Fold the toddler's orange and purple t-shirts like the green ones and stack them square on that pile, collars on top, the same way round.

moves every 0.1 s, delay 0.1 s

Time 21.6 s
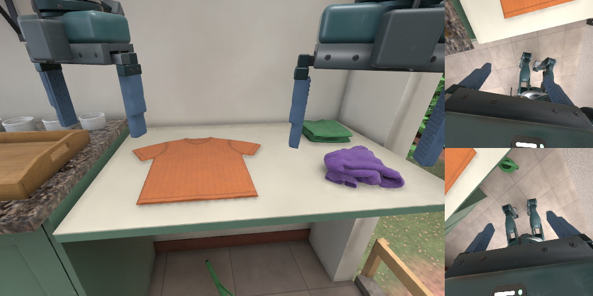C526 R533524299500600500594500467110e586483247 L458525318500600499594500466110e396492281 E519526

hold
R500499500 L500498500
R500495500e500494500 L500494500e500494500
R500489500e500488500 L500489500e500488500
R500483500e500483500 L500484500e499483500
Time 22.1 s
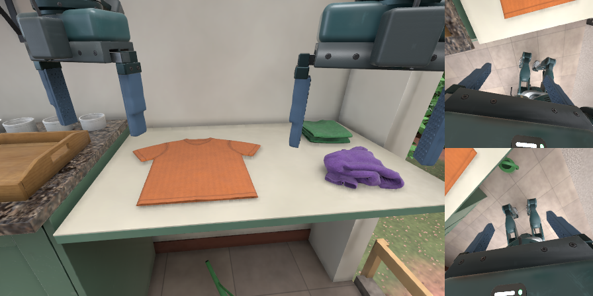C526 R533524299500600500594500467110e586484247 L458524318500600499594500466110e397492280 E519526

R500479500e500480500 L500480500e500480500
R500475500e499478500 L500475500e501478500
R500474500e499479500 L500474500e501478499
R500477500e499480500 L500477500e501479500
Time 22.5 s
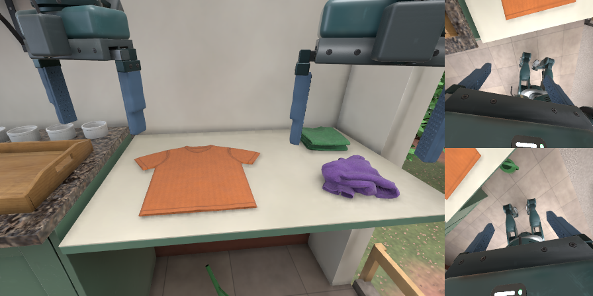C526 R533522299500600500594500467110e585484247 L458523318500600499594500466110e397492280 E519526

R500480500e500480500 L500480500e500480500
R500482500e500480500 L500482500e499480500
R500481500e500480500 L500481500e500480500
R500481500e500480500 L500480500e500480500
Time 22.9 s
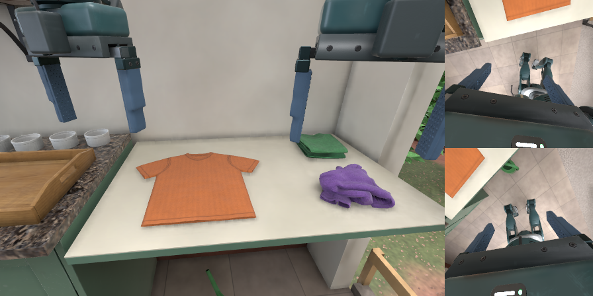C526 R533522299500600500594500467110e585484247 L458523318500600499594500466110e397492280 E519526

R500480500e500480500 L500480500e500480500
R500479500e500480500 L500479500e500480500
R500480500e500480500 L500480500e500480500
R500480500e500480500 L500480500e500480500
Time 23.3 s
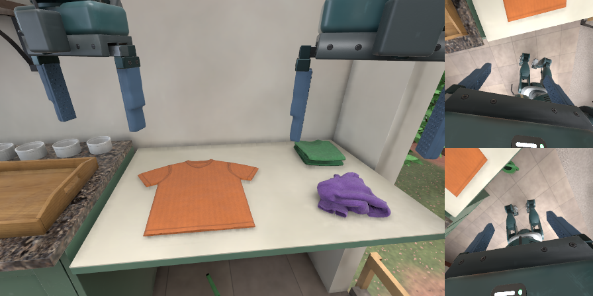C526 R533522299500600500594500467110e585484247 L458523318500600499594500466110e397492280 E519526

R500480500e500480500 L500481500e500480500
R500480500e500480500 L500480500e500480500
R500482500e501480500 L500481500e500480500
R500480500e501480500 L500480500e500480500
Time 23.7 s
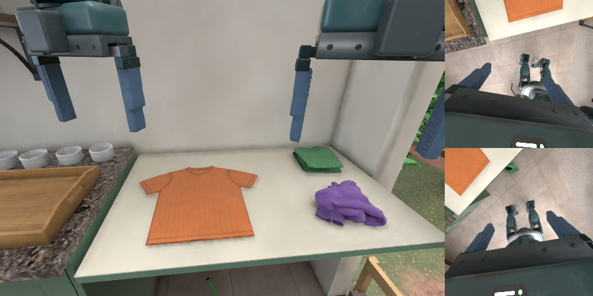C526 R533522299500600500594500467110e585484247 L458523318500600499594500466110e397492280 E519526

R500480500e500480500 L500480500e500480500
R500480500e500480500 L500480500e500480500
R500482500e501480500 L500482500e499481500
R500486500e502480500 L500486500e498482501
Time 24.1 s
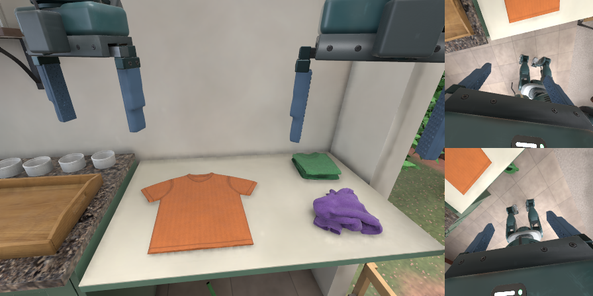C526 R533522299500600500594500467110e585484247 L458523318500600499594500466110e397492280 E519526

R500492500e502487500 L500492500e498488501
L500497500
R500499500
hold
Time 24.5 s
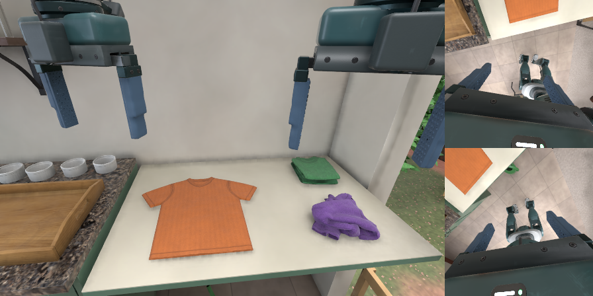C526 R533524299500600500594500466110e586483247 L458525318500600499594500466110e396492281 E519526

hold
hold
B501500501
B508502508
B520505521
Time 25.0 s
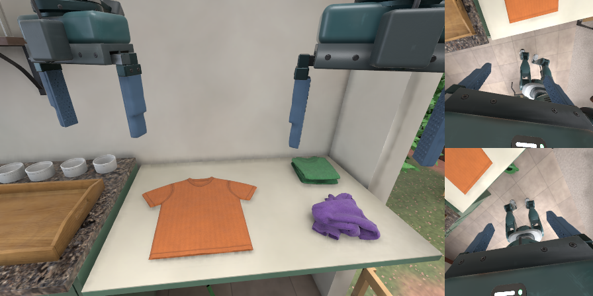C526 R533524299500600500594500467110e586483247 L458525318500600499594500466110e396492281 E519526

B533508536
B544511548
B552514557
B558516563
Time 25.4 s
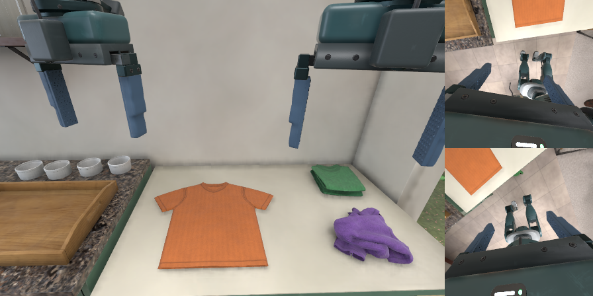C526 R533524299500600500594500467110e586483248 L458525318500600499594500466110e396492281 E519526

B560517564
B558517563
B553515558
B546512551
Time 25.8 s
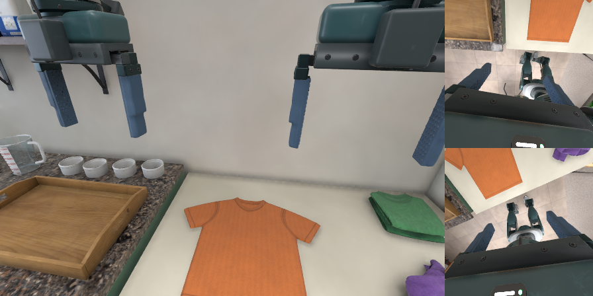C526 R533524299500600500594500467110e585483247 L458525318500600499594500466110e396492280 E519526

B536509540
B523506526
B510503512
hold
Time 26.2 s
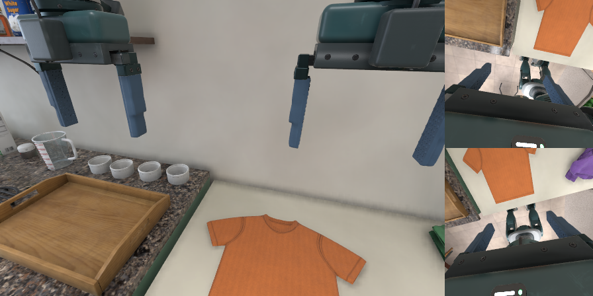C526 R533524299500600500594500467110e586483247 L458525318500600499594500466110e396492280 E519526

hold
hold
hold
hold
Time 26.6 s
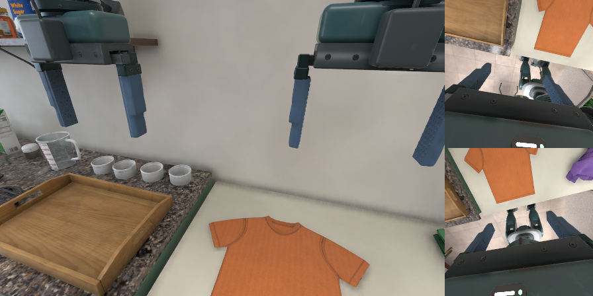C526 R533524299500600500594500467110e586483248 L458525318500600499594500466110e396492281 E519526

hold
hold
hold
E499501
E486510
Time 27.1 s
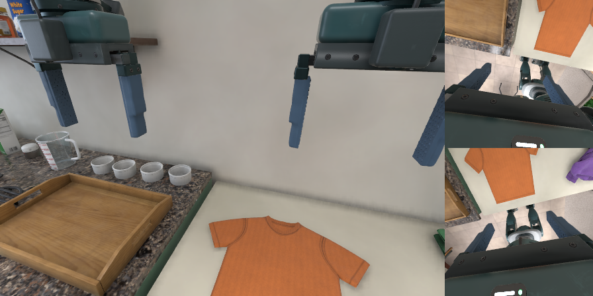C526 R533524299500600500594500467110e586483247 L458525318500600499594500466110e396492280 E519526

E458529
E425553
E398571
E389578
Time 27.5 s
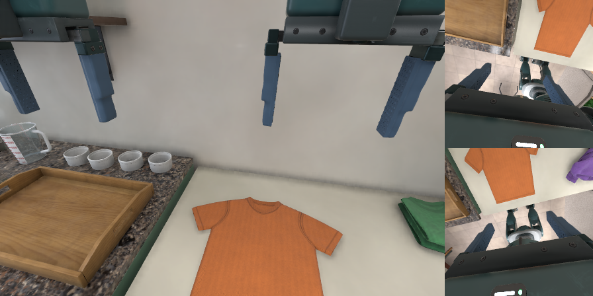C531 R523522304500600500598500480110e582481260 L445523312500600499598500480110e390489266 E511532

E400570
E429550
hold
hold
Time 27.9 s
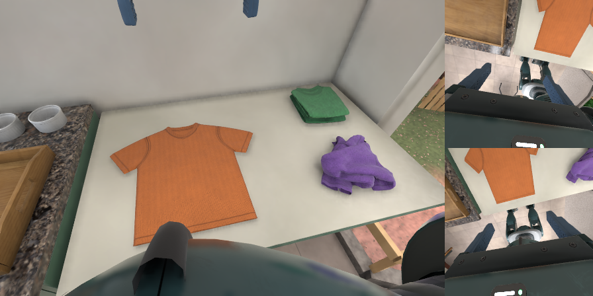C549 R488515311500600500597500524110e560474297 L415516285500600499597500523110e384483220 E486549

hold
hold
hold
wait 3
L497500500501499500500
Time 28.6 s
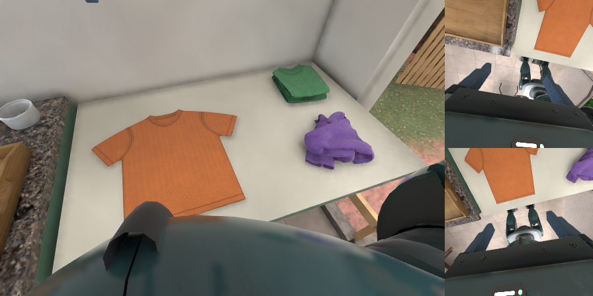C551 R483515311500600500596500529110e557474301 L412516281500600499596500529110e385482214 E483552

L493501499501497499500
L489501498502495498500
L484501498503494498500e496506489
L480503497503492498500e496508486
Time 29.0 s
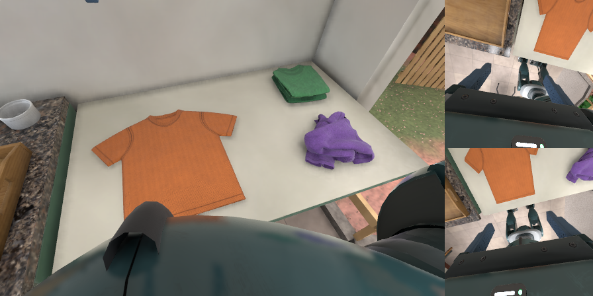C551 R483515311500600500596500529110e557474301 L409516280502600502594497534110e383484213 E483552

L477504496504491497500e494512484
L474506496505490496500e491516483
L472509495505489495500e490519482
L470512494505488494500e489522482
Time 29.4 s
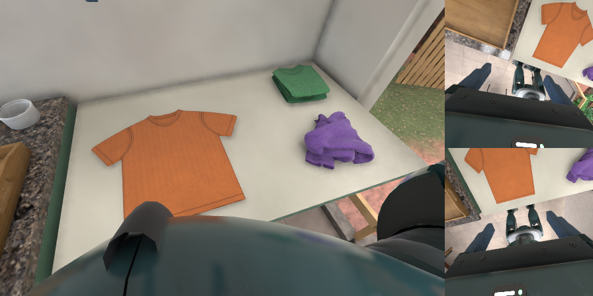C551 R483514311500600500596500529110e557474301 L398518279507599508588490546110e381489206 E483552

L469516494505488494500e489525483
L469520495504488493500e488529485
L470524497504488492500e488532487
L473529499504489491500e488535490
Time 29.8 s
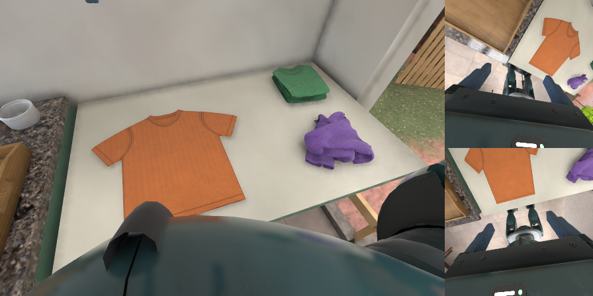C551 R483515311500600500596500529110e557474301 L385526277515597517576477560110e375501199 E483552

L477533502503490491500e488537494
L482536507502492491500e488540499
L488540512502493491500e489539505
L494542517501495491500e490539509
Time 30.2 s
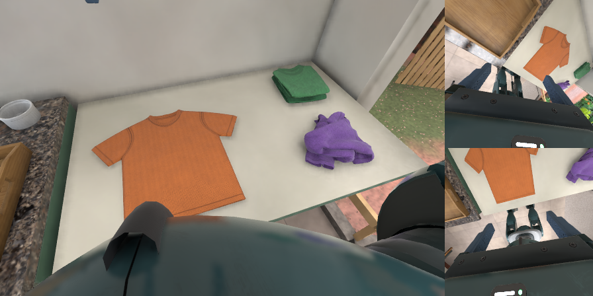C551 R483515311500600500596500529110e557474301 L376541278526593524563465569110e370517196 E483552

L500542522501497492500e490537516
L507542528500499493500e492538522
L513539533500501495500e492535528
L518537537500503498500e495529532
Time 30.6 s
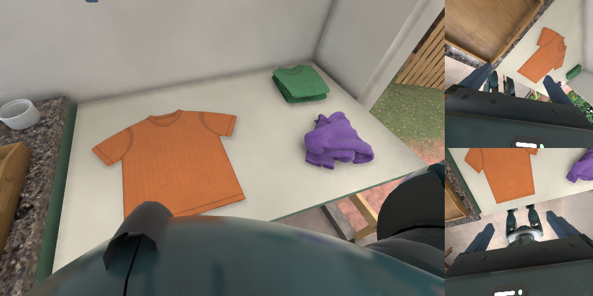C551 R483515311500600500596500529110e557474301 L377560289536590526556457571110e366535203 E483552

L523533540501504500500e497524536
L528530541501505502500e499518540
L531526542501506504500e501512543
L533521541501507507500e503506544
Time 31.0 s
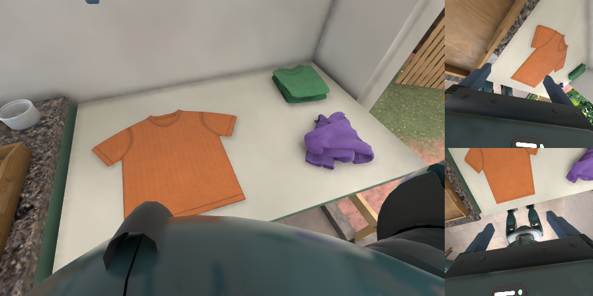C551 R483515311500600500596500529110e557474301 L388573306537590524561457566110e365545219 E483552

L534517539502508508500e504500541
L534514537503509510500e506495541
L532511534503509511500e508494539
L530508531503509512500e510490538
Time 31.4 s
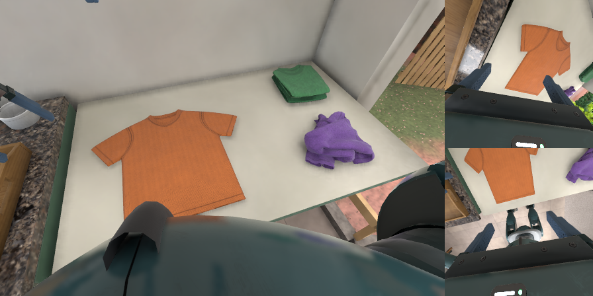C551 R483515311500600500596500529110e557474301 L403580323528593523574464557110e367546238 E483552

L528506528504508513500e511487535
L525503525505508513500e511484530
L521502522505508513500e511480527
L517500520505507513500e512481525
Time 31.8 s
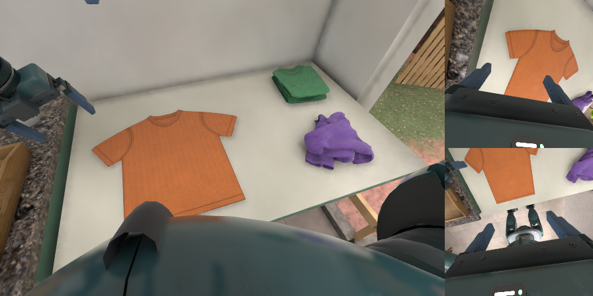C551 R483515311500600500596500529110e557474301 L414583335513596526587477544110e371541253 E483552

L514499517504506512500e513484522
L512498515504506511500e512484519
L509498513504505510500e510483514
L507497511504504509500e510485513
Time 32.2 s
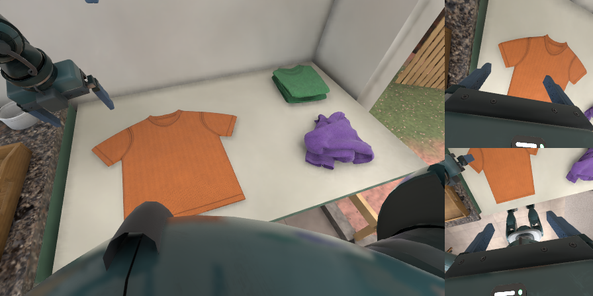C551 R483515311500600500596500529110e557473301 L420582342498595531593491535110e377533263 E483552

L505497509503503507500e508490510
L503498506502503506500e506491507
L502499504501502504500e503494503
L501499503501501502500e502496502
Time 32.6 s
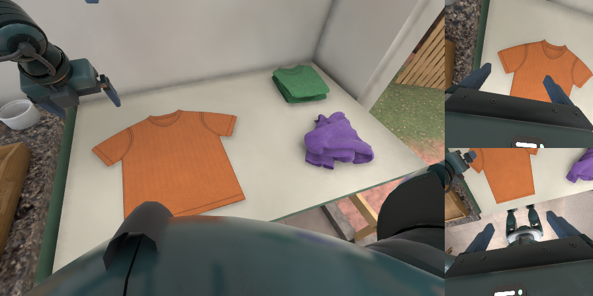C551 R483515311500600500596500529110e557474301 L422582345490593535595499530110e380528267 E483552

L500500501
hold
hold
R500501501
R501506507501500500500 L500501501
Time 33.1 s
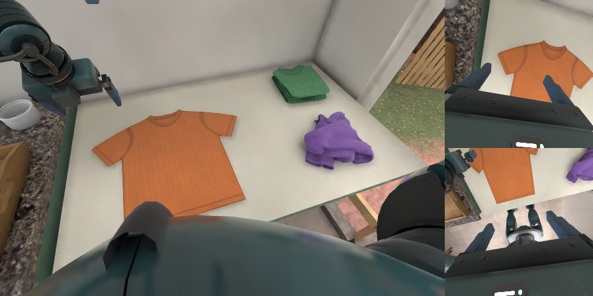C551 R483515311500600500596500529110e557474301 L422582346489593536596500529110e381527268 E483552

R501512514502500501494 L500502502500500500494
R502521523503500501500 L500505504
R503528531504500501491 L500506506500500500494
R503531534505500501500e505512512 L500507506
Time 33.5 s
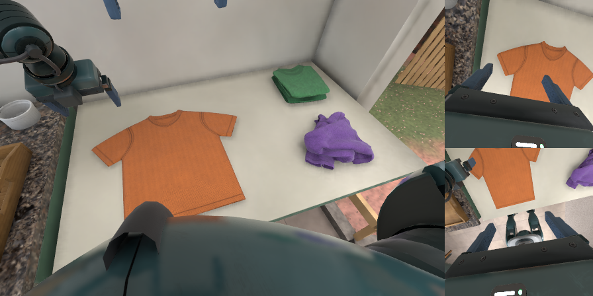C551 R484522319499600503596500529100e558476303 L422583347489593536596500530101e381527269 E483552

R502532533505500502496e505511510 L500508506501500500496
R502532532505500502500 L499508506
R502532531505500501496 L499508506500500500496
R501533531505500501500 L500509506
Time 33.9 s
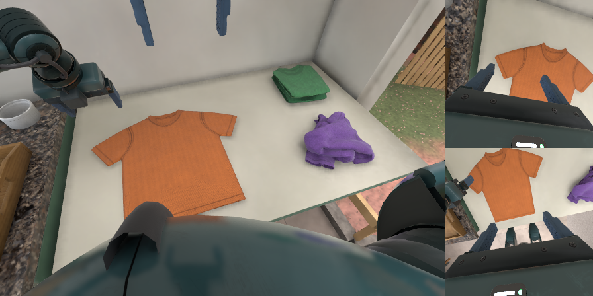C551 R485535333497599511596500529093e560481309 L422586350489592537596500530093e382529270 E483552

R501534530505500502496 L500510506500500501496
R501534529505500502500e501513510 L500510506
R501533528505500502496e499512509 L499510507501500500496
R501534527505500501500e498513510 L499510507
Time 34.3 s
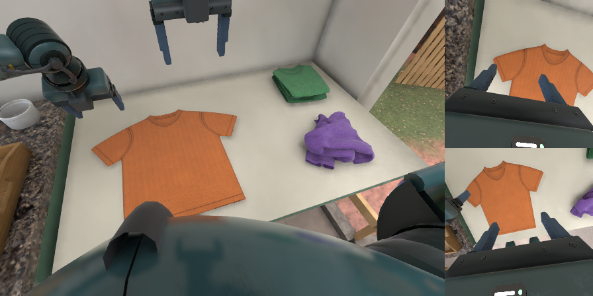C551 R486550346494598518596500529085e560487314 L422590352488592536596500530085e384530272 E483552

R501535527505500501496e497515511 L500511507501500500495
R500535526505500502500e497515511 L500512507
R500535525505500502494 L500512507500500500495
R500536524505500501500 L499512507
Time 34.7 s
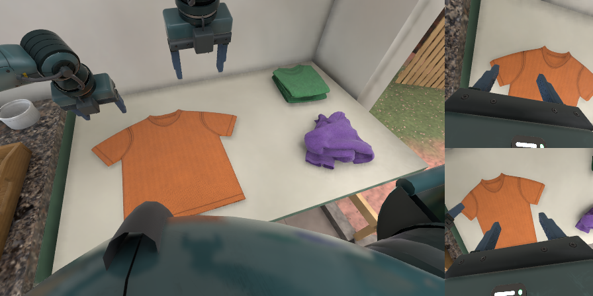C551 R486565358492597524596500529076e559494319 L422595355488592537596500530076e385533274 E483552

R500537523504500501495 L500513507500500500494
R499537523503500501500 L499513508501500500500
R499537522503500501494 L499513508501500500495
R498537521504499501500e494527511 L500515508
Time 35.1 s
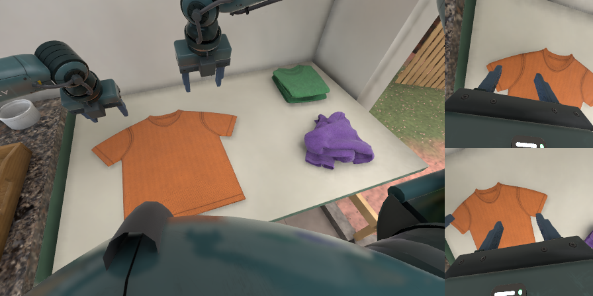C551 R486582368491595530596500529065e556502324 L421601359488592538596500530065e387536276 E483552

R498538521504500501495e495530511 L500515508500500500494
R498540521504500502500 L500516508
R497540520504500502494e494534509 L500516508501500501495
R497540518503500501500 L500518508
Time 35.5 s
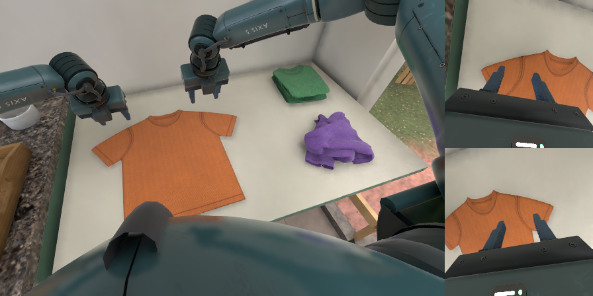C551 R485599377489593535596500530054e553515328 L422608362488592538596500530054e390539278 E483552

R498539517503500501500 L499517508
R498530514503500501500 L500513506
R498521509502500501500 L500510504
R499510504
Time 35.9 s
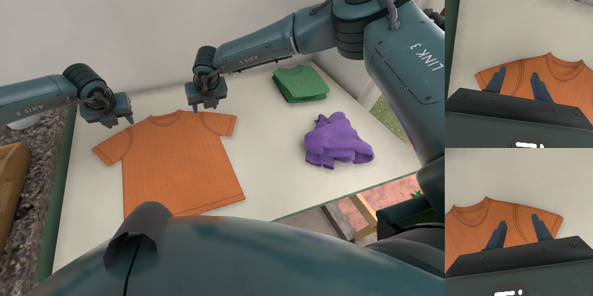C551 R484613384488592538596500529052e549528331 L422614365488592538595500530053e393543280 E483552

R500503501501500500497 L500501501501500500497
hold
hold
R500500500
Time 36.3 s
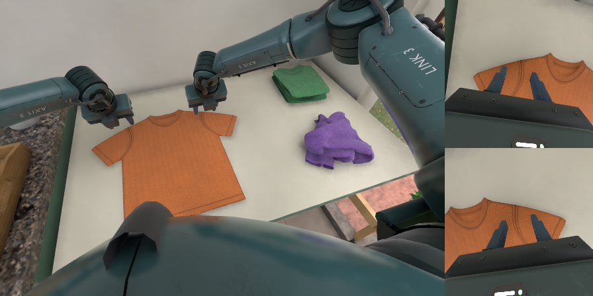C551 R484615385488591539596500529049e548530331 L421615366488591539595500530050e393544281 E483552

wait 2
R500504500 L500504499
R500508501 L500508499
R500511501 L500511499
R500511501 L500510499
R500510501 L500510499
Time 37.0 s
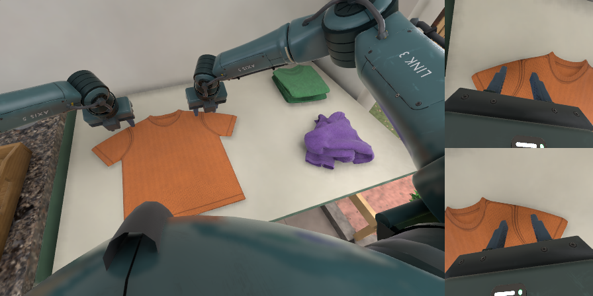C551 R484618385488591539596500529049e547531331 L422618365488591539596500530050e394545281 E483552

R500509501e501509500 L500509499
L500506499
R501502500
hold
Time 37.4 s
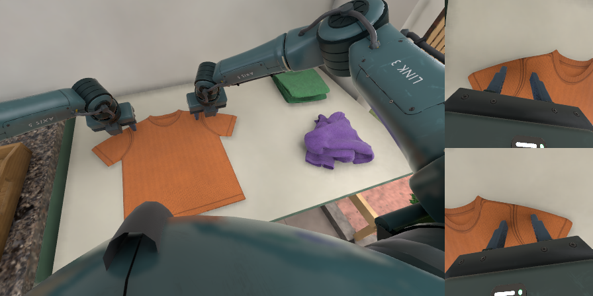C551 R484622385488591539596500529049e547535331 L422622365488591539595500530050e394547281 E483552

hold
R500501500 L500502500
R500503500 L500503500
hold
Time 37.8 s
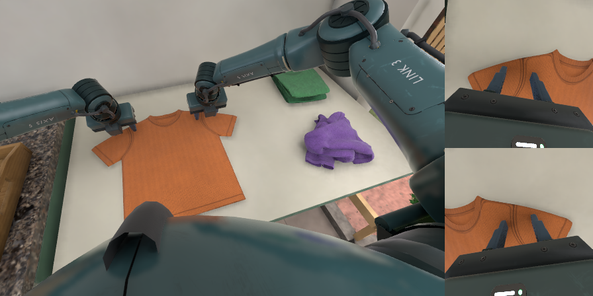C551 R484622385488591539596500529049e547535331 L421622365488591539595500530050e394547281 E483552

hold
L500500500
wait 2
R500502500 L500502500
R500503500 L500503500
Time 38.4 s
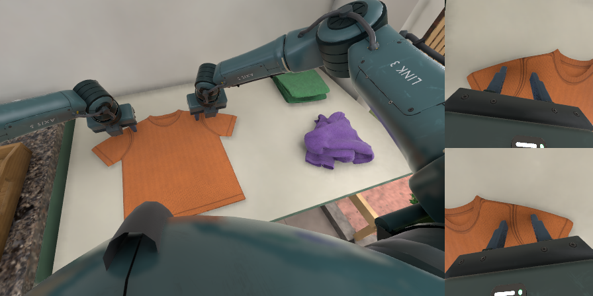C551 R484623385488591539596500529049e547535331 L421623365488591539595500530050e394548281 E483552

hold
R500501500
hold
hold
R500501500 L500502500
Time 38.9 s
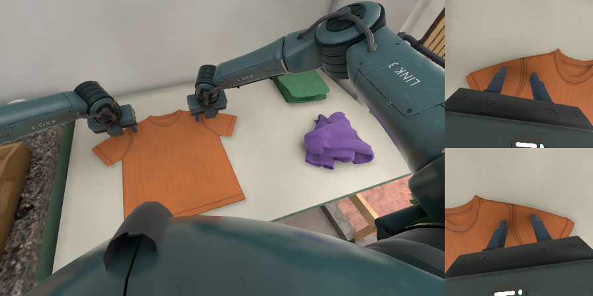C551 R484624385488591539596500529049e547536331 L422623365488591539595500530050e394548281 E483552

R500503500 L500503500
L500503500
hold
R500501500
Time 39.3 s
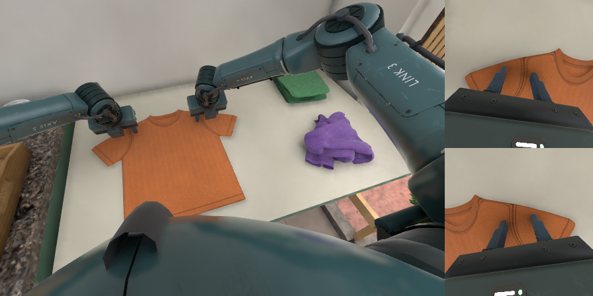C551 R484624385488591539596500529049e546536331 L422624365488591539595500530050e395549281 E483552

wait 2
R500503500 L500502500
R500504500 L500503500
R500504500
hold
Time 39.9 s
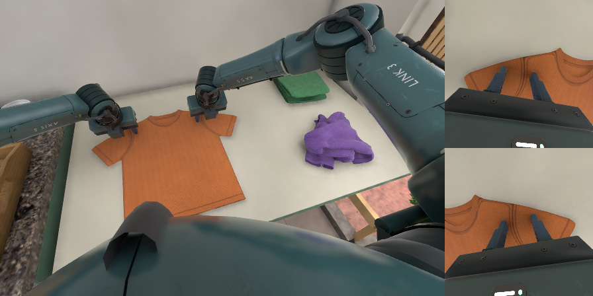C551 R484624385488591540596500529049e546537331 L421625365488591539595500530050e395549281 E483552

L500501501
hold
hold
L500502500
L500504500
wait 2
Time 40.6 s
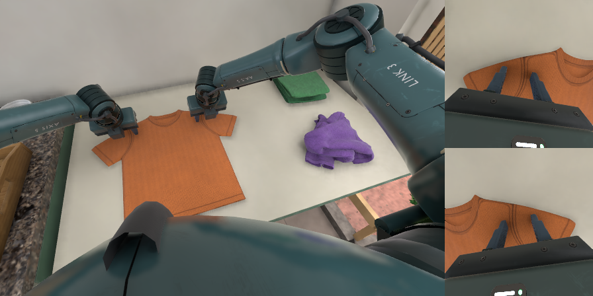C551 R484624385488591540596500529049e546537331 L421626365488591539595500530050e395549281 E483552

hold
L500502501
L500504501
hold
hold
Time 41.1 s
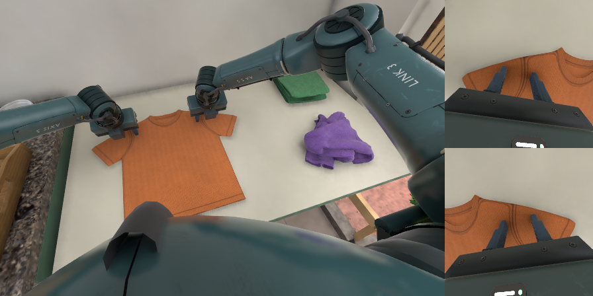C551 R484624386488591540596500529049e546537331 L421626365488591539595500530050e395550281 E483552

R499504500499500500495 L500503500499500500494
R498504499499500500490 L502503501499500500490
R497504499
R497504499500500499493 L502503501500500500493
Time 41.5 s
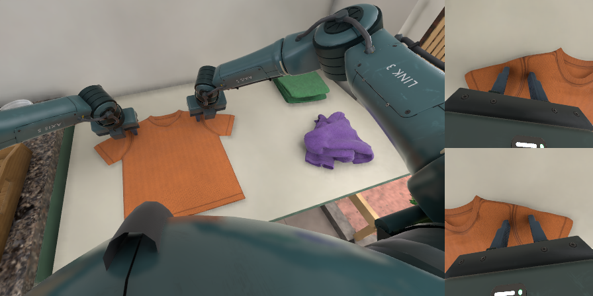C551 R483624385488591539596500529039e546537331 L422626365488591539596500530040e396550282 E483552

R497504499 L502503501
R499504500500500500495 L502503501499500500495
R498504499 L502503501
R498504499499500500494 L501503501500500500494
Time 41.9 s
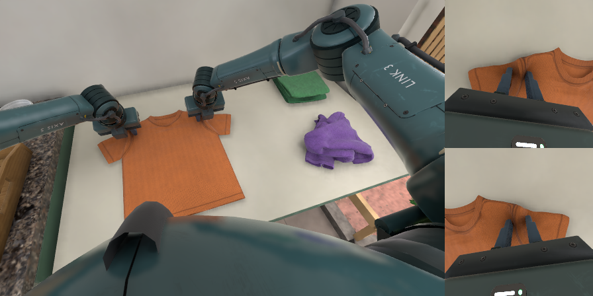C551 R482624385488591540596500530028e545537331 L423626366488591539596500529028e396550282 E483552

L502503501
R499504500499500499494 L502503500500500500494
R498504499 L502503500
R498504499500500500494 L501503501499500500494
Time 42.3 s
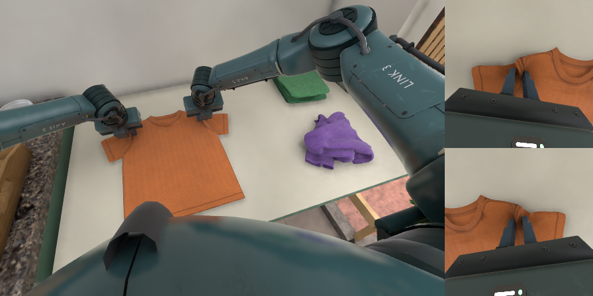C551 R481624385488591539595500530016e544537331 L424626366488591540596500529017e397550282 E483552

R497504499 L502503501
R498504500500500500497 L502503501499500500497
R498504499 L502503501
R499504499499501499495 L502503500500500500495
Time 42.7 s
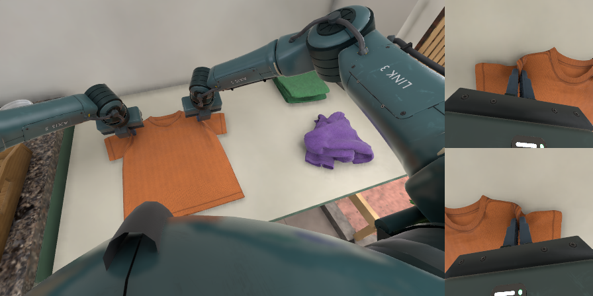C551 R480624384487591539595500530005e544537331 L425626366488591539596500529006e398550283 E483552

R498504499 L502503501
R498504499 L502503501
hold
hold
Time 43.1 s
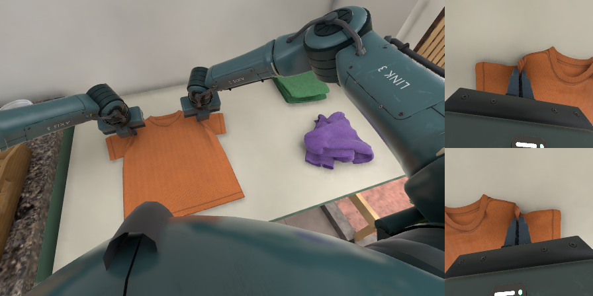C551 R479624384488591539596500529003e542537331 L426626367488591539596500529004e398550283 E483552

hold
R499497499500500500500 L500496499
R500489499501500501500 L500488499500500500500
R501477499502500501500 L500476499502499501500
R501467498502500501500 L500468498
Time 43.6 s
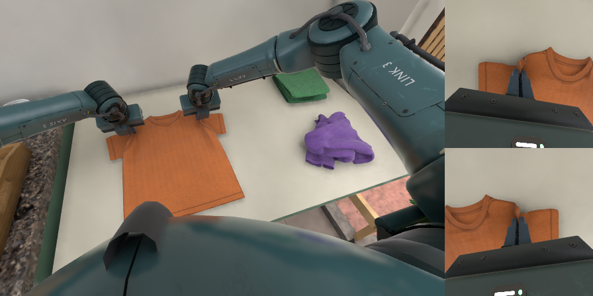C551 R479621383488591540596500529003e544536331 L426623366488591539596500529004e398549283 E483552

R501463499502500500500 L500464498502500501500
R501464500502500500500 L500465499502500501500
R500465500503500501500 L500465500503500501500
R500465501504500501500 L499464500504500501500
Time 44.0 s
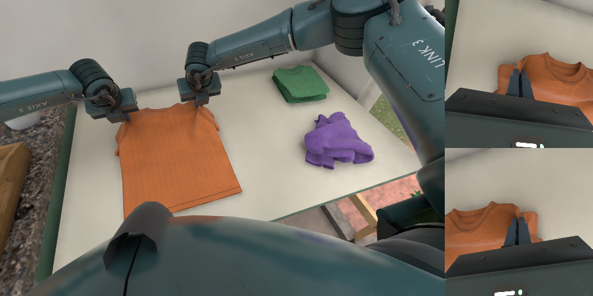C551 R479605383487589543596500529003e548526331 L427608365486589543596500530004e394541281 E483552

R499464501504500501500 L499464501505500501500
R499463502505500502500 L499464502505500501500
R500464503505500502500e507479495 L500464502505500502500
R500465503505500501500 L500464502505500502500
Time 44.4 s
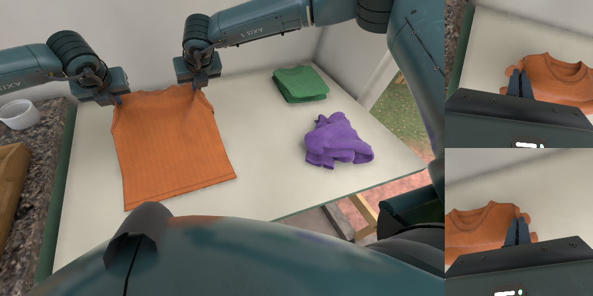C551 R479590383485586549596500530003e552518329 L426592366485586549596500529004e391534279 E483552

R499464502505500501500 L499464502505500502500
R499463503505500502500 L499464503505500501500
R499464503505500502500 L499464503505500502500
R499465503505500501500 L499464503505500502500
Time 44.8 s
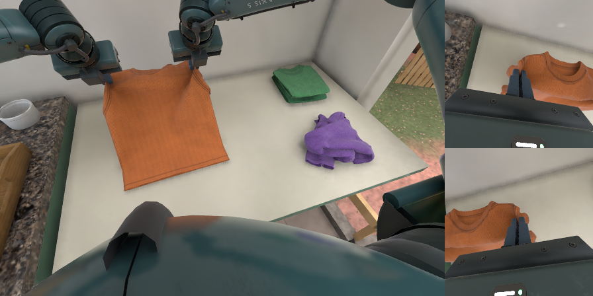C551 R479574385483581556596500530003e555509327 L426576367483581556596500529004e389528277 E483552

R499464504505500501500 L499464503505500502500
R499464504505500502500 L499464503505500501500
R499464505505501502500 L499465504505500501500
R498464506505500501500e500485493 L498464505505500502500
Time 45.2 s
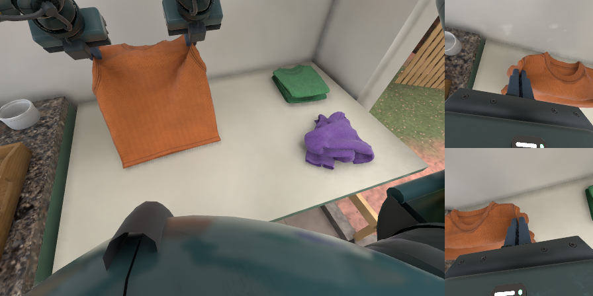C551 R478558386481576562596500530003e557503324 L425560369481576562596500529004e389521276 E483552

R497465506505500501500e499485492 L498464506505500502500
R498464507506500502500 L498464506505500502500
R498464508506500502500 L498465507505500502500
R498465508505500502500 L498465507505500502500
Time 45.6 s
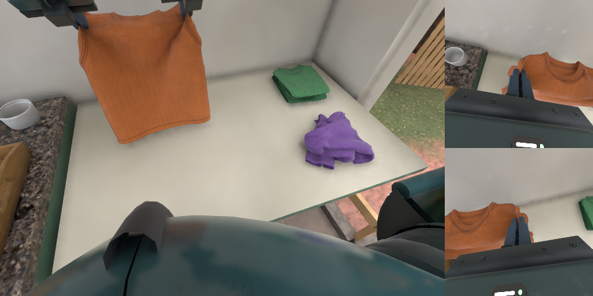C551 R478542389479571568595500530003e557497321 L424544371479571567596500529004e390515275 E483552

R498473506504500501500 L498473506504500501500
R499482505 L498481504503500501500
R499491502502500500500 L499490503
hold
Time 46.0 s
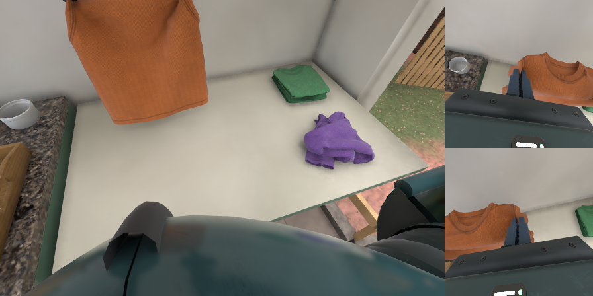C551 R477532391478567571596500530003e556495320 L424534374478567571596500529004e392511275 E483552

R500500500
hold
hold
hold
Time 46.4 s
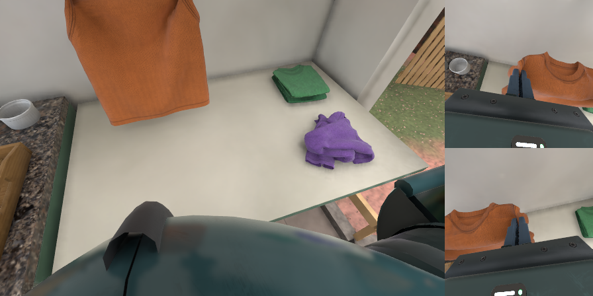C551 R477531391478566571596500530003e556494319 L424533374478567571596500529004e392511275 E483552

hold
hold
hold
hold
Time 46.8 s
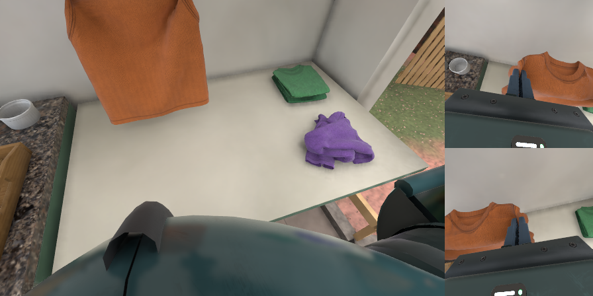C551 R477532391478567571596500530003e556494319 L424533374478567571596500529004e392511275 E483552

hold
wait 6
R502506496 L501506495
R503513491 L503513490
R505521484 L505521485
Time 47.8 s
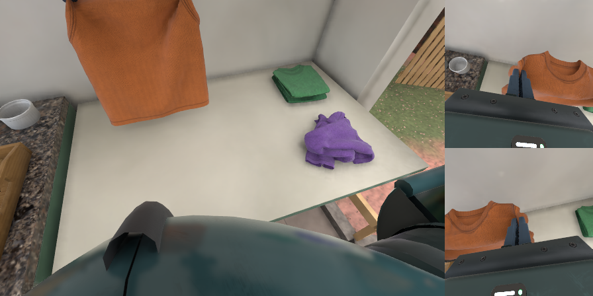C551 R477533390478566571595500530003e557494319 L424535372478567571596501529004e392511275 E483552

R507527479499500500500 L506527480e488506491
R508530476 L507530477499500499500
R508529476498500500500 L507530476
R508529475497500499500 L507530475498500499500
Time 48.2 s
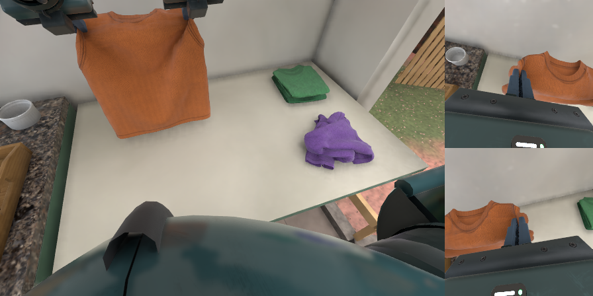C551 R480545381478567571595500530003e562495319 L427547364479567571596500529004e387514272 E483552

R508529474e506501499 L508529474497500499500
R508528474498501499500 L509529474
R508527474497500499500 L508528474498499500500
R509528473497500499500 L508528474497500500500
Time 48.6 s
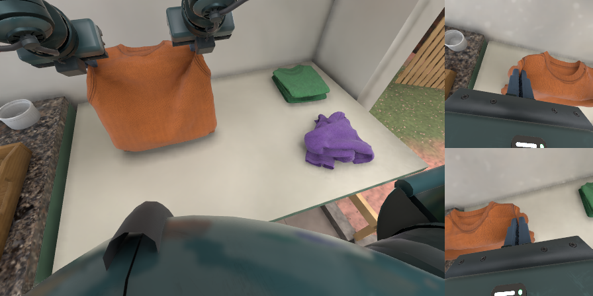C551 R483557370479570569596500529003e565496319 L430559352479569569596500529004e383519269 E483552

R509528473498500499500 L508528473497500499500
R508527473498500499500 L508528473498500499500
R508527472497500499500 L508528473498500499500
R509528472 L509527473497500499500
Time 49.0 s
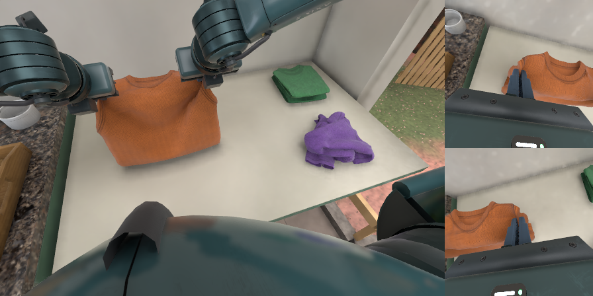C551 R487569358480572566595500530003e567499321 L434571340480572567596500529004e380523267 E483552

R509528473498500500500 L509527473497500499500
R509527473497500499500e496508505 L508528474497500500500
R508528473496500499500e494508505 L508528473496500499500
R508528473496500498500 L509529473495500499500
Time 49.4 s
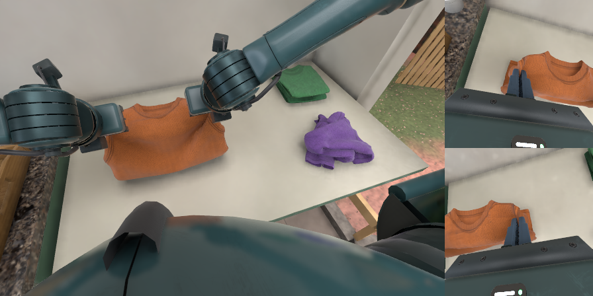C551 R491581346480575563595500530003e566504323 L438584329481575563596500529004e379529266 E483552

R509528472495500498500 L508529473495500499500
R509528472495500499500 L509528473496500498500e502512503
R509528473495500499500 L509528473495500498500
R508528473495500498500 L509528473495500499500
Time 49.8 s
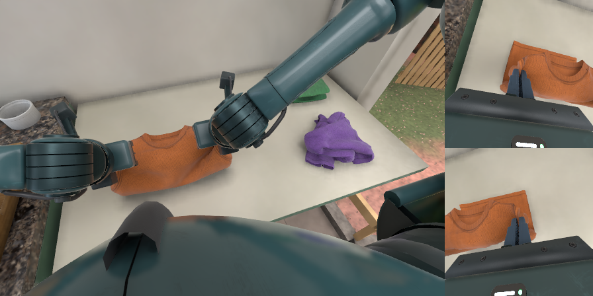C551 R494594334482579558596500530003e563509326 L441596317482579558596500529004e380535267 E483552

R508527472495500498500 L508528473495500499500
R509527472495500498500 L508528472495500498500
R509527472495500499500 L509527472495500498500
R509527471495500499500 L509527472495500499500
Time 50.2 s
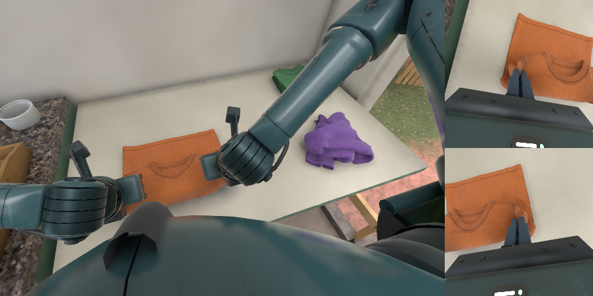C551 R498606322484584552596500530003e559518329 L445608304484584552596500529004e381542268 E483552

R509526472494500498500e488521504 L509526472494500499500
R507520478495500498500e488515502 L507520478495500498500
R505513484496500498500e492511501 L505514485496500498500
R502506492 L502507492
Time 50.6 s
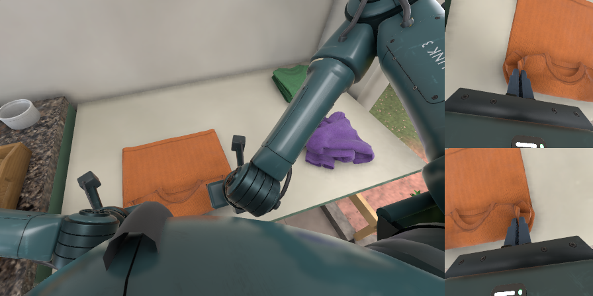C551 R501616311486588546596500529003e554526331 L448617294486588546596500529004e383550269 E483552

R501502498
hold
R500500500 L500500500
hold
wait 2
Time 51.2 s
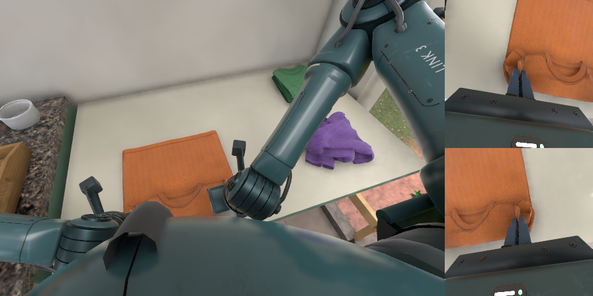C551 R502617310486588545596500530003e553528331 L449619293486588545596500529004e383551269 E483552

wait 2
R502500501500500500510 L498500500500500500510
R504500501500500500519 L497500499500500500519
R504500501 L496500498
R504500501500500500519 L496500499500500500516
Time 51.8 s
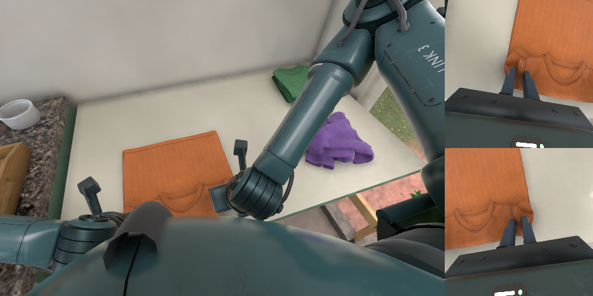C551 R503617310486588545596500530019e554528331 L448619292486588545596500529022e383551268 E483552

R504500502 L495500499
R504500502500500500514e511504500 L495500499500500500514
R504500501e512507500 L496500499
R504500501e508502500 L497500499
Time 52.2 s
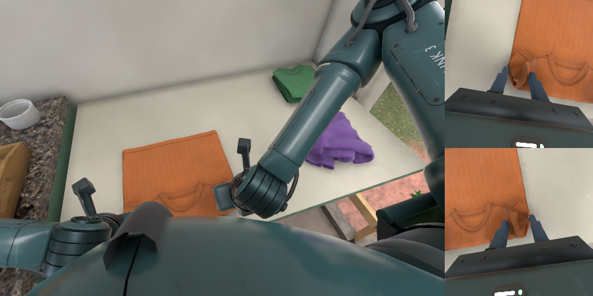C551 R505616311486588545596500530045e557528331 L446618292487588545596500529045e381550266 E483552

L498500499
R501500500
hold
hold
R501493499499500500500 L500491499499500500500
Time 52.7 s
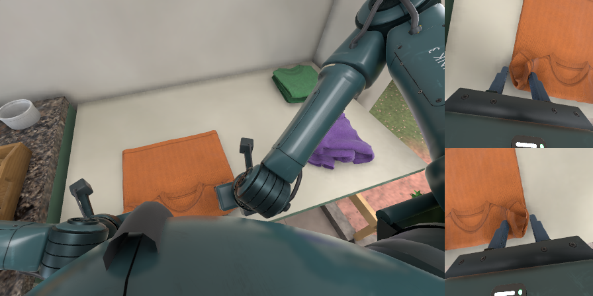C551 R505616311486588545596500530045e559529331 L445619291487588545596500529045e380550265 E483552

R503484499498500499500 L499484499498500500500
R503479499497500499500 L500487499
R501487499 L500496500499500500500
L500500500
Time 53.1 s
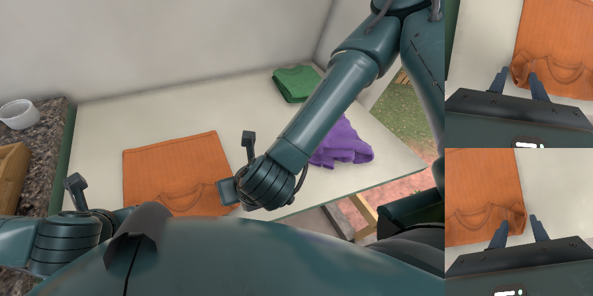C551 R506611311487590542595500530045e562523330 L445614291487589543596500529045e379547265 E483552

hold
hold
hold
R499494506497500499500 L497493505498500499500
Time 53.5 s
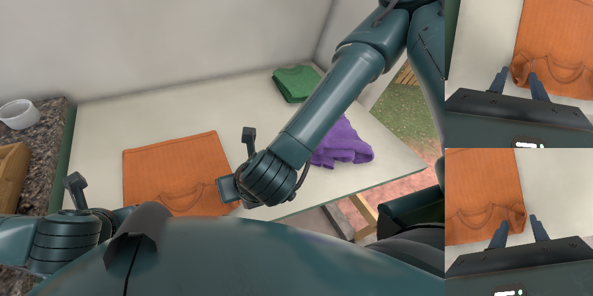C551 R506610311487590542596500530045e563522329 L445614291487589543596500529045e379547265 E483552

R498488512495500498500 L494486511495500498500
R497482520492501497500 L490479519492500497500
R496480526490501497500 L487476525489500497500
R493485532491500498500 L486480530490500497500
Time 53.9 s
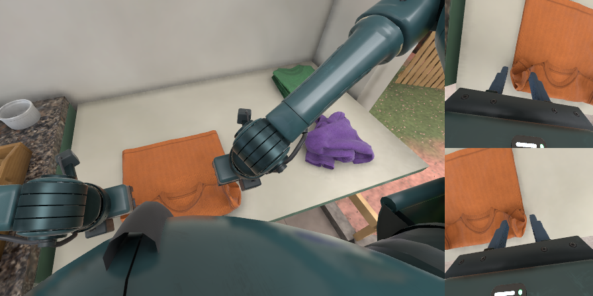C551 R505604317490594533596499529045e568516327 L442607297489593535596500529045e377541263 E483552

R491493535493500498500 L486488533493500497500
R490498537495500498500e498497500 L486494536495500498500
R489500538496499499500e494499501 L486496538496500499500
R489501540497499499500 L487496540497500499500
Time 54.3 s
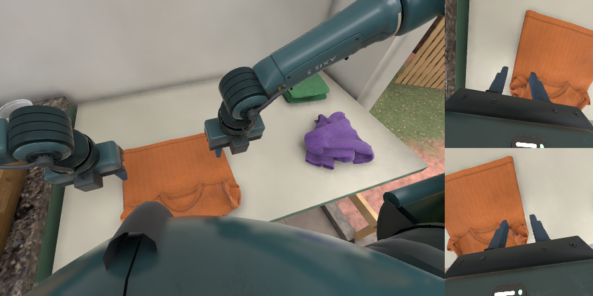C551 R501601332493597524596500529045e571512325 L436602312493597524596500529045e376534261 E483552

R488501542497500499500 L487497542497500499500e510495514
R486501544497500499500 L487498544497500499500
R485501543497500499500 L488498543497500499500
R487500535497500499500 L491499536497500499500
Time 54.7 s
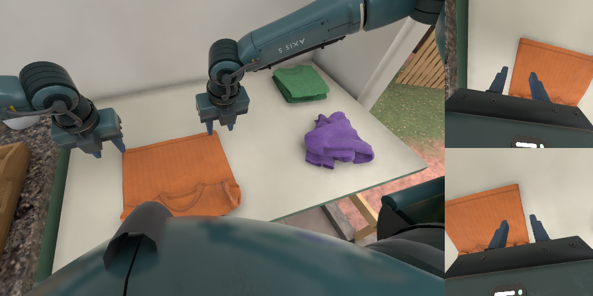C551 R496601351494598519596500529045e566514327 L430601331494598519596500529045e380532267 E483552

R491500525 L494500525
R496500513 L497500513
hold
R500499500500500500500
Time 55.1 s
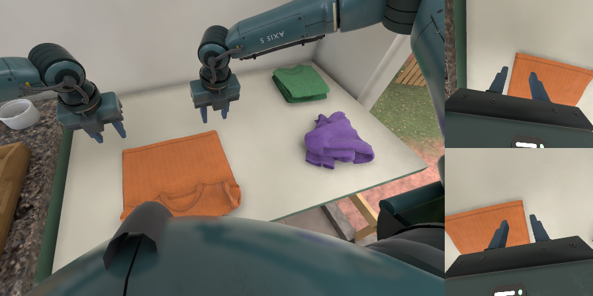C551 R493601360495599516596500529045e561518329 L428601340495598517596500529045e384533273 E483552

hold
hold
R499504501 L500504501
R497508502500500500497 L501508503500500500497
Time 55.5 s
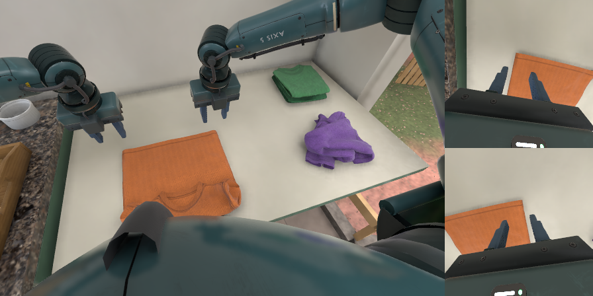C551 R492601360495599516596500529045e561518329 L428601340495598517596500529045e384533273 E483552

R496513503 L502514505
R495517504 L502518506
R495519504 L502520505
R496518504501500500497 L503520505500500500497
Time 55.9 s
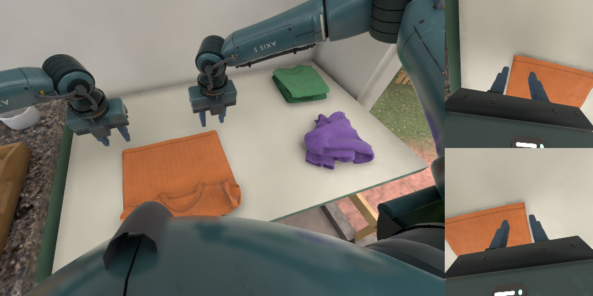C551 R491607361495599516596500529042e558521330 L429608342495598517596500529042e386536275 E483552

R497519503 L502520504
R497519502500500500500 L501520503
R498519501 L501520503
R499518501 L501520502
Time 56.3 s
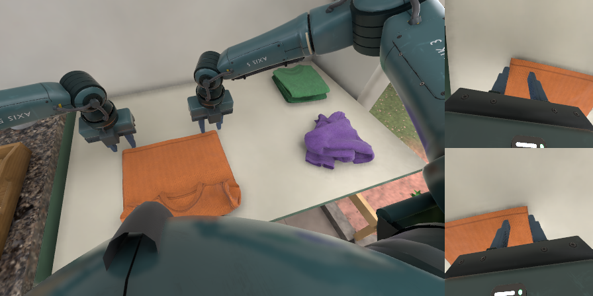C551 R489615362495599516596500529039e555526331 L430617343495598517596500529039e388541277 E483552

R500519500e494508501 L501520501
R500518500500500500497 L500520500500500500497
R499514500500500500497 L500516500500500500497
R500510500 L499511500
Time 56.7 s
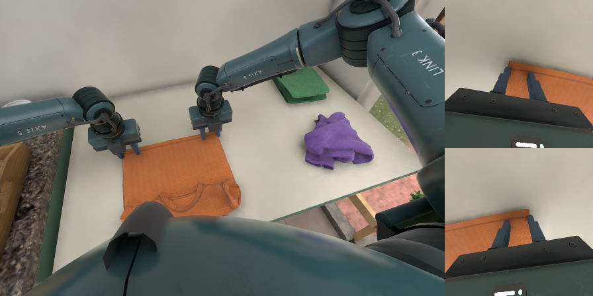C551 R489624363495599516596500529036e552531331 L430626344495598517596500529036e390545278 E483552

R500505500 L500505500
hold
hold
R500503500500500500495 L500503500500500500495
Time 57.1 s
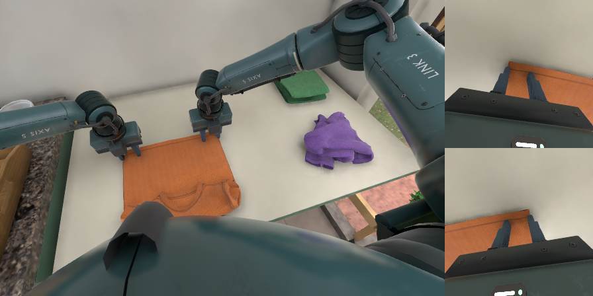C551 R489625363495599516596500529036e552532331 L430627344495598517596500529036e391547278 E483552

R499503500500500500490 L501503500500500500490
R499503500 L501503500
R499503499500500499494 L501504500499500500494
R498503499 L502504500
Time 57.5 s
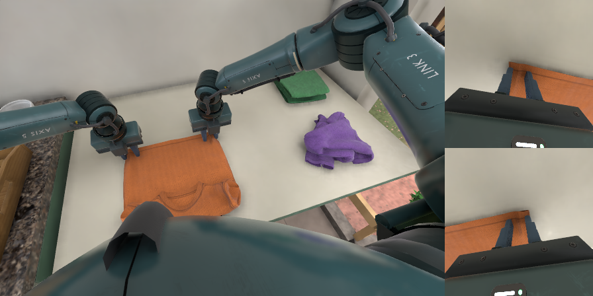C551 R488625363495598517596500529022e551532332 L431627344495598518596499529022e391547278 E483552

R498503499500500500495 L501503500499499501495
R498503499 L502503500
R499503499499500500494 L501504500500500500495
R498503499 L502504501
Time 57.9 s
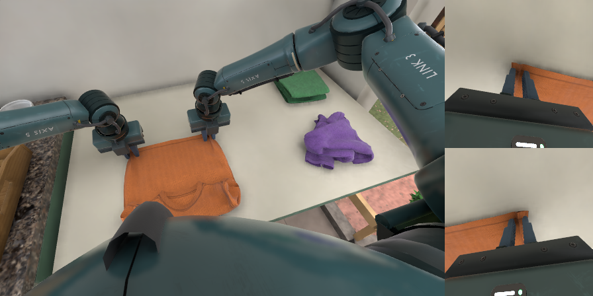C551 R487625362494598517596501529012e551532331 L432627345495598517595500530012e391547279 E483552

R498503499500500499497 L501503500499500500497
R498503499 L502503500
R498503499500500500495 L502504500499500501495
R498503499 L502504500
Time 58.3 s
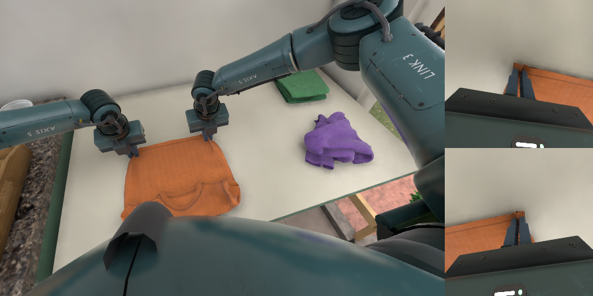C551 R486625362495598517596500529002e550532331 L432627345495598517595499530004e392547279 E483552

R498503499 L501503500500500500500
hold
hold
hold
R501496498 L501497498
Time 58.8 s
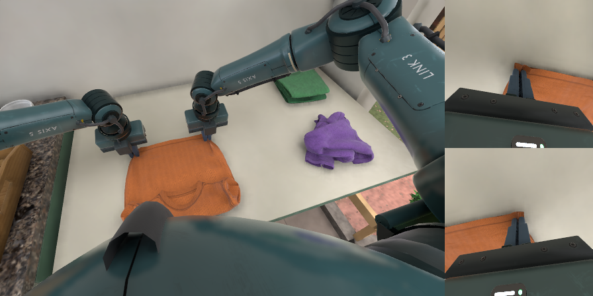C551 R486625362495598517596500529002e549532331 L433627345495598517595500530003e392547280 E483552

R501487495 L501488496
R502475493 L502476493
R504467490 L503466489
R504464488 L504464487
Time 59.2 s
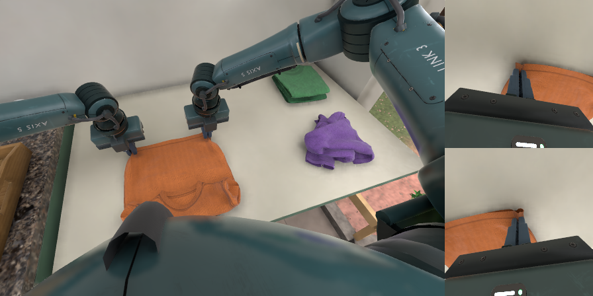C551 R487617359494598517596500529002e552529331 L434620342495598517595500530003e391544278 E483552

R504465487 L504465486
R505466486e510477495 L504467485
R505467485e509477494 L504467484
R506468483e511478493 L505468482
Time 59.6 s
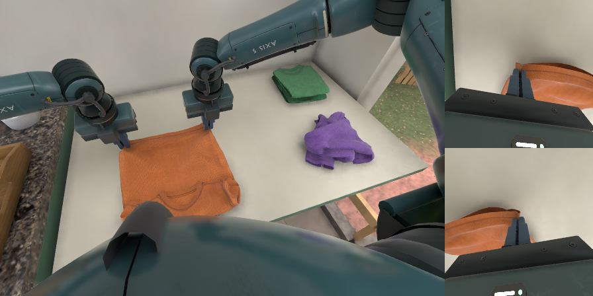C551 R489602353495598517596500529002e558518329 L435604336495598517595500530003e386536275 E483552

R506469481 L506469481
R507470479 L507470479
R507471478 L507471477e495483492
R507471477 L507472477e495482491
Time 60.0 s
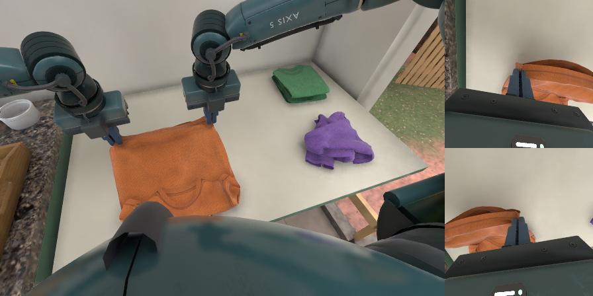C551 R491589345494598517596500529002e563509326 L438591328495598517595500530003e383529271 E483552

R507471476 L508472476
R508471477 L508472476
R507470477 L507471477
R507471477e509482488 L507471477
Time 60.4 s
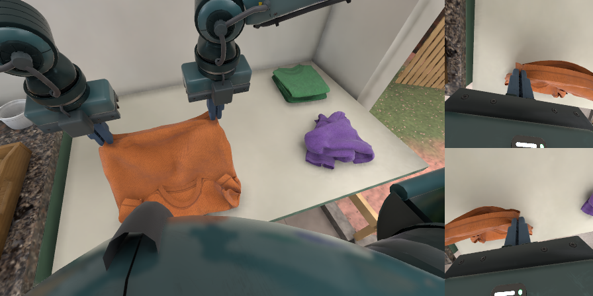C551 R495575335494598517596500529002e569502321 L441578317495598517595500530003e381522267 E483552

R506471478 L507470478
R506469480 L507470479
R506469482 L506469481
R506468482 L506468482
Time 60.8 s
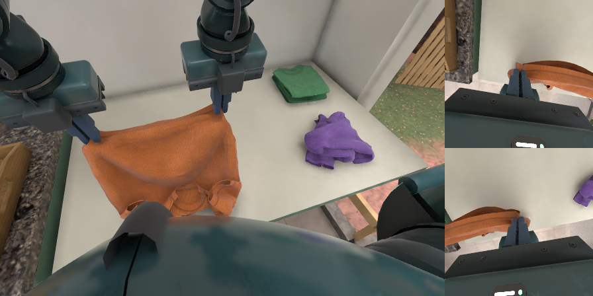C551 R497562325495598517596500529002e574495316 L444564308495598517595500530003e380516264 E483552

R505468483 L506468482
R505467483e506485487 L505468483e504480492
R505467484e505485486 L505467484
R505466485e505487487 L505466484
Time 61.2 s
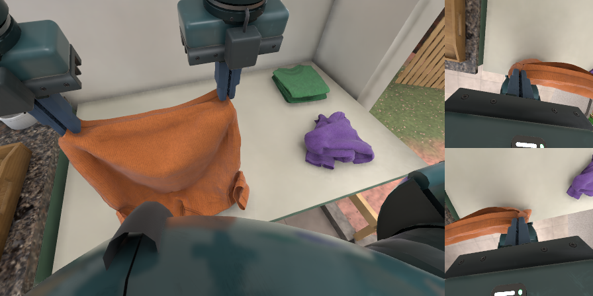C551 R500548317495598517596500529002e577490311 L446550301495598517595500530003e381508261 E483552

R505466485e504489488 L505466485
R504466486e503489488 L505466485
R504466487e502490488 L504467486
R503473489e501492490 L503473489
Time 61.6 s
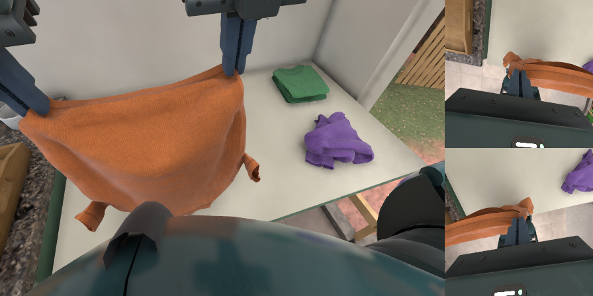C551 R502533311495598517596500529002e580485305 L448535294495598517595500530003e383500258 E483552

R502482493e500494493 L502482493
R501491497 L501491497
hold
hold
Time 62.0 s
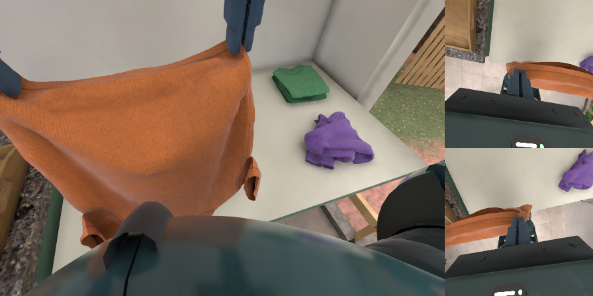C551 R503526308495598517596500529002e580482302 L449528291495598517595500530003e385496256 E483552

hold
hold
hold
hold
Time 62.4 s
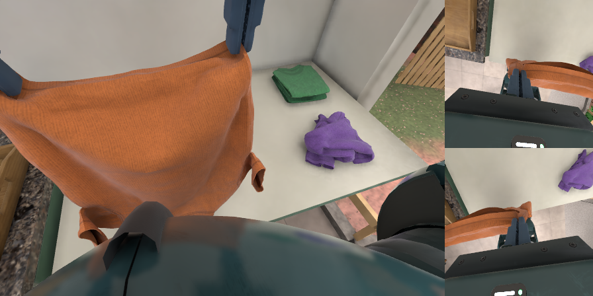C551 R503526308495598517596500529002e580482302 L449528291495598517595500530003e385496256 E483552

hold
hold
hold
hold
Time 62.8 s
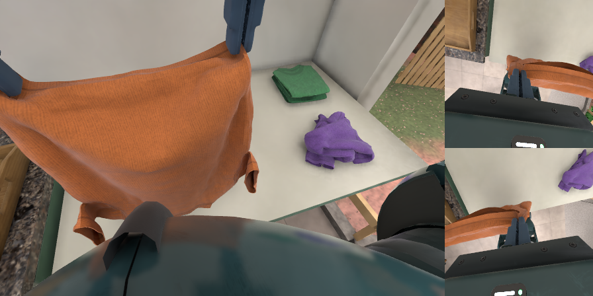C551 R503527308495598517596500529002e580482302 L449528291495598517595500530003e385496256 E483552

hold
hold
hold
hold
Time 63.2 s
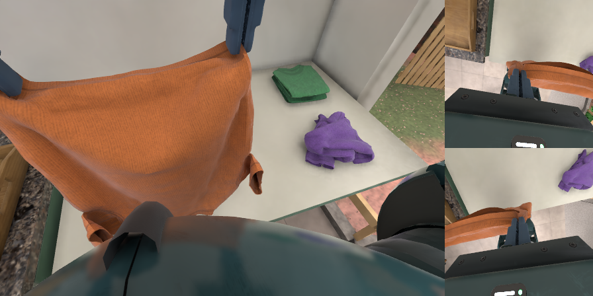C551 R503527308495598517596500529002e580482302 L449528291495598517595500530003e385496256 E483552

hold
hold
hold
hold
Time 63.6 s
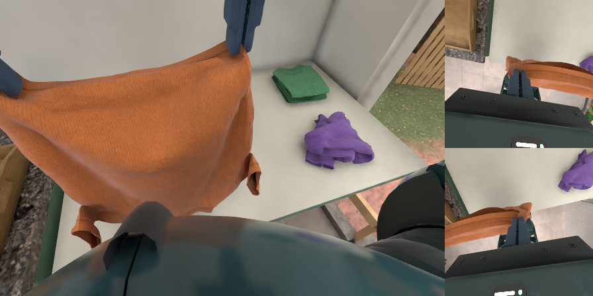C551 R503527308495598517596500529002e580482302 L449528291495598517595500530003e385496256 E483552

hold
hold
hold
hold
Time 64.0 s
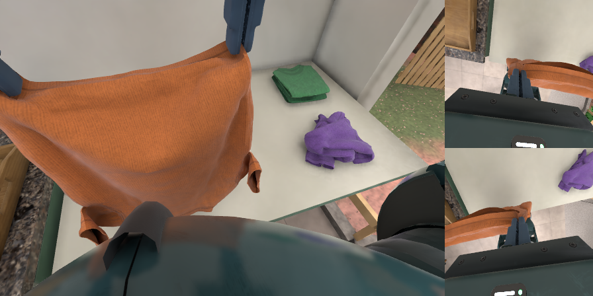C551 R503527308495598517596500529002e580482302 L449528291495598517595500530003e385496256 E483552

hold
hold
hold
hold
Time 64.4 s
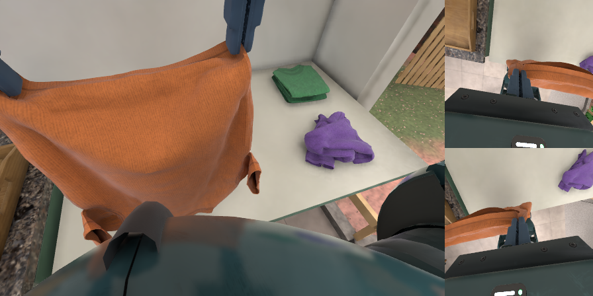C551 R503527308495598517596500529002e580482302 L449528291495598517595500530003e385496256 E483552

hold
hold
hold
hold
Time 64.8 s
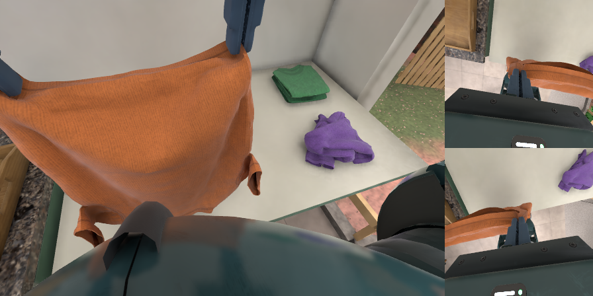C551 R503527308495598517596500529002e580482302 L449528291495598517595500530003e385496256 E483552

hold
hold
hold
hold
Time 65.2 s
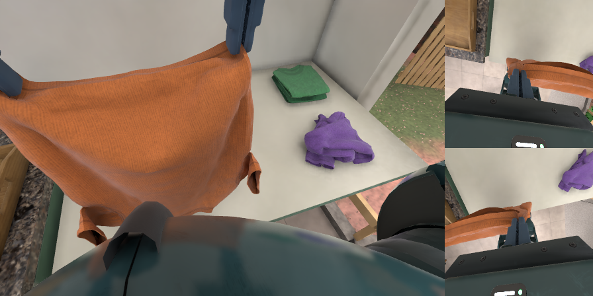C551 R503527308495598517596500529002e580482302 L449528291495598517595500530003e385496256 E483552

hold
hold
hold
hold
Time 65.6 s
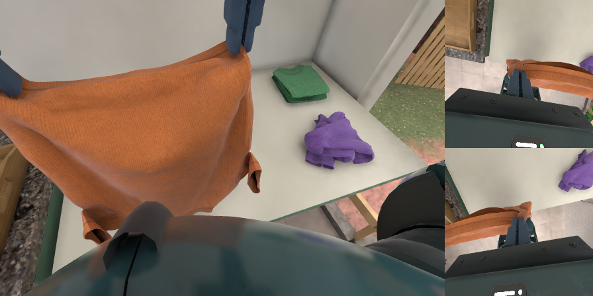C551 R503527308495598517596500529002e580482302 L449528291495598517595500530003e385496256 E483552

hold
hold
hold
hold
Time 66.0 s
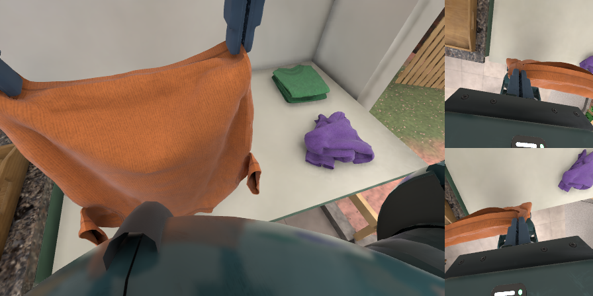C551 R503527308495598517596500529002e580482302 L449528291495598517595500530003e385496256 E483552

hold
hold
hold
R500501501 L500501500
R499506504 L499506503
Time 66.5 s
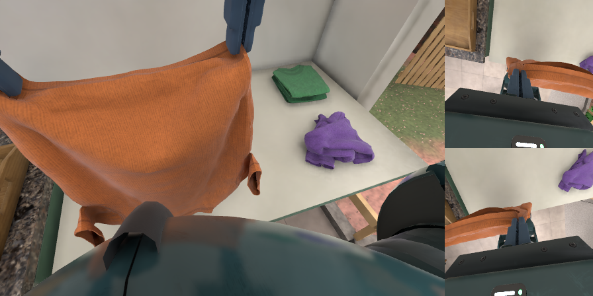C551 R503527308495598517596500529002e580482302 L449528291495598517595500530003e385496256 E483552

R498513507 L498513507
R496521512 L496521513
R495528516 L495527517
R494530518e495509511 L494530519
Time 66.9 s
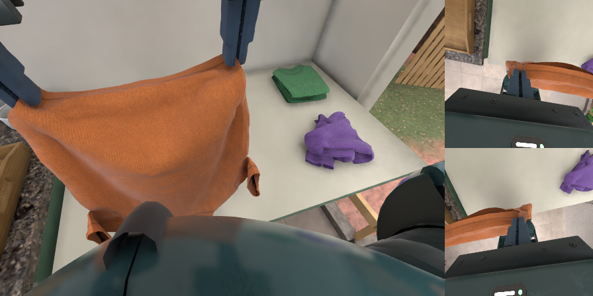C551 R501533312495598517596500529002e579484305 L448535295495598517595500530003e384499258 E483552

R494530519501500500500e495508510 L494530520501500501500
R494529520502500500500e494509511 L493529520502500501500
R493528521502500501500e494511512 L493528521502500501500
R493527522502500501500e494511512 L493527523502500500500
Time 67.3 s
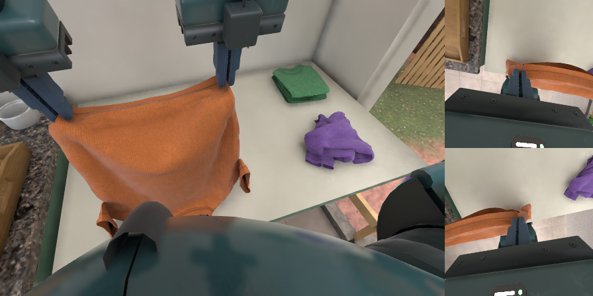C551 R499546321495598518596500529002e577488310 L445549304494598518595500530003e382506261 E483552

R493528523502500501500e493511511 L493527523502500500500
R493527523502500501500 L492527523503500501500
R493526523503500501500 L493526523
R493527523 L493526524502500501500
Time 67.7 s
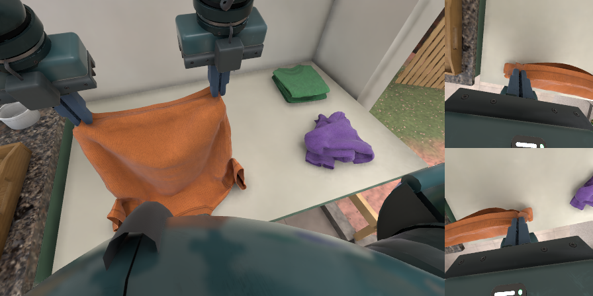C551 R496558331494598520596500529002e574493315 L442560314493597521595500530003e381513264 E483552

R493527523502500500500 L492526524503500501500
R492527524502500501500 L492527524
R492526524503500501500 L493526524502500501500
R493526524e489511509 L493526524502500501500e503510507
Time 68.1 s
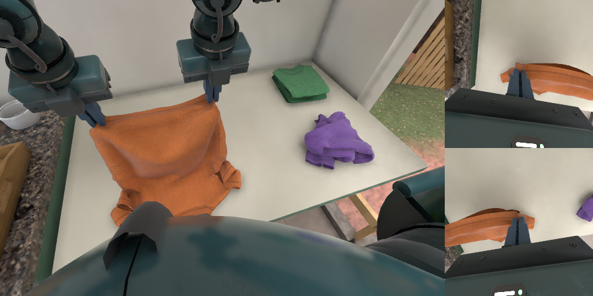C551 R492570341493597523596500529002e570499320 L439572324493597524595500530003e382519267 E483552

R493527523502500500500e488511508 L492526523503500501500
R493527523503500501500e488513508 L492526523
R493527523503500501500 L493526523502500501500
R493526523503500501500 L493526524503500501500
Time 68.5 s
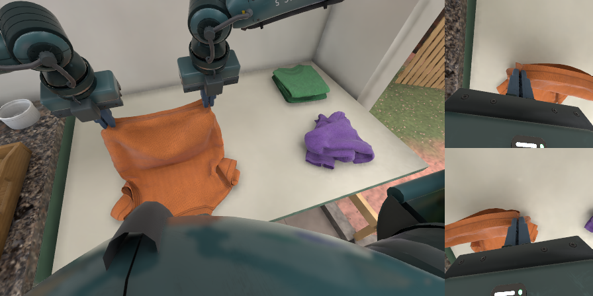C551 R489582352492596527596500529002e564504324 L436584335492596527595500530003e383524271 E483552

R493526523 L493527524503500501500
R493526523502500501500 L492527523503500501500
R493527523503500501500 L492526523503501501500
R493527523503499501500 L493525524503501500500
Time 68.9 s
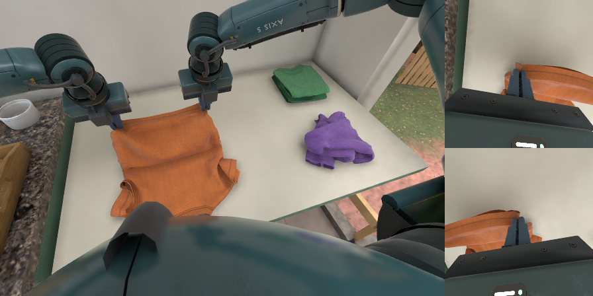C551 R486594362491595530596500529002e559512327 L433596345490595530595500530003e386531274 E483552

R492527523503500501500 L493526524503500501500
R492526524503500501500 L492527524
R493526524503500501500 L492526524503500501500
R493526524503500501500 L493525524503500501500
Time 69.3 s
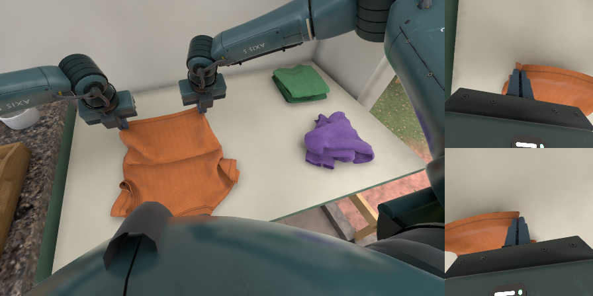C551 R483605372490594534596500529002e553521330 L429607355489594534595500530003e390537278 E483552

R493526523 L493525523503500501500
R493526524503500501500 L492526524503500501500
R492525523 L492525523
R494520518502500500500 L494519518502500501500
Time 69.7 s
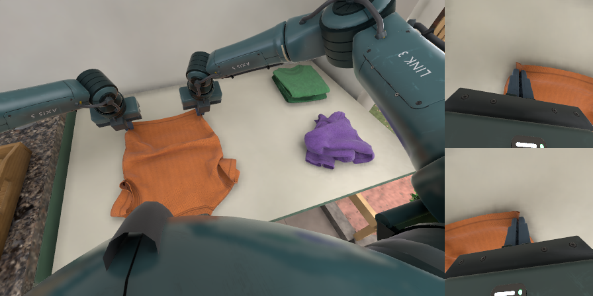C551 R480617383489592537596500529002e546531331 L426619365488592537595500530003e396544282 E483552

R496513512502500500500 L496513513
R498506506 L498506507
hold
hold
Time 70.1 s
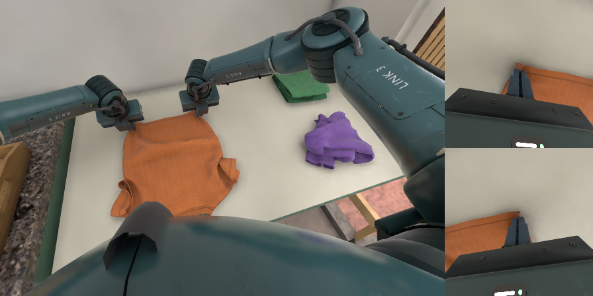C551 R478622387488592539596500529002e541537331 L425624370488591539595500530003e401548285 E483552

hold
hold
R500500502 L499500501
R500500504 L498500503501500500500
R499501506 L498501506
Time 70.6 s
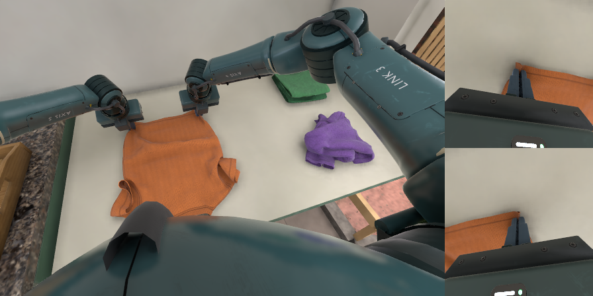C551 R478622388488592539596500529002e541538331 L425623371488591539595500530003e401548285 E483552

R498501507501500500500 L497502507
R498501508 L497501508501500501500
R498501508501500501500 L497501508
R498501507 L497501506
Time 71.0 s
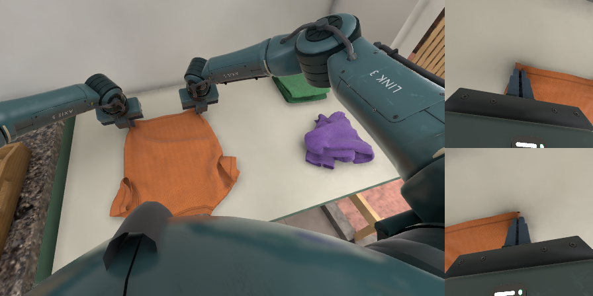C551 R478622391488591539596500529002e540539330 L424624374487591540596500530003e402549286 E483552

R499501505501500500500 L498501504
hold
L500500501
hold
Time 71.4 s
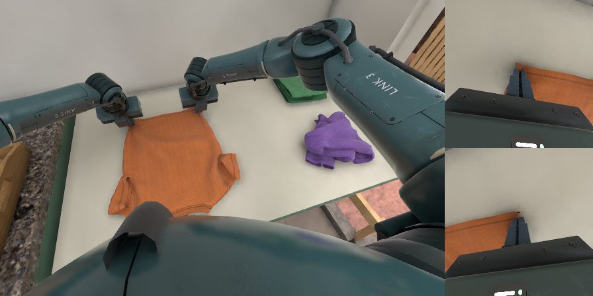C551 R477622393488591540596500529002e538541330 L423624375487591540596500530003e404550287 E483552

hold
hold
L497500499500500500510
L495500498500500500523
L494500498
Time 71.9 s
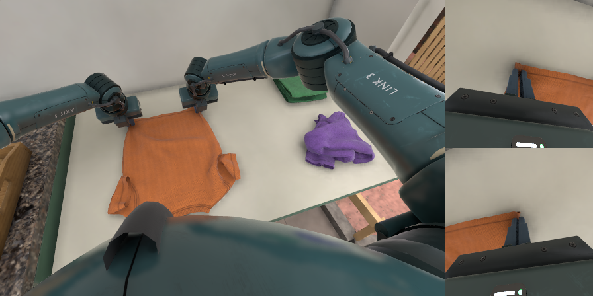C551 R477622393488591540596500529002e538541330 L422624375487591540595500530010e404550287 E483552

L494500498500500500526
L494500498
L494500498
hold
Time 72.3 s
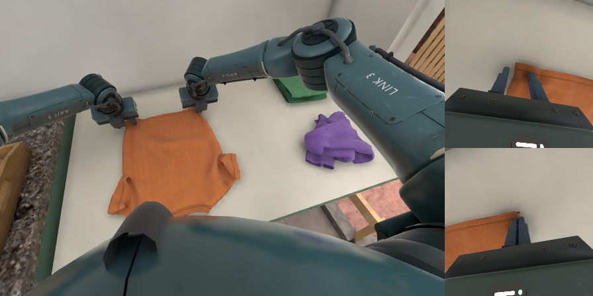C551 R477622393488591540596500529002e538541330 L420624374487591540595500530040e402550285 E483552

L499500500
hold
hold
L501492497
L502482493
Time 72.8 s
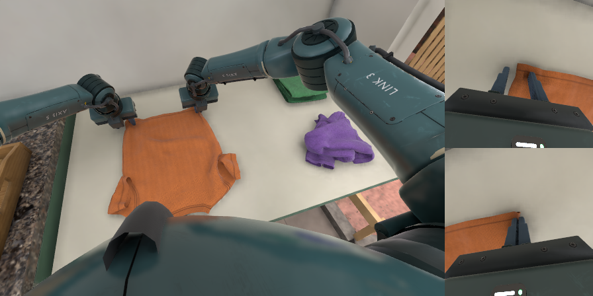C551 R477622393488591540596500529002e538541330 L419624374488591540595500530040e401550285 E483552

L504471488
L507466484
L510468482
L513474481
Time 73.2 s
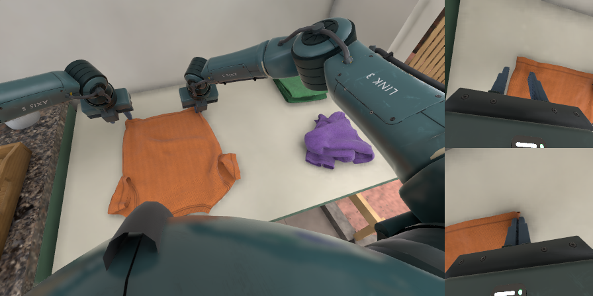C551 R477622393488591540596500529002e538541330 L421611368487590541596500530040e395543282 E483552

L518477478499500499500
L523480476498500499503
L527482475
Re500500500 L532483474498500500500e501486501
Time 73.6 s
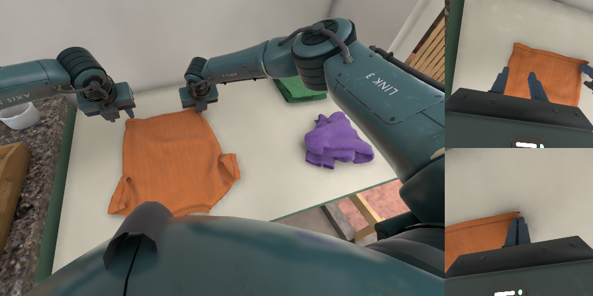C551 R477622393488591540596500529002e539541330 L430602359488591539595500530044e391537279 E483552

L535485473e505487504
L537487474498500499500e508489506
Re498498500 L538491476e509493507
L538493478
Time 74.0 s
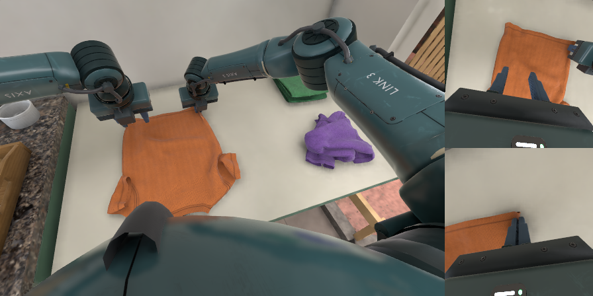C551 R477622393488591540596500529002e539540330 L445595347489592538595500530043e392531280 E483552

L537496481499500500500
L536499483498500500500
L537500485
L538501486
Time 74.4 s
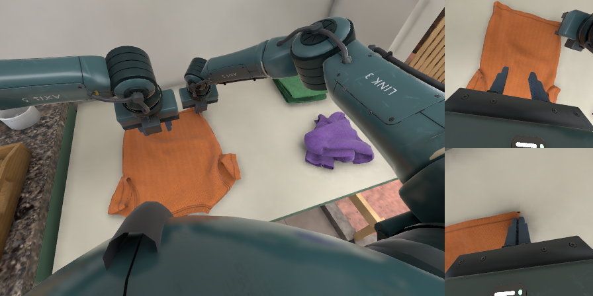C551 R477623393488591540596500529002e538540330 L461594339489593536595500530043e399530285 E483552

L538501486
L539501487
L540502488
L541503489
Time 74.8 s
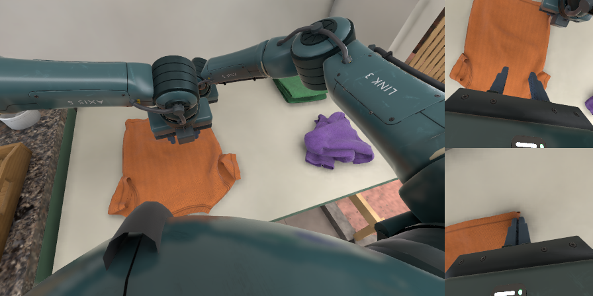C551 R477623393488591540596500529002e538540330 L478594333489593536595500530043e411530292 E483552

L542504489
L540504491
L533504494
L523503496
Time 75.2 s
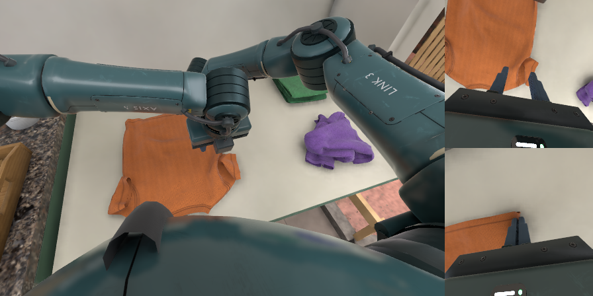C551 R477623393488591540596500529002e538540330 L495596328489593536595500530043e427532296 E483552

L511502498
hold
hold
L498504499
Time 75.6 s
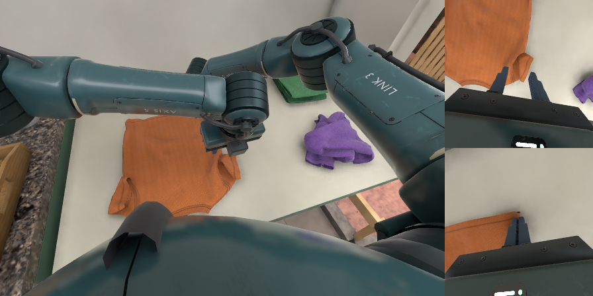C551 R477623393488591540596500529002e538540330 L500596328489593536595500530043e433533297 E483552

L497508498500500500497
L495514496
L493518494
L492519493500500500497
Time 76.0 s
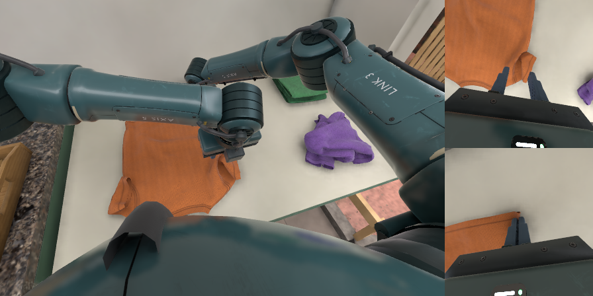C551 R477623393488591540596500529002e538540330 L498601326489593536595500530040e431534297 E483552

L493520493500500500494
L493520493
L492520493500500500496
L492520494
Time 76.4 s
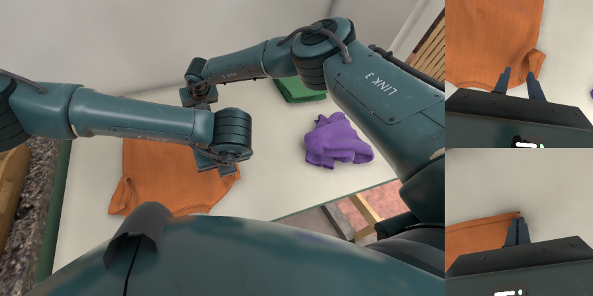C551 R477623393488591540596500529002e538540330 L495609323489593536595500530031e429538297 E483552

L493520494
L496520496
L498521498
L501520500
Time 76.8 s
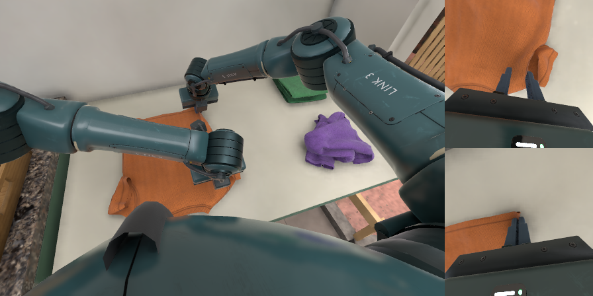C551 R477623393488591540596500529002e538540330 L492618321489593536595500530030e427543296 E483552

L504518502
L510511506
L517504509
L520500511
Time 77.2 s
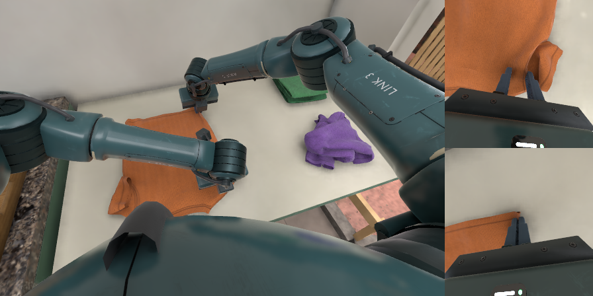C551 R477623393488591540596500529002e538540330 L495625323488593536595500530030e430547296 E483552

L520499511
L519499511
L519500511
L518500512
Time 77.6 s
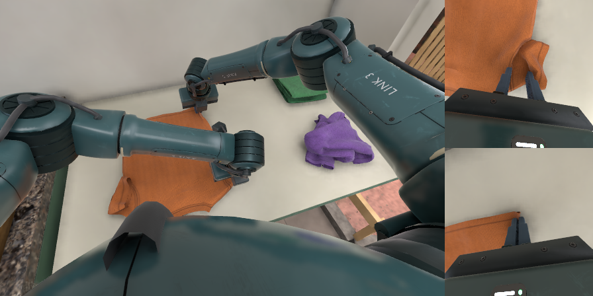C551 R477623393488591540596500529002e538540330 L504625328488593536595500530030e439548297 E483552

L518500513500500499500
L518500513499500499500
L518500513
L518499513
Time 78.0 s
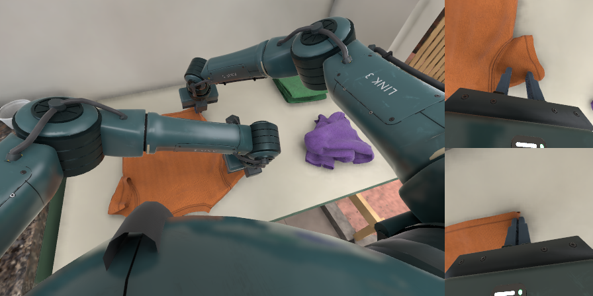C551 R477623393488591540596500529002e538540330 L512625333489593535595500530030e447550296 E483552

L517499512e519507496
L514499510e514514495
L509500507e508519494
L504501504e503513496
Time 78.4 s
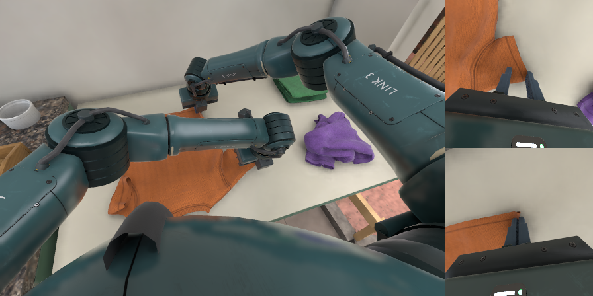C551 R477622393488591540596500529002e538540330 L518624338489593535595500530030e455553295 E483552

Le501505498
L500500500500500500500
hold
hold
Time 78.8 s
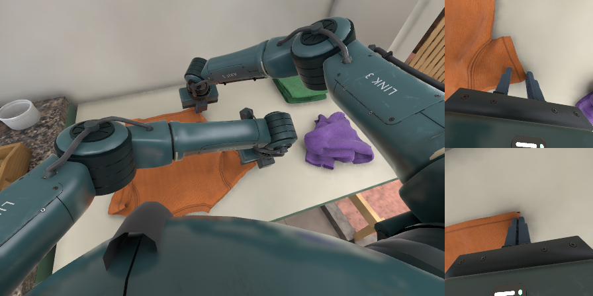C551 R477623393488591540596500529002e538540330 L519625339489593535595500530030e456557294 E483552

L499502499
L499504498
L499506498
L499506498
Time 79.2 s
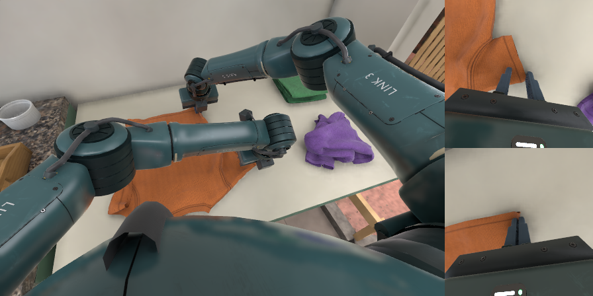C551 R477623393488591540596500529002e538540330 L519626338489593535595500530030e456557293 E483552

hold
hold
hold
L499505499499500500494
L498505499499500500490
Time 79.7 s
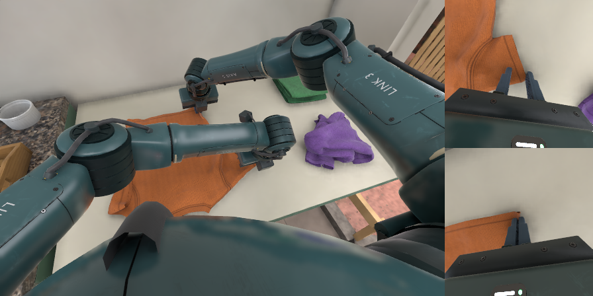C551 R477623393488591540596500529002e538540330 L519626338489593535595500530030e456557294 E483552

L498505498
L498504499500500499494
L498505499
R500500501 L498505499499500500495
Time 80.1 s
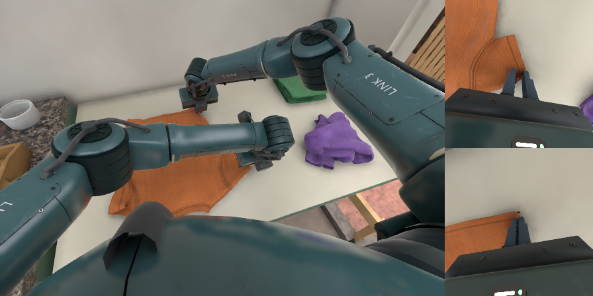C551 R477623393488591540596500529002e538540330 L518626338489593535595500530015e455557294 E483552

L497505499499500500500
L498505500499500500497
L497505499
L497505499499500500495
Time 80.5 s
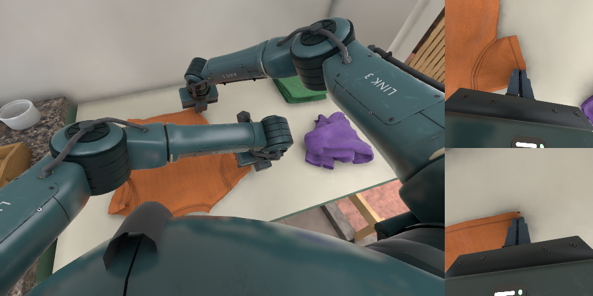C551 R477623393488591540596500529002e538541330 L517626337489593535595500530004e454557294 E483552

hold
L496505499
L496505499500500500500
L497505500
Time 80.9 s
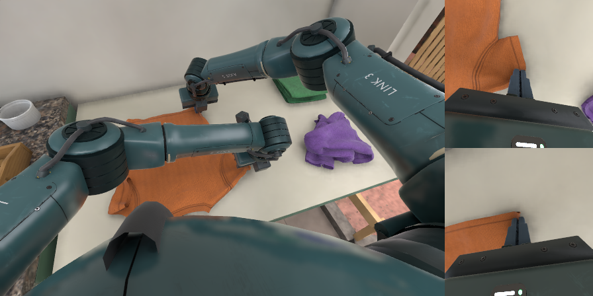C551 R477623393488591540596500529002e538541330 L517626337490593535595499530002e453557294 E483552

hold
hold
R500498500 L497499500499500500500
R499496500 L496492499500500499500
R498493500 L495483499501501497500
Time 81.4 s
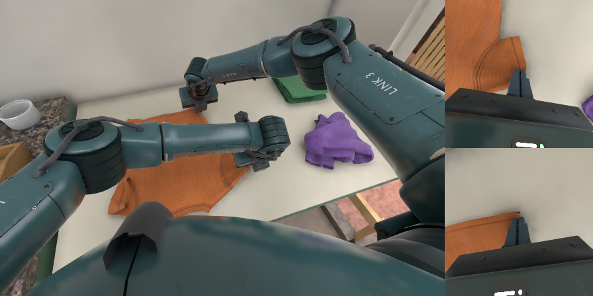C551 R477622393488591540596500529002e538540330 L516625337490593535596499529002e452557294 E483552

R497491499 L493476498501502496500
R497491499 L490475497501502496500
R496492499 L488477496501502496500
R495493498 L484479495501502496500
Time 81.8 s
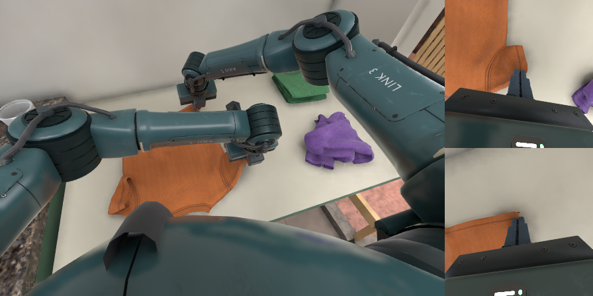C551 R476618392488591540596500529002e538538330 L513616336496593537596493527002e444552296 E483552

R493493497501499500500 L481482494501501496500
R492494497 L479484493501501496500
R492495497 L478487492501502497500
R492495497 L476489492501502497500e468499494
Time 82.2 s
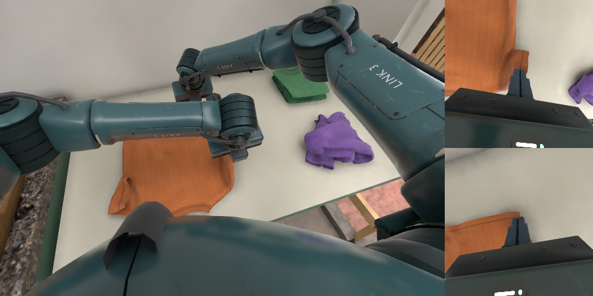C551 R473616391488590541595500530002e537536330 L504608333503592538596487525002e431549296 E483552

R492496497 L476491493501501496500
R492497497 L475494492501501496500
R492498497501500501500 L474495492501501497500
R492499497 L474497492501501497500
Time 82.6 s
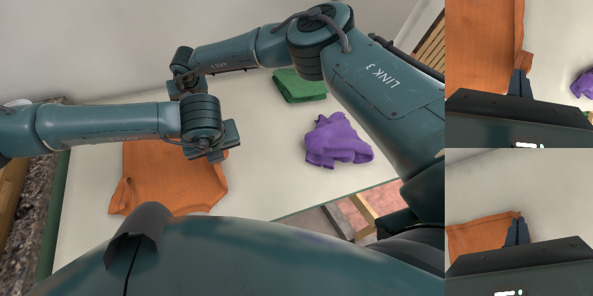C551 R469614390487590541596500530002e535536329 L493604329509591540596481522002e417548293 E483552

R491500497 L475500492501502497500
R491501497 L474503492501502497500
R491502497 L474504492501502496500
R492502497 L475505492501501496500
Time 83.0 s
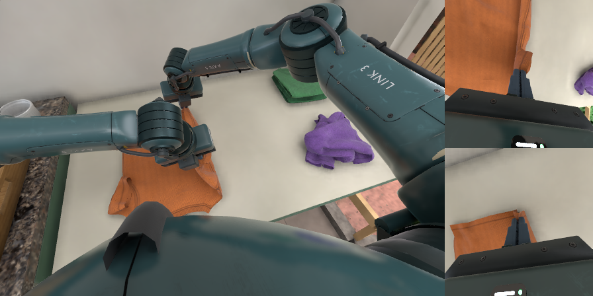C551 R466614388487590542596500530002e532536329 L482604326514590541595476520002e403548287 E483552

R492502497 L476506492501501497500
R492503497501500500500 L476510492501502497500
R492504497 L476513492501502496500
R493506497 L479515493501502495500
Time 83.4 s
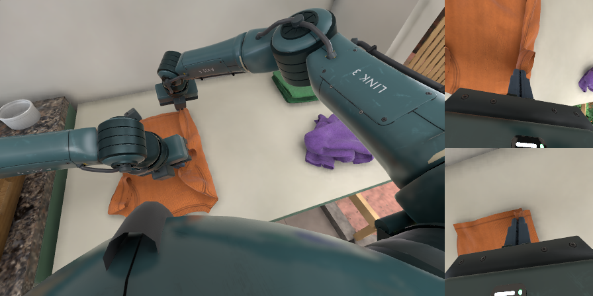C551 R462615387487590542596500530002e529537328 L471608322520588542594471517002e391550277 E483552

R494507498 L482518495501502496500
R495508498 L486521496501502496500
R496507499501500500500 L489523496501502495500
R498507499 L492520497501501496500
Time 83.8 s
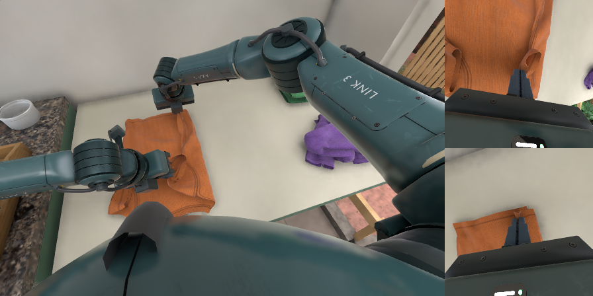C551 R459618386487590543596500529002e526539327 L464616320527586543592464514002e382553267 E483552

R499506499 L495514499501501497500
L498507500
L500503500
hold
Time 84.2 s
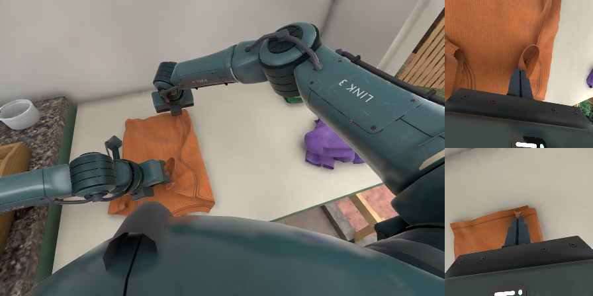C551 R459620386487589543596500529002e525541327 L462621320531585543591460512002e380557262 E483552

hold
hold
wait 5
R500500500500500500510 L500500500500499502510
R500500500500500500513 L501500501499498504517
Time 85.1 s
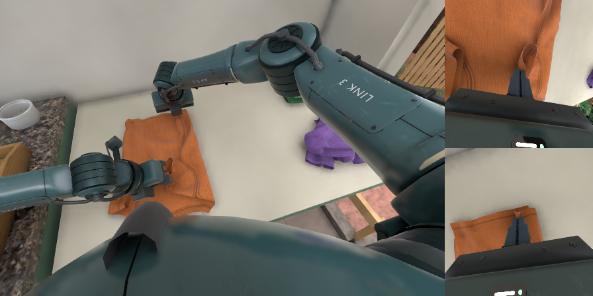C551 R459620386487589543596500529003e525541327 L462621320530585543591461513002e380557263 E483552

R499500500 L502499501498497507500
R499500500500500500511 L502499501497496509518
R499500499 L502500500497496511500
R499499499500500500513 L501500500497496511517
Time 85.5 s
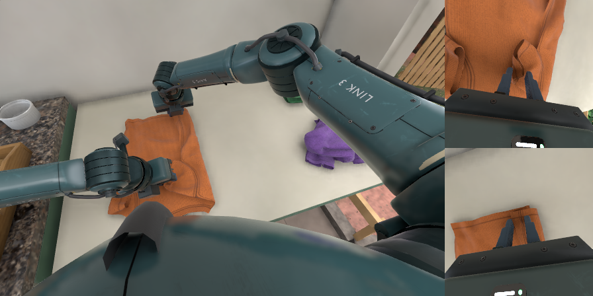C551 R459620386487589543596500529026e525541326 L463621320518589542594472518031e384557268 E483552

L501499501496496510500
R499499500500500500507 L502499501496496510510
L502499500498496508500
L501499500499497506500
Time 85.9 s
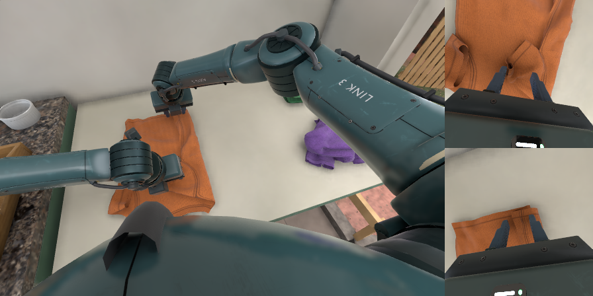C551 R458619386487589543596500529042e525541326 L464620320502593538596488525051e391555276 E483552

L500500500
L500500500499500501500
hold
L500500500
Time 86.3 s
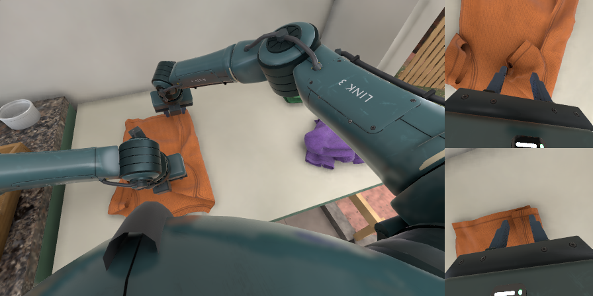C551 R458619386487589543596500529042e525541326 L464620320498593537596492527051e394555279 E483552

L499500499500500500497
R500497500 L496500498
R501493499 L491500496499499501493
R502489499 L484500492498499503500
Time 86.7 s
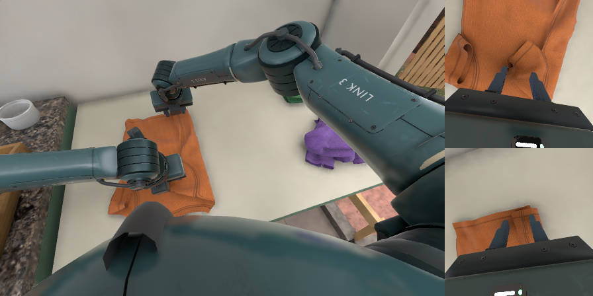C551 R458618386487589543596500529042e525540326 L463620320497593537596492527043e394555278 E483552

R503487499 L479500490497499504494
R503485499 L477501489497498504500
R504485498 L477502489497498503497
R507486496499500500500 L479507489497499501500
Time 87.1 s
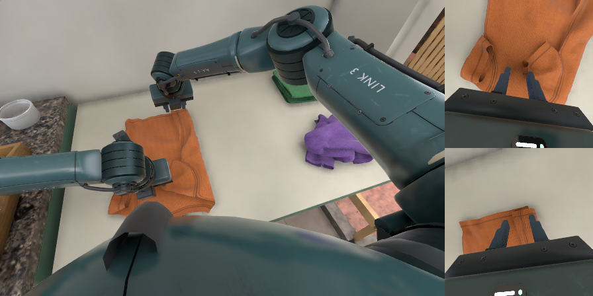C551 R460613385487589543596500529042e527536328 L454621315492594533596498529031e389553275 E483552

R510487495498500500500 L481511490
R511489493 L481510491499500500500
R513491491499500499500 L479506492499500500500
R514492490499500499500 L477502493
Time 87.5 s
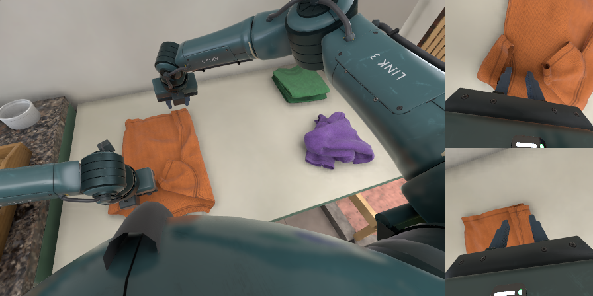C551 R464607382487590542596500530042e533531329 L445624311491595530596499530032e383553268 E483552

R515494489499500500497e515486502 L477500494
R515494489499500500497 L477500494
R514494489 L476500494
R513495487499500499500 L475500495
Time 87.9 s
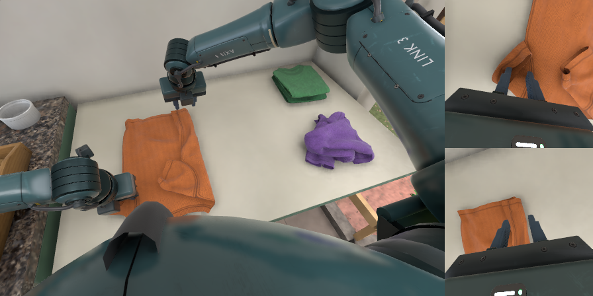C551 R470604378487590541596500529039e540525330 L435624308491595530595499530032e376551260 E483552

R513496484498500499500 L476500496
R512497483 L476500497500500500497
R512497484498500500497 L476500497
R512497484 L475500496
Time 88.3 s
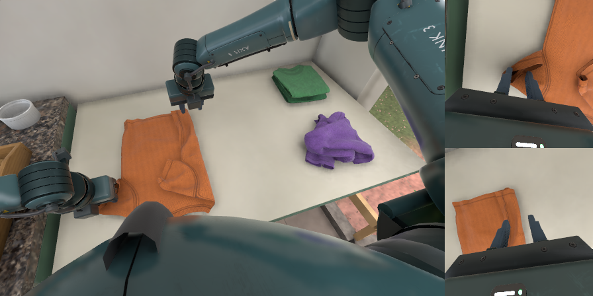C551 R476603371488591539596500530036e546520330 L424624307491595530596499530028e371548250 E483552

R512497484499500499500 L476499497
R510498482 L480496500
R509498482499500500496 L484491504
R508499482498500500500 L490485508
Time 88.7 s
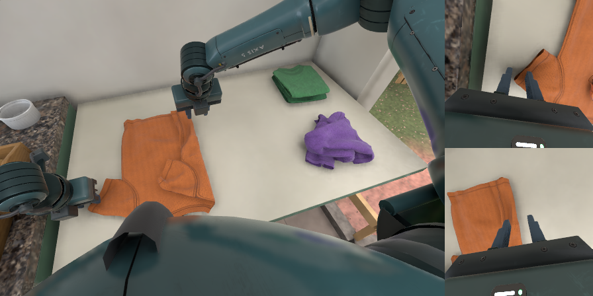C551 R481601363488592538595500530032e552517329 L415623306491595530596499530029e368546242 E483552

R507500482 L495481511
R506500482e503493498 L496480513e501489506
R505500483499500499500 L496481513
R504500486 L497484510
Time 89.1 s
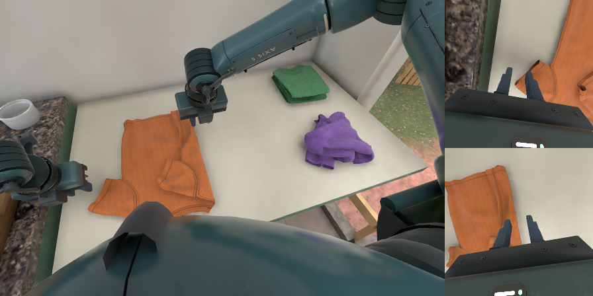C551 R483601356489592536596500530032e555515328 L412615311491595530595499530029e367542242 E483552

R503500490499500500497 L498489506
R502500495500500500497 L499495503
L500499501
hold
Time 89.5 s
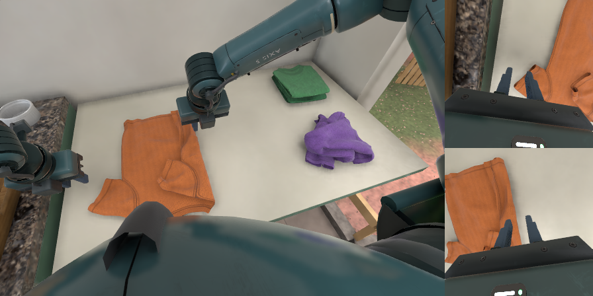C551 R485601352489593536596500530029e556514328 L411611314491595530595499530029e367540243 E483552

L500500500
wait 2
R499500496 L501498508
R498500491 L501496518
R496500486 L503494529501500501500
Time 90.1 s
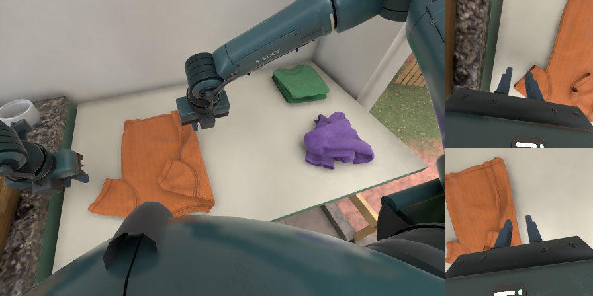C551 R484601351489593536595500530029e556513328 L411611315491595530595499530029e368540244 E483552

R494501482 L504493536502500501500
R491502480 L504493539503500501500
R490502480 L503494538
R489502481 L504495536502500501500
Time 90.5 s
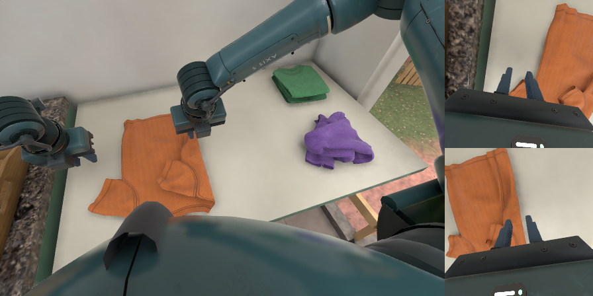C551 R482602344489593536595500530029e552513328 L413609329490594532595500530029e372540255 E483552

R487502481 L504495534503500501500
R486503481 L503497532
R485503482 L503498530502500500500
R485503483e481500498 L503498528503500500500
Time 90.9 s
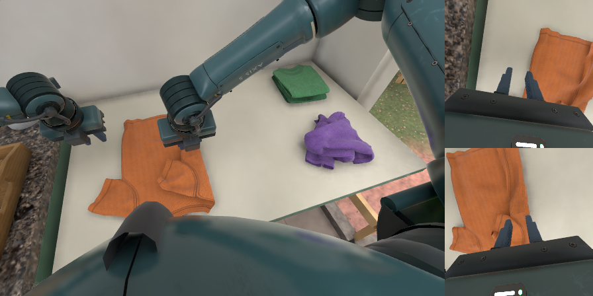C551 R476603336489593536596500530029e546514328 L414607344489593535595500530029e378540265 E483552

R484503483e479500497 L503499525503500501500
R482503483 L503500523
R480504483 L503502522
R476504483 L503504522501500500500
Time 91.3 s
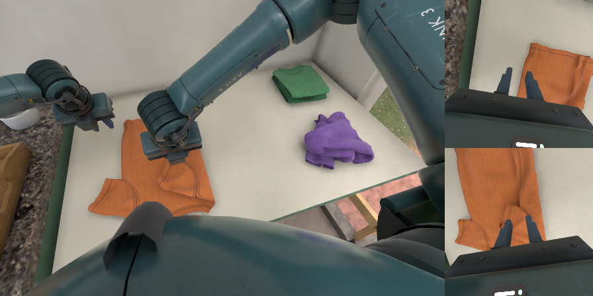C551 R469604329489593536596500530029e537514327 L416606356488592537595500530029e384541272 E483552

R473504484 L504506521
R470505484 L504507520501500500500
R468505485 L504508520502500501500
R467506486 L504509518
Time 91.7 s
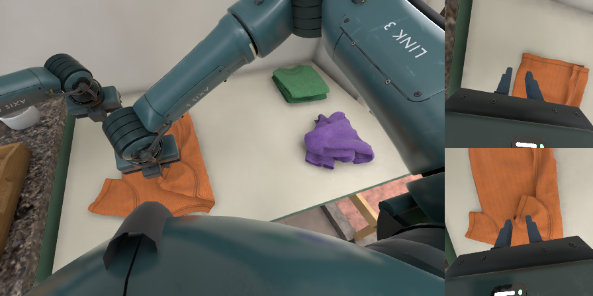C551 R458606321489593536596500530029e524518324 L418609365488592538595500530029e390543278 E483552

R466507486 L503511515
R466507487 L503511513501500500500
R466508488 L502510510
R467509488e477521487 L501510506
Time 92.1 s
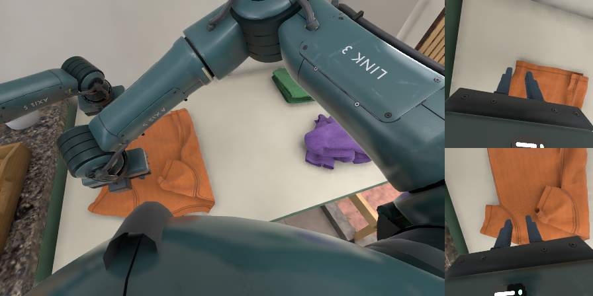C551 R443609315490593536596499530029e511523319 L419613372488591540595500530029e397546283 E483552

R468510489e479526487 L501510503501500500500
R467513491499500500500e479531486 L500510501
R467515491e481536483 L499510500
R476520493e487542485 L500513500
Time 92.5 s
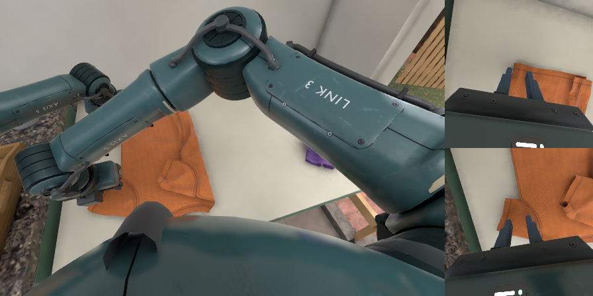C551 R428613311490593535596500529029e501534313 L419618373488591541595500530029e399548284 E483552

R486523496500500501500e496548489 L501516500
R494522499e503540493 L501518500
R499517501500500500500e503526495 L500516501
R500509501 L499510500
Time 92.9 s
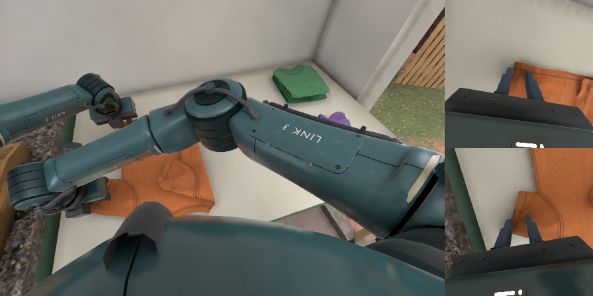C551 R421623309490594534596500529029e498552307 L420624373488591541595500530029e401552284 E483552

hold
hold
R501502500
hold
R500502500500500500496 L500502499499500500496
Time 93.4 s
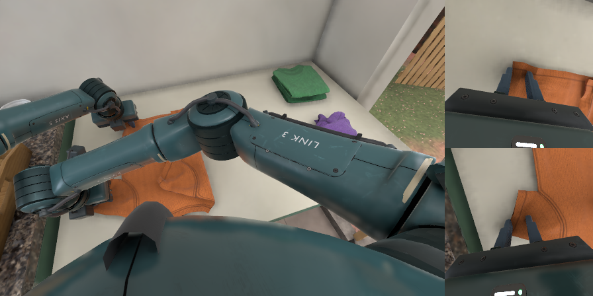C551 R421624309489593534596500529029e498555307 L419626374488590541595499530029e401553284 E483552

R501502501 L500502500
R502502501500500500490 L500502500500500501495
L501502500
R502502501499500499496 L501502500499500500495
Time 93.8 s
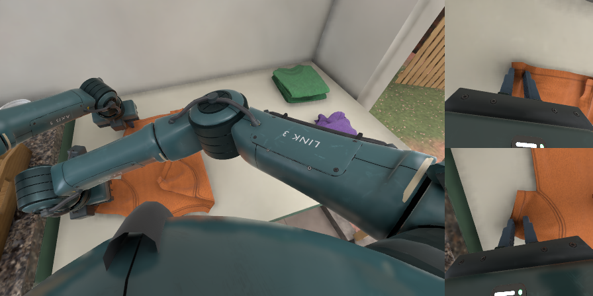C551 R421624309489593534596500529018e498555307 L420626374488590541596500530020e401553284 E483552

R503502501
R503502501500500500495 L501502500499500500495
R503502501
R503502502500500500497 L501502500500500500497
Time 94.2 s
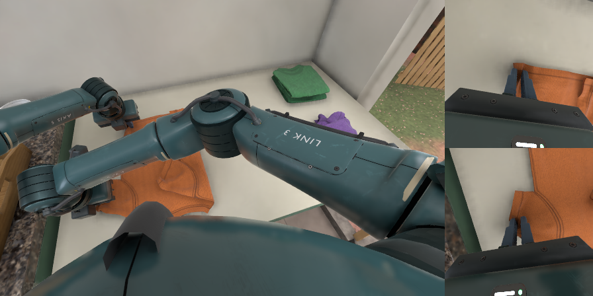C551 R422624309489593534596500530010e499555308 L420626374488591541595500530011e402553285 E483552

R503502502 L502502500
R503502502500500499495 L501502500500500500495
L502502501
R502502501
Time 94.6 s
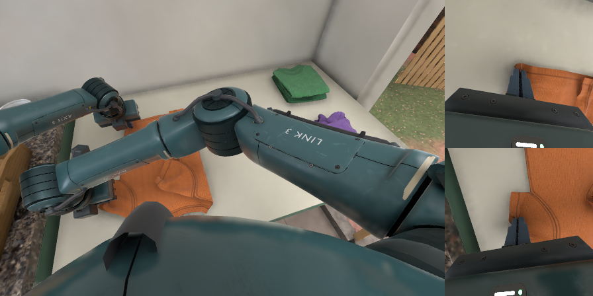C551 R423624310489593534596500530002e500555309 L421626374488590541595499530003e402553285 E483552

R502502501
L501502500
hold
hold
R502496501499500501500 L501499500
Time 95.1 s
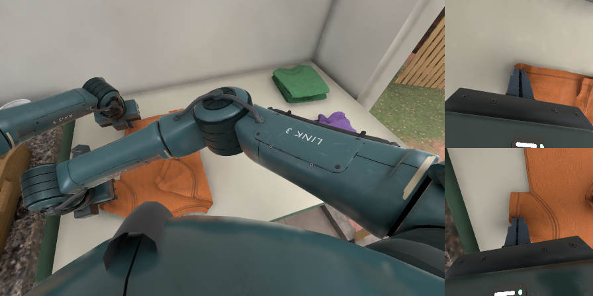C551 R423624310489593534596500530002e500555309 L421626374488590541595499530003e402553285 E483552

R503489502499500502500 L502496500
R505481503499499503500 L503490501
R508475502499498504500 L503486501
R511475503498498505500 L504487501
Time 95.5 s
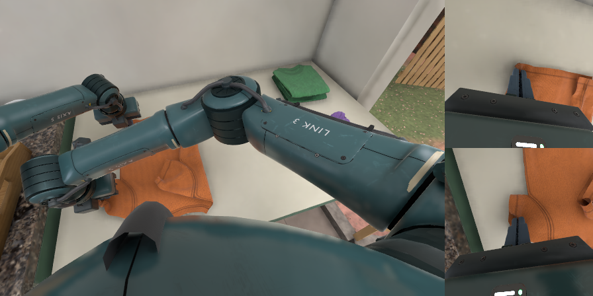C551 R425618310486593533595504531002e503552312 L422623374488590541596499530003e402552285 E483552

R514478504498498504500 L505489501500500501500
R518480506499498504500 L508490502501500501500
R521482507499498504500 L509491502
R523486507498499504500 L509493503
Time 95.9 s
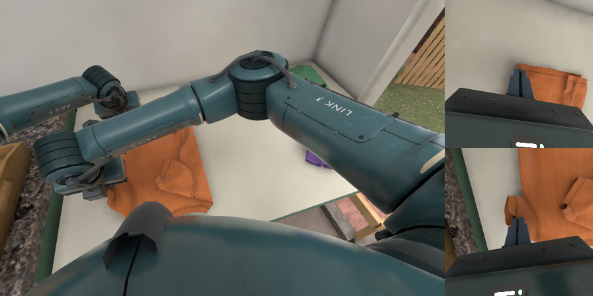C551 R432609312478593531594511534002e512547320 L425619375487590542595500530003e402549286 E483552

R524489508498499504500 L509494503
R525491508499498504500 L509495503
R526493508499498504500 L510496503
R526496508498498504500e536502510 L511498503
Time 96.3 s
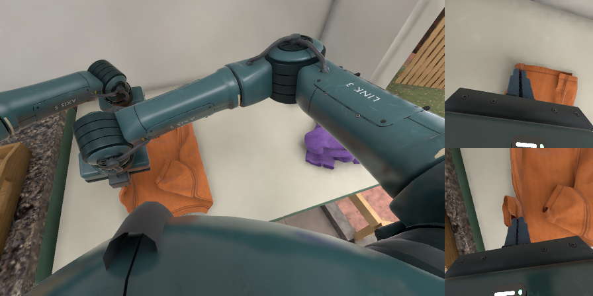C551 R443604315472592528592518536002e526545326 L429616376487590542595500530003e404548287 E483552

R526499508498499504500e537505508 L510500503501500500500
R527502508499499504500 L510501503
R527504508499498504500 L510501502
R526506508498498504500 L510502503
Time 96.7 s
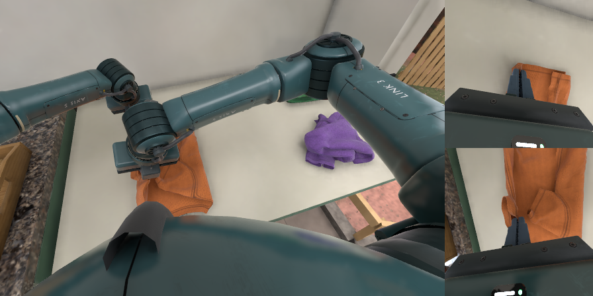C551 R454603319465590526590524537002e542546330 L433616377487590542595499530003e407548289 E483552

R525508508498498505500 L510503503
R524512507498498505500 L509505503501500501500
R522516507498498505500 L508507502
R517520506499498505500 L507509502
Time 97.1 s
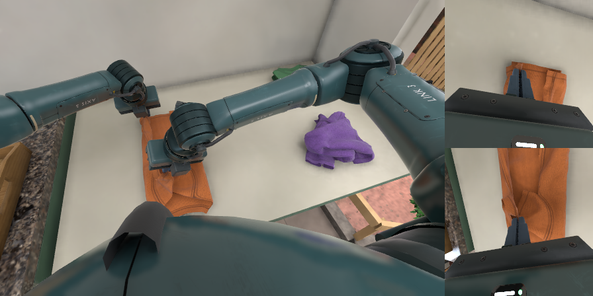C551 R465608322458588522587532539002e558548330 L437617379487589543596500530003e410549290 E483552

R513522504499498506500 L505509502
R509519502498498505500 L503508501
R505514501499498503500 L502507500
R502508501
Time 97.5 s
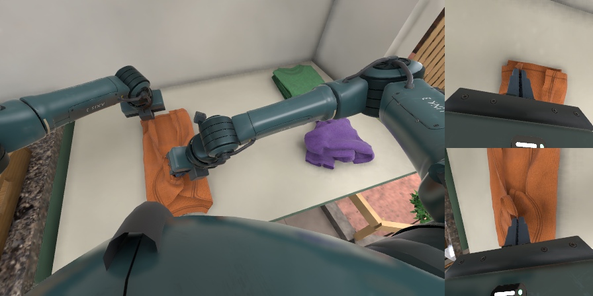C551 R470616324451585518583539541002e569554327 L439621379487589543595500530003e413551291 E483552

R500503500500500501500
hold
hold
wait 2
R500499500500501498510 L500500500500500500510
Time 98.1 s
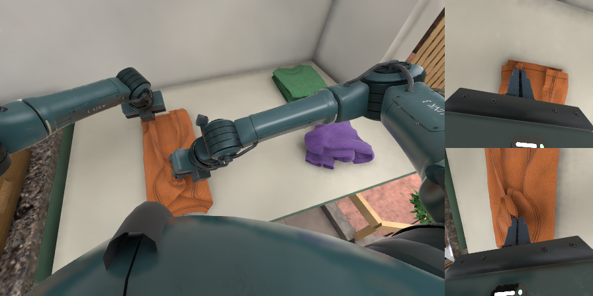C551 R470618324450585518582540541002e570555326 L439622379487589543596500530003e414551291 E483552

R500499500501502496517 L500500500500500500512
R499500501502502494500
R499500501503503492516 L501500501500500500511
R500499500503504491500 L501499501
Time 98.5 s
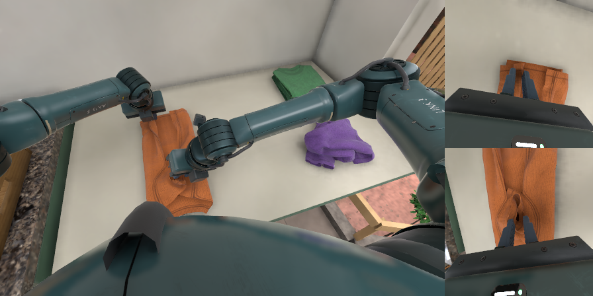C551 R470617324455587521585535540019e567554327 L439622379487589543596500530015e414551291 E483552

R500499500503504491517 L501499500500500500513
R500500500503503491500 L501499500
R500500500502503491510 L501499500500500500507
R500499500502503493500
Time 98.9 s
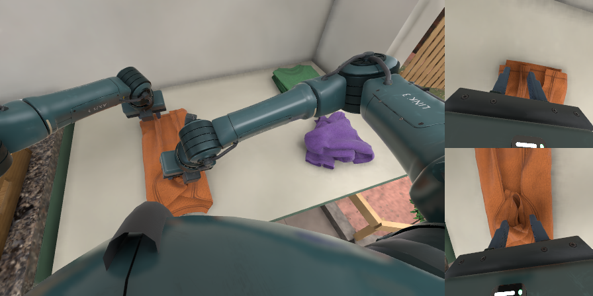C551 R470617324468591527591521536045e559552329 L440621379487589543595500530037e414551291 E483552

R500499500502502495500
hold
hold
hold
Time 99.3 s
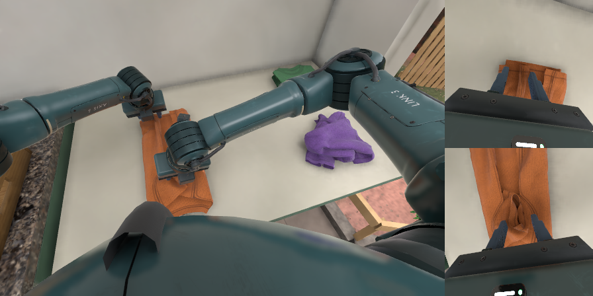C551 R470617324476593530593513534050e554551330 L440621379487589543595500530042e414551291 E483552

R500501500501501498500 L501502501
R501503500501502495500 L502503501
R503505501502503492500 L503505501
R506506502503504491497 L503505501501500500497
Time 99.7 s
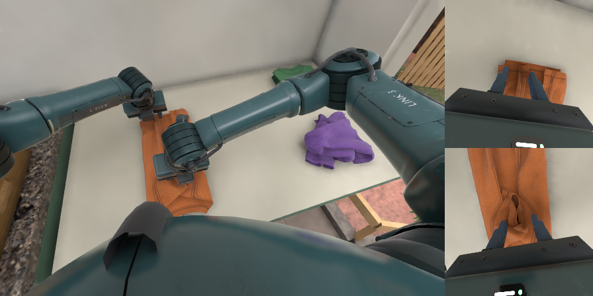C551 R470617324480593531594509533050e551551330 L440622379487589543596500530042e415551291 E483552

R510505502502503494500 L506504501
R514502504501501498497 L508502502500500500500
R516501504 L510501503
R517501504 L510500503500500500490
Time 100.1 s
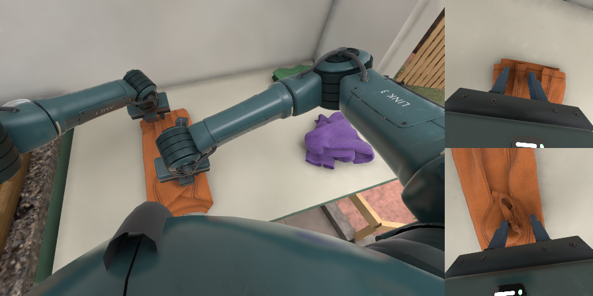C551 R475619325489593534596500529046e550551330 L443623380487589544596500530039e417553292 E483552

R516501503 L507500502
R516500503500500500495 L506500502500500500490
R516500504 L506500501
R516500503 L505499501500500500496
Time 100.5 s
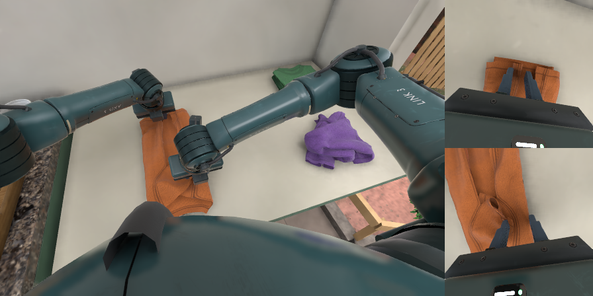C551 R482620326489593534596500529041e557550330 L446623381487589544595500530021e421553293 E483552

R513500502 L504499501
R509500501 L503499501
hold
hold
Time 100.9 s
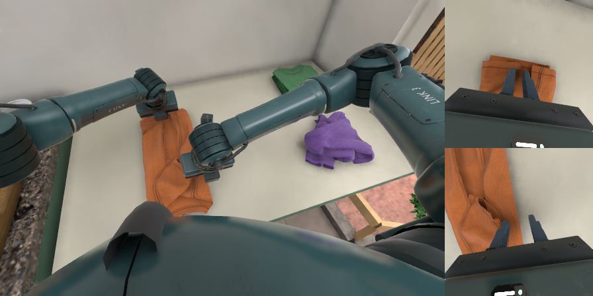C551 R487619327489593534596500529041e563549329 L448623382487589544596500530017e422553293 E483552

L500500500
hold
R500499500 L500499499500500500503
R502492499499500501500 L499492496499500500500
R503483498498499502500 L497482492499500500508
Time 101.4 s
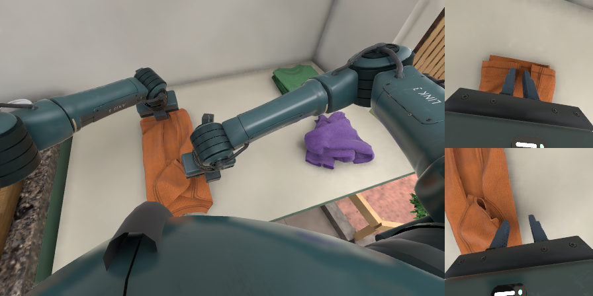C551 R488619327489593534596500529041e563549329 L448623381487589544596500530020e422553293 E483552

R505472496497498504500 L497470487498500499500
R506467494495498506500 L495465483498499499504
R506475494494501506500 L495472480497497496500
R506487494494505505500 L495484479497494493500
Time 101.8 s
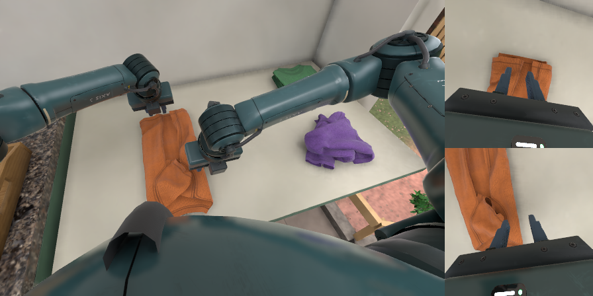C551 R490609326483594529595508531041e571544328 L447612376487590542595500530032e414546292 E483552

R505493495493509505500 L493491478496492491500
R504495496492510505500 L493493478496491490500
R504496496492511505500 L493493478497490490500
R504496496492511505500 L493495477497489490504
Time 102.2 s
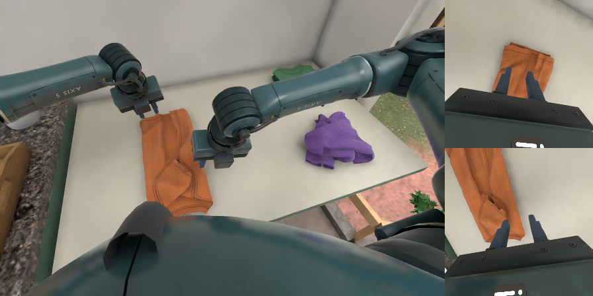C551 R492604323478595522596518519041e577543326 L444606367494593536591490541032e403543287 E483552

R504497497492511504500 L492495477496490490500
R504497497492511504500 L492496477496490489500
R504498497492511505500 L492496477497490489500
R503498496493511505500 L492497477497490490503
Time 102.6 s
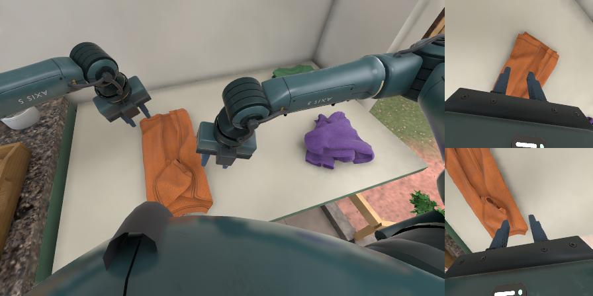C551 R494603322475596514597526500041e582544324 L441603357503595531581479555036e393543280 E483552

R502498496493511505500 L493497477496490490500
R502498497492511505500 L493498477496490490500
R502498497492511505500 L494498478497490490500
R501499497492511505500 L495498478497490489503
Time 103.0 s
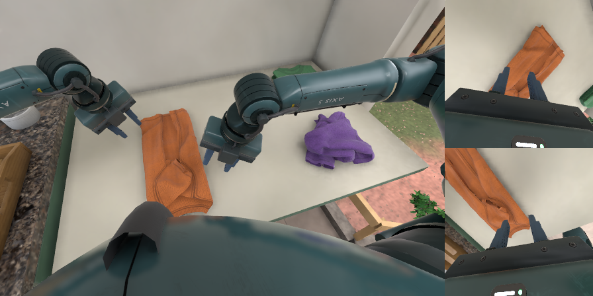C551 R495602320469595508593532481041e587545322 L437602347513595528567471568039e384545272 E483552

R500499497492510505500 L496498478496490489500e484499479
R500499498493511504500 L496499479496490490500e486499480
R500499497492511504500 L497500480496489491500
R499500496492511503500 L499500480495489491500
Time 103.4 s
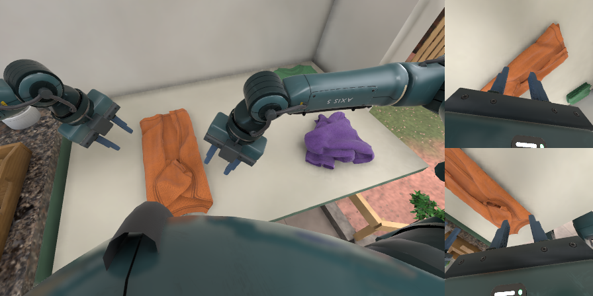C551 R495601319463593503586535462041e590547320 L435601337524594526551465579042e377545263 E483552

R499500497492511502500 L500501479494489492500
R500501497492512501500 L501501480494489493500
R500501497492512501500e501499499 L504502480493489494500
R499501496491511500500 L505502480493489494500
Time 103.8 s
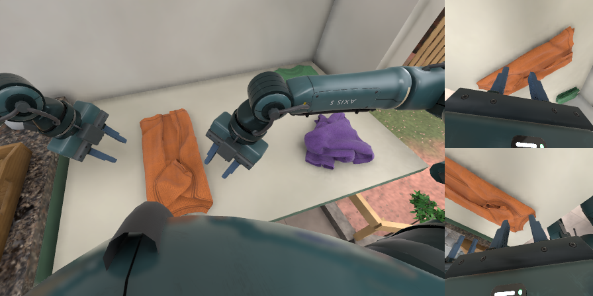C551 R495602318460592498576532444041e592548318 L435602328531592523532467589042e373547256 E483552

R499502496491511500500 L506503480493488494500
R499503496492512501500 L508504480493488494500
R499503497492512501500 L509504480493489494500
R498502497492511500500 L510504480493489494500
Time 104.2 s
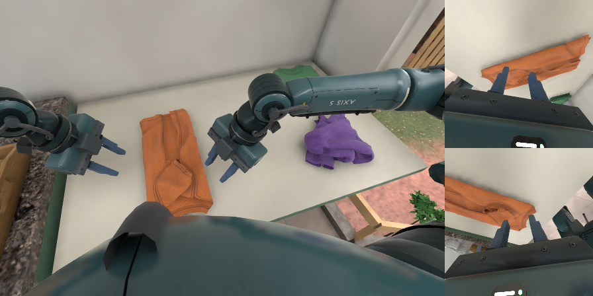C551 R494602316458591493564525428041e592548318 L438603320535592519513475596042e371548251 E483552

R498503496491511500500 L511505480493488494500
R498504496491512501500 L513506480493488493500
R498504496492512501500 L515506481493489493500
R497504496492512500500 L515507481493489494500
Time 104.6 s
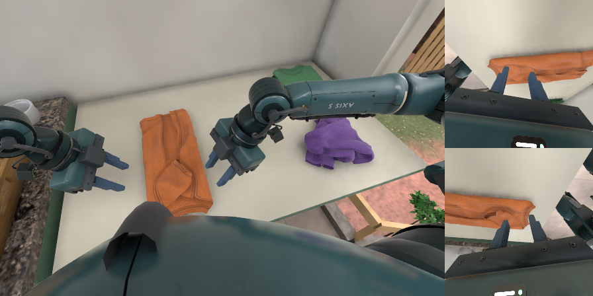C551 R493604314456589489551515415041e593550317 L443605311540590517494485599042e370549247 E483552

R496504496491511500500 L516507481493488494500
R496504497492511501500 L516508482494489494500
R497504497494509501500 L513506486495491495500
R498503498496506500500 L509504490496494497500
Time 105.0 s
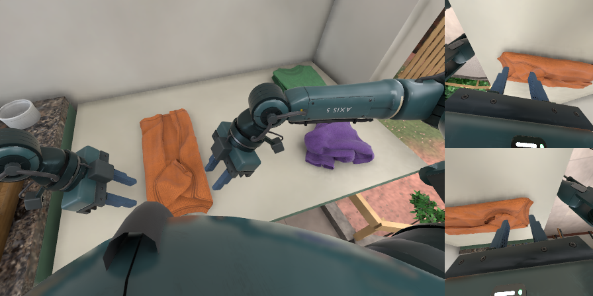C551 R492605313453587486535504406041e593552317 L450608303546588515476496597042e369552244 E483552

R499501499498503500500 L505502495498497498500
hold
hold
hold
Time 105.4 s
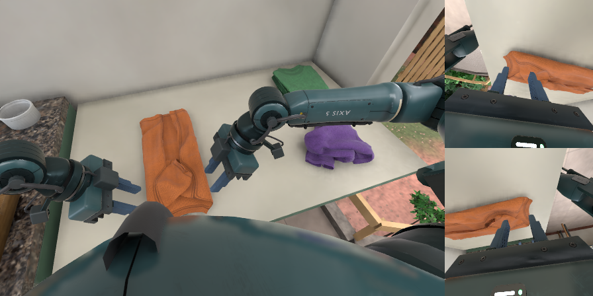C551 R491606312452586485529500404041e593553317 L452609300548587515470500595042e369553243 E483552

R497503499 L503502500
R494506497 L507505500
R491511494 L511510499e504504509
R490514494 L513513499
R490515494 L512515499
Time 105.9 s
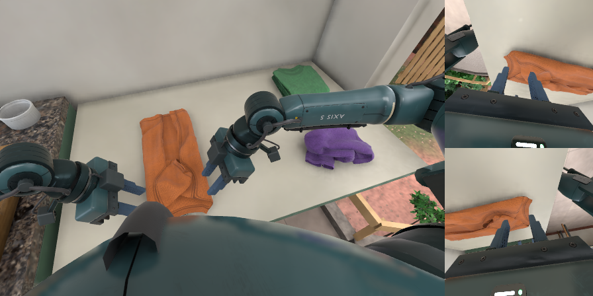C551 R489609311452587485529500404041e590555318 L455611300548587514470500595042e370554245 E483552

R492516495 L510516499
R493517495e493506502 L508516499
R495517497 L506516499
R497517499 L504517500
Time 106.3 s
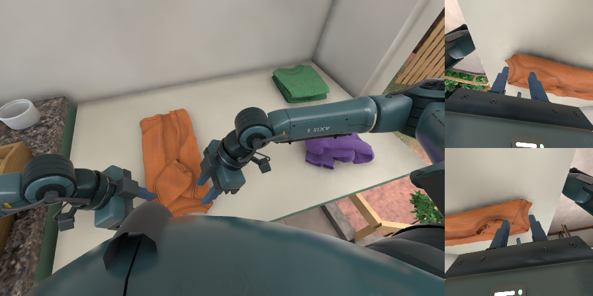C551 R485616309452587485529500404041e586559319 L459618299548587515470500595042e373558248 E483552

R499517499 L502518500
R499514500 L501514501
R499510500 L500510500
R500505500 L500505500500500500497
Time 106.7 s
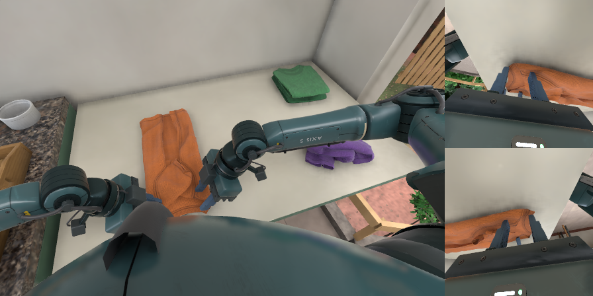C551 R484623308452587485529500404041e585562318 L461625299548587515470500595042e374562249 E483552

R501502500500500500497 L499505500
hold
R500502500
hold
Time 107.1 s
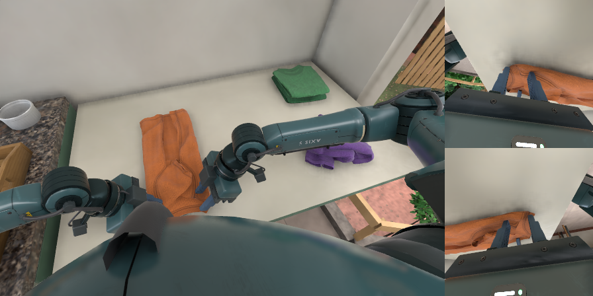C551 R484624309452586486529501404038e585563318 L461625300548586516470499595039e374562249 E483552

hold
R500502501499500499496 L499505500499500501496
R500502502499500500490 L499505501499500500490
R500502502 L499505501
R500502501499500499494 L499505500498500500494
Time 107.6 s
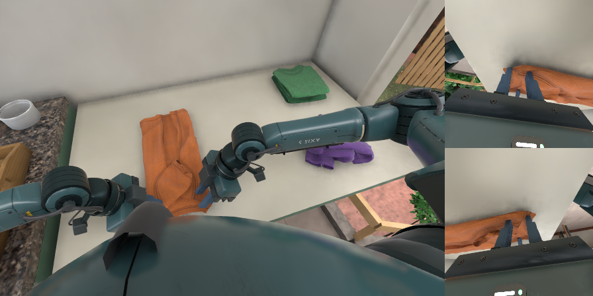C551 R484624309451586486529501404028e585563318 L460625300548586516470499595029e374562249 E483552

R500502502 L499505501
R500502502499500499494 L499505500498500501494
R500502503 L499505501
R500502502500500500495 L499505501498500500493
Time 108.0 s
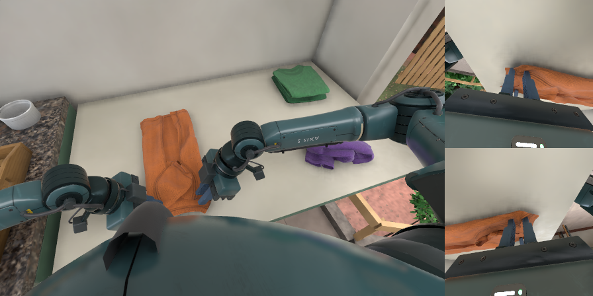C551 R484624310452586485529500404016e584563318 L460625301548586516470499595018e374562249 E483552

R499502503 L499505501
R500502502500500499496 L499505501499500501496
R500502503 L499505501499500501500
R500502502499500499495 L498505502
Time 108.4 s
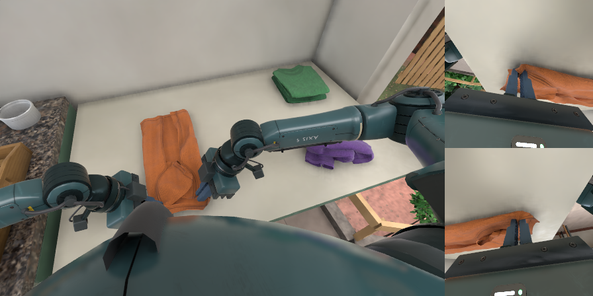C551 R483624311452586486529501404006e584563319 L460625302548586516470499596007e375562250 E483552

R500502503 L498505503
R499502503 L498505503
R500502502500500500500
hold
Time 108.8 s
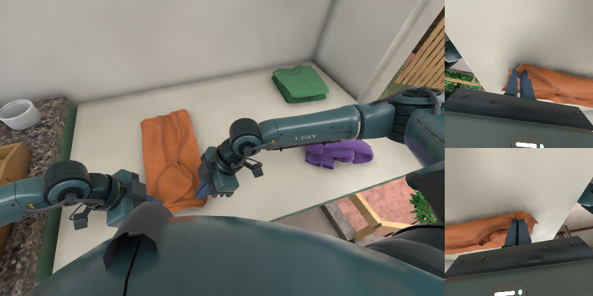C551 R483624312452586485529500404002e583563319 L460625303548586515470500596007e375562250 E483552

R500502501
hold
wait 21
R500496502 L498499502
R500489503 L498492503
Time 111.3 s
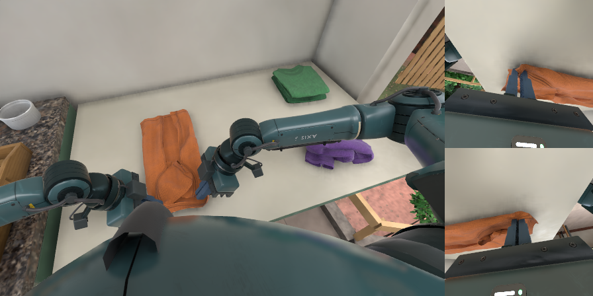C551 R483624312452586485529500404002e583563319 L460625303548586515470500596007e375562250 E483552

R499480505 L498481505500500500495
R498474507 L498472506
R497471509 L497469508
R496472511 L497471510e498484507
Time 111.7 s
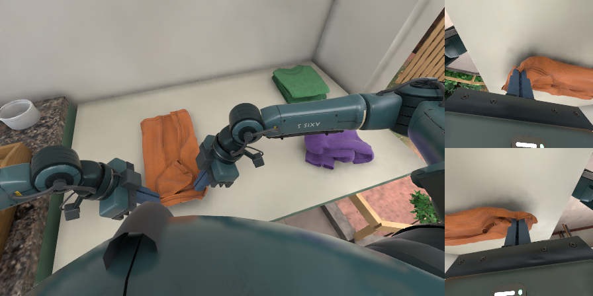C551 R483615314452586485529500404002e584559320 L459616305548587515470500595003e374559251 E483552

R496472513 L496472513
R495472515 L495472516
R494475517e493484507 L495474517
R494477519e493487506 L494477519
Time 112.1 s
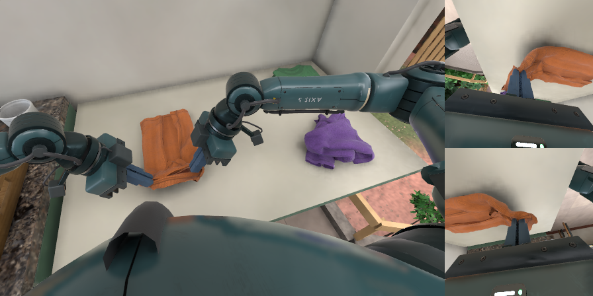C551 R481602320452586485529500404002e583554322 L457603311548587515470500595003e373552254 E483552

R494480521e493491505 L494480521
R493482523e491493505 L493481523
R492484525e489491506 L492484524
R491486525e487493506 L492485525
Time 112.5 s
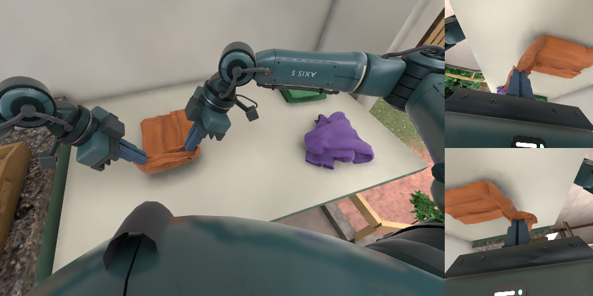C551 R478593329452586485529500404002e579549325 L454595320548587515470500596003e375548258 E483552

R493489522 L493489521
R495493516 L496493516
R498497508 L498497508
hold
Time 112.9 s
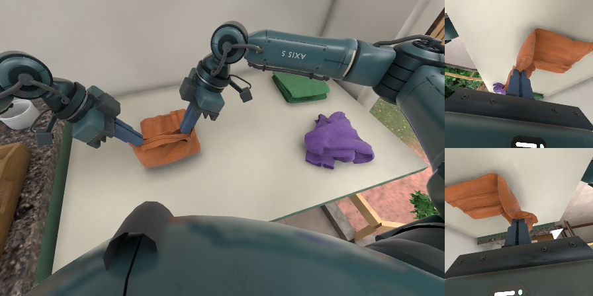C551 R475589338452586485529500404002e575547327 L452591329548587515470500596003e377546262 E483552

hold
hold
hold
L500501500
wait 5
R498501508 L498500507
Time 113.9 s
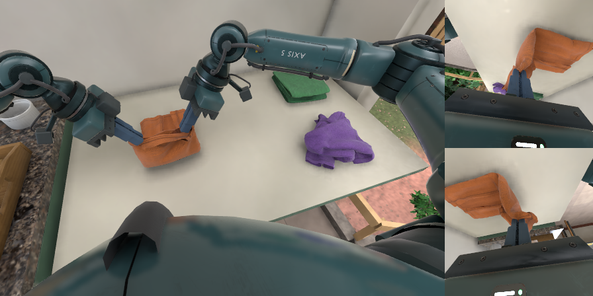C551 R475589338452586485529500404002e574546327 L452591329548587515470500595003e377546263 E483552

R495501516501500500500 L495500516501500501500
R492502526502500500500 L491502527502500501500
R490504534503500501500 L489504534503500501500
R489506536503500501500 L489505536503500501500
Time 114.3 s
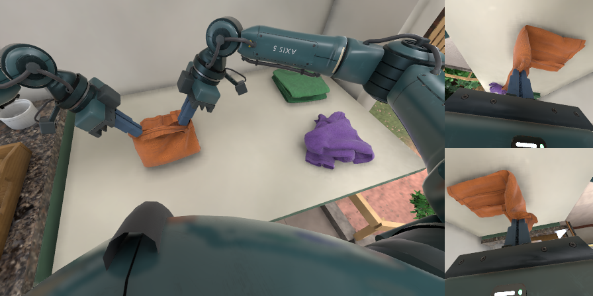C551 R473590346452586487530502405002e571547328 L449591337547587516470498596003e380547266 E483552

R489508535503501501500 L489507535503500501500
R489511534504501501500 L489511533504499501500
R490515533505500501500 L490516532505499501500
R491521531505500501500 L490521531505500502500
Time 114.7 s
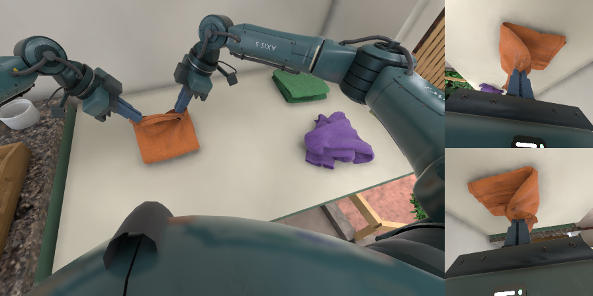C551 R468594361450586491529507405002e562548329 L444595352546586521470493595003e386548273 E483552

R491525529505500502500 L491524530505500502500
R491527527505500502500 L491526528505500502500
R492527526505500501500 L491527526505500502500
R493528524505500501500 L492528525505499502500
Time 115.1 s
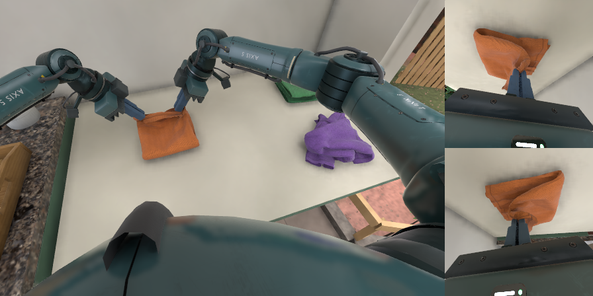C551 R464605374448585496529514405002e553553329 L440606365544586526471486595003e393553278 E483552

R493528522505501502500 L493528523505499501500
R495524517504501501500 L495523517504500501500
R497517512503500500500 L496516511503500501500
R498508506 L498508506
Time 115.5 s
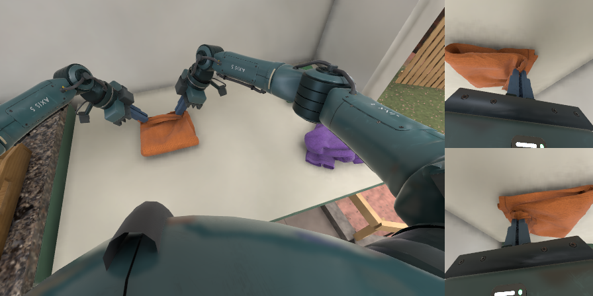C551 R462615382447585501529520406002e543558327 L438617373543585531471480594003e401558282 E483552

hold
R500500500
hold
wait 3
R500500500500500501510 L500500500500500500510
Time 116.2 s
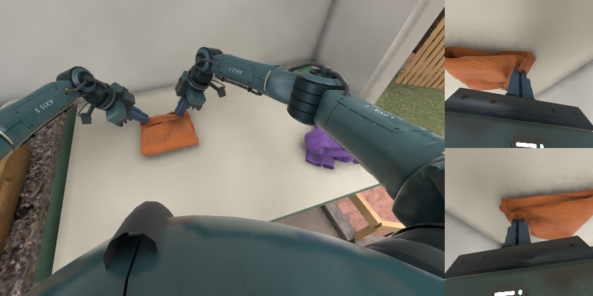C551 R461617383447585502529520406002e540558327 L438618374542585532471479593003e403559283 E483552

R500499500500500501506 L500500500500500500505
R500499500500500500514 L500499500500500500514
R500498501
R499499501500500500525 L500498501500500500531
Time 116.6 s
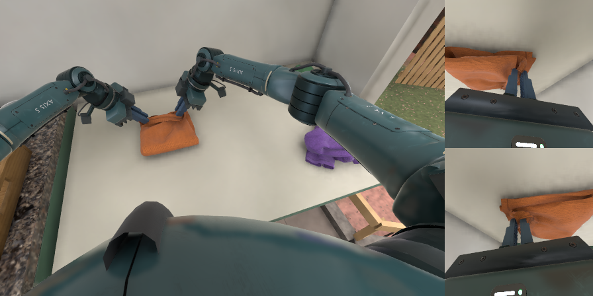C551 R461617383446584502529520406013e541558327 L438618374542585532471479593007e403559283 E483552

R499498501 L500498501
R500498500500500500522 L500498501500500500540
R500498500 L499498500500500500540
R500499500500500500513 L500498500500500500540
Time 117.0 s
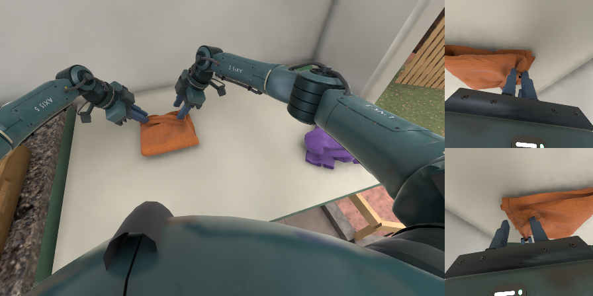C551 R461616383446584502529520406046e540558327 L438618374542585532471479593017e403558284 E483552

R500499501 L500499501500500500535
hold
L500499500
hold
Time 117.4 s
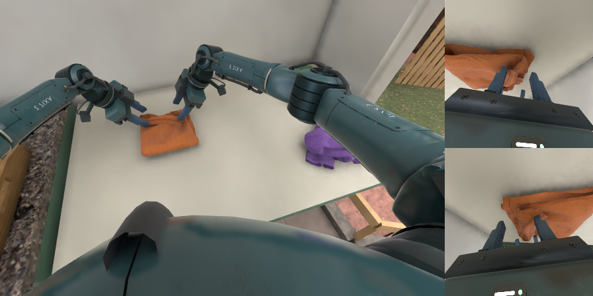C551 R461615384446584502529520406059e540558327 L437617375542585532471479593053e403558284 E483552

hold
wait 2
R500496499 L501499499
R500492497 L501497497
R501488495 L502495495
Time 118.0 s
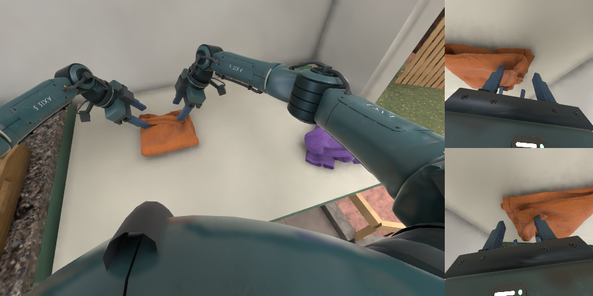C551 R461615383446584502529520406059e541558327 L438617374542585532471479593061e403558284 E483552

R502488491 L504495493
R503493486 L505499491
R503500482 L505502490
R503506482 L505505490
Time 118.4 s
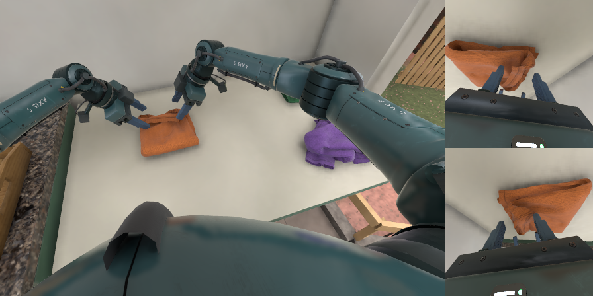C551 R462611380446584502529521406059e547556328 L439615371542585532471479593061e399558281 E483552

R502509486 L505507492
R501515492500500500500 L503510495
R499518498 L501511500
R497512509502500501500 L498507509502500501500
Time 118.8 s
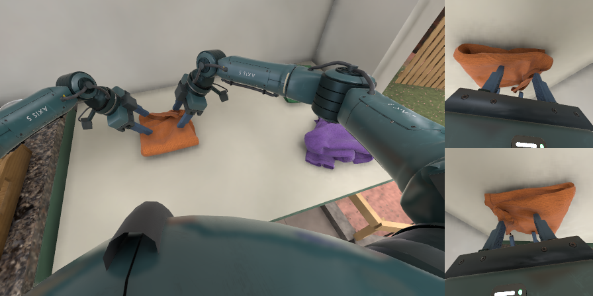C551 R463615374447584502529521406059e552559328 L441618368542585532471479593061e397559279 E483552

R494503517505500501500 L495501516505500502500
R493499521506500501500 L494498519506500502500
R493498522506500502500 L494498520506500502500
R494499522506500502500 L494499520506500502500
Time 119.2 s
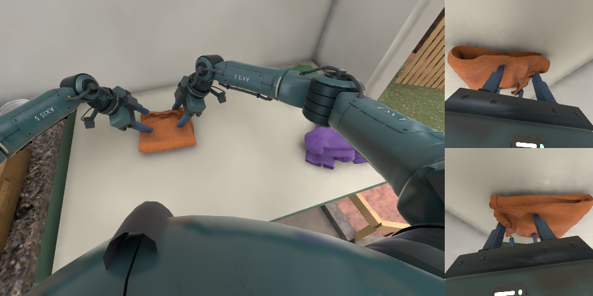C551 R461617380445584507528526408059e547560327 L439619374541584537471474592061e400560281 E483552

R493499522507500502500 L494498520507500502500
R492498522509500503500 L493498521508500502500
R493497522511500503500 L493498521509500503500
R494498523511500503500 L493498522509500503500
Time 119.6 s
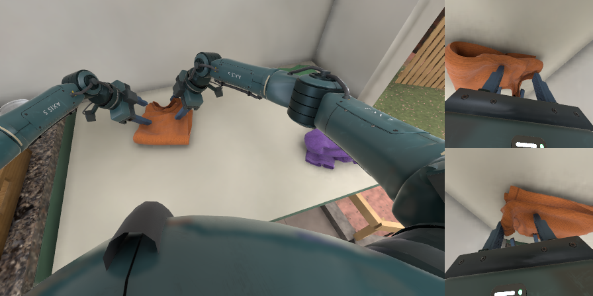C551 R458617389442580516527537411059e540560326 L437619383539581545472464589061e406560285 E483552

R494497522511500504500 L494496522510500503500
R495494518509500503500 L494493517508499503500
R498489513507500502500 L494490511506499502500
R501484507 L495484504
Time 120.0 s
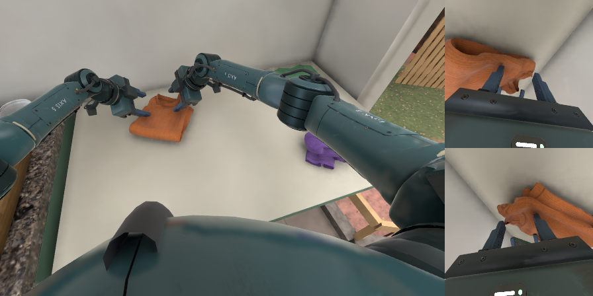C551 R455615398439574527526551418059e535560325 L434617391535576555474451583061e411560287 E483552

R504482502 L496482499
R504484500 L497484498
R503489500 L498489498
R501495500 L499495499
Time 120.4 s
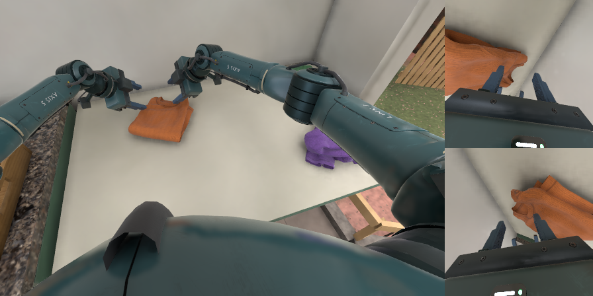C551 R456608400438573530525554420059e539557327 L432610392534574558474449582061e407557286 E483552

hold
hold
hold
R502496496501502500500 L497495492500502502500
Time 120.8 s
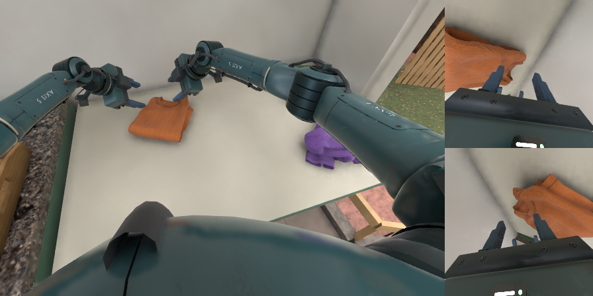C551 R457607400438573530525554420059e540557327 L432609392534574557474449582061e406557286 E483552

R504493490501503499500 L494489483499504505497
R506489484501505497500 L491482472499506507500
R506486479502506496497 L490478463498508509500
R507487477502506496500 L488478460497509511500
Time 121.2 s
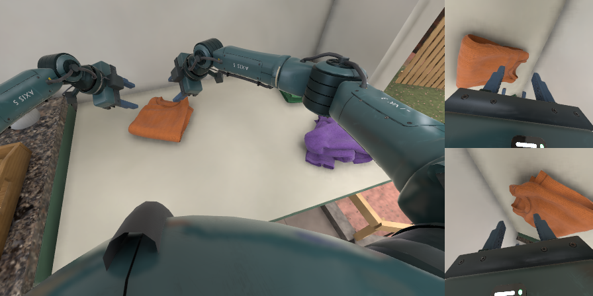C551 R458603395442574535522555419059e547555328 L429603383532578555484448584058e397554281 E483552

R505489477501507496497 L488479461497509511500
R503492478501507496500 L489482463498509510500
R500496478501507495500 L489485464498509510497e478483478
R498499479501508495500 L489487466498511510500
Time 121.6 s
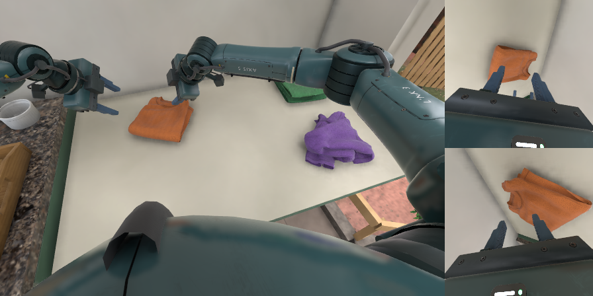C551 R460599385451576542518556419055e555549330 L424595366526584548504449586055e384547271 E483552

R496500478502509496500 L489489467497512509500
R495501478502509496500 L489491468497513509500
R493501478502509496497e486495501 L489491469498513509500
R491501478501509496500 L490492469498513509500
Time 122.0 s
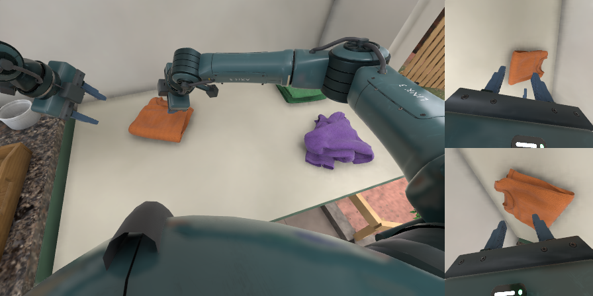C551 R459599376462578550511557419055e553548330 L419590352522588542526454585055e376542262 E483552

R491501478502509496500 L490493469497513509497
R491503479502509495500 L490493471497512509500
R491503481502509495500 L491494472498512509500
R490502483501509496500 L492495473498513509500
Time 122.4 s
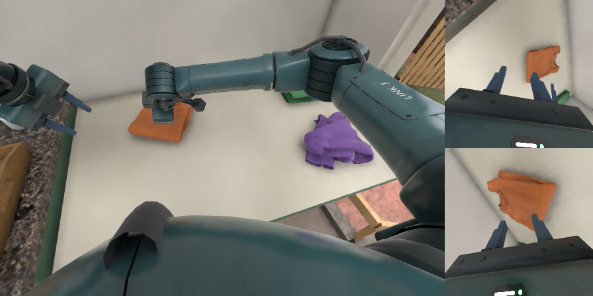C551 R455600366474578557503559420052e544547330 L414587339517592535547461579052e371539254 E483552

R491503485501509496500 L493494474498513509500
R492504488502508496497 L494494475497512509500
R493504491502508496497 L495495476497512509500
R494504493501507496500 L496495476497513508500
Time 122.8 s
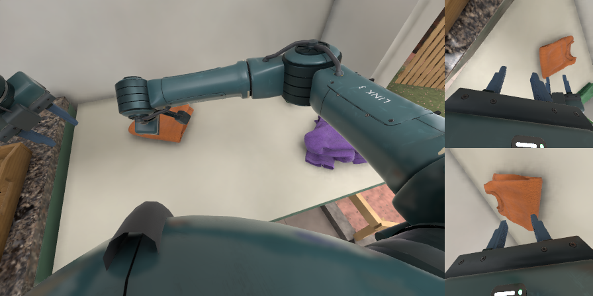C551 R451601360487578561497561421049e534548328 L411584328510595530566471569052e369536247 E483552

R494505494501506496500 L497495477497513508500
R494507495500506497500 L497494477496513507500
R494509495500506497500 L498495478496513507500
R494510495501506497500 L498495479496513507500
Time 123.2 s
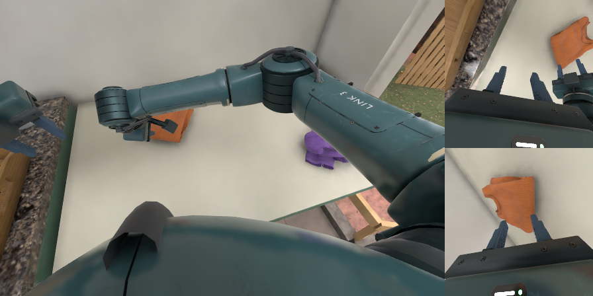C551 R448604358497578562492562422049e525549325 L410582318505597524581482555052e367534242 E483552

R494511496501506497500 L499496480496513507500
R495512497501506497500 L500496481496513507500e498493493
R495512498501506497500 L501496482497513507500
R496510499501504497500 L501496486497510506500
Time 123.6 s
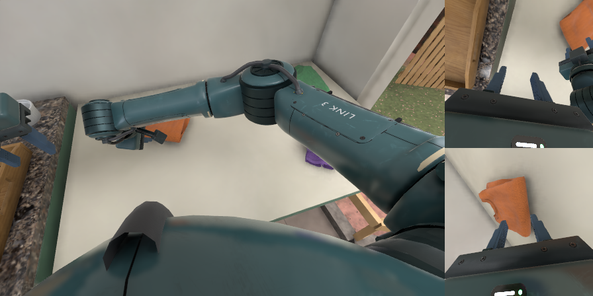C551 R446609356507577563488564424049e517552321 L410580309498598519592494538052e366533239 E483552

R497507499500503498500 L500498490498507504500
L500499495499504502500
L500500499
hold
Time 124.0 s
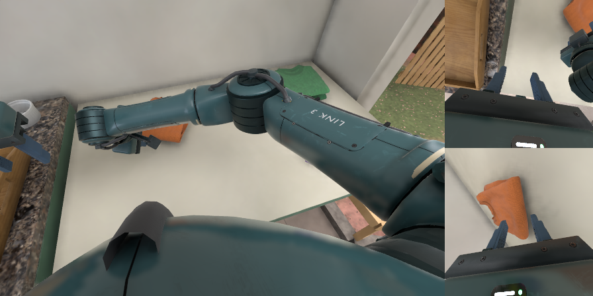C551 R445612356511577563487564424049e512553318 L410579305495598517596500529052e366531237 E483552

R500500501
R500501501
R500503503
R501505505500501500503
R501508509
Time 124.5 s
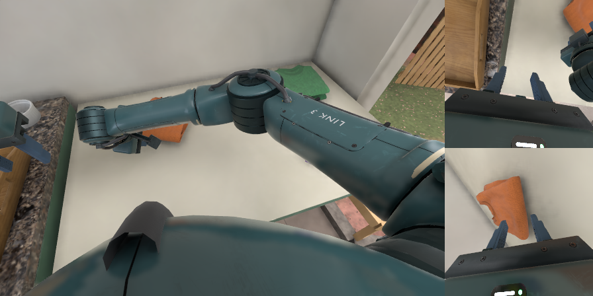C551 R445612357511577563486564424049e512553318 L410579305495598517596500530052e366531237 E483552

R500512510500501500500
R501514510500502500500
R501514509
R501511507
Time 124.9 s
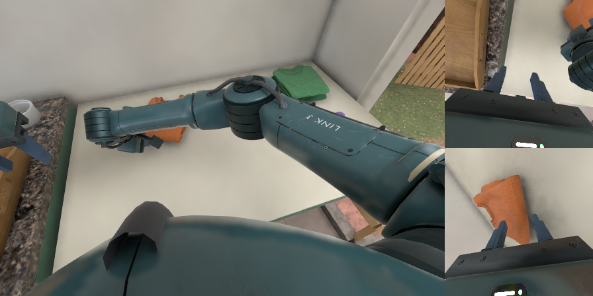C551 R445617361512577563485564425052e510556316 L410579305495598517596500530052e366531237 E483552

R501508503
R500504501
hold
hold
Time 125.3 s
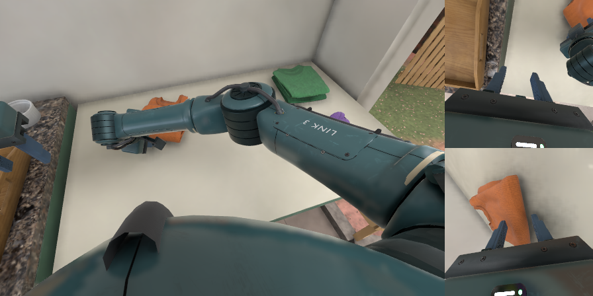C551 R446620363513577563484564425052e510557315 L410579305495598517596500530052e366531238 E483552

R501502504500501500495
R501503507500501500490
R502504508
R501502504501500500493
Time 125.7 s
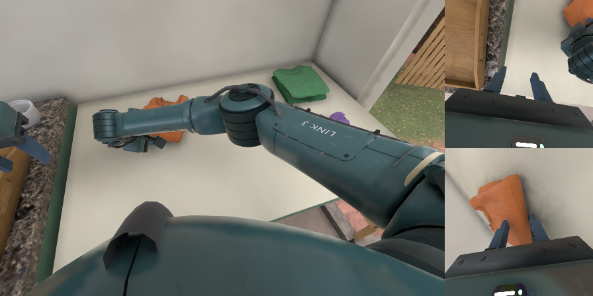C551 R446621364513577562484564425042e509558315 L410579305495598517596500530052e366531237 E483552

R501502504
R500502503500500500495
R500502502
R500502502500500500494
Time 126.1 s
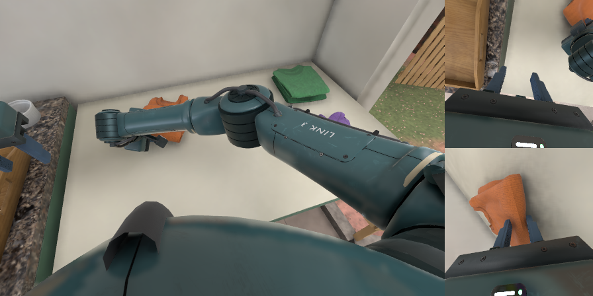C551 R446622366513577563484564425031e509558315 L410579305495598517596500530052e366531237 E483552

R500502502
R500502502500500500495
R501502502
R501502502500500500495
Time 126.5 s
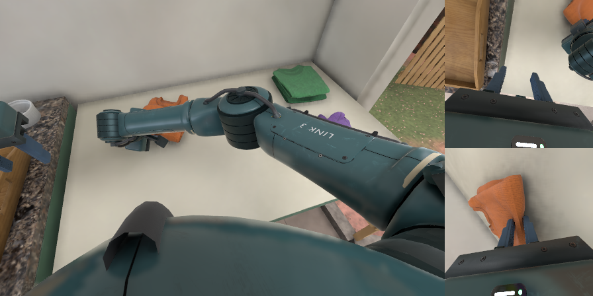C551 R446623366513577563484564425020e509558314 L410579305495598517596500530052e366531237 E483552

R501502502
R500502502500500501495
hold
R500501501500500500500
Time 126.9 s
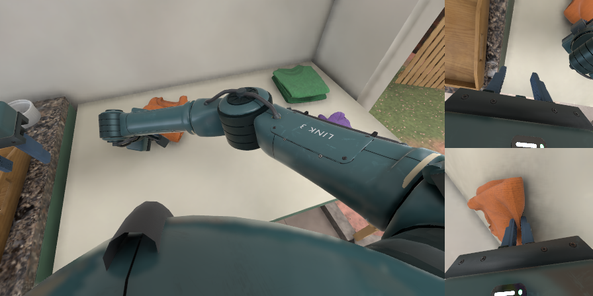C551 R446623367513577563484564425010e509559314 L410579305495598517596500530052e366531237 E483552

R500501501500500500497
hold
R501501501
hold
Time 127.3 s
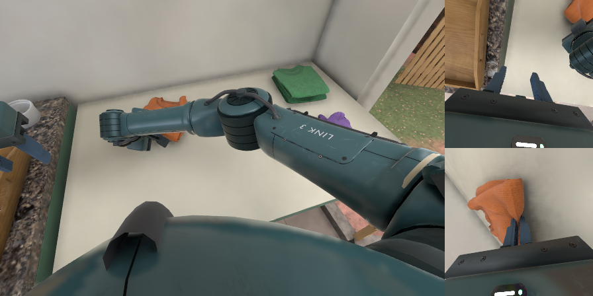C551 R446624368513577563484564425006e509559314 L410579305495598517596500530052e366531237 E483552

hold
R500500500500500500495
hold
R500501501
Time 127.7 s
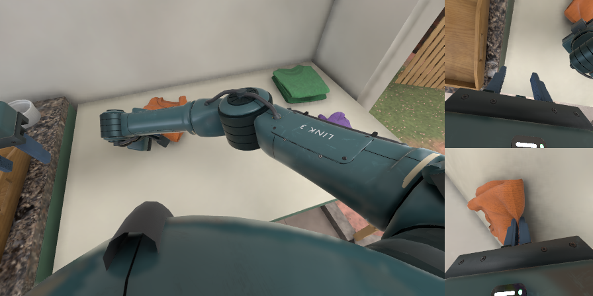C551 R447624368513577563484564425004e509559314 L410579305495598517596500530052e366531237 E483552

hold
hold
hold
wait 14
R500495502
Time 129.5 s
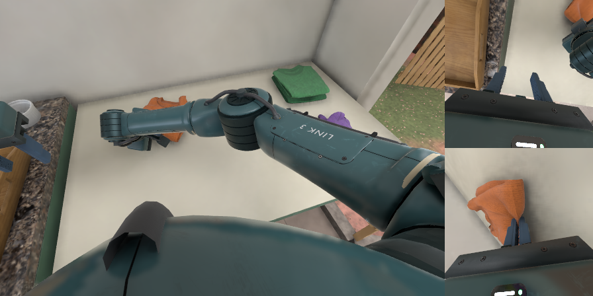C551 R447624368513577563484564425004e509559314 L410579305495598517596500530052e366531238 E483552

R501489503500499500500
R502481506
R502475508
R503472509500499499500
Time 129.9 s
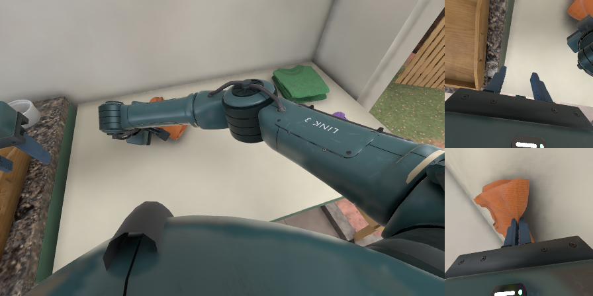C551 R447618369512577563484564425004e510557316 L410579305495598517596500530052e366531237 E483552

R504472509
R504472510501498500500
R504472510501497500500
R505471510501497500500
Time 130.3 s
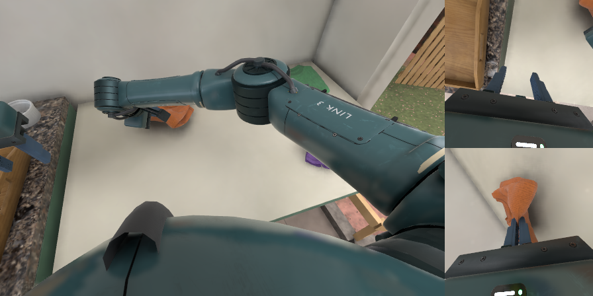C551 R449605374511576564486565425004e514550320 L410579305495598517596500530052e366531237 E483552

R507471511501497500500
R508472511501497500500
R508473511501498500500
R509474510501498499500
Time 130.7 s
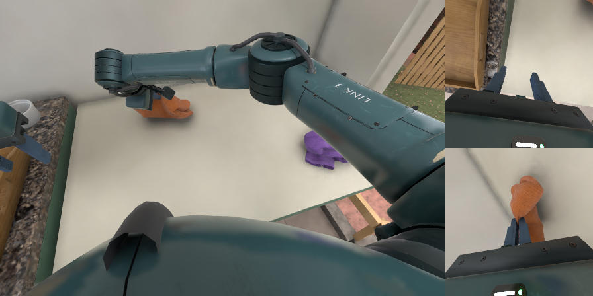C551 R452593378508576565490566425004e519543324 L410579305495598517596500530052e366531237 E483552

R510475510501497499500
R511476510501497500500
R512477510501497500500
R513480509502496500500
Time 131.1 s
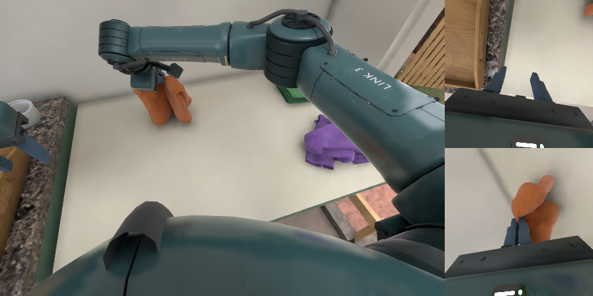C551 R456582382506575566493567426004e525537327 L410579305495598517596500530052e366531237 E483552

R514481509502496500500
R517481509501496500500
R519481508501496500500
R521483508501496500500
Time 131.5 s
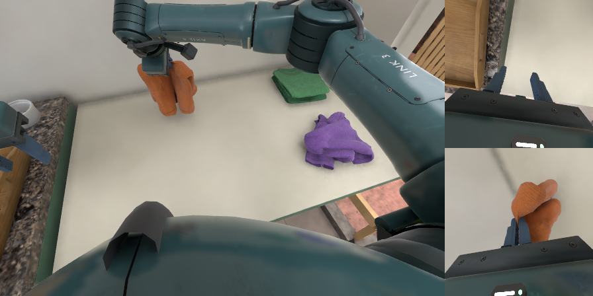C551 R463574386501573568497568427004e534533329 L410579305495598517596500530052e366531237 E483552

R523483508501496500500
R525484507501496500500
R526485506501496500500
R528486507502496499500
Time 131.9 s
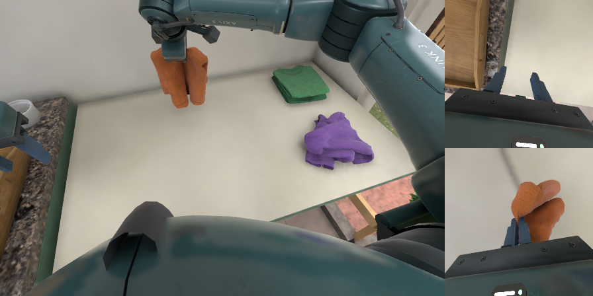C551 R473567389497572569502569428004e546529331 L410579305495598517596500530052e366531237 E483552

R528488506502496499500
R523491505501497500500
R516494503500498500500
R508497501 L500500500
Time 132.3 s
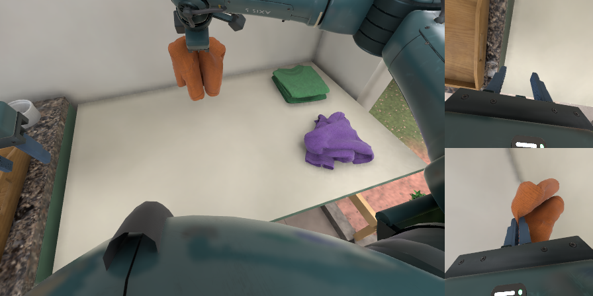C551 R484562391494571570505571429004e558527330 L410579305495598517596500530052e366531237 E483552

hold
hold
hold
hold
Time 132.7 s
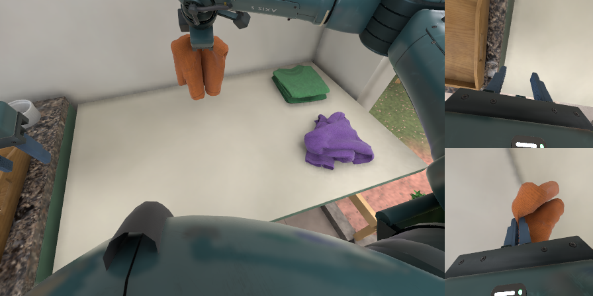C551 R485562391494571570506570429004e560527330 L410579305495598517596500530052e366531237 E483552

hold
hold
hold
hold
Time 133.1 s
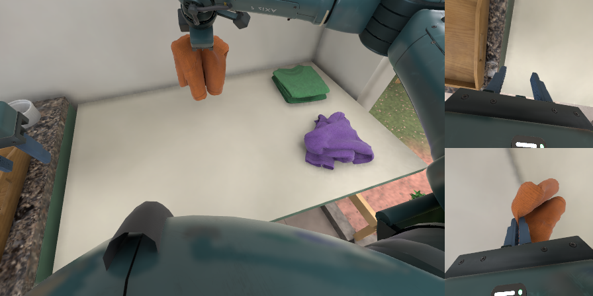C551 R485562391494571570506570429004e560527330 L410579305495598517596500530052e366531237 E483552

hold
hold
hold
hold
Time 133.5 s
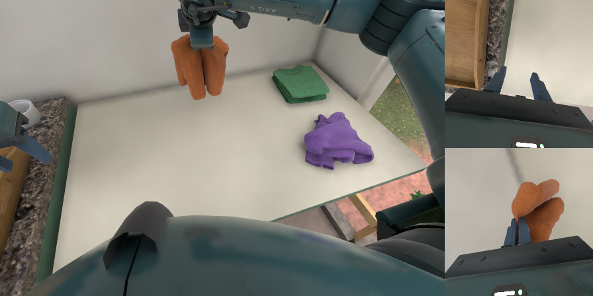C551 R485562391494571570506570429004e560527330 L410579305495598517596500530052e366531237 E483552

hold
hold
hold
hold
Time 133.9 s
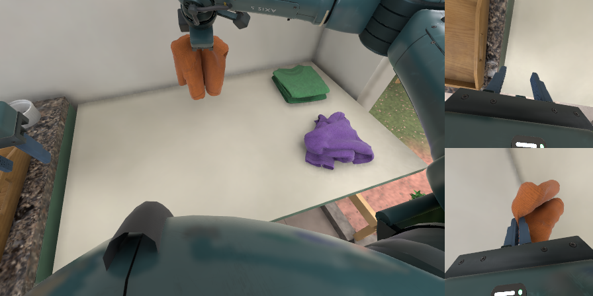C551 R485562391494571570506570429004e560527330 L410579305495598517596500530052e366531237 E483552

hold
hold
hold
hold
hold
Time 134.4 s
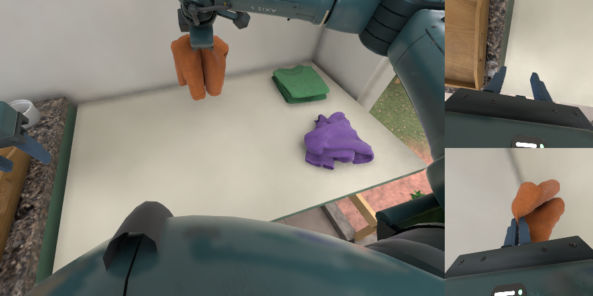C551 R485562391494571570506570429004e560527330 L410579305495598517596500530052e366531237 E483552

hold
R496505499500498500500
R491512498500497500500
R486521495500495500500
R483526492500494500500
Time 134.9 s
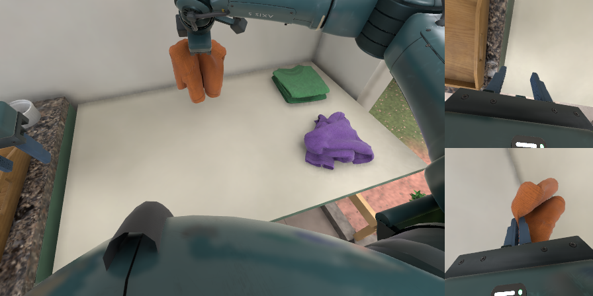C551 R483565391492571570508570429004e560528330 L410579305495598517596500530052e366531237 E483552

R485529490499494500500
R488528488499494500500
R493527486499495500500
R497526485499496499500
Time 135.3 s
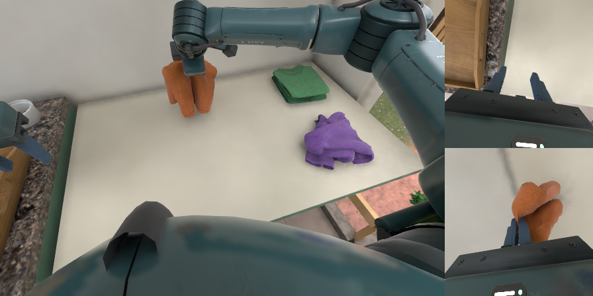C551 R477577386486572568514570430004e558534331 L410579305495598517596500530052e366531237 E483552

R500526483
R501526481498498500500
R503525479498498500500
R504525478
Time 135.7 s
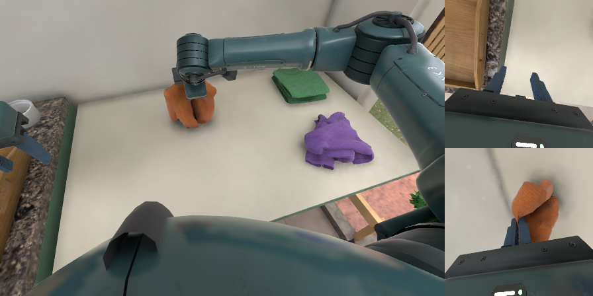C551 R477589379483573566517568429004e559539331 L410579305495598517596500530052e366531237 E483552

R504525476499498499500
R504524476498498499500
R505524475498498499500
R505524474
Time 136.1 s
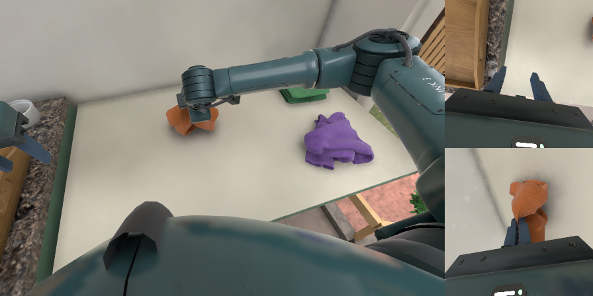C551 R478599368482575564519566428004e562544330 L410579305495598517596500530052e366531237 E483552

R506523474499498500500
R506522474498498499500
R506521474498498499500
R506522474
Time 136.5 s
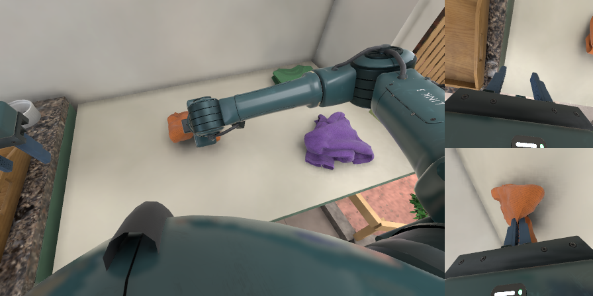C551 R481609357481576562521565427004e564550329 L410579305495598517596500530052e366531237 E483552

R507523474499499500500
R507521474498499500500
R508518474
R509514473499500499500
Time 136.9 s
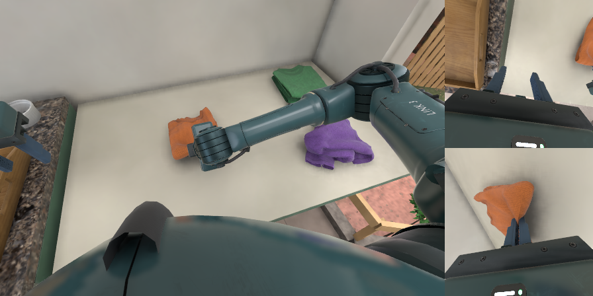C551 R484619346480577560522563426004e565556327 L410579305495598517596500530052e366531237 E483552

R509509471499500499500
R509506470e500507498
R508503475499500499500e499504499
R505502482e500503500
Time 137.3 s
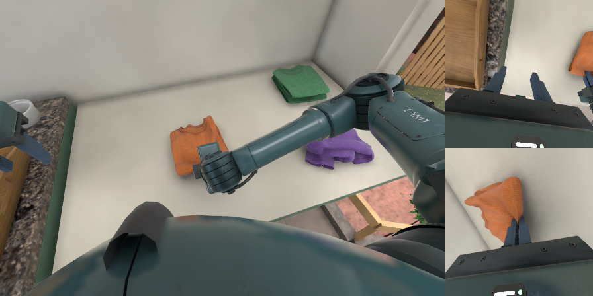C551 R488622333481578560523563425004e566560326 L410579305495598517596500530052e366531237 E483552

R502501491499500500500
R501500497
hold
hold
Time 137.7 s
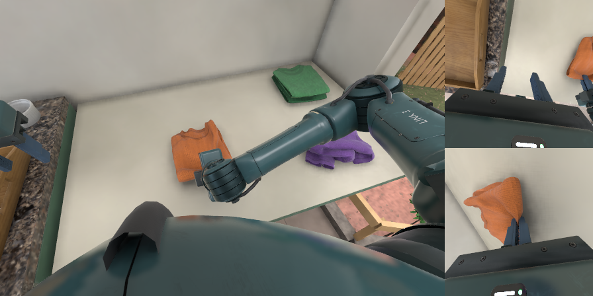C551 R489622330481579559523562425004e566561325 L410579305495598517596500530052e366531237 E483552

hold
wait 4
R500500499499500500510
R501500497499500499514
R501499496499500499500
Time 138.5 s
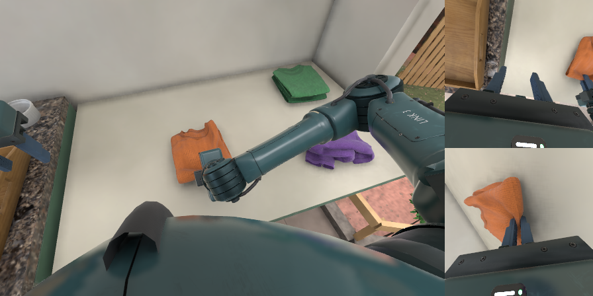C551 R489622329481579558523561424014e566561325 L410579305495598517596500530052e366531237 E483552

R501498496499500500509
R501498496499500500500
R501498496498500499509
R501498495497500499500
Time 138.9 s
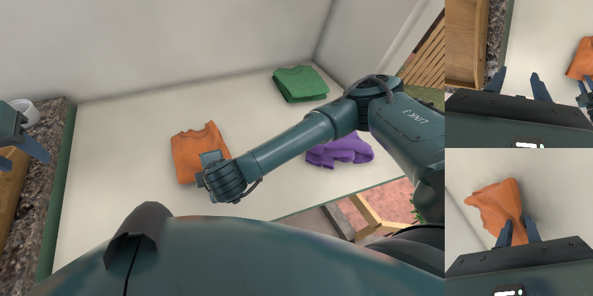C551 R489622328482580557523560423031e566561325 L410579305495598517596500530052e366531238 E483552

R502498495497500499510
R502498495497500499500
R502498494496500499500
hold
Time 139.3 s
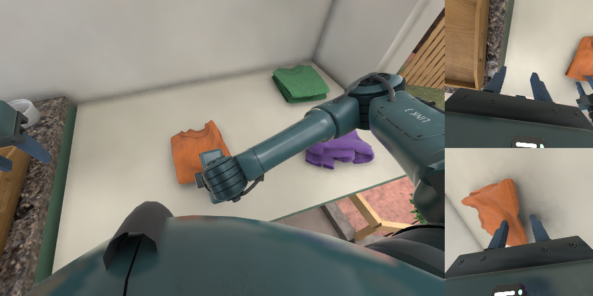C551 R490621325483583553524556421045e567560326 L410579305495598517596500530052e366531238 E483552

hold
R500500500
hold
L501500500
R501499500 L504502500500497498500
R502498500499500501500 L508503501501495496500
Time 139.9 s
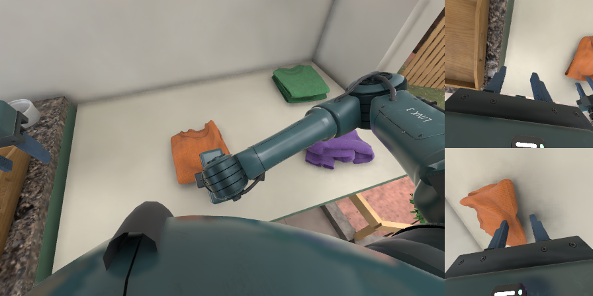C551 R490620325483584552524554420045e567560326 L410579305495598517595499530052e366531238 E483552

R503497499498499501500 L514505502502492494500
R504497499498499501500 L519507502503489492497
R505497499498499502500 L521509502503488491500
R505497499498498502500 L521509503502488491500
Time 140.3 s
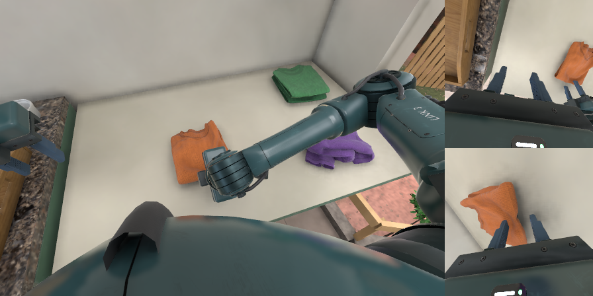C551 R492619324482585550524553419045e569558325 L417581306502598520590489543049e366533238 E483552

R505496500498498501500 L521509503502488491500
R505496500498499501500 L521509503503488491500
R505497499498499502500 L521510503503488491500
R505497499498499502503 L521510503503488491500
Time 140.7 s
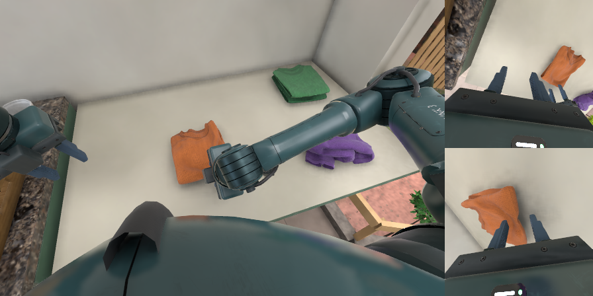C551 R494617324478586546525551418045e574557324 L426586307511596525578476558049e367535240 E483552

R505497500498499502500 L520510504503488491500e501503504
R506497500498499501500 L520509504503488491500
R506497500498498501500 L520509504503488491500
R505497500498498502500 L520511503503488490500
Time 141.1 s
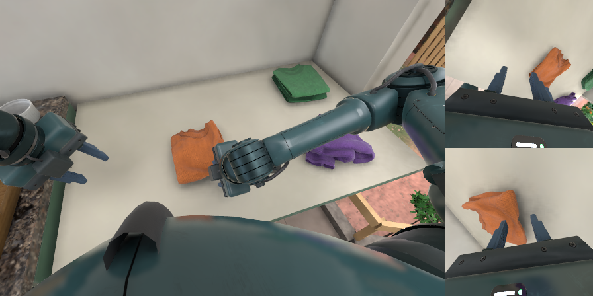C551 R496616324476587543525549417048e579555323 L435589309519593531562464570049e367537243 E483552

R505497500497499502500 L521511503502488490500
R505497500498499501500 L520511504501488491500
R506497501498499501500 L520511504500488490500
R506498501 L520511503499489490500
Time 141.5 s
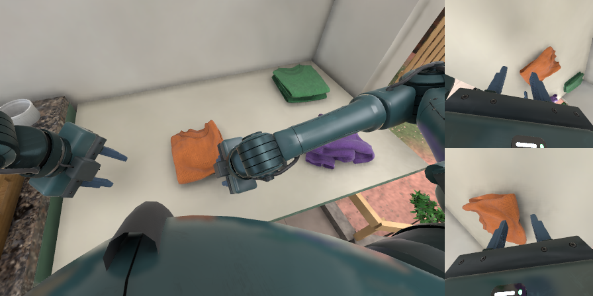C551 R499615324473587540526547416048e584553321 L444594310525589538543455578049e368542246 E483552

R506498501499500500500 L520511503499489489500
R506498501499500500500 L521512504499489489500
R507497502499500500500 L520513504499489489500
R507497502499500500500 L521513504498490489500
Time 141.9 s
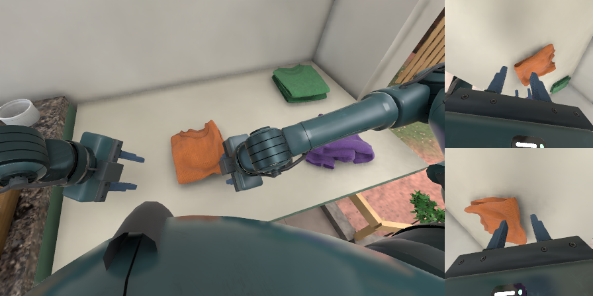C551 R501614324472588538526545415048e588551320 L453599312533585541521451585049e371547249 E483552

R507498502499500500500 L520513504498489490500
R506498502498499500500 L520513504498489490500
R506498503 L520513504499489489500
R507498504499500501500 L520513504499489489500
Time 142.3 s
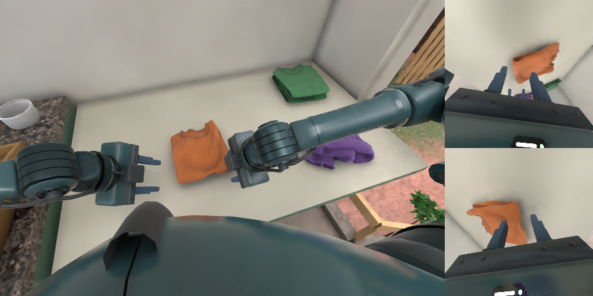C551 R504612325472589536527544414048e592549318 L462605313539581544499453588049e374555253 E483552

R507498503499500501500 L520514504498489489500
R507497503 L519514505498490490500
R505498502499500500500 L515511504499492492500e509515502
R503499502 L510507503500494494500
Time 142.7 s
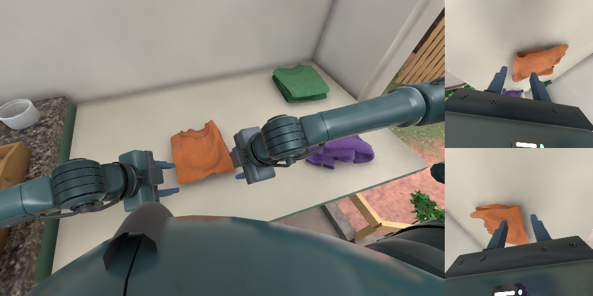C551 R507612327471589535526543414048e596548316 L470611315543576548478457587049e379565255 E483552

R502500501 L505504501500497497500
hold
hold
hold
R497502501 L502502502
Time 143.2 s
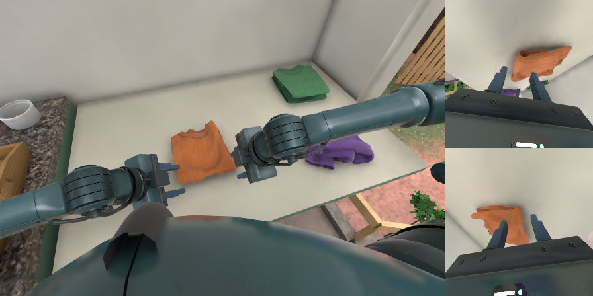C551 R508612327471589535526542413048e597547315 L472613316544574550473458586049e380569255 E483552

R495504502500500499500 L504504503
R492507503 L506507505500501499500
R490510504500501499500 L506510507
R491512505501501499500e486505508 L506511507500501498500
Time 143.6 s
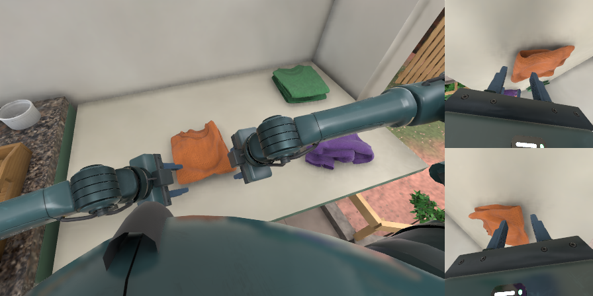C551 R505614328472589535527542413048e595549317 L474615318545574550473458587049e382570256 E483552

R493512505 L505511507
R495512505500500499500 L503512506501500499500
R497512505500500499500 L501512505
R498510504 L500511504
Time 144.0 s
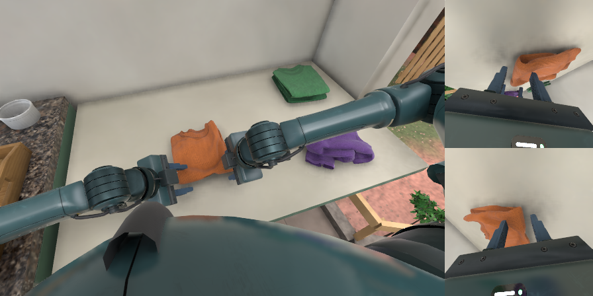C551 R502619330473590535527542413048e590551319 L476620320547573550473458587049e384572257 E483552

R499507502 L499507503
R500504501 L499504501
L499503501500500500500
hold
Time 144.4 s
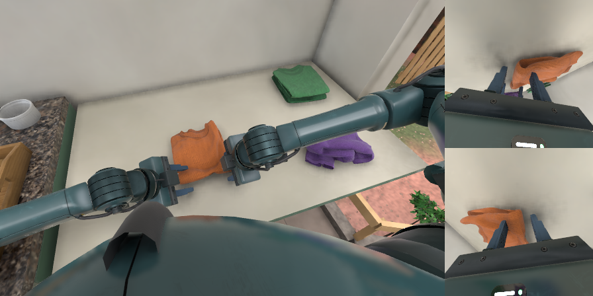C551 R502622331474590536527542413048e588552320 L476622321547572550473458586048e385574257 E483552

hold
hold
R500501502500500500495 L499503502500500501495
R499503503500500500490 L499503503500500501490
R499504504 L498502505
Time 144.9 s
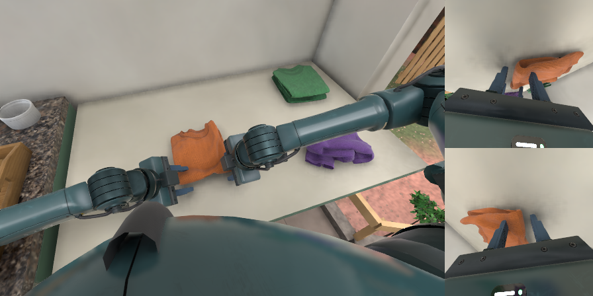C551 R502622332474590536527542413042e589552320 L476623321548573550473458587041e385573257 E483552

R499503503500500500495 L499501505500500500495
R499503504 L499502504
R498502503500500500495 L499501503501500500495
R498503504 L499502503
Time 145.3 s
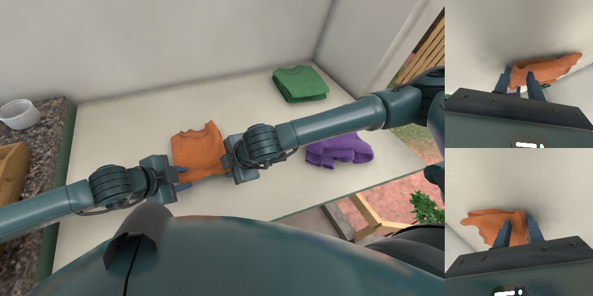C551 R502623333474590535527542413029e588553320 L475623323547573550473458587029e385573258 E483552

R499502503500500500495 L499501503500500500495
R499503504 L500502503
R499502503500500500495 L500501503500500500495
R499503504 L500502503
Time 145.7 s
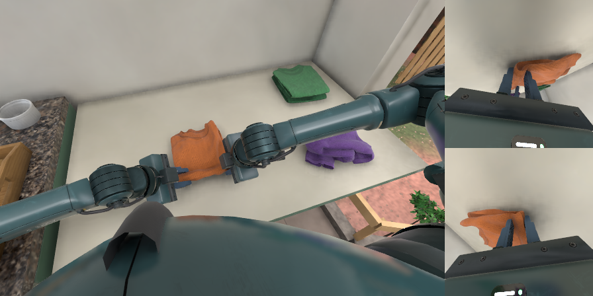C551 R502623334474590535527542413019e588553320 L475624324547573550473458587020e385573258 E483552

R499502503500500500495 L499501503500500500495
R499503503 L499502503
R499502502501500501495 L499502502500500500496
R499503503 L499501501
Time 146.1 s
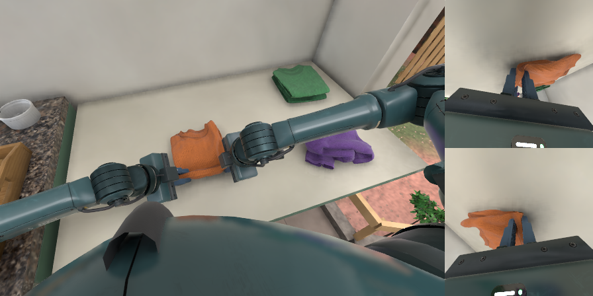C551 R501624335474590535527542413011e587553320 L475624325547573550473458587012e385573258 E483552

R500502502500500500500 L499501501500499500497
hold
L500502501
hold
R499502501500500500497 L500502501500500500497
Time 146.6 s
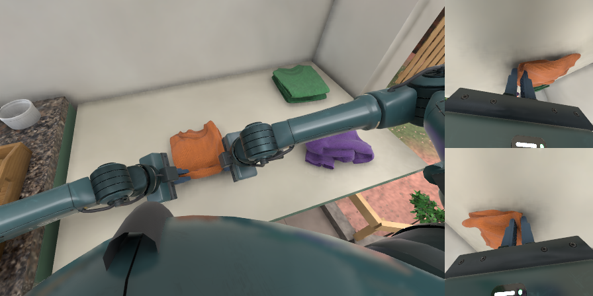C551 R501624335474590536527543414011e587553320 L474624325547572550473458586009e385573258 E483552

L500502501500500500506
R500503501499500500497
hold
L499503501499500500490
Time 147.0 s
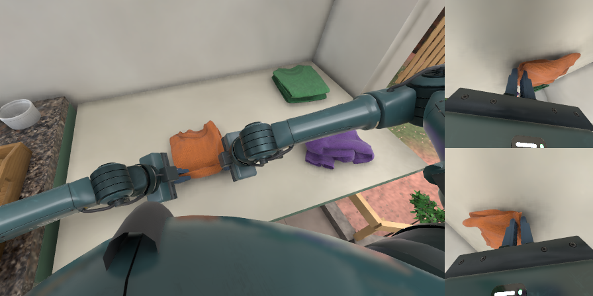C551 R501624335474590536527543414009e587553320 L474624325547572551473457586008e385573258 E483552

R500503500
hold
hold
R500503500 L500503500
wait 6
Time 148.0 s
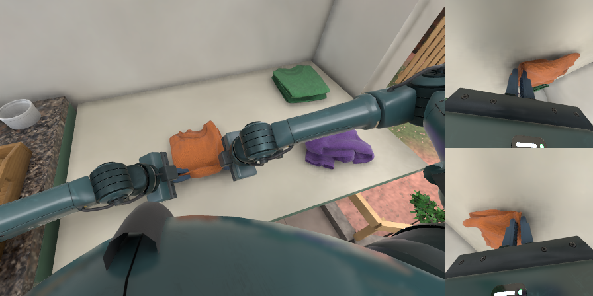C551 R501624336474590536527543414009e587553320 L474624326548572551473457586006e385573258 E483552

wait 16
R500497503 L499498502
R499490505 L498491505
R498481509 L497481509e497485509
R497473512 L496474511
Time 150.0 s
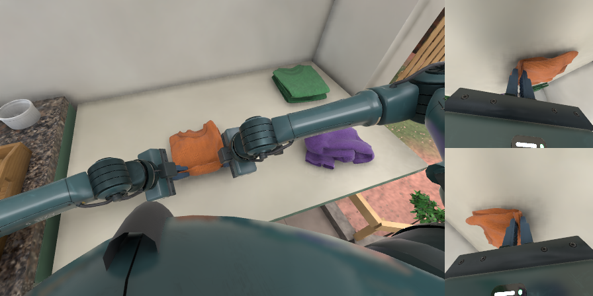C551 R500621337474590535527542413008e587552320 L474621327547572550473458587006e385572259 E483552

R497470513 L496471512
R496470514e498481504 L495471513
R496470515501500500500 L495471514501500500500
R495470516 L495471516
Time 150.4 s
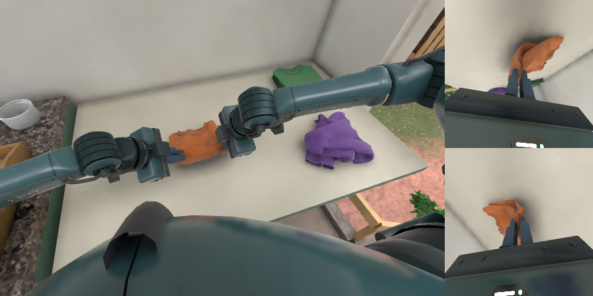C551 R499608343474590536527542413008e587545322 L472609332547572550473458586006e383564263 E483552

R495471517502501501500 L495472517501500501500
R494472518 L495473517502500501500
R494473518502500500500 L494473518
R494472518502500500500 L494473518502500500500
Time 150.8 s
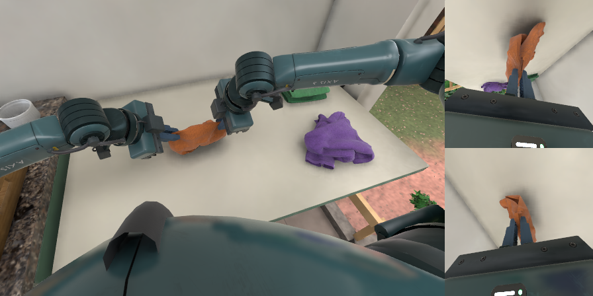C551 R497595350473589538526544414008e586539323 L469597340547572552473456586006e383558266 E483552

R494472518502500501500 L495472518
R495472518 L495472516502500501500e501481508
R495472517501500500500 L495472516e502482508
R495471516502500501500 L495471516
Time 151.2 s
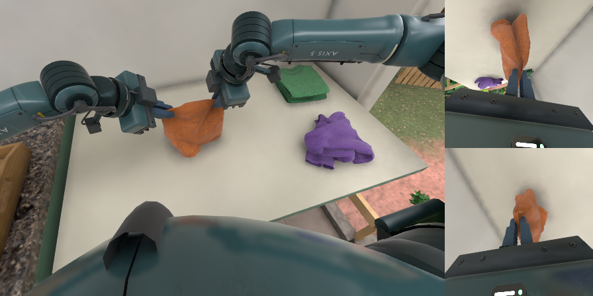C551 R494583358473588539526546415008e584534324 L467584347546571554473453584006e384551270 E483552

R495471515 L495471515501500500500
R496470515 L496471514502500500500
R496470514502500500500 L496470514502500500500
R495470514 L495470513501500501500
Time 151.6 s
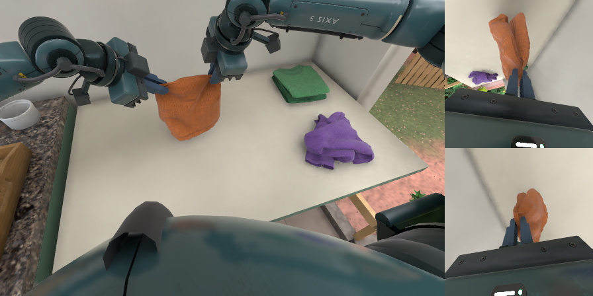C551 R492570364472587541526548416008e581529325 L465572354546570555474452584006e385545273 E483552

R495470513e492484501 L496469513501500501500
R496471513501500501500 L496470513
R497476510 L496476510502500500500
R498484507501500500500 L498483506
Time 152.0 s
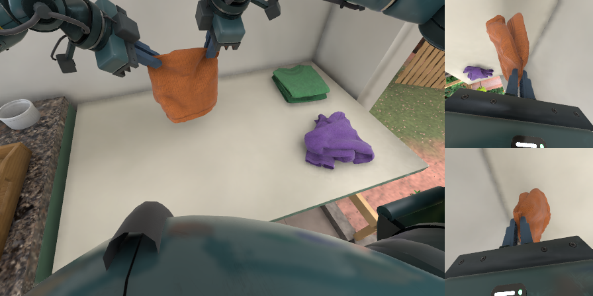C551 R491557370472586542525550417008e578523326 L463559360546570555474451583006e388539276 E483552

R499492503 L499492503
R500497501
hold
hold
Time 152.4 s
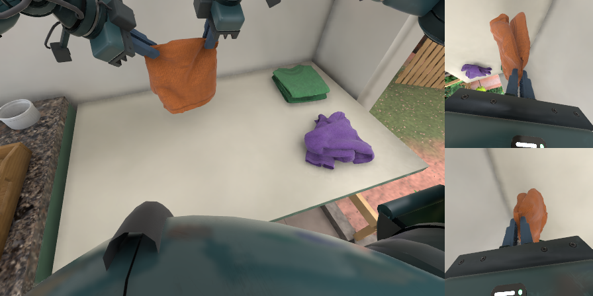C551 R490554371472586543526550417008e576521326 L463556361546569556474450583006e388537277 E483552

hold
hold
hold
hold
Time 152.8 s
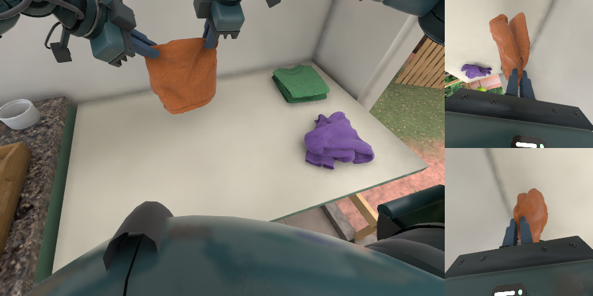C551 R490554371472586543526550417008e576521326 L463556361546569556474450583006e388537277 E483552

hold
hold
hold
hold
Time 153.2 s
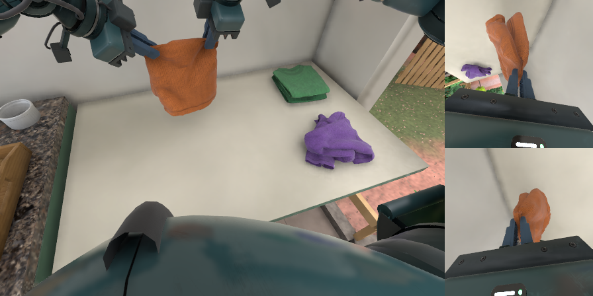C551 R490554371472586543526550417008e576521326 L463556361546569556474450583006e388537277 E483552

hold
hold
hold
hold
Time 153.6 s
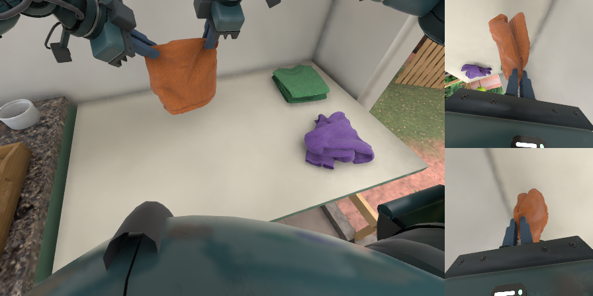C551 R490554371472586543526550417008e576521326 L463556361546569556474450583006e388537277 E483552

hold
hold
hold
B500498499
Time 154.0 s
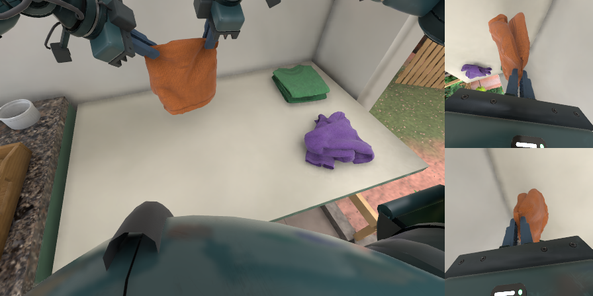C551 R490554371472586543526550417008e576521326 L463556361546569556474450583006e388537277 E483552

B500496499
B501494499
B501492498
B501491498
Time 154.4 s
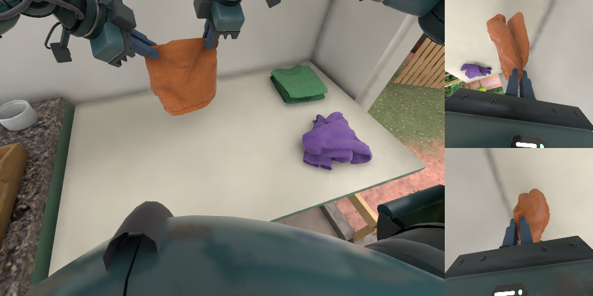C551 R490554371472586543526550417008e576521326 L463556361546569556474450583006e388537277 E483552

B501491498
B501491498
B501490497
B502490497
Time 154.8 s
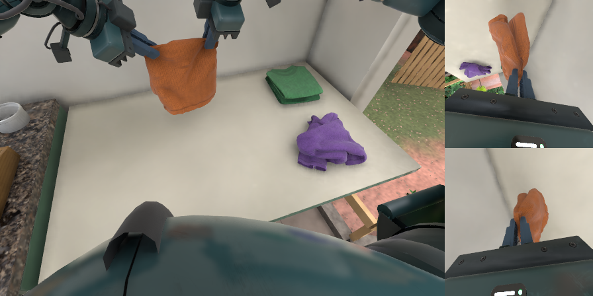C551 R490554371472586543526550417008e576521326 L463556361546569556474450583006e388537277 E483552

B502491498
B501492498
B500494498
B500495499
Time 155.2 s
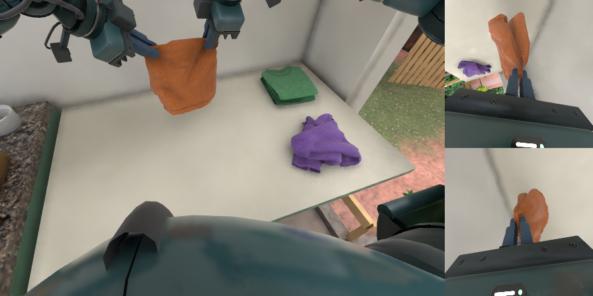C551 R490554371472586543526550417008e576521326 L463556361546569556474450583006e388537277 E483552

R500500500
B501499500
hold
hold
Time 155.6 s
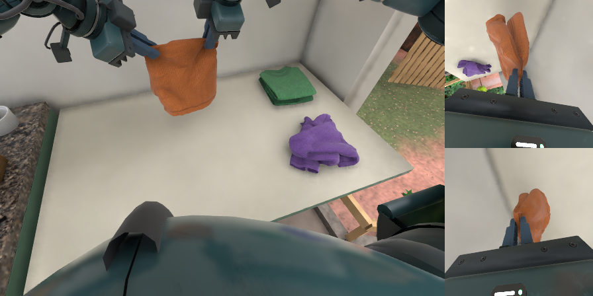C551 R490554371472586543526550417008e576521326 L463556361546569556474450583006e388537277 E483552

hold
hold
hold
hold
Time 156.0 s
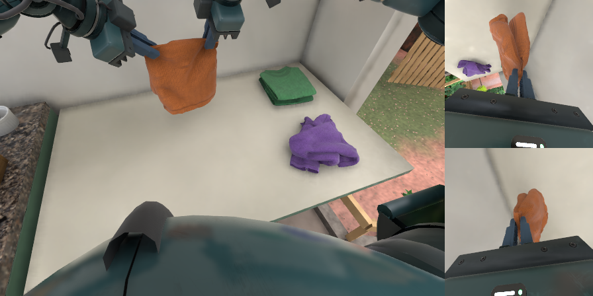C551 R490554371472586543526550417008e576521326 L463556361546569556474450583006e388537277 E483552

hold
hold
hold
hold
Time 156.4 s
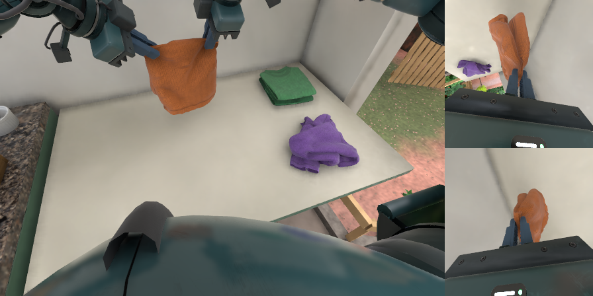C551 R490554371472586543526550417008e576521326 L463556361546569556474450583006e388537277 E483552

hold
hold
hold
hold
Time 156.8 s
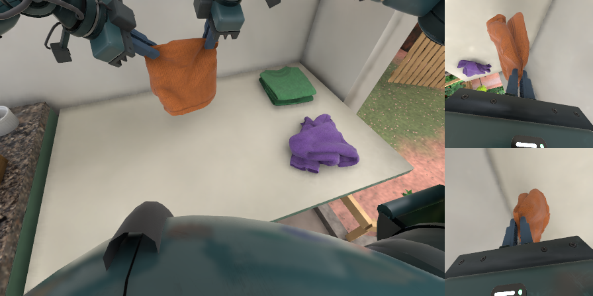C551 R490554371472586543526550417008e576521326 L463556361546569556474450583006e388537277 E483552

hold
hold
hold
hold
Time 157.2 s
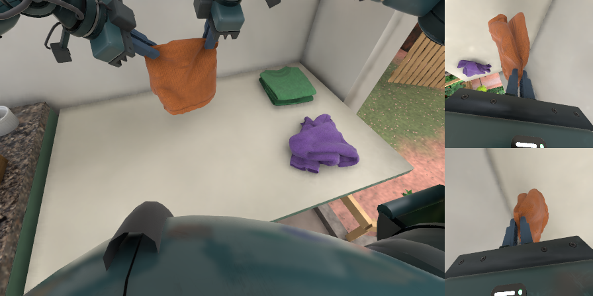C551 R490554371472586543526550417008e576521326 L463556361546569556474450583006e388537277 E483552

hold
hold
B493498503
B483496507
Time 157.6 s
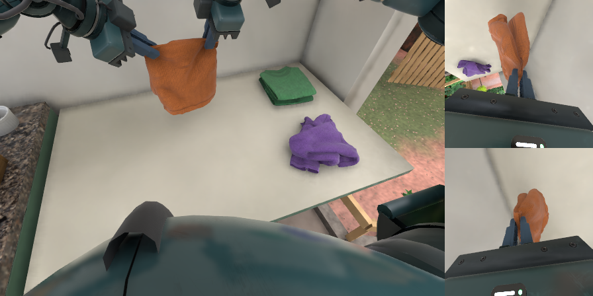C551 R490554371472586543526550417008e576521326 L463556361546569556474450583006e388537277 E483552

B476495510
B481496508
hold
B500498500
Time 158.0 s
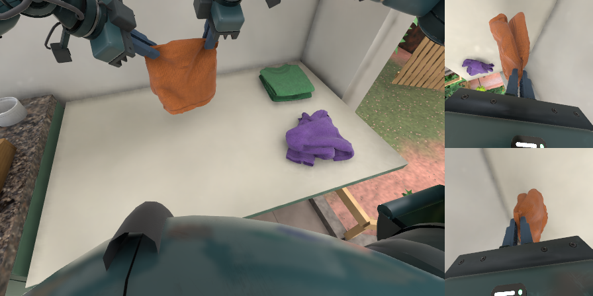C551 R490554371472586543526550417008e576521327 L463555361546569557474449582006e388537279 E483552

B502498500
B501496500
B500495500
B500494500
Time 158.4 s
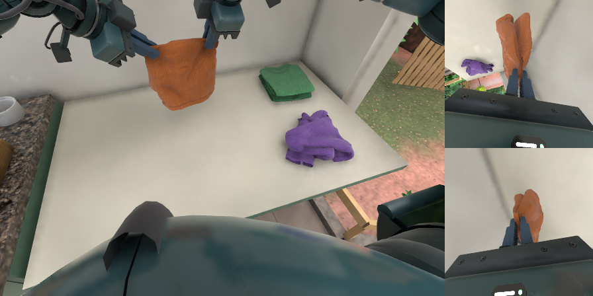C551 R490554371472586543526550417008e576521326 L463556361546569556474450583006e388537277 E483552

B500493500
B500492500
B500491500
B500490500
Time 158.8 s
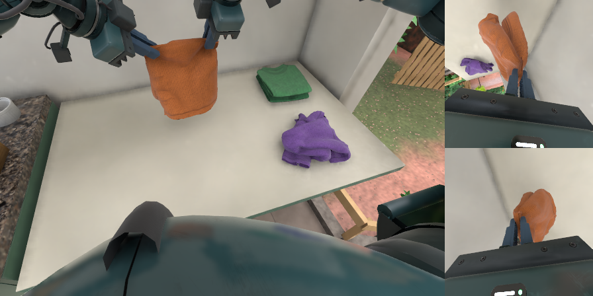C551 R490554371472586543526550417008e576521326 L463556361546569556474450583006e388537277 E483552

B500490500
B500490500
B500490500
B500489500
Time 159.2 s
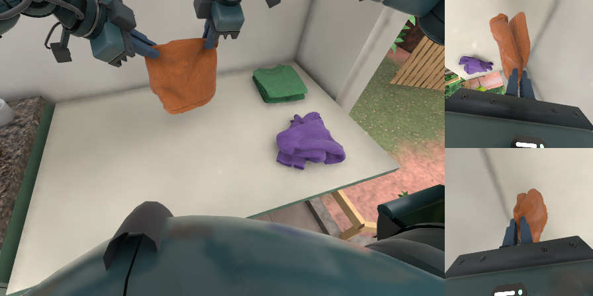C551 R490554371472586543526550417008e576521326 L463556361546569556474450583006e388537277 E483552

B500489500
B500490500
B500491500
B500492500
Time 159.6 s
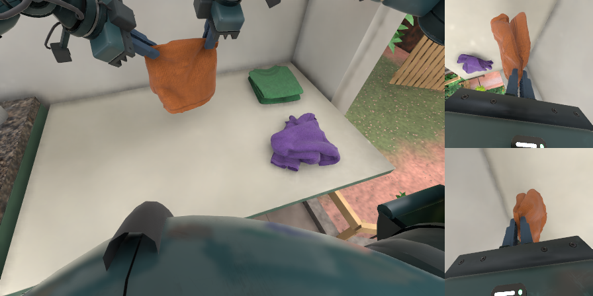C551 R490554371472586543526550417008e576521326 L463556361546569556474450583006e388537277 E483552

B500493500
B500493500
B500494500
B500496500
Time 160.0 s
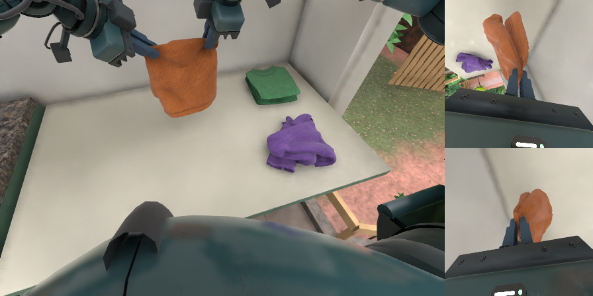C551 R490554371472586543526550417008e576521326 L463556361546569556474450583006e388537277 E483552

B500497500
hold
hold
hold
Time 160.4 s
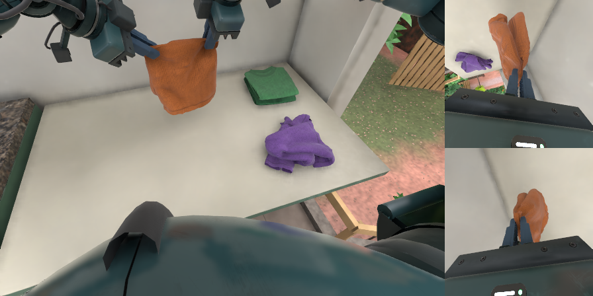C551 R490554371472586543526550417008e576521326 L463556361546569556474450583006e388537277 E483552

hold
hold
hold
hold
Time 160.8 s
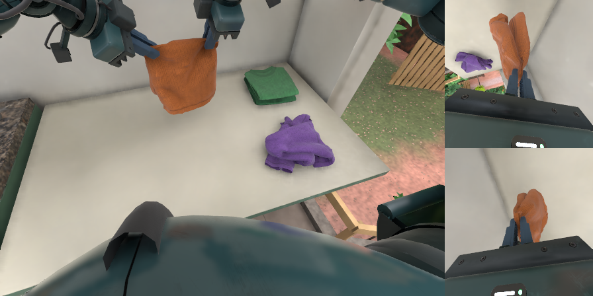C551 R490554371472586543526550417008e576521326 L463556361546569556474450583006e388537277 E483552

hold
hold
hold
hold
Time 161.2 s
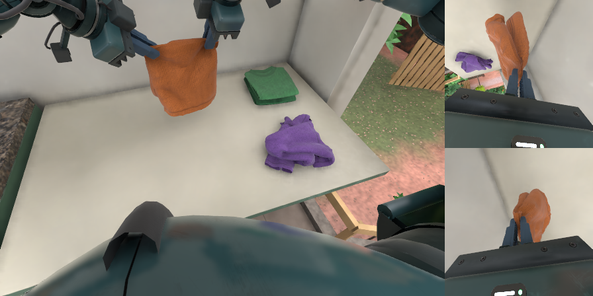C551 R490554371472586543526550417008e576521326 L463556361546569556474450583006e388537277 E483552

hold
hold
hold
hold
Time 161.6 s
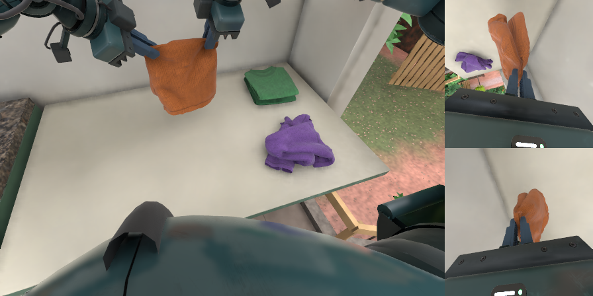C551 R490554371472586543526550417008e576521326 L463556361546569556474450583006e388537277 E483552

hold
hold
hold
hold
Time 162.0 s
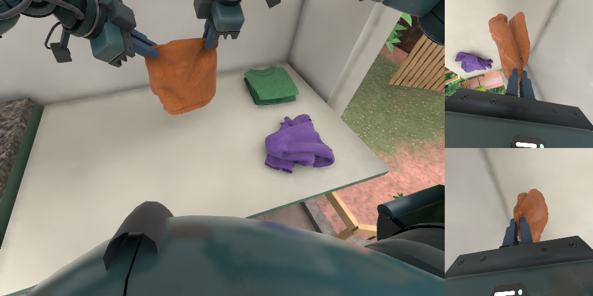C551 R490554371472586543526550417008e576521326 L463556361546569556474450583006e388537277 E483552

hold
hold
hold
B498499500
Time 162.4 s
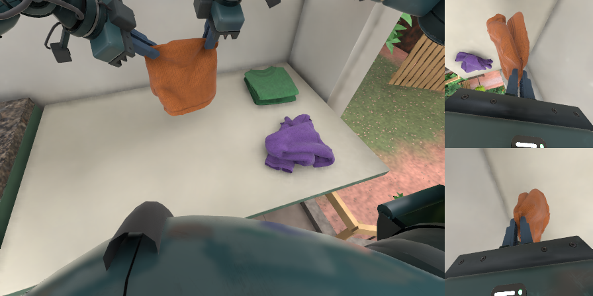C551 R490554371472586543526550417008e576521326 L463556361546569556474450583006e388537277 E483552

B489495500
B478490499
B472487498
B478489499
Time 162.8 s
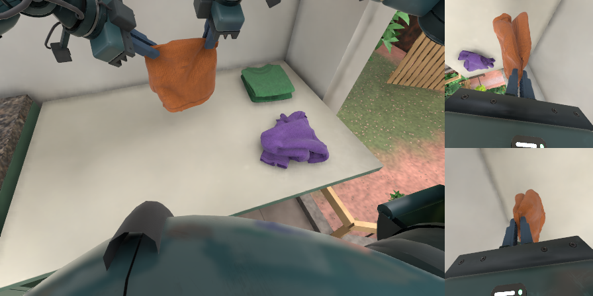C551 R490554371472586543526550417008e575521327 L463556361546569556474450583006e387537278 E483552

hold
B499496500
B502491500
B501484500
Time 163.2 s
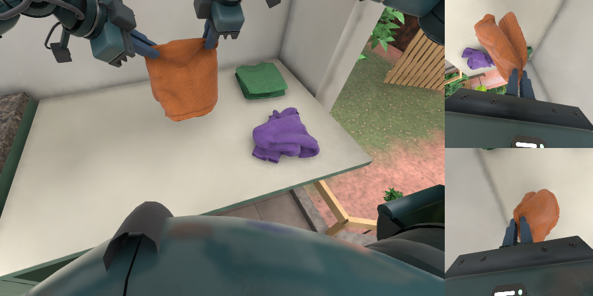C551 R490554371472586543526550417008e577521325 L463556361546569556474450583006e389537276 E483552

B500479500
B500474499
B500470500
B500467500
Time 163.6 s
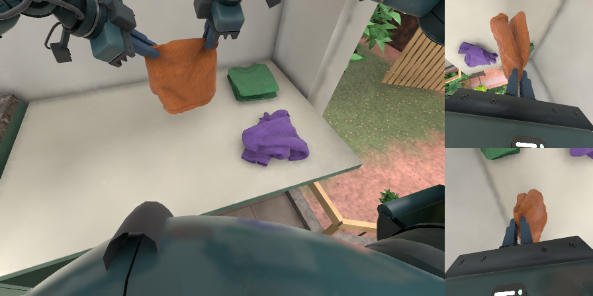C551 R490554371472586543526550417008e575521325 L463556361546569556474450583006e387537276 E483552

B500466500
B500465500
B500465500
B500466500
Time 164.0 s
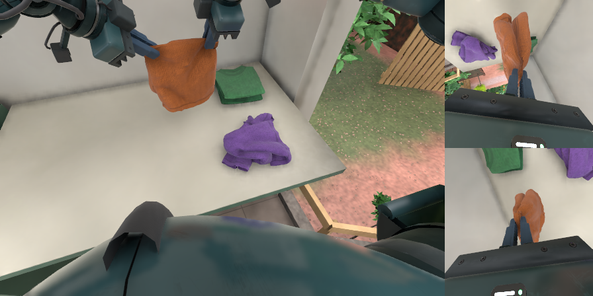C551 R490554371472586543526550417008e575521325 L463556361546569556474450583006e387537276 E483552

B500468499
B499471499
B500476500
B500481500
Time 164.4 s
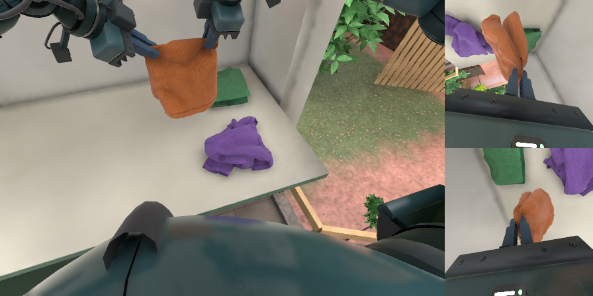C551 R490554371472586543526550417008e575521325 L463556361546569556474450583006e387537276 E483552

B500487500
B500492500
hold
B501499500
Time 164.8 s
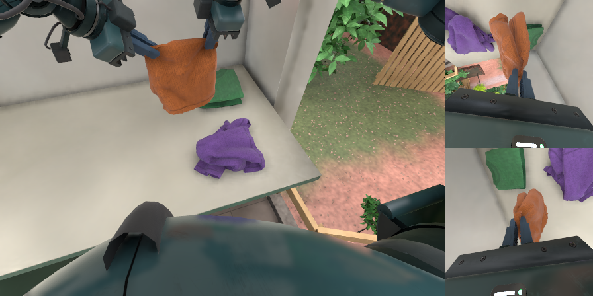C551 R490554371472586543526550417008e576521326 L463556361546569556474450583006e388537277 E483552

hold
hold
hold
hold
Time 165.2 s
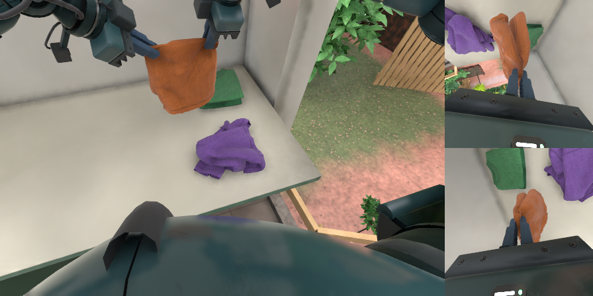C551 R490554371472586543526550417008e576521326 L463556361546569556474450583006e388537277 E483552

hold
hold
hold
hold
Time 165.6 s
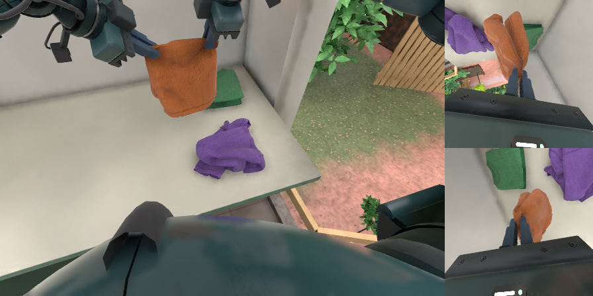C551 R490554371472586543526550417008e576521326 L463556361546569556474450583006e388537277 E483552

hold
hold
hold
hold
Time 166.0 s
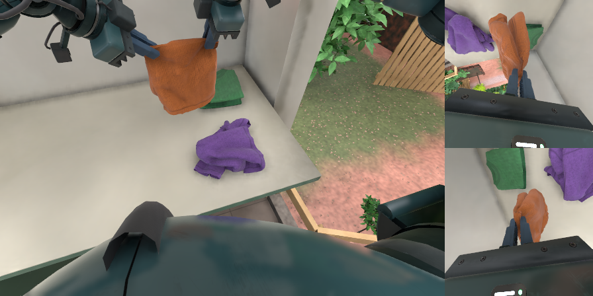C551 R490554371472586543526550417008e576521326 L463556361546569556474450583006e388537277 E483552

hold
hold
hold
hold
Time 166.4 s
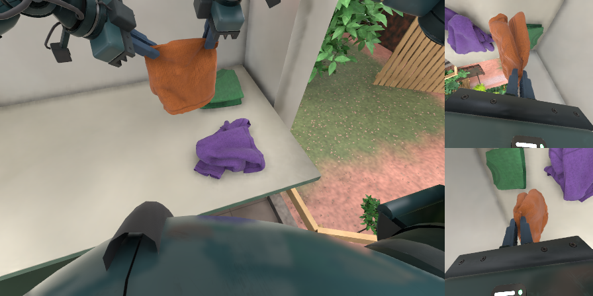C551 R490554371472586543526550417008e576521326 L463556361546569556474450583006e388537277 E483552

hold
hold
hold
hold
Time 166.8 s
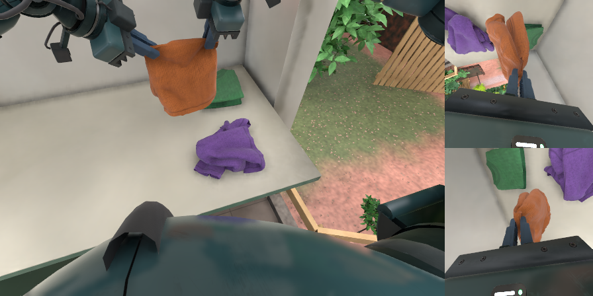C551 R490554371472586543526550417008e576521326 L463556361546569556474450583006e388537277 E483552

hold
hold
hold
B500497500
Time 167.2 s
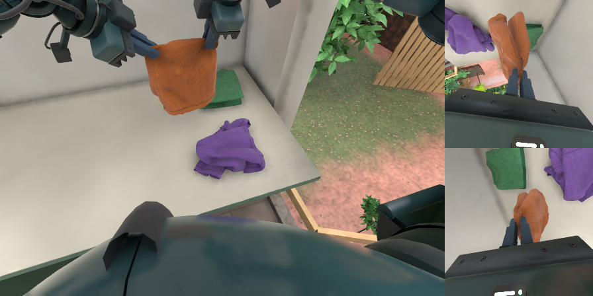C551 R490554371472586543526550417008e576521326 L463556361546569556474450583006e388537277 E483552

B500492500
B500485500
B500478500
B499472500
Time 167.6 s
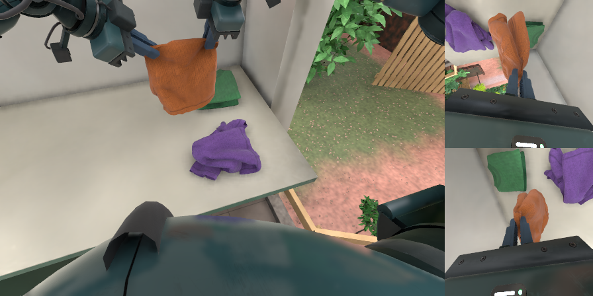C551 R490554371472586543526550417008e575521325 L463556361546569556474450583006e388537277 E483552

B499469501
B499467501
B500466500
B500467500
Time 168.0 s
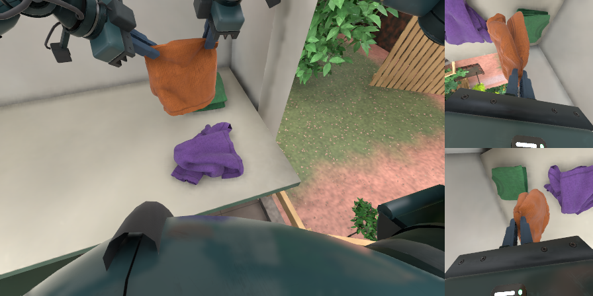C551 R490554371472586543526550417008e575521325 L463556361546569556474450583006e387537276 E483552

B500470500
B499474500
B499479500
B500485501
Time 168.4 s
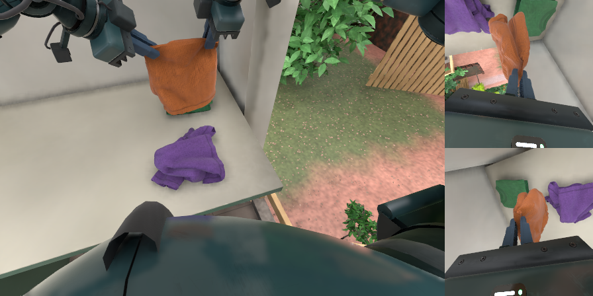C551 R490554371472586543526550417008e575521325 L463556361546569556474450583006e387537277 E483552

B500491500
B503497500
B513498500
B523496500
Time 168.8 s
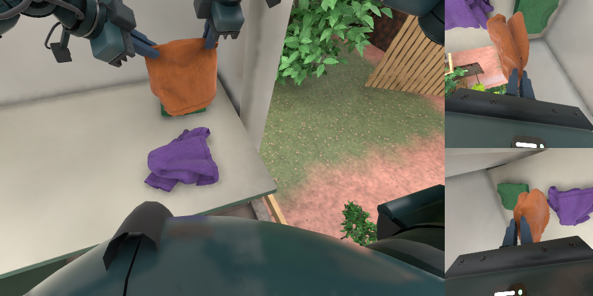C551 R490554371472586543526550417008e576521326 L463556361546569556474450582006e388537277 E483552

B525495500
B516497500
hold
hold
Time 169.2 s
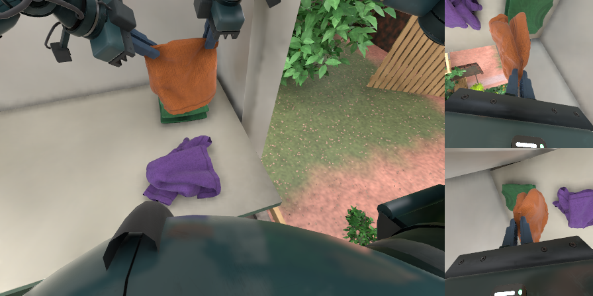C551 R490555371472586543526549417008e576521324 L463556361546569556474450583006e388537276 E483552

hold
hold
hold
hold
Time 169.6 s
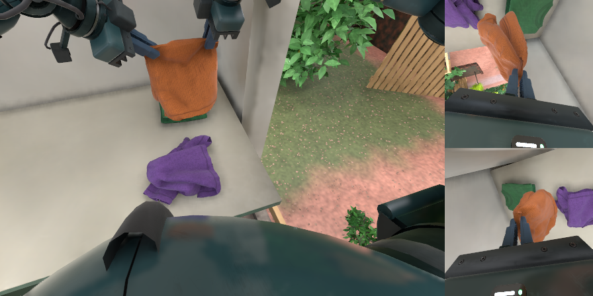C551 R490554371472586543526550417008e576521325 L463556361546569556474450583006e388537277 E483552

hold
hold
hold
hold
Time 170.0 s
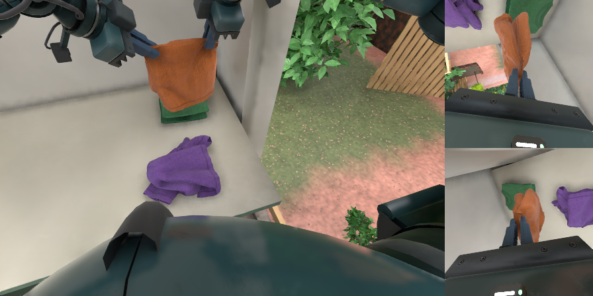C551 R490554371472586543526550417008e576521326 L463556361546569556474450583006e388537277 E483552

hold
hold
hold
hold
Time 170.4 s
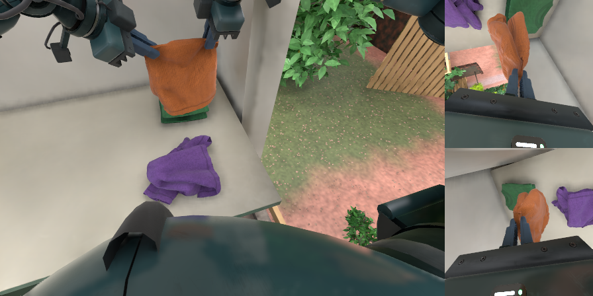C551 R490554371472586543526550417008e576521326 L463556361546569556474450583006e388537277 E483552

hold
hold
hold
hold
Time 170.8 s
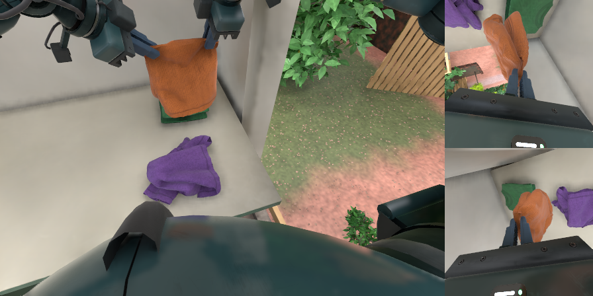C551 R490554371472586543526550417008e576521326 L463556361546569556474450583006e388537277 E483552

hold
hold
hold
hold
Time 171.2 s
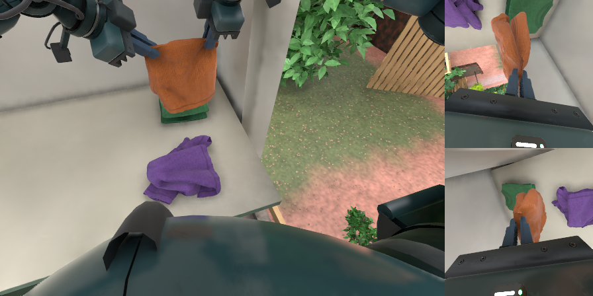C551 R490554371472586543526550417008e576521326 L463556361546569556474450583006e388537277 E483552

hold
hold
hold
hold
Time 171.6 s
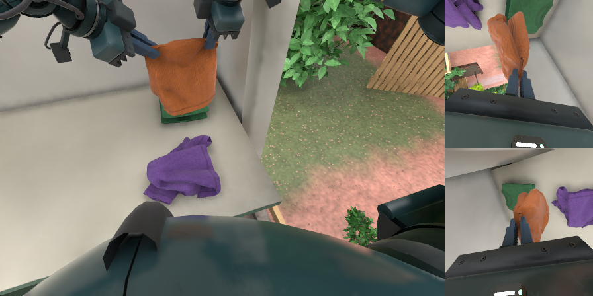C551 R490554371472586543526550417008e576521326 L463556361546569556474450583006e388537277 E483552

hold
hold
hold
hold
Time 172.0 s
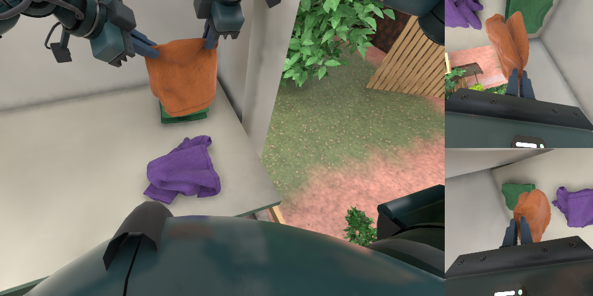C551 R490554371472586543526550417008e576521326 L463556361546569556474450583006e388537277 E483552

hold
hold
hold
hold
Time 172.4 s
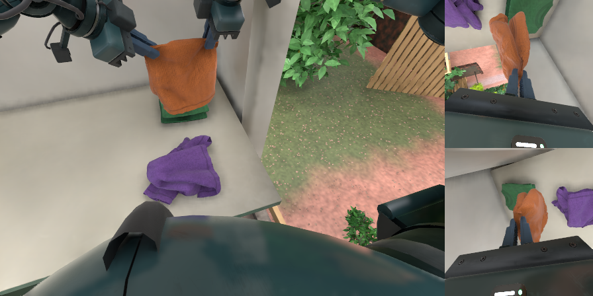C551 R490554371472586543526550417008e576521326 L463556361546569556474450583006e388537277 E483552

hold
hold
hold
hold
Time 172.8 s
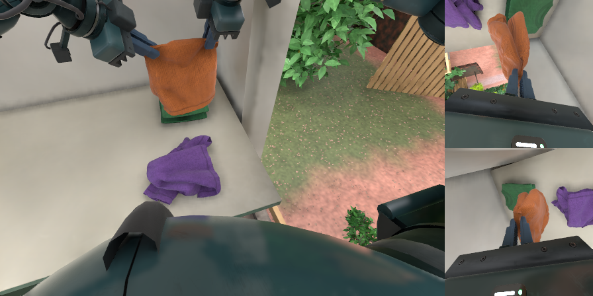C551 R490554371472586543526550417008e576521326 L463556361546569556474450583006e388537277 E483552

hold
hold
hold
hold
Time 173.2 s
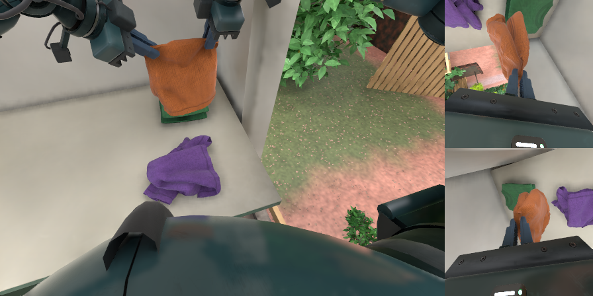C551 R490554371472586543526550417008e576521326 L463556361546569556474450583006e388537277 E483552

R498500505501500500500 L498500505501500500500
R495500511503501500500 L495500511502500501500
R493500518504501500500 L492500519504500501500
R491500524505501500500 L491499524505500502500
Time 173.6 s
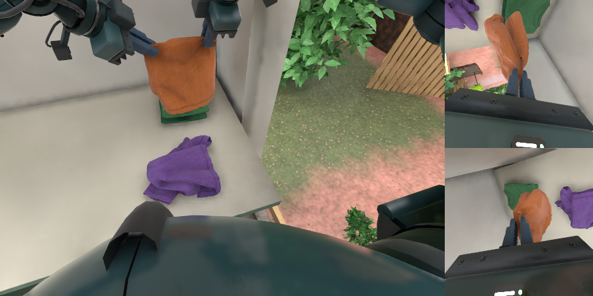C551 R489554374472585545525552418008e575521326 L462556364545568557474448582006e389537277 E483552

R490499527506501500500 L490499527506500502500
R490499527506501500500 L490499527506500502500
R490500526506501501500 L490500527506500502500
R490500526507501501500 L490499526506500502500
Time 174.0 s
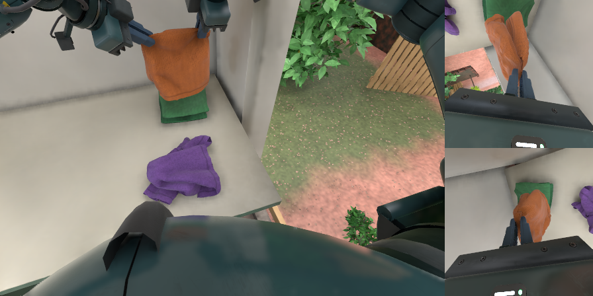C551 R485554386473581552524558422008e569522328 L457556376544565563476441577006e392538280 E483552

R491500526507502500500 L491499526506500501500
R491500526506502500500 L491500526506500502500
R491500526506501501500 L491500526506500502500
R492501526507500501500 L491500526506500502500
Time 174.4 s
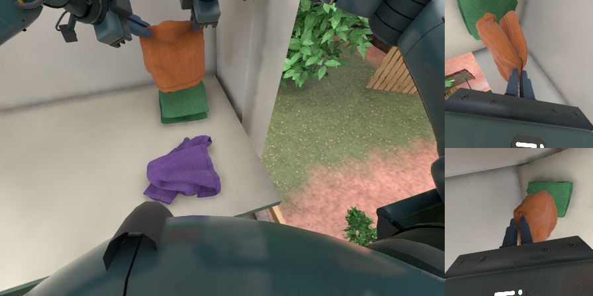C551 R481554397474576560522565428008e562523330 L453556387542560568478434572006e397539284 E483552

R492502526507500502500 L491502526507500502500
R491504526507500502500 L492503526507500502500
R491506526507500502500 L492505526507500502500
R492508525507500502500 L492507526507500502500
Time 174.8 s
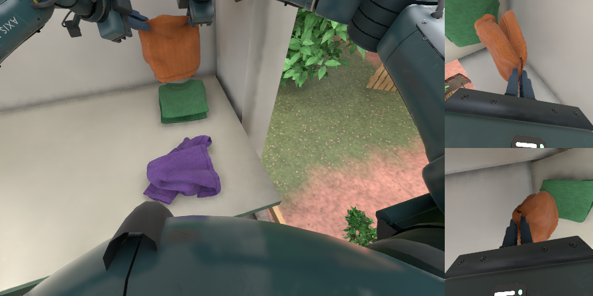C551 R477555409472569567520573434007e555525330 L450557399541555573480427566006e404540288 E483552

R493509525507500502500 L492509526507499502500
R493509524507500502500 L492509525507499502500
R495508519506500502500 L494507520506500502500
R496505513504500502500 L496505514504500502500
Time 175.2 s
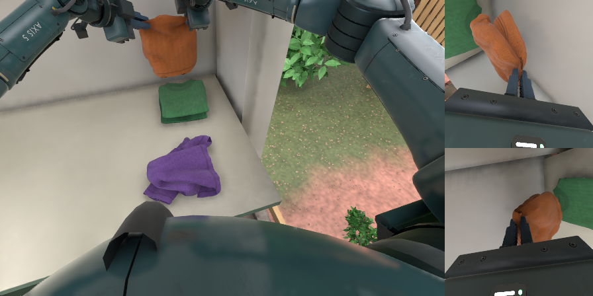C551 R474559419470561573518579442007e549530331 L447561409540549578482421559006e413542292 E483552

R498502507502500501500 L498503507
hold
L499499500501500500500
hold
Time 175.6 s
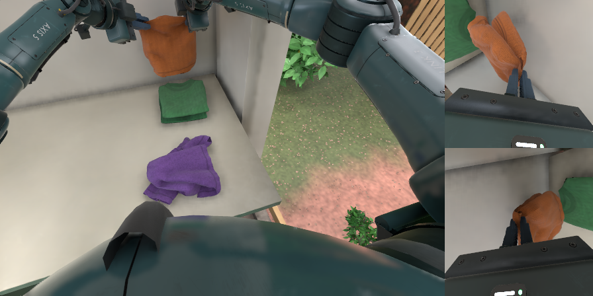C551 R473560422470559575517581444007e546531331 L446562412539547579483419557006e418542294 E483552

hold
hold
hold
hold
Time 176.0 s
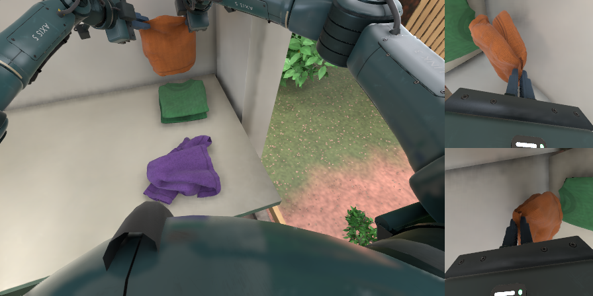C551 R473560422470559575517581444007e546531331 L446562412539547579483419556006e418542294 E483552

hold
hold
hold
R500503503502501501500 L500503504502501501500
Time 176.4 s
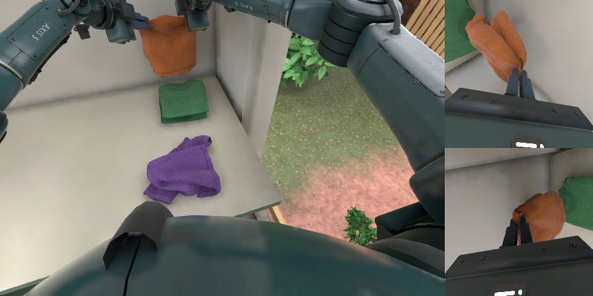C551 R473560422470559575517581444007e546531331 L446562412539547579483419556006e418542294 E483552

R499508507504502501500 L499507509505501501500
R499514510507502502500 L499512513507502502500
R500516510508503502500 L499514511507503502500
R500511506506502501500 L501510506505502502500
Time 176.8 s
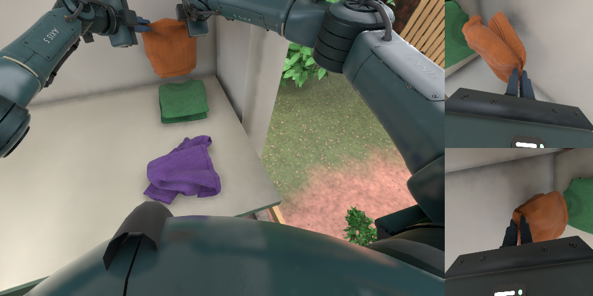C551 R473564425471552580514585449007e545534331 L445566416540542581486415551006e424542296 E483552

hold
hold
L500499500500500500500
R501500500
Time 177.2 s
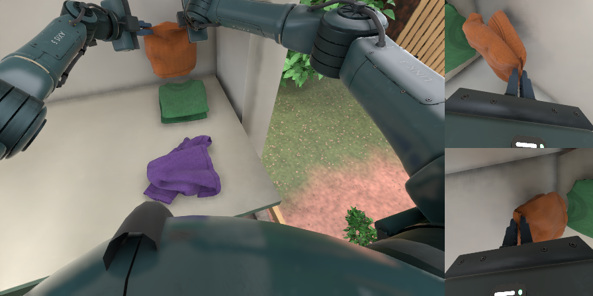C551 R473566426471549582513587452007e545536331 L445567417541540582487413548006e430541297 E483552

hold
hold
hold
R500501500 L500501500e501499501
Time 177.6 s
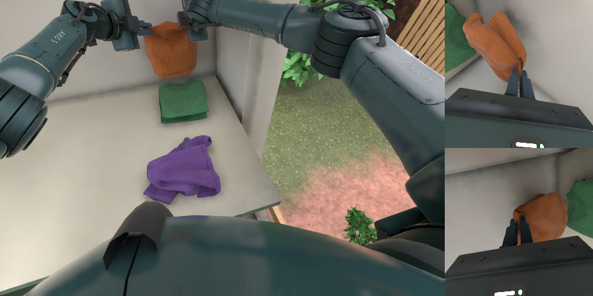C551 R473566426471549582513587452007e545536331 L446567417541540582487414549006e431541297 E483552

R500508499500501501500 L500509499501501500500e502502500
R501517498 L500518498502501501500e500508501
R502522494499501500500 L501524497500501500500e490513499
R503523490497500499500 L502523493497501499500e475511494
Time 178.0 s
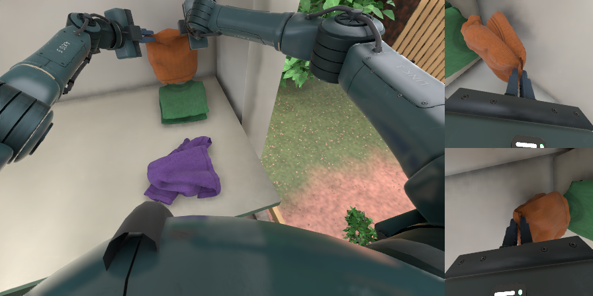C551 R473572425472549582512587452007e545539331 L446573416541539582488413548006e431543297 E483552

R503523487495500498500 L502526487494500499500e464509493
R504520486494500498500 L503532482492500498500e462508490
R503521485494500499500 L503531481492500498500e472506492
R504520485494500499500 L504521484494500498500e480501495
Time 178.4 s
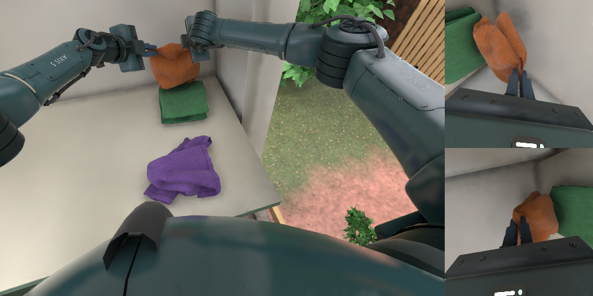C551 R475581420473556578514583446007e548541331 L447582411542544579486417554006e420546294 E483552

R505519484494500499500 L505518484494501499500e483499494
R504519482494500498500 L505519482494501499500
R504519482493500498500 L504519482494500498500
R505518483493500498500 L504518483494500498500
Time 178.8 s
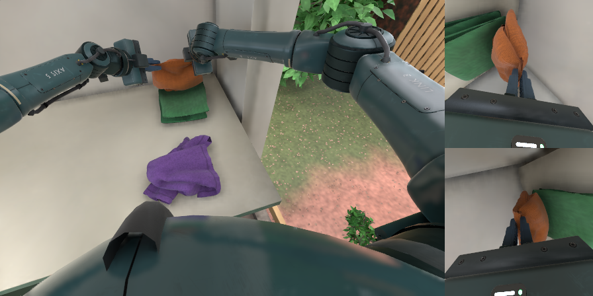C551 R476589412475563573516577438007e552543331 L449591404544551574485423561006e412546291 E483552

R505519482494500498500 L504518483493500499500
R504519482494500499500e506500500 L504519483493500499500
R504519483493500499500e504501500 L504519482493500498500
R503518483492500498500 L504519482492501498500
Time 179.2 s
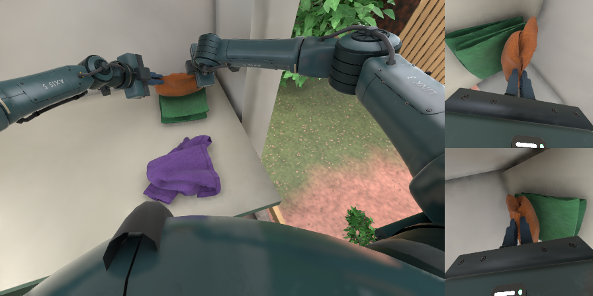C551 R478597405476570567517571431007e555544331 L451599396545556569483429569006e407545289 E483552

R503519482492500498500 L503519483492501498500
R504519482492500498500 L504520483492500498500
R505518482492500498500 L504519482492500498500
R504517482493500498500 L504516482492500498500
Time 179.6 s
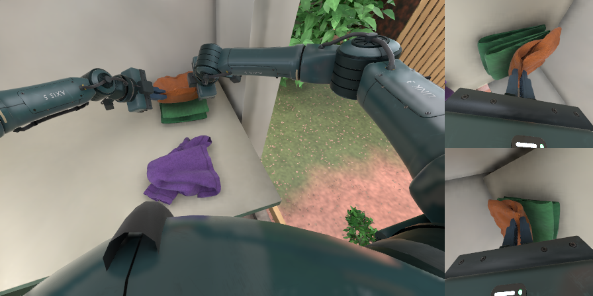C551 R480605397478579558519562423007e556546330 L452607389547563562481438576006e404546288 E483552

R503514485494500498500 L504513485493500499500
R503509489495500499500 L503509489495500499500
R502504495497500499500 L501505494
hold
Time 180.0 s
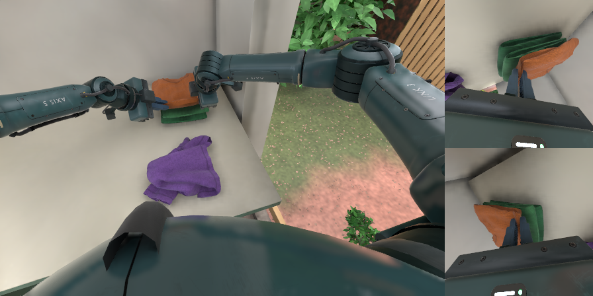C551 R481611391480583551520555419007e557548330 L453612383548567557480445581006e403545287 E483552

hold
R500500500
R500500500500500500496 L500500500500500500510
R500500499500500500497 L500499499500500500503
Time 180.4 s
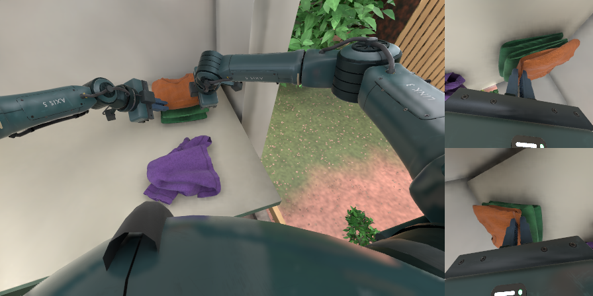C551 R481611391480584551521554419007e557548330 L453612383548567557480445581010e402546287 E483552

R500499499500500500507
R501499498 L501498499500500500503
R501498498500500500507 L501499499500500500512
L500498499
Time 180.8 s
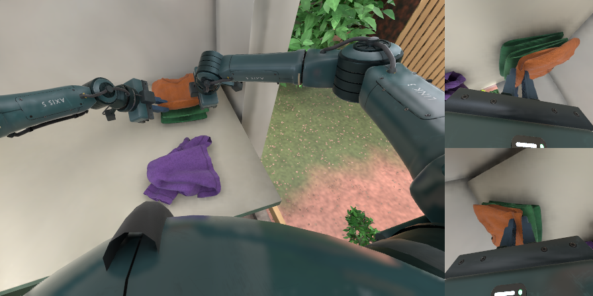C551 R481610391480584551521554419018e558548330 L454612382548567557480445581018e402545286 E483552

R500498499500500500506 L500498498500500500507
R500498498 L501498498
R501498497500500500507 L501498497500500500507
R501498497 L501498497
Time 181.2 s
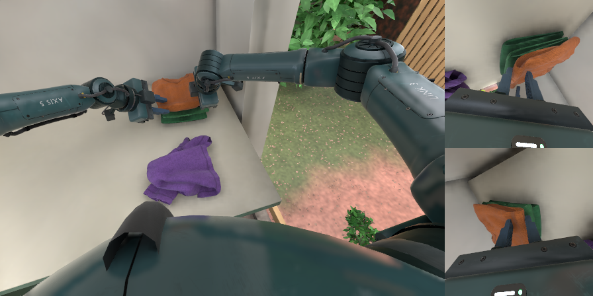C551 R481610390480584551521554419031e558547330 L454611381548567557480445581032e402544286 E483552

R501498497500500500507 L501498496500500500507
R502498496 L502498496
R502497494500500500507 L502497494500500500506
R503496489 L504495490
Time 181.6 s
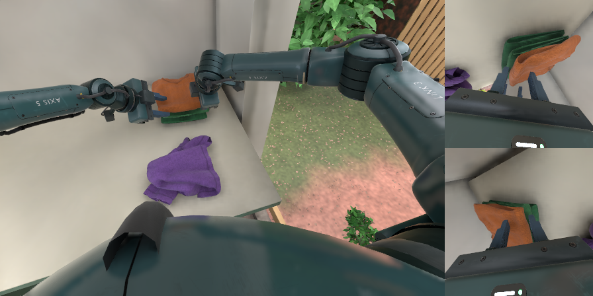C551 R482609388480584551521555419045e560547330 L455610379548567557480445581046e400542286 E483552

R504494486 L504494486
R504495490 L503496489
hold
hold
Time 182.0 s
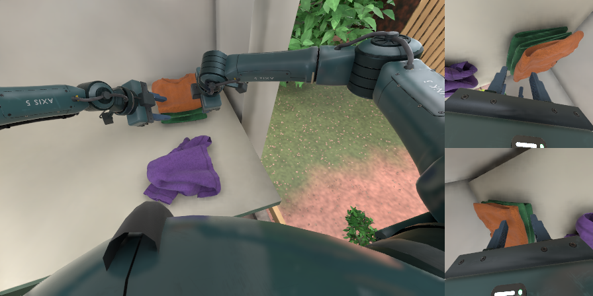C551 R483607384480584551521555419048e563545330 L456608375548567557480445581048e398536285 E483552

R499501500
R499500499 L500499500
R500497498499500500500 L499495497499500500500
R501492496498499500500 L497490493497499500500
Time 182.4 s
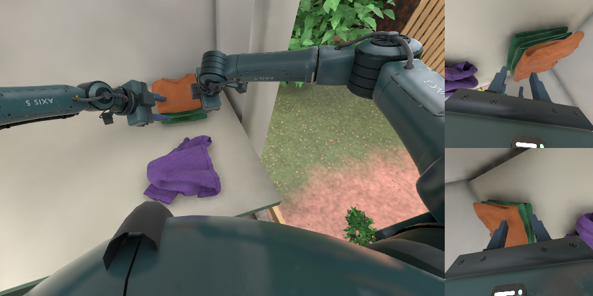C551 R483607384480584551521554419048e563545330 L456608375548567557480445581048e398536285 E483552

R501486493496499499500 L493484489495498501500
R502481491495498498500 L491478486494497501500
R501478492494498498500 L489475487494496501500
R501476493494498499500 L489475489494496501500e497471492
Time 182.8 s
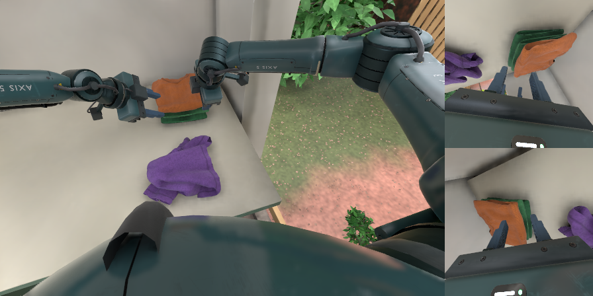C551 R484600381481587545524549416048e564542330 L452600370545571554477451584048e396527283 E483552

R501476495494498499500 L489476493494497501500e499476493
R501475497494498498500 L489476497494497501500
R500474499493499497500 L488475500494498501500
R500473499492500497500 L487474502495499501500
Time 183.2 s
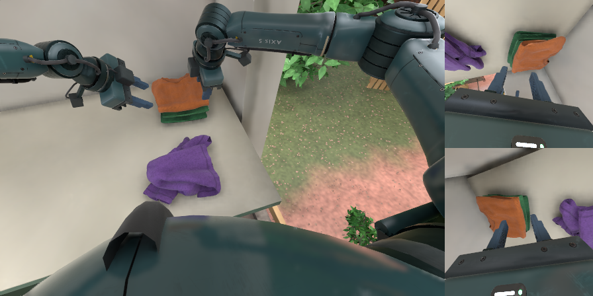C551 R484589378481591537527541413048e564537330 L447589368541577549473458587048e395515279 E483552

R500472499492500498500 L486475503495499501500
R500471500492500498500 L485476504495499501500
R500476501494500498500 L488481505
R499483502496500498500 L491486505498500500500
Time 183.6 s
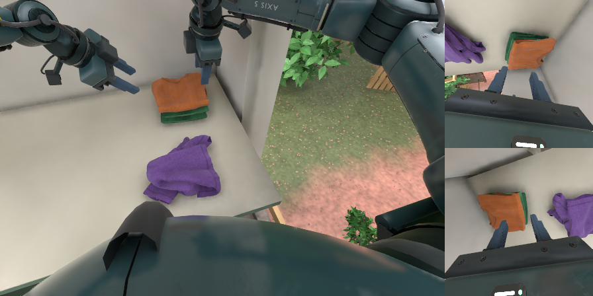C551 R484576378484595525528529409048e560531331 L441578369540581544473464589048e394512277 E483552

R499492501 L496493503
R500497501499501500500 L499498501499500500500
hold
R500500500500500500500
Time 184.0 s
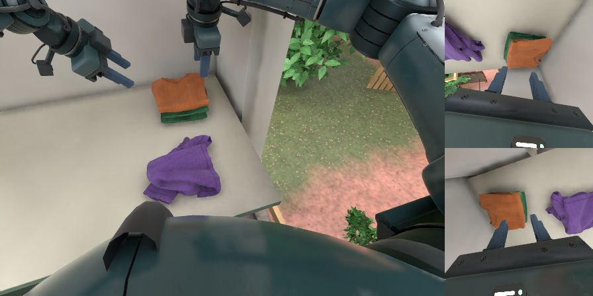C551 R484573379486596523528526408048e558528331 L440576370540581543473466590048e395512278 E483552

R500501499 L501501499
R502501497499500501500 L504501492499500501500
R506500493498500501503 L507501483498499501497
R510499488497499502500 L513501471496499501500
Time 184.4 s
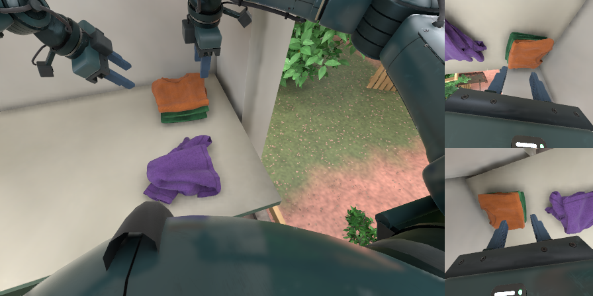C551 R485573378485596522528525407048e559529330 L441576368539582542473467590047e395511277 E483552

R513499485496499503505 L519502462494499501497
R515500484496499504500e524500496 L521504459493499502500
R515501484496499504503 L522505459493499502500e499485490
R515500484495499503500 L522505460493499502500e498490492
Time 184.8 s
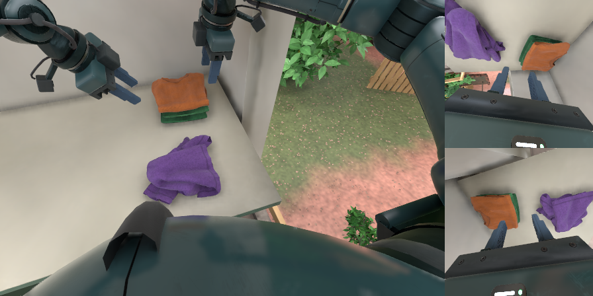C551 R490573371480597516528522407057e567529329 L449577352536586536472474592042e394502272 E483552

R514500485495499503500 L521506463493499502495e500492495
R515500486495499503500 L522506466493500502500e505491498
R515501487495499504503 L523507467493500502500
R515500488495499504500 L523508470494499502500
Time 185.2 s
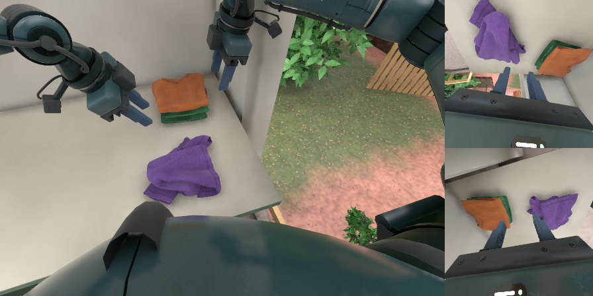C551 R497573365475596509529516406060e576530327 L458580336533590527472482594037e394498270 E483552

R515500488495499504500 L523510472494499502500
R515501488494500504500 L523514474495500501500
R515501489494500505500 L524519475495500501497
R514502490494500505500 L524523476495500502500
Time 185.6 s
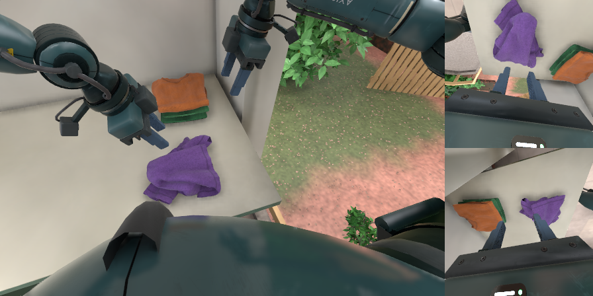C551 R503574359469595501529511405060e585532324 L468585324531593520471489595035e401493272 E483552

R515502490495499505500 L524527477495500502500
R515502490495499505500 L524531478496500502500e537497518
R515503490494500505500 L524534479496500502500e542500520
R515503491494500505500 L524537481495500502500e545506521
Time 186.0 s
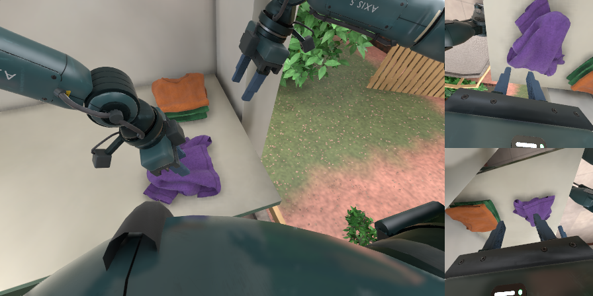C551 R510575355462592494529506404060e593535319 L479597314527595514471494596034e414491279 E483552

R514503493495499505500 L523538483495500502500e545511520
R511503494496499504500 L519532487497500501500e537512515
R508502496497500503500 L514522492498500500500e523512510
R504501498498500501500 L507511496e509507505
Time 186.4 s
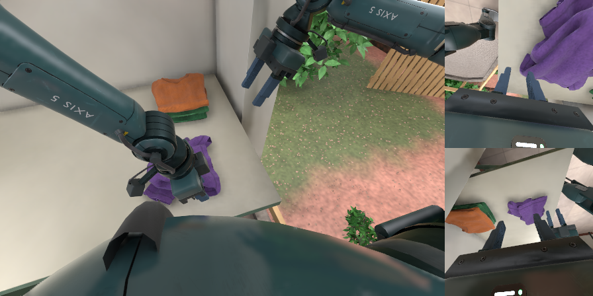C551 R515576352455589487529501404060e599537315 L487612307525596508471499596034e433496287 E483552

Le502503502
R500500500 L500500500500500500500
hold
hold
hold
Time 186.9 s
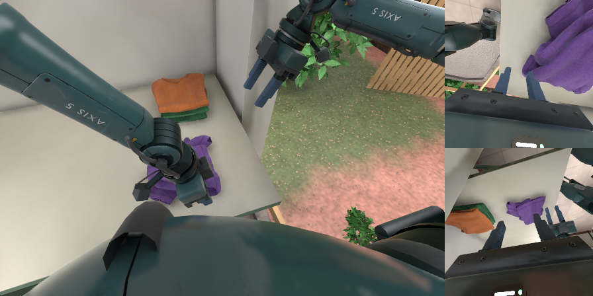C551 R516576352455588486529500404060e600537314 L489614306525596507471500596034e435498288 E483552

L500503500500500500497e499503501
L500506500e499507503
L501511501e499511506
L501514501e499514507
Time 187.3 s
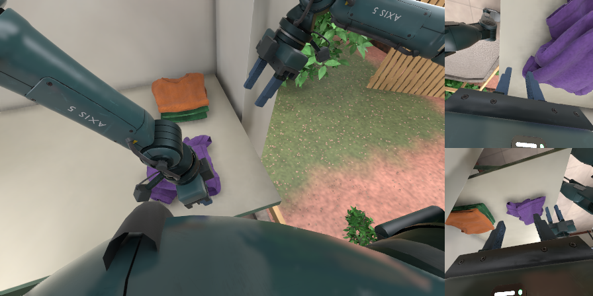C551 R516576352455588486529500404060e600537314 L489615306525596507471500596031e435499289 E483552

L501516501e498517508
L501515501e496518507
L501513503500500500497e494517506
L500510506e491516505
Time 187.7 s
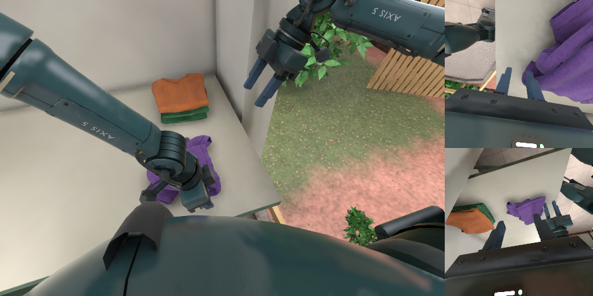C551 R516576352455588486529500404060e600537314 L489622307525597507471500596031e434506292 E483552

L497505510e486517504
L496502513e480517502
L495503513e482516501
L496504511e487514501
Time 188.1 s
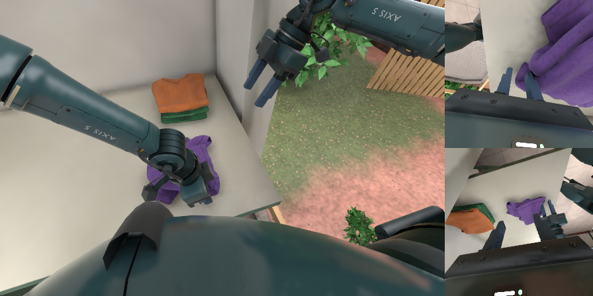C551 R516576352455588486529500404060e600537314 L488624311525596507471500596028e428513294 E483552

L498505507e491511501
L500506502e496512502
Le498507501
L500504500
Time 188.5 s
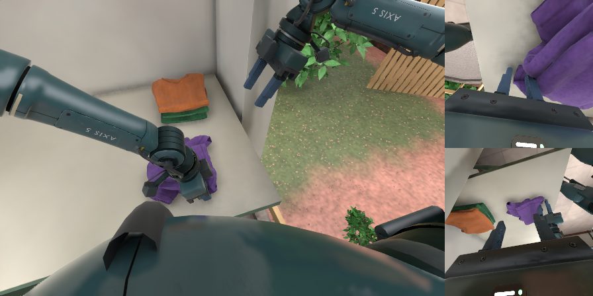C551 R516576352455588486529500404060e600538314 L488626314525596507471500596028e424519294 E483552

hold
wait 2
L500504501500500500497e499506501
L499504501500500500493e494507500
L499504501e493510500
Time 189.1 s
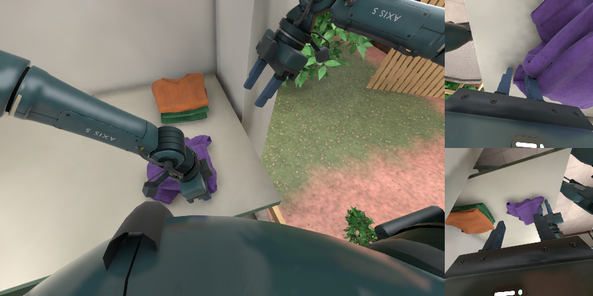C551 R516576352455588486529500404060e600537314 L488626314525596508471499596025e423519294 E483552

L500503500499500500495e494510500
L499503501e494510500
L500503500499500500496e494510500
L499503501
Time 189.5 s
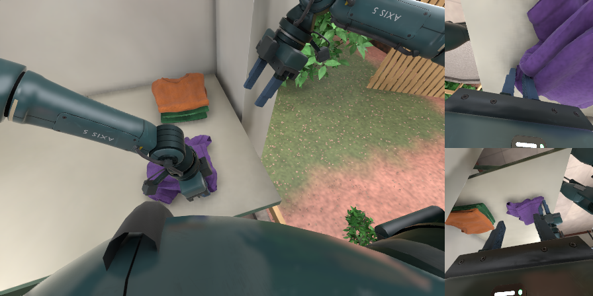C551 R516576352455588486529500404060e600537314 L487626315525596508471500596016e420522294 E483552

L499503501499500500497
hold
L500503501500500500497
L499503502
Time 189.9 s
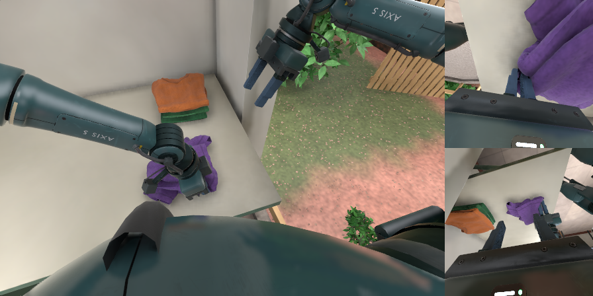C551 R516576352455588486529500404060e600537314 L487626315525597508471500596008e419524294 E483552

hold
L499503502
hold
hold
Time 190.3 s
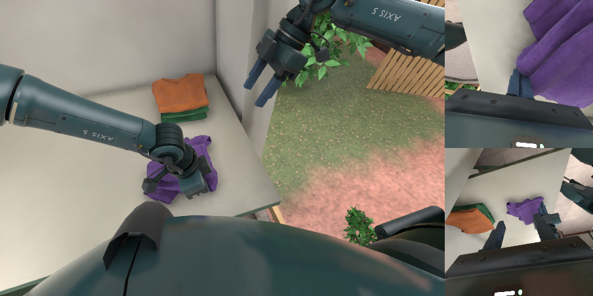C551 R516576352455588486529500404060e600537314 L487626316525596508471500596003e418524294 E483552

hold
hold
L499499500
L499494498
L500487496
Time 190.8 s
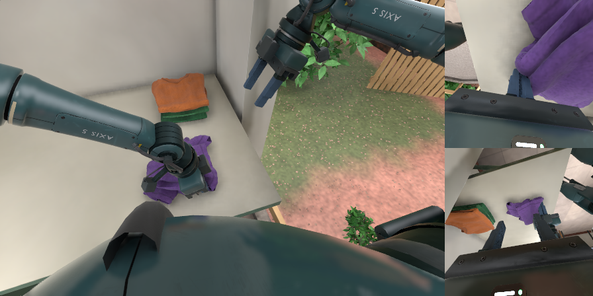C551 R516576352455588486529500404060e600537314 L487625316525597508471500596003e418524293 E483552

L500482494
L500480494
L500480494
L500484495
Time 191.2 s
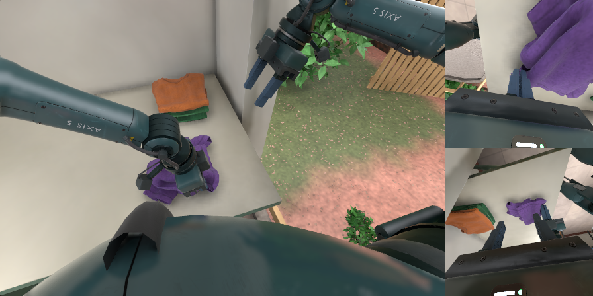C551 R516576352455588486529500404060e600537314 L487618314525596508471500596003e416519292 E483552

L500489496
hold
L500499500
hold
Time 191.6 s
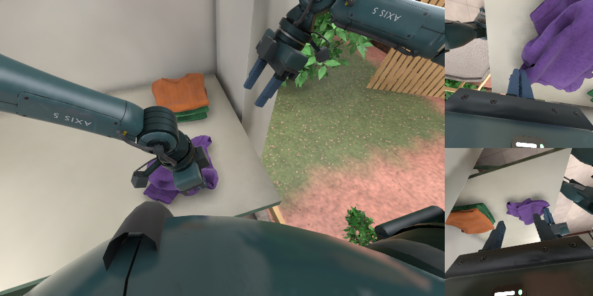C551 R516576352455588486529500404060e600537314 L486614313525596508471500596003e415515290 E483552

hold
hold
L499494499
L497487498500500499500
L494478498501500498500
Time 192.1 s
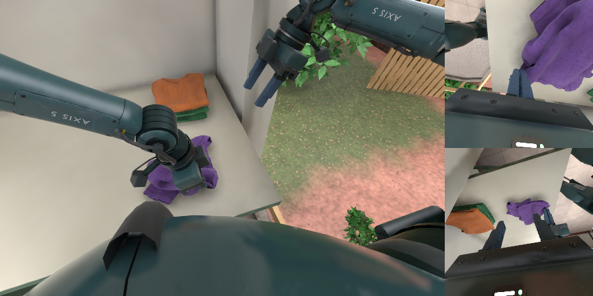C551 R516576352455588486529500404060e600537314 L486612312525596508471500596003e415515290 E483552

L492472497501500497500
L491469497501500496500e481483484
L491469496500500497500
L491469497500500497500
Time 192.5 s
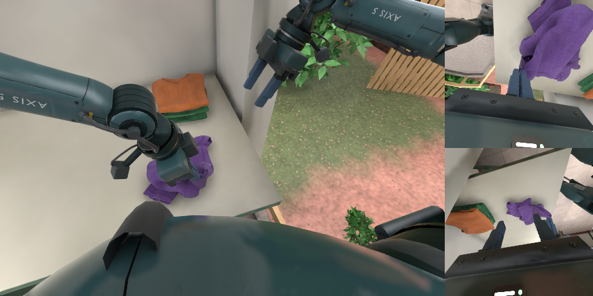C551 R516576352455588486529500404060e600538314 L483600311530595509471500596003e407509285 E483552

L490470498501500497500
L489470499501500497500
L489471499501500497500
L489471501501501497500
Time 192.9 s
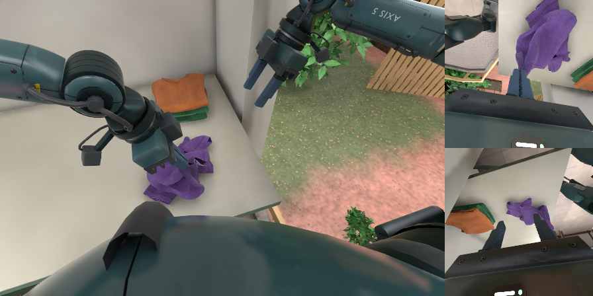C551 R516576352455588486529500404060e600537314 L478587311534594511471500596003e398504277 E483552

L489471502502501497500
L488471502503500497500
L487471502503500498500
L487471502503500498500e487494480
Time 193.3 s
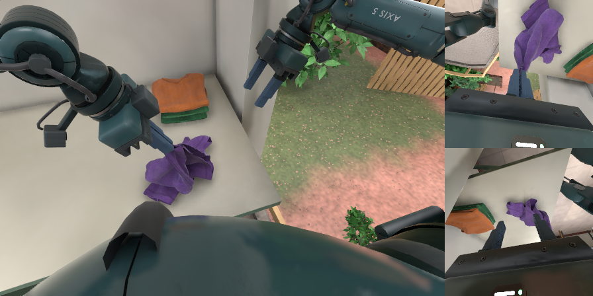C551 R516576352455588486529500404060e600537314 L473574311538591514471498596003e390502268 E483552

L487472503503500497500e488495480
L486472503503501498500
L485472503503501498500
L485472503504500498500
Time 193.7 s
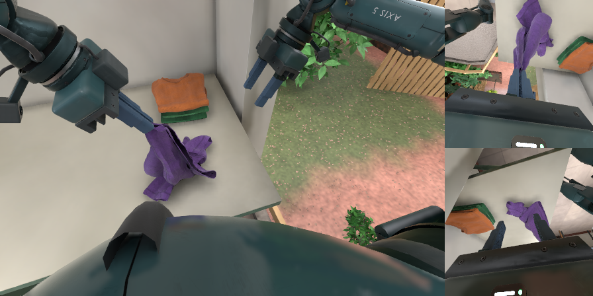C551 R516576352455588486529500404060e600537314 L467561313541589518472494596003e385500260 E483552

L485472504504500497500
L485472504503500497500
L484472504503501498500
L483473504503501498500
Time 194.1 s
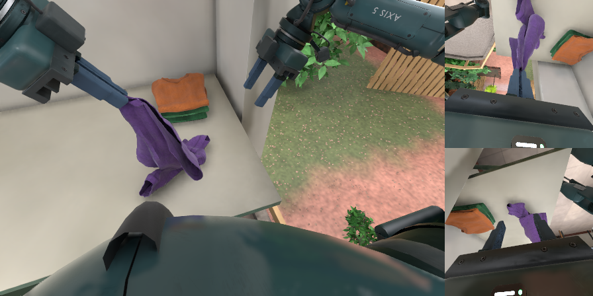C551 R516576352455588486529500404060e600537314 L460549314545587522471490595003e380501253 E483552

L483473505503500498500
L482473506503500498500e495498487
L482473506504500498500
L482473506504500497500
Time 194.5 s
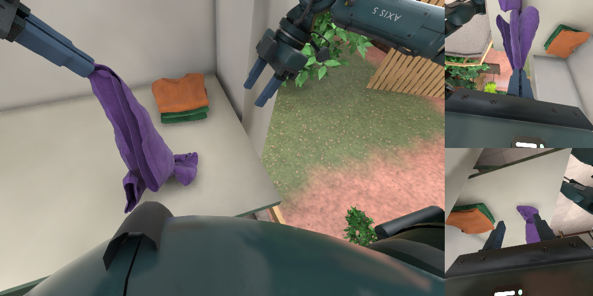C551 R516576352455588486529500404060e600537314 L452537317548584526472486595003e377501247 E483552

L482474506503500497500
L485479505502500498500
L490486504502501499500
L496493502
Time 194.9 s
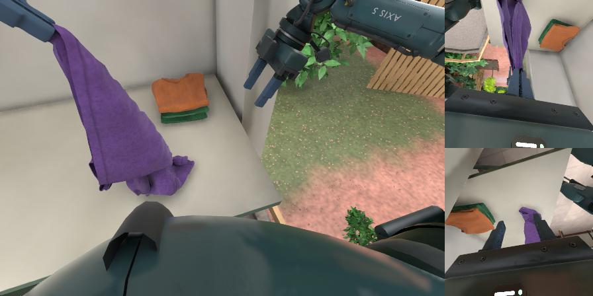C551 R516576352455588486529500404060e600537314 L445527319551581530471483594003e375502244 E483552

hold
hold
hold
hold
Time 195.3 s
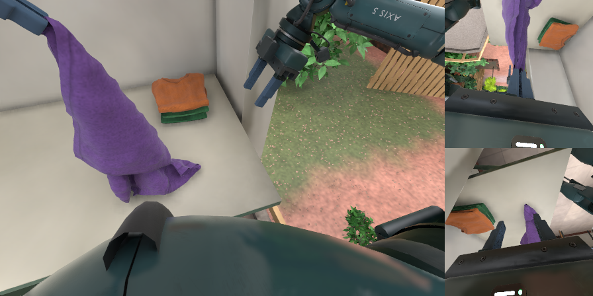C551 R516576352455588486529500404060e600537314 L445526319551581530472483594003e375502244 E483552

hold
hold
hold
hold
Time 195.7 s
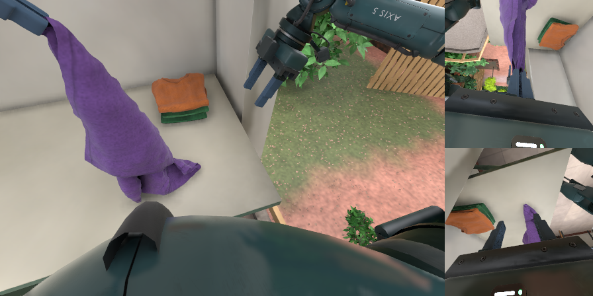C551 R516576352455588486529500404060e600537314 L445526319551581530472483594003e375502244 E483552

hold
hold
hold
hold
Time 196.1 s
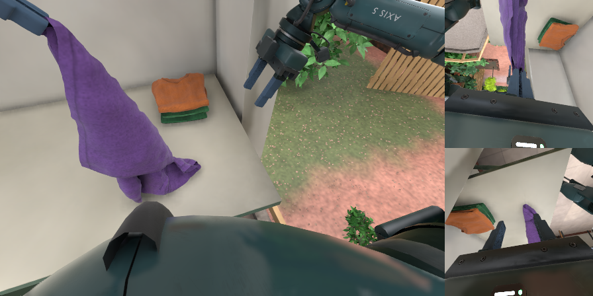C551 R516576352455588486529500404060e600537314 L445526319551581530472483594003e375502244 E483552

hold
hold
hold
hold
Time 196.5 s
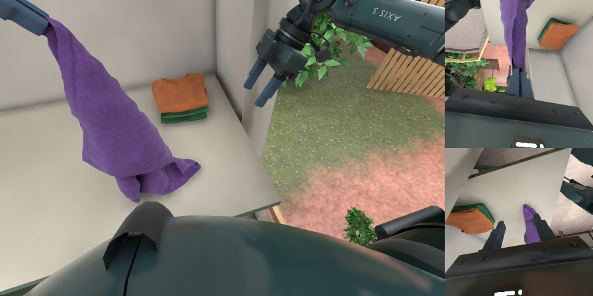C551 R516576352455588486529500404060e600537314 L445526319551581530472483594003e375502244 E483552

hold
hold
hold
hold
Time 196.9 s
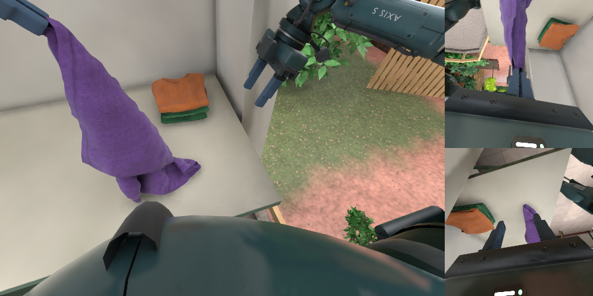C551 R516576352455588486529500404060e600537314 L445526319551581530472483594003e375502244 E483552

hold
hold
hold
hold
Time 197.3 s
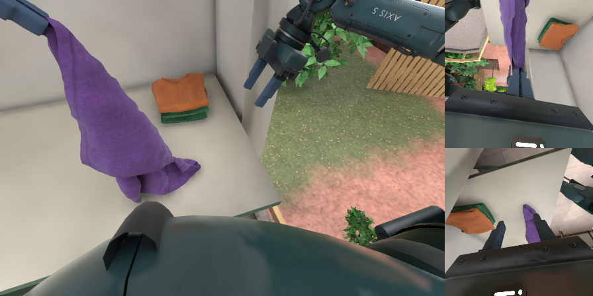C551 R516576352455588486529500404060e600537314 L445526319551581530472483594003e375502244 E483552

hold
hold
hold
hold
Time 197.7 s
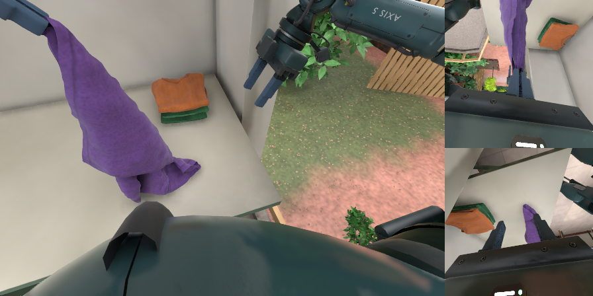C551 R516576352455588486529500404060e600537314 L445526319551581530472483594003e375502244 E483552

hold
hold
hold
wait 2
R500500498500500501500 L499498501499497500500
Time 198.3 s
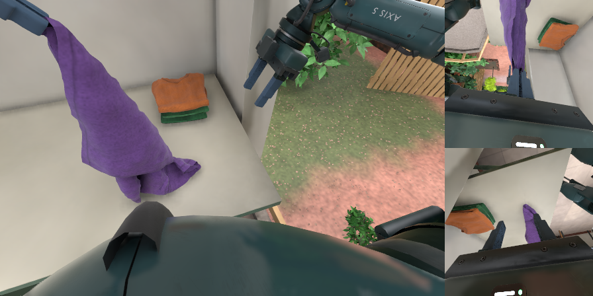C551 R516576352455588486529500404060e600537314 L445526319551581530472483594003e375502244 E483552

R501500496499500502503 L498495502498494499500
R501499493499500504500 L498492503496490498500
R501498492499500505500 L497490504495487498500
R502498491498500505500 L497489504494486498500
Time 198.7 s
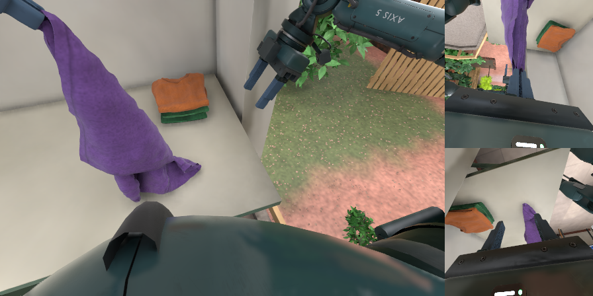C551 R516576350452587486529500404063e602538313 L444524320549581532463486592003e376501243 E483552

R502498491498500505503 L497489504494486497500
R501498492498500506500 L497489504494486497500e506488498
R500498492498500506500 L497490503494486498500
R501498492498500505500 L497490503494486498500
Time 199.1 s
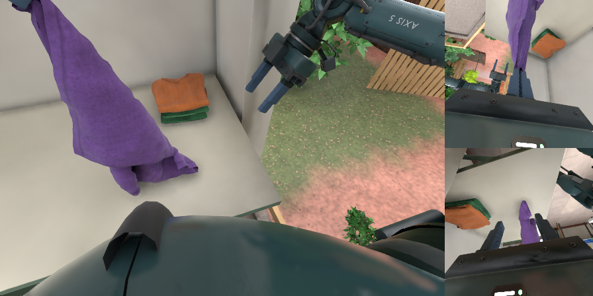C551 R517575346445582483529500404066e605539309 L443520322545582534445496583003e378497243 E483552

R500498492499500505504 L497491502494487498500
R499498492499500506500 L497490502494487498500
R499497493498500506500 L497491502494486498500
R499497493498500505500 L498491502495486497500
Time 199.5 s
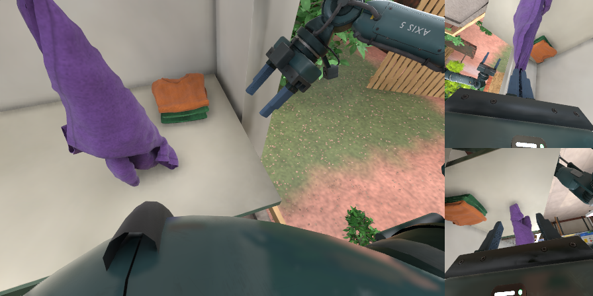C551 R517574343439577482529501404070e608540306 L441516323541584535429505570003e381492243 E483552

R498498493498500505503 L498492502495486497500
R498498493498500505500 L497492501495486496500
R499497493498500505500 L498491501496486496500
R498496494498500506500 L498491501496486496500
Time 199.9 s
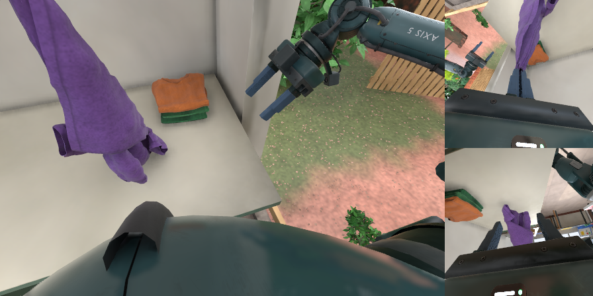C551 R516573340433571480529500404073e611540303 L440512324537586536416514552003e383489243 E483552

R498496494499500506503 L498491502495486496500e508490497
R499496494499500505500 L498492502495486496500
R499497494498500505500 L498492501496486497500
R498497494498500505500 L498493501496486497500
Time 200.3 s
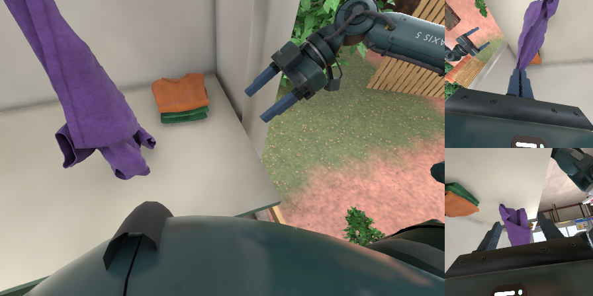C551 R515571337427565478529500404076e613541301 L440508325534586538408522532003e386485242 E483552

R498496494498500505503 L498493501495486496500
R498496494498500506500 L498494500495486496500
R498496495498500506500 L498494501495486496500
R498496495499500505500 L498496501496486496500
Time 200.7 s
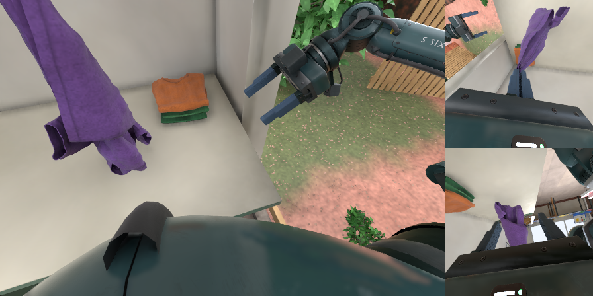C551 R514570335422558476529500404079e614541299 L439505325530587539405529510003e388483241 E483552

R499497495499500505500 L497497501496486496500
R499497495498500505500 L498497501495486496500
R498497495498500504500 L498497501495486495500
R498497495499500504500 L498498501496487494500
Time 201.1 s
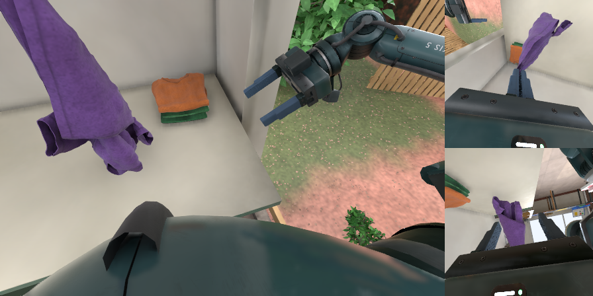C551 R514568332418552475529500404079e616541297 L438503325527588539407534488003e391480241 E483552

R498497496499500504500 L498498501496487494500
R498497496499500504500 L498497501496487494500e504495496
R498497496499500504500 L499497501496487494500
R498497495498500504500 L499498500496486494500e500500500
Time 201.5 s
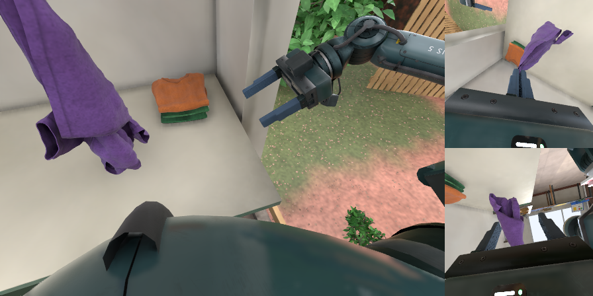C551 R513567331415546475529500404079e616541295 L437503326527588538415541467003e392479240 E483552

R498497496498500504500 L498499501496486494500
R498497497499500504500 L497499501496487494500
R498497497499500504500 L498498501496487494500
R498496496499500505500 L498498501496486494500
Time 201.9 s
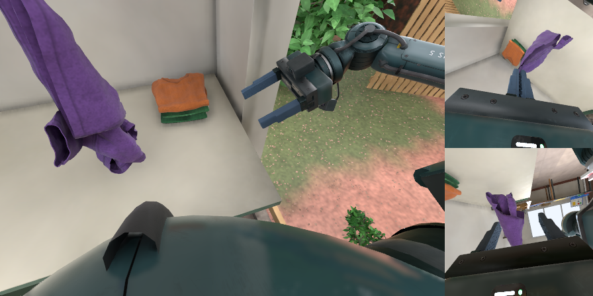C551 R512566329413541474529500404079e617542294 L436502326527588538427545448003e392479240 E483552

R498497496499500505500 L498499501496486494500
R498497497499500504500 L498499501496487494500
R498497497499500504500 L498499501496488494500e497503503
R498498497499500503500 L499499501497490495500
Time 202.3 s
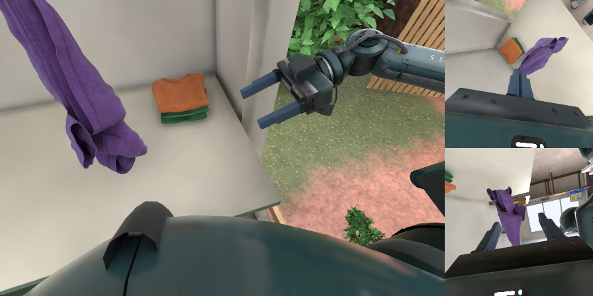C551 R511564327410534473529500404079e618542293 L435501327527588538444547432003e393478240 E483552

R498499498499500502500 L498500500498493497500e497504503
L499500500499496499500
hold
hold
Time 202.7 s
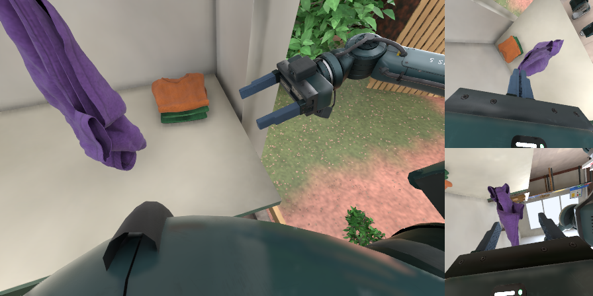C551 R510564326409531473529500404079e618542293 L434501327527588539454547424003e392479241 E483552

hold
hold
hold
hold
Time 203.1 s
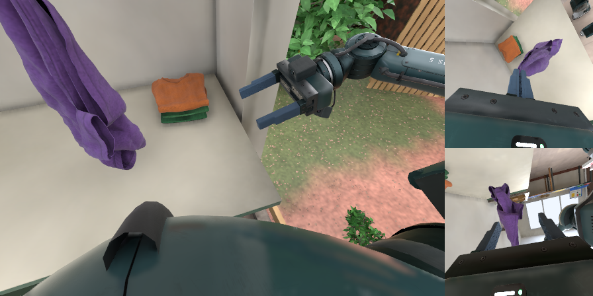C551 R510564326409531473529500404079e618542293 L434501327527588539454547424003e392479241 E483552

hold
hold
hold
hold
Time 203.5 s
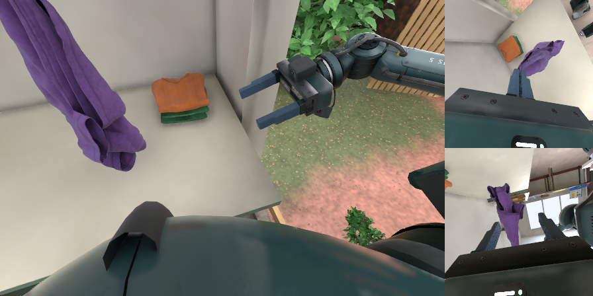C551 R510564326409531473529500404079e618542293 L435501327527588539454547424003e392479241 E483552

hold
hold
R494499500500502500500 L499499502499497498500
R487498500500505500495 L496498504499494497500
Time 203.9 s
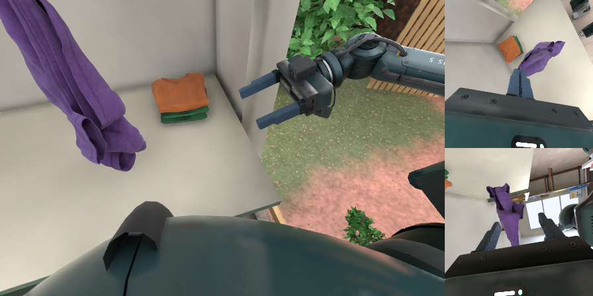C551 R510564327409531473528500404079e618542293 L435501327527588539455547424003e392479241 E483552

R477498500500509500500 L493497506499491496500
R470498500500513500496 L491496508498488495500
R468498499500514500500 L490496510498487494500
R469497500500514500496e491497513 L490496510498487494500
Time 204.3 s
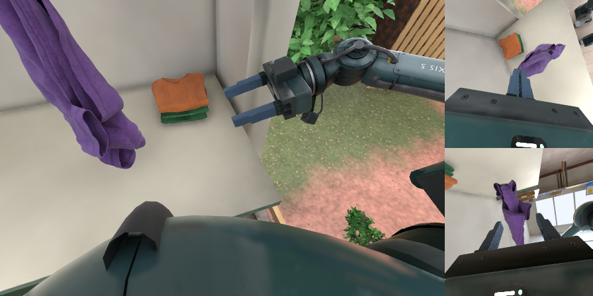C551 R500563327406531487514500401069e616543295 L431500330527587540470547417003e393479241 E483552

R470497500500513500500 L491497510498487494500
R472496500500512500497 L492498509498487495500
R477497500500510500500 L493499508498490496500
R483497499500508500500e489481515 L495500506499493497500
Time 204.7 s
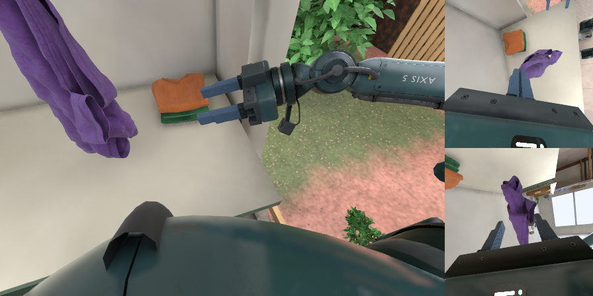C551 R487562326405531504495500400062e612541302 L428499334526587543490546412003e394478243 E483552

R487499499500506500500 L496500504499495498500
R489499499500505500500 L497500503499496498500
R488499499499505500496 L497500504499495497500
R484499500499506500500 L495500506499494497500
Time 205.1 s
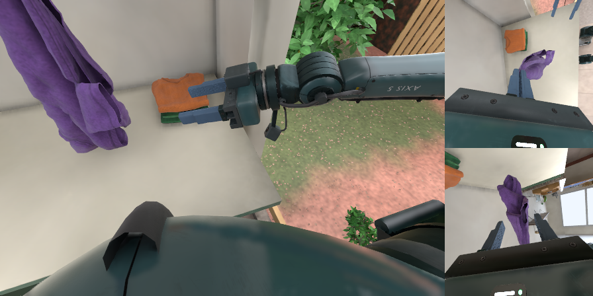C551 R481561326406531513487500401059e607536307 L426499336526586543499545411003e394478244 E483552

R477498501500509500500 L493499508499491496500
R472496501500512500497e468529522 L492500510499490495500
R470495500500514500500 L491500511498489494500
R469494500501514501496 L490500512498488494500
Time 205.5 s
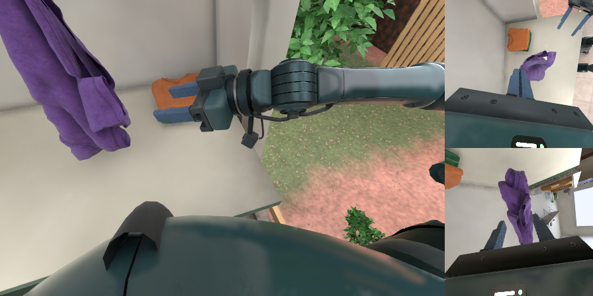C551 R470560326409532526473500404055e598546315 L423499340526586545513543411003e395478246 E483552

R469495500500513501500 L490500512498488494500
R473496500500511500500 L492500510499490495500
R480497499500509500500e464507512 L494499508499492497500
R488497499500506500500 L496499505500495498500
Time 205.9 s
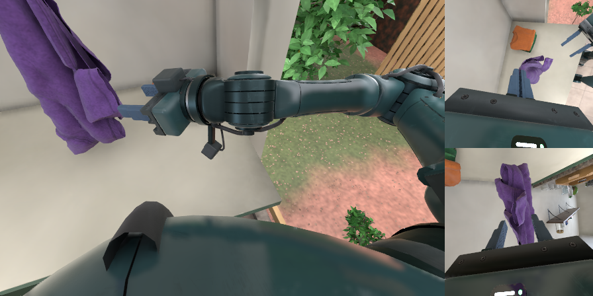C551 R458558326414531541456500410051e578556324 L419499344525585547531539413003e396479248 E483552

L499500502500498499500
hold
hold
hold
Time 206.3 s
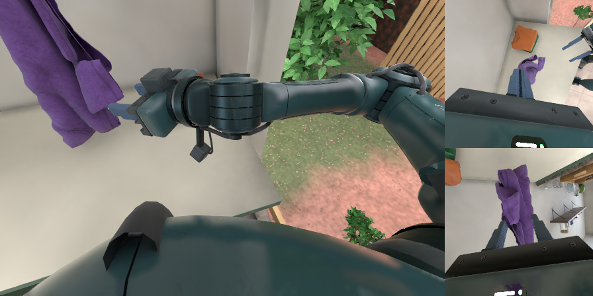C551 R456557325416531545453500412051e571556326 L418499345525585547534538414003e397479249 E483552

hold
hold
hold
hold
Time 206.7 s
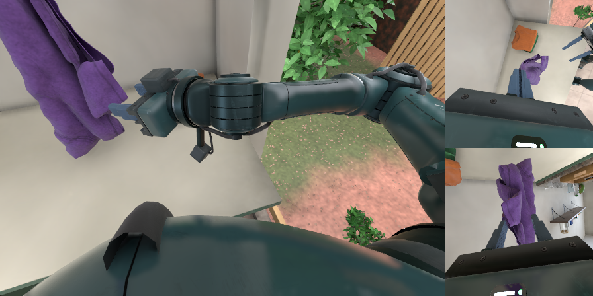C551 R456557325416531544453500412051e572556325 L418499345524585547534538414003e397479249 E483552

hold
hold
hold
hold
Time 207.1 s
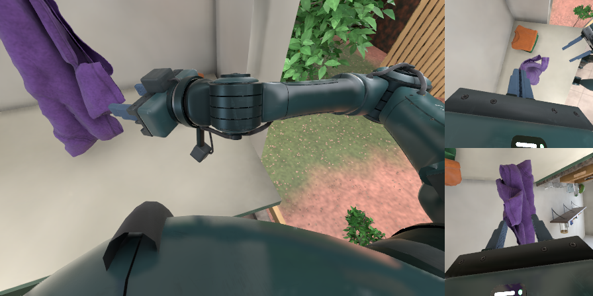C551 R456557325416531544453500412051e572556325 L418499345524585547534538414003e397479249 E483552

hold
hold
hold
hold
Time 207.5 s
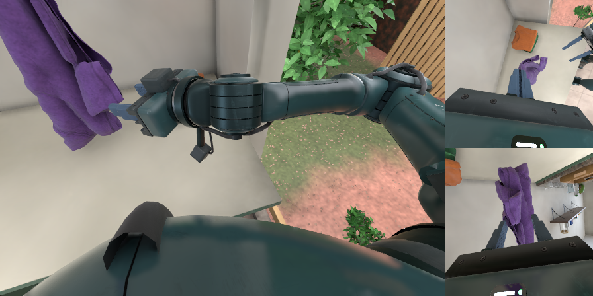C551 R456557325416531544453500412051e572556325 L418499345524585547534538414003e397479249 E483552

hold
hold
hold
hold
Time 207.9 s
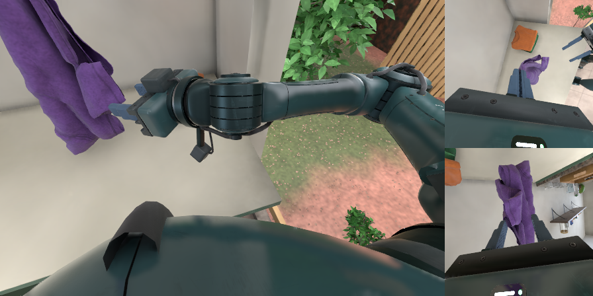C551 R456557325416531544453500412051e572556325 L418499345525585547534538414003e397479249 E483552

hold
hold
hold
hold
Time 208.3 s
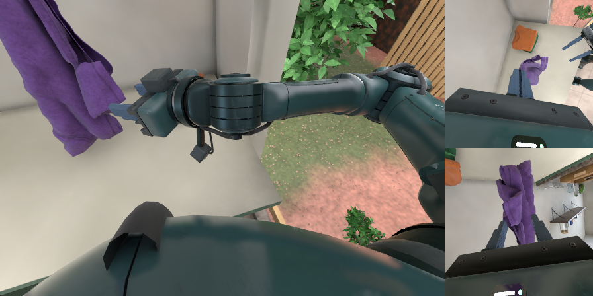C551 R456557325416531544453500412051e572556325 L418499345525585547534538414003e397479249 E483552

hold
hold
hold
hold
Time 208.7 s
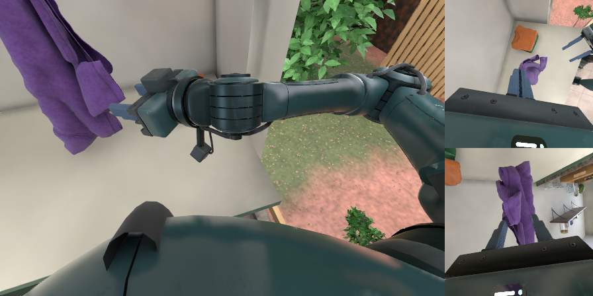C551 R456557325416531544453500412051e572556325 L418499345525585547534538414003e397479249 E483552

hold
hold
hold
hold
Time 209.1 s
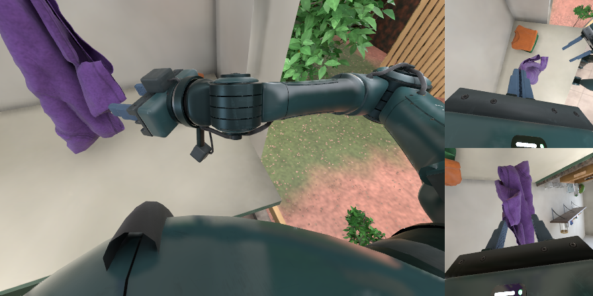C551 R456557325416531544453500412051e572556325 L418499345525585547534538414003e397479249 E483552

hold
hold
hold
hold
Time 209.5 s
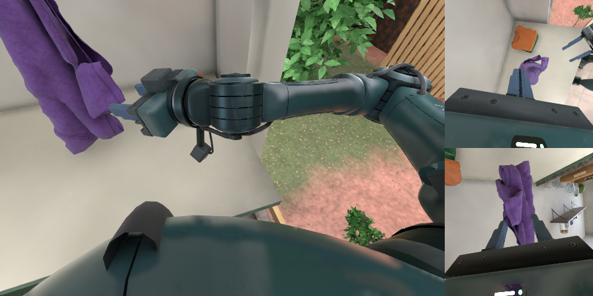C551 R456557325416531544453500412051e572556325 L418499345525585547534538414003e397479249 E483552

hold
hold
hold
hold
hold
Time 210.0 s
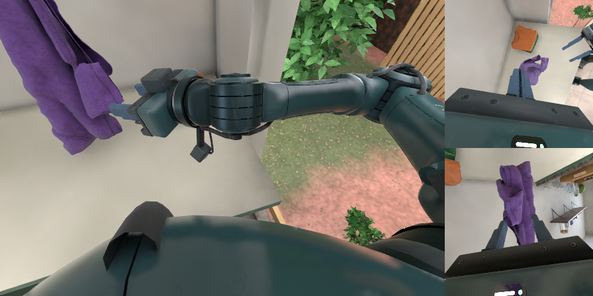C551 R456557325416531544453500412051e572556325 L418499345525585547534538414003e397479249 E483552

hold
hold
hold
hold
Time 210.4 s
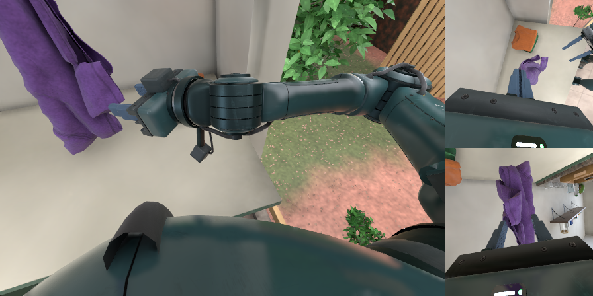C551 R456557325416531544453500412051e572556325 L418499345525585547534538414003e397479249 E483552

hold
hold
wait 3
R501497504500498500500
R503493509500495499500
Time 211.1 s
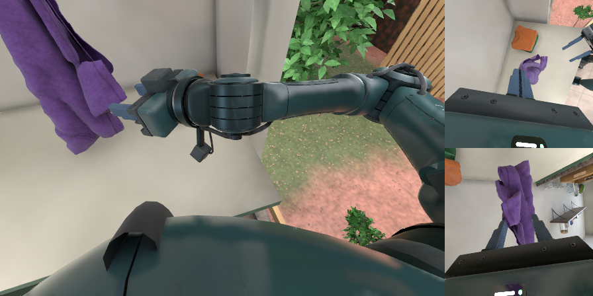C551 R456557325416531544453500412051e572556325 L418499345525585547534538414003e397479249 E483552

R505489516500490497500
R506486520499487497503
R506485522498486497500
R505488522499486497500
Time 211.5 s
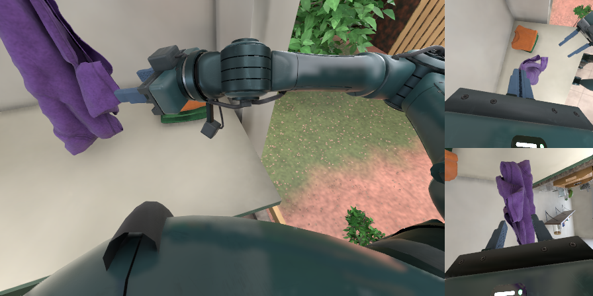C551 R458553332412534533465501406052e579547325 L418499345525585547534538414003e397479249 E483552

R503490523499487497500
R501492523499488497500
R497493523500487498500e491498504
R492495523500486498500e483514507
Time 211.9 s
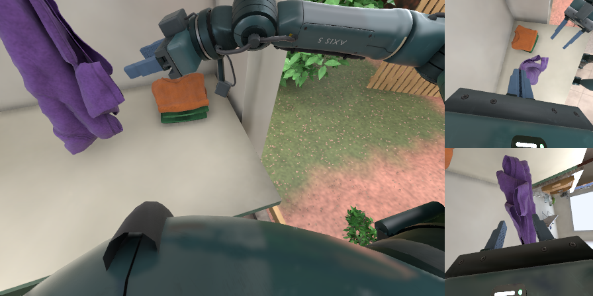C551 R459548342409539515484500401054e584535324 L418499345524585547534538414003e397479249 E483552

R488497523500485498500
R485497522500486498500
R486499518500489498500
R490500513500492499500
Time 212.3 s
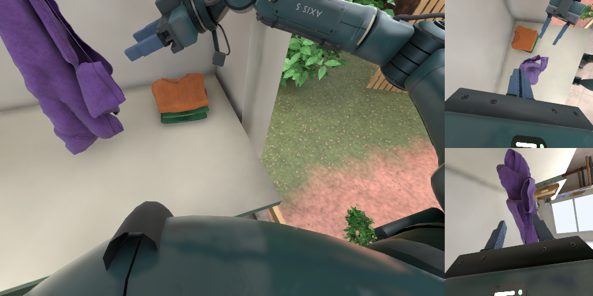C551 R455546352409541496505500400054e573541328 L418499345524585547534538414003e397479249 E483552

R495500507
R499500502500499500500
hold
hold
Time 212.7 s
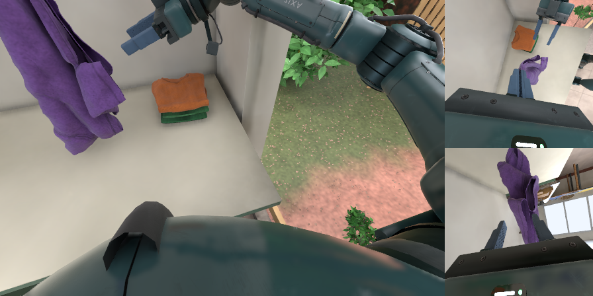C551 R452546356410542489512500401054e567542329 L418499345524585547534538414003e397479249 E483552

R496500500501502500497
R491500499501503500500
R486501497500504500496
R483501497500506500491
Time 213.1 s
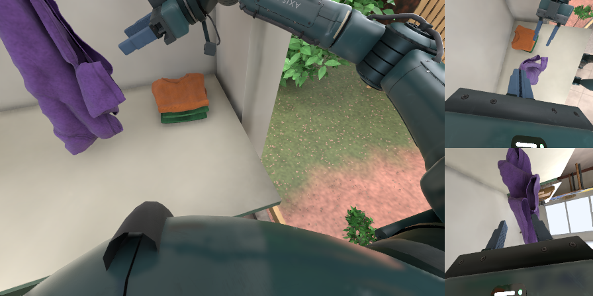C551 R450546355410542491510500401051e566541330 L418499345524585547534538414003e397479249 E483552

R481501497500506500500
R481501497500506500500
R485501498500505500500
R490500498500503500500
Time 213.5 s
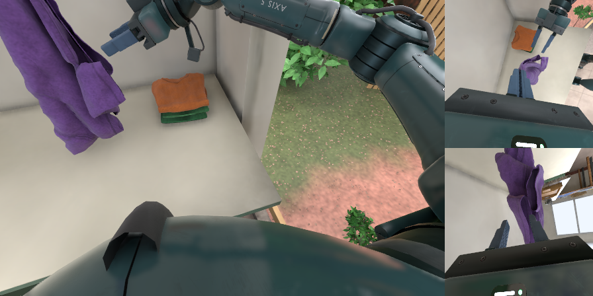C551 R442547354409542499502500400042e562539330 L418499345524585547534538414003e397479249 E483552

R495500499500502500500
R498500499500501500497
hold
hold
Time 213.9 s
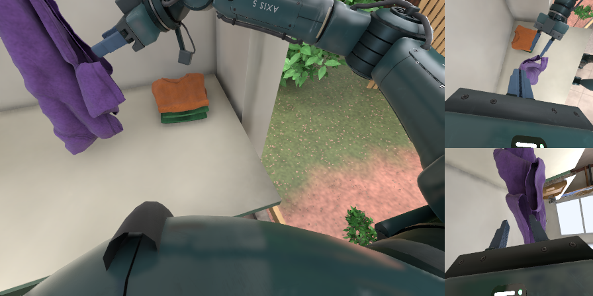C551 R439547354409542502498500400040e560537331 L418499345524585547534538414003e397479249 E483552

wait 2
R496500500
R491501500
R486504500
R484506501
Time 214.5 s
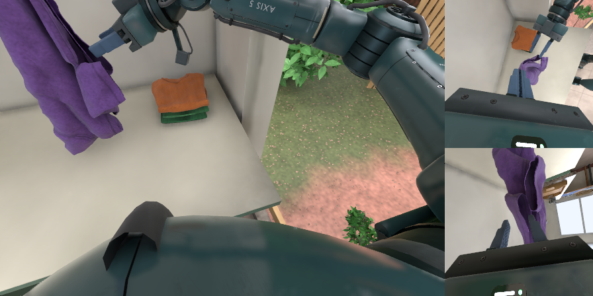C551 R437547353409542501498500400039e558537331 L418499345524585547534538414003e397479249 E483552

R487508501
R492510501
R497513500
R499515501
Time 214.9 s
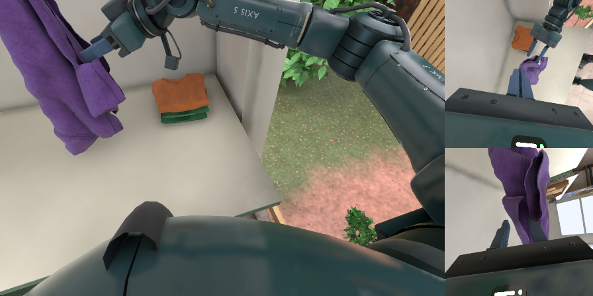C551 R432550354409542501498500400039e553538331 L418499345524585547534538414003e397479249 E483552

R500513501
R501509501
R501505500
hold
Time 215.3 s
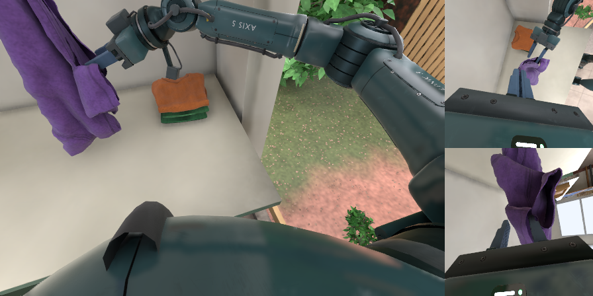C551 R432556354409542502498500400039e553541331 L418499345524585547534538414003e397479249 E483552

R500500500
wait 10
R500500499500500500494
R500500498500500500487
R500500498
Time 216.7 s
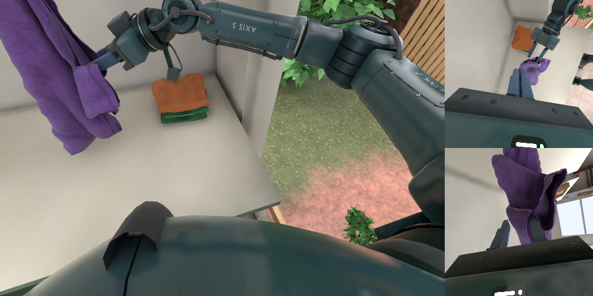C551 R432556354409542502498500400039e553542331 L418499345525585547534538414003e397479249 E483552

R500500498500500500489
R500500497
R500500497500500500494
R500500498
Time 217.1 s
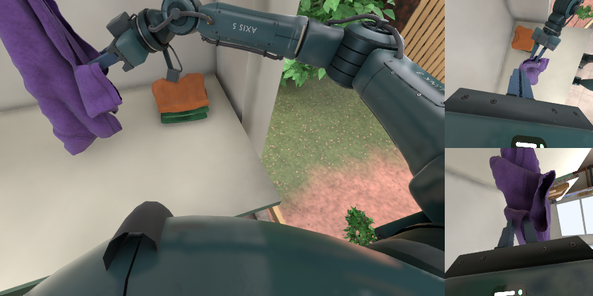C551 R432556353409542502498500400020e554541331 L418499345525585547534538414003e397479249 E483552

R500500498500500500494
R500500498
R500500497500500500495
R500500497
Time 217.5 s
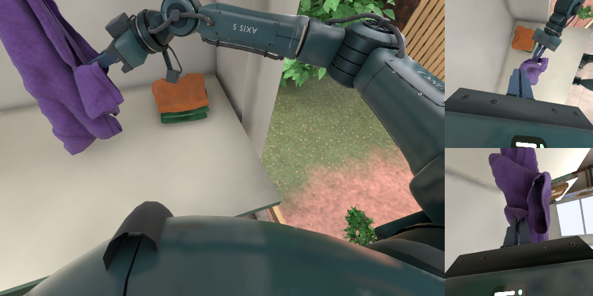C551 R432556352409542502498500400005e554541331 L418499345525585547534538414003e397479249 E483552

R500500498
R500500499
hold
hold
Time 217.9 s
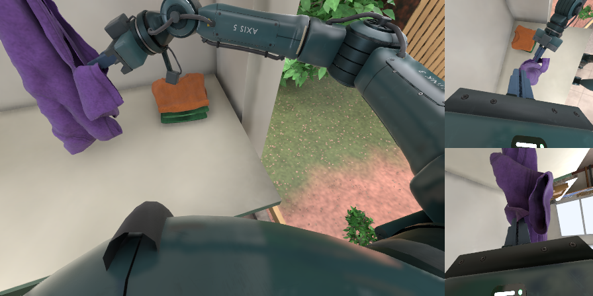C551 R432556351409542502498500400002e554541331 L418499345525585547534538414003e397479249 E483552

hold
hold
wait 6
E504496
E522476
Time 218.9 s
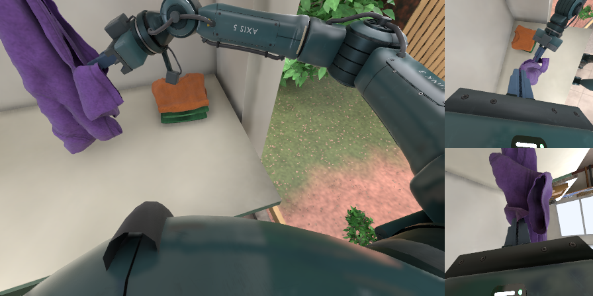C551 R432556351409542502498500400002e554541331 L419499345525585547534538414003e397479249 E483552

E550447
E575420
E584410
E572422
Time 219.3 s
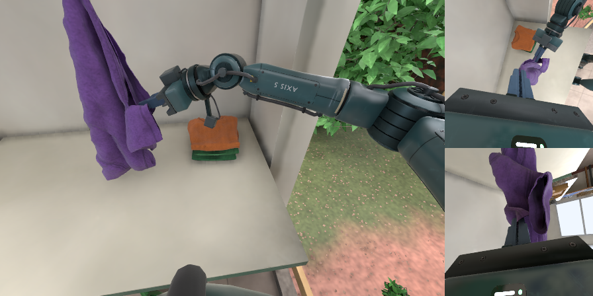C538 R459561360412542521477500403002e574545314 L445503357534585541515538409003e403483268 E495538

E545451
hold
hold
hold
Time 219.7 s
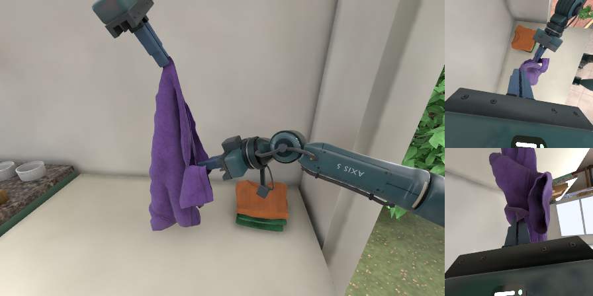C526 R486565363418542538458500409002e589550295 L472508363542585533496538408003e412488284 E507526

hold
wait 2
R502500499500500499500 L500500499501502501500
R505499497500500498500 L499501498503506502500
R508498496501500496500 L498501497505510504500
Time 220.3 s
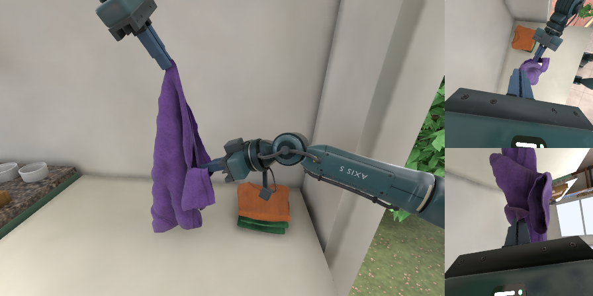C525 R487565363418543539457500410002e590550294 L472508363542585533493539408003e413488285 E507526

R510497495501499495500 L498502497506513506500
R510497495500499495500 L498503496506514507500
R511497495500499495500 L498503496507514506500
R510496495501499495500 L497503496507514506500
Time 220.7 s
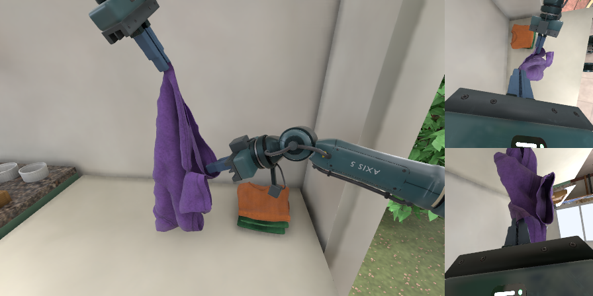C525 R492564360421548538458504409002e593547293 L471509361541585532472545415003e411489285 E507526

R510496494501500495500 L497503496507514506500
R510497495500500494500 L498503496507514507500
R510496495500499494500 L498502496507514507500
R510495494501499495500e507488495 L498502496506514506500
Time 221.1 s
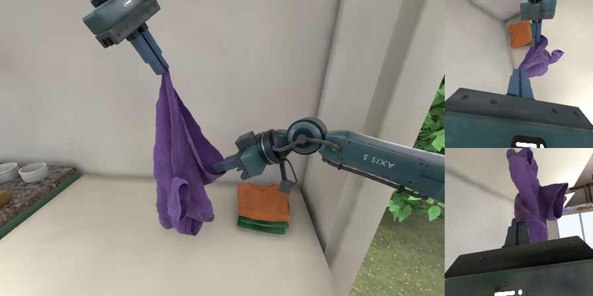C525 R496563358425554538459508409002e596543291 L470510360540586533451550429003e408491284 E507526

R510494494501499495500 L498503496506515506500
R510495495500499495500 L498503496507515506500
R509495495500499495500 L497503496507514507500
R509494495501500495500 L497503496506514507500
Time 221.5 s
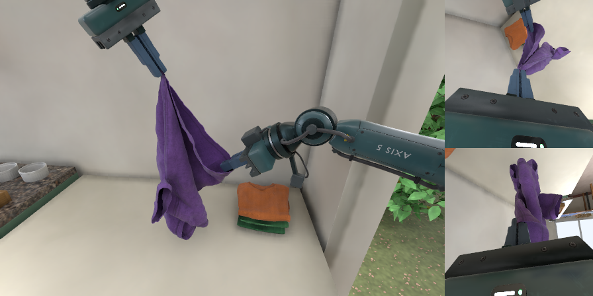C525 R500560356429559538461511409002e598538289 L469512358540586533433551447003e406492284 E507526

R509494495501500494500 L498502496506514506500
R509494495500499494500 L498502497506514506500
R508493495500499495500 L498503497506514506500
R508493495501499495500 L498503496507515506500
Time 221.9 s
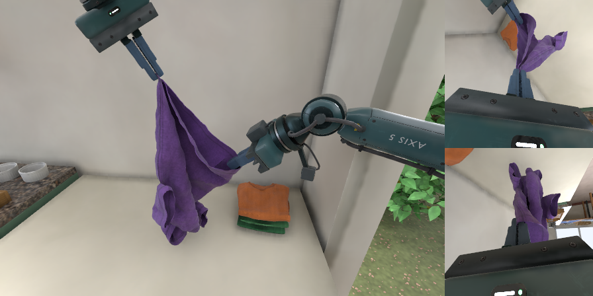C525 R504558353434565537463515408002e599534288 L468513357538586533419548468003e404493284 E507526

R508492495501499495500 L497503496507515507500
R508492495501499495500 L497502496506514507500
R507492495500500495500 L498502496506514506500
R507493495500500495500 L498503496506515506500
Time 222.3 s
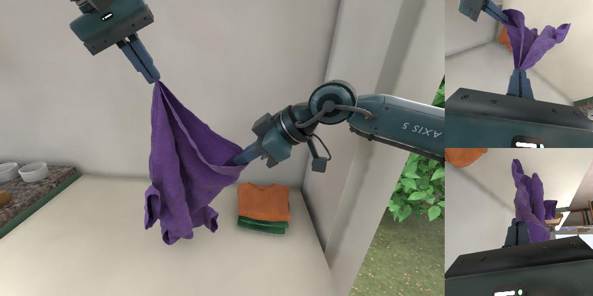C525 R508554351438569538465519408002e601531286 L467514355537587533410542491003e402495284 E507526

R506492495501499494500 L498503496506515506500
R506491495501499494500 L498503496506514506500
R506491495501499495500 L497503496506514507500
R506492495500499495500 L497503496506514507500
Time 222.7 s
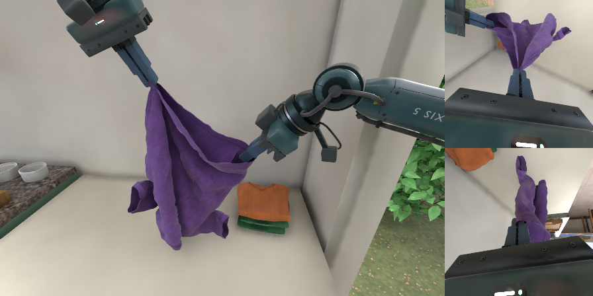C525 R510551349444574538467522408002e601527285 L466515353537587533407533515003e399497284 E507526

R506491495500499495500 L498502496506515506500e496501498
R505490495501499495500 L498503496506515506500e496501498
R505491495501500495500 L498503496506515506500e496502498
R505491496501500494500 L498503496506515506500
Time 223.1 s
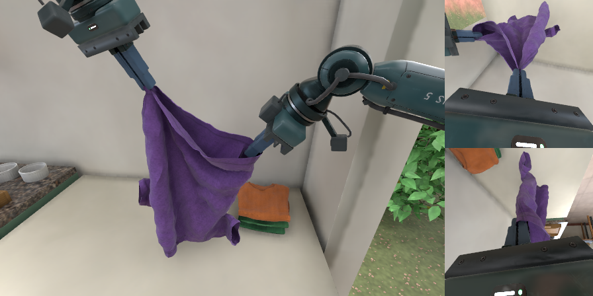C525 R513547347449577538470525408002e601523284 L465517351536587533411522539003e398498284 E507526

R505491496500499494500 L497502496506514507500
R504490496500499495500 L497503496506514507500
R504490495501499495500 L498503496505515506500
R504489495501500495500 L498503496505515506500
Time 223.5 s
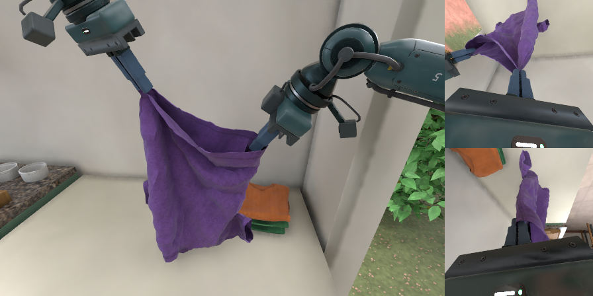C525 R515543345455581537473528408002e599519283 L464518350535588533420509559003e396499283 E507526

R504490495501500495500 L498502496506514506500
R503490496500499495500 L498502496506514506500
R503489496500499494500 L498502496505515507500
R502489496501499494500 L497503497505515507500
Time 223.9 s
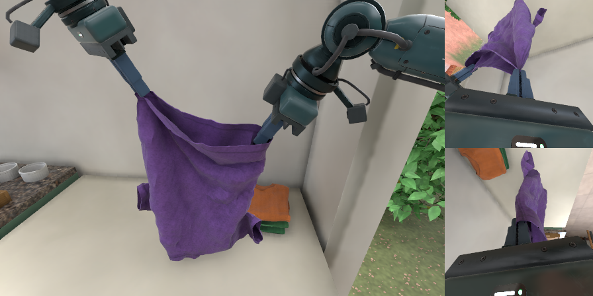C525 R516538343461584538476530408002e598515283 L463519348534588533435497576003e394501283 E507526

R502489496501499495500 L497503496506515506500
R502489496501500495500 L498503496506515506500
R501489495500500495500 L498503496505515506500
R501489495500499495500 L498503496505514506500
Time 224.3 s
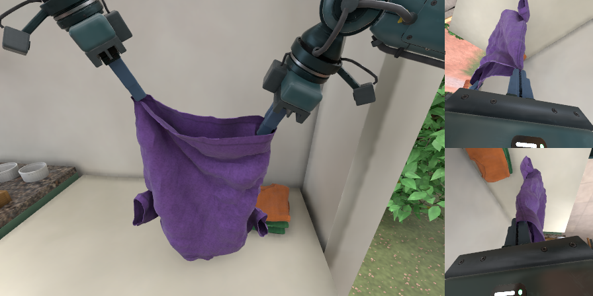C525 R517533341468587538479533408002e595511282 L462520346533589533455484588002e393503283 E507526

R501489496501499495500 L497502496505514506500e497500497
R500489496501499495500 L498503496505515507500
R499489496501499495500 L498502496505515507500
R499489497501499495500 L497503496505515506500
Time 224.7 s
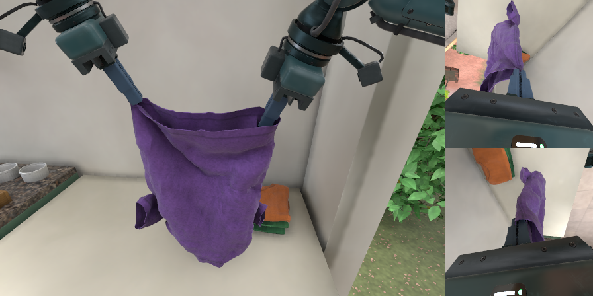C525 R517529339474589538483535408002e592507282 L461521345532589532477474594002e391504283 E507526

R499488497500500494500 L497503496505515506500
R498488496500500494500 L498503496505515506500
R499489496501499495500 L498502497505514506500
R500491497501499496500 L498502497504511505500
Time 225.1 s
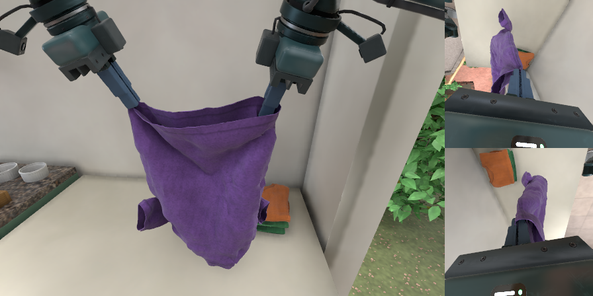C525 R517524337482590539486537408002e588502281 L460522343531589532501466594002e390505283 E507526

R500493498 L499502498503508504500
R499497499500500499500
hold
hold
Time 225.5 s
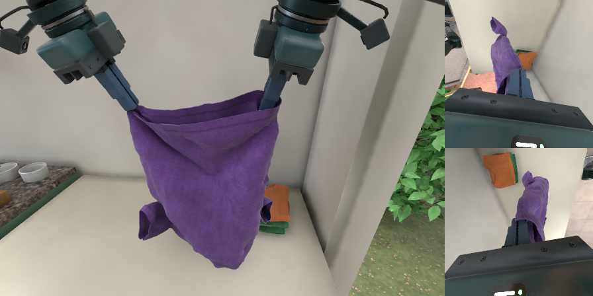C525 R517521336484591539488537408002e586500281 L459523342530590533512462592002e389506283 E507526

hold
hold
hold
hold
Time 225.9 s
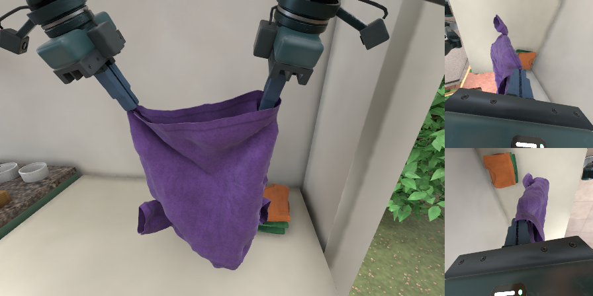C525 R517522336484591539488537408002e586500281 L459523342530590533512463592002e389506283 E507526

hold
hold
hold
hold
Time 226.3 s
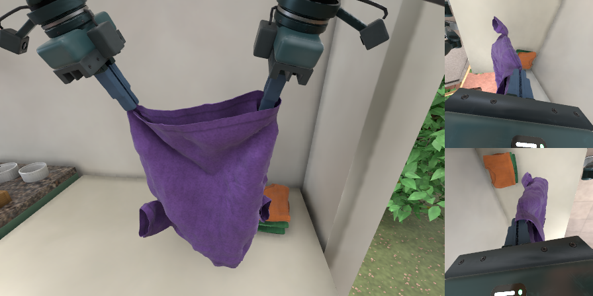C525 R517522336484591539488537408002e586500281 L459523342530590533512463592002e389506283 E507526

hold
hold
hold
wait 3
R500501498499500500500 L499500499499500500500
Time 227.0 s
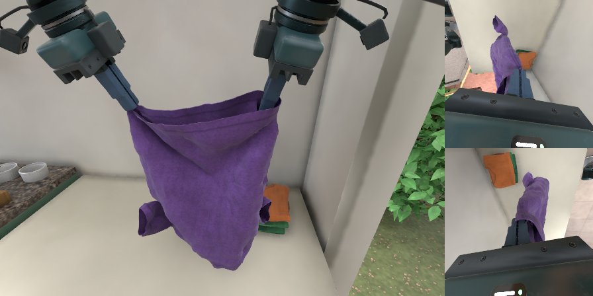C525 R517522336484591539488537408002e586500281 L459523342530590533512463592002e389506283 E507526

R501502497497500500500 L499499497497500500500
R501503496494500500500 L498499496494501501500
R502504495492500499500 L498499495492501501500
R502505494492500499500 L497499495492500501500
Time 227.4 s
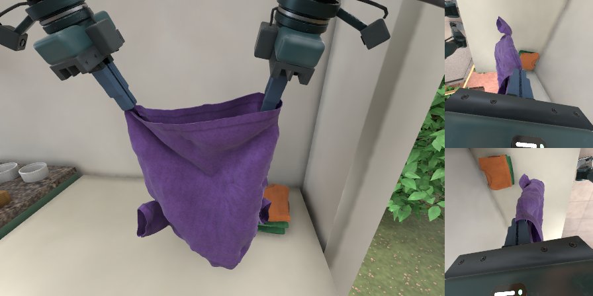C525 R517523335484593533488531406002e586501281 L459523341530592527513469594002e390506283 E507526

R502505493492500500500 L497498494492500501500
R501505493492500500500 L497498494492500501500
R501505494492500500500 L498499495492500501500
R501504496493500500500 L498499496493500501500
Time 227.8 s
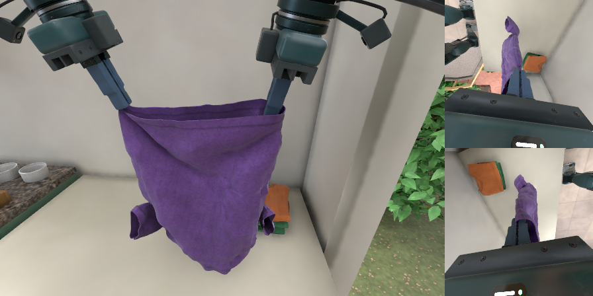C525 R518525332484596522487520403002e584502283 L457522339528595515513480597002e392505285 E507526

R501503497495500500500e498499500 L498499497495500501500
Le501497498
hold
hold
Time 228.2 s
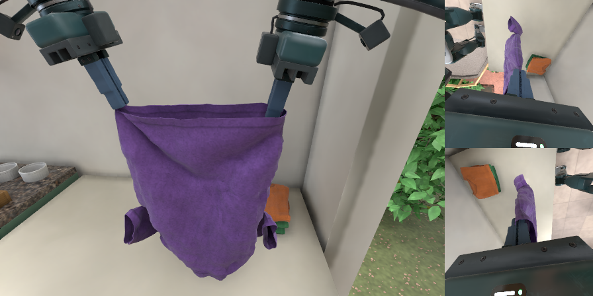C525 R518526331484597516487514402002e584502283 L457522338527596510513486598002e394504285 E507526

hold
hold
hold
hold
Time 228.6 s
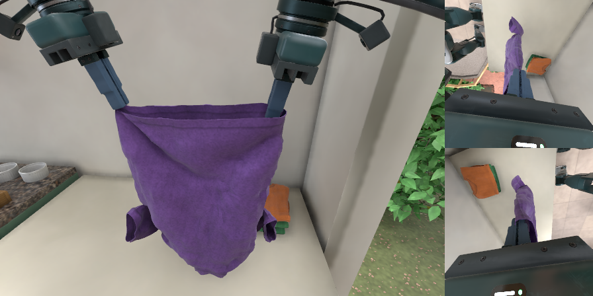C525 R518526331484597516487514402002e584502283 L457522338527596510513486598002e394503285 E507526

hold
hold
hold
hold
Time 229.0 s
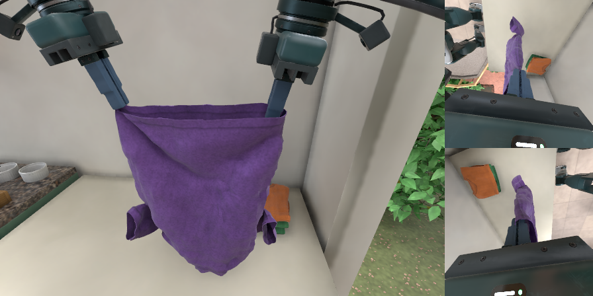C525 R518526331484597516487514402002e584502283 L457522338527596510513486598002e394503285 E507526

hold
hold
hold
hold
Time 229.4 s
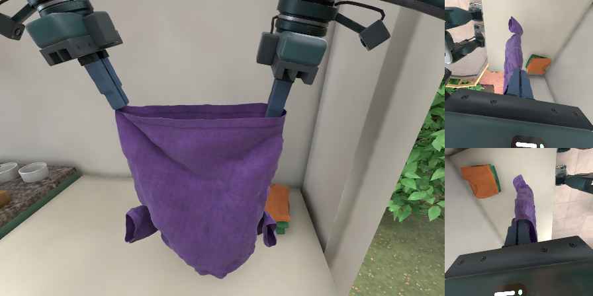C525 R518526331484597516487514402002e584502283 L457522338527596510513486598002e394503285 E507526

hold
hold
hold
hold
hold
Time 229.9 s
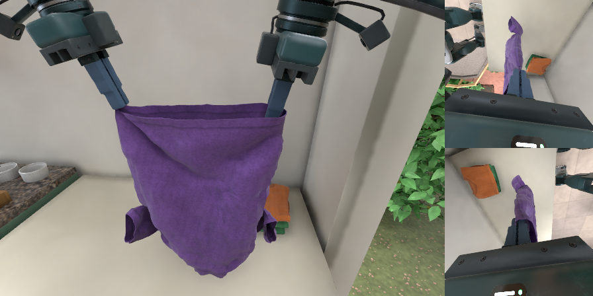C525 R518526331484597516487514402002e584502283 L457522338527596510513486598002e394503285 E507526

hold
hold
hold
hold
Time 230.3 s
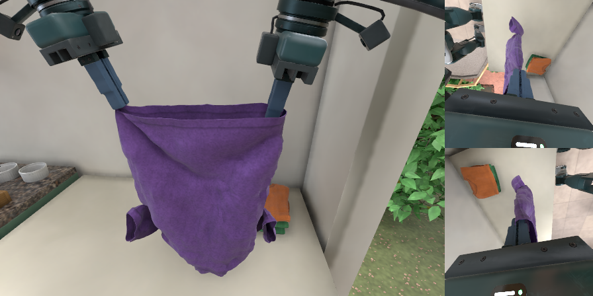C525 R518526331484597516487514402002e584502283 L457522338527596510513486598002e394503285 E507526

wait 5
E499503
E493521
E484548
E476571
E474574
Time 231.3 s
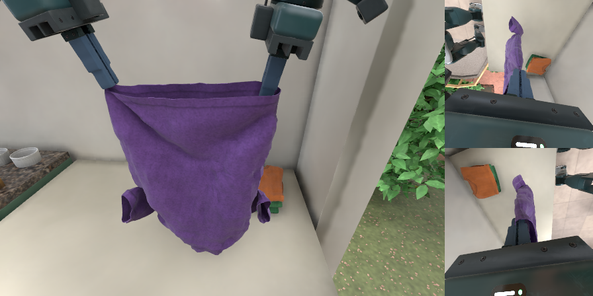C532 R514523333484597516491514401002e581499287 L453519337527596511509486599002e392501282 E505532

E481555
hold
hold
hold
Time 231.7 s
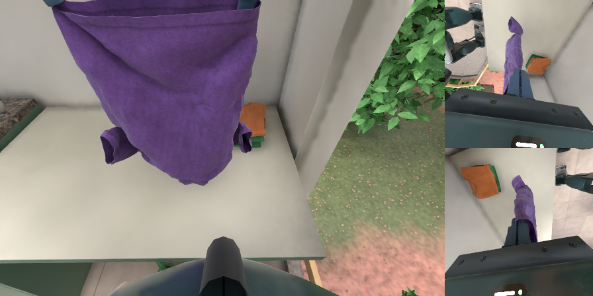C545 R505518336482597514499514401002e576494296 L444514335526596513501486599002e388496275 E500545

hold
hold
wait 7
B494504500
B483510501
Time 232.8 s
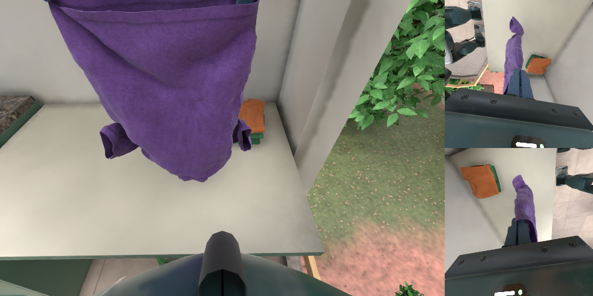C545 R505518336482597514499514401002e576494297 L444514335526596513501486599002e388496275 E500546

B475514502
B477513502
hold
R502502504499500500500 B498503500
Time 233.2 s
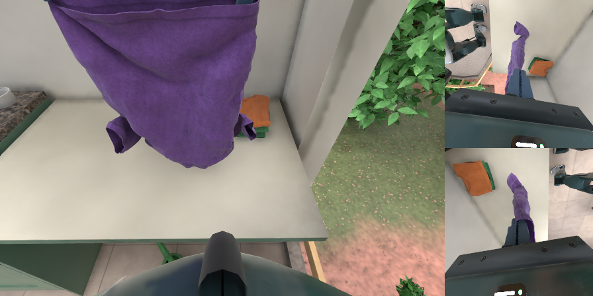C545 R505518336483597515500515401002e577494298 L444514335526596514501486599002e389496277 E500546

B502504499
L500501501 B501509499
B500513500
R498499498 B500517501
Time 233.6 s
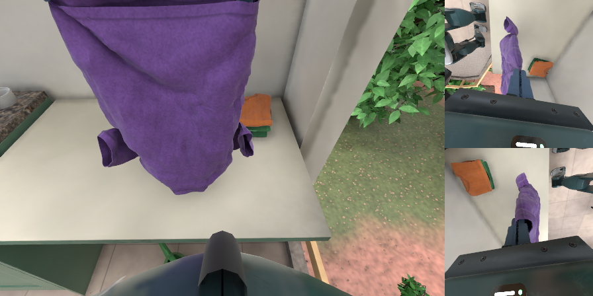C545 R505518336482597514499514401002e576494297 L444514335526596513501486599002e388496275 E500546

B500521500
B500524500
B500526500
B500529500
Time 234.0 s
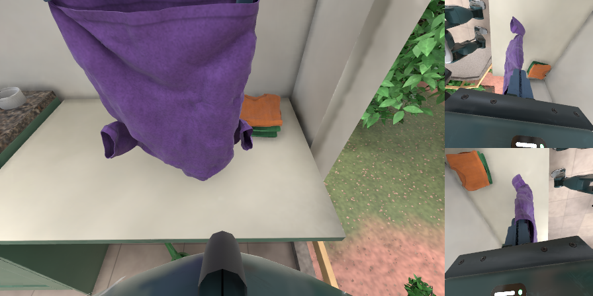C545 R505518336482597514499514401002e577494296 L444514335526596513501486599002e389496275 E500546

B500531500
R500500500 B500533500
B500536500
B500537500
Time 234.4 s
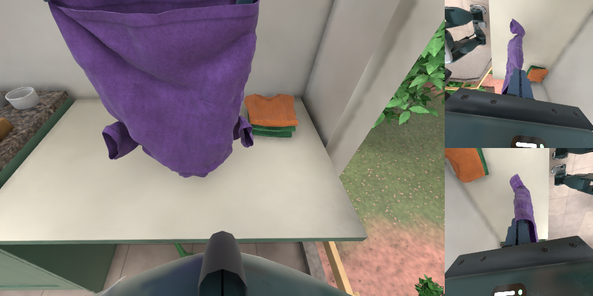C545 R505518336483597514499514401002e578494297 L444514335526596513501486599002e389496275 E500546

B500538500
B500538500
B500539500
B500539501
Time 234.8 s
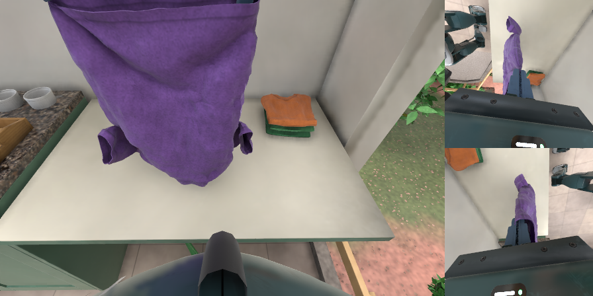C545 R505518336483597514499514401002e578494297 L444514335526596513501486599002e390496275 E500546

B500538501
B500537500
B500535500
B500534500
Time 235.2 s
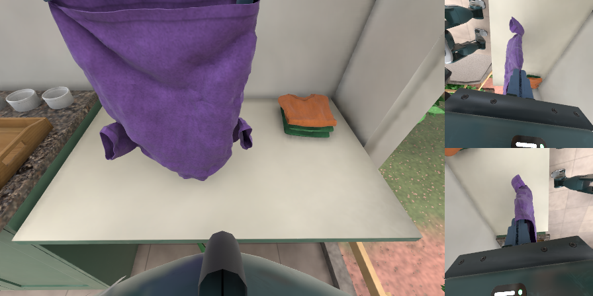C545 R505518336483597514499514401002e578494297 L444514335526596513501486599002e390496275 E500546

B500532500
B500530500
B500527500
B500524500
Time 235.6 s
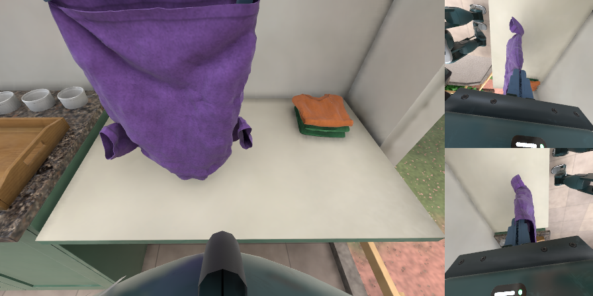C545 R505518336483597514499514401002e578494297 L444514335526596513501486599002e389496275 E500546

B500521500
B500517500
B500514500
B500510500
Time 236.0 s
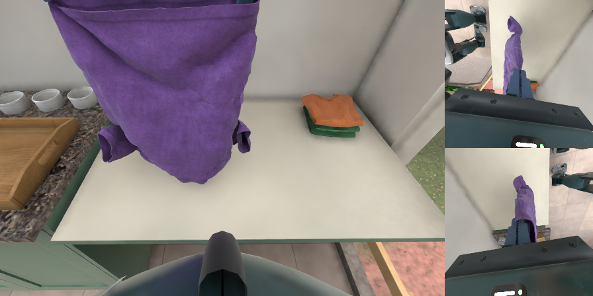C545 R505518336483598514499514401002e577494297 L444514335526596513501486599002e389496275 E500546

B500507500
hold
B504505500
B511511500
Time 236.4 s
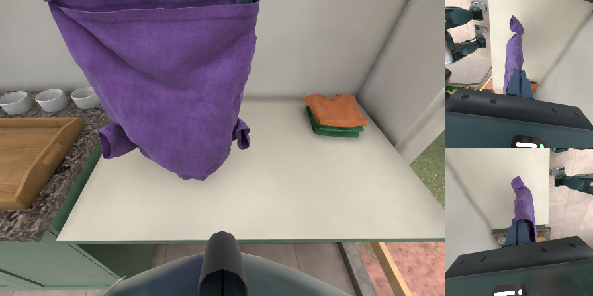C545 R505518336483597514499514401002e576494297 L444514335526596513501486599002e388496275 E500546

B519520500
B525526500
B527529500
B525528500
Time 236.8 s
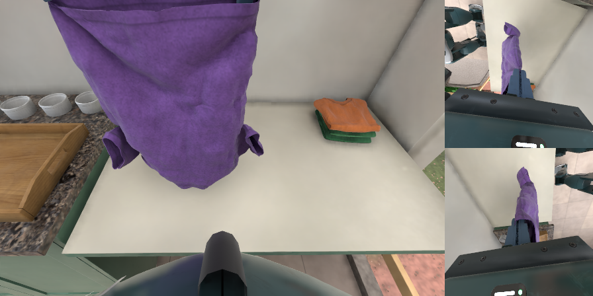C545 R505518336483597514499514401002e578494295 L444514335526596513501486599002e389496274 E500546

B521523500
B514515500
hold
hold
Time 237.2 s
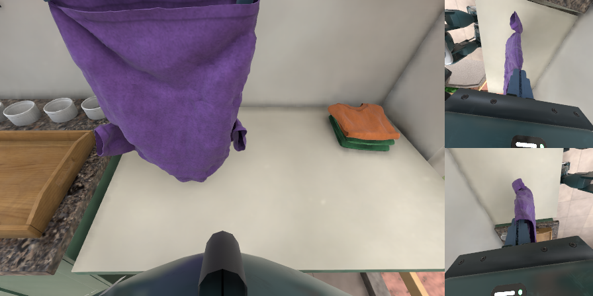C546 R505519336483598514499514401002e577494296 L444515335526596513501486599002e389496274 E500546

hold
hold
hold
hold
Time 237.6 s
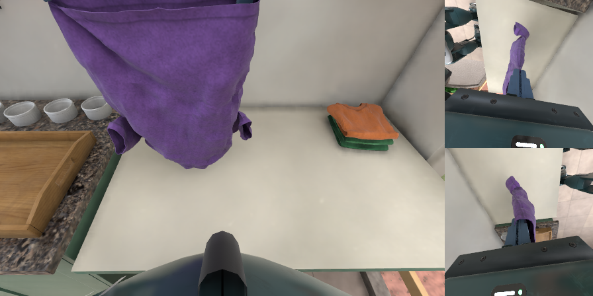C545 R505518336483597514499514401002e576494297 L444514335526596513501486599002e388496275 E500546

hold
hold
hold
hold
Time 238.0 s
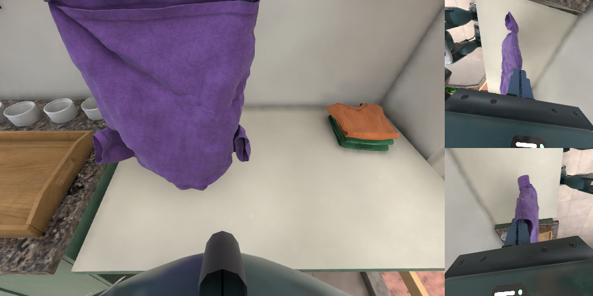C545 R505518336483597514499514401002e576494297 L444514335526596513501486599002e388496275 E500546

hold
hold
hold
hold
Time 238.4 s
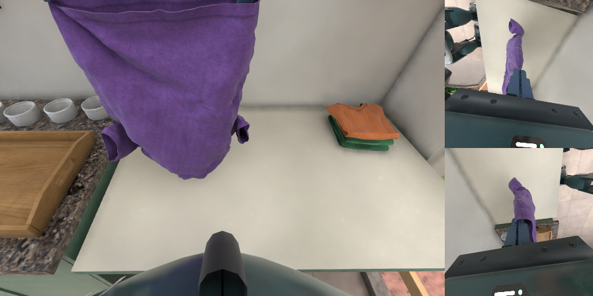C545 R505518336483597514499514401002e576494297 L444514335526596513501486599002e388496275 E500546

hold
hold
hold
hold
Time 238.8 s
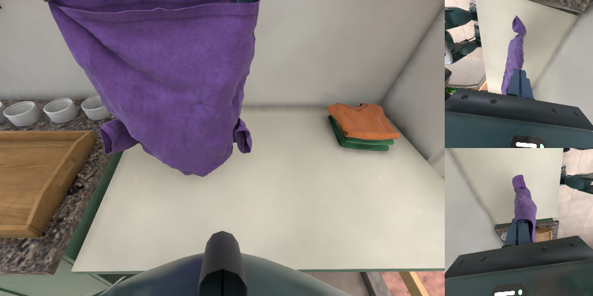C545 R505518336483597514499514401002e576494297 L444514335526596513501486599002e388496275 E500546

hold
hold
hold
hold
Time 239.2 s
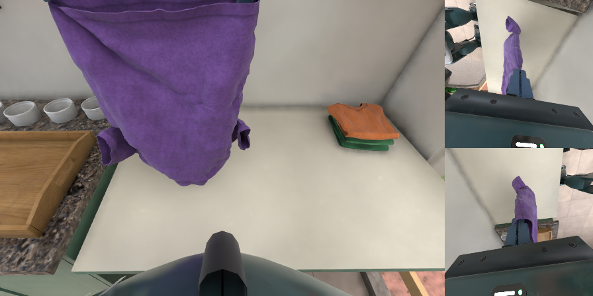C545 R505518336483597514499514401002e576494297 L444514335526596513501486599002e388496275 E500546

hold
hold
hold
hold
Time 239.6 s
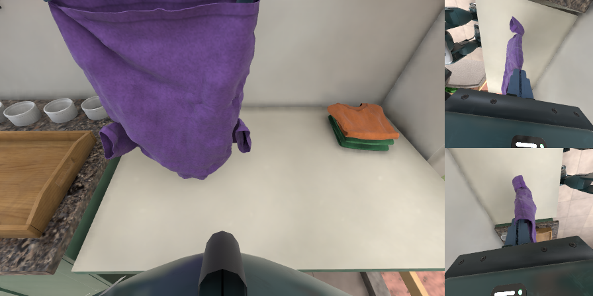C545 R505518336483597514499514401002e576494297 L444514335526596513501486599002e388496275 E500546

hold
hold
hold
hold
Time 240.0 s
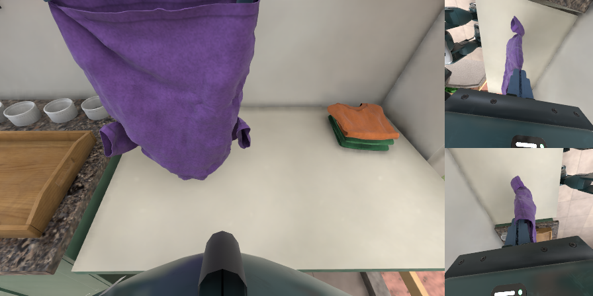C545 R505518336483597514499514401002e576494297 L444514335526596513501486599002e388496275 E500546

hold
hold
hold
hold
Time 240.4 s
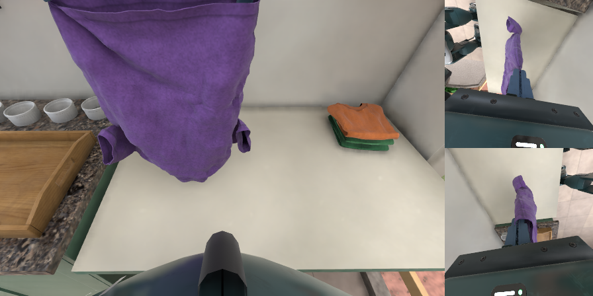C545 R505518336483597514499514401002e576494297 L444514335526596513501486599002e388496275 E500546

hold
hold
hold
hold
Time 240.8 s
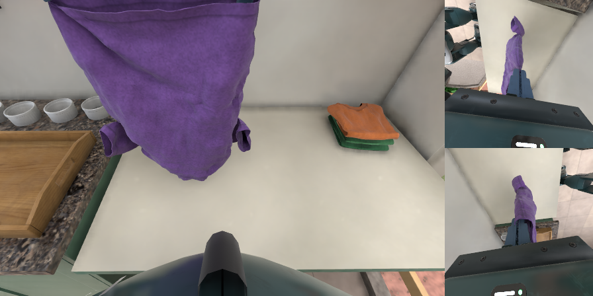C545 R505518336483597514499514401002e576494297 L444514335526596513501486599002e388496275 E500546

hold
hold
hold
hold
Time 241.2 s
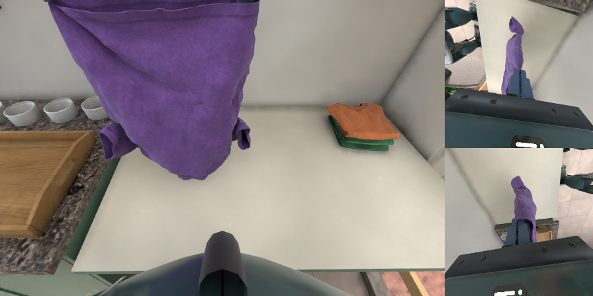C545 R505518336483597514499514401002e576494297 L444514335526596513501486599002e388496275 E500546

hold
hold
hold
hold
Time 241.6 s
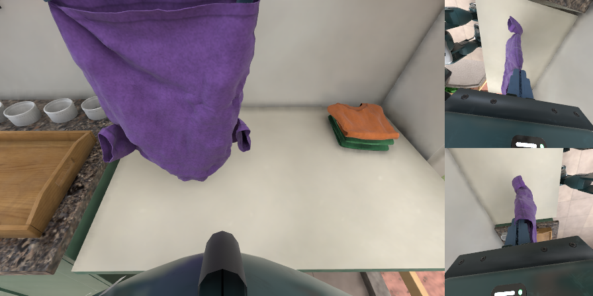C545 R505518336483597514499514401002e576494297 L444514335526596513501486599002e388496275 E500546

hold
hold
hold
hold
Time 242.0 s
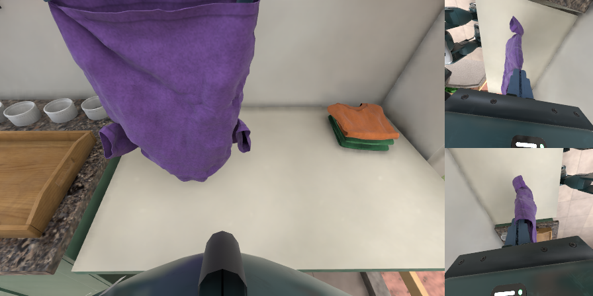C545 R505518336483597514499514401002e576494297 L444514335526596513501486599002e388496275 E500546

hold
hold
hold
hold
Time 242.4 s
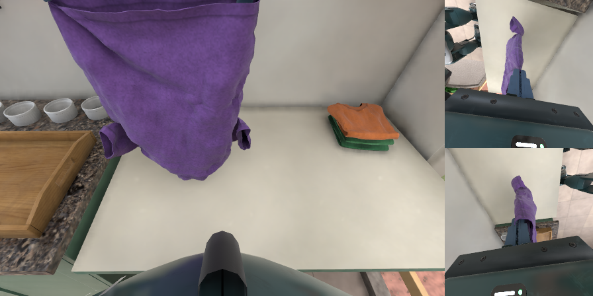C545 R505518336483597514499514401002e576494297 L444514335526596513501486599002e388496275 E500546

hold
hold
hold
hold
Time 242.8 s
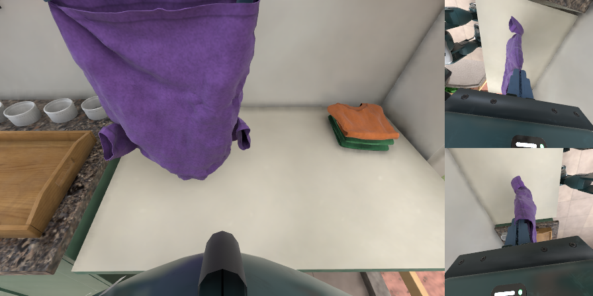C545 R505518336483597514499514401002e576494297 L444514335526596513501486599002e388496275 E500546

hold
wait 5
R504501494 L503501495
R508502488499500500500 L508502488
R514503480 L513503480499500500500
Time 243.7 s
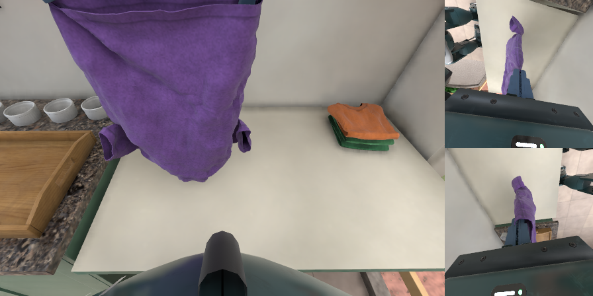C545 R506519334483598514499514401002e577494296 L445515334526596513501486599002e388496275 E500546

R517504474498500500500 L516505474498500500500
R518506472 L517507472
R518508472498500500500 L517508473498500500500
R517509472498500500500 L516509473
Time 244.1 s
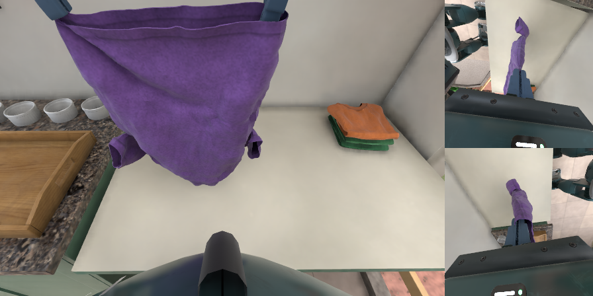C545 R513521324482598512499512401002e587496293 L451517323526596512501488599002e385496272 E500546

R517510471497500499500 L516511472498500500500e496499492
R517512469497500499500 L516513469498500499500e496498491
R517514467497500500500 L516514467497501500500
R515516470497500500500 L515516470497501500500
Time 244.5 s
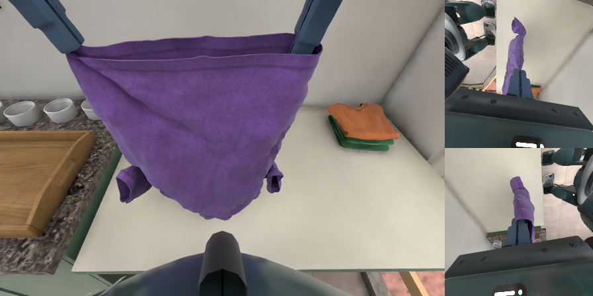C545 R521526311483598509499509400002e597498288 L458522310526596509501491600002e384496269 E500546

R513518476496500500500 L513518476497500500500
R507519490e511508495 L507520491
R502521505e505508500 L503521506498500500500
R500523519e501510506 L501522519
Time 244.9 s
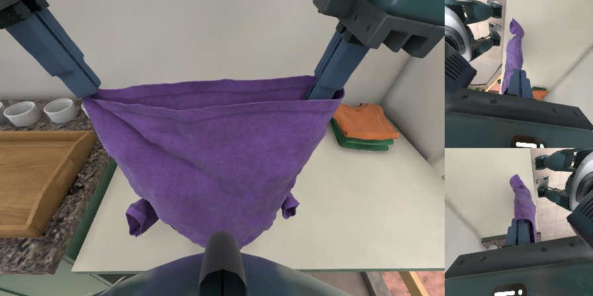C545 R525534303483598506499506400002e604502285 L463530302526596506501494600002e383497269 E500546

R500524526 L500524526
R501525526 L500524526
R500525523 L500525524
R500525522 L500525523e503506509
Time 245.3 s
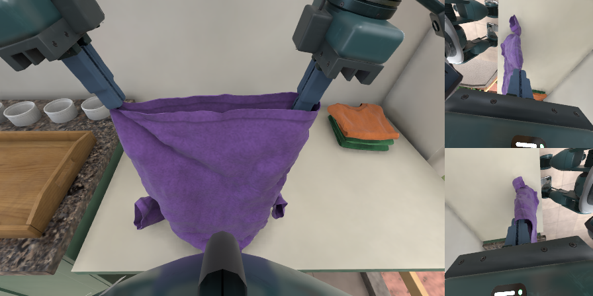C545 R525545313483598505499505400002e604507287 L463541312526597504501495600002e384500274 E500546

R500525523 L500525523
R501525523 L500524523
R500525523 L500524523
R500525523 L500525523
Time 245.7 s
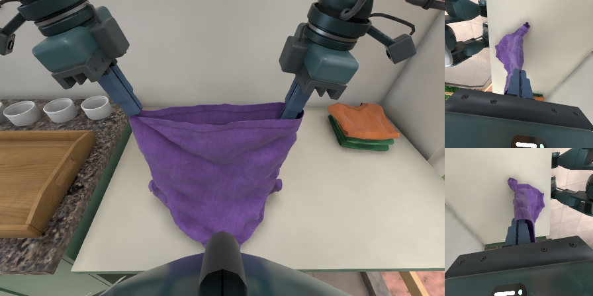C545 R525555323483598505499505400002e603513291 L463551322526597504501495600002e385503279 E500546

R500524523e495508507 L500524523
R500524522 L500524523
R500523522 L500523522
R500519518 L500518518
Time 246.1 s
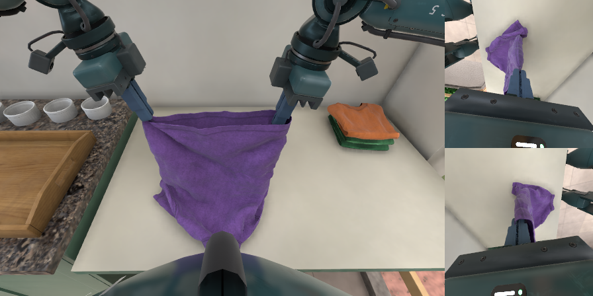C545 R525566333483598505499505400002e601517295 L463562332526597504501495600002e388507285 E500546

R501513512 L499512513
R501506506500500500500 L500506506
hold
L500500500
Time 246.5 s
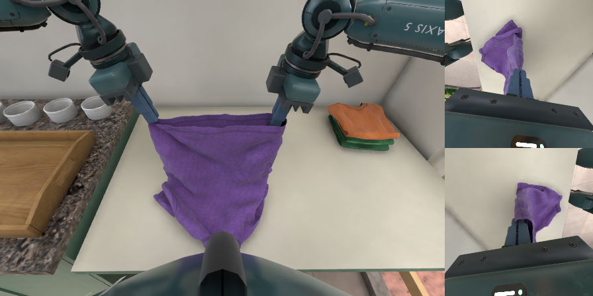C545 R526571338483598505499505400002e600521297 L463567337526597505501495600002e390510288 E500546

hold
hold
hold
hold
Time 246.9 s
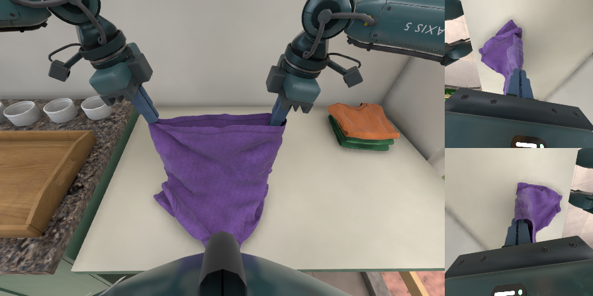C545 R526571338483598505499505400002e600521297 L463567337526597505501495600002e390510288 E500546

hold
hold
hold
hold
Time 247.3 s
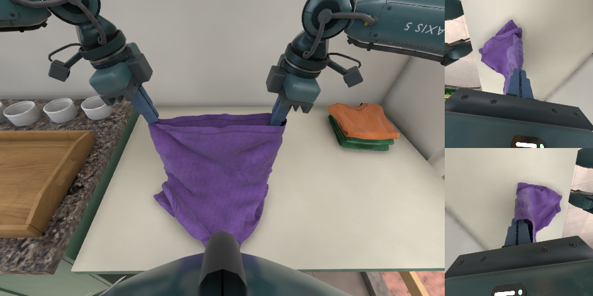C545 R526571338483598505499505400002e600521297 L463567337526597505501495600002e390510288 E500546

R500505504 L500504504
R500510509 L500510510e504501505
R500518516501500500500 L500518517501500500500e506504508
R500523521 L500522521e507509511
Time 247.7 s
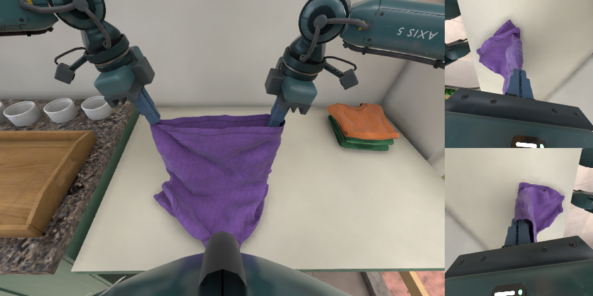C545 R526574341483598506499505400002e599522297 L463570340526597505501495600002e391510289 E500546

R500525523501500500500 L500524523501500500500e508511512
R500524523 L500524524502500500500e509511512
R500525522501500500500 L500524523e510513513
R500524523502500500500 L500524523501500500500e510512512
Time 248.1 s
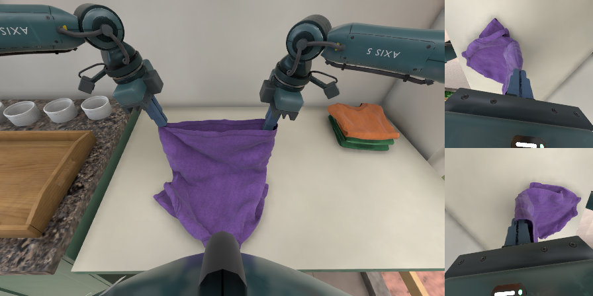C545 R526584350483598507499507400002e595527301 L463580350526596507501493600002e394514294 E500546

R500524523 L500524524502500500500
R501525523502500500500 L500525523502500500500
R500525523 L500525523502500500500
R500525523502500500500 L500524523502500500500
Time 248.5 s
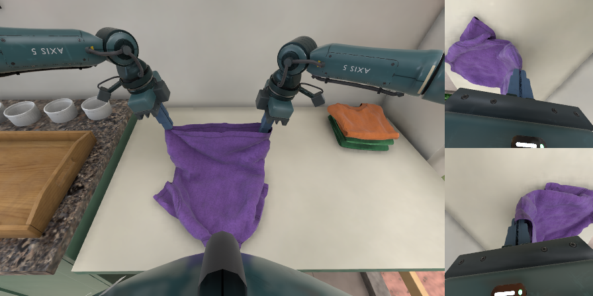C545 R526595361483598509499509400002e591532304 L463592360526596509501491600002e399520300 E500546

R500524523503500500500 L500524524503500500500
R500524523 L500524523
R500524522502500500500 L500524523502500500500
R500525523503500500500 L500524523503500500500
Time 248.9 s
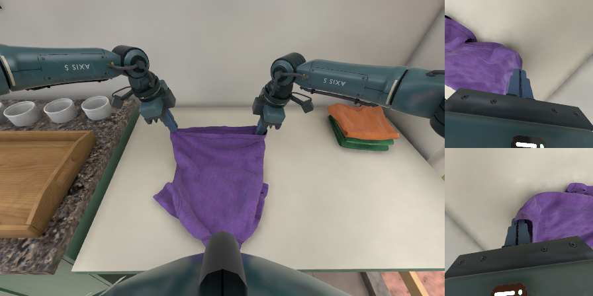C545 R526606371483598512499512401002e584539307 L463602370526596511501488599002e405528305 E500546

R500527525503500500500 L500524523503500500500
R500528525503500500500 L500524523503500500500
R500526524504500500500 L500525523504500500500
R501523520504500499500 L500525523504499500500
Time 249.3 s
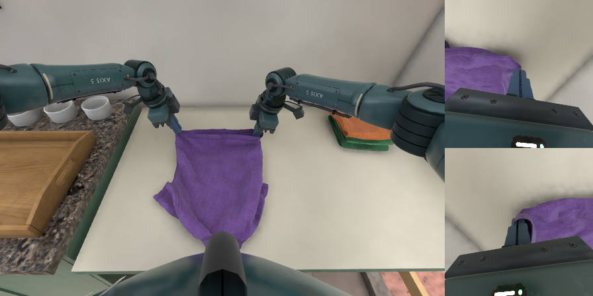C545 R526618381482597516499516401002e575547310 L464613380526595515502484599002e413536309 E500546

R500516513504500499500 L500525523504499500500
R500509507505499500500 L500524522505500500500
R501504504504500500500 L501519518505500500500
R501502501503500500500 L501512513503500500500
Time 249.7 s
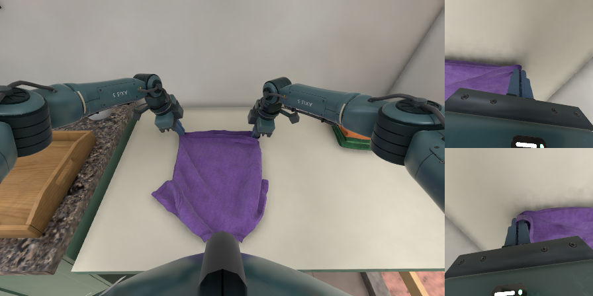C545 R526624386483596522499522402002e569552310 L464624389526594521501478598002e422546311 E500546

L500506507502500500500
R500500500
hold
hold
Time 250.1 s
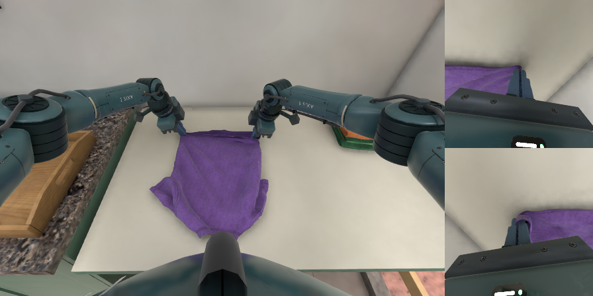C545 R526624387483596524499524403002e570552310 L464626392526594523501476597002e427550311 E500546

hold
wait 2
R500499502501500500510 L500500502501500500506
R500499505503500500500 L500499503502500500510
R500498506503500500500 L500499503503500500500
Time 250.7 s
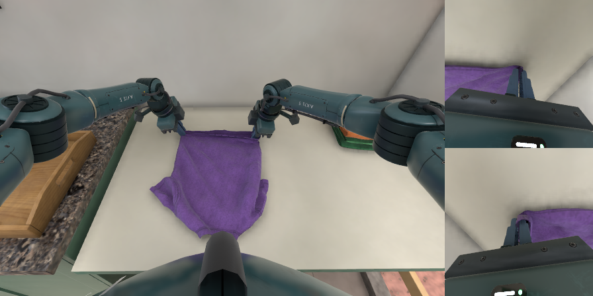C545 R526624387483595525499525403009e570552310 L464626392526593524501475597009e426550311 E500546

R500498505503500500506 L500498503503500500506
R500498505503500500500 L500498504503500500500
R500499505503500500506 L500498504503500500506
R500499506503500500500 L500499504503500500500
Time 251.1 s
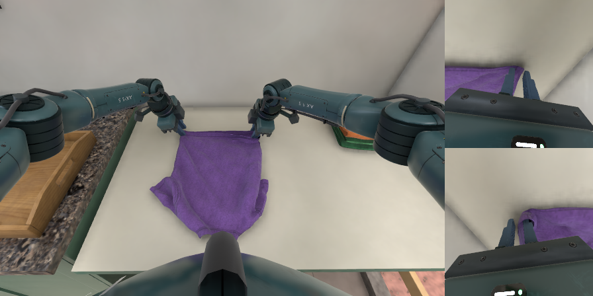C545 R526623390483594529499529404022e570552310 L464625394526592528501470596023e425549311 E500546

R500499505503500500500 L500499503503500500500
R500499503 L500499502
hold
hold
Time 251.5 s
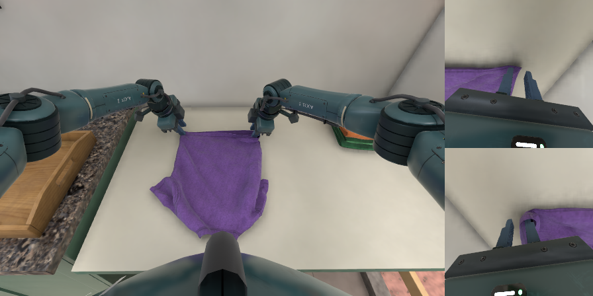C545 R526623391483593532499532405024e570552310 L464625395526591531501467594024e424549311 E500546

hold
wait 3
R500500509504500500500 L500499504503500500500
R500499517508500500500 L500498509506500500500
R500499518509500500500 L500498510508500500500
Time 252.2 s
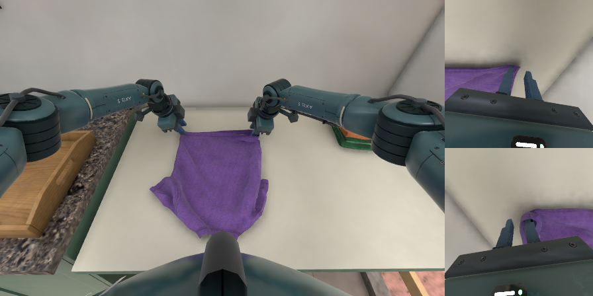C545 R526623394483592536499536407024e569552310 L464625396526590534501464593024e424549311 E500546

R501498516509500500500 L500498509508500500500
R501497513509500500500 L500495508507500500500
R500495510508500500500 L500493507506500500500
R500490509506500500500 L499490506505500500500
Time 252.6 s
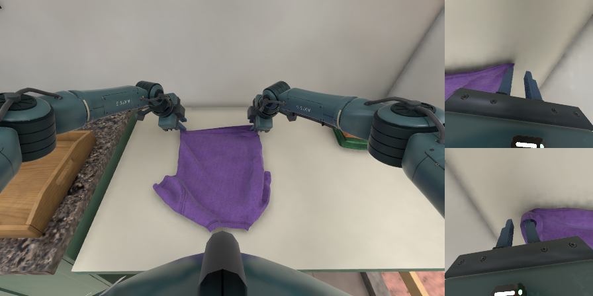C545 R526622400483586547499548412024e568553310 L464623400526586544501455589024e423549311 E500546

R500486507504500500500 L499489505504500500500
R500489504503500500500 L500492503
L500497501501500500500
L500500500
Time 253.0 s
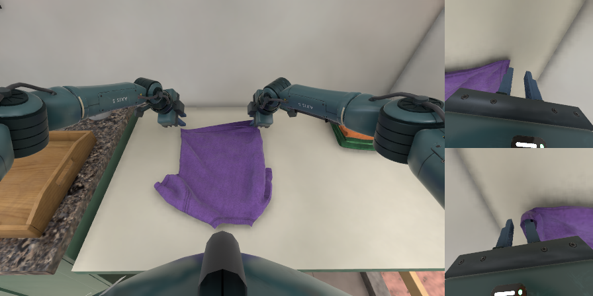C545 R526617403483583553499553415024e570551310 L464619402526584548501450587024e421547311 E500546

hold
hold
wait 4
R500493495499500500500 L499492496499499500500e496490501
R501485489497500500500 L499484490498499500500e490480500
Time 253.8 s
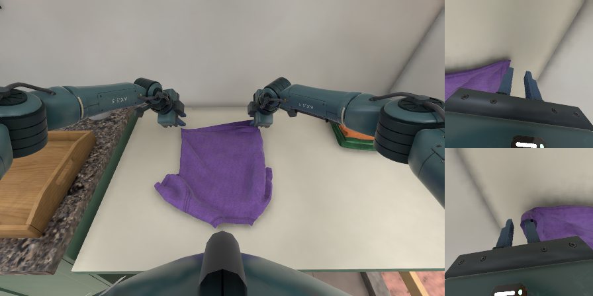C545 R526617403483583553499553415024e570551310 L464619401526584548501450587024e421546311 E500546

R502477482496500500500 L497475483496498500500
R502474475494500500500 L496472475495497500500
R502478470493501500500 L495477470494496500500
R502484466492501500500e520481495 L496485466492495500500
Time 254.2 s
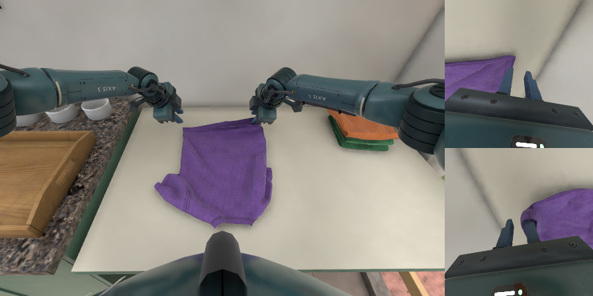C545 R527609395483586548499548412024e578544309 L463610395525586545498454589024e414535309 E500546

R502491463491502500500 L496491463491494499500
R502493461491503501500 L495493460490493499500
R502495458491503501500 L494496457490492500500
R502495458491502500500 L495495456490492500500
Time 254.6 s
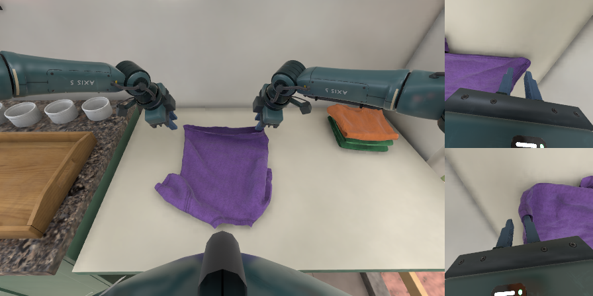C545 R527604379484591537496537407024e587538306 L460606379522591536490466593024e405526304 E500546

R502497459491502500500 L495498456490492500500
R501499460490503500500 L496500457490492500500
R501502462491503500500 L496503459491492500500e486499489
R501505464491504500500e510496494 L497506460491493500500e487502490
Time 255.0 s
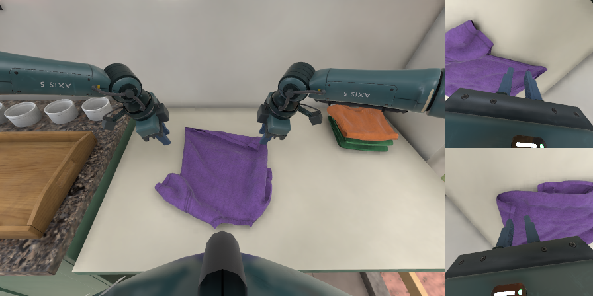C545 R528603361485596526492525403024e594535302 L458604360518595525478479595024e398521299 E500546

R501511465491504500500e508499495 L498510461491493500500
R501514466492504500500e508502495 L498515461491493500500
R500519466492504500500e506506496 L499520461491493500500e488515494
R500521469492504500500e504508497 L499522463491493500500e490518496
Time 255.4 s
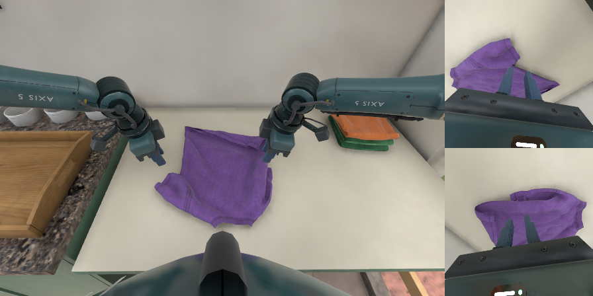C545 R528606346486598515487513402024e598534300 L457608342515598515468491594024e393520295 E500546

R500518476493503500500 L499518471493494500500e495511498
R500513484495502500500 L499514480495496501500
R500507492 L500507490
L500502497
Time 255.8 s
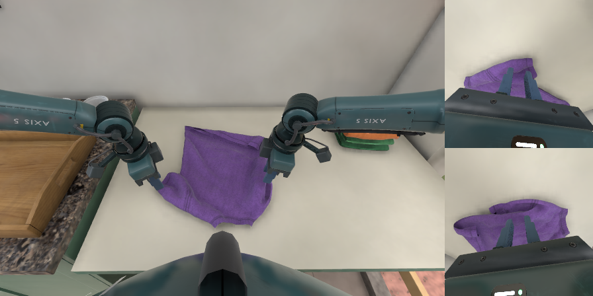C545 R528613335486599506482503402024e599537299 L456615329514599506459500591024e390525294 E500546

hold
hold
R502500505500500499500 L501501502
R505501510499500498500 L501502504499500501500
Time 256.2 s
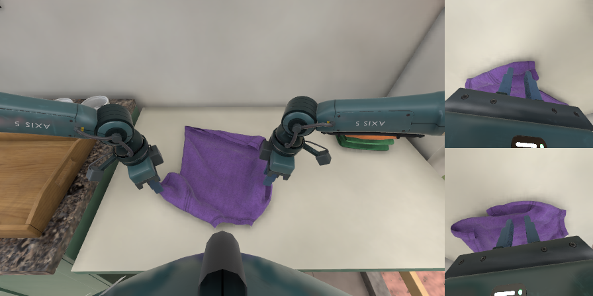C545 R528614335487599505482503402024e599537299 L456616329514599505459501591024e390526294 E500546

R508504515498500496500 L502505505499500503500
R510506518498500495500 L503507506499500504500
R510508518498500494500 L503509505499500503500
R508510515498500494497 L502511505499499503500
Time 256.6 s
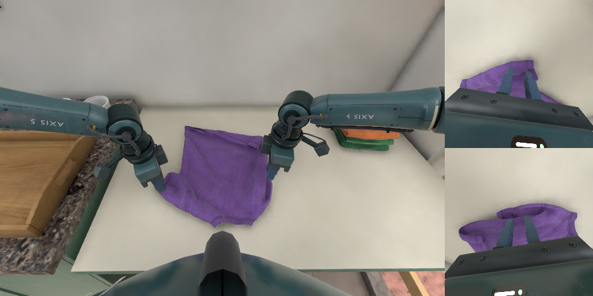C545 R532616342493600503482501402024e597538301 L457618331510599504459501591024e394526297 E500546

R505511511498500494497 L501512504499500504500
R503512507499500495500 L501513503498500504500
R501515504500500495500 L501515501498500504500
R499518503500500496500 L501517501499500504500
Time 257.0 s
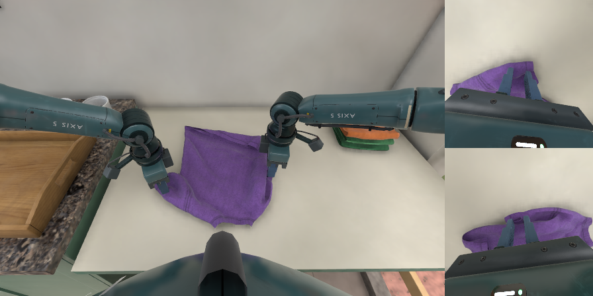C545 R534621346501600500482500402021e591539304 L458623332504600501459501591024e399528301 E500546

R498515503500500497500 L500515501499500503500
R498511502500500498500 L500511500
R499506501 L500505500500500501500e499506500
hold
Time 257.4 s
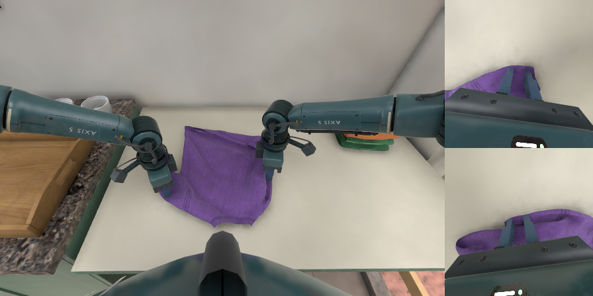C545 R533626347505600500482501402021e587543306 L458628333500600500459500591024e402532304 E500546

hold
hold
R502503498500502500500 L499504499500499500500
R505503497500505501500 L499503499500498500500
R510503494500509502500 L497503498500498500500
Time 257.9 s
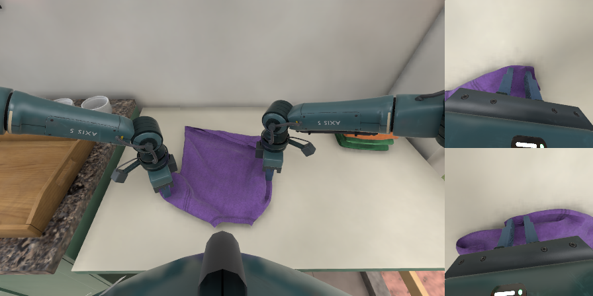C545 R534626347505600500481501402021e587543306 L458628333500600500458500591024e402532304 E500546

R513503492500512502500 L496503497500497500500
R514502490499513502500 L495503496499496500500
R514502490499514502500e515497492 L495503496499497500500
R512502490500514501500 L494503495500497501500
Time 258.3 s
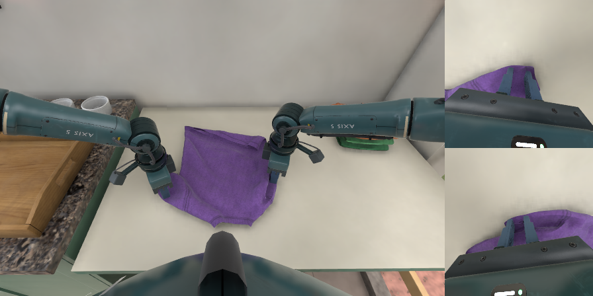C545 R538626344502600500466501406021e593542303 L457628332500600500455500589024e401532303 E500546

R511502489500514501500 L494503495500496501500
R510502487499513501500 L494503494499496500500
R509502485499513500500 L493503494499496500500e492505495
R508502484499514499500 L493503493500496500500e492507495
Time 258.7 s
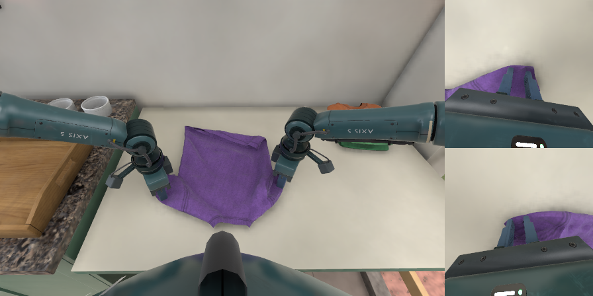C545 R542626340500600501447500415021e599541300 L455628330500600500450500587024e399532302 E500546

R507502484499514500500 L493503493500495500500e491507494
R506502483499514500500 L494503493499495500500e493506495
R505502483500513500500 L494503493499496501500
R505502483499513500500 L494503493500496501500
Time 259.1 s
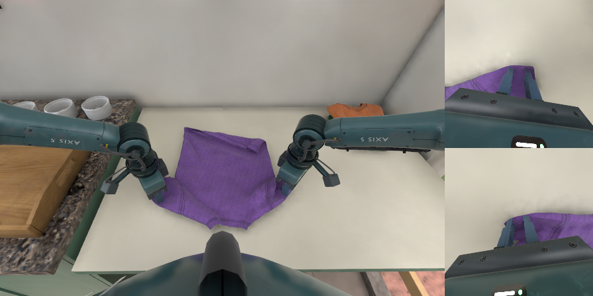C545 R545626333500600500431500427021e603541296 L453628328501600500444500583024e395534299 E500546

R504502483499513500500 L494503492500496500500
R503502482499513500500 L494503492499495500500
R502502482499512500500 L494503492499496500500
R501502485499510500500 L495503494499497501500
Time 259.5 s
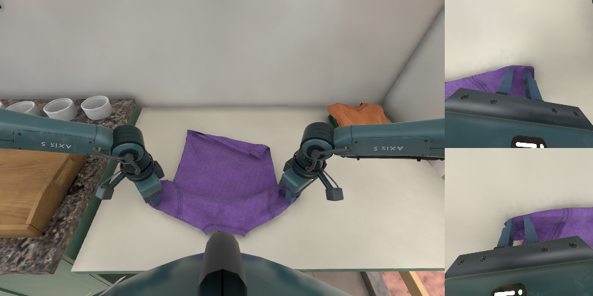C545 R547626326500600501419500442021e607541293 L451628325501600501439500579024e393534297 E500546

R500501489499507499500 L496503495499498501500
R501502494499504499500
R500502497 L498503498500499500500
hold
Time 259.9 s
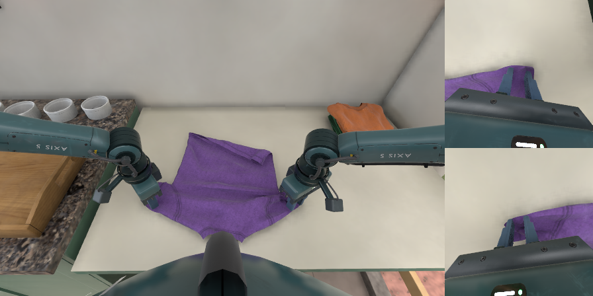C545 R547626322500600500413500451021e608541292 L450628324500600500437500578024e392534296 E500546

hold
hold
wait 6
R501494499500497500503
R502486499500493500500
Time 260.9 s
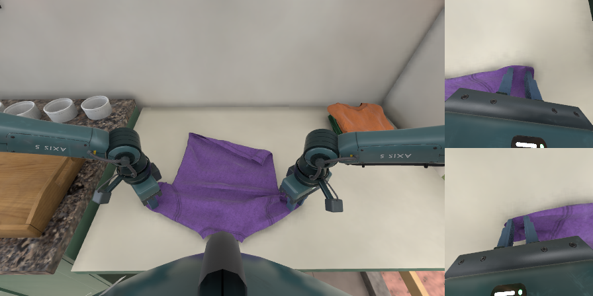C545 R547626322500600500413500450021e608541292 L450628324501600501437500577024e391534296 E500546

R501479500500489500500
R500477501500485500500e503486498
R500481502500483500500e502486498
R499486503501482500503
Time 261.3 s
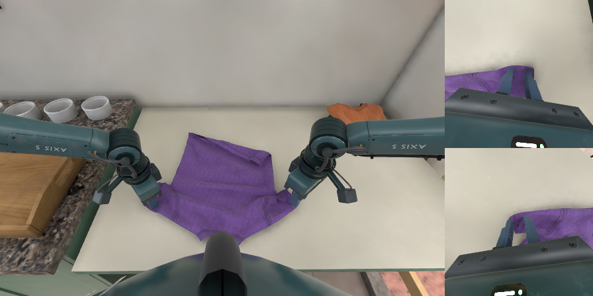C545 R547618322500600501424501435024e610538290 L450629324500600501437500577024e391535296 E500546

R497489503501482499500
R495490504501482499500
R494491504501482499500
R494492505502482500503
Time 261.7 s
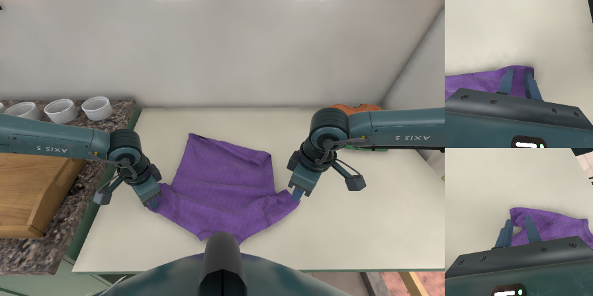C545 R546614323501600502444503417027e609535291 L450629324500600501437500577024e391535296 E500546

R493493506502482500500
R492495506501482499500
R492496506501482499500
R492497506501482499503
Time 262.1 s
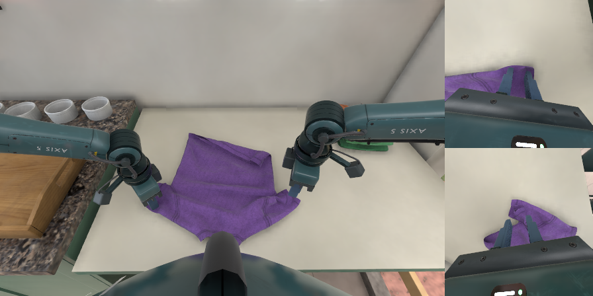C545 R543611325501600505469505405030e608533292 L450629324500600501437500577024e391535296 E500546

R492499506502482499500
R492500506502482499500
R492500506501482499500e492496506
R491500506501482499503
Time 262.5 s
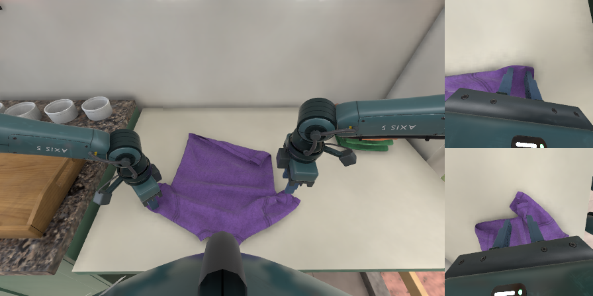C545 R540610328501600508496508400033e605533295 L450629324500600501437500577024e391535296 E500546

R490500506501482498500
R489501507501482498500
R489502508501483498500
R489502507502483498504
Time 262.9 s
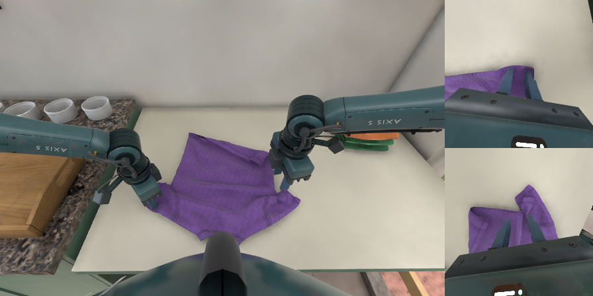C545 R535610331501600509523509403036e601531298 L450629324500600501437500577024e391534296 E500546

R489501508502482498500
R488501508501482499500
R488502508501482499500
R488503508501482498504
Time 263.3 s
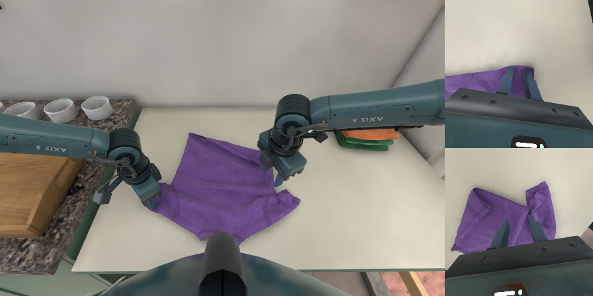C545 R530611334501599512549510413040e596532301 L450629324500600501437500577024e391534296 E500546

R488503508502482498500
R488503509502482498500
R489504508501482498500
R489505509501483497503
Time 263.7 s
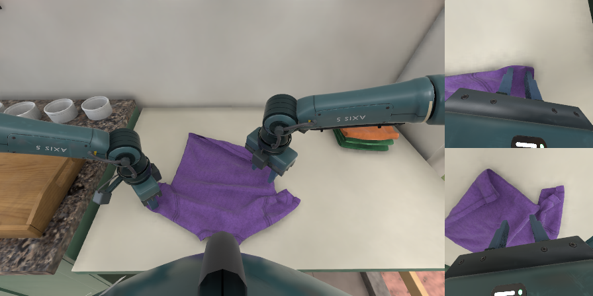C545 R525612338500599514571510430044e591532304 L450629324500600501437500577024e391534296 E500546

R489508509501483497500e485501507
R489510509501482497500e487502506
R489511510502482498500e486504506
R490512510502483498503
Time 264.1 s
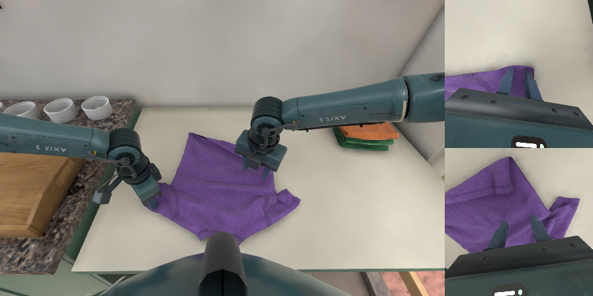C545 R520615342501599516587507452047e586533307 L450629324500600501437500577024e391535296 E500546

R492510507501486498500
R494507505501491498500
R497504503500495499500
hold
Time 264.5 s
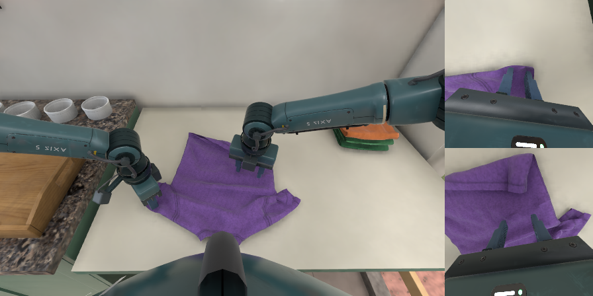C545 R517619344501598517595505468050e581535309 L450629324500600501437500577024e391534296 E500546

hold
hold
R499504503501500500500
R499509506502500500500
R500512509502500500500
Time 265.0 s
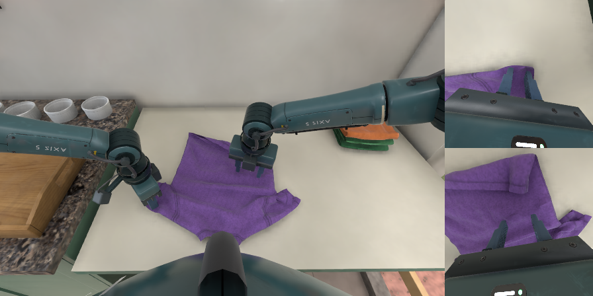C545 R517620345500598518595505469050e580536309 L450629324500600501437500577024e391534296 E500546

R501513513502500500500
R501509517503500500500
R502503518503500500500
R504500520503500500500
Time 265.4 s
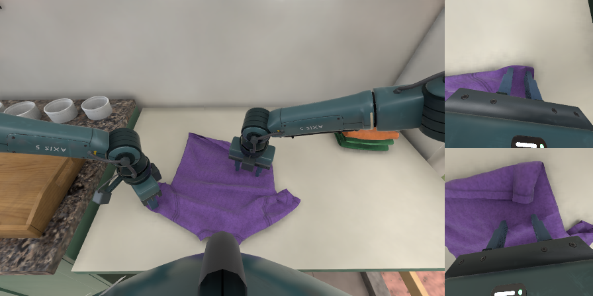C545 R518624350500598521595506469050e578539309 L450629324500600501437500577024e391534296 E500546

R504499522502499500500
R504500523502499500500
R504500522503499500500
R505499522504498499500
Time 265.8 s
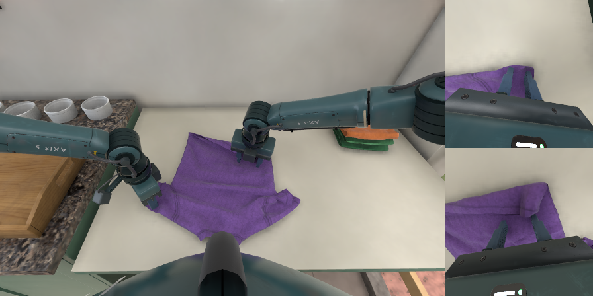C545 R519624360500597524595507470050e577540310 L450629324500600501437500577024e391534296 E500546

R505499522504497499497
R504500522504496499500
R504500522503496499500
R504499522503497499500
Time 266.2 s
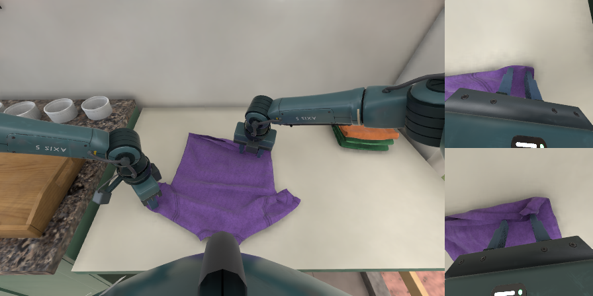C545 R522624369500595530596508475047e575541310 L450629324500600501437500577024e391534296 E500546

R504499522504497499497
R504500522505496498500
R503500522505494497500
R503500522505493497497
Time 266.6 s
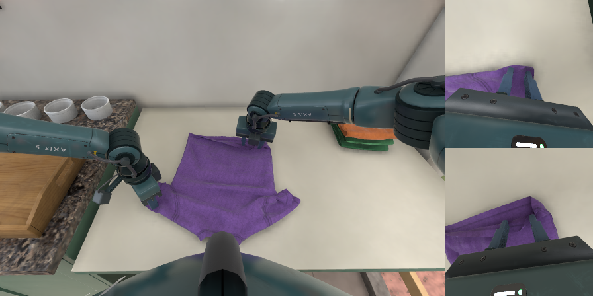C545 R523624379500594535598507480044e572543311 L450629324500600501437500577024e391534296 E500546

R503500521505494498500
R502500517504495498500
R501500512503497498500
hold
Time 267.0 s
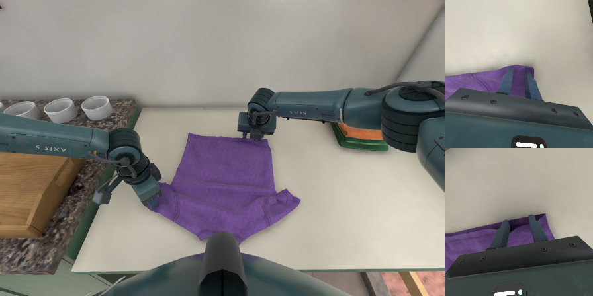C545 R525624387500591541599504490041e569545311 L450629324500600501437500577024e391534296 E500546

R500500502
hold
hold
R500497500500500499500 L499494498499503501500
R501494500500500498500 L499484498499507501500
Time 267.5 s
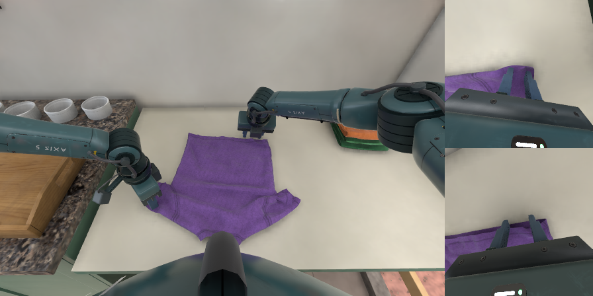C545 R525624389501591542600503491041e568545312 L450629324500600501437500577024e391534296 E500546

R501492500500500498500 L501475499501511500500
R502492499499500498497 L503471499501514500500
R503494498 L508472498501515500500
R504496497 L513476498502516501500
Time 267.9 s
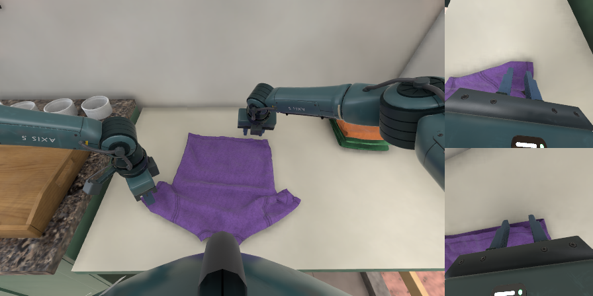C545 R526621389504591542600500491038e568543312 L451619323500600501449499586024e390530294 E500546

R505497497 L518480497502516501500
R505497496 L522482497502516501500e514487509
R505498496499499500500 L525486497502516501500
R505499496499499500497 L526488497502516501500
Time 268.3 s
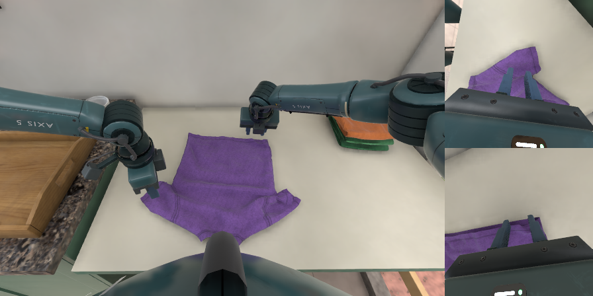C545 R527619387504591542600500491038e571542311 L458610322499600504471496596024e393524296 E500546

R505499497 L525492496502516501500
R504500497 L525494497502516501503
R503500497499499500500 L526496498502516501500
R503500497 L526497498501516501500
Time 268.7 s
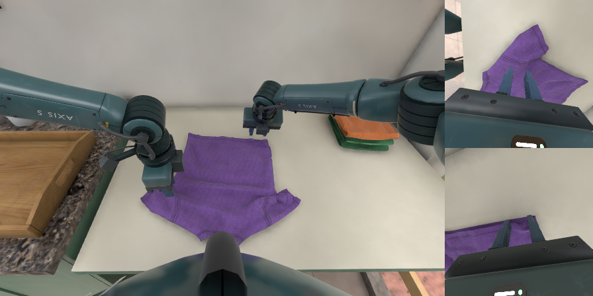C545 R529619386503591541600500492035e574541311 L469606320499600507495493600027e401522301 E500546

R503500498 L527498498501516501500
R503500498500500500497 L529497498502516501500e527495511
R503500498 L530498498502516502500
R503500497499499500500 L531498498502516502500
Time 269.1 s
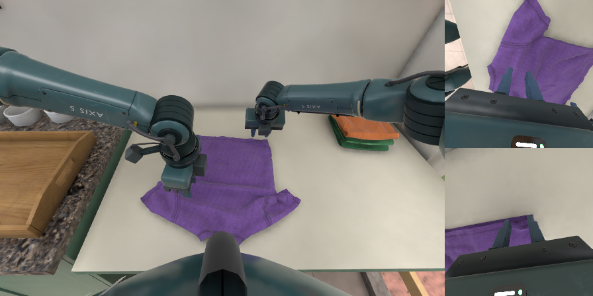C545 R531619384503591540600500492032e575540310 L481604319500600510520491598027e412521306 E500546

R502500498 L532498498501516501500
R502500498 L532498498501516501500
R502500498 L532499498502516502500
R503500498500500500497 L533500498502516502500
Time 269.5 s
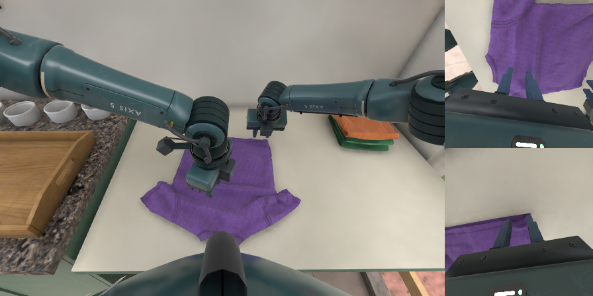C545 R532619383503592539600500493032e577540310 L495604318500599512543489590027e425520310 E500546

R502500498 L532501497502515503500
R502501498499500500500 L532503497502515505500
L532507497502514506500
R502502499 L533511497502514506500
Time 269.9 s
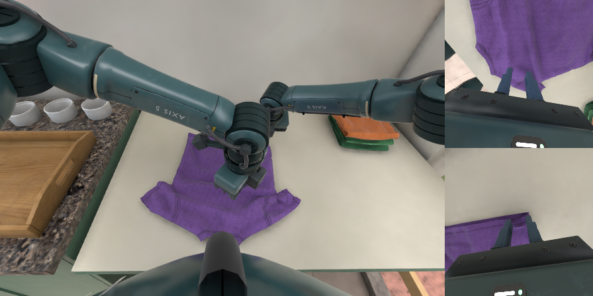C545 R533619383503592539600500493029e578540310 L509604317498599515563490577027e440522312 E500546

R502502498 L533515497503514506500
R502503498499500500500 L534519497503514507500
R501503499 L535522497502515507500
R501503499 L534523497502514506500
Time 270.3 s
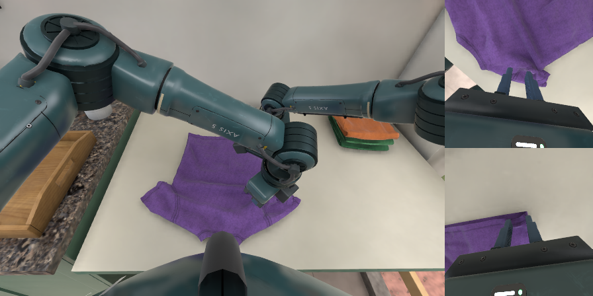C545 R533619382503592538600500493029e578540309 L523610316491598520579495561027e459527311 E500546

R501502499 L527519497502511505500e529524491
R501502499 L519513498502508504500e518524494
L509506499e507516497
Le501504500
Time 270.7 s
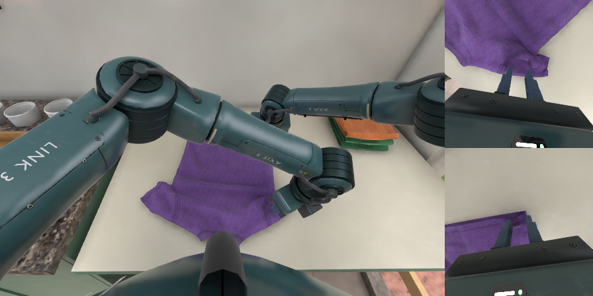C545 R534621382503592538600500493029e578541309 L535619314487596524588500547027e473537307 E500546

hold
hold
R500501500 L500503500
R500504500499500500497 L499507501e497511501
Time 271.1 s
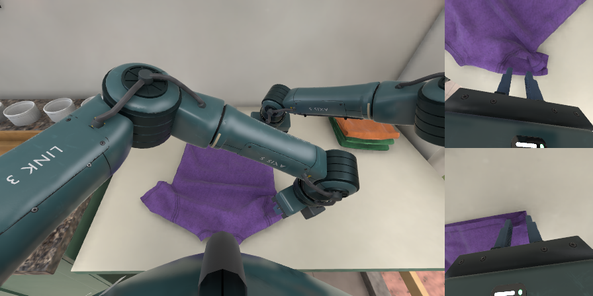C545 R534620382503593538600500493029e579540309 L536618314487596524589500546027e473537307 E500546

R499507499 L498511500501500500500e497519501
R499509499 L497514500e494520501
R499510499 L496515500e497515500
R499510499 L497515500501500501500e499510499
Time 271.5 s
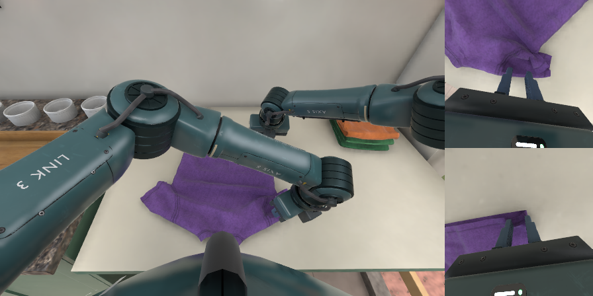C545 R534623381503593537600500493026e578542309 L535623314487596525589500546027e472544307 E500546

R498507500 L498512500
R499506500 L499508499
L499504500
hold
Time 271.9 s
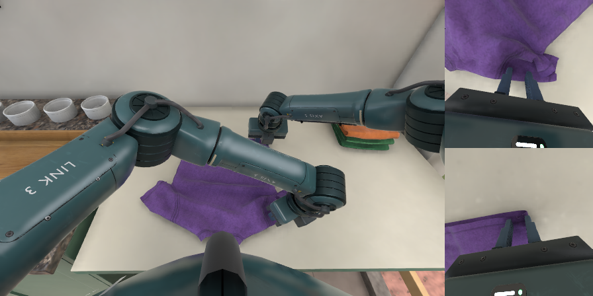C545 R533626381503593537600500493026e577544310 L534627314486596526589500546027e472546307 E500546

hold
R499503499500500500496
R498503499500500500490
R498502500500500500490
R499503500500500500495
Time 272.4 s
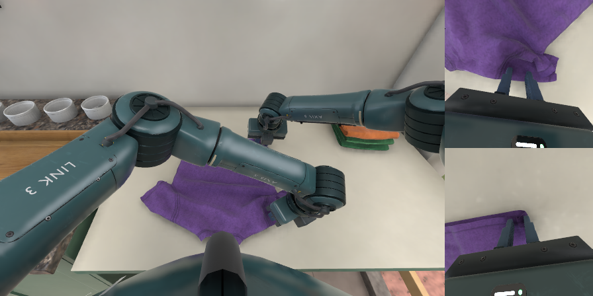C545 R532626381502593538600500493017e577544310 L534627314487596526589500546027e472546307 E500546

R498503500
R498503500499499500497
R497503500
R498503500500500500497
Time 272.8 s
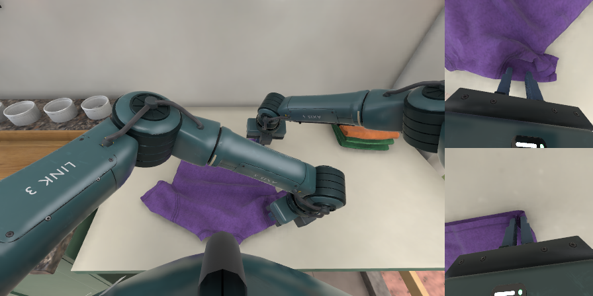C545 R532626381502593538600500494009e576544310 L534627314486596526589500546027e472546307 E500546

R498503500
R498503500
R497503500
hold
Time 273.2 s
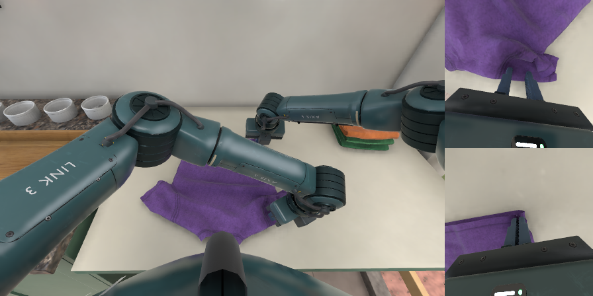C545 R531626382502592538600500494003e576544310 L534627314486596526589500546027e472546307 E500546

R498503499499500500500
hold
hold
R500503500
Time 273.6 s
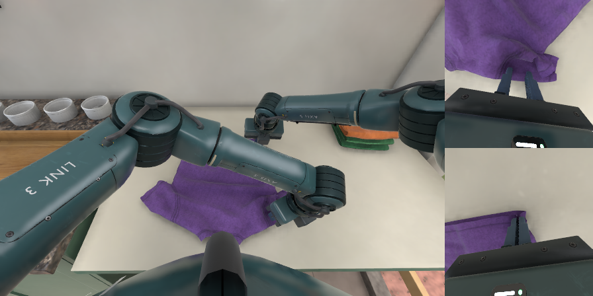C545 R530626381502593538600500494003e575544310 L534627314486596526589500546027e472546307 E500546

R500502500
R499501501
R499499503500499500500
R498497505501499500500
R498495506502499500500
R497496507502498500500
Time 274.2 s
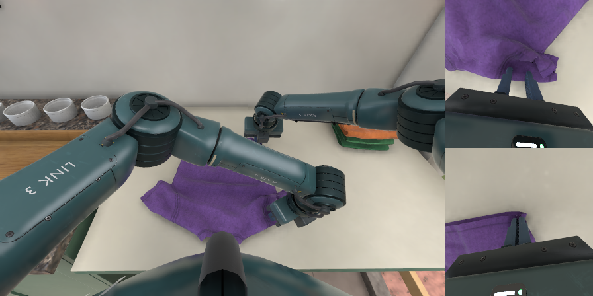C545 R529625383502592539600500495003e574544310 L534627314486596526589500546027e472546307 E500546

R497499508
R496501508501499500500
R495500509501499500500
R495500509502498500500
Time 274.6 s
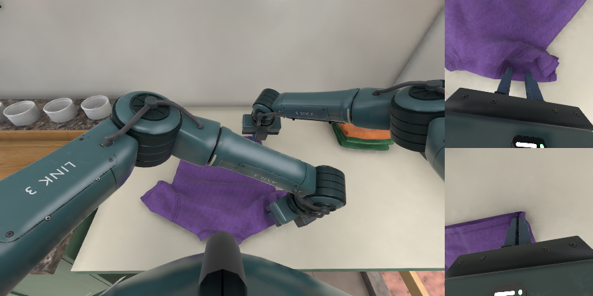C545 R528624386501591540600500497003e572544311 L534627314486596526589500546027e472546307 E500546

R496500509
R497500508501499500500
R497500506
R499501503
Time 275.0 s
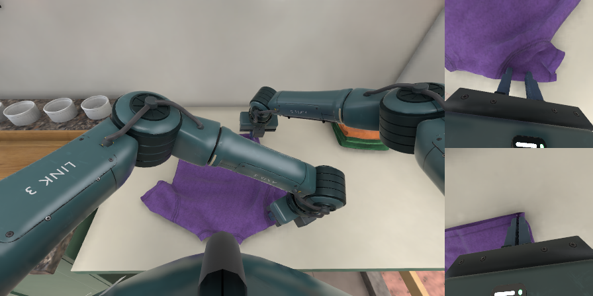C545 R526624389500591542600500499003e569546311 L534627314486596526589500546027e472546307 E500546

hold
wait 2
L499498500500501500500
L499493500500503500500
L501487501501505500500
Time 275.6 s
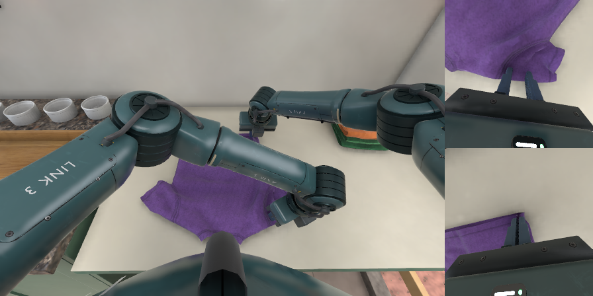C545 R526624390500591542600500499003e568546311 L534627314487596526589500546027e472546307 E500546

L503484502502507501500
L506486504502509501500
L509490507502510501500
L513493510503510501500
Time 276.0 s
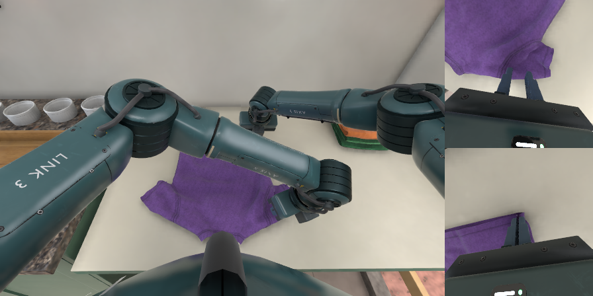C545 R526624390500591542600500499003e568546311 L535621315489595529593500536027e471542307 E500546

L515495512503510501500
L514497512503511501500e505505497
L513499512502511500500e503511498
L511502511502510500500e503509498
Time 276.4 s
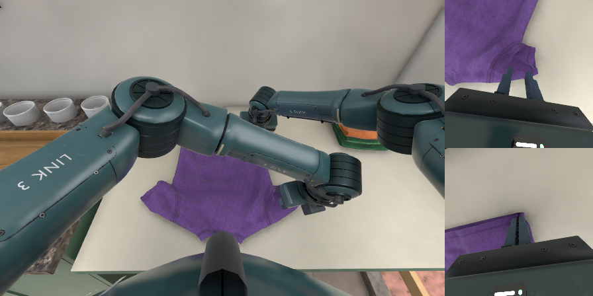C545 R526624390500591542600500499003e568546311 L541619320492593535598500521027e474542306 E500546

L510505510503510500500
L508505507502509500500
L504503505501506500500
L502502503501503500500
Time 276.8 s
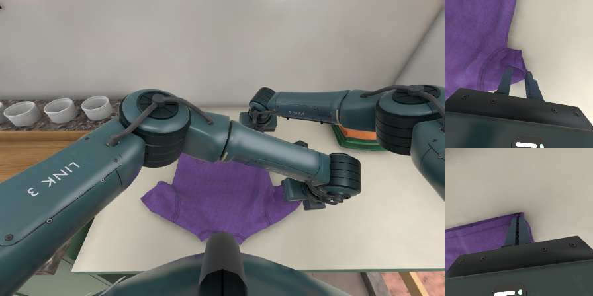C545 R526625390500591542600500499003e568547311 L545621324498592538600500507027e476545305 E500546

hold
hold
hold
L500502500
L500505500e497509500
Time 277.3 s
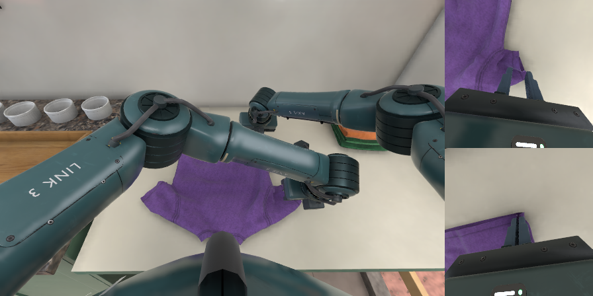C545 R526625390500591542600500499003e568546311 L546621325499592539600500504027e476545305 E500546

L499508499e496512500
L498510499500501500500e496513500
L498512499
L499512500
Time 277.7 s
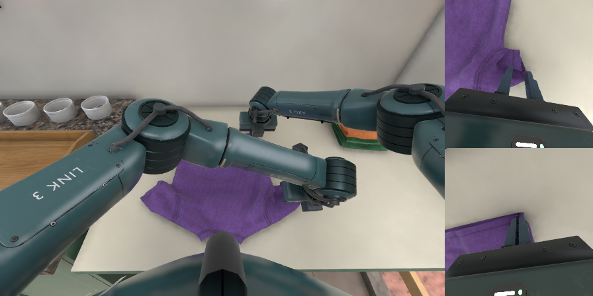C545 R526624390500591542600500499003e568546311 L546624324499592539600500503027e475549305 E500546

L499509500
L500506500500501500497
L500504500500501500509
hold
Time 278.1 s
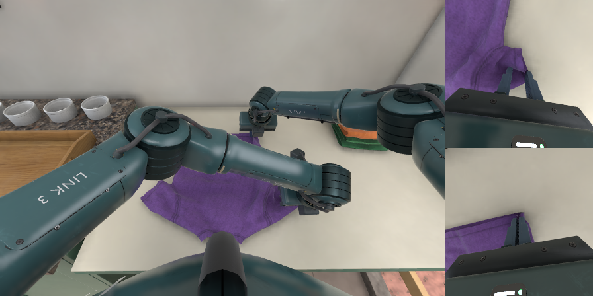C545 R526624390500591542600500499003e568546311 L545627324499592540600500502025e475551305 E500546

hold
L499504500
hold
hold
hold
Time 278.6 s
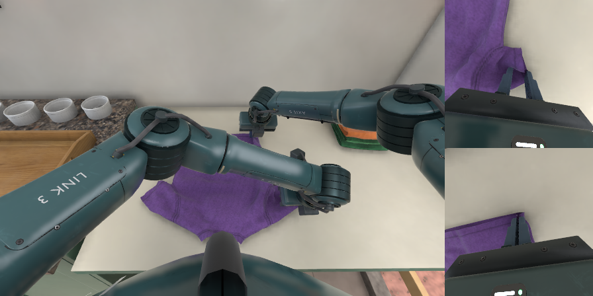C545 R526624390500591542600500499003e568546311 L545627324500592540600500502026e475551305 E500546

hold
L498504500499500500495
L497504500499500500490
L497504500
L497504500500499500497
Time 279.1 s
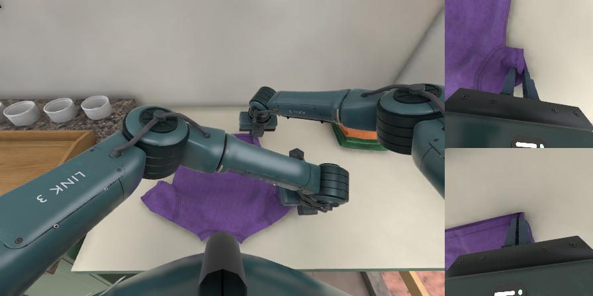C545 R526624390500591542600500499003e568546311 L545627324500592539600499502016e474551305 E500546

L497504500
L497504500499500501496
L496504500
L496504500499500500497
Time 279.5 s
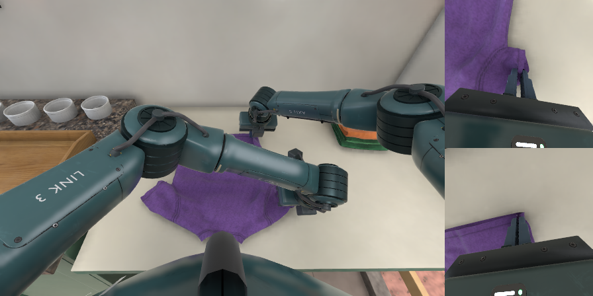C545 R526624390500591542600500499003e568546311 L544627324499592539600500502009e474551305 E500546

L496504500
L496504500500500501495
L496504500500500501500
L496504500
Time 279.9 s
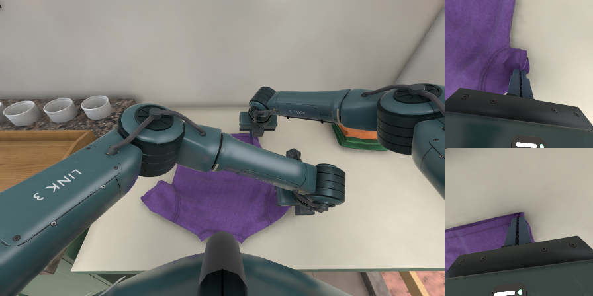C545 R526624390500591542600500499003e568546311 L543627324499592540600500502002e473551306 E500546

hold
hold
hold
R500499500500500499500 L497499501499500500500
R499497500 L496492501499501499500
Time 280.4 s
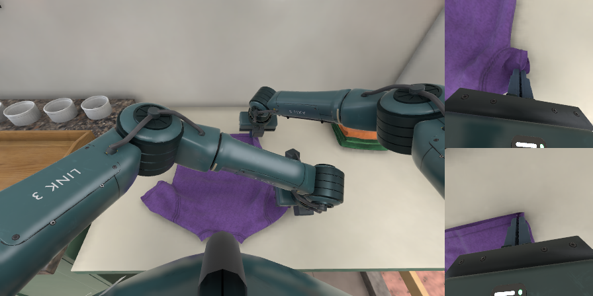C545 R526624390500591542600500499003e568546311 L542627324500592539600499502002e472550306 E500546

R498494501501501498500 L496483501500502497500
R497492500501501498500 L494477499500502496500
R497492500501501498500 L491476500500502496500
R497492500501501497500 L489478500500502496500
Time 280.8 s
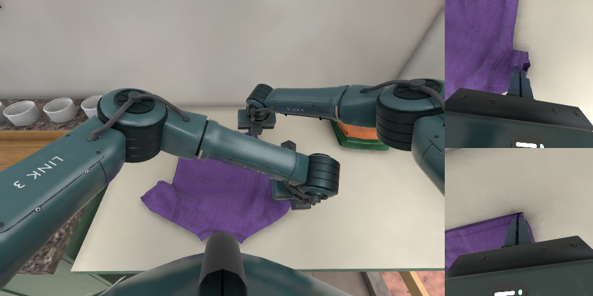C545 R525621390503590543600497498003e567545312 L540620324505592539600495500002e467546309 E500546

R495493500501501497500 L486480500499502496500
R493494501501501498500 L482481500499502495500
R492495501501501498500 L479484500500502496500
R492495501501501498500 L478487500500502496500
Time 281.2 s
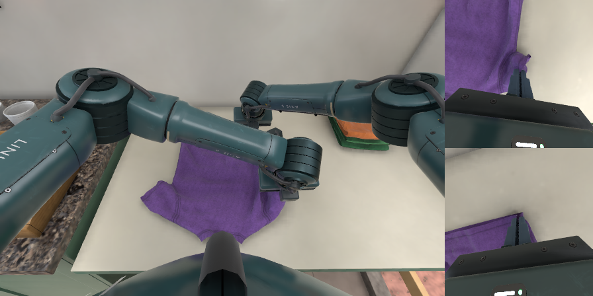C545 R523618390507589544600494496003e565543312 L533611324512592538599488497002e456541312 E500546

R492496500501501498500 L478490500499502496500
R491497500501502498500 L476492500499502496500
R491498500501502497500 L475494500500502496500
R491498501501501497500 L475497500500502496500
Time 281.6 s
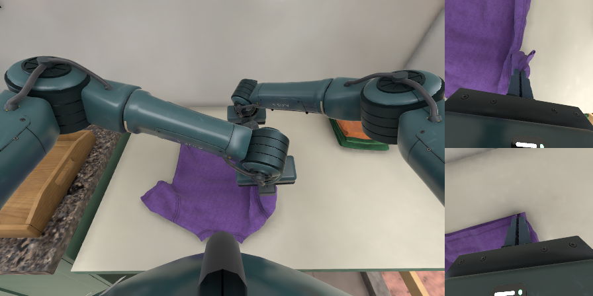C545 R519617390511588545599491494003e561542313 L523606324519591537598482494002e442537314 E500546

R491499501501501498500 L475500501500502496500
R491501500501501498500 L475502501499502496500
R491502500501501498500 L475504500499502496500
R491502500501501498500 L475506500500503496500
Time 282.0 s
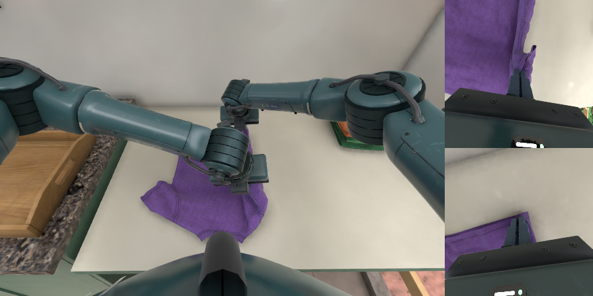C545 R515617390515587546599487492003e555542313 L512606325526590536597476491002e427537313 E500546

R491503500501501497500 L476509500500503496500
R491504500501501497500 L477512500499502495500
R492505500501502498500 L480515500499502495500
R495506500501502498500 L483518500500503495500
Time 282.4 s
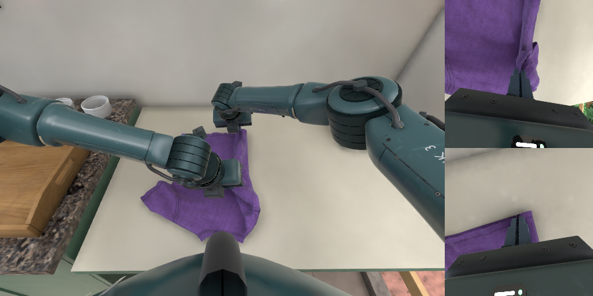C545 R511618390519586547598483490003e549544312 L502611325533588534594469488002e413540309 E500546

R496507500501501497500 L487521500500503495500
R496507501501501497500 L490522500499502495500
R497507500501501498500 L493519501499502496500
R499505500501501499500 L496513501500501497500
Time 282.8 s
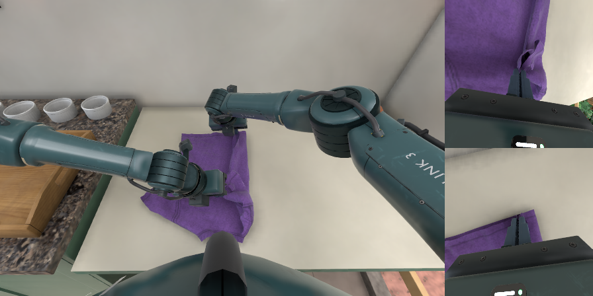C545 R509621390523585548597480488003e543547311 L496620325541585532591462485002e404546304 E500546

L499507500
hold
hold
hold
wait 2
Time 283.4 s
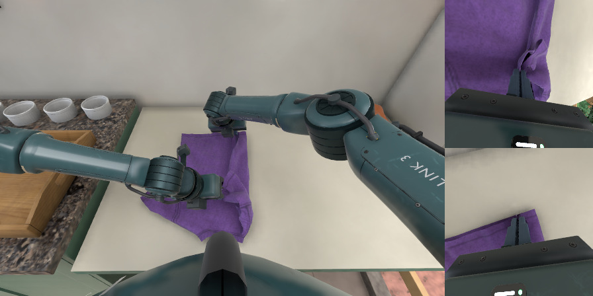C545 R509622390524584548597480487003e542548311 L496622325542585532591461484002e402549303 E500546

hold
R499500500500500500505 L498500499500500501510
R498500500500499500509 L497500498500500502512
R497499500500499501500 L497499498500499502500
R498499500500499502506 L497498499500499502506
R499499500 L498498499500500502500
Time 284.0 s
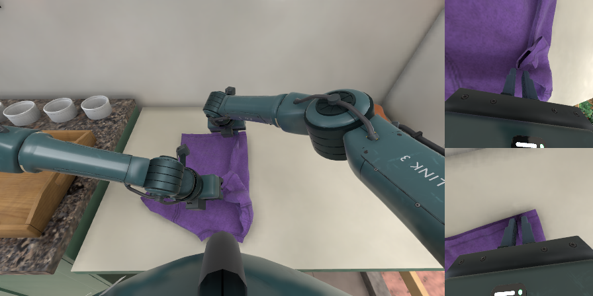C545 R508622390523584549597480488012e542548311 L495622324540586532591463485014e402548303 E500546

R500498500500499501506 L499498499500499502506
R499497500500499503500 L499497499500498504500
R500497500499498504506 L500496499499498506506
R501497500499498504500 L501495499499498507500
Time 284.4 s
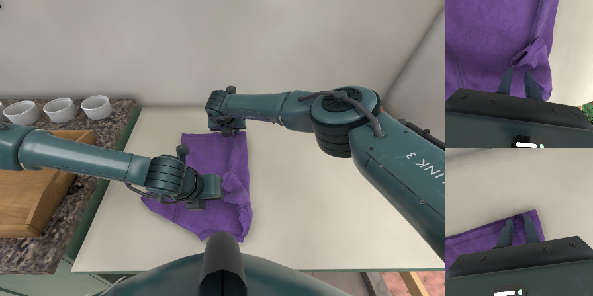C545 R508621390520585549598483489024e544547312 L494621324536587533593466486026e403547304 E500546

R502497499499498504506 L502493499499498507506
R502496499498498504500 L503491498499497506500
R503495500498498504506 L504491498499497506506
R503494500499498504500 L505490498499498506500
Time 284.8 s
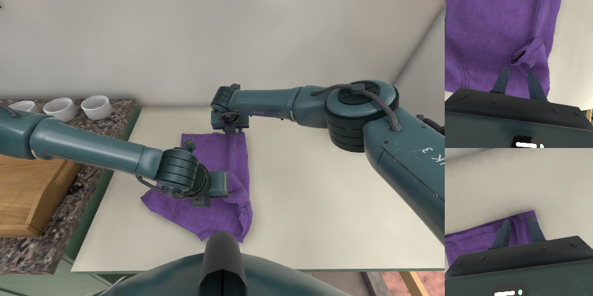C545 R509619390514587548599489492036e549545312 L495618323526591533596475490038e409544307 E500546

R504494499499498504500 L505490498498498506500
L503493498499498504500
R500499500500499501500
hold
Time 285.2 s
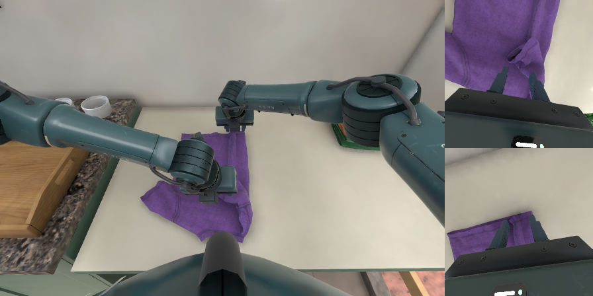C545 R510617390508588547600494495042e554543313 L497614322518593532598483493044e415540309 E500546

hold
R501502500 L502497500499500501497
R501503500500499501500 L504494499498500502493
R501505499500499503500 L508491498496499503500
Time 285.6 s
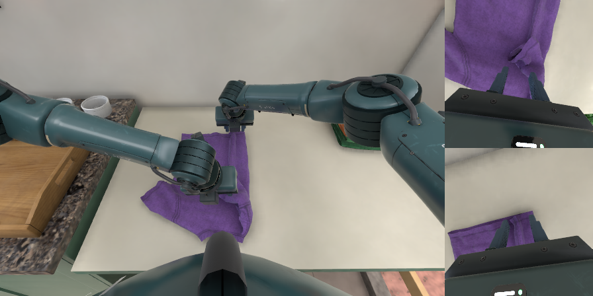C545 R510617390507588547600494496042e554544313 L497614322517593532598484494043e416540310 E500546

R501506499500499503500 L510489498495499504494
R500507499500498503500 L512491497495499505500
R500506500500498503500 L512495495495499505493
R500505500 L514498493495499505500
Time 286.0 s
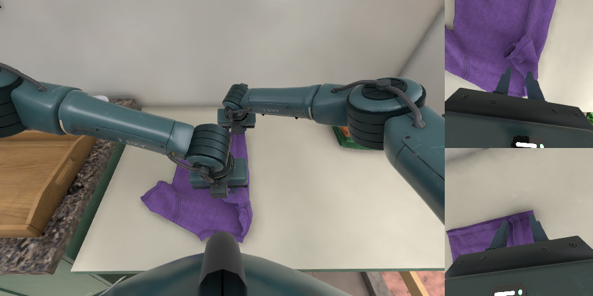C545 R510620390503588547600498498042e557545313 L501610321511596526599489496031e422537312 E500546

R500505500 L516500492496499505493
R499505499 L516502492496499505500
R499504499 L514504493496499504497
R497503499 L509507494496499503500
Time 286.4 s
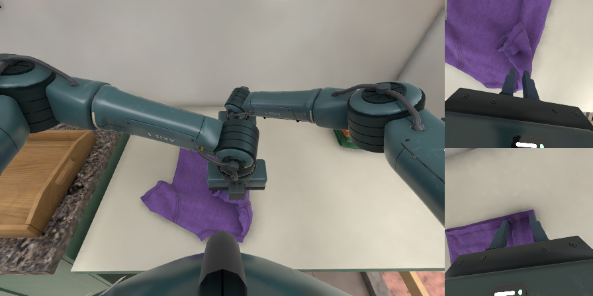C545 R510622390501588547600500499042e557546312 L507609318504598519600497498017e433537313 E500546

R495502500 L505509496496499502500
R491501500 L501514497496500501500
R488500500 L499517496497500500500
R487500500 L497517495
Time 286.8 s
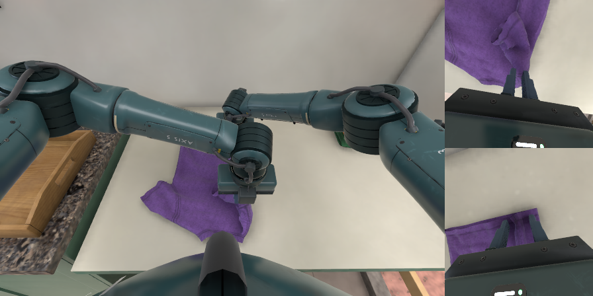C545 R508623389501588547600500499042e555547312 L510613316500599513600500499014e437540314 E500546

R488500500 L496515494499500500500
R489500500 L494514493499500500497
R488500500 L493514492498500500500
R487500500 L493513492
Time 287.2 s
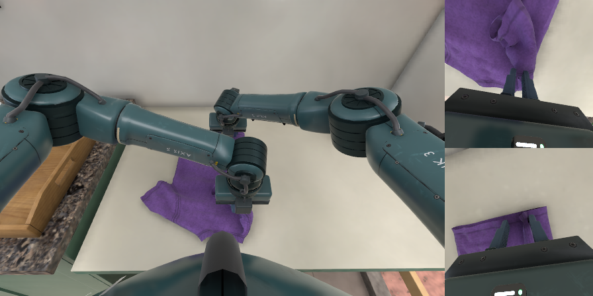C545 R502623389501588547600500499042e550548312 L508620313500599511600500499014e436544313 E500546

R487500500 L494512492499500500500
R490499500 L496510493499500500500
R493499500 L497507495
hold
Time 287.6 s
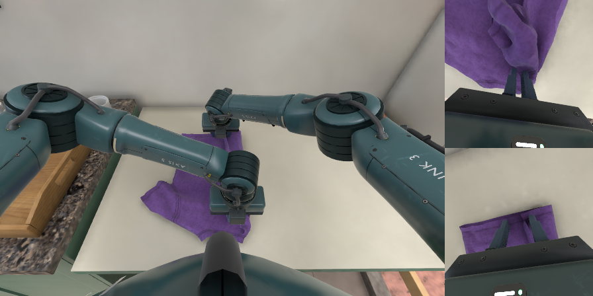C545 R497623389501588547600500499042e545549311 L506626310500600509600500499011e435547313 E500546

R498500500
hold
hold
L500501500
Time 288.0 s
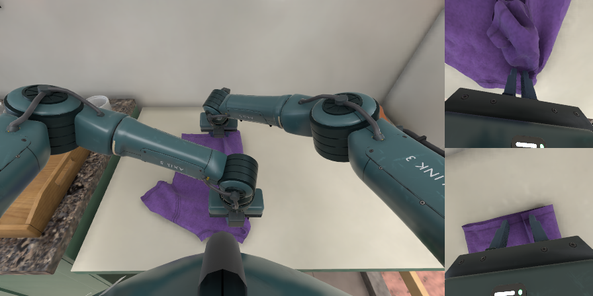C545 R496623389501588547600500499042e544550311 L505626309500600509600500499011e434547313 E500546

hold
hold
L500500500
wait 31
R501494501 L500492500499500500503
R502487500 L499481500500500500505
R506481498 L497471501
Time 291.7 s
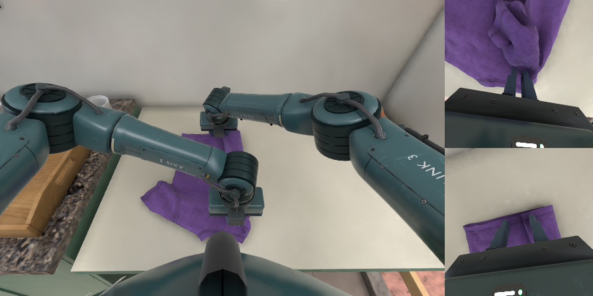C545 R496621390501588547600500499042e544549311 L505624309500600508600500499016e434546313 E500546

R511479496499500500497e518480504 L493465502502500500500
R519478492498500500500e528476503 L482463507503500500500
R526480487498500500497 L471466510503500500505
R531484485497500500500 L465474513504500500500
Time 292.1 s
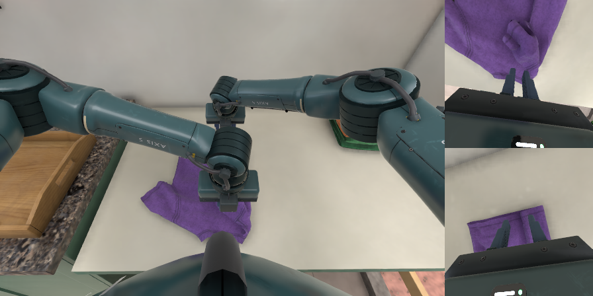C545 R503612387501589546600500499037e552541313 L500610312500599512600500499020e429538313 E500546

R531486484497500500500 L464482516504500500500
R531489482497500500500 L465489522505500500500
R530491480497500500500 L466493528505500500504
R529492478497500500500 L467495533505500501500
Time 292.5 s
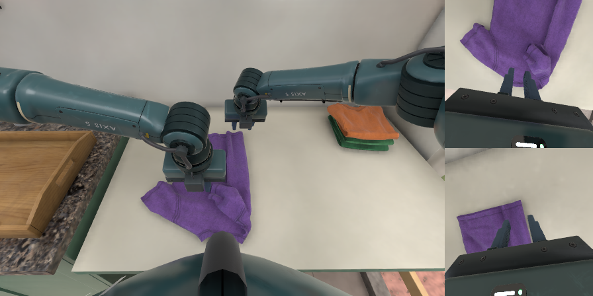C545 R516607379500591543600500499037e569533312 L484602320501598519600499499025e412532308 E500546

R527493477497500500496 L469496536505500501500e478494488
R524495476496500500500 L473498537505500500500
R519495477496500500500 L478499538505500500500
R514495476497500500500 L483501539505500500500
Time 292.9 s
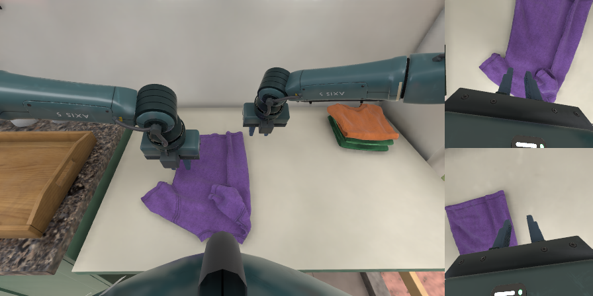C545 R527604369500592538600500499033e583529307 L472601336501597526600499499025e401530303 E500546

R511495474497500500500 L488503541505500500500
R507496471497501500500 L493507543505500500500
R504496470497500500497 L496509545505500500500
R500497470496500500500 L498511545505500500500
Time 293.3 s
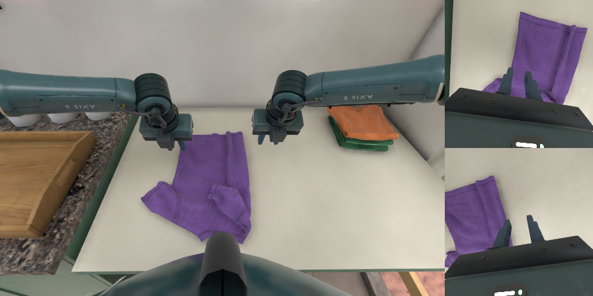C545 R531602357500594535600500499033e592526303 L467604354501595533600500499025e401532303 E500546

R498498471496500499500e504493496 L499512544505500500500
R495499471496500500500e502493497 L500516542505500500500
R493500472496500500500 L500518539504500500500
R491500472496500500500 L501522537504500500500
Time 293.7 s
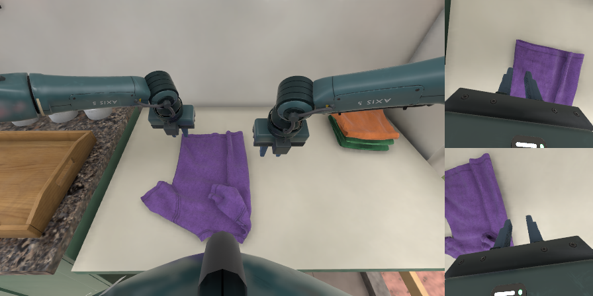C545 R530601344500596530600500499030e595523301 L467609373501592539600500499025e408537307 E500546

R490500473496500500497 L503525534504500500500
R492500478497500500500 L503523527504500500500
R494500484498500500500 L503517518
R496500492 L502508508
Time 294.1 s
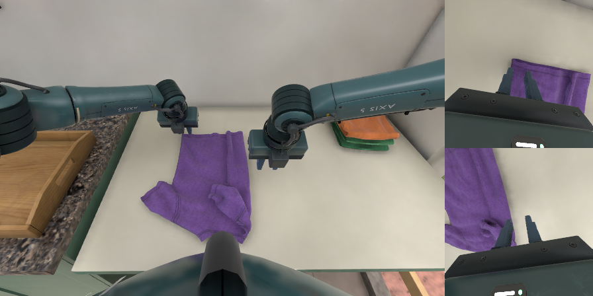C545 R526601334500597525600500499027e594522301 L467619386500590543600500499025e417544310 E500546

R499500498499500500500 L501502502
R500500500
hold
hold
L500500500
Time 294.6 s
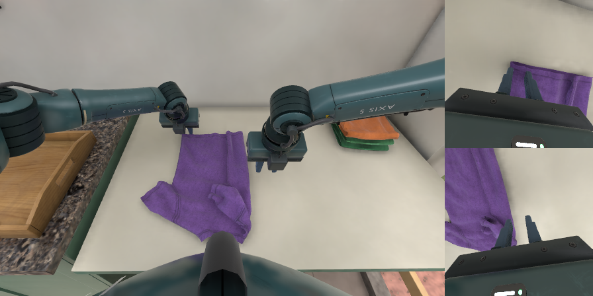C545 R525601332500597524600500499027e594522301 L468620387501590543600500499025e419546310 E500546

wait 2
R492500499
R482500498501500500500 L500501500
R471501498502500500500
R464502498502500500500 L500501501
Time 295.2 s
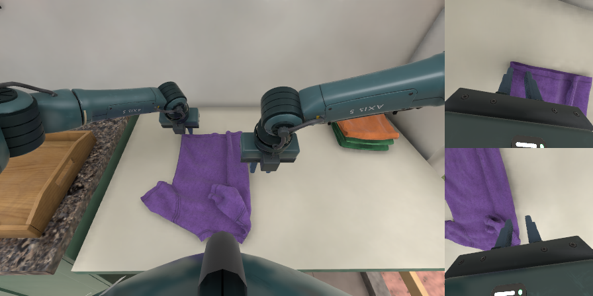C545 R520601332500597525600500499027e590522303 L467621387501590543600500499025e419546310 E500546

R460502497502500500500 L500501501
R459503496503500500500e459501513
R460503496503500500500e460500510 L500501501
R460504497503500500500 L500502501
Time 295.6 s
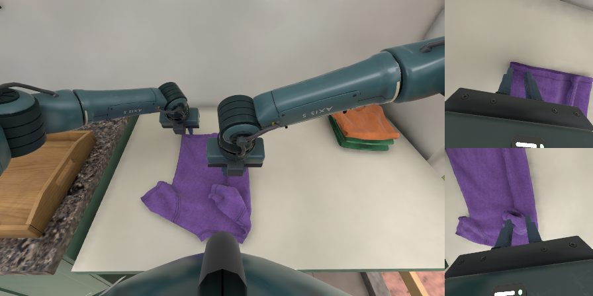C545 R503602331501596529600499499027e575523309 L468621387501590543600500499025e420546310 E500546

R460504497502500501500
R460505497502500501500 L500501501
R460507497503500500500
R460508497503499500500 L500502500
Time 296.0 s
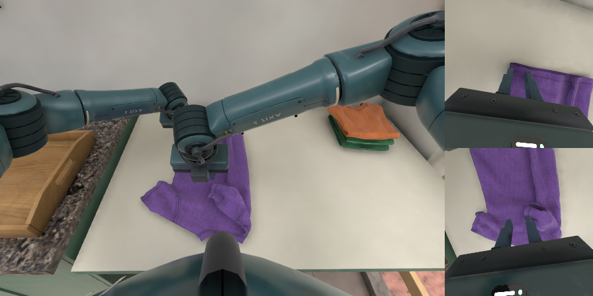C545 R485604329501595532600500499027e558525312 L468621388501590543600500499025e420546311 E500546

R461509497503500501500 L500502501
R461511497503500501500 L500502501
R462513498503500500500 L500502501
R463515498503500500500 L500503501
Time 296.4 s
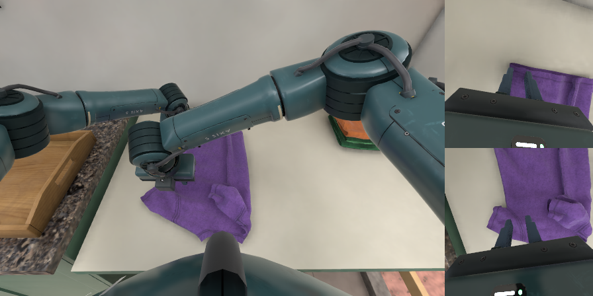C545 R468608328501593536600500499027e540530311 L468622388501590543600500499025e421547311 E500546

R465518498503500500500 L500503502
R467520499503499501500e468522488 L500503501e501501500
R474517499503499501500e478526490 L500502501e502499501
R483512499e487524493 L501502501e502498500
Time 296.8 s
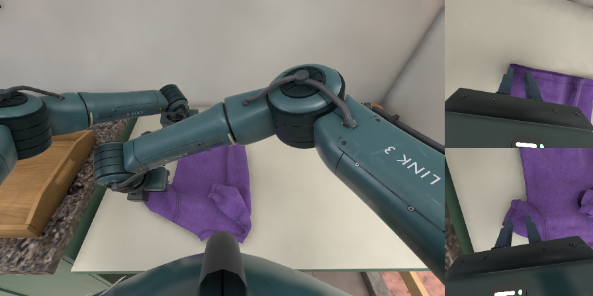C545 R453616328501592540600500499027e525537307 L468623389501590543600500499025e422548311 E500546

R492506500501500500500e494514496
hold
L499500500
R500500500
R500501500
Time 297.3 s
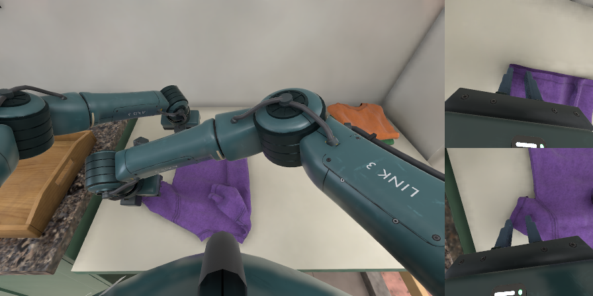C545 R450619328501591541600500499027e521544305 L468624389501590543600500499025e422548311 E500546

R500503500 L500501500
R500505500e503508500 L500503500
R500508500e502513499 L500505500
R500511500e501513498 L500507501
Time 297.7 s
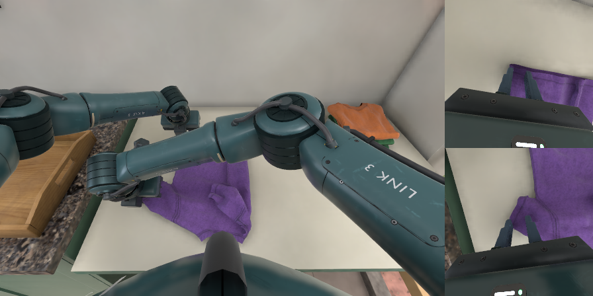C545 R450620328500591541600500499027e521546305 L468624389501590543600500499025e422548311 E500546

R500512500e501509498 L500507501
R500511500e499508498 L500507500
R500509500 L499505500
R500506500 L500504500
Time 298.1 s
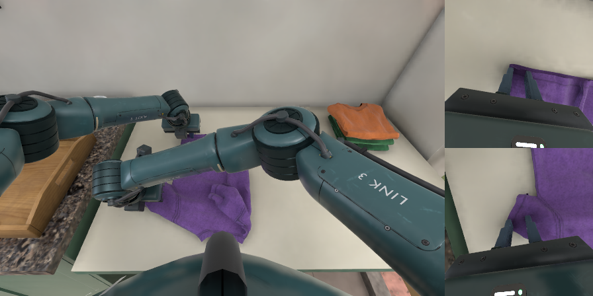C545 R450625328501591541600500499027e521551304 L468628389501590543600500499025e423550311 E500546

R500503500500500500497 L500503500
R500501500500500500509
hold
R500501500
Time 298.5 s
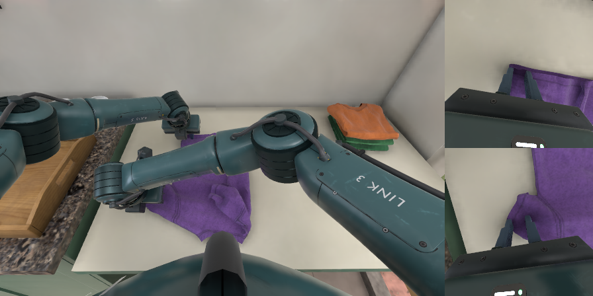C545 R450626328501591541600500499026e521552304 L467628389501590544600500499025e423550311 E500546

hold
hold
R500503500 L500503500
R500505500
L500503500500500500500
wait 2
R501505500499500500495 L501503500500500500497
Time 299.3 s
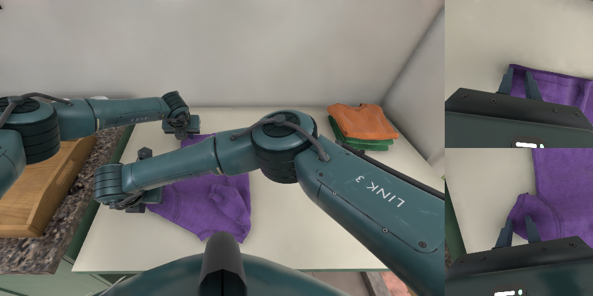C545 R450626328501591541600500499026e521552304 L467628389501590544600500499025e423550311 E500546

R502505500499500500490 L502503500500500500492
R503505500 L502503500
R503505500499500500496 L502503500499500500496
R504505500 L503503500
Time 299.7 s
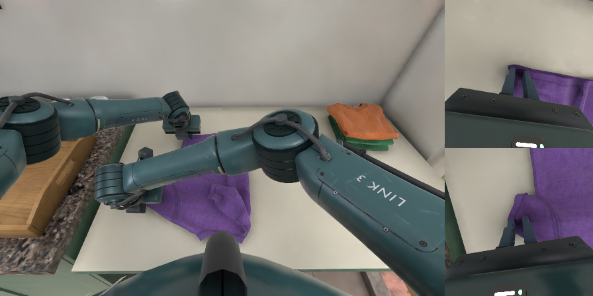C545 R450626328500591541600500499016e521552304 L468628389501590544600500499017e424550311 E500546

R504505500499500500497 L503503500499500500497
R504505501 L503503500
R504505501500500499497 L503503500500500500497
R505505501 L503503499
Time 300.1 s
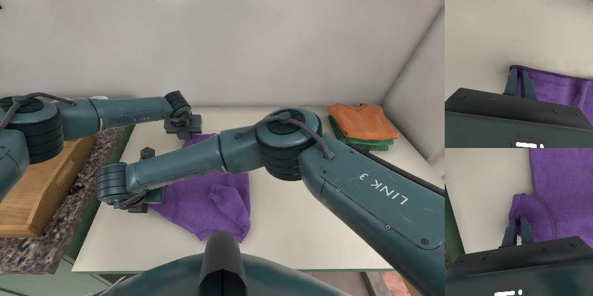C545 R451626328500591541600501499010e522552305 L469628390501590544600500499010e425550311 E500546

R504505500499501500495 L502503499499500500495
R504505500 L502503500499500500500
R504505500499500499500 L503503500
hold
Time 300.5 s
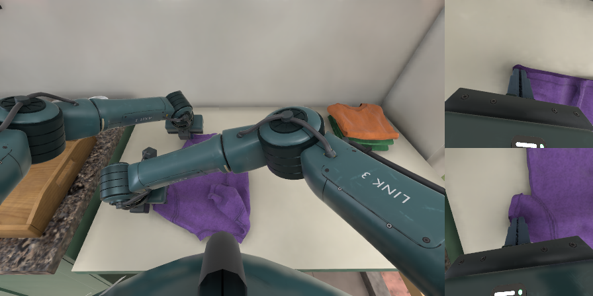C545 R452626328500591541600501499002e523551305 L470628389501590544600500499003e425550311 E500546

hold
hold
R503500501499500500500 L501501500
R504493501499500501500 L501499500500500501500
R505484501500499503500 L502495500500499502500
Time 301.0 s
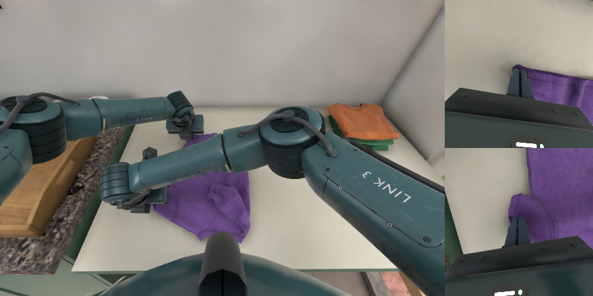C545 R453626328500591541600500499002e524551305 L471628389501590544600500499003e426550311 E500546

R506478500500498504500 L502492499501499502500
R508477500499498504500 L503491499501499502500
R509478500499499503500 L502491500501499502500
R512480500500499503500 L504492501501499502500
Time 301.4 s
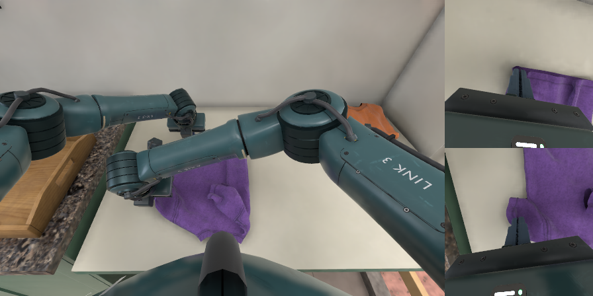C545 R456618328494591540600506502002e531546309 L471625389497589545600503500003e426548312 E500546

R515482499499498504500 L505493500500499502500
R518484499499498504500 L506494500500499502500
R520485499499499504500 L506495500501499502500
R521487499500499504500 L506496500501499502500
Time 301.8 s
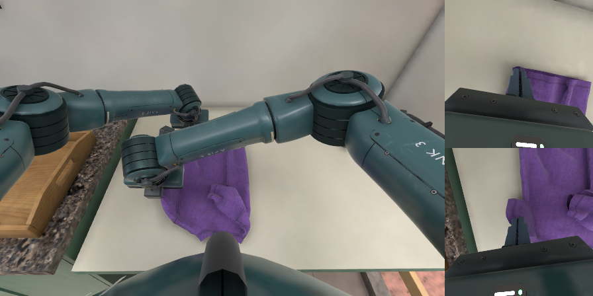C545 R462610327488591539599511504002e541541312 L473622389494589545600506502003e429547312 E500546

R522490500500498504500 L507496500501499502500
R522491500499498503500 L507496501501499502500
R523493499499499503500 L508497500500499503500
R524496499499499504500 L508499500500499503500
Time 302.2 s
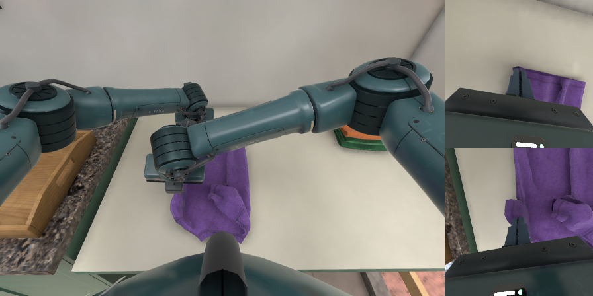C545 R472605327482591538598517506002e554538313 L476620389491588547600508503003e432546313 E500546

R524499499499498504500 L508500500501499502500
R524501499500498504500 L507500500501498502500
R524502499500498504500 L507500500
R524503499499499503500 L508501500501499502500
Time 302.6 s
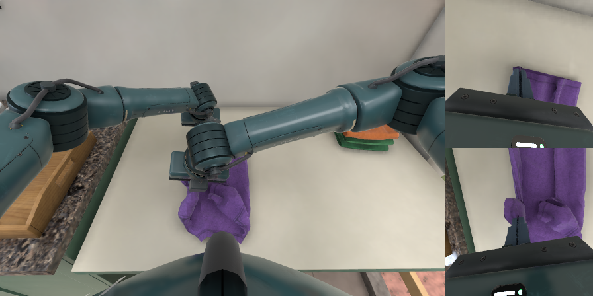C545 R482604326476590537597523508002e568537312 L480620389487587547599512506003e437546313 E500546

R524505499499499503500 L507501500501499502500
R523508499499498504500 L507502500501499503500
R522511499499498505500 L506503500501499503500
R520513499499498505500 L507504500501499502500
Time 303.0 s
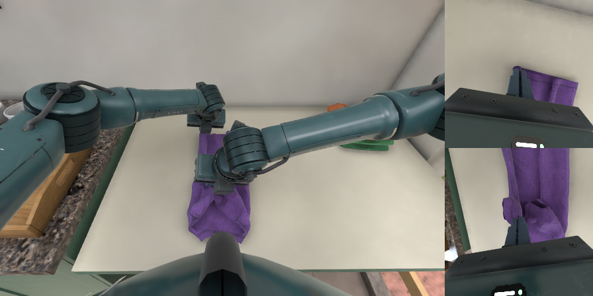C545 R492606326470589536595528510002e582539308 L483620389483586548599515507003e442547313 E500546

R517516499500498505500 L505504501501498502500
R514519499500498505500 L505506500501498503500
R511520500499498505500 L504507500501498503500
R507518500499499504500 L502506500500499502500
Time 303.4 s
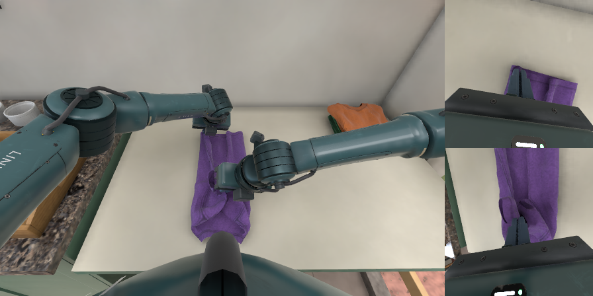C545 R500613325462586534593535513002e593544303 L485622389479585549598518510003e447548313 E500546

R504513500500499503500 L501504500500500502500
R501507500
hold
R500500500
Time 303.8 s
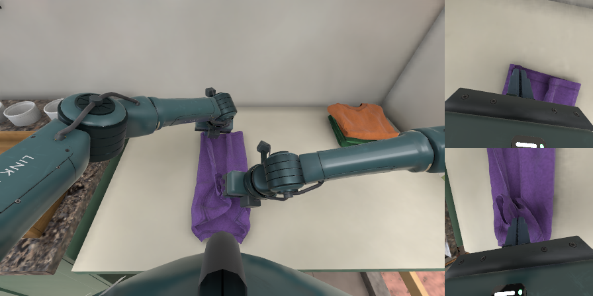C545 R502618325458584533591539514002e596548300 L486624389476584549597521510003e450550312 E500546

hold
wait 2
R503500500500500499510 L501500500500500499510
R505499500500501499512 L503499500500500498511
R505499500500501499500 L503499500
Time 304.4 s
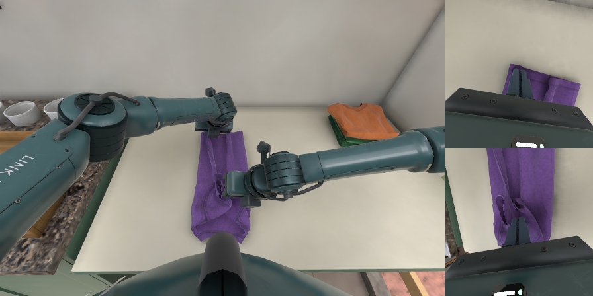C545 R502618325459585533591539514007e596548300 L486624389477584549597521510005e450550312 E500546

R505498500500501498505 L503499500500501499506
R504498500 L502499500500501498500
R503497500499501497504 L501498500500501498506
R502496501499501495500 L500497500499502497500
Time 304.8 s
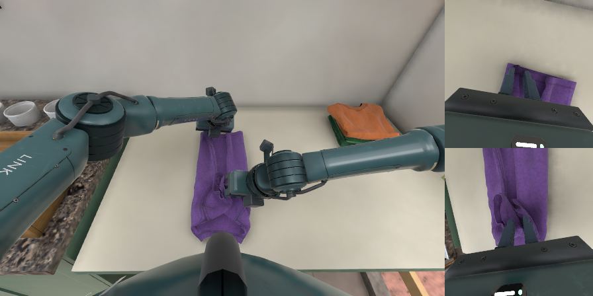C545 R505618325461586534592537513019e597547300 L487624389480585549598518510020e449550312 E500546

R501494501499502494504 L500496500499502496506
R501492502499503494500 L500496500499502496500
R501490501499502493504 L499496500499502497505
R501488502499502493500 L499495499499503497500
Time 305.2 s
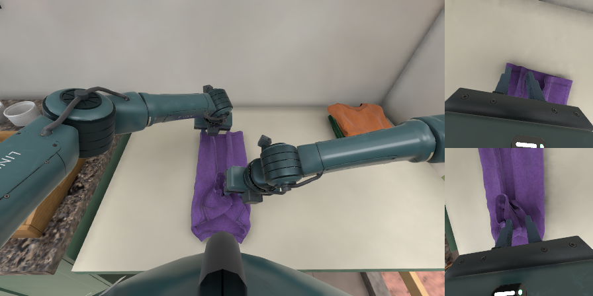C545 R505615326469589533595529510026e594544302 L487622389485586548599513507032e445548313 E500546

R500487501499502493503 L498494499499502496506
R499485502499503494500 L497494500499502496500
R498486502499503494500 L496494500499502496500
R499491501
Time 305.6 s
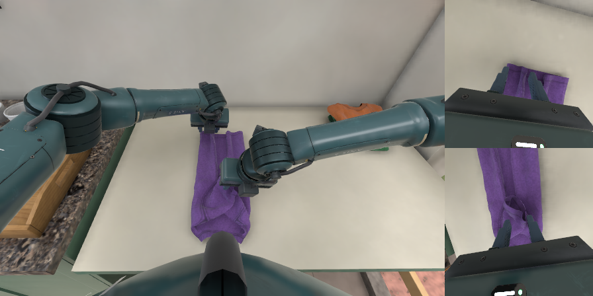C545 R505609326479592533598520506033e589538305 L486620389491588548600508503043e440547313 E500546

hold
hold
L500500500
R500500500 L499499500
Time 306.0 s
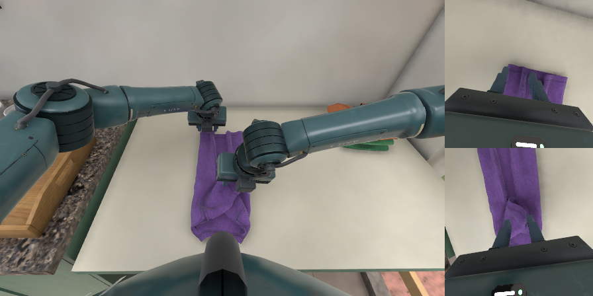C545 R505607327483593533598517504033e587536306 L486619389494588547600506502043e438546313 E500546

R503498499499502501500 L498493498499499498500
R506496498497505503503 L496486495499498496500
R509494497495508505500 L494479491499497493500
R510494495494510506500 L493476488498495491500
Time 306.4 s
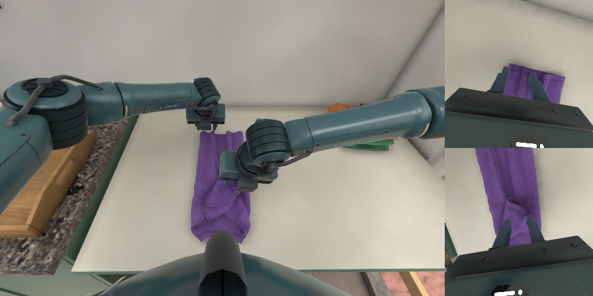C545 R506606326482593531598519501037e589536305 L485616388496588546600503504043e435544313 E500546

R510495495494512506500 L491480484496493491500
R509497495494512506500 L491487481495491491500
R508498495494512506500 L491491478494489491500
R508497495494511506503 L490492477494489491500
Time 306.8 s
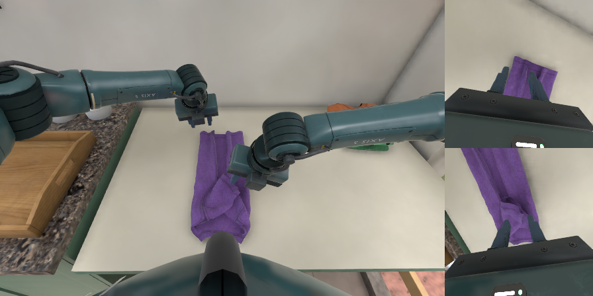C545 R511604324478594526595527482036e596537301 L482607381503591542599490514043e423539312 E500546

R507498495494511506500 L490492476494490490500
R507498495494512506500 L489493474494489490500
R506498496494512506500e511500492 L489494473493489491500
R506499496494512506500 L489495473493490491500
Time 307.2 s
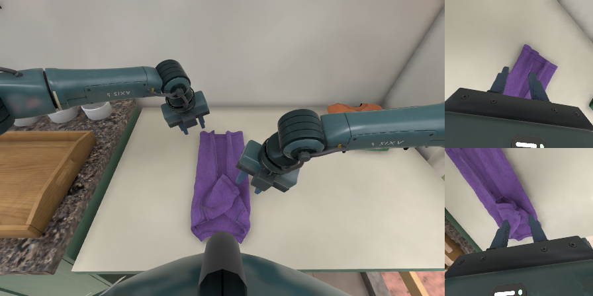C545 R514603322474594522587533464039e602539298 L477604371510593535592478532043e412538308 E500546

R506499496494511506500 L489496473494490491500
R505499496494511506500 L489497473494489491500
R504499496494512506500 L490498473494489491500
R503499497494512506503 L490498474494490491500
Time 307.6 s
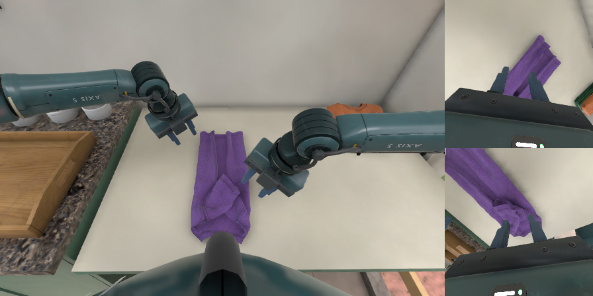C545 R516603320468593519576537446039e606540294 L472602359517594529582470548043e400538303 E500546

R503499497494511506500 L491499476493490491500
R503500497494511506500 L491500476493489491503
R502500496493511505500 L493500477493489493500
R501500496493511503500 L495501476492489494500
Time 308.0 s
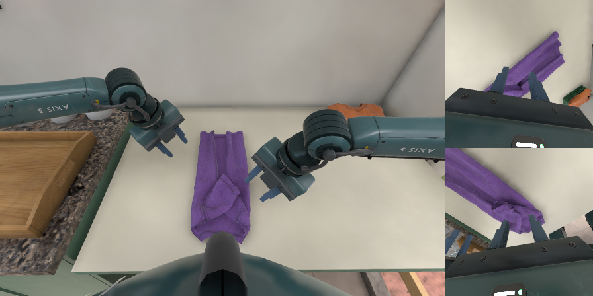C545 R518602319463591516562537431042e610542290 L468601348526594523569465564046e391539295 E500546

R501501495493511503500 L498502475491489494500
R501502493492510503500 L501502475491489494500
R500502492492510503500 L504502474491489494500
R499502492493510503503 L505503474492489494500
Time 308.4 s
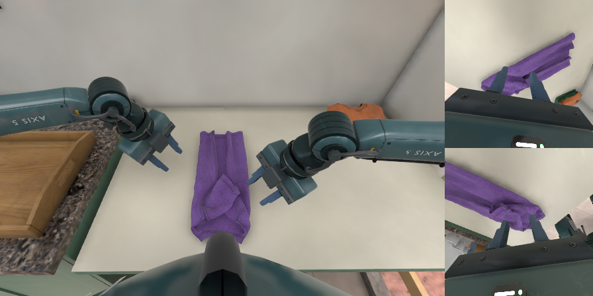C545 R518603316461591512547532418042e611543289 L467601337531594516554469578046e385541291 E500546

R498502491493510504500 L507504473492489494500e494501493
R497502491493511504500 L509504473491489494500
R497503490493511503500 L510504473491489494500
R497504489493510503500e502501498 L511505473492489494500
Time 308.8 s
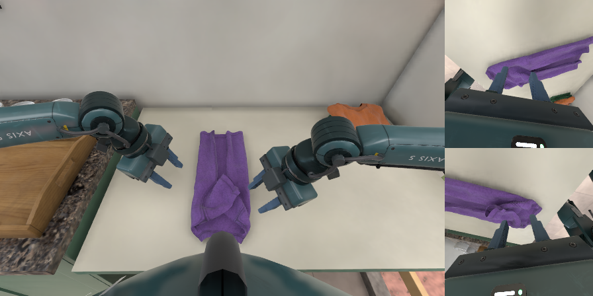C545 R517603313457590509532524408045e612545287 L470603326537592510537475590046e382542287 E500546

R496504489492510503500 L512506473492489494500
R496505489492510503500 L512507474491489494500
R494507488493510503500 L513510474491489495500
R493511486493509503500 L514514474492490496500
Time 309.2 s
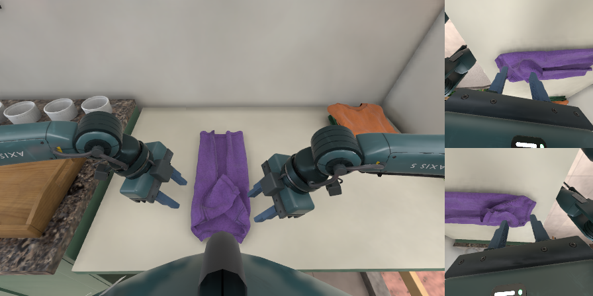C545 R516605308454589506516515402045e613546287 L475605314544590505519485597046e381545285 E500546

R490519484492508503500 L516522475492492496500
R488526483492508503500 L518529476492493496500
R489523486494506502500 L515528480494494497500e508516505
R493517490496504501500 L511520486496496498500
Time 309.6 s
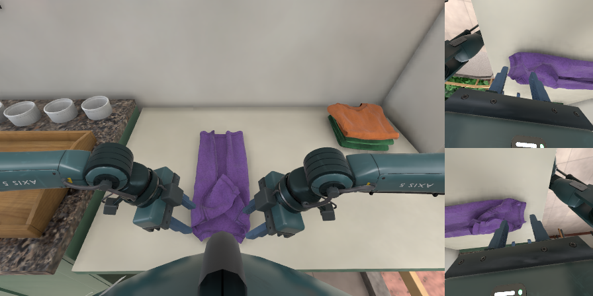C545 R511613301451587502503504400045e611552287 L481614303548588501505496600046e383552286 E500546

R496509495 L506510493498498499500
hold
hold
L499500500
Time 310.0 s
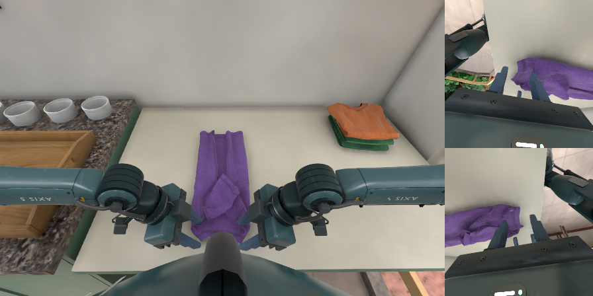C545 R509618299450587500499500400045e610556287 L485620299550587499501500600046e385555287 E500546

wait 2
R500502500 L501502500
R499506501501500500497 L501505501501500500497
R498510502502500500500 L502510502502500500500
R497512503502500500500 L503513502503500500500
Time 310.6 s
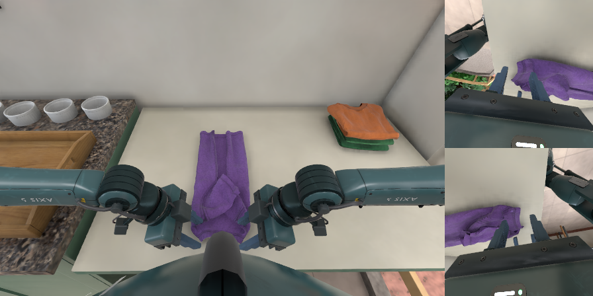C545 R509619299450587501499501400044e609556287 L485621299550587500501500600043e385555287 E500546

R497513503502500500500 L503513502
R497513503502500500500 L503512502502500500500
R497511502502500500500 L503510502502500500500
R498507502e497502502 L502507501502500500497
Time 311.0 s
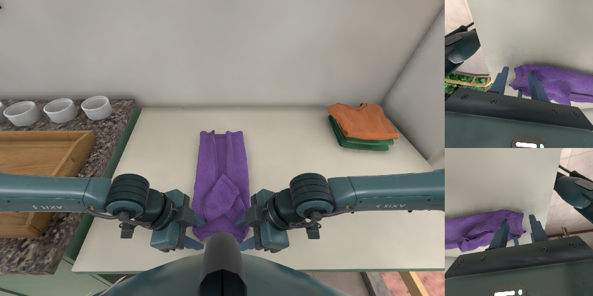C545 R508624300450587504499504400042e608560288 L486626300550587503501496600043e387559287 E500546

R500504501e498499502 L500504501
hold
hold
hold
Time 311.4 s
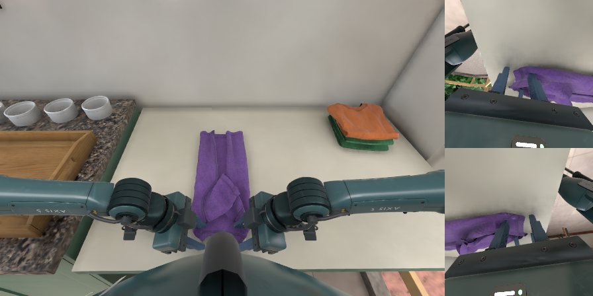C545 R507626301450587505499505400042e607560288 L486627300550586504502495600040e387560288 E500546

hold
hold
R500502501
R500504501
R500504500
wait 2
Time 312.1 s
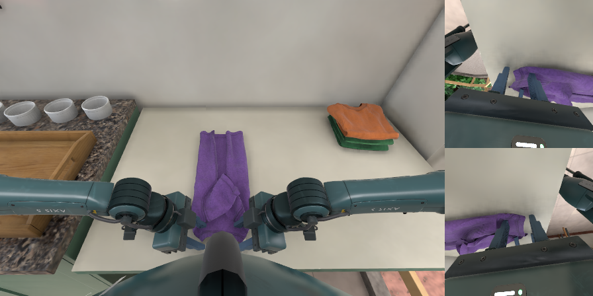C545 R507626301450586505499506400042e607560289 L486627300550586504502495600040e387560288 E500546

R500504501499500500493 L500503502500499500495
R500504503499500500488 L500503504500499500490
R500504502 L500503505
R501504501499500499494 L500503502500500501495
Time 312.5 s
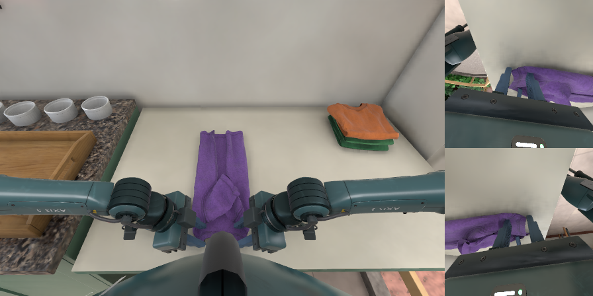C545 R507626302449586506499506400031e607560288 L486627301550586504501494600030e387560288 E500546

R501504502 L500503503
R501504502498500499495 L499503502499500500495
R501504503 L499503503
R500504502499500499495 L500504502499500501495
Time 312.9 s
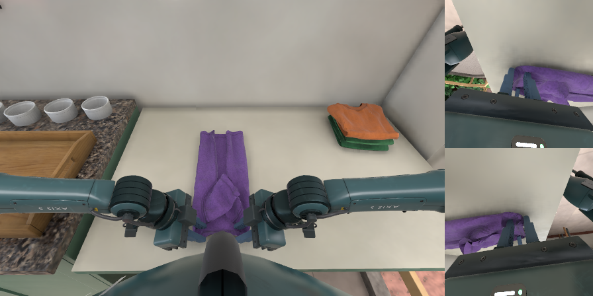C545 R507626303450586506499506400020e607560289 L487627302550586505501494600020e387560288 E500546

R500504503 L500504503
R501504502499500500494 L499504502499500500495
R501505503 L499504503499500500500
R501505502499500499497 L499504503499500501497
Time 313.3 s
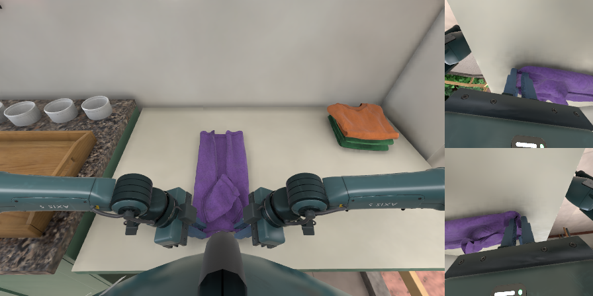C545 R507626304449586506499506400010e607560289 L487627303551586505501494600011e387560288 E500546

R501505503
R500505502 L499504503499500501495
R501505503
R501505504 L499505503
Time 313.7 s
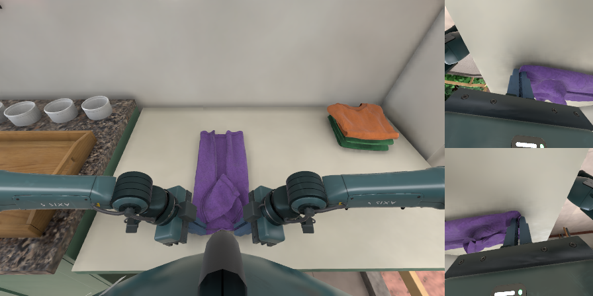C545 R507626305449586506499506400005e607560289 L487627304550586505501494600003e388559289 E500546

hold
hold
hold
R501499502499501499500 L499499503
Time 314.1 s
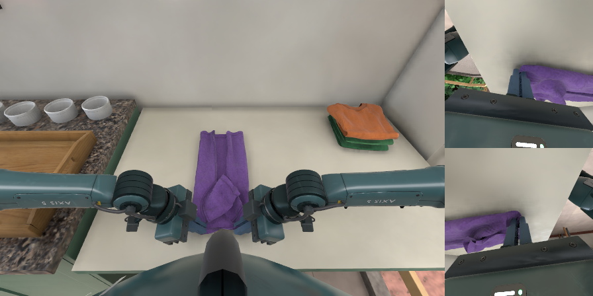C545 R507626306449586506500506400005e606559290 L487627305551586504501494600002e388559289 E500546

R501492503 L499493504
R500482505498500500495 L500483505499500500500
R500474506 L500475505498500500500
R500471508499500500500 L500472507e499482505
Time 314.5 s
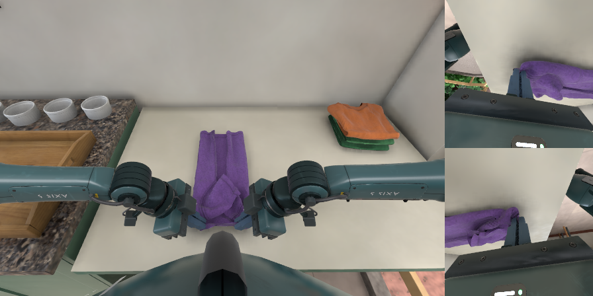C545 R508620307450586504499504400002e607557289 L486622306550586504501495600002e387557289 E500546

R500472510 L500473510499500500500
R500473513498500500500 L500474513498500500500
R500474515e497483506 L500475515
R500476518498500500500 L500475517498500500500
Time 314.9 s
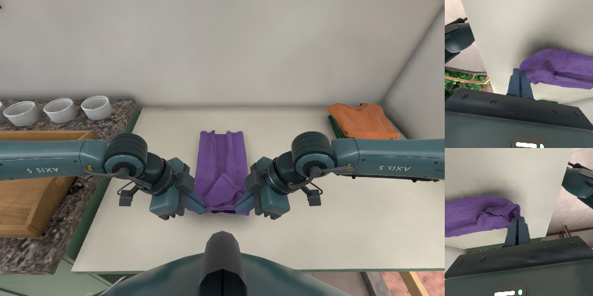C545 R508608311450586502499502400002e607551291 L486610311550587501501498600002e387550291 E500546

R500477520498500500500 L500476519
R500479521 L500478521499500500500
R500480522 L500480522
R501480523 L500480523
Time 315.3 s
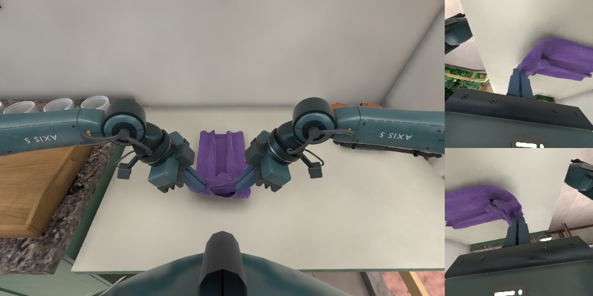C545 R508598320450587501499500400002e606545294 L486600319550587500501500600002e388546293 E500546

R501481524 L500481525
R500484526 L500484526
R500488527 L499488527
R501494528 L499493528
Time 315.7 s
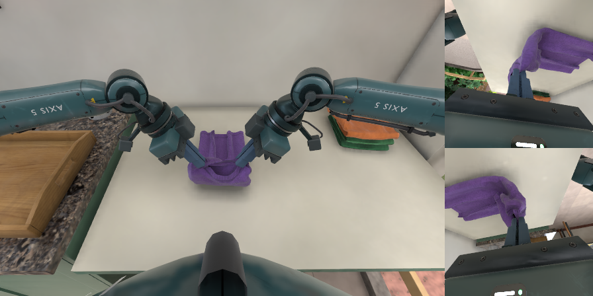C545 R508590331450586501499500400002e603542296 L486592330550587500501500600002e391543296 E500546

R501498529 L500498529e513497510
R501501530 L500500530501500500500
R500501531501500500500 L499500531
R500501530 L499500531501500500500
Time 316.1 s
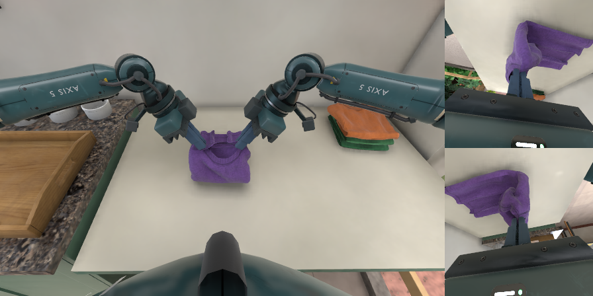C545 R508590344450586501499500400002e598542300 L486591343550587500501499600002e396542300 E500546

R501501530501501499500 L500500531501500500500
R501502529502501499500 L500502530
R501504528 L500505528502500500500
R501509527502500500500 L499509528
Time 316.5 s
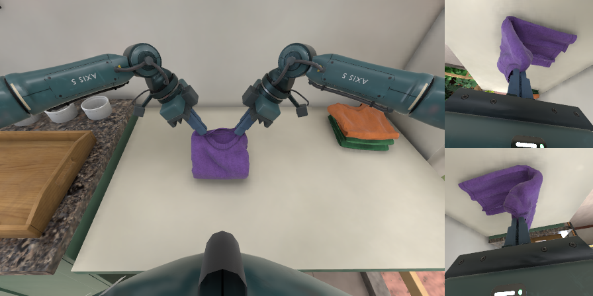C545 R508590356450587502499502400002e592543304 L487592356550586501501498600002e403543304 E500546

R500514527 L499513528502500501500
R500518527 L500517527
R501520525502500500500 L500520526502499500500
R501521523 L499521524502499500500
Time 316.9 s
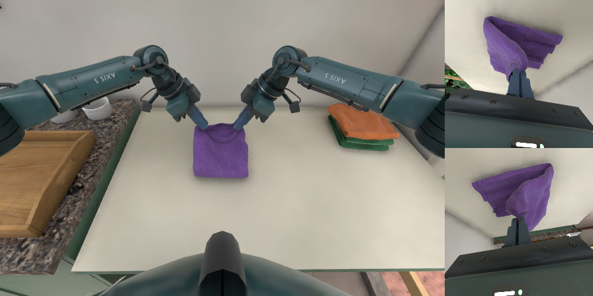C545 R509597368450587503499503400002e584546307 L487598368550587502502496600002e412546308 E500546

R501521521502500500500 L499520521503500500500
R501522520503501500500 L500521520503500500500
R501523519503501499500 L500523519503500500500
R501525517503500499500 L500525518
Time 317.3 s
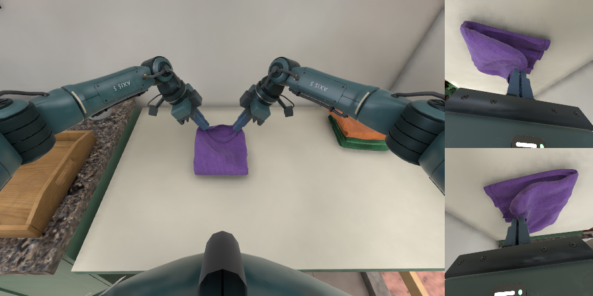C545 R509606377450586507499507400002e576551309 L487608377550586506501493600002e420550310 E500546

R500525515 L499525516502500501500
R500521512502500500500 L499521512502500501500
R500514508 L499515508502499500500
R501507503 L499508504
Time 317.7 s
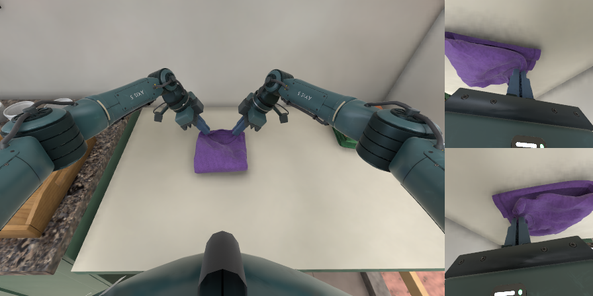C545 R509616383450586509499510400002e566556310 L486618383550586508501490600002e430555311 E500546

R500502501 L500502501501500500500
hold
hold
hold
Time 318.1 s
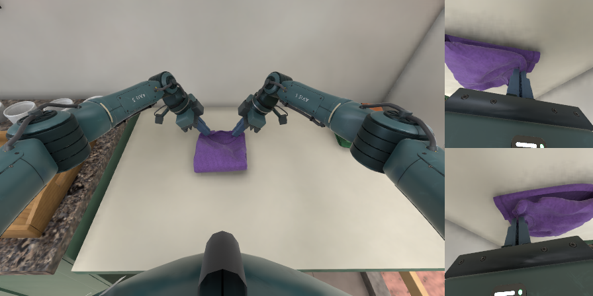C545 R509617384450586509499510401002e564556310 L486619384550586509501489599002e431556311 E500546

R501500500
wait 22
R500502500501500500500 L500502504501500500500
R500504501 L500504507503500500500
R501505501501500500500 L500505508504500500500
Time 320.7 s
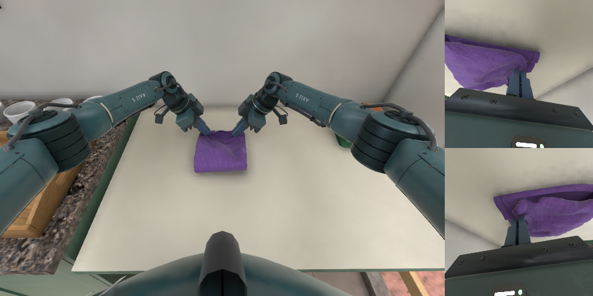C545 R509617384450586510499511401002e564557310 L487619385550586509501489599002e432556311 E500546

R500504500501500500500 L499504507504500501500
L499503504
hold
L499500501500500500500
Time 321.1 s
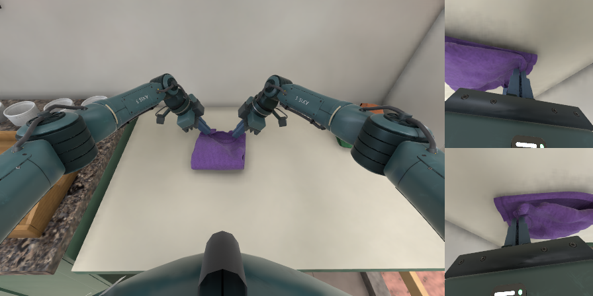C545 R509619384450586511499512401002e564557310 L487621387550586513501484599002e434557311 E500546

hold
L500500500
hold
hold
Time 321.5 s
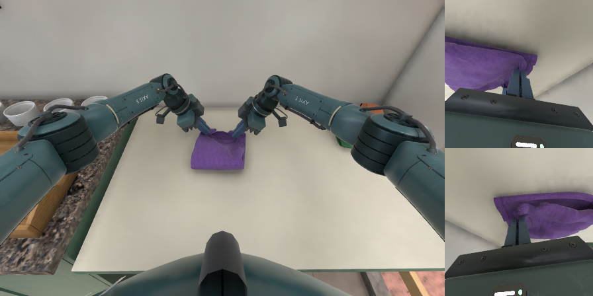C545 R509619384450586511499512401002e564557310 L487621387550585513501484599002e435557311 E500546

hold
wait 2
R500500502501500500510 L499500502501500500510
R500500504502500500500 L499499504502500500511
R500499504503500500500 L500499504502500500500
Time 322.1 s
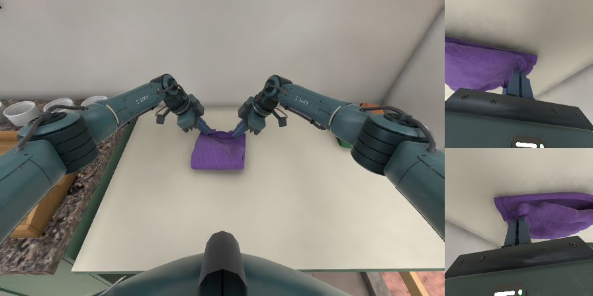C545 R509619384450586511499512401007e564558310 L486621388550585514501484599006e435557311 E500546

R500499504503500500507 L501499504502500500506
R500499504502500500500 L501499504503500500500
R499499504502500500506 L501499504503500500507
R499499504503500500500 L500500504502500500500
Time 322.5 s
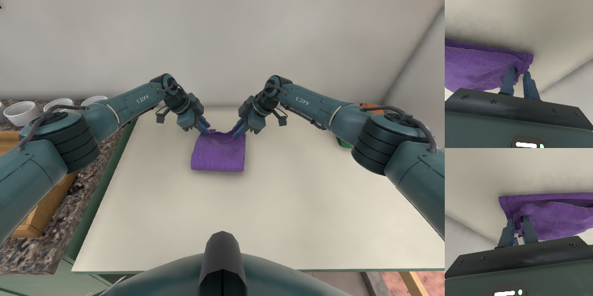C545 R509618386450585514499516401019e564558310 L486620389550585517501480598019e435557311 E500546

R500500504 L500500504502500500500
R501500502501500500500
R500500501
L500500500
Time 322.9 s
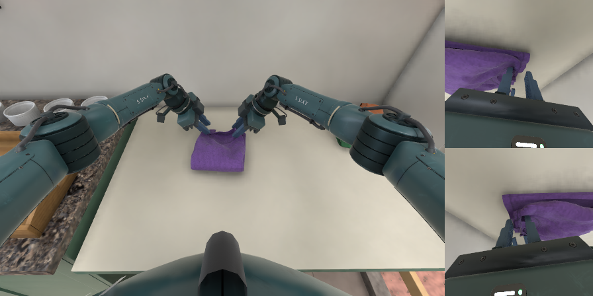C545 R509618387450585517499519402025e564557310 L486620391550584519501478597026e435557311 E500546

hold
hold
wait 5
R501497507504500499503 L499496506504500501500
R503494513508500498500 L497493511507500501503
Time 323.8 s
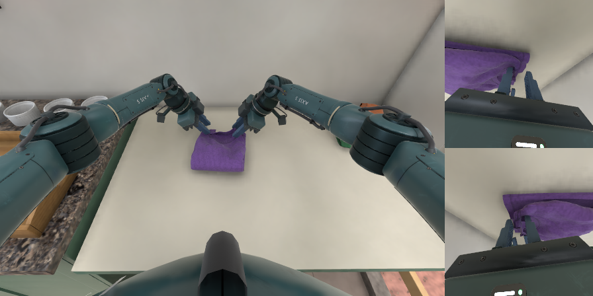C545 R509618388450585517499519402025e564558310 L486620391550584519501478597026e435557311 E500546

R503491513509500499500 L495490510507500501500
R504489510507501499500 L494489506505499501500
R504488507504501499500 L494488504503499501500
R505487504503500499500 L494487502502500501500
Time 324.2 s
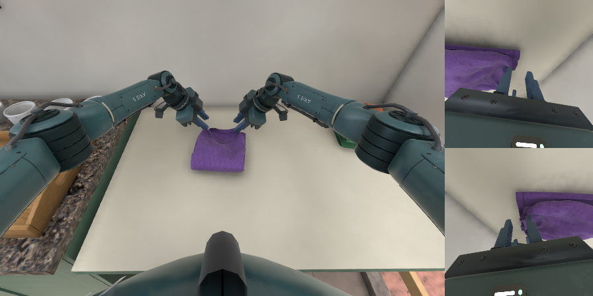C545 R511615393452584527499530405028e566556310 L485616395549583527501469595029e432556311 E500546

R507485501503500499500 L495485501502500501500
R507485500 L495485500
R504490500501500500500 L497490500
L499497500500500500500
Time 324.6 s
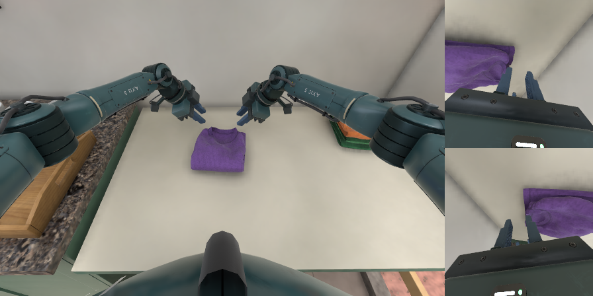C545 R513609394453583530499534406028e571553310 L482610395547583530501466594029e427553311 E500546

hold
hold
R500495494501501498503 L499495495501500499503
R500490488502501496505 L497490488502501498505
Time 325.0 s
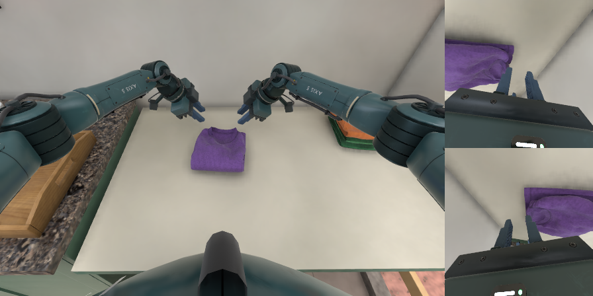C545 R514608394453583530499534406028e572553310 L482609395547583530501466594029e426552311 E500546

R500485480502502494500e523481497 L495486479502501497500
R499485473502503493504e524477496 L495485472502502497503
R498491468502504492500 L496490468502503496500
R497497466502505493503 L498497466502504496503e466497484
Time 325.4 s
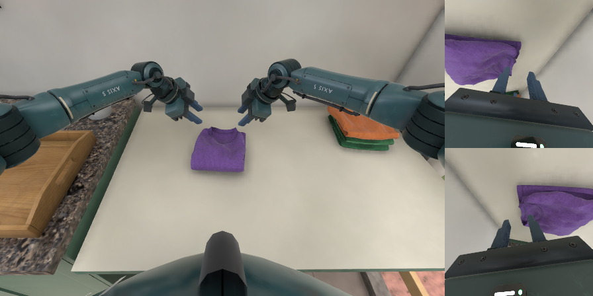C545 R513602385461586534499537407037e581546308 L480604387551580531501463593037e412551307 E500546

R495500465501506493500 L499501464501504497500
R494500464501506493503 L500500464501504497504
R494500465501506493500 L501500465501504497500
R495501466500506493500 L501501466501504497500
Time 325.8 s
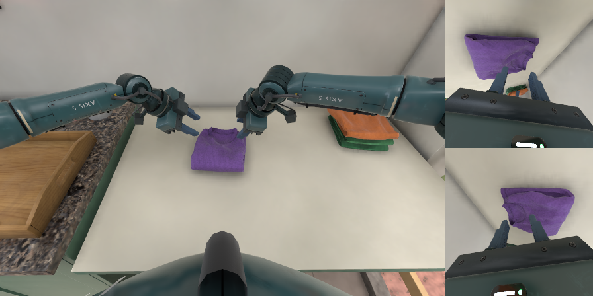C545 R512602370474588540496540408043e586539306 L480603372556577531504460592044e398550300 E500546

R495504468500504494500 L501506467501503498500
R495510469500502496504 L501511469501502498503
R496518470500502496500 L502518471500501498500
R497524472501502497500 L502523473500501498500
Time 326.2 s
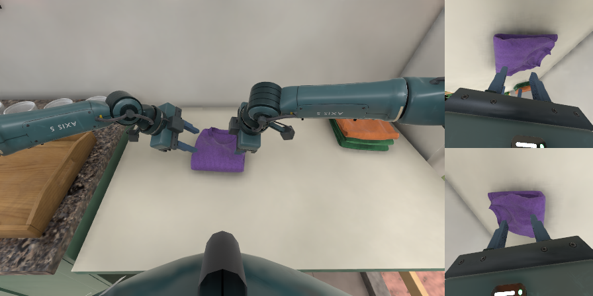C545 R509604356484589542494541409047e586537307 L480605358560574530506458591047e390551294 E500546

R498522479500501497500 L502521479
R499516486 L502516486500501499500
R499509493500500499500 L502508493
hold
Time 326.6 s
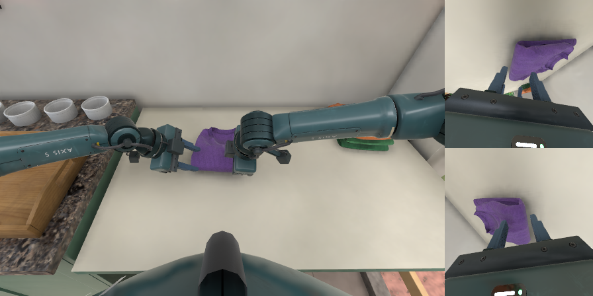C545 R508613347489590542493542409047e585542307 L481614348562572529506458590047e387555290 E500546

R500500500
hold
hold
R500502501 L499502501
R500505502e498498501 L499505502
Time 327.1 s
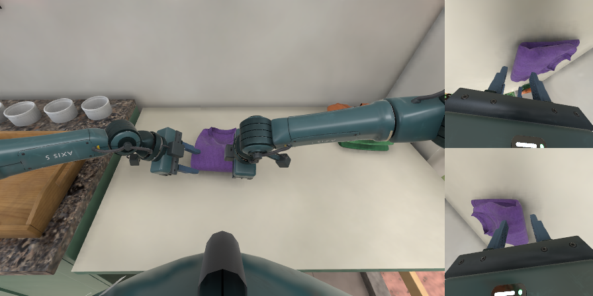C545 R508613346489590543494542410047e584542307 L481614348562572529507458591047e387555290 E500546

R500509503500501500500e497502501 L499509503
R500511505e496506501 L499512504500501500500
R500513505 L500513504
R500513505500501500500 L500512504
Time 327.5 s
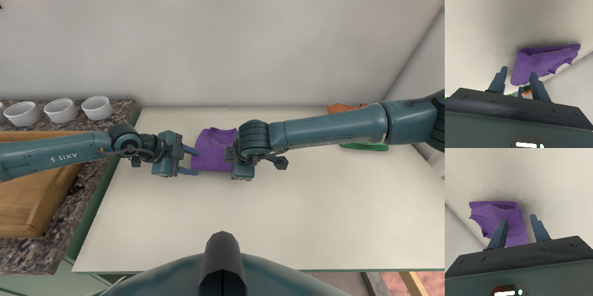C545 R508618348490590543493542410047e583543308 L480619349563572528507458590047e388557290 E500546

R500512505 L500512505
R500512505 L499512505
R500510503 L500510504
R501506503 L500506503
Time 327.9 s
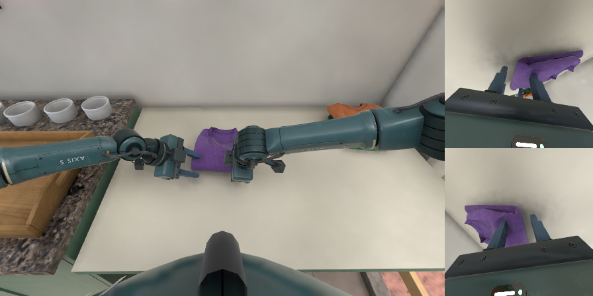C545 R508623350490590543492542410047e582546308 L480624351563572528508458590047e390560291 E500546

L500503501
R500501500
hold
hold
R500501502500500500495 L500502502501501500496
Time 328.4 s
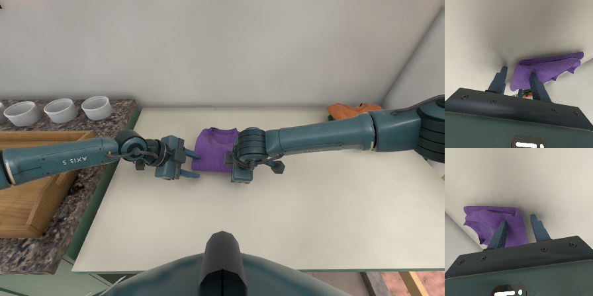C545 R509624351490590543492542410047e581547308 L480625352563572528508458590047e391560291 E500546

R500502503500500500490 L500503504501501500490
R500502504 L500503504500500500500
R500502503500500500494 L501502504500499500495
R500501503 L501503504
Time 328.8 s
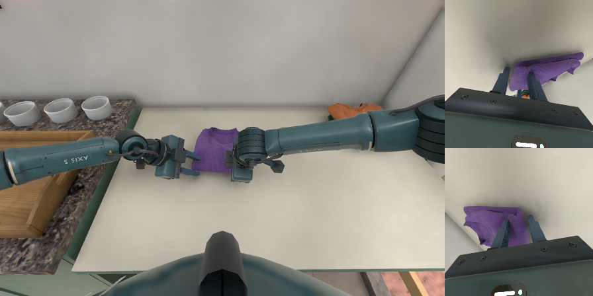C545 R509624352490590543492542410033e581548308 L480625353563572528508458590033e391561291 E500546

R501501503500500500494 L501502503500500500494
R501502503 L501503504
R501502503500500500495 L501502503500500500494
R500502503 L501502503
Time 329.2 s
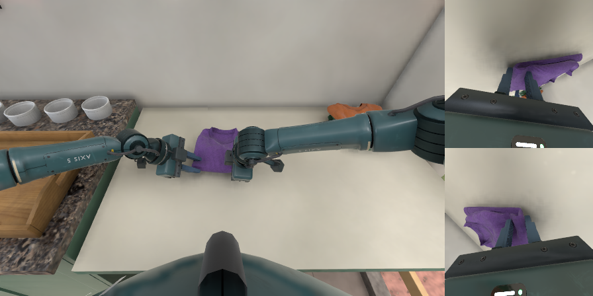C545 R509625353490590543492542410022e581548308 L481626354563572528508458590023e392561292 E500546

R500501503500500500495 L500502503501500500495
R500501503 L500502504
R500502503500500500494 L500502503500500500494
hold
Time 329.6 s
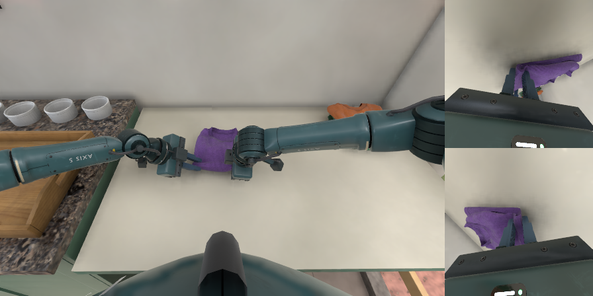C545 R509625354490590543492542410012e580548308 L481626355563572528508457590012e393562292 E500546

R501502502500500500496 L500502501500500500497
L500502502
R501502502
hold
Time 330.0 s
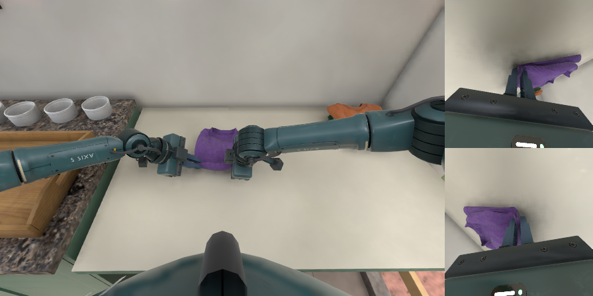C545 R509625354490590543492543410008e580548308 L481627356563572529508457590008e393562293 E500546

hold
hold
R501503501 L500502501
hold
R501503501
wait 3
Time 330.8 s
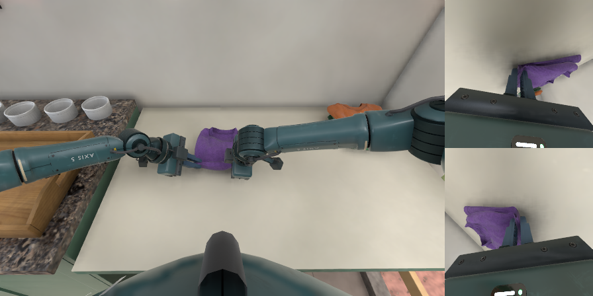C545 R509625355490589543492543410008e580548308 L481627356563572529508457590008e393562293 E500546

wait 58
R501497501 L500496501
R501490502 L500489502e499492503
R501480504501500500500 L500479504501500500500e497487503
R501472506502500500500 L501472505502500500500
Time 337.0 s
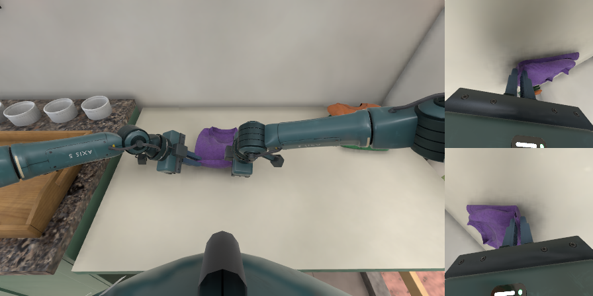C545 R509622355490590543492543410008e580547308 L481623356563572528508458590008e393560293 E500546

R501468507502500499500 L501469506503500500500
R500470507502500499500 L500470508
R500470510502500500500 L500470509502500500500
R501471512502500500500e501483501 L501471511502500500500
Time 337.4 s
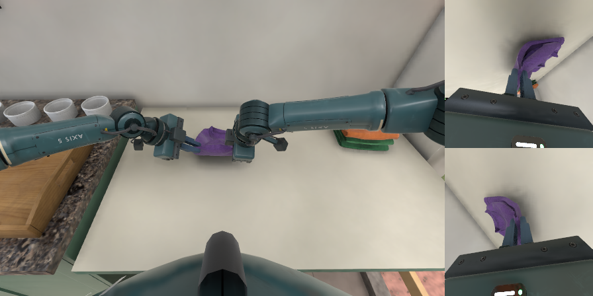C545 R509609358490588546493546411008e582541308 L481610359563571531508455589008e392555294 E500546

R502471514502500499500e499482500 L502471513502500500500
R501472515502500499500 L502472514502500499500
R501472514503500499500 L501471513503499499500
R502471512 L502470512
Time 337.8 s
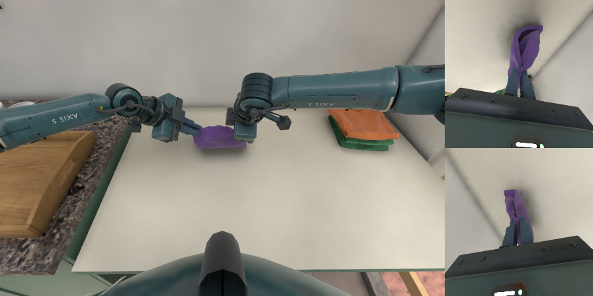C545 R510597364491587549493548413008e582534308 L482598365563570533507452587008e392550295 E500546

R503470509501501499500 L503471508
R504470507501500499500 L504470506501500500500
R504470506 L504470505
R505470505 L505469504
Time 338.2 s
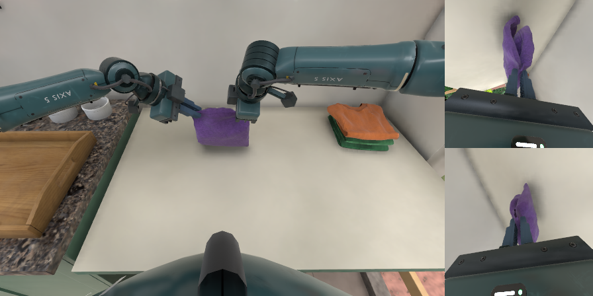C545 R511584368492586550494550414008e582528308 L483585369563569535507450586008e394545297 E500546

R505469504500501499500 L505469503500499500500
R505469503 L505470502
R505470501500500499500 L504469500e503483504
R505469500e501492498 L504469499e503482502
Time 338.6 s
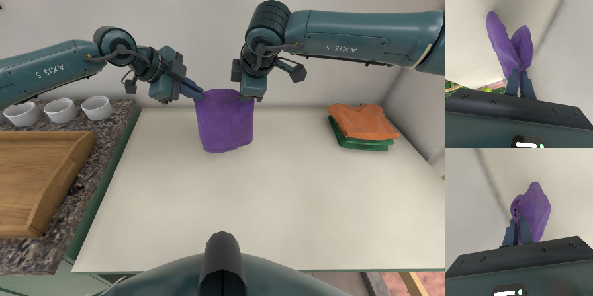C545 R513570369493586550494550414008e583522306 L485572370563569536506450586008e395540299 E500546

R505469499e501484495 L505469498
R505470499500500499500e501481494 L505470498
R506470499e501483494 L506469498
R506471499 L506470498500499500500
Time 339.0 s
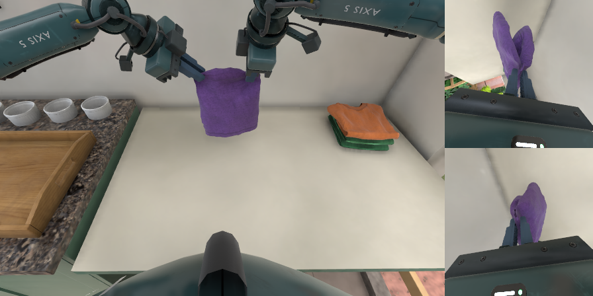C545 R515557369494586550494550414008e584515304 L487558369563569536506450586008e397533300 E500546

R505476499 L505477498
R503484498 L504484498
R502492499 L502492499
R501498500500500499500
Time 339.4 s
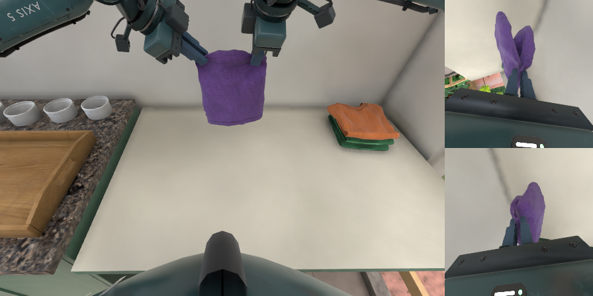C545 R517547368494586550494550414008e584511302 L489549368562569536505450586008e399528301 E500546

hold
hold
hold
hold
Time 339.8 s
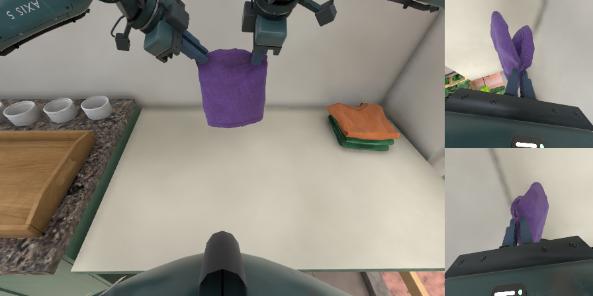C545 R517547368495586550495550413008e584510302 L489549368563569536505450586008e399527301 E500546

hold
hold
hold
hold
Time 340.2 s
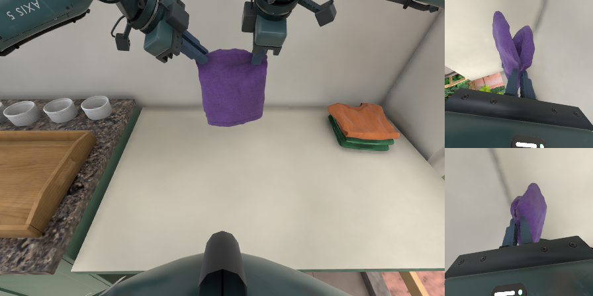C545 R517547368495586550495550413008e584510302 L489549368563569536506450586008e399527301 E500546

hold
hold
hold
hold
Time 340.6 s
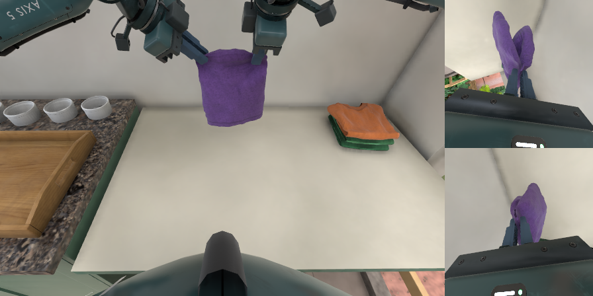C545 R517547368495586550495550413008e584510302 L489549368563569536506450586008e399527301 E500546

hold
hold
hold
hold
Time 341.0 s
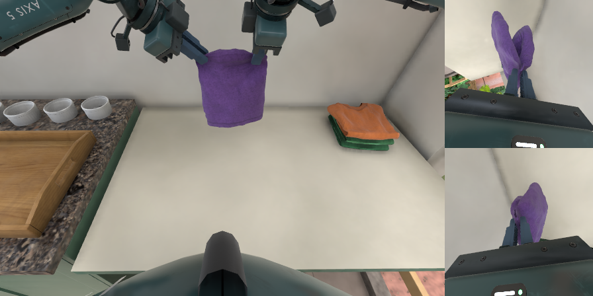C545 R517547368495586550495550413008e584510302 L489549368563569536506450586008e399527301 E500546

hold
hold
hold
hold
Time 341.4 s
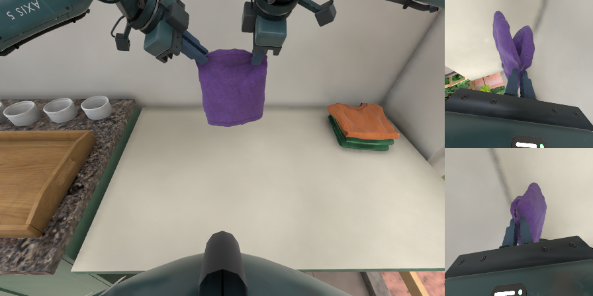C545 R517547368495586550495550413008e584510302 L489549368563569536506450586008e399527301 E500546

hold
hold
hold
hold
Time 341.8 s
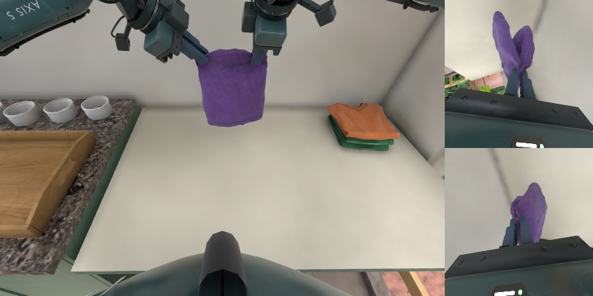C545 R517547368495586550495550413008e584510302 L489549368563569536506450586008e399527301 E500546

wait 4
B499499500
B494494500
B487486500
B479479500
B474474499
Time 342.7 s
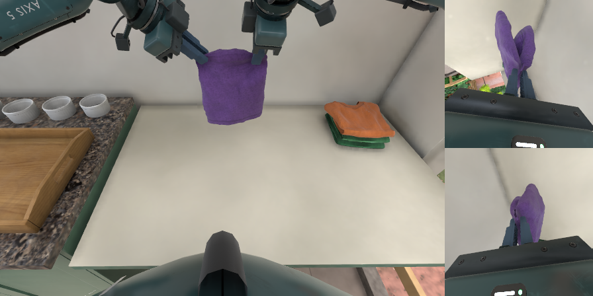C545 R517548368495587550495550413008e583510303 L489549368563569536505450587008e398527302 E500546

B473472499
B476474500
B482481500
B490490500
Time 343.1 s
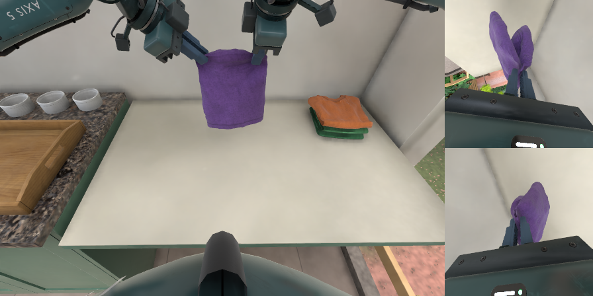C545 R517547368495586550495550414008e582510304 L489549369562569536506450586008e398527302 E500546

B497497500
B501497500
B501494500
B500489500
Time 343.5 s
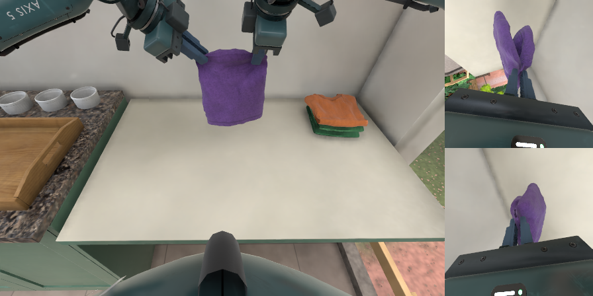C545 R517547368495586550495550413008e584510302 L489549368563569536505450586008e399527301 E500546

B500485500
B500481500
B500478500
B500476500
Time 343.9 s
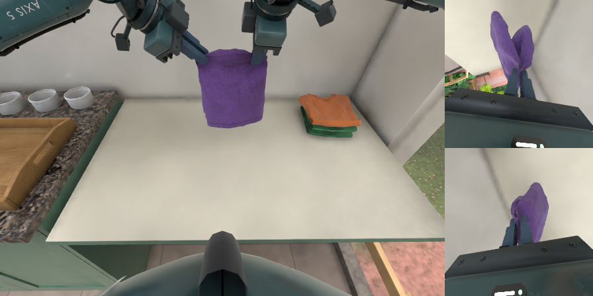C545 R517547368495586550495550413008e583510302 L489549368563569536505450586008e398527301 E500546

B500473500
B500470500
B500468501
B500466501
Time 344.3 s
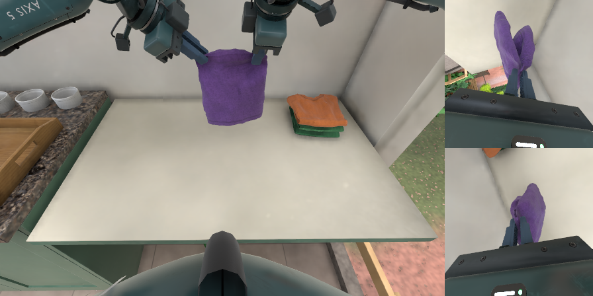C545 R517547368495586550495550413008e582510302 L489549368563569536506450586008e397527301 E500546

B500464500
B500463500
B500462500
B500461500
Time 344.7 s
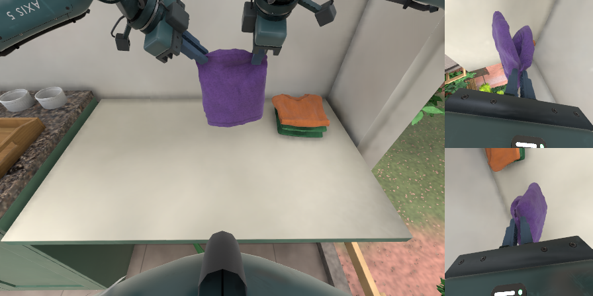C545 R517547368495586550495550413008e582510302 L489549368562569536506450586008e397527301 E500546

B500461500
B500462500
B500462501
B500463501
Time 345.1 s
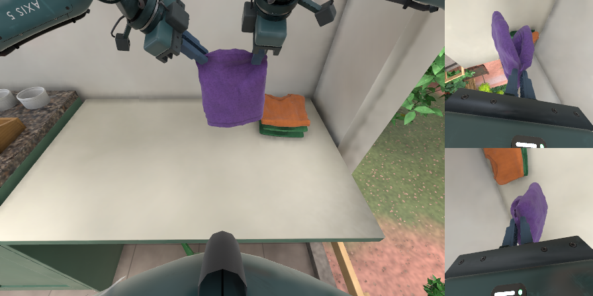C545 R517547368495586550495550413008e582510302 L489549368562569536506450586008e397527301 E500546

B500464500
B500466500
B500468500
B500470500
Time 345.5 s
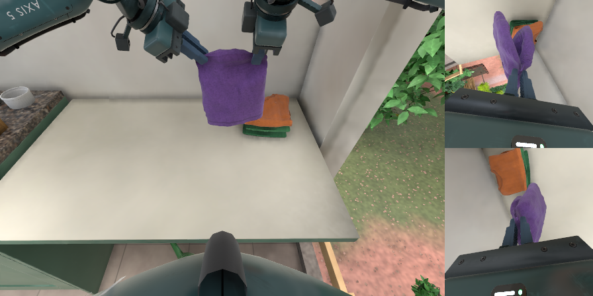C545 R517547368495586550495550413008e582510302 L489549368562569536506450586008e397527301 E500546

B500472500
B500475500
B500479500
B500482500
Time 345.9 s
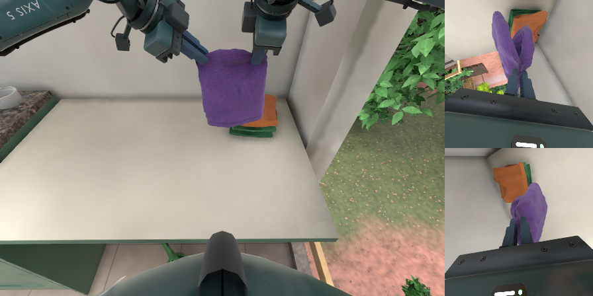C545 R517547368495586550495550413008e583510302 L489549368562569536506450586008e398527301 E500546

B500485501
B500489500
B500493500
B500496500
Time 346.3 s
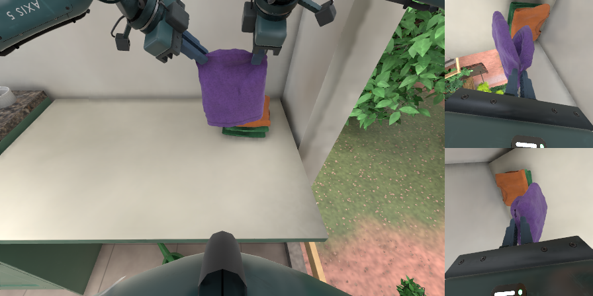C545 R517547368495586550495550413008e583510302 L489549368562569536506450586008e398527301 E500546

B504498500
B515497500
B524496500
B524495500
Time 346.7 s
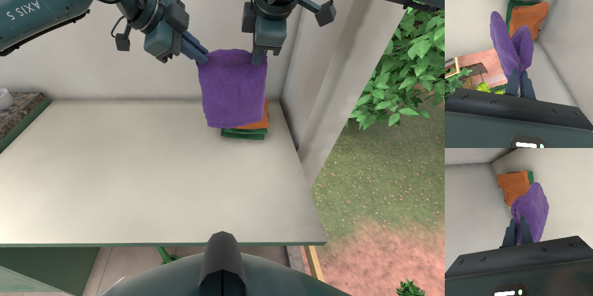C545 R517547368495586550495550414008e584510302 L489548369563569536505450586008e399527301 E500546

hold
hold
hold
hold
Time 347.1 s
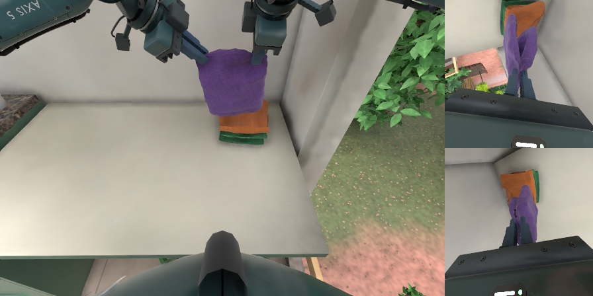C545 R517547368495586550495550413008e584510303 L489549369563569536506450586008e399527302 E500546

hold
hold
hold
hold
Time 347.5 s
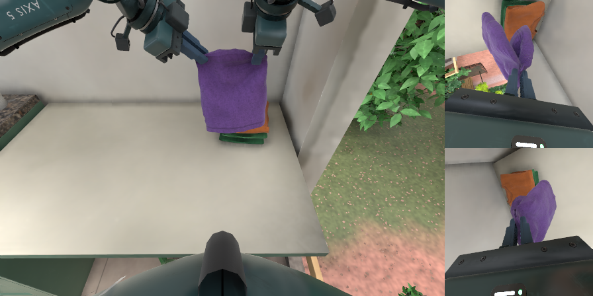C545 R517547368495586550495550413008e584510302 L489549368562569536506450586008e399527301 E500546

hold
hold
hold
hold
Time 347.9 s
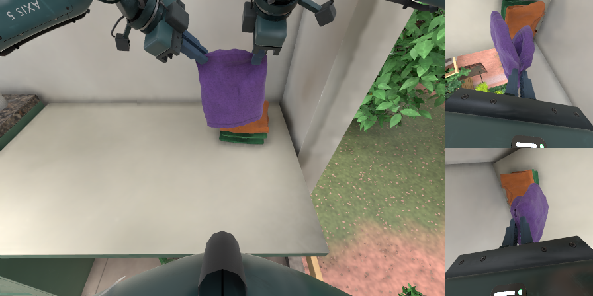C545 R517547368495586550495550413008e584510302 L489549368563569536506450586008e399527301 E500546

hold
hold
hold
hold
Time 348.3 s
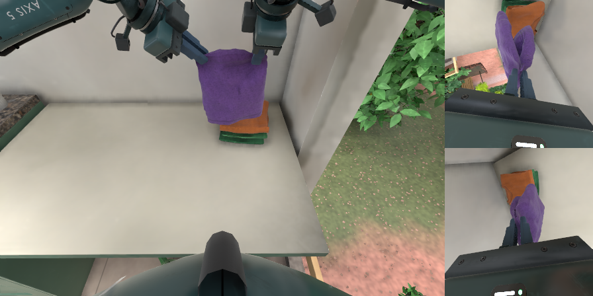C545 R517547368495586550495550413008e584510302 L489549368563569536506450586008e399527301 E500546

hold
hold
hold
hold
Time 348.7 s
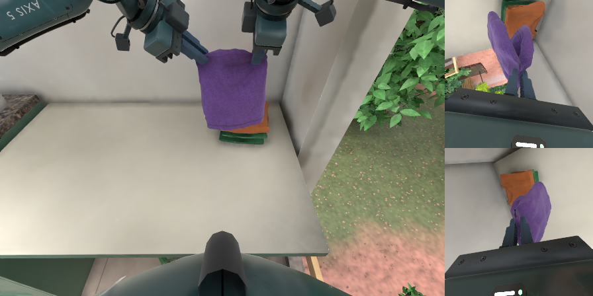C545 R517547368495586550495550413008e584510302 L489549368563569536506450586008e399527301 E500546

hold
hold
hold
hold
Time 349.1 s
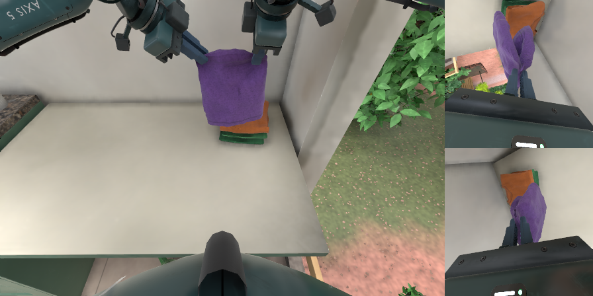C545 R517547368495586550495550413008e584510302 L489549368563569536506450586008e399527301 E500546

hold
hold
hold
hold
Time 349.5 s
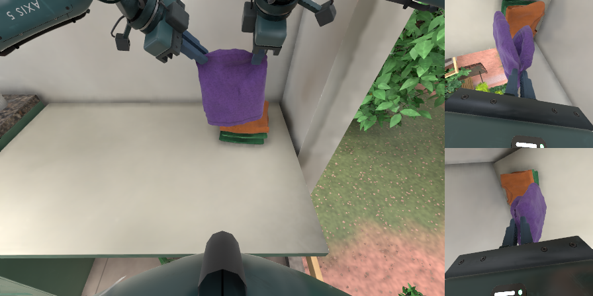C545 R517547368495586550495550413008e584510302 L489549368563569536506450586008e399527301 E500546

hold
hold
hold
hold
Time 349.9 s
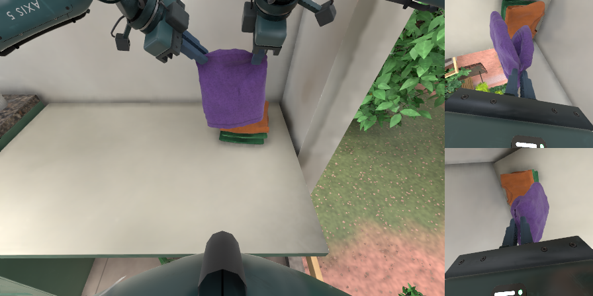C545 R517547368495586550495550413008e584510302 L489549368563569536506450586008e399527301 E500546

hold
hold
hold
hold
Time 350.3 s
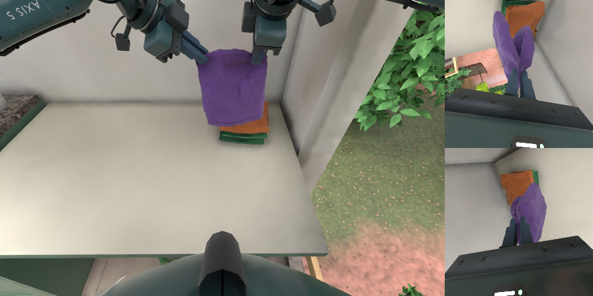C545 R517547368495586550495550413008e584510302 L489549368563569536506450586008e399527301 E500546

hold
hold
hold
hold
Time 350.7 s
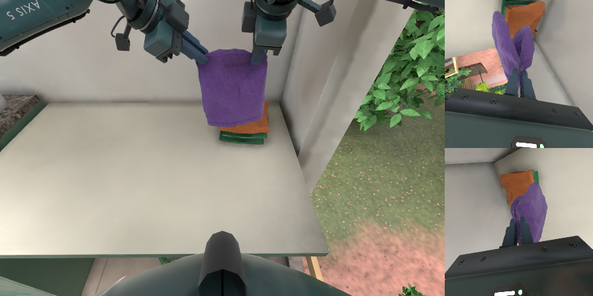C545 R517547368495586550495550413008e584510302 L489549368563569536506450586008e399527301 E500546

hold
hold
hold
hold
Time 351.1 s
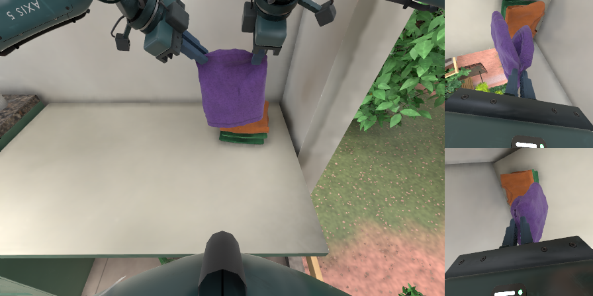C545 R517547368495586550495550413008e584510302 L489549368563569536506450586008e399527301 E500546

R502500505501500500500 L502500505501500500500
R505500510503500500500 L504500510503500500500
R508500517504500499500 L508500517504500500500
R510500523505500499500 L510500523505500500500
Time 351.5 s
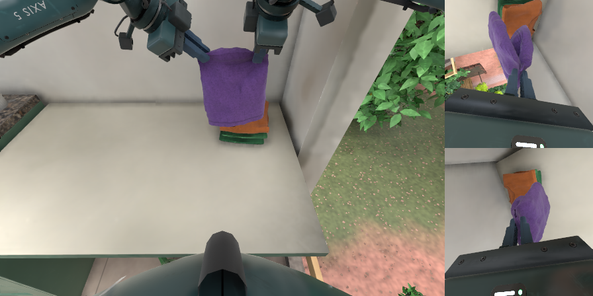C545 R519547371495585552495552415008e584511302 L490549371563568538506448585008e400527302 E500546

R509500525506500500500 L510500525506500499500
R510500525507500499500 L509500525506499499500
R510500525507500499500 L509499525506499500500
R509501525507500500500 L509500524507500500500
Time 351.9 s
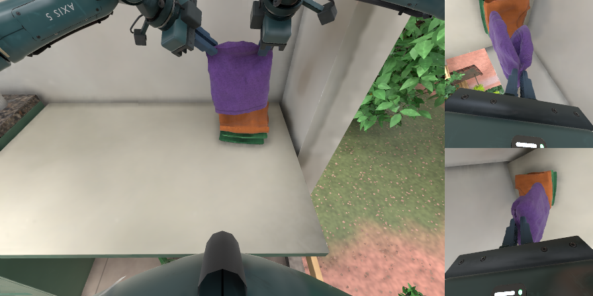C545 R523547382496580560496559420008e584513303 L495549382563564543505441581008e407529306 E500546

R509502525506500500500 L509501524507500499500
R508501524506500499500 L509501524506500499500
R508502524507500499500 L508501524507500500500
R508503524508500499500 L508502524508499500500
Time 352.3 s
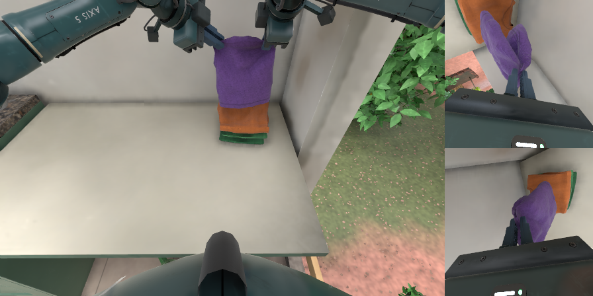C545 R527548393496575567496566425008e583515304 L499549393563560549505434575008e415530309 E500546

R508503525508500500500 L507504525507499499500
R506504525508500500500 L506504525507499499500
R505507525508500499500 L505505525508500500500
R504508524508500499500 L505507525508500500500
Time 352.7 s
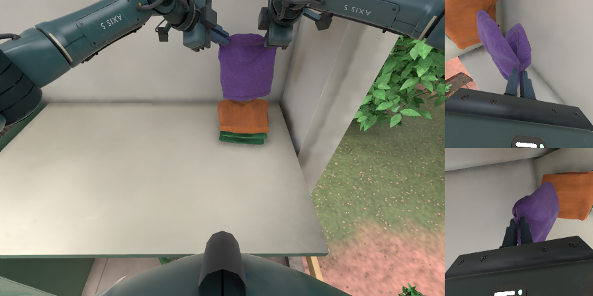C545 R530550403497566575496575433008e581519306 L502551403563553556504426567008e423533312 E500546

R505509524508500500500 L504508525508499499500
R504508523507499500500 L504508524508499499500
R502507519506499500500 L502507519506500500500
R502504513505500500500 L501505513504500500500
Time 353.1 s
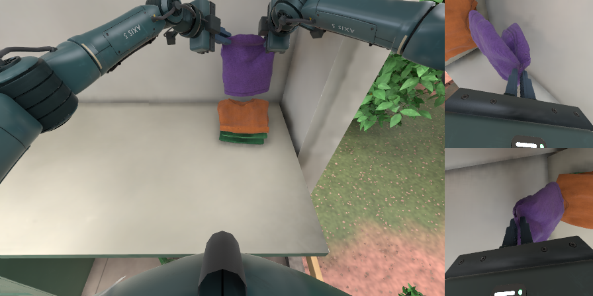C545 R532554414497558581497581442008e578523308 L504555414564546562503419558008e433537313 E500546

R501502506 L500503506
hold
L500499500
hold
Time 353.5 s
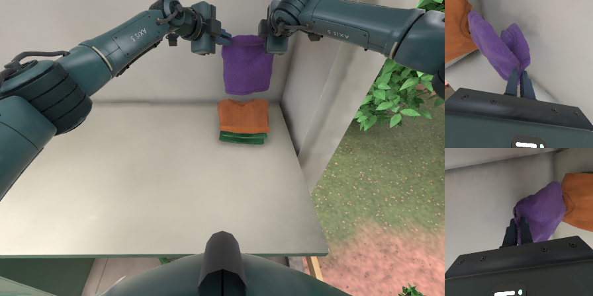C545 R532554416497556583497583444008e577525309 L504556416564545563503417556008e438539314 E500546

hold
hold
hold
hold
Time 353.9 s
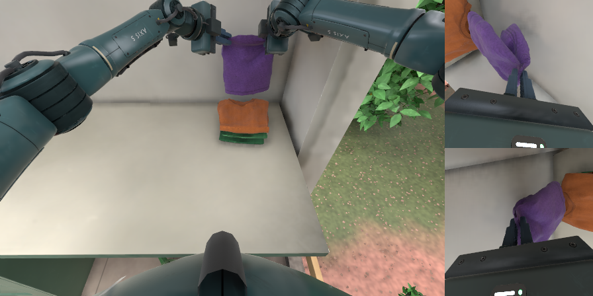C545 R532555416497556583497583444008e577525309 L504556416564545563503417556008e438538314 E500546

hold
hold
hold
hold
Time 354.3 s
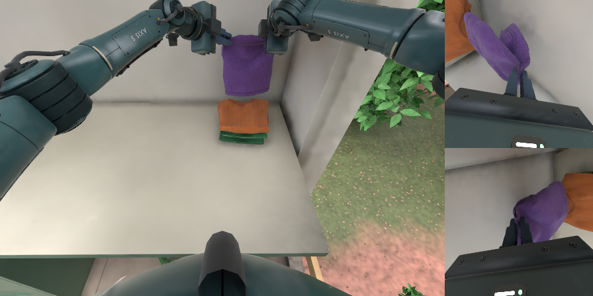C545 R532554416497556583497583444008e577525309 L504556416564545563503417556008e438538314 E500546

hold
hold
hold
hold
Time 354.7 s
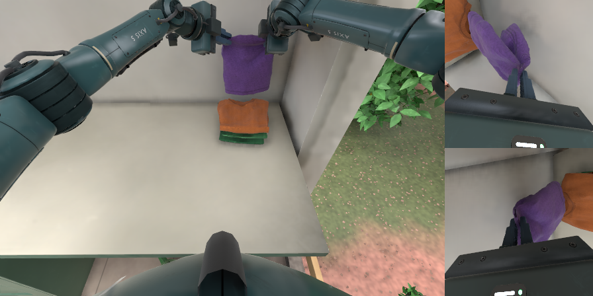C545 R532554416497556583497583444008e577525309 L504556416564545563503417556008e438538314 E500546

hold
hold
R500500502501500500500 L500500502502500500500
R499500504503500500500 L499500503503500500500
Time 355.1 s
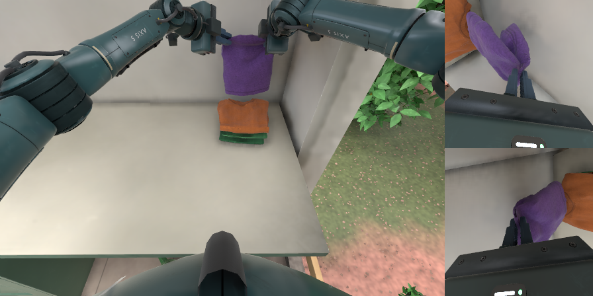C545 R532554416497556583497583444008e577525309 L504556416564545563503417556008e438538314 E500546

R499500506505500500500 L499500506505500500500
R499500508506500499500 L499500508506500500500
R499501508507500499500 L499501508507500500500
R499502508507500500500 L499501508507500499500
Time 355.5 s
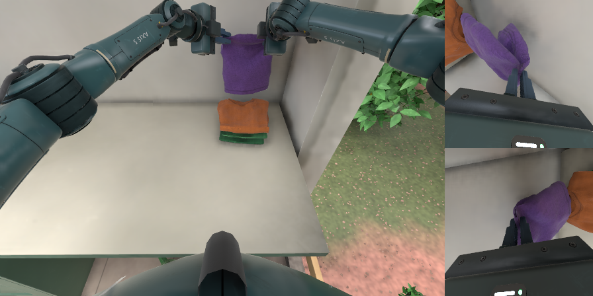C545 R532554419497549587498587450008e576526309 L504556419564540566503413550008e439540314 E500546

R499502507507500500500 L498502507507500499500
R499502506507500500500 L499503506507500500500
R498504506507500500500 L499504506507500500500
R498505506507500500500 L499504506507500500500
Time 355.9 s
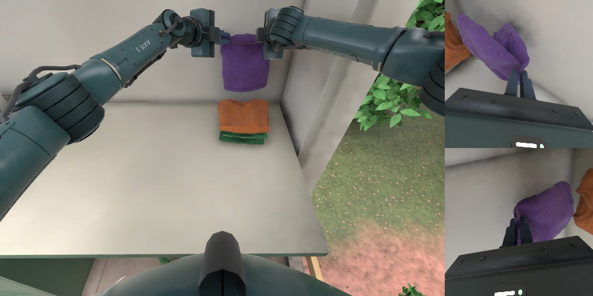C545 R531556422497540591498591460008e575529310 L503557422564532570502409540008e441543314 E500546

R499506506507500499500 L499506506507499500500
R499508505507500499500 L499508506506499499500
R499509505507500500500 L499508505507500499500
R499509504507500500500e498510501 L499510504507500500500
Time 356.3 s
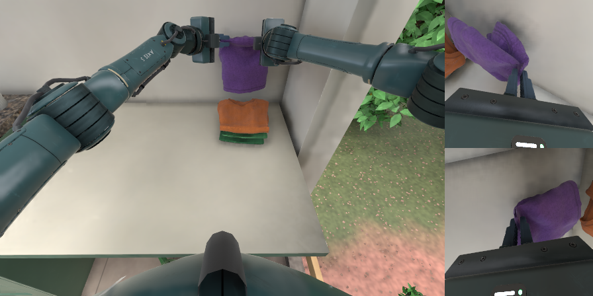C545 R531559425498531595499595469008e574534311 L503560425564525573501405531008e444546313 E500546

R499507503505500500500 L499509504505500500500
R499506502504500500500 L500506502503500500500
hold
L500500500501500500500
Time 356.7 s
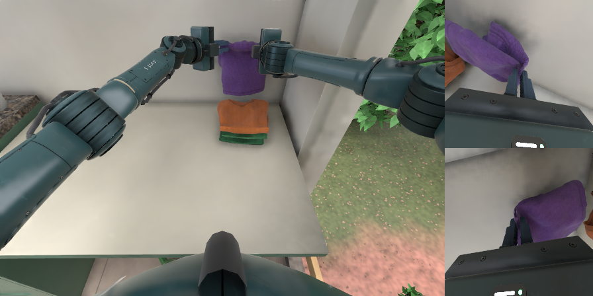C545 R530562426498524597499597476008e573538311 L502564426564520574501403525008e447549312 E500546

hold
hold
hold
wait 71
R500505500 L500505500
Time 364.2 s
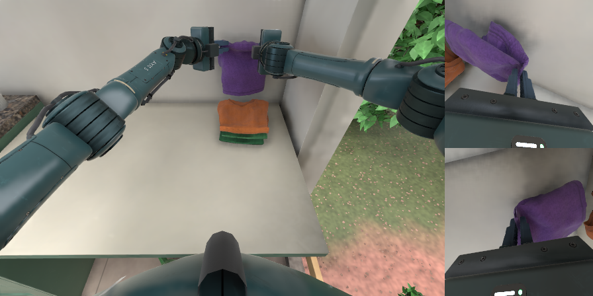C545 R530562426498524597499597476008e573538311 L502563426564519575501403524008e447550312 E500546

R500511499499500500500 L500511500499500500500
R500517499 L501517499
R501519498498500500500e500503499 L500519498498500500500
R501518493495500500500 L500517494495500500500
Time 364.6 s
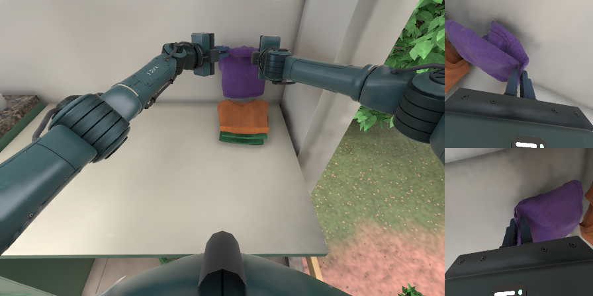C545 R530568426498525597499597475008e573540311 L503569425564520574501403526008e449551312 E500546

R500513488493500500500 L500513489493500501500
R501511483492500500500 L500511483492500501500
R501511480491500500500 L501512479491500500500
R501512479491500501500 L501513478491500500500
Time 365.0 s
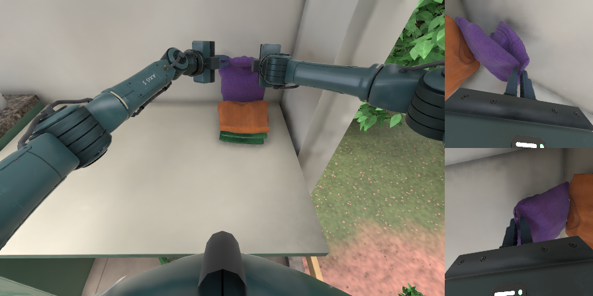C545 R531573420498535593498593465008e576538310 L503574420563529572502407536008e440555312 E500546

R501513479491500501500 L500513479491501500500
R501513480491500500500 L500514480490501500500
R500514481491500500500 L501515481490500500500
R500515481490501501500 L500515481491500500500
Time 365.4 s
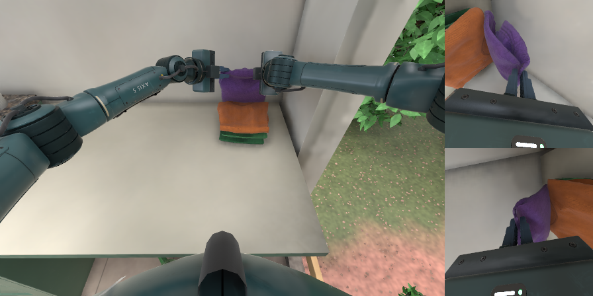C545 R531579411497548588498588452008e581536308 L503580411564539567503412548008e429554311 E500546

R500515481490500501500 L500515481491500500500
R500515481491500500500 L500515481490500500500
R500516482491500500500 L500515482491500500500
R500517483491500500500 L500516483491501501500e493497499
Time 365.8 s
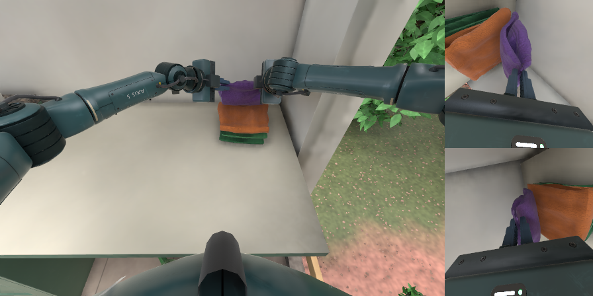C545 R531585402497559580497580440008e584535307 L503587403563548561503420560008e423552310 E500546

R500517483491501500500 L500518484491501501500
R500517484491501501500e501497499 L500517485491500500500
R500518485490500501500e500498500 L500518485490500500500
R500518486490500500500 L500518485490500501500
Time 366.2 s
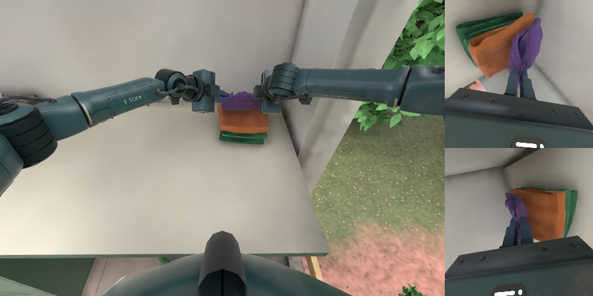C545 R531593395497570572496572430007e586535307 L503594396563556554504429570008e420552309 E500546

R500519486491500500500 L500519486491500501500
R500519487491500501500 L500520488491501500500
R500519489491500501500 L501519490491501500500
R500515493492500500500 L501514493493500500500
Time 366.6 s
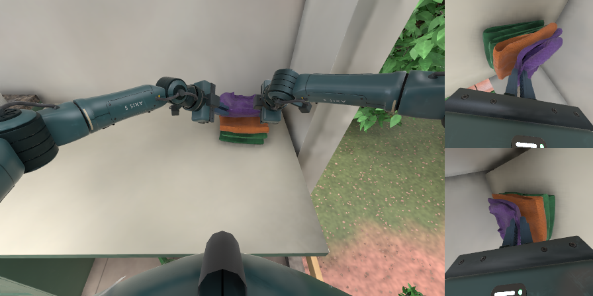C545 R531601390496579561495561421007e586537307 L503603390563563545505439579007e420554309 E500546

R500509496495500500500 L500509495495500501500
R500504498 L499504498
R500501499499500500500 L500501499
hold
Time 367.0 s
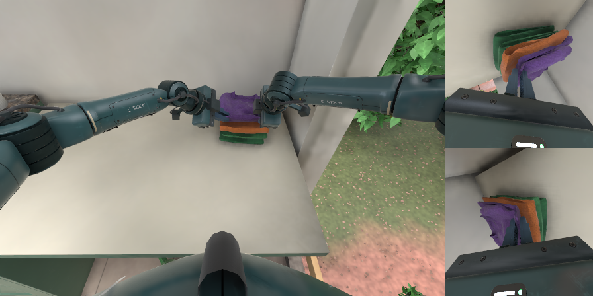C545 R531605388496582556495556417007e585538307 L503606388563566541505444583007e421556309 E500546

hold
R500500500
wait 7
R500500500500500500503 L500500500500500500503
R500500499
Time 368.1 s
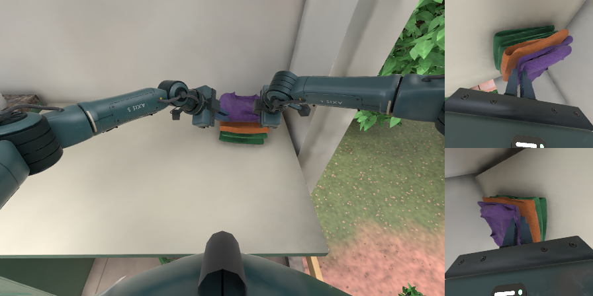C545 R531605388496583556495556417007e585538307 L503606388563566541505444583007e421556309 E500546

R500500499500500500505 L500500499500500500509
R500499499
R500499498500500500505 L500499498500500500505
R500499498
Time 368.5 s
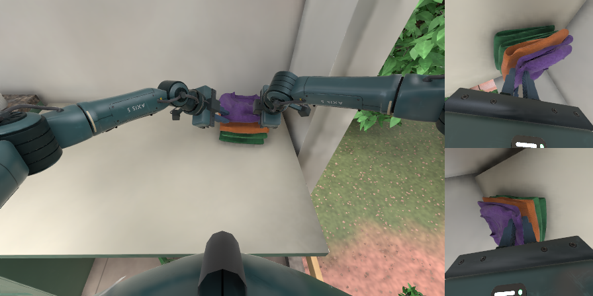C545 R531605388496583556495556417020e585538307 L503606388563566541505444583021e421556309 E500546

R500499498500500500506 L500499498500500500505
hold
R500499499500500500505 L500499498500500500506
R500499498 L500499498
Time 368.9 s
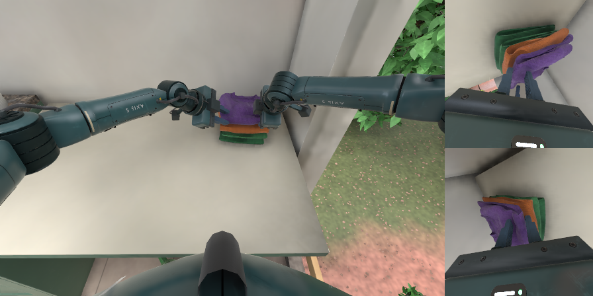C545 R531604387496583556496556417031e585538307 L503605387563566541505444583031e420555309 E500546

R500498497500500500505 L500499498500500500505
R500498497 L500498497
R500498497500500500506 L500498496500500500505
R500497495 L500497495
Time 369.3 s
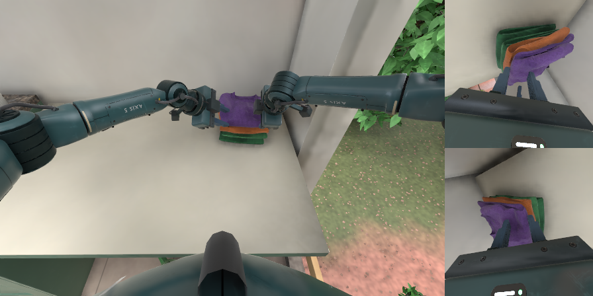C545 R531604386496583556495556417041e586537306 L503605386563566541505444583042e419555309 E500546

R500496493500500500505 L500496493500500499506
R500494489 L500494489
R500493487 L500493486
R500495490 L500495490
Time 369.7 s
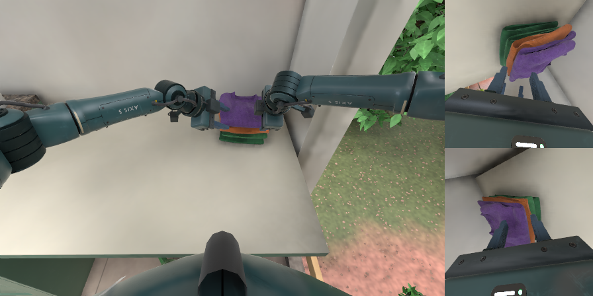C545 R531601382496583556496556417048e588536305 L503603382563566541505444583048e416553308 E500546

hold
hold
hold
hold
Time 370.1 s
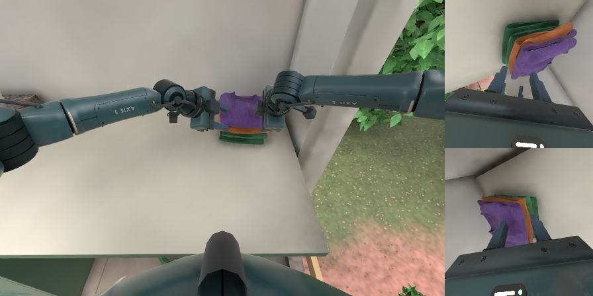C545 R531601380496583556495556417048e590535305 L503602380563566541505444583048e414552307 E500546

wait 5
R500496499 L499496498
R499490497 L497490496
R499483494 L494483494
R500479491 L493479491
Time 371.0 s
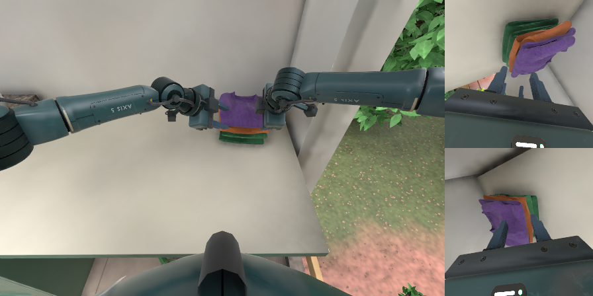C545 R530598379496583556496556417048e590534304 L502599379563566541505444583048e412551307 E500546

R501478489 L492478490
R501478488499500500500 L492478489499500501500
R500479487498500501500 L491480489498499501500
R501480487497500501500e507486494 L490481488497499501500
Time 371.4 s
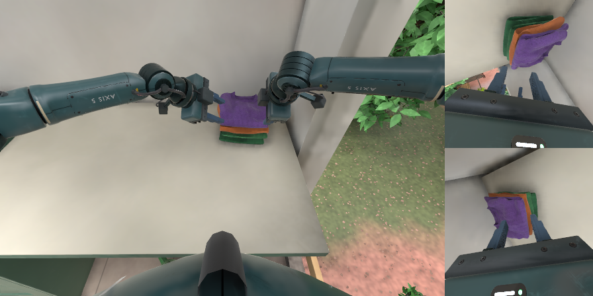C545 R531588374496583556495555417048e594530302 L498589375562567541505445583048e407546305 E500546

R502481486497500500500 L490481488497499501500
R502481484497499500500 L489481488497499502500
R503481482497499501500 L488482487497499502500
R505481482497500501500 L488483487497499501500
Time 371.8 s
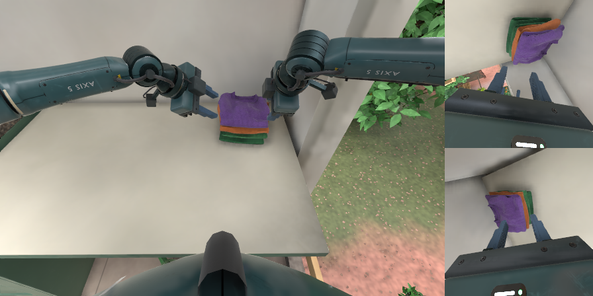C545 R531580368495585552496552415048e597524300 L493581370560570539505448586048e401540303 E500546

R504482481497500500500 L487484487497499501500
R504483481497499500503e504495495 L487486487497499501503e489488492
R504488484497499500500e508493492 L490488490498500501500
R503491489498500501500 L493492493498500501500
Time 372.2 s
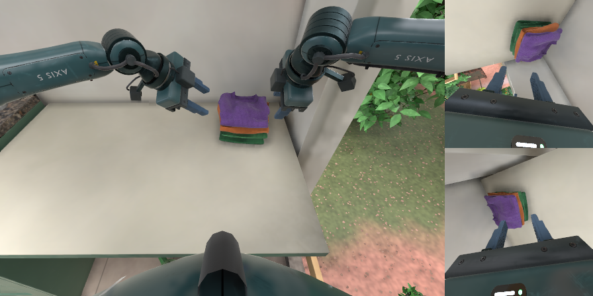C545 R533572359494587548496548412051e601521296 L488574364558572537504452588051e396535300 E500546

R502496494 L496497496
hold
hold
hold
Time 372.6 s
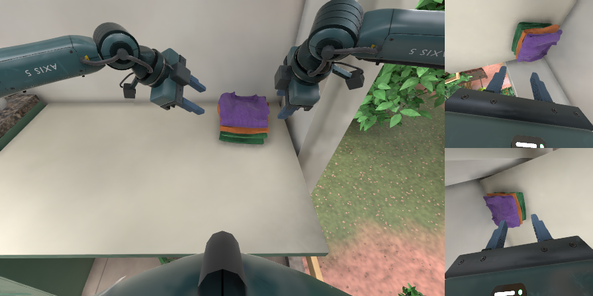C545 R534570357493588547495547412051e603519294 L486573363558573536504453588051e394534298 E500546

hold
hold
hold
hold
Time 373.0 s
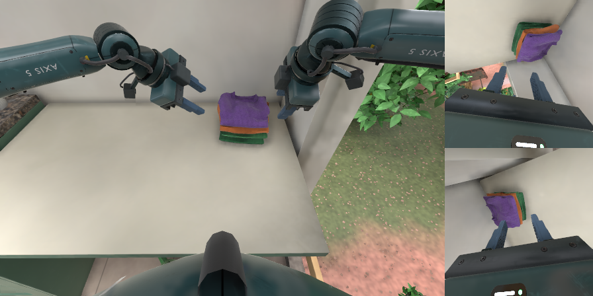C545 R534571357493588547495547412051e603519294 L486573363558573536504453588051e394534298 E500546

hold
hold
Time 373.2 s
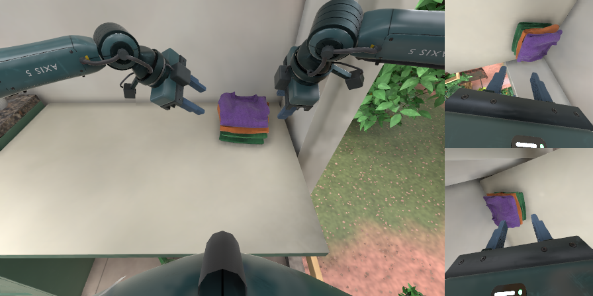C545 R534571357493588547495547412051e603519294 L486573363558573536504453588051e394534298 E500546

hold
hold
hold
hold
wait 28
done
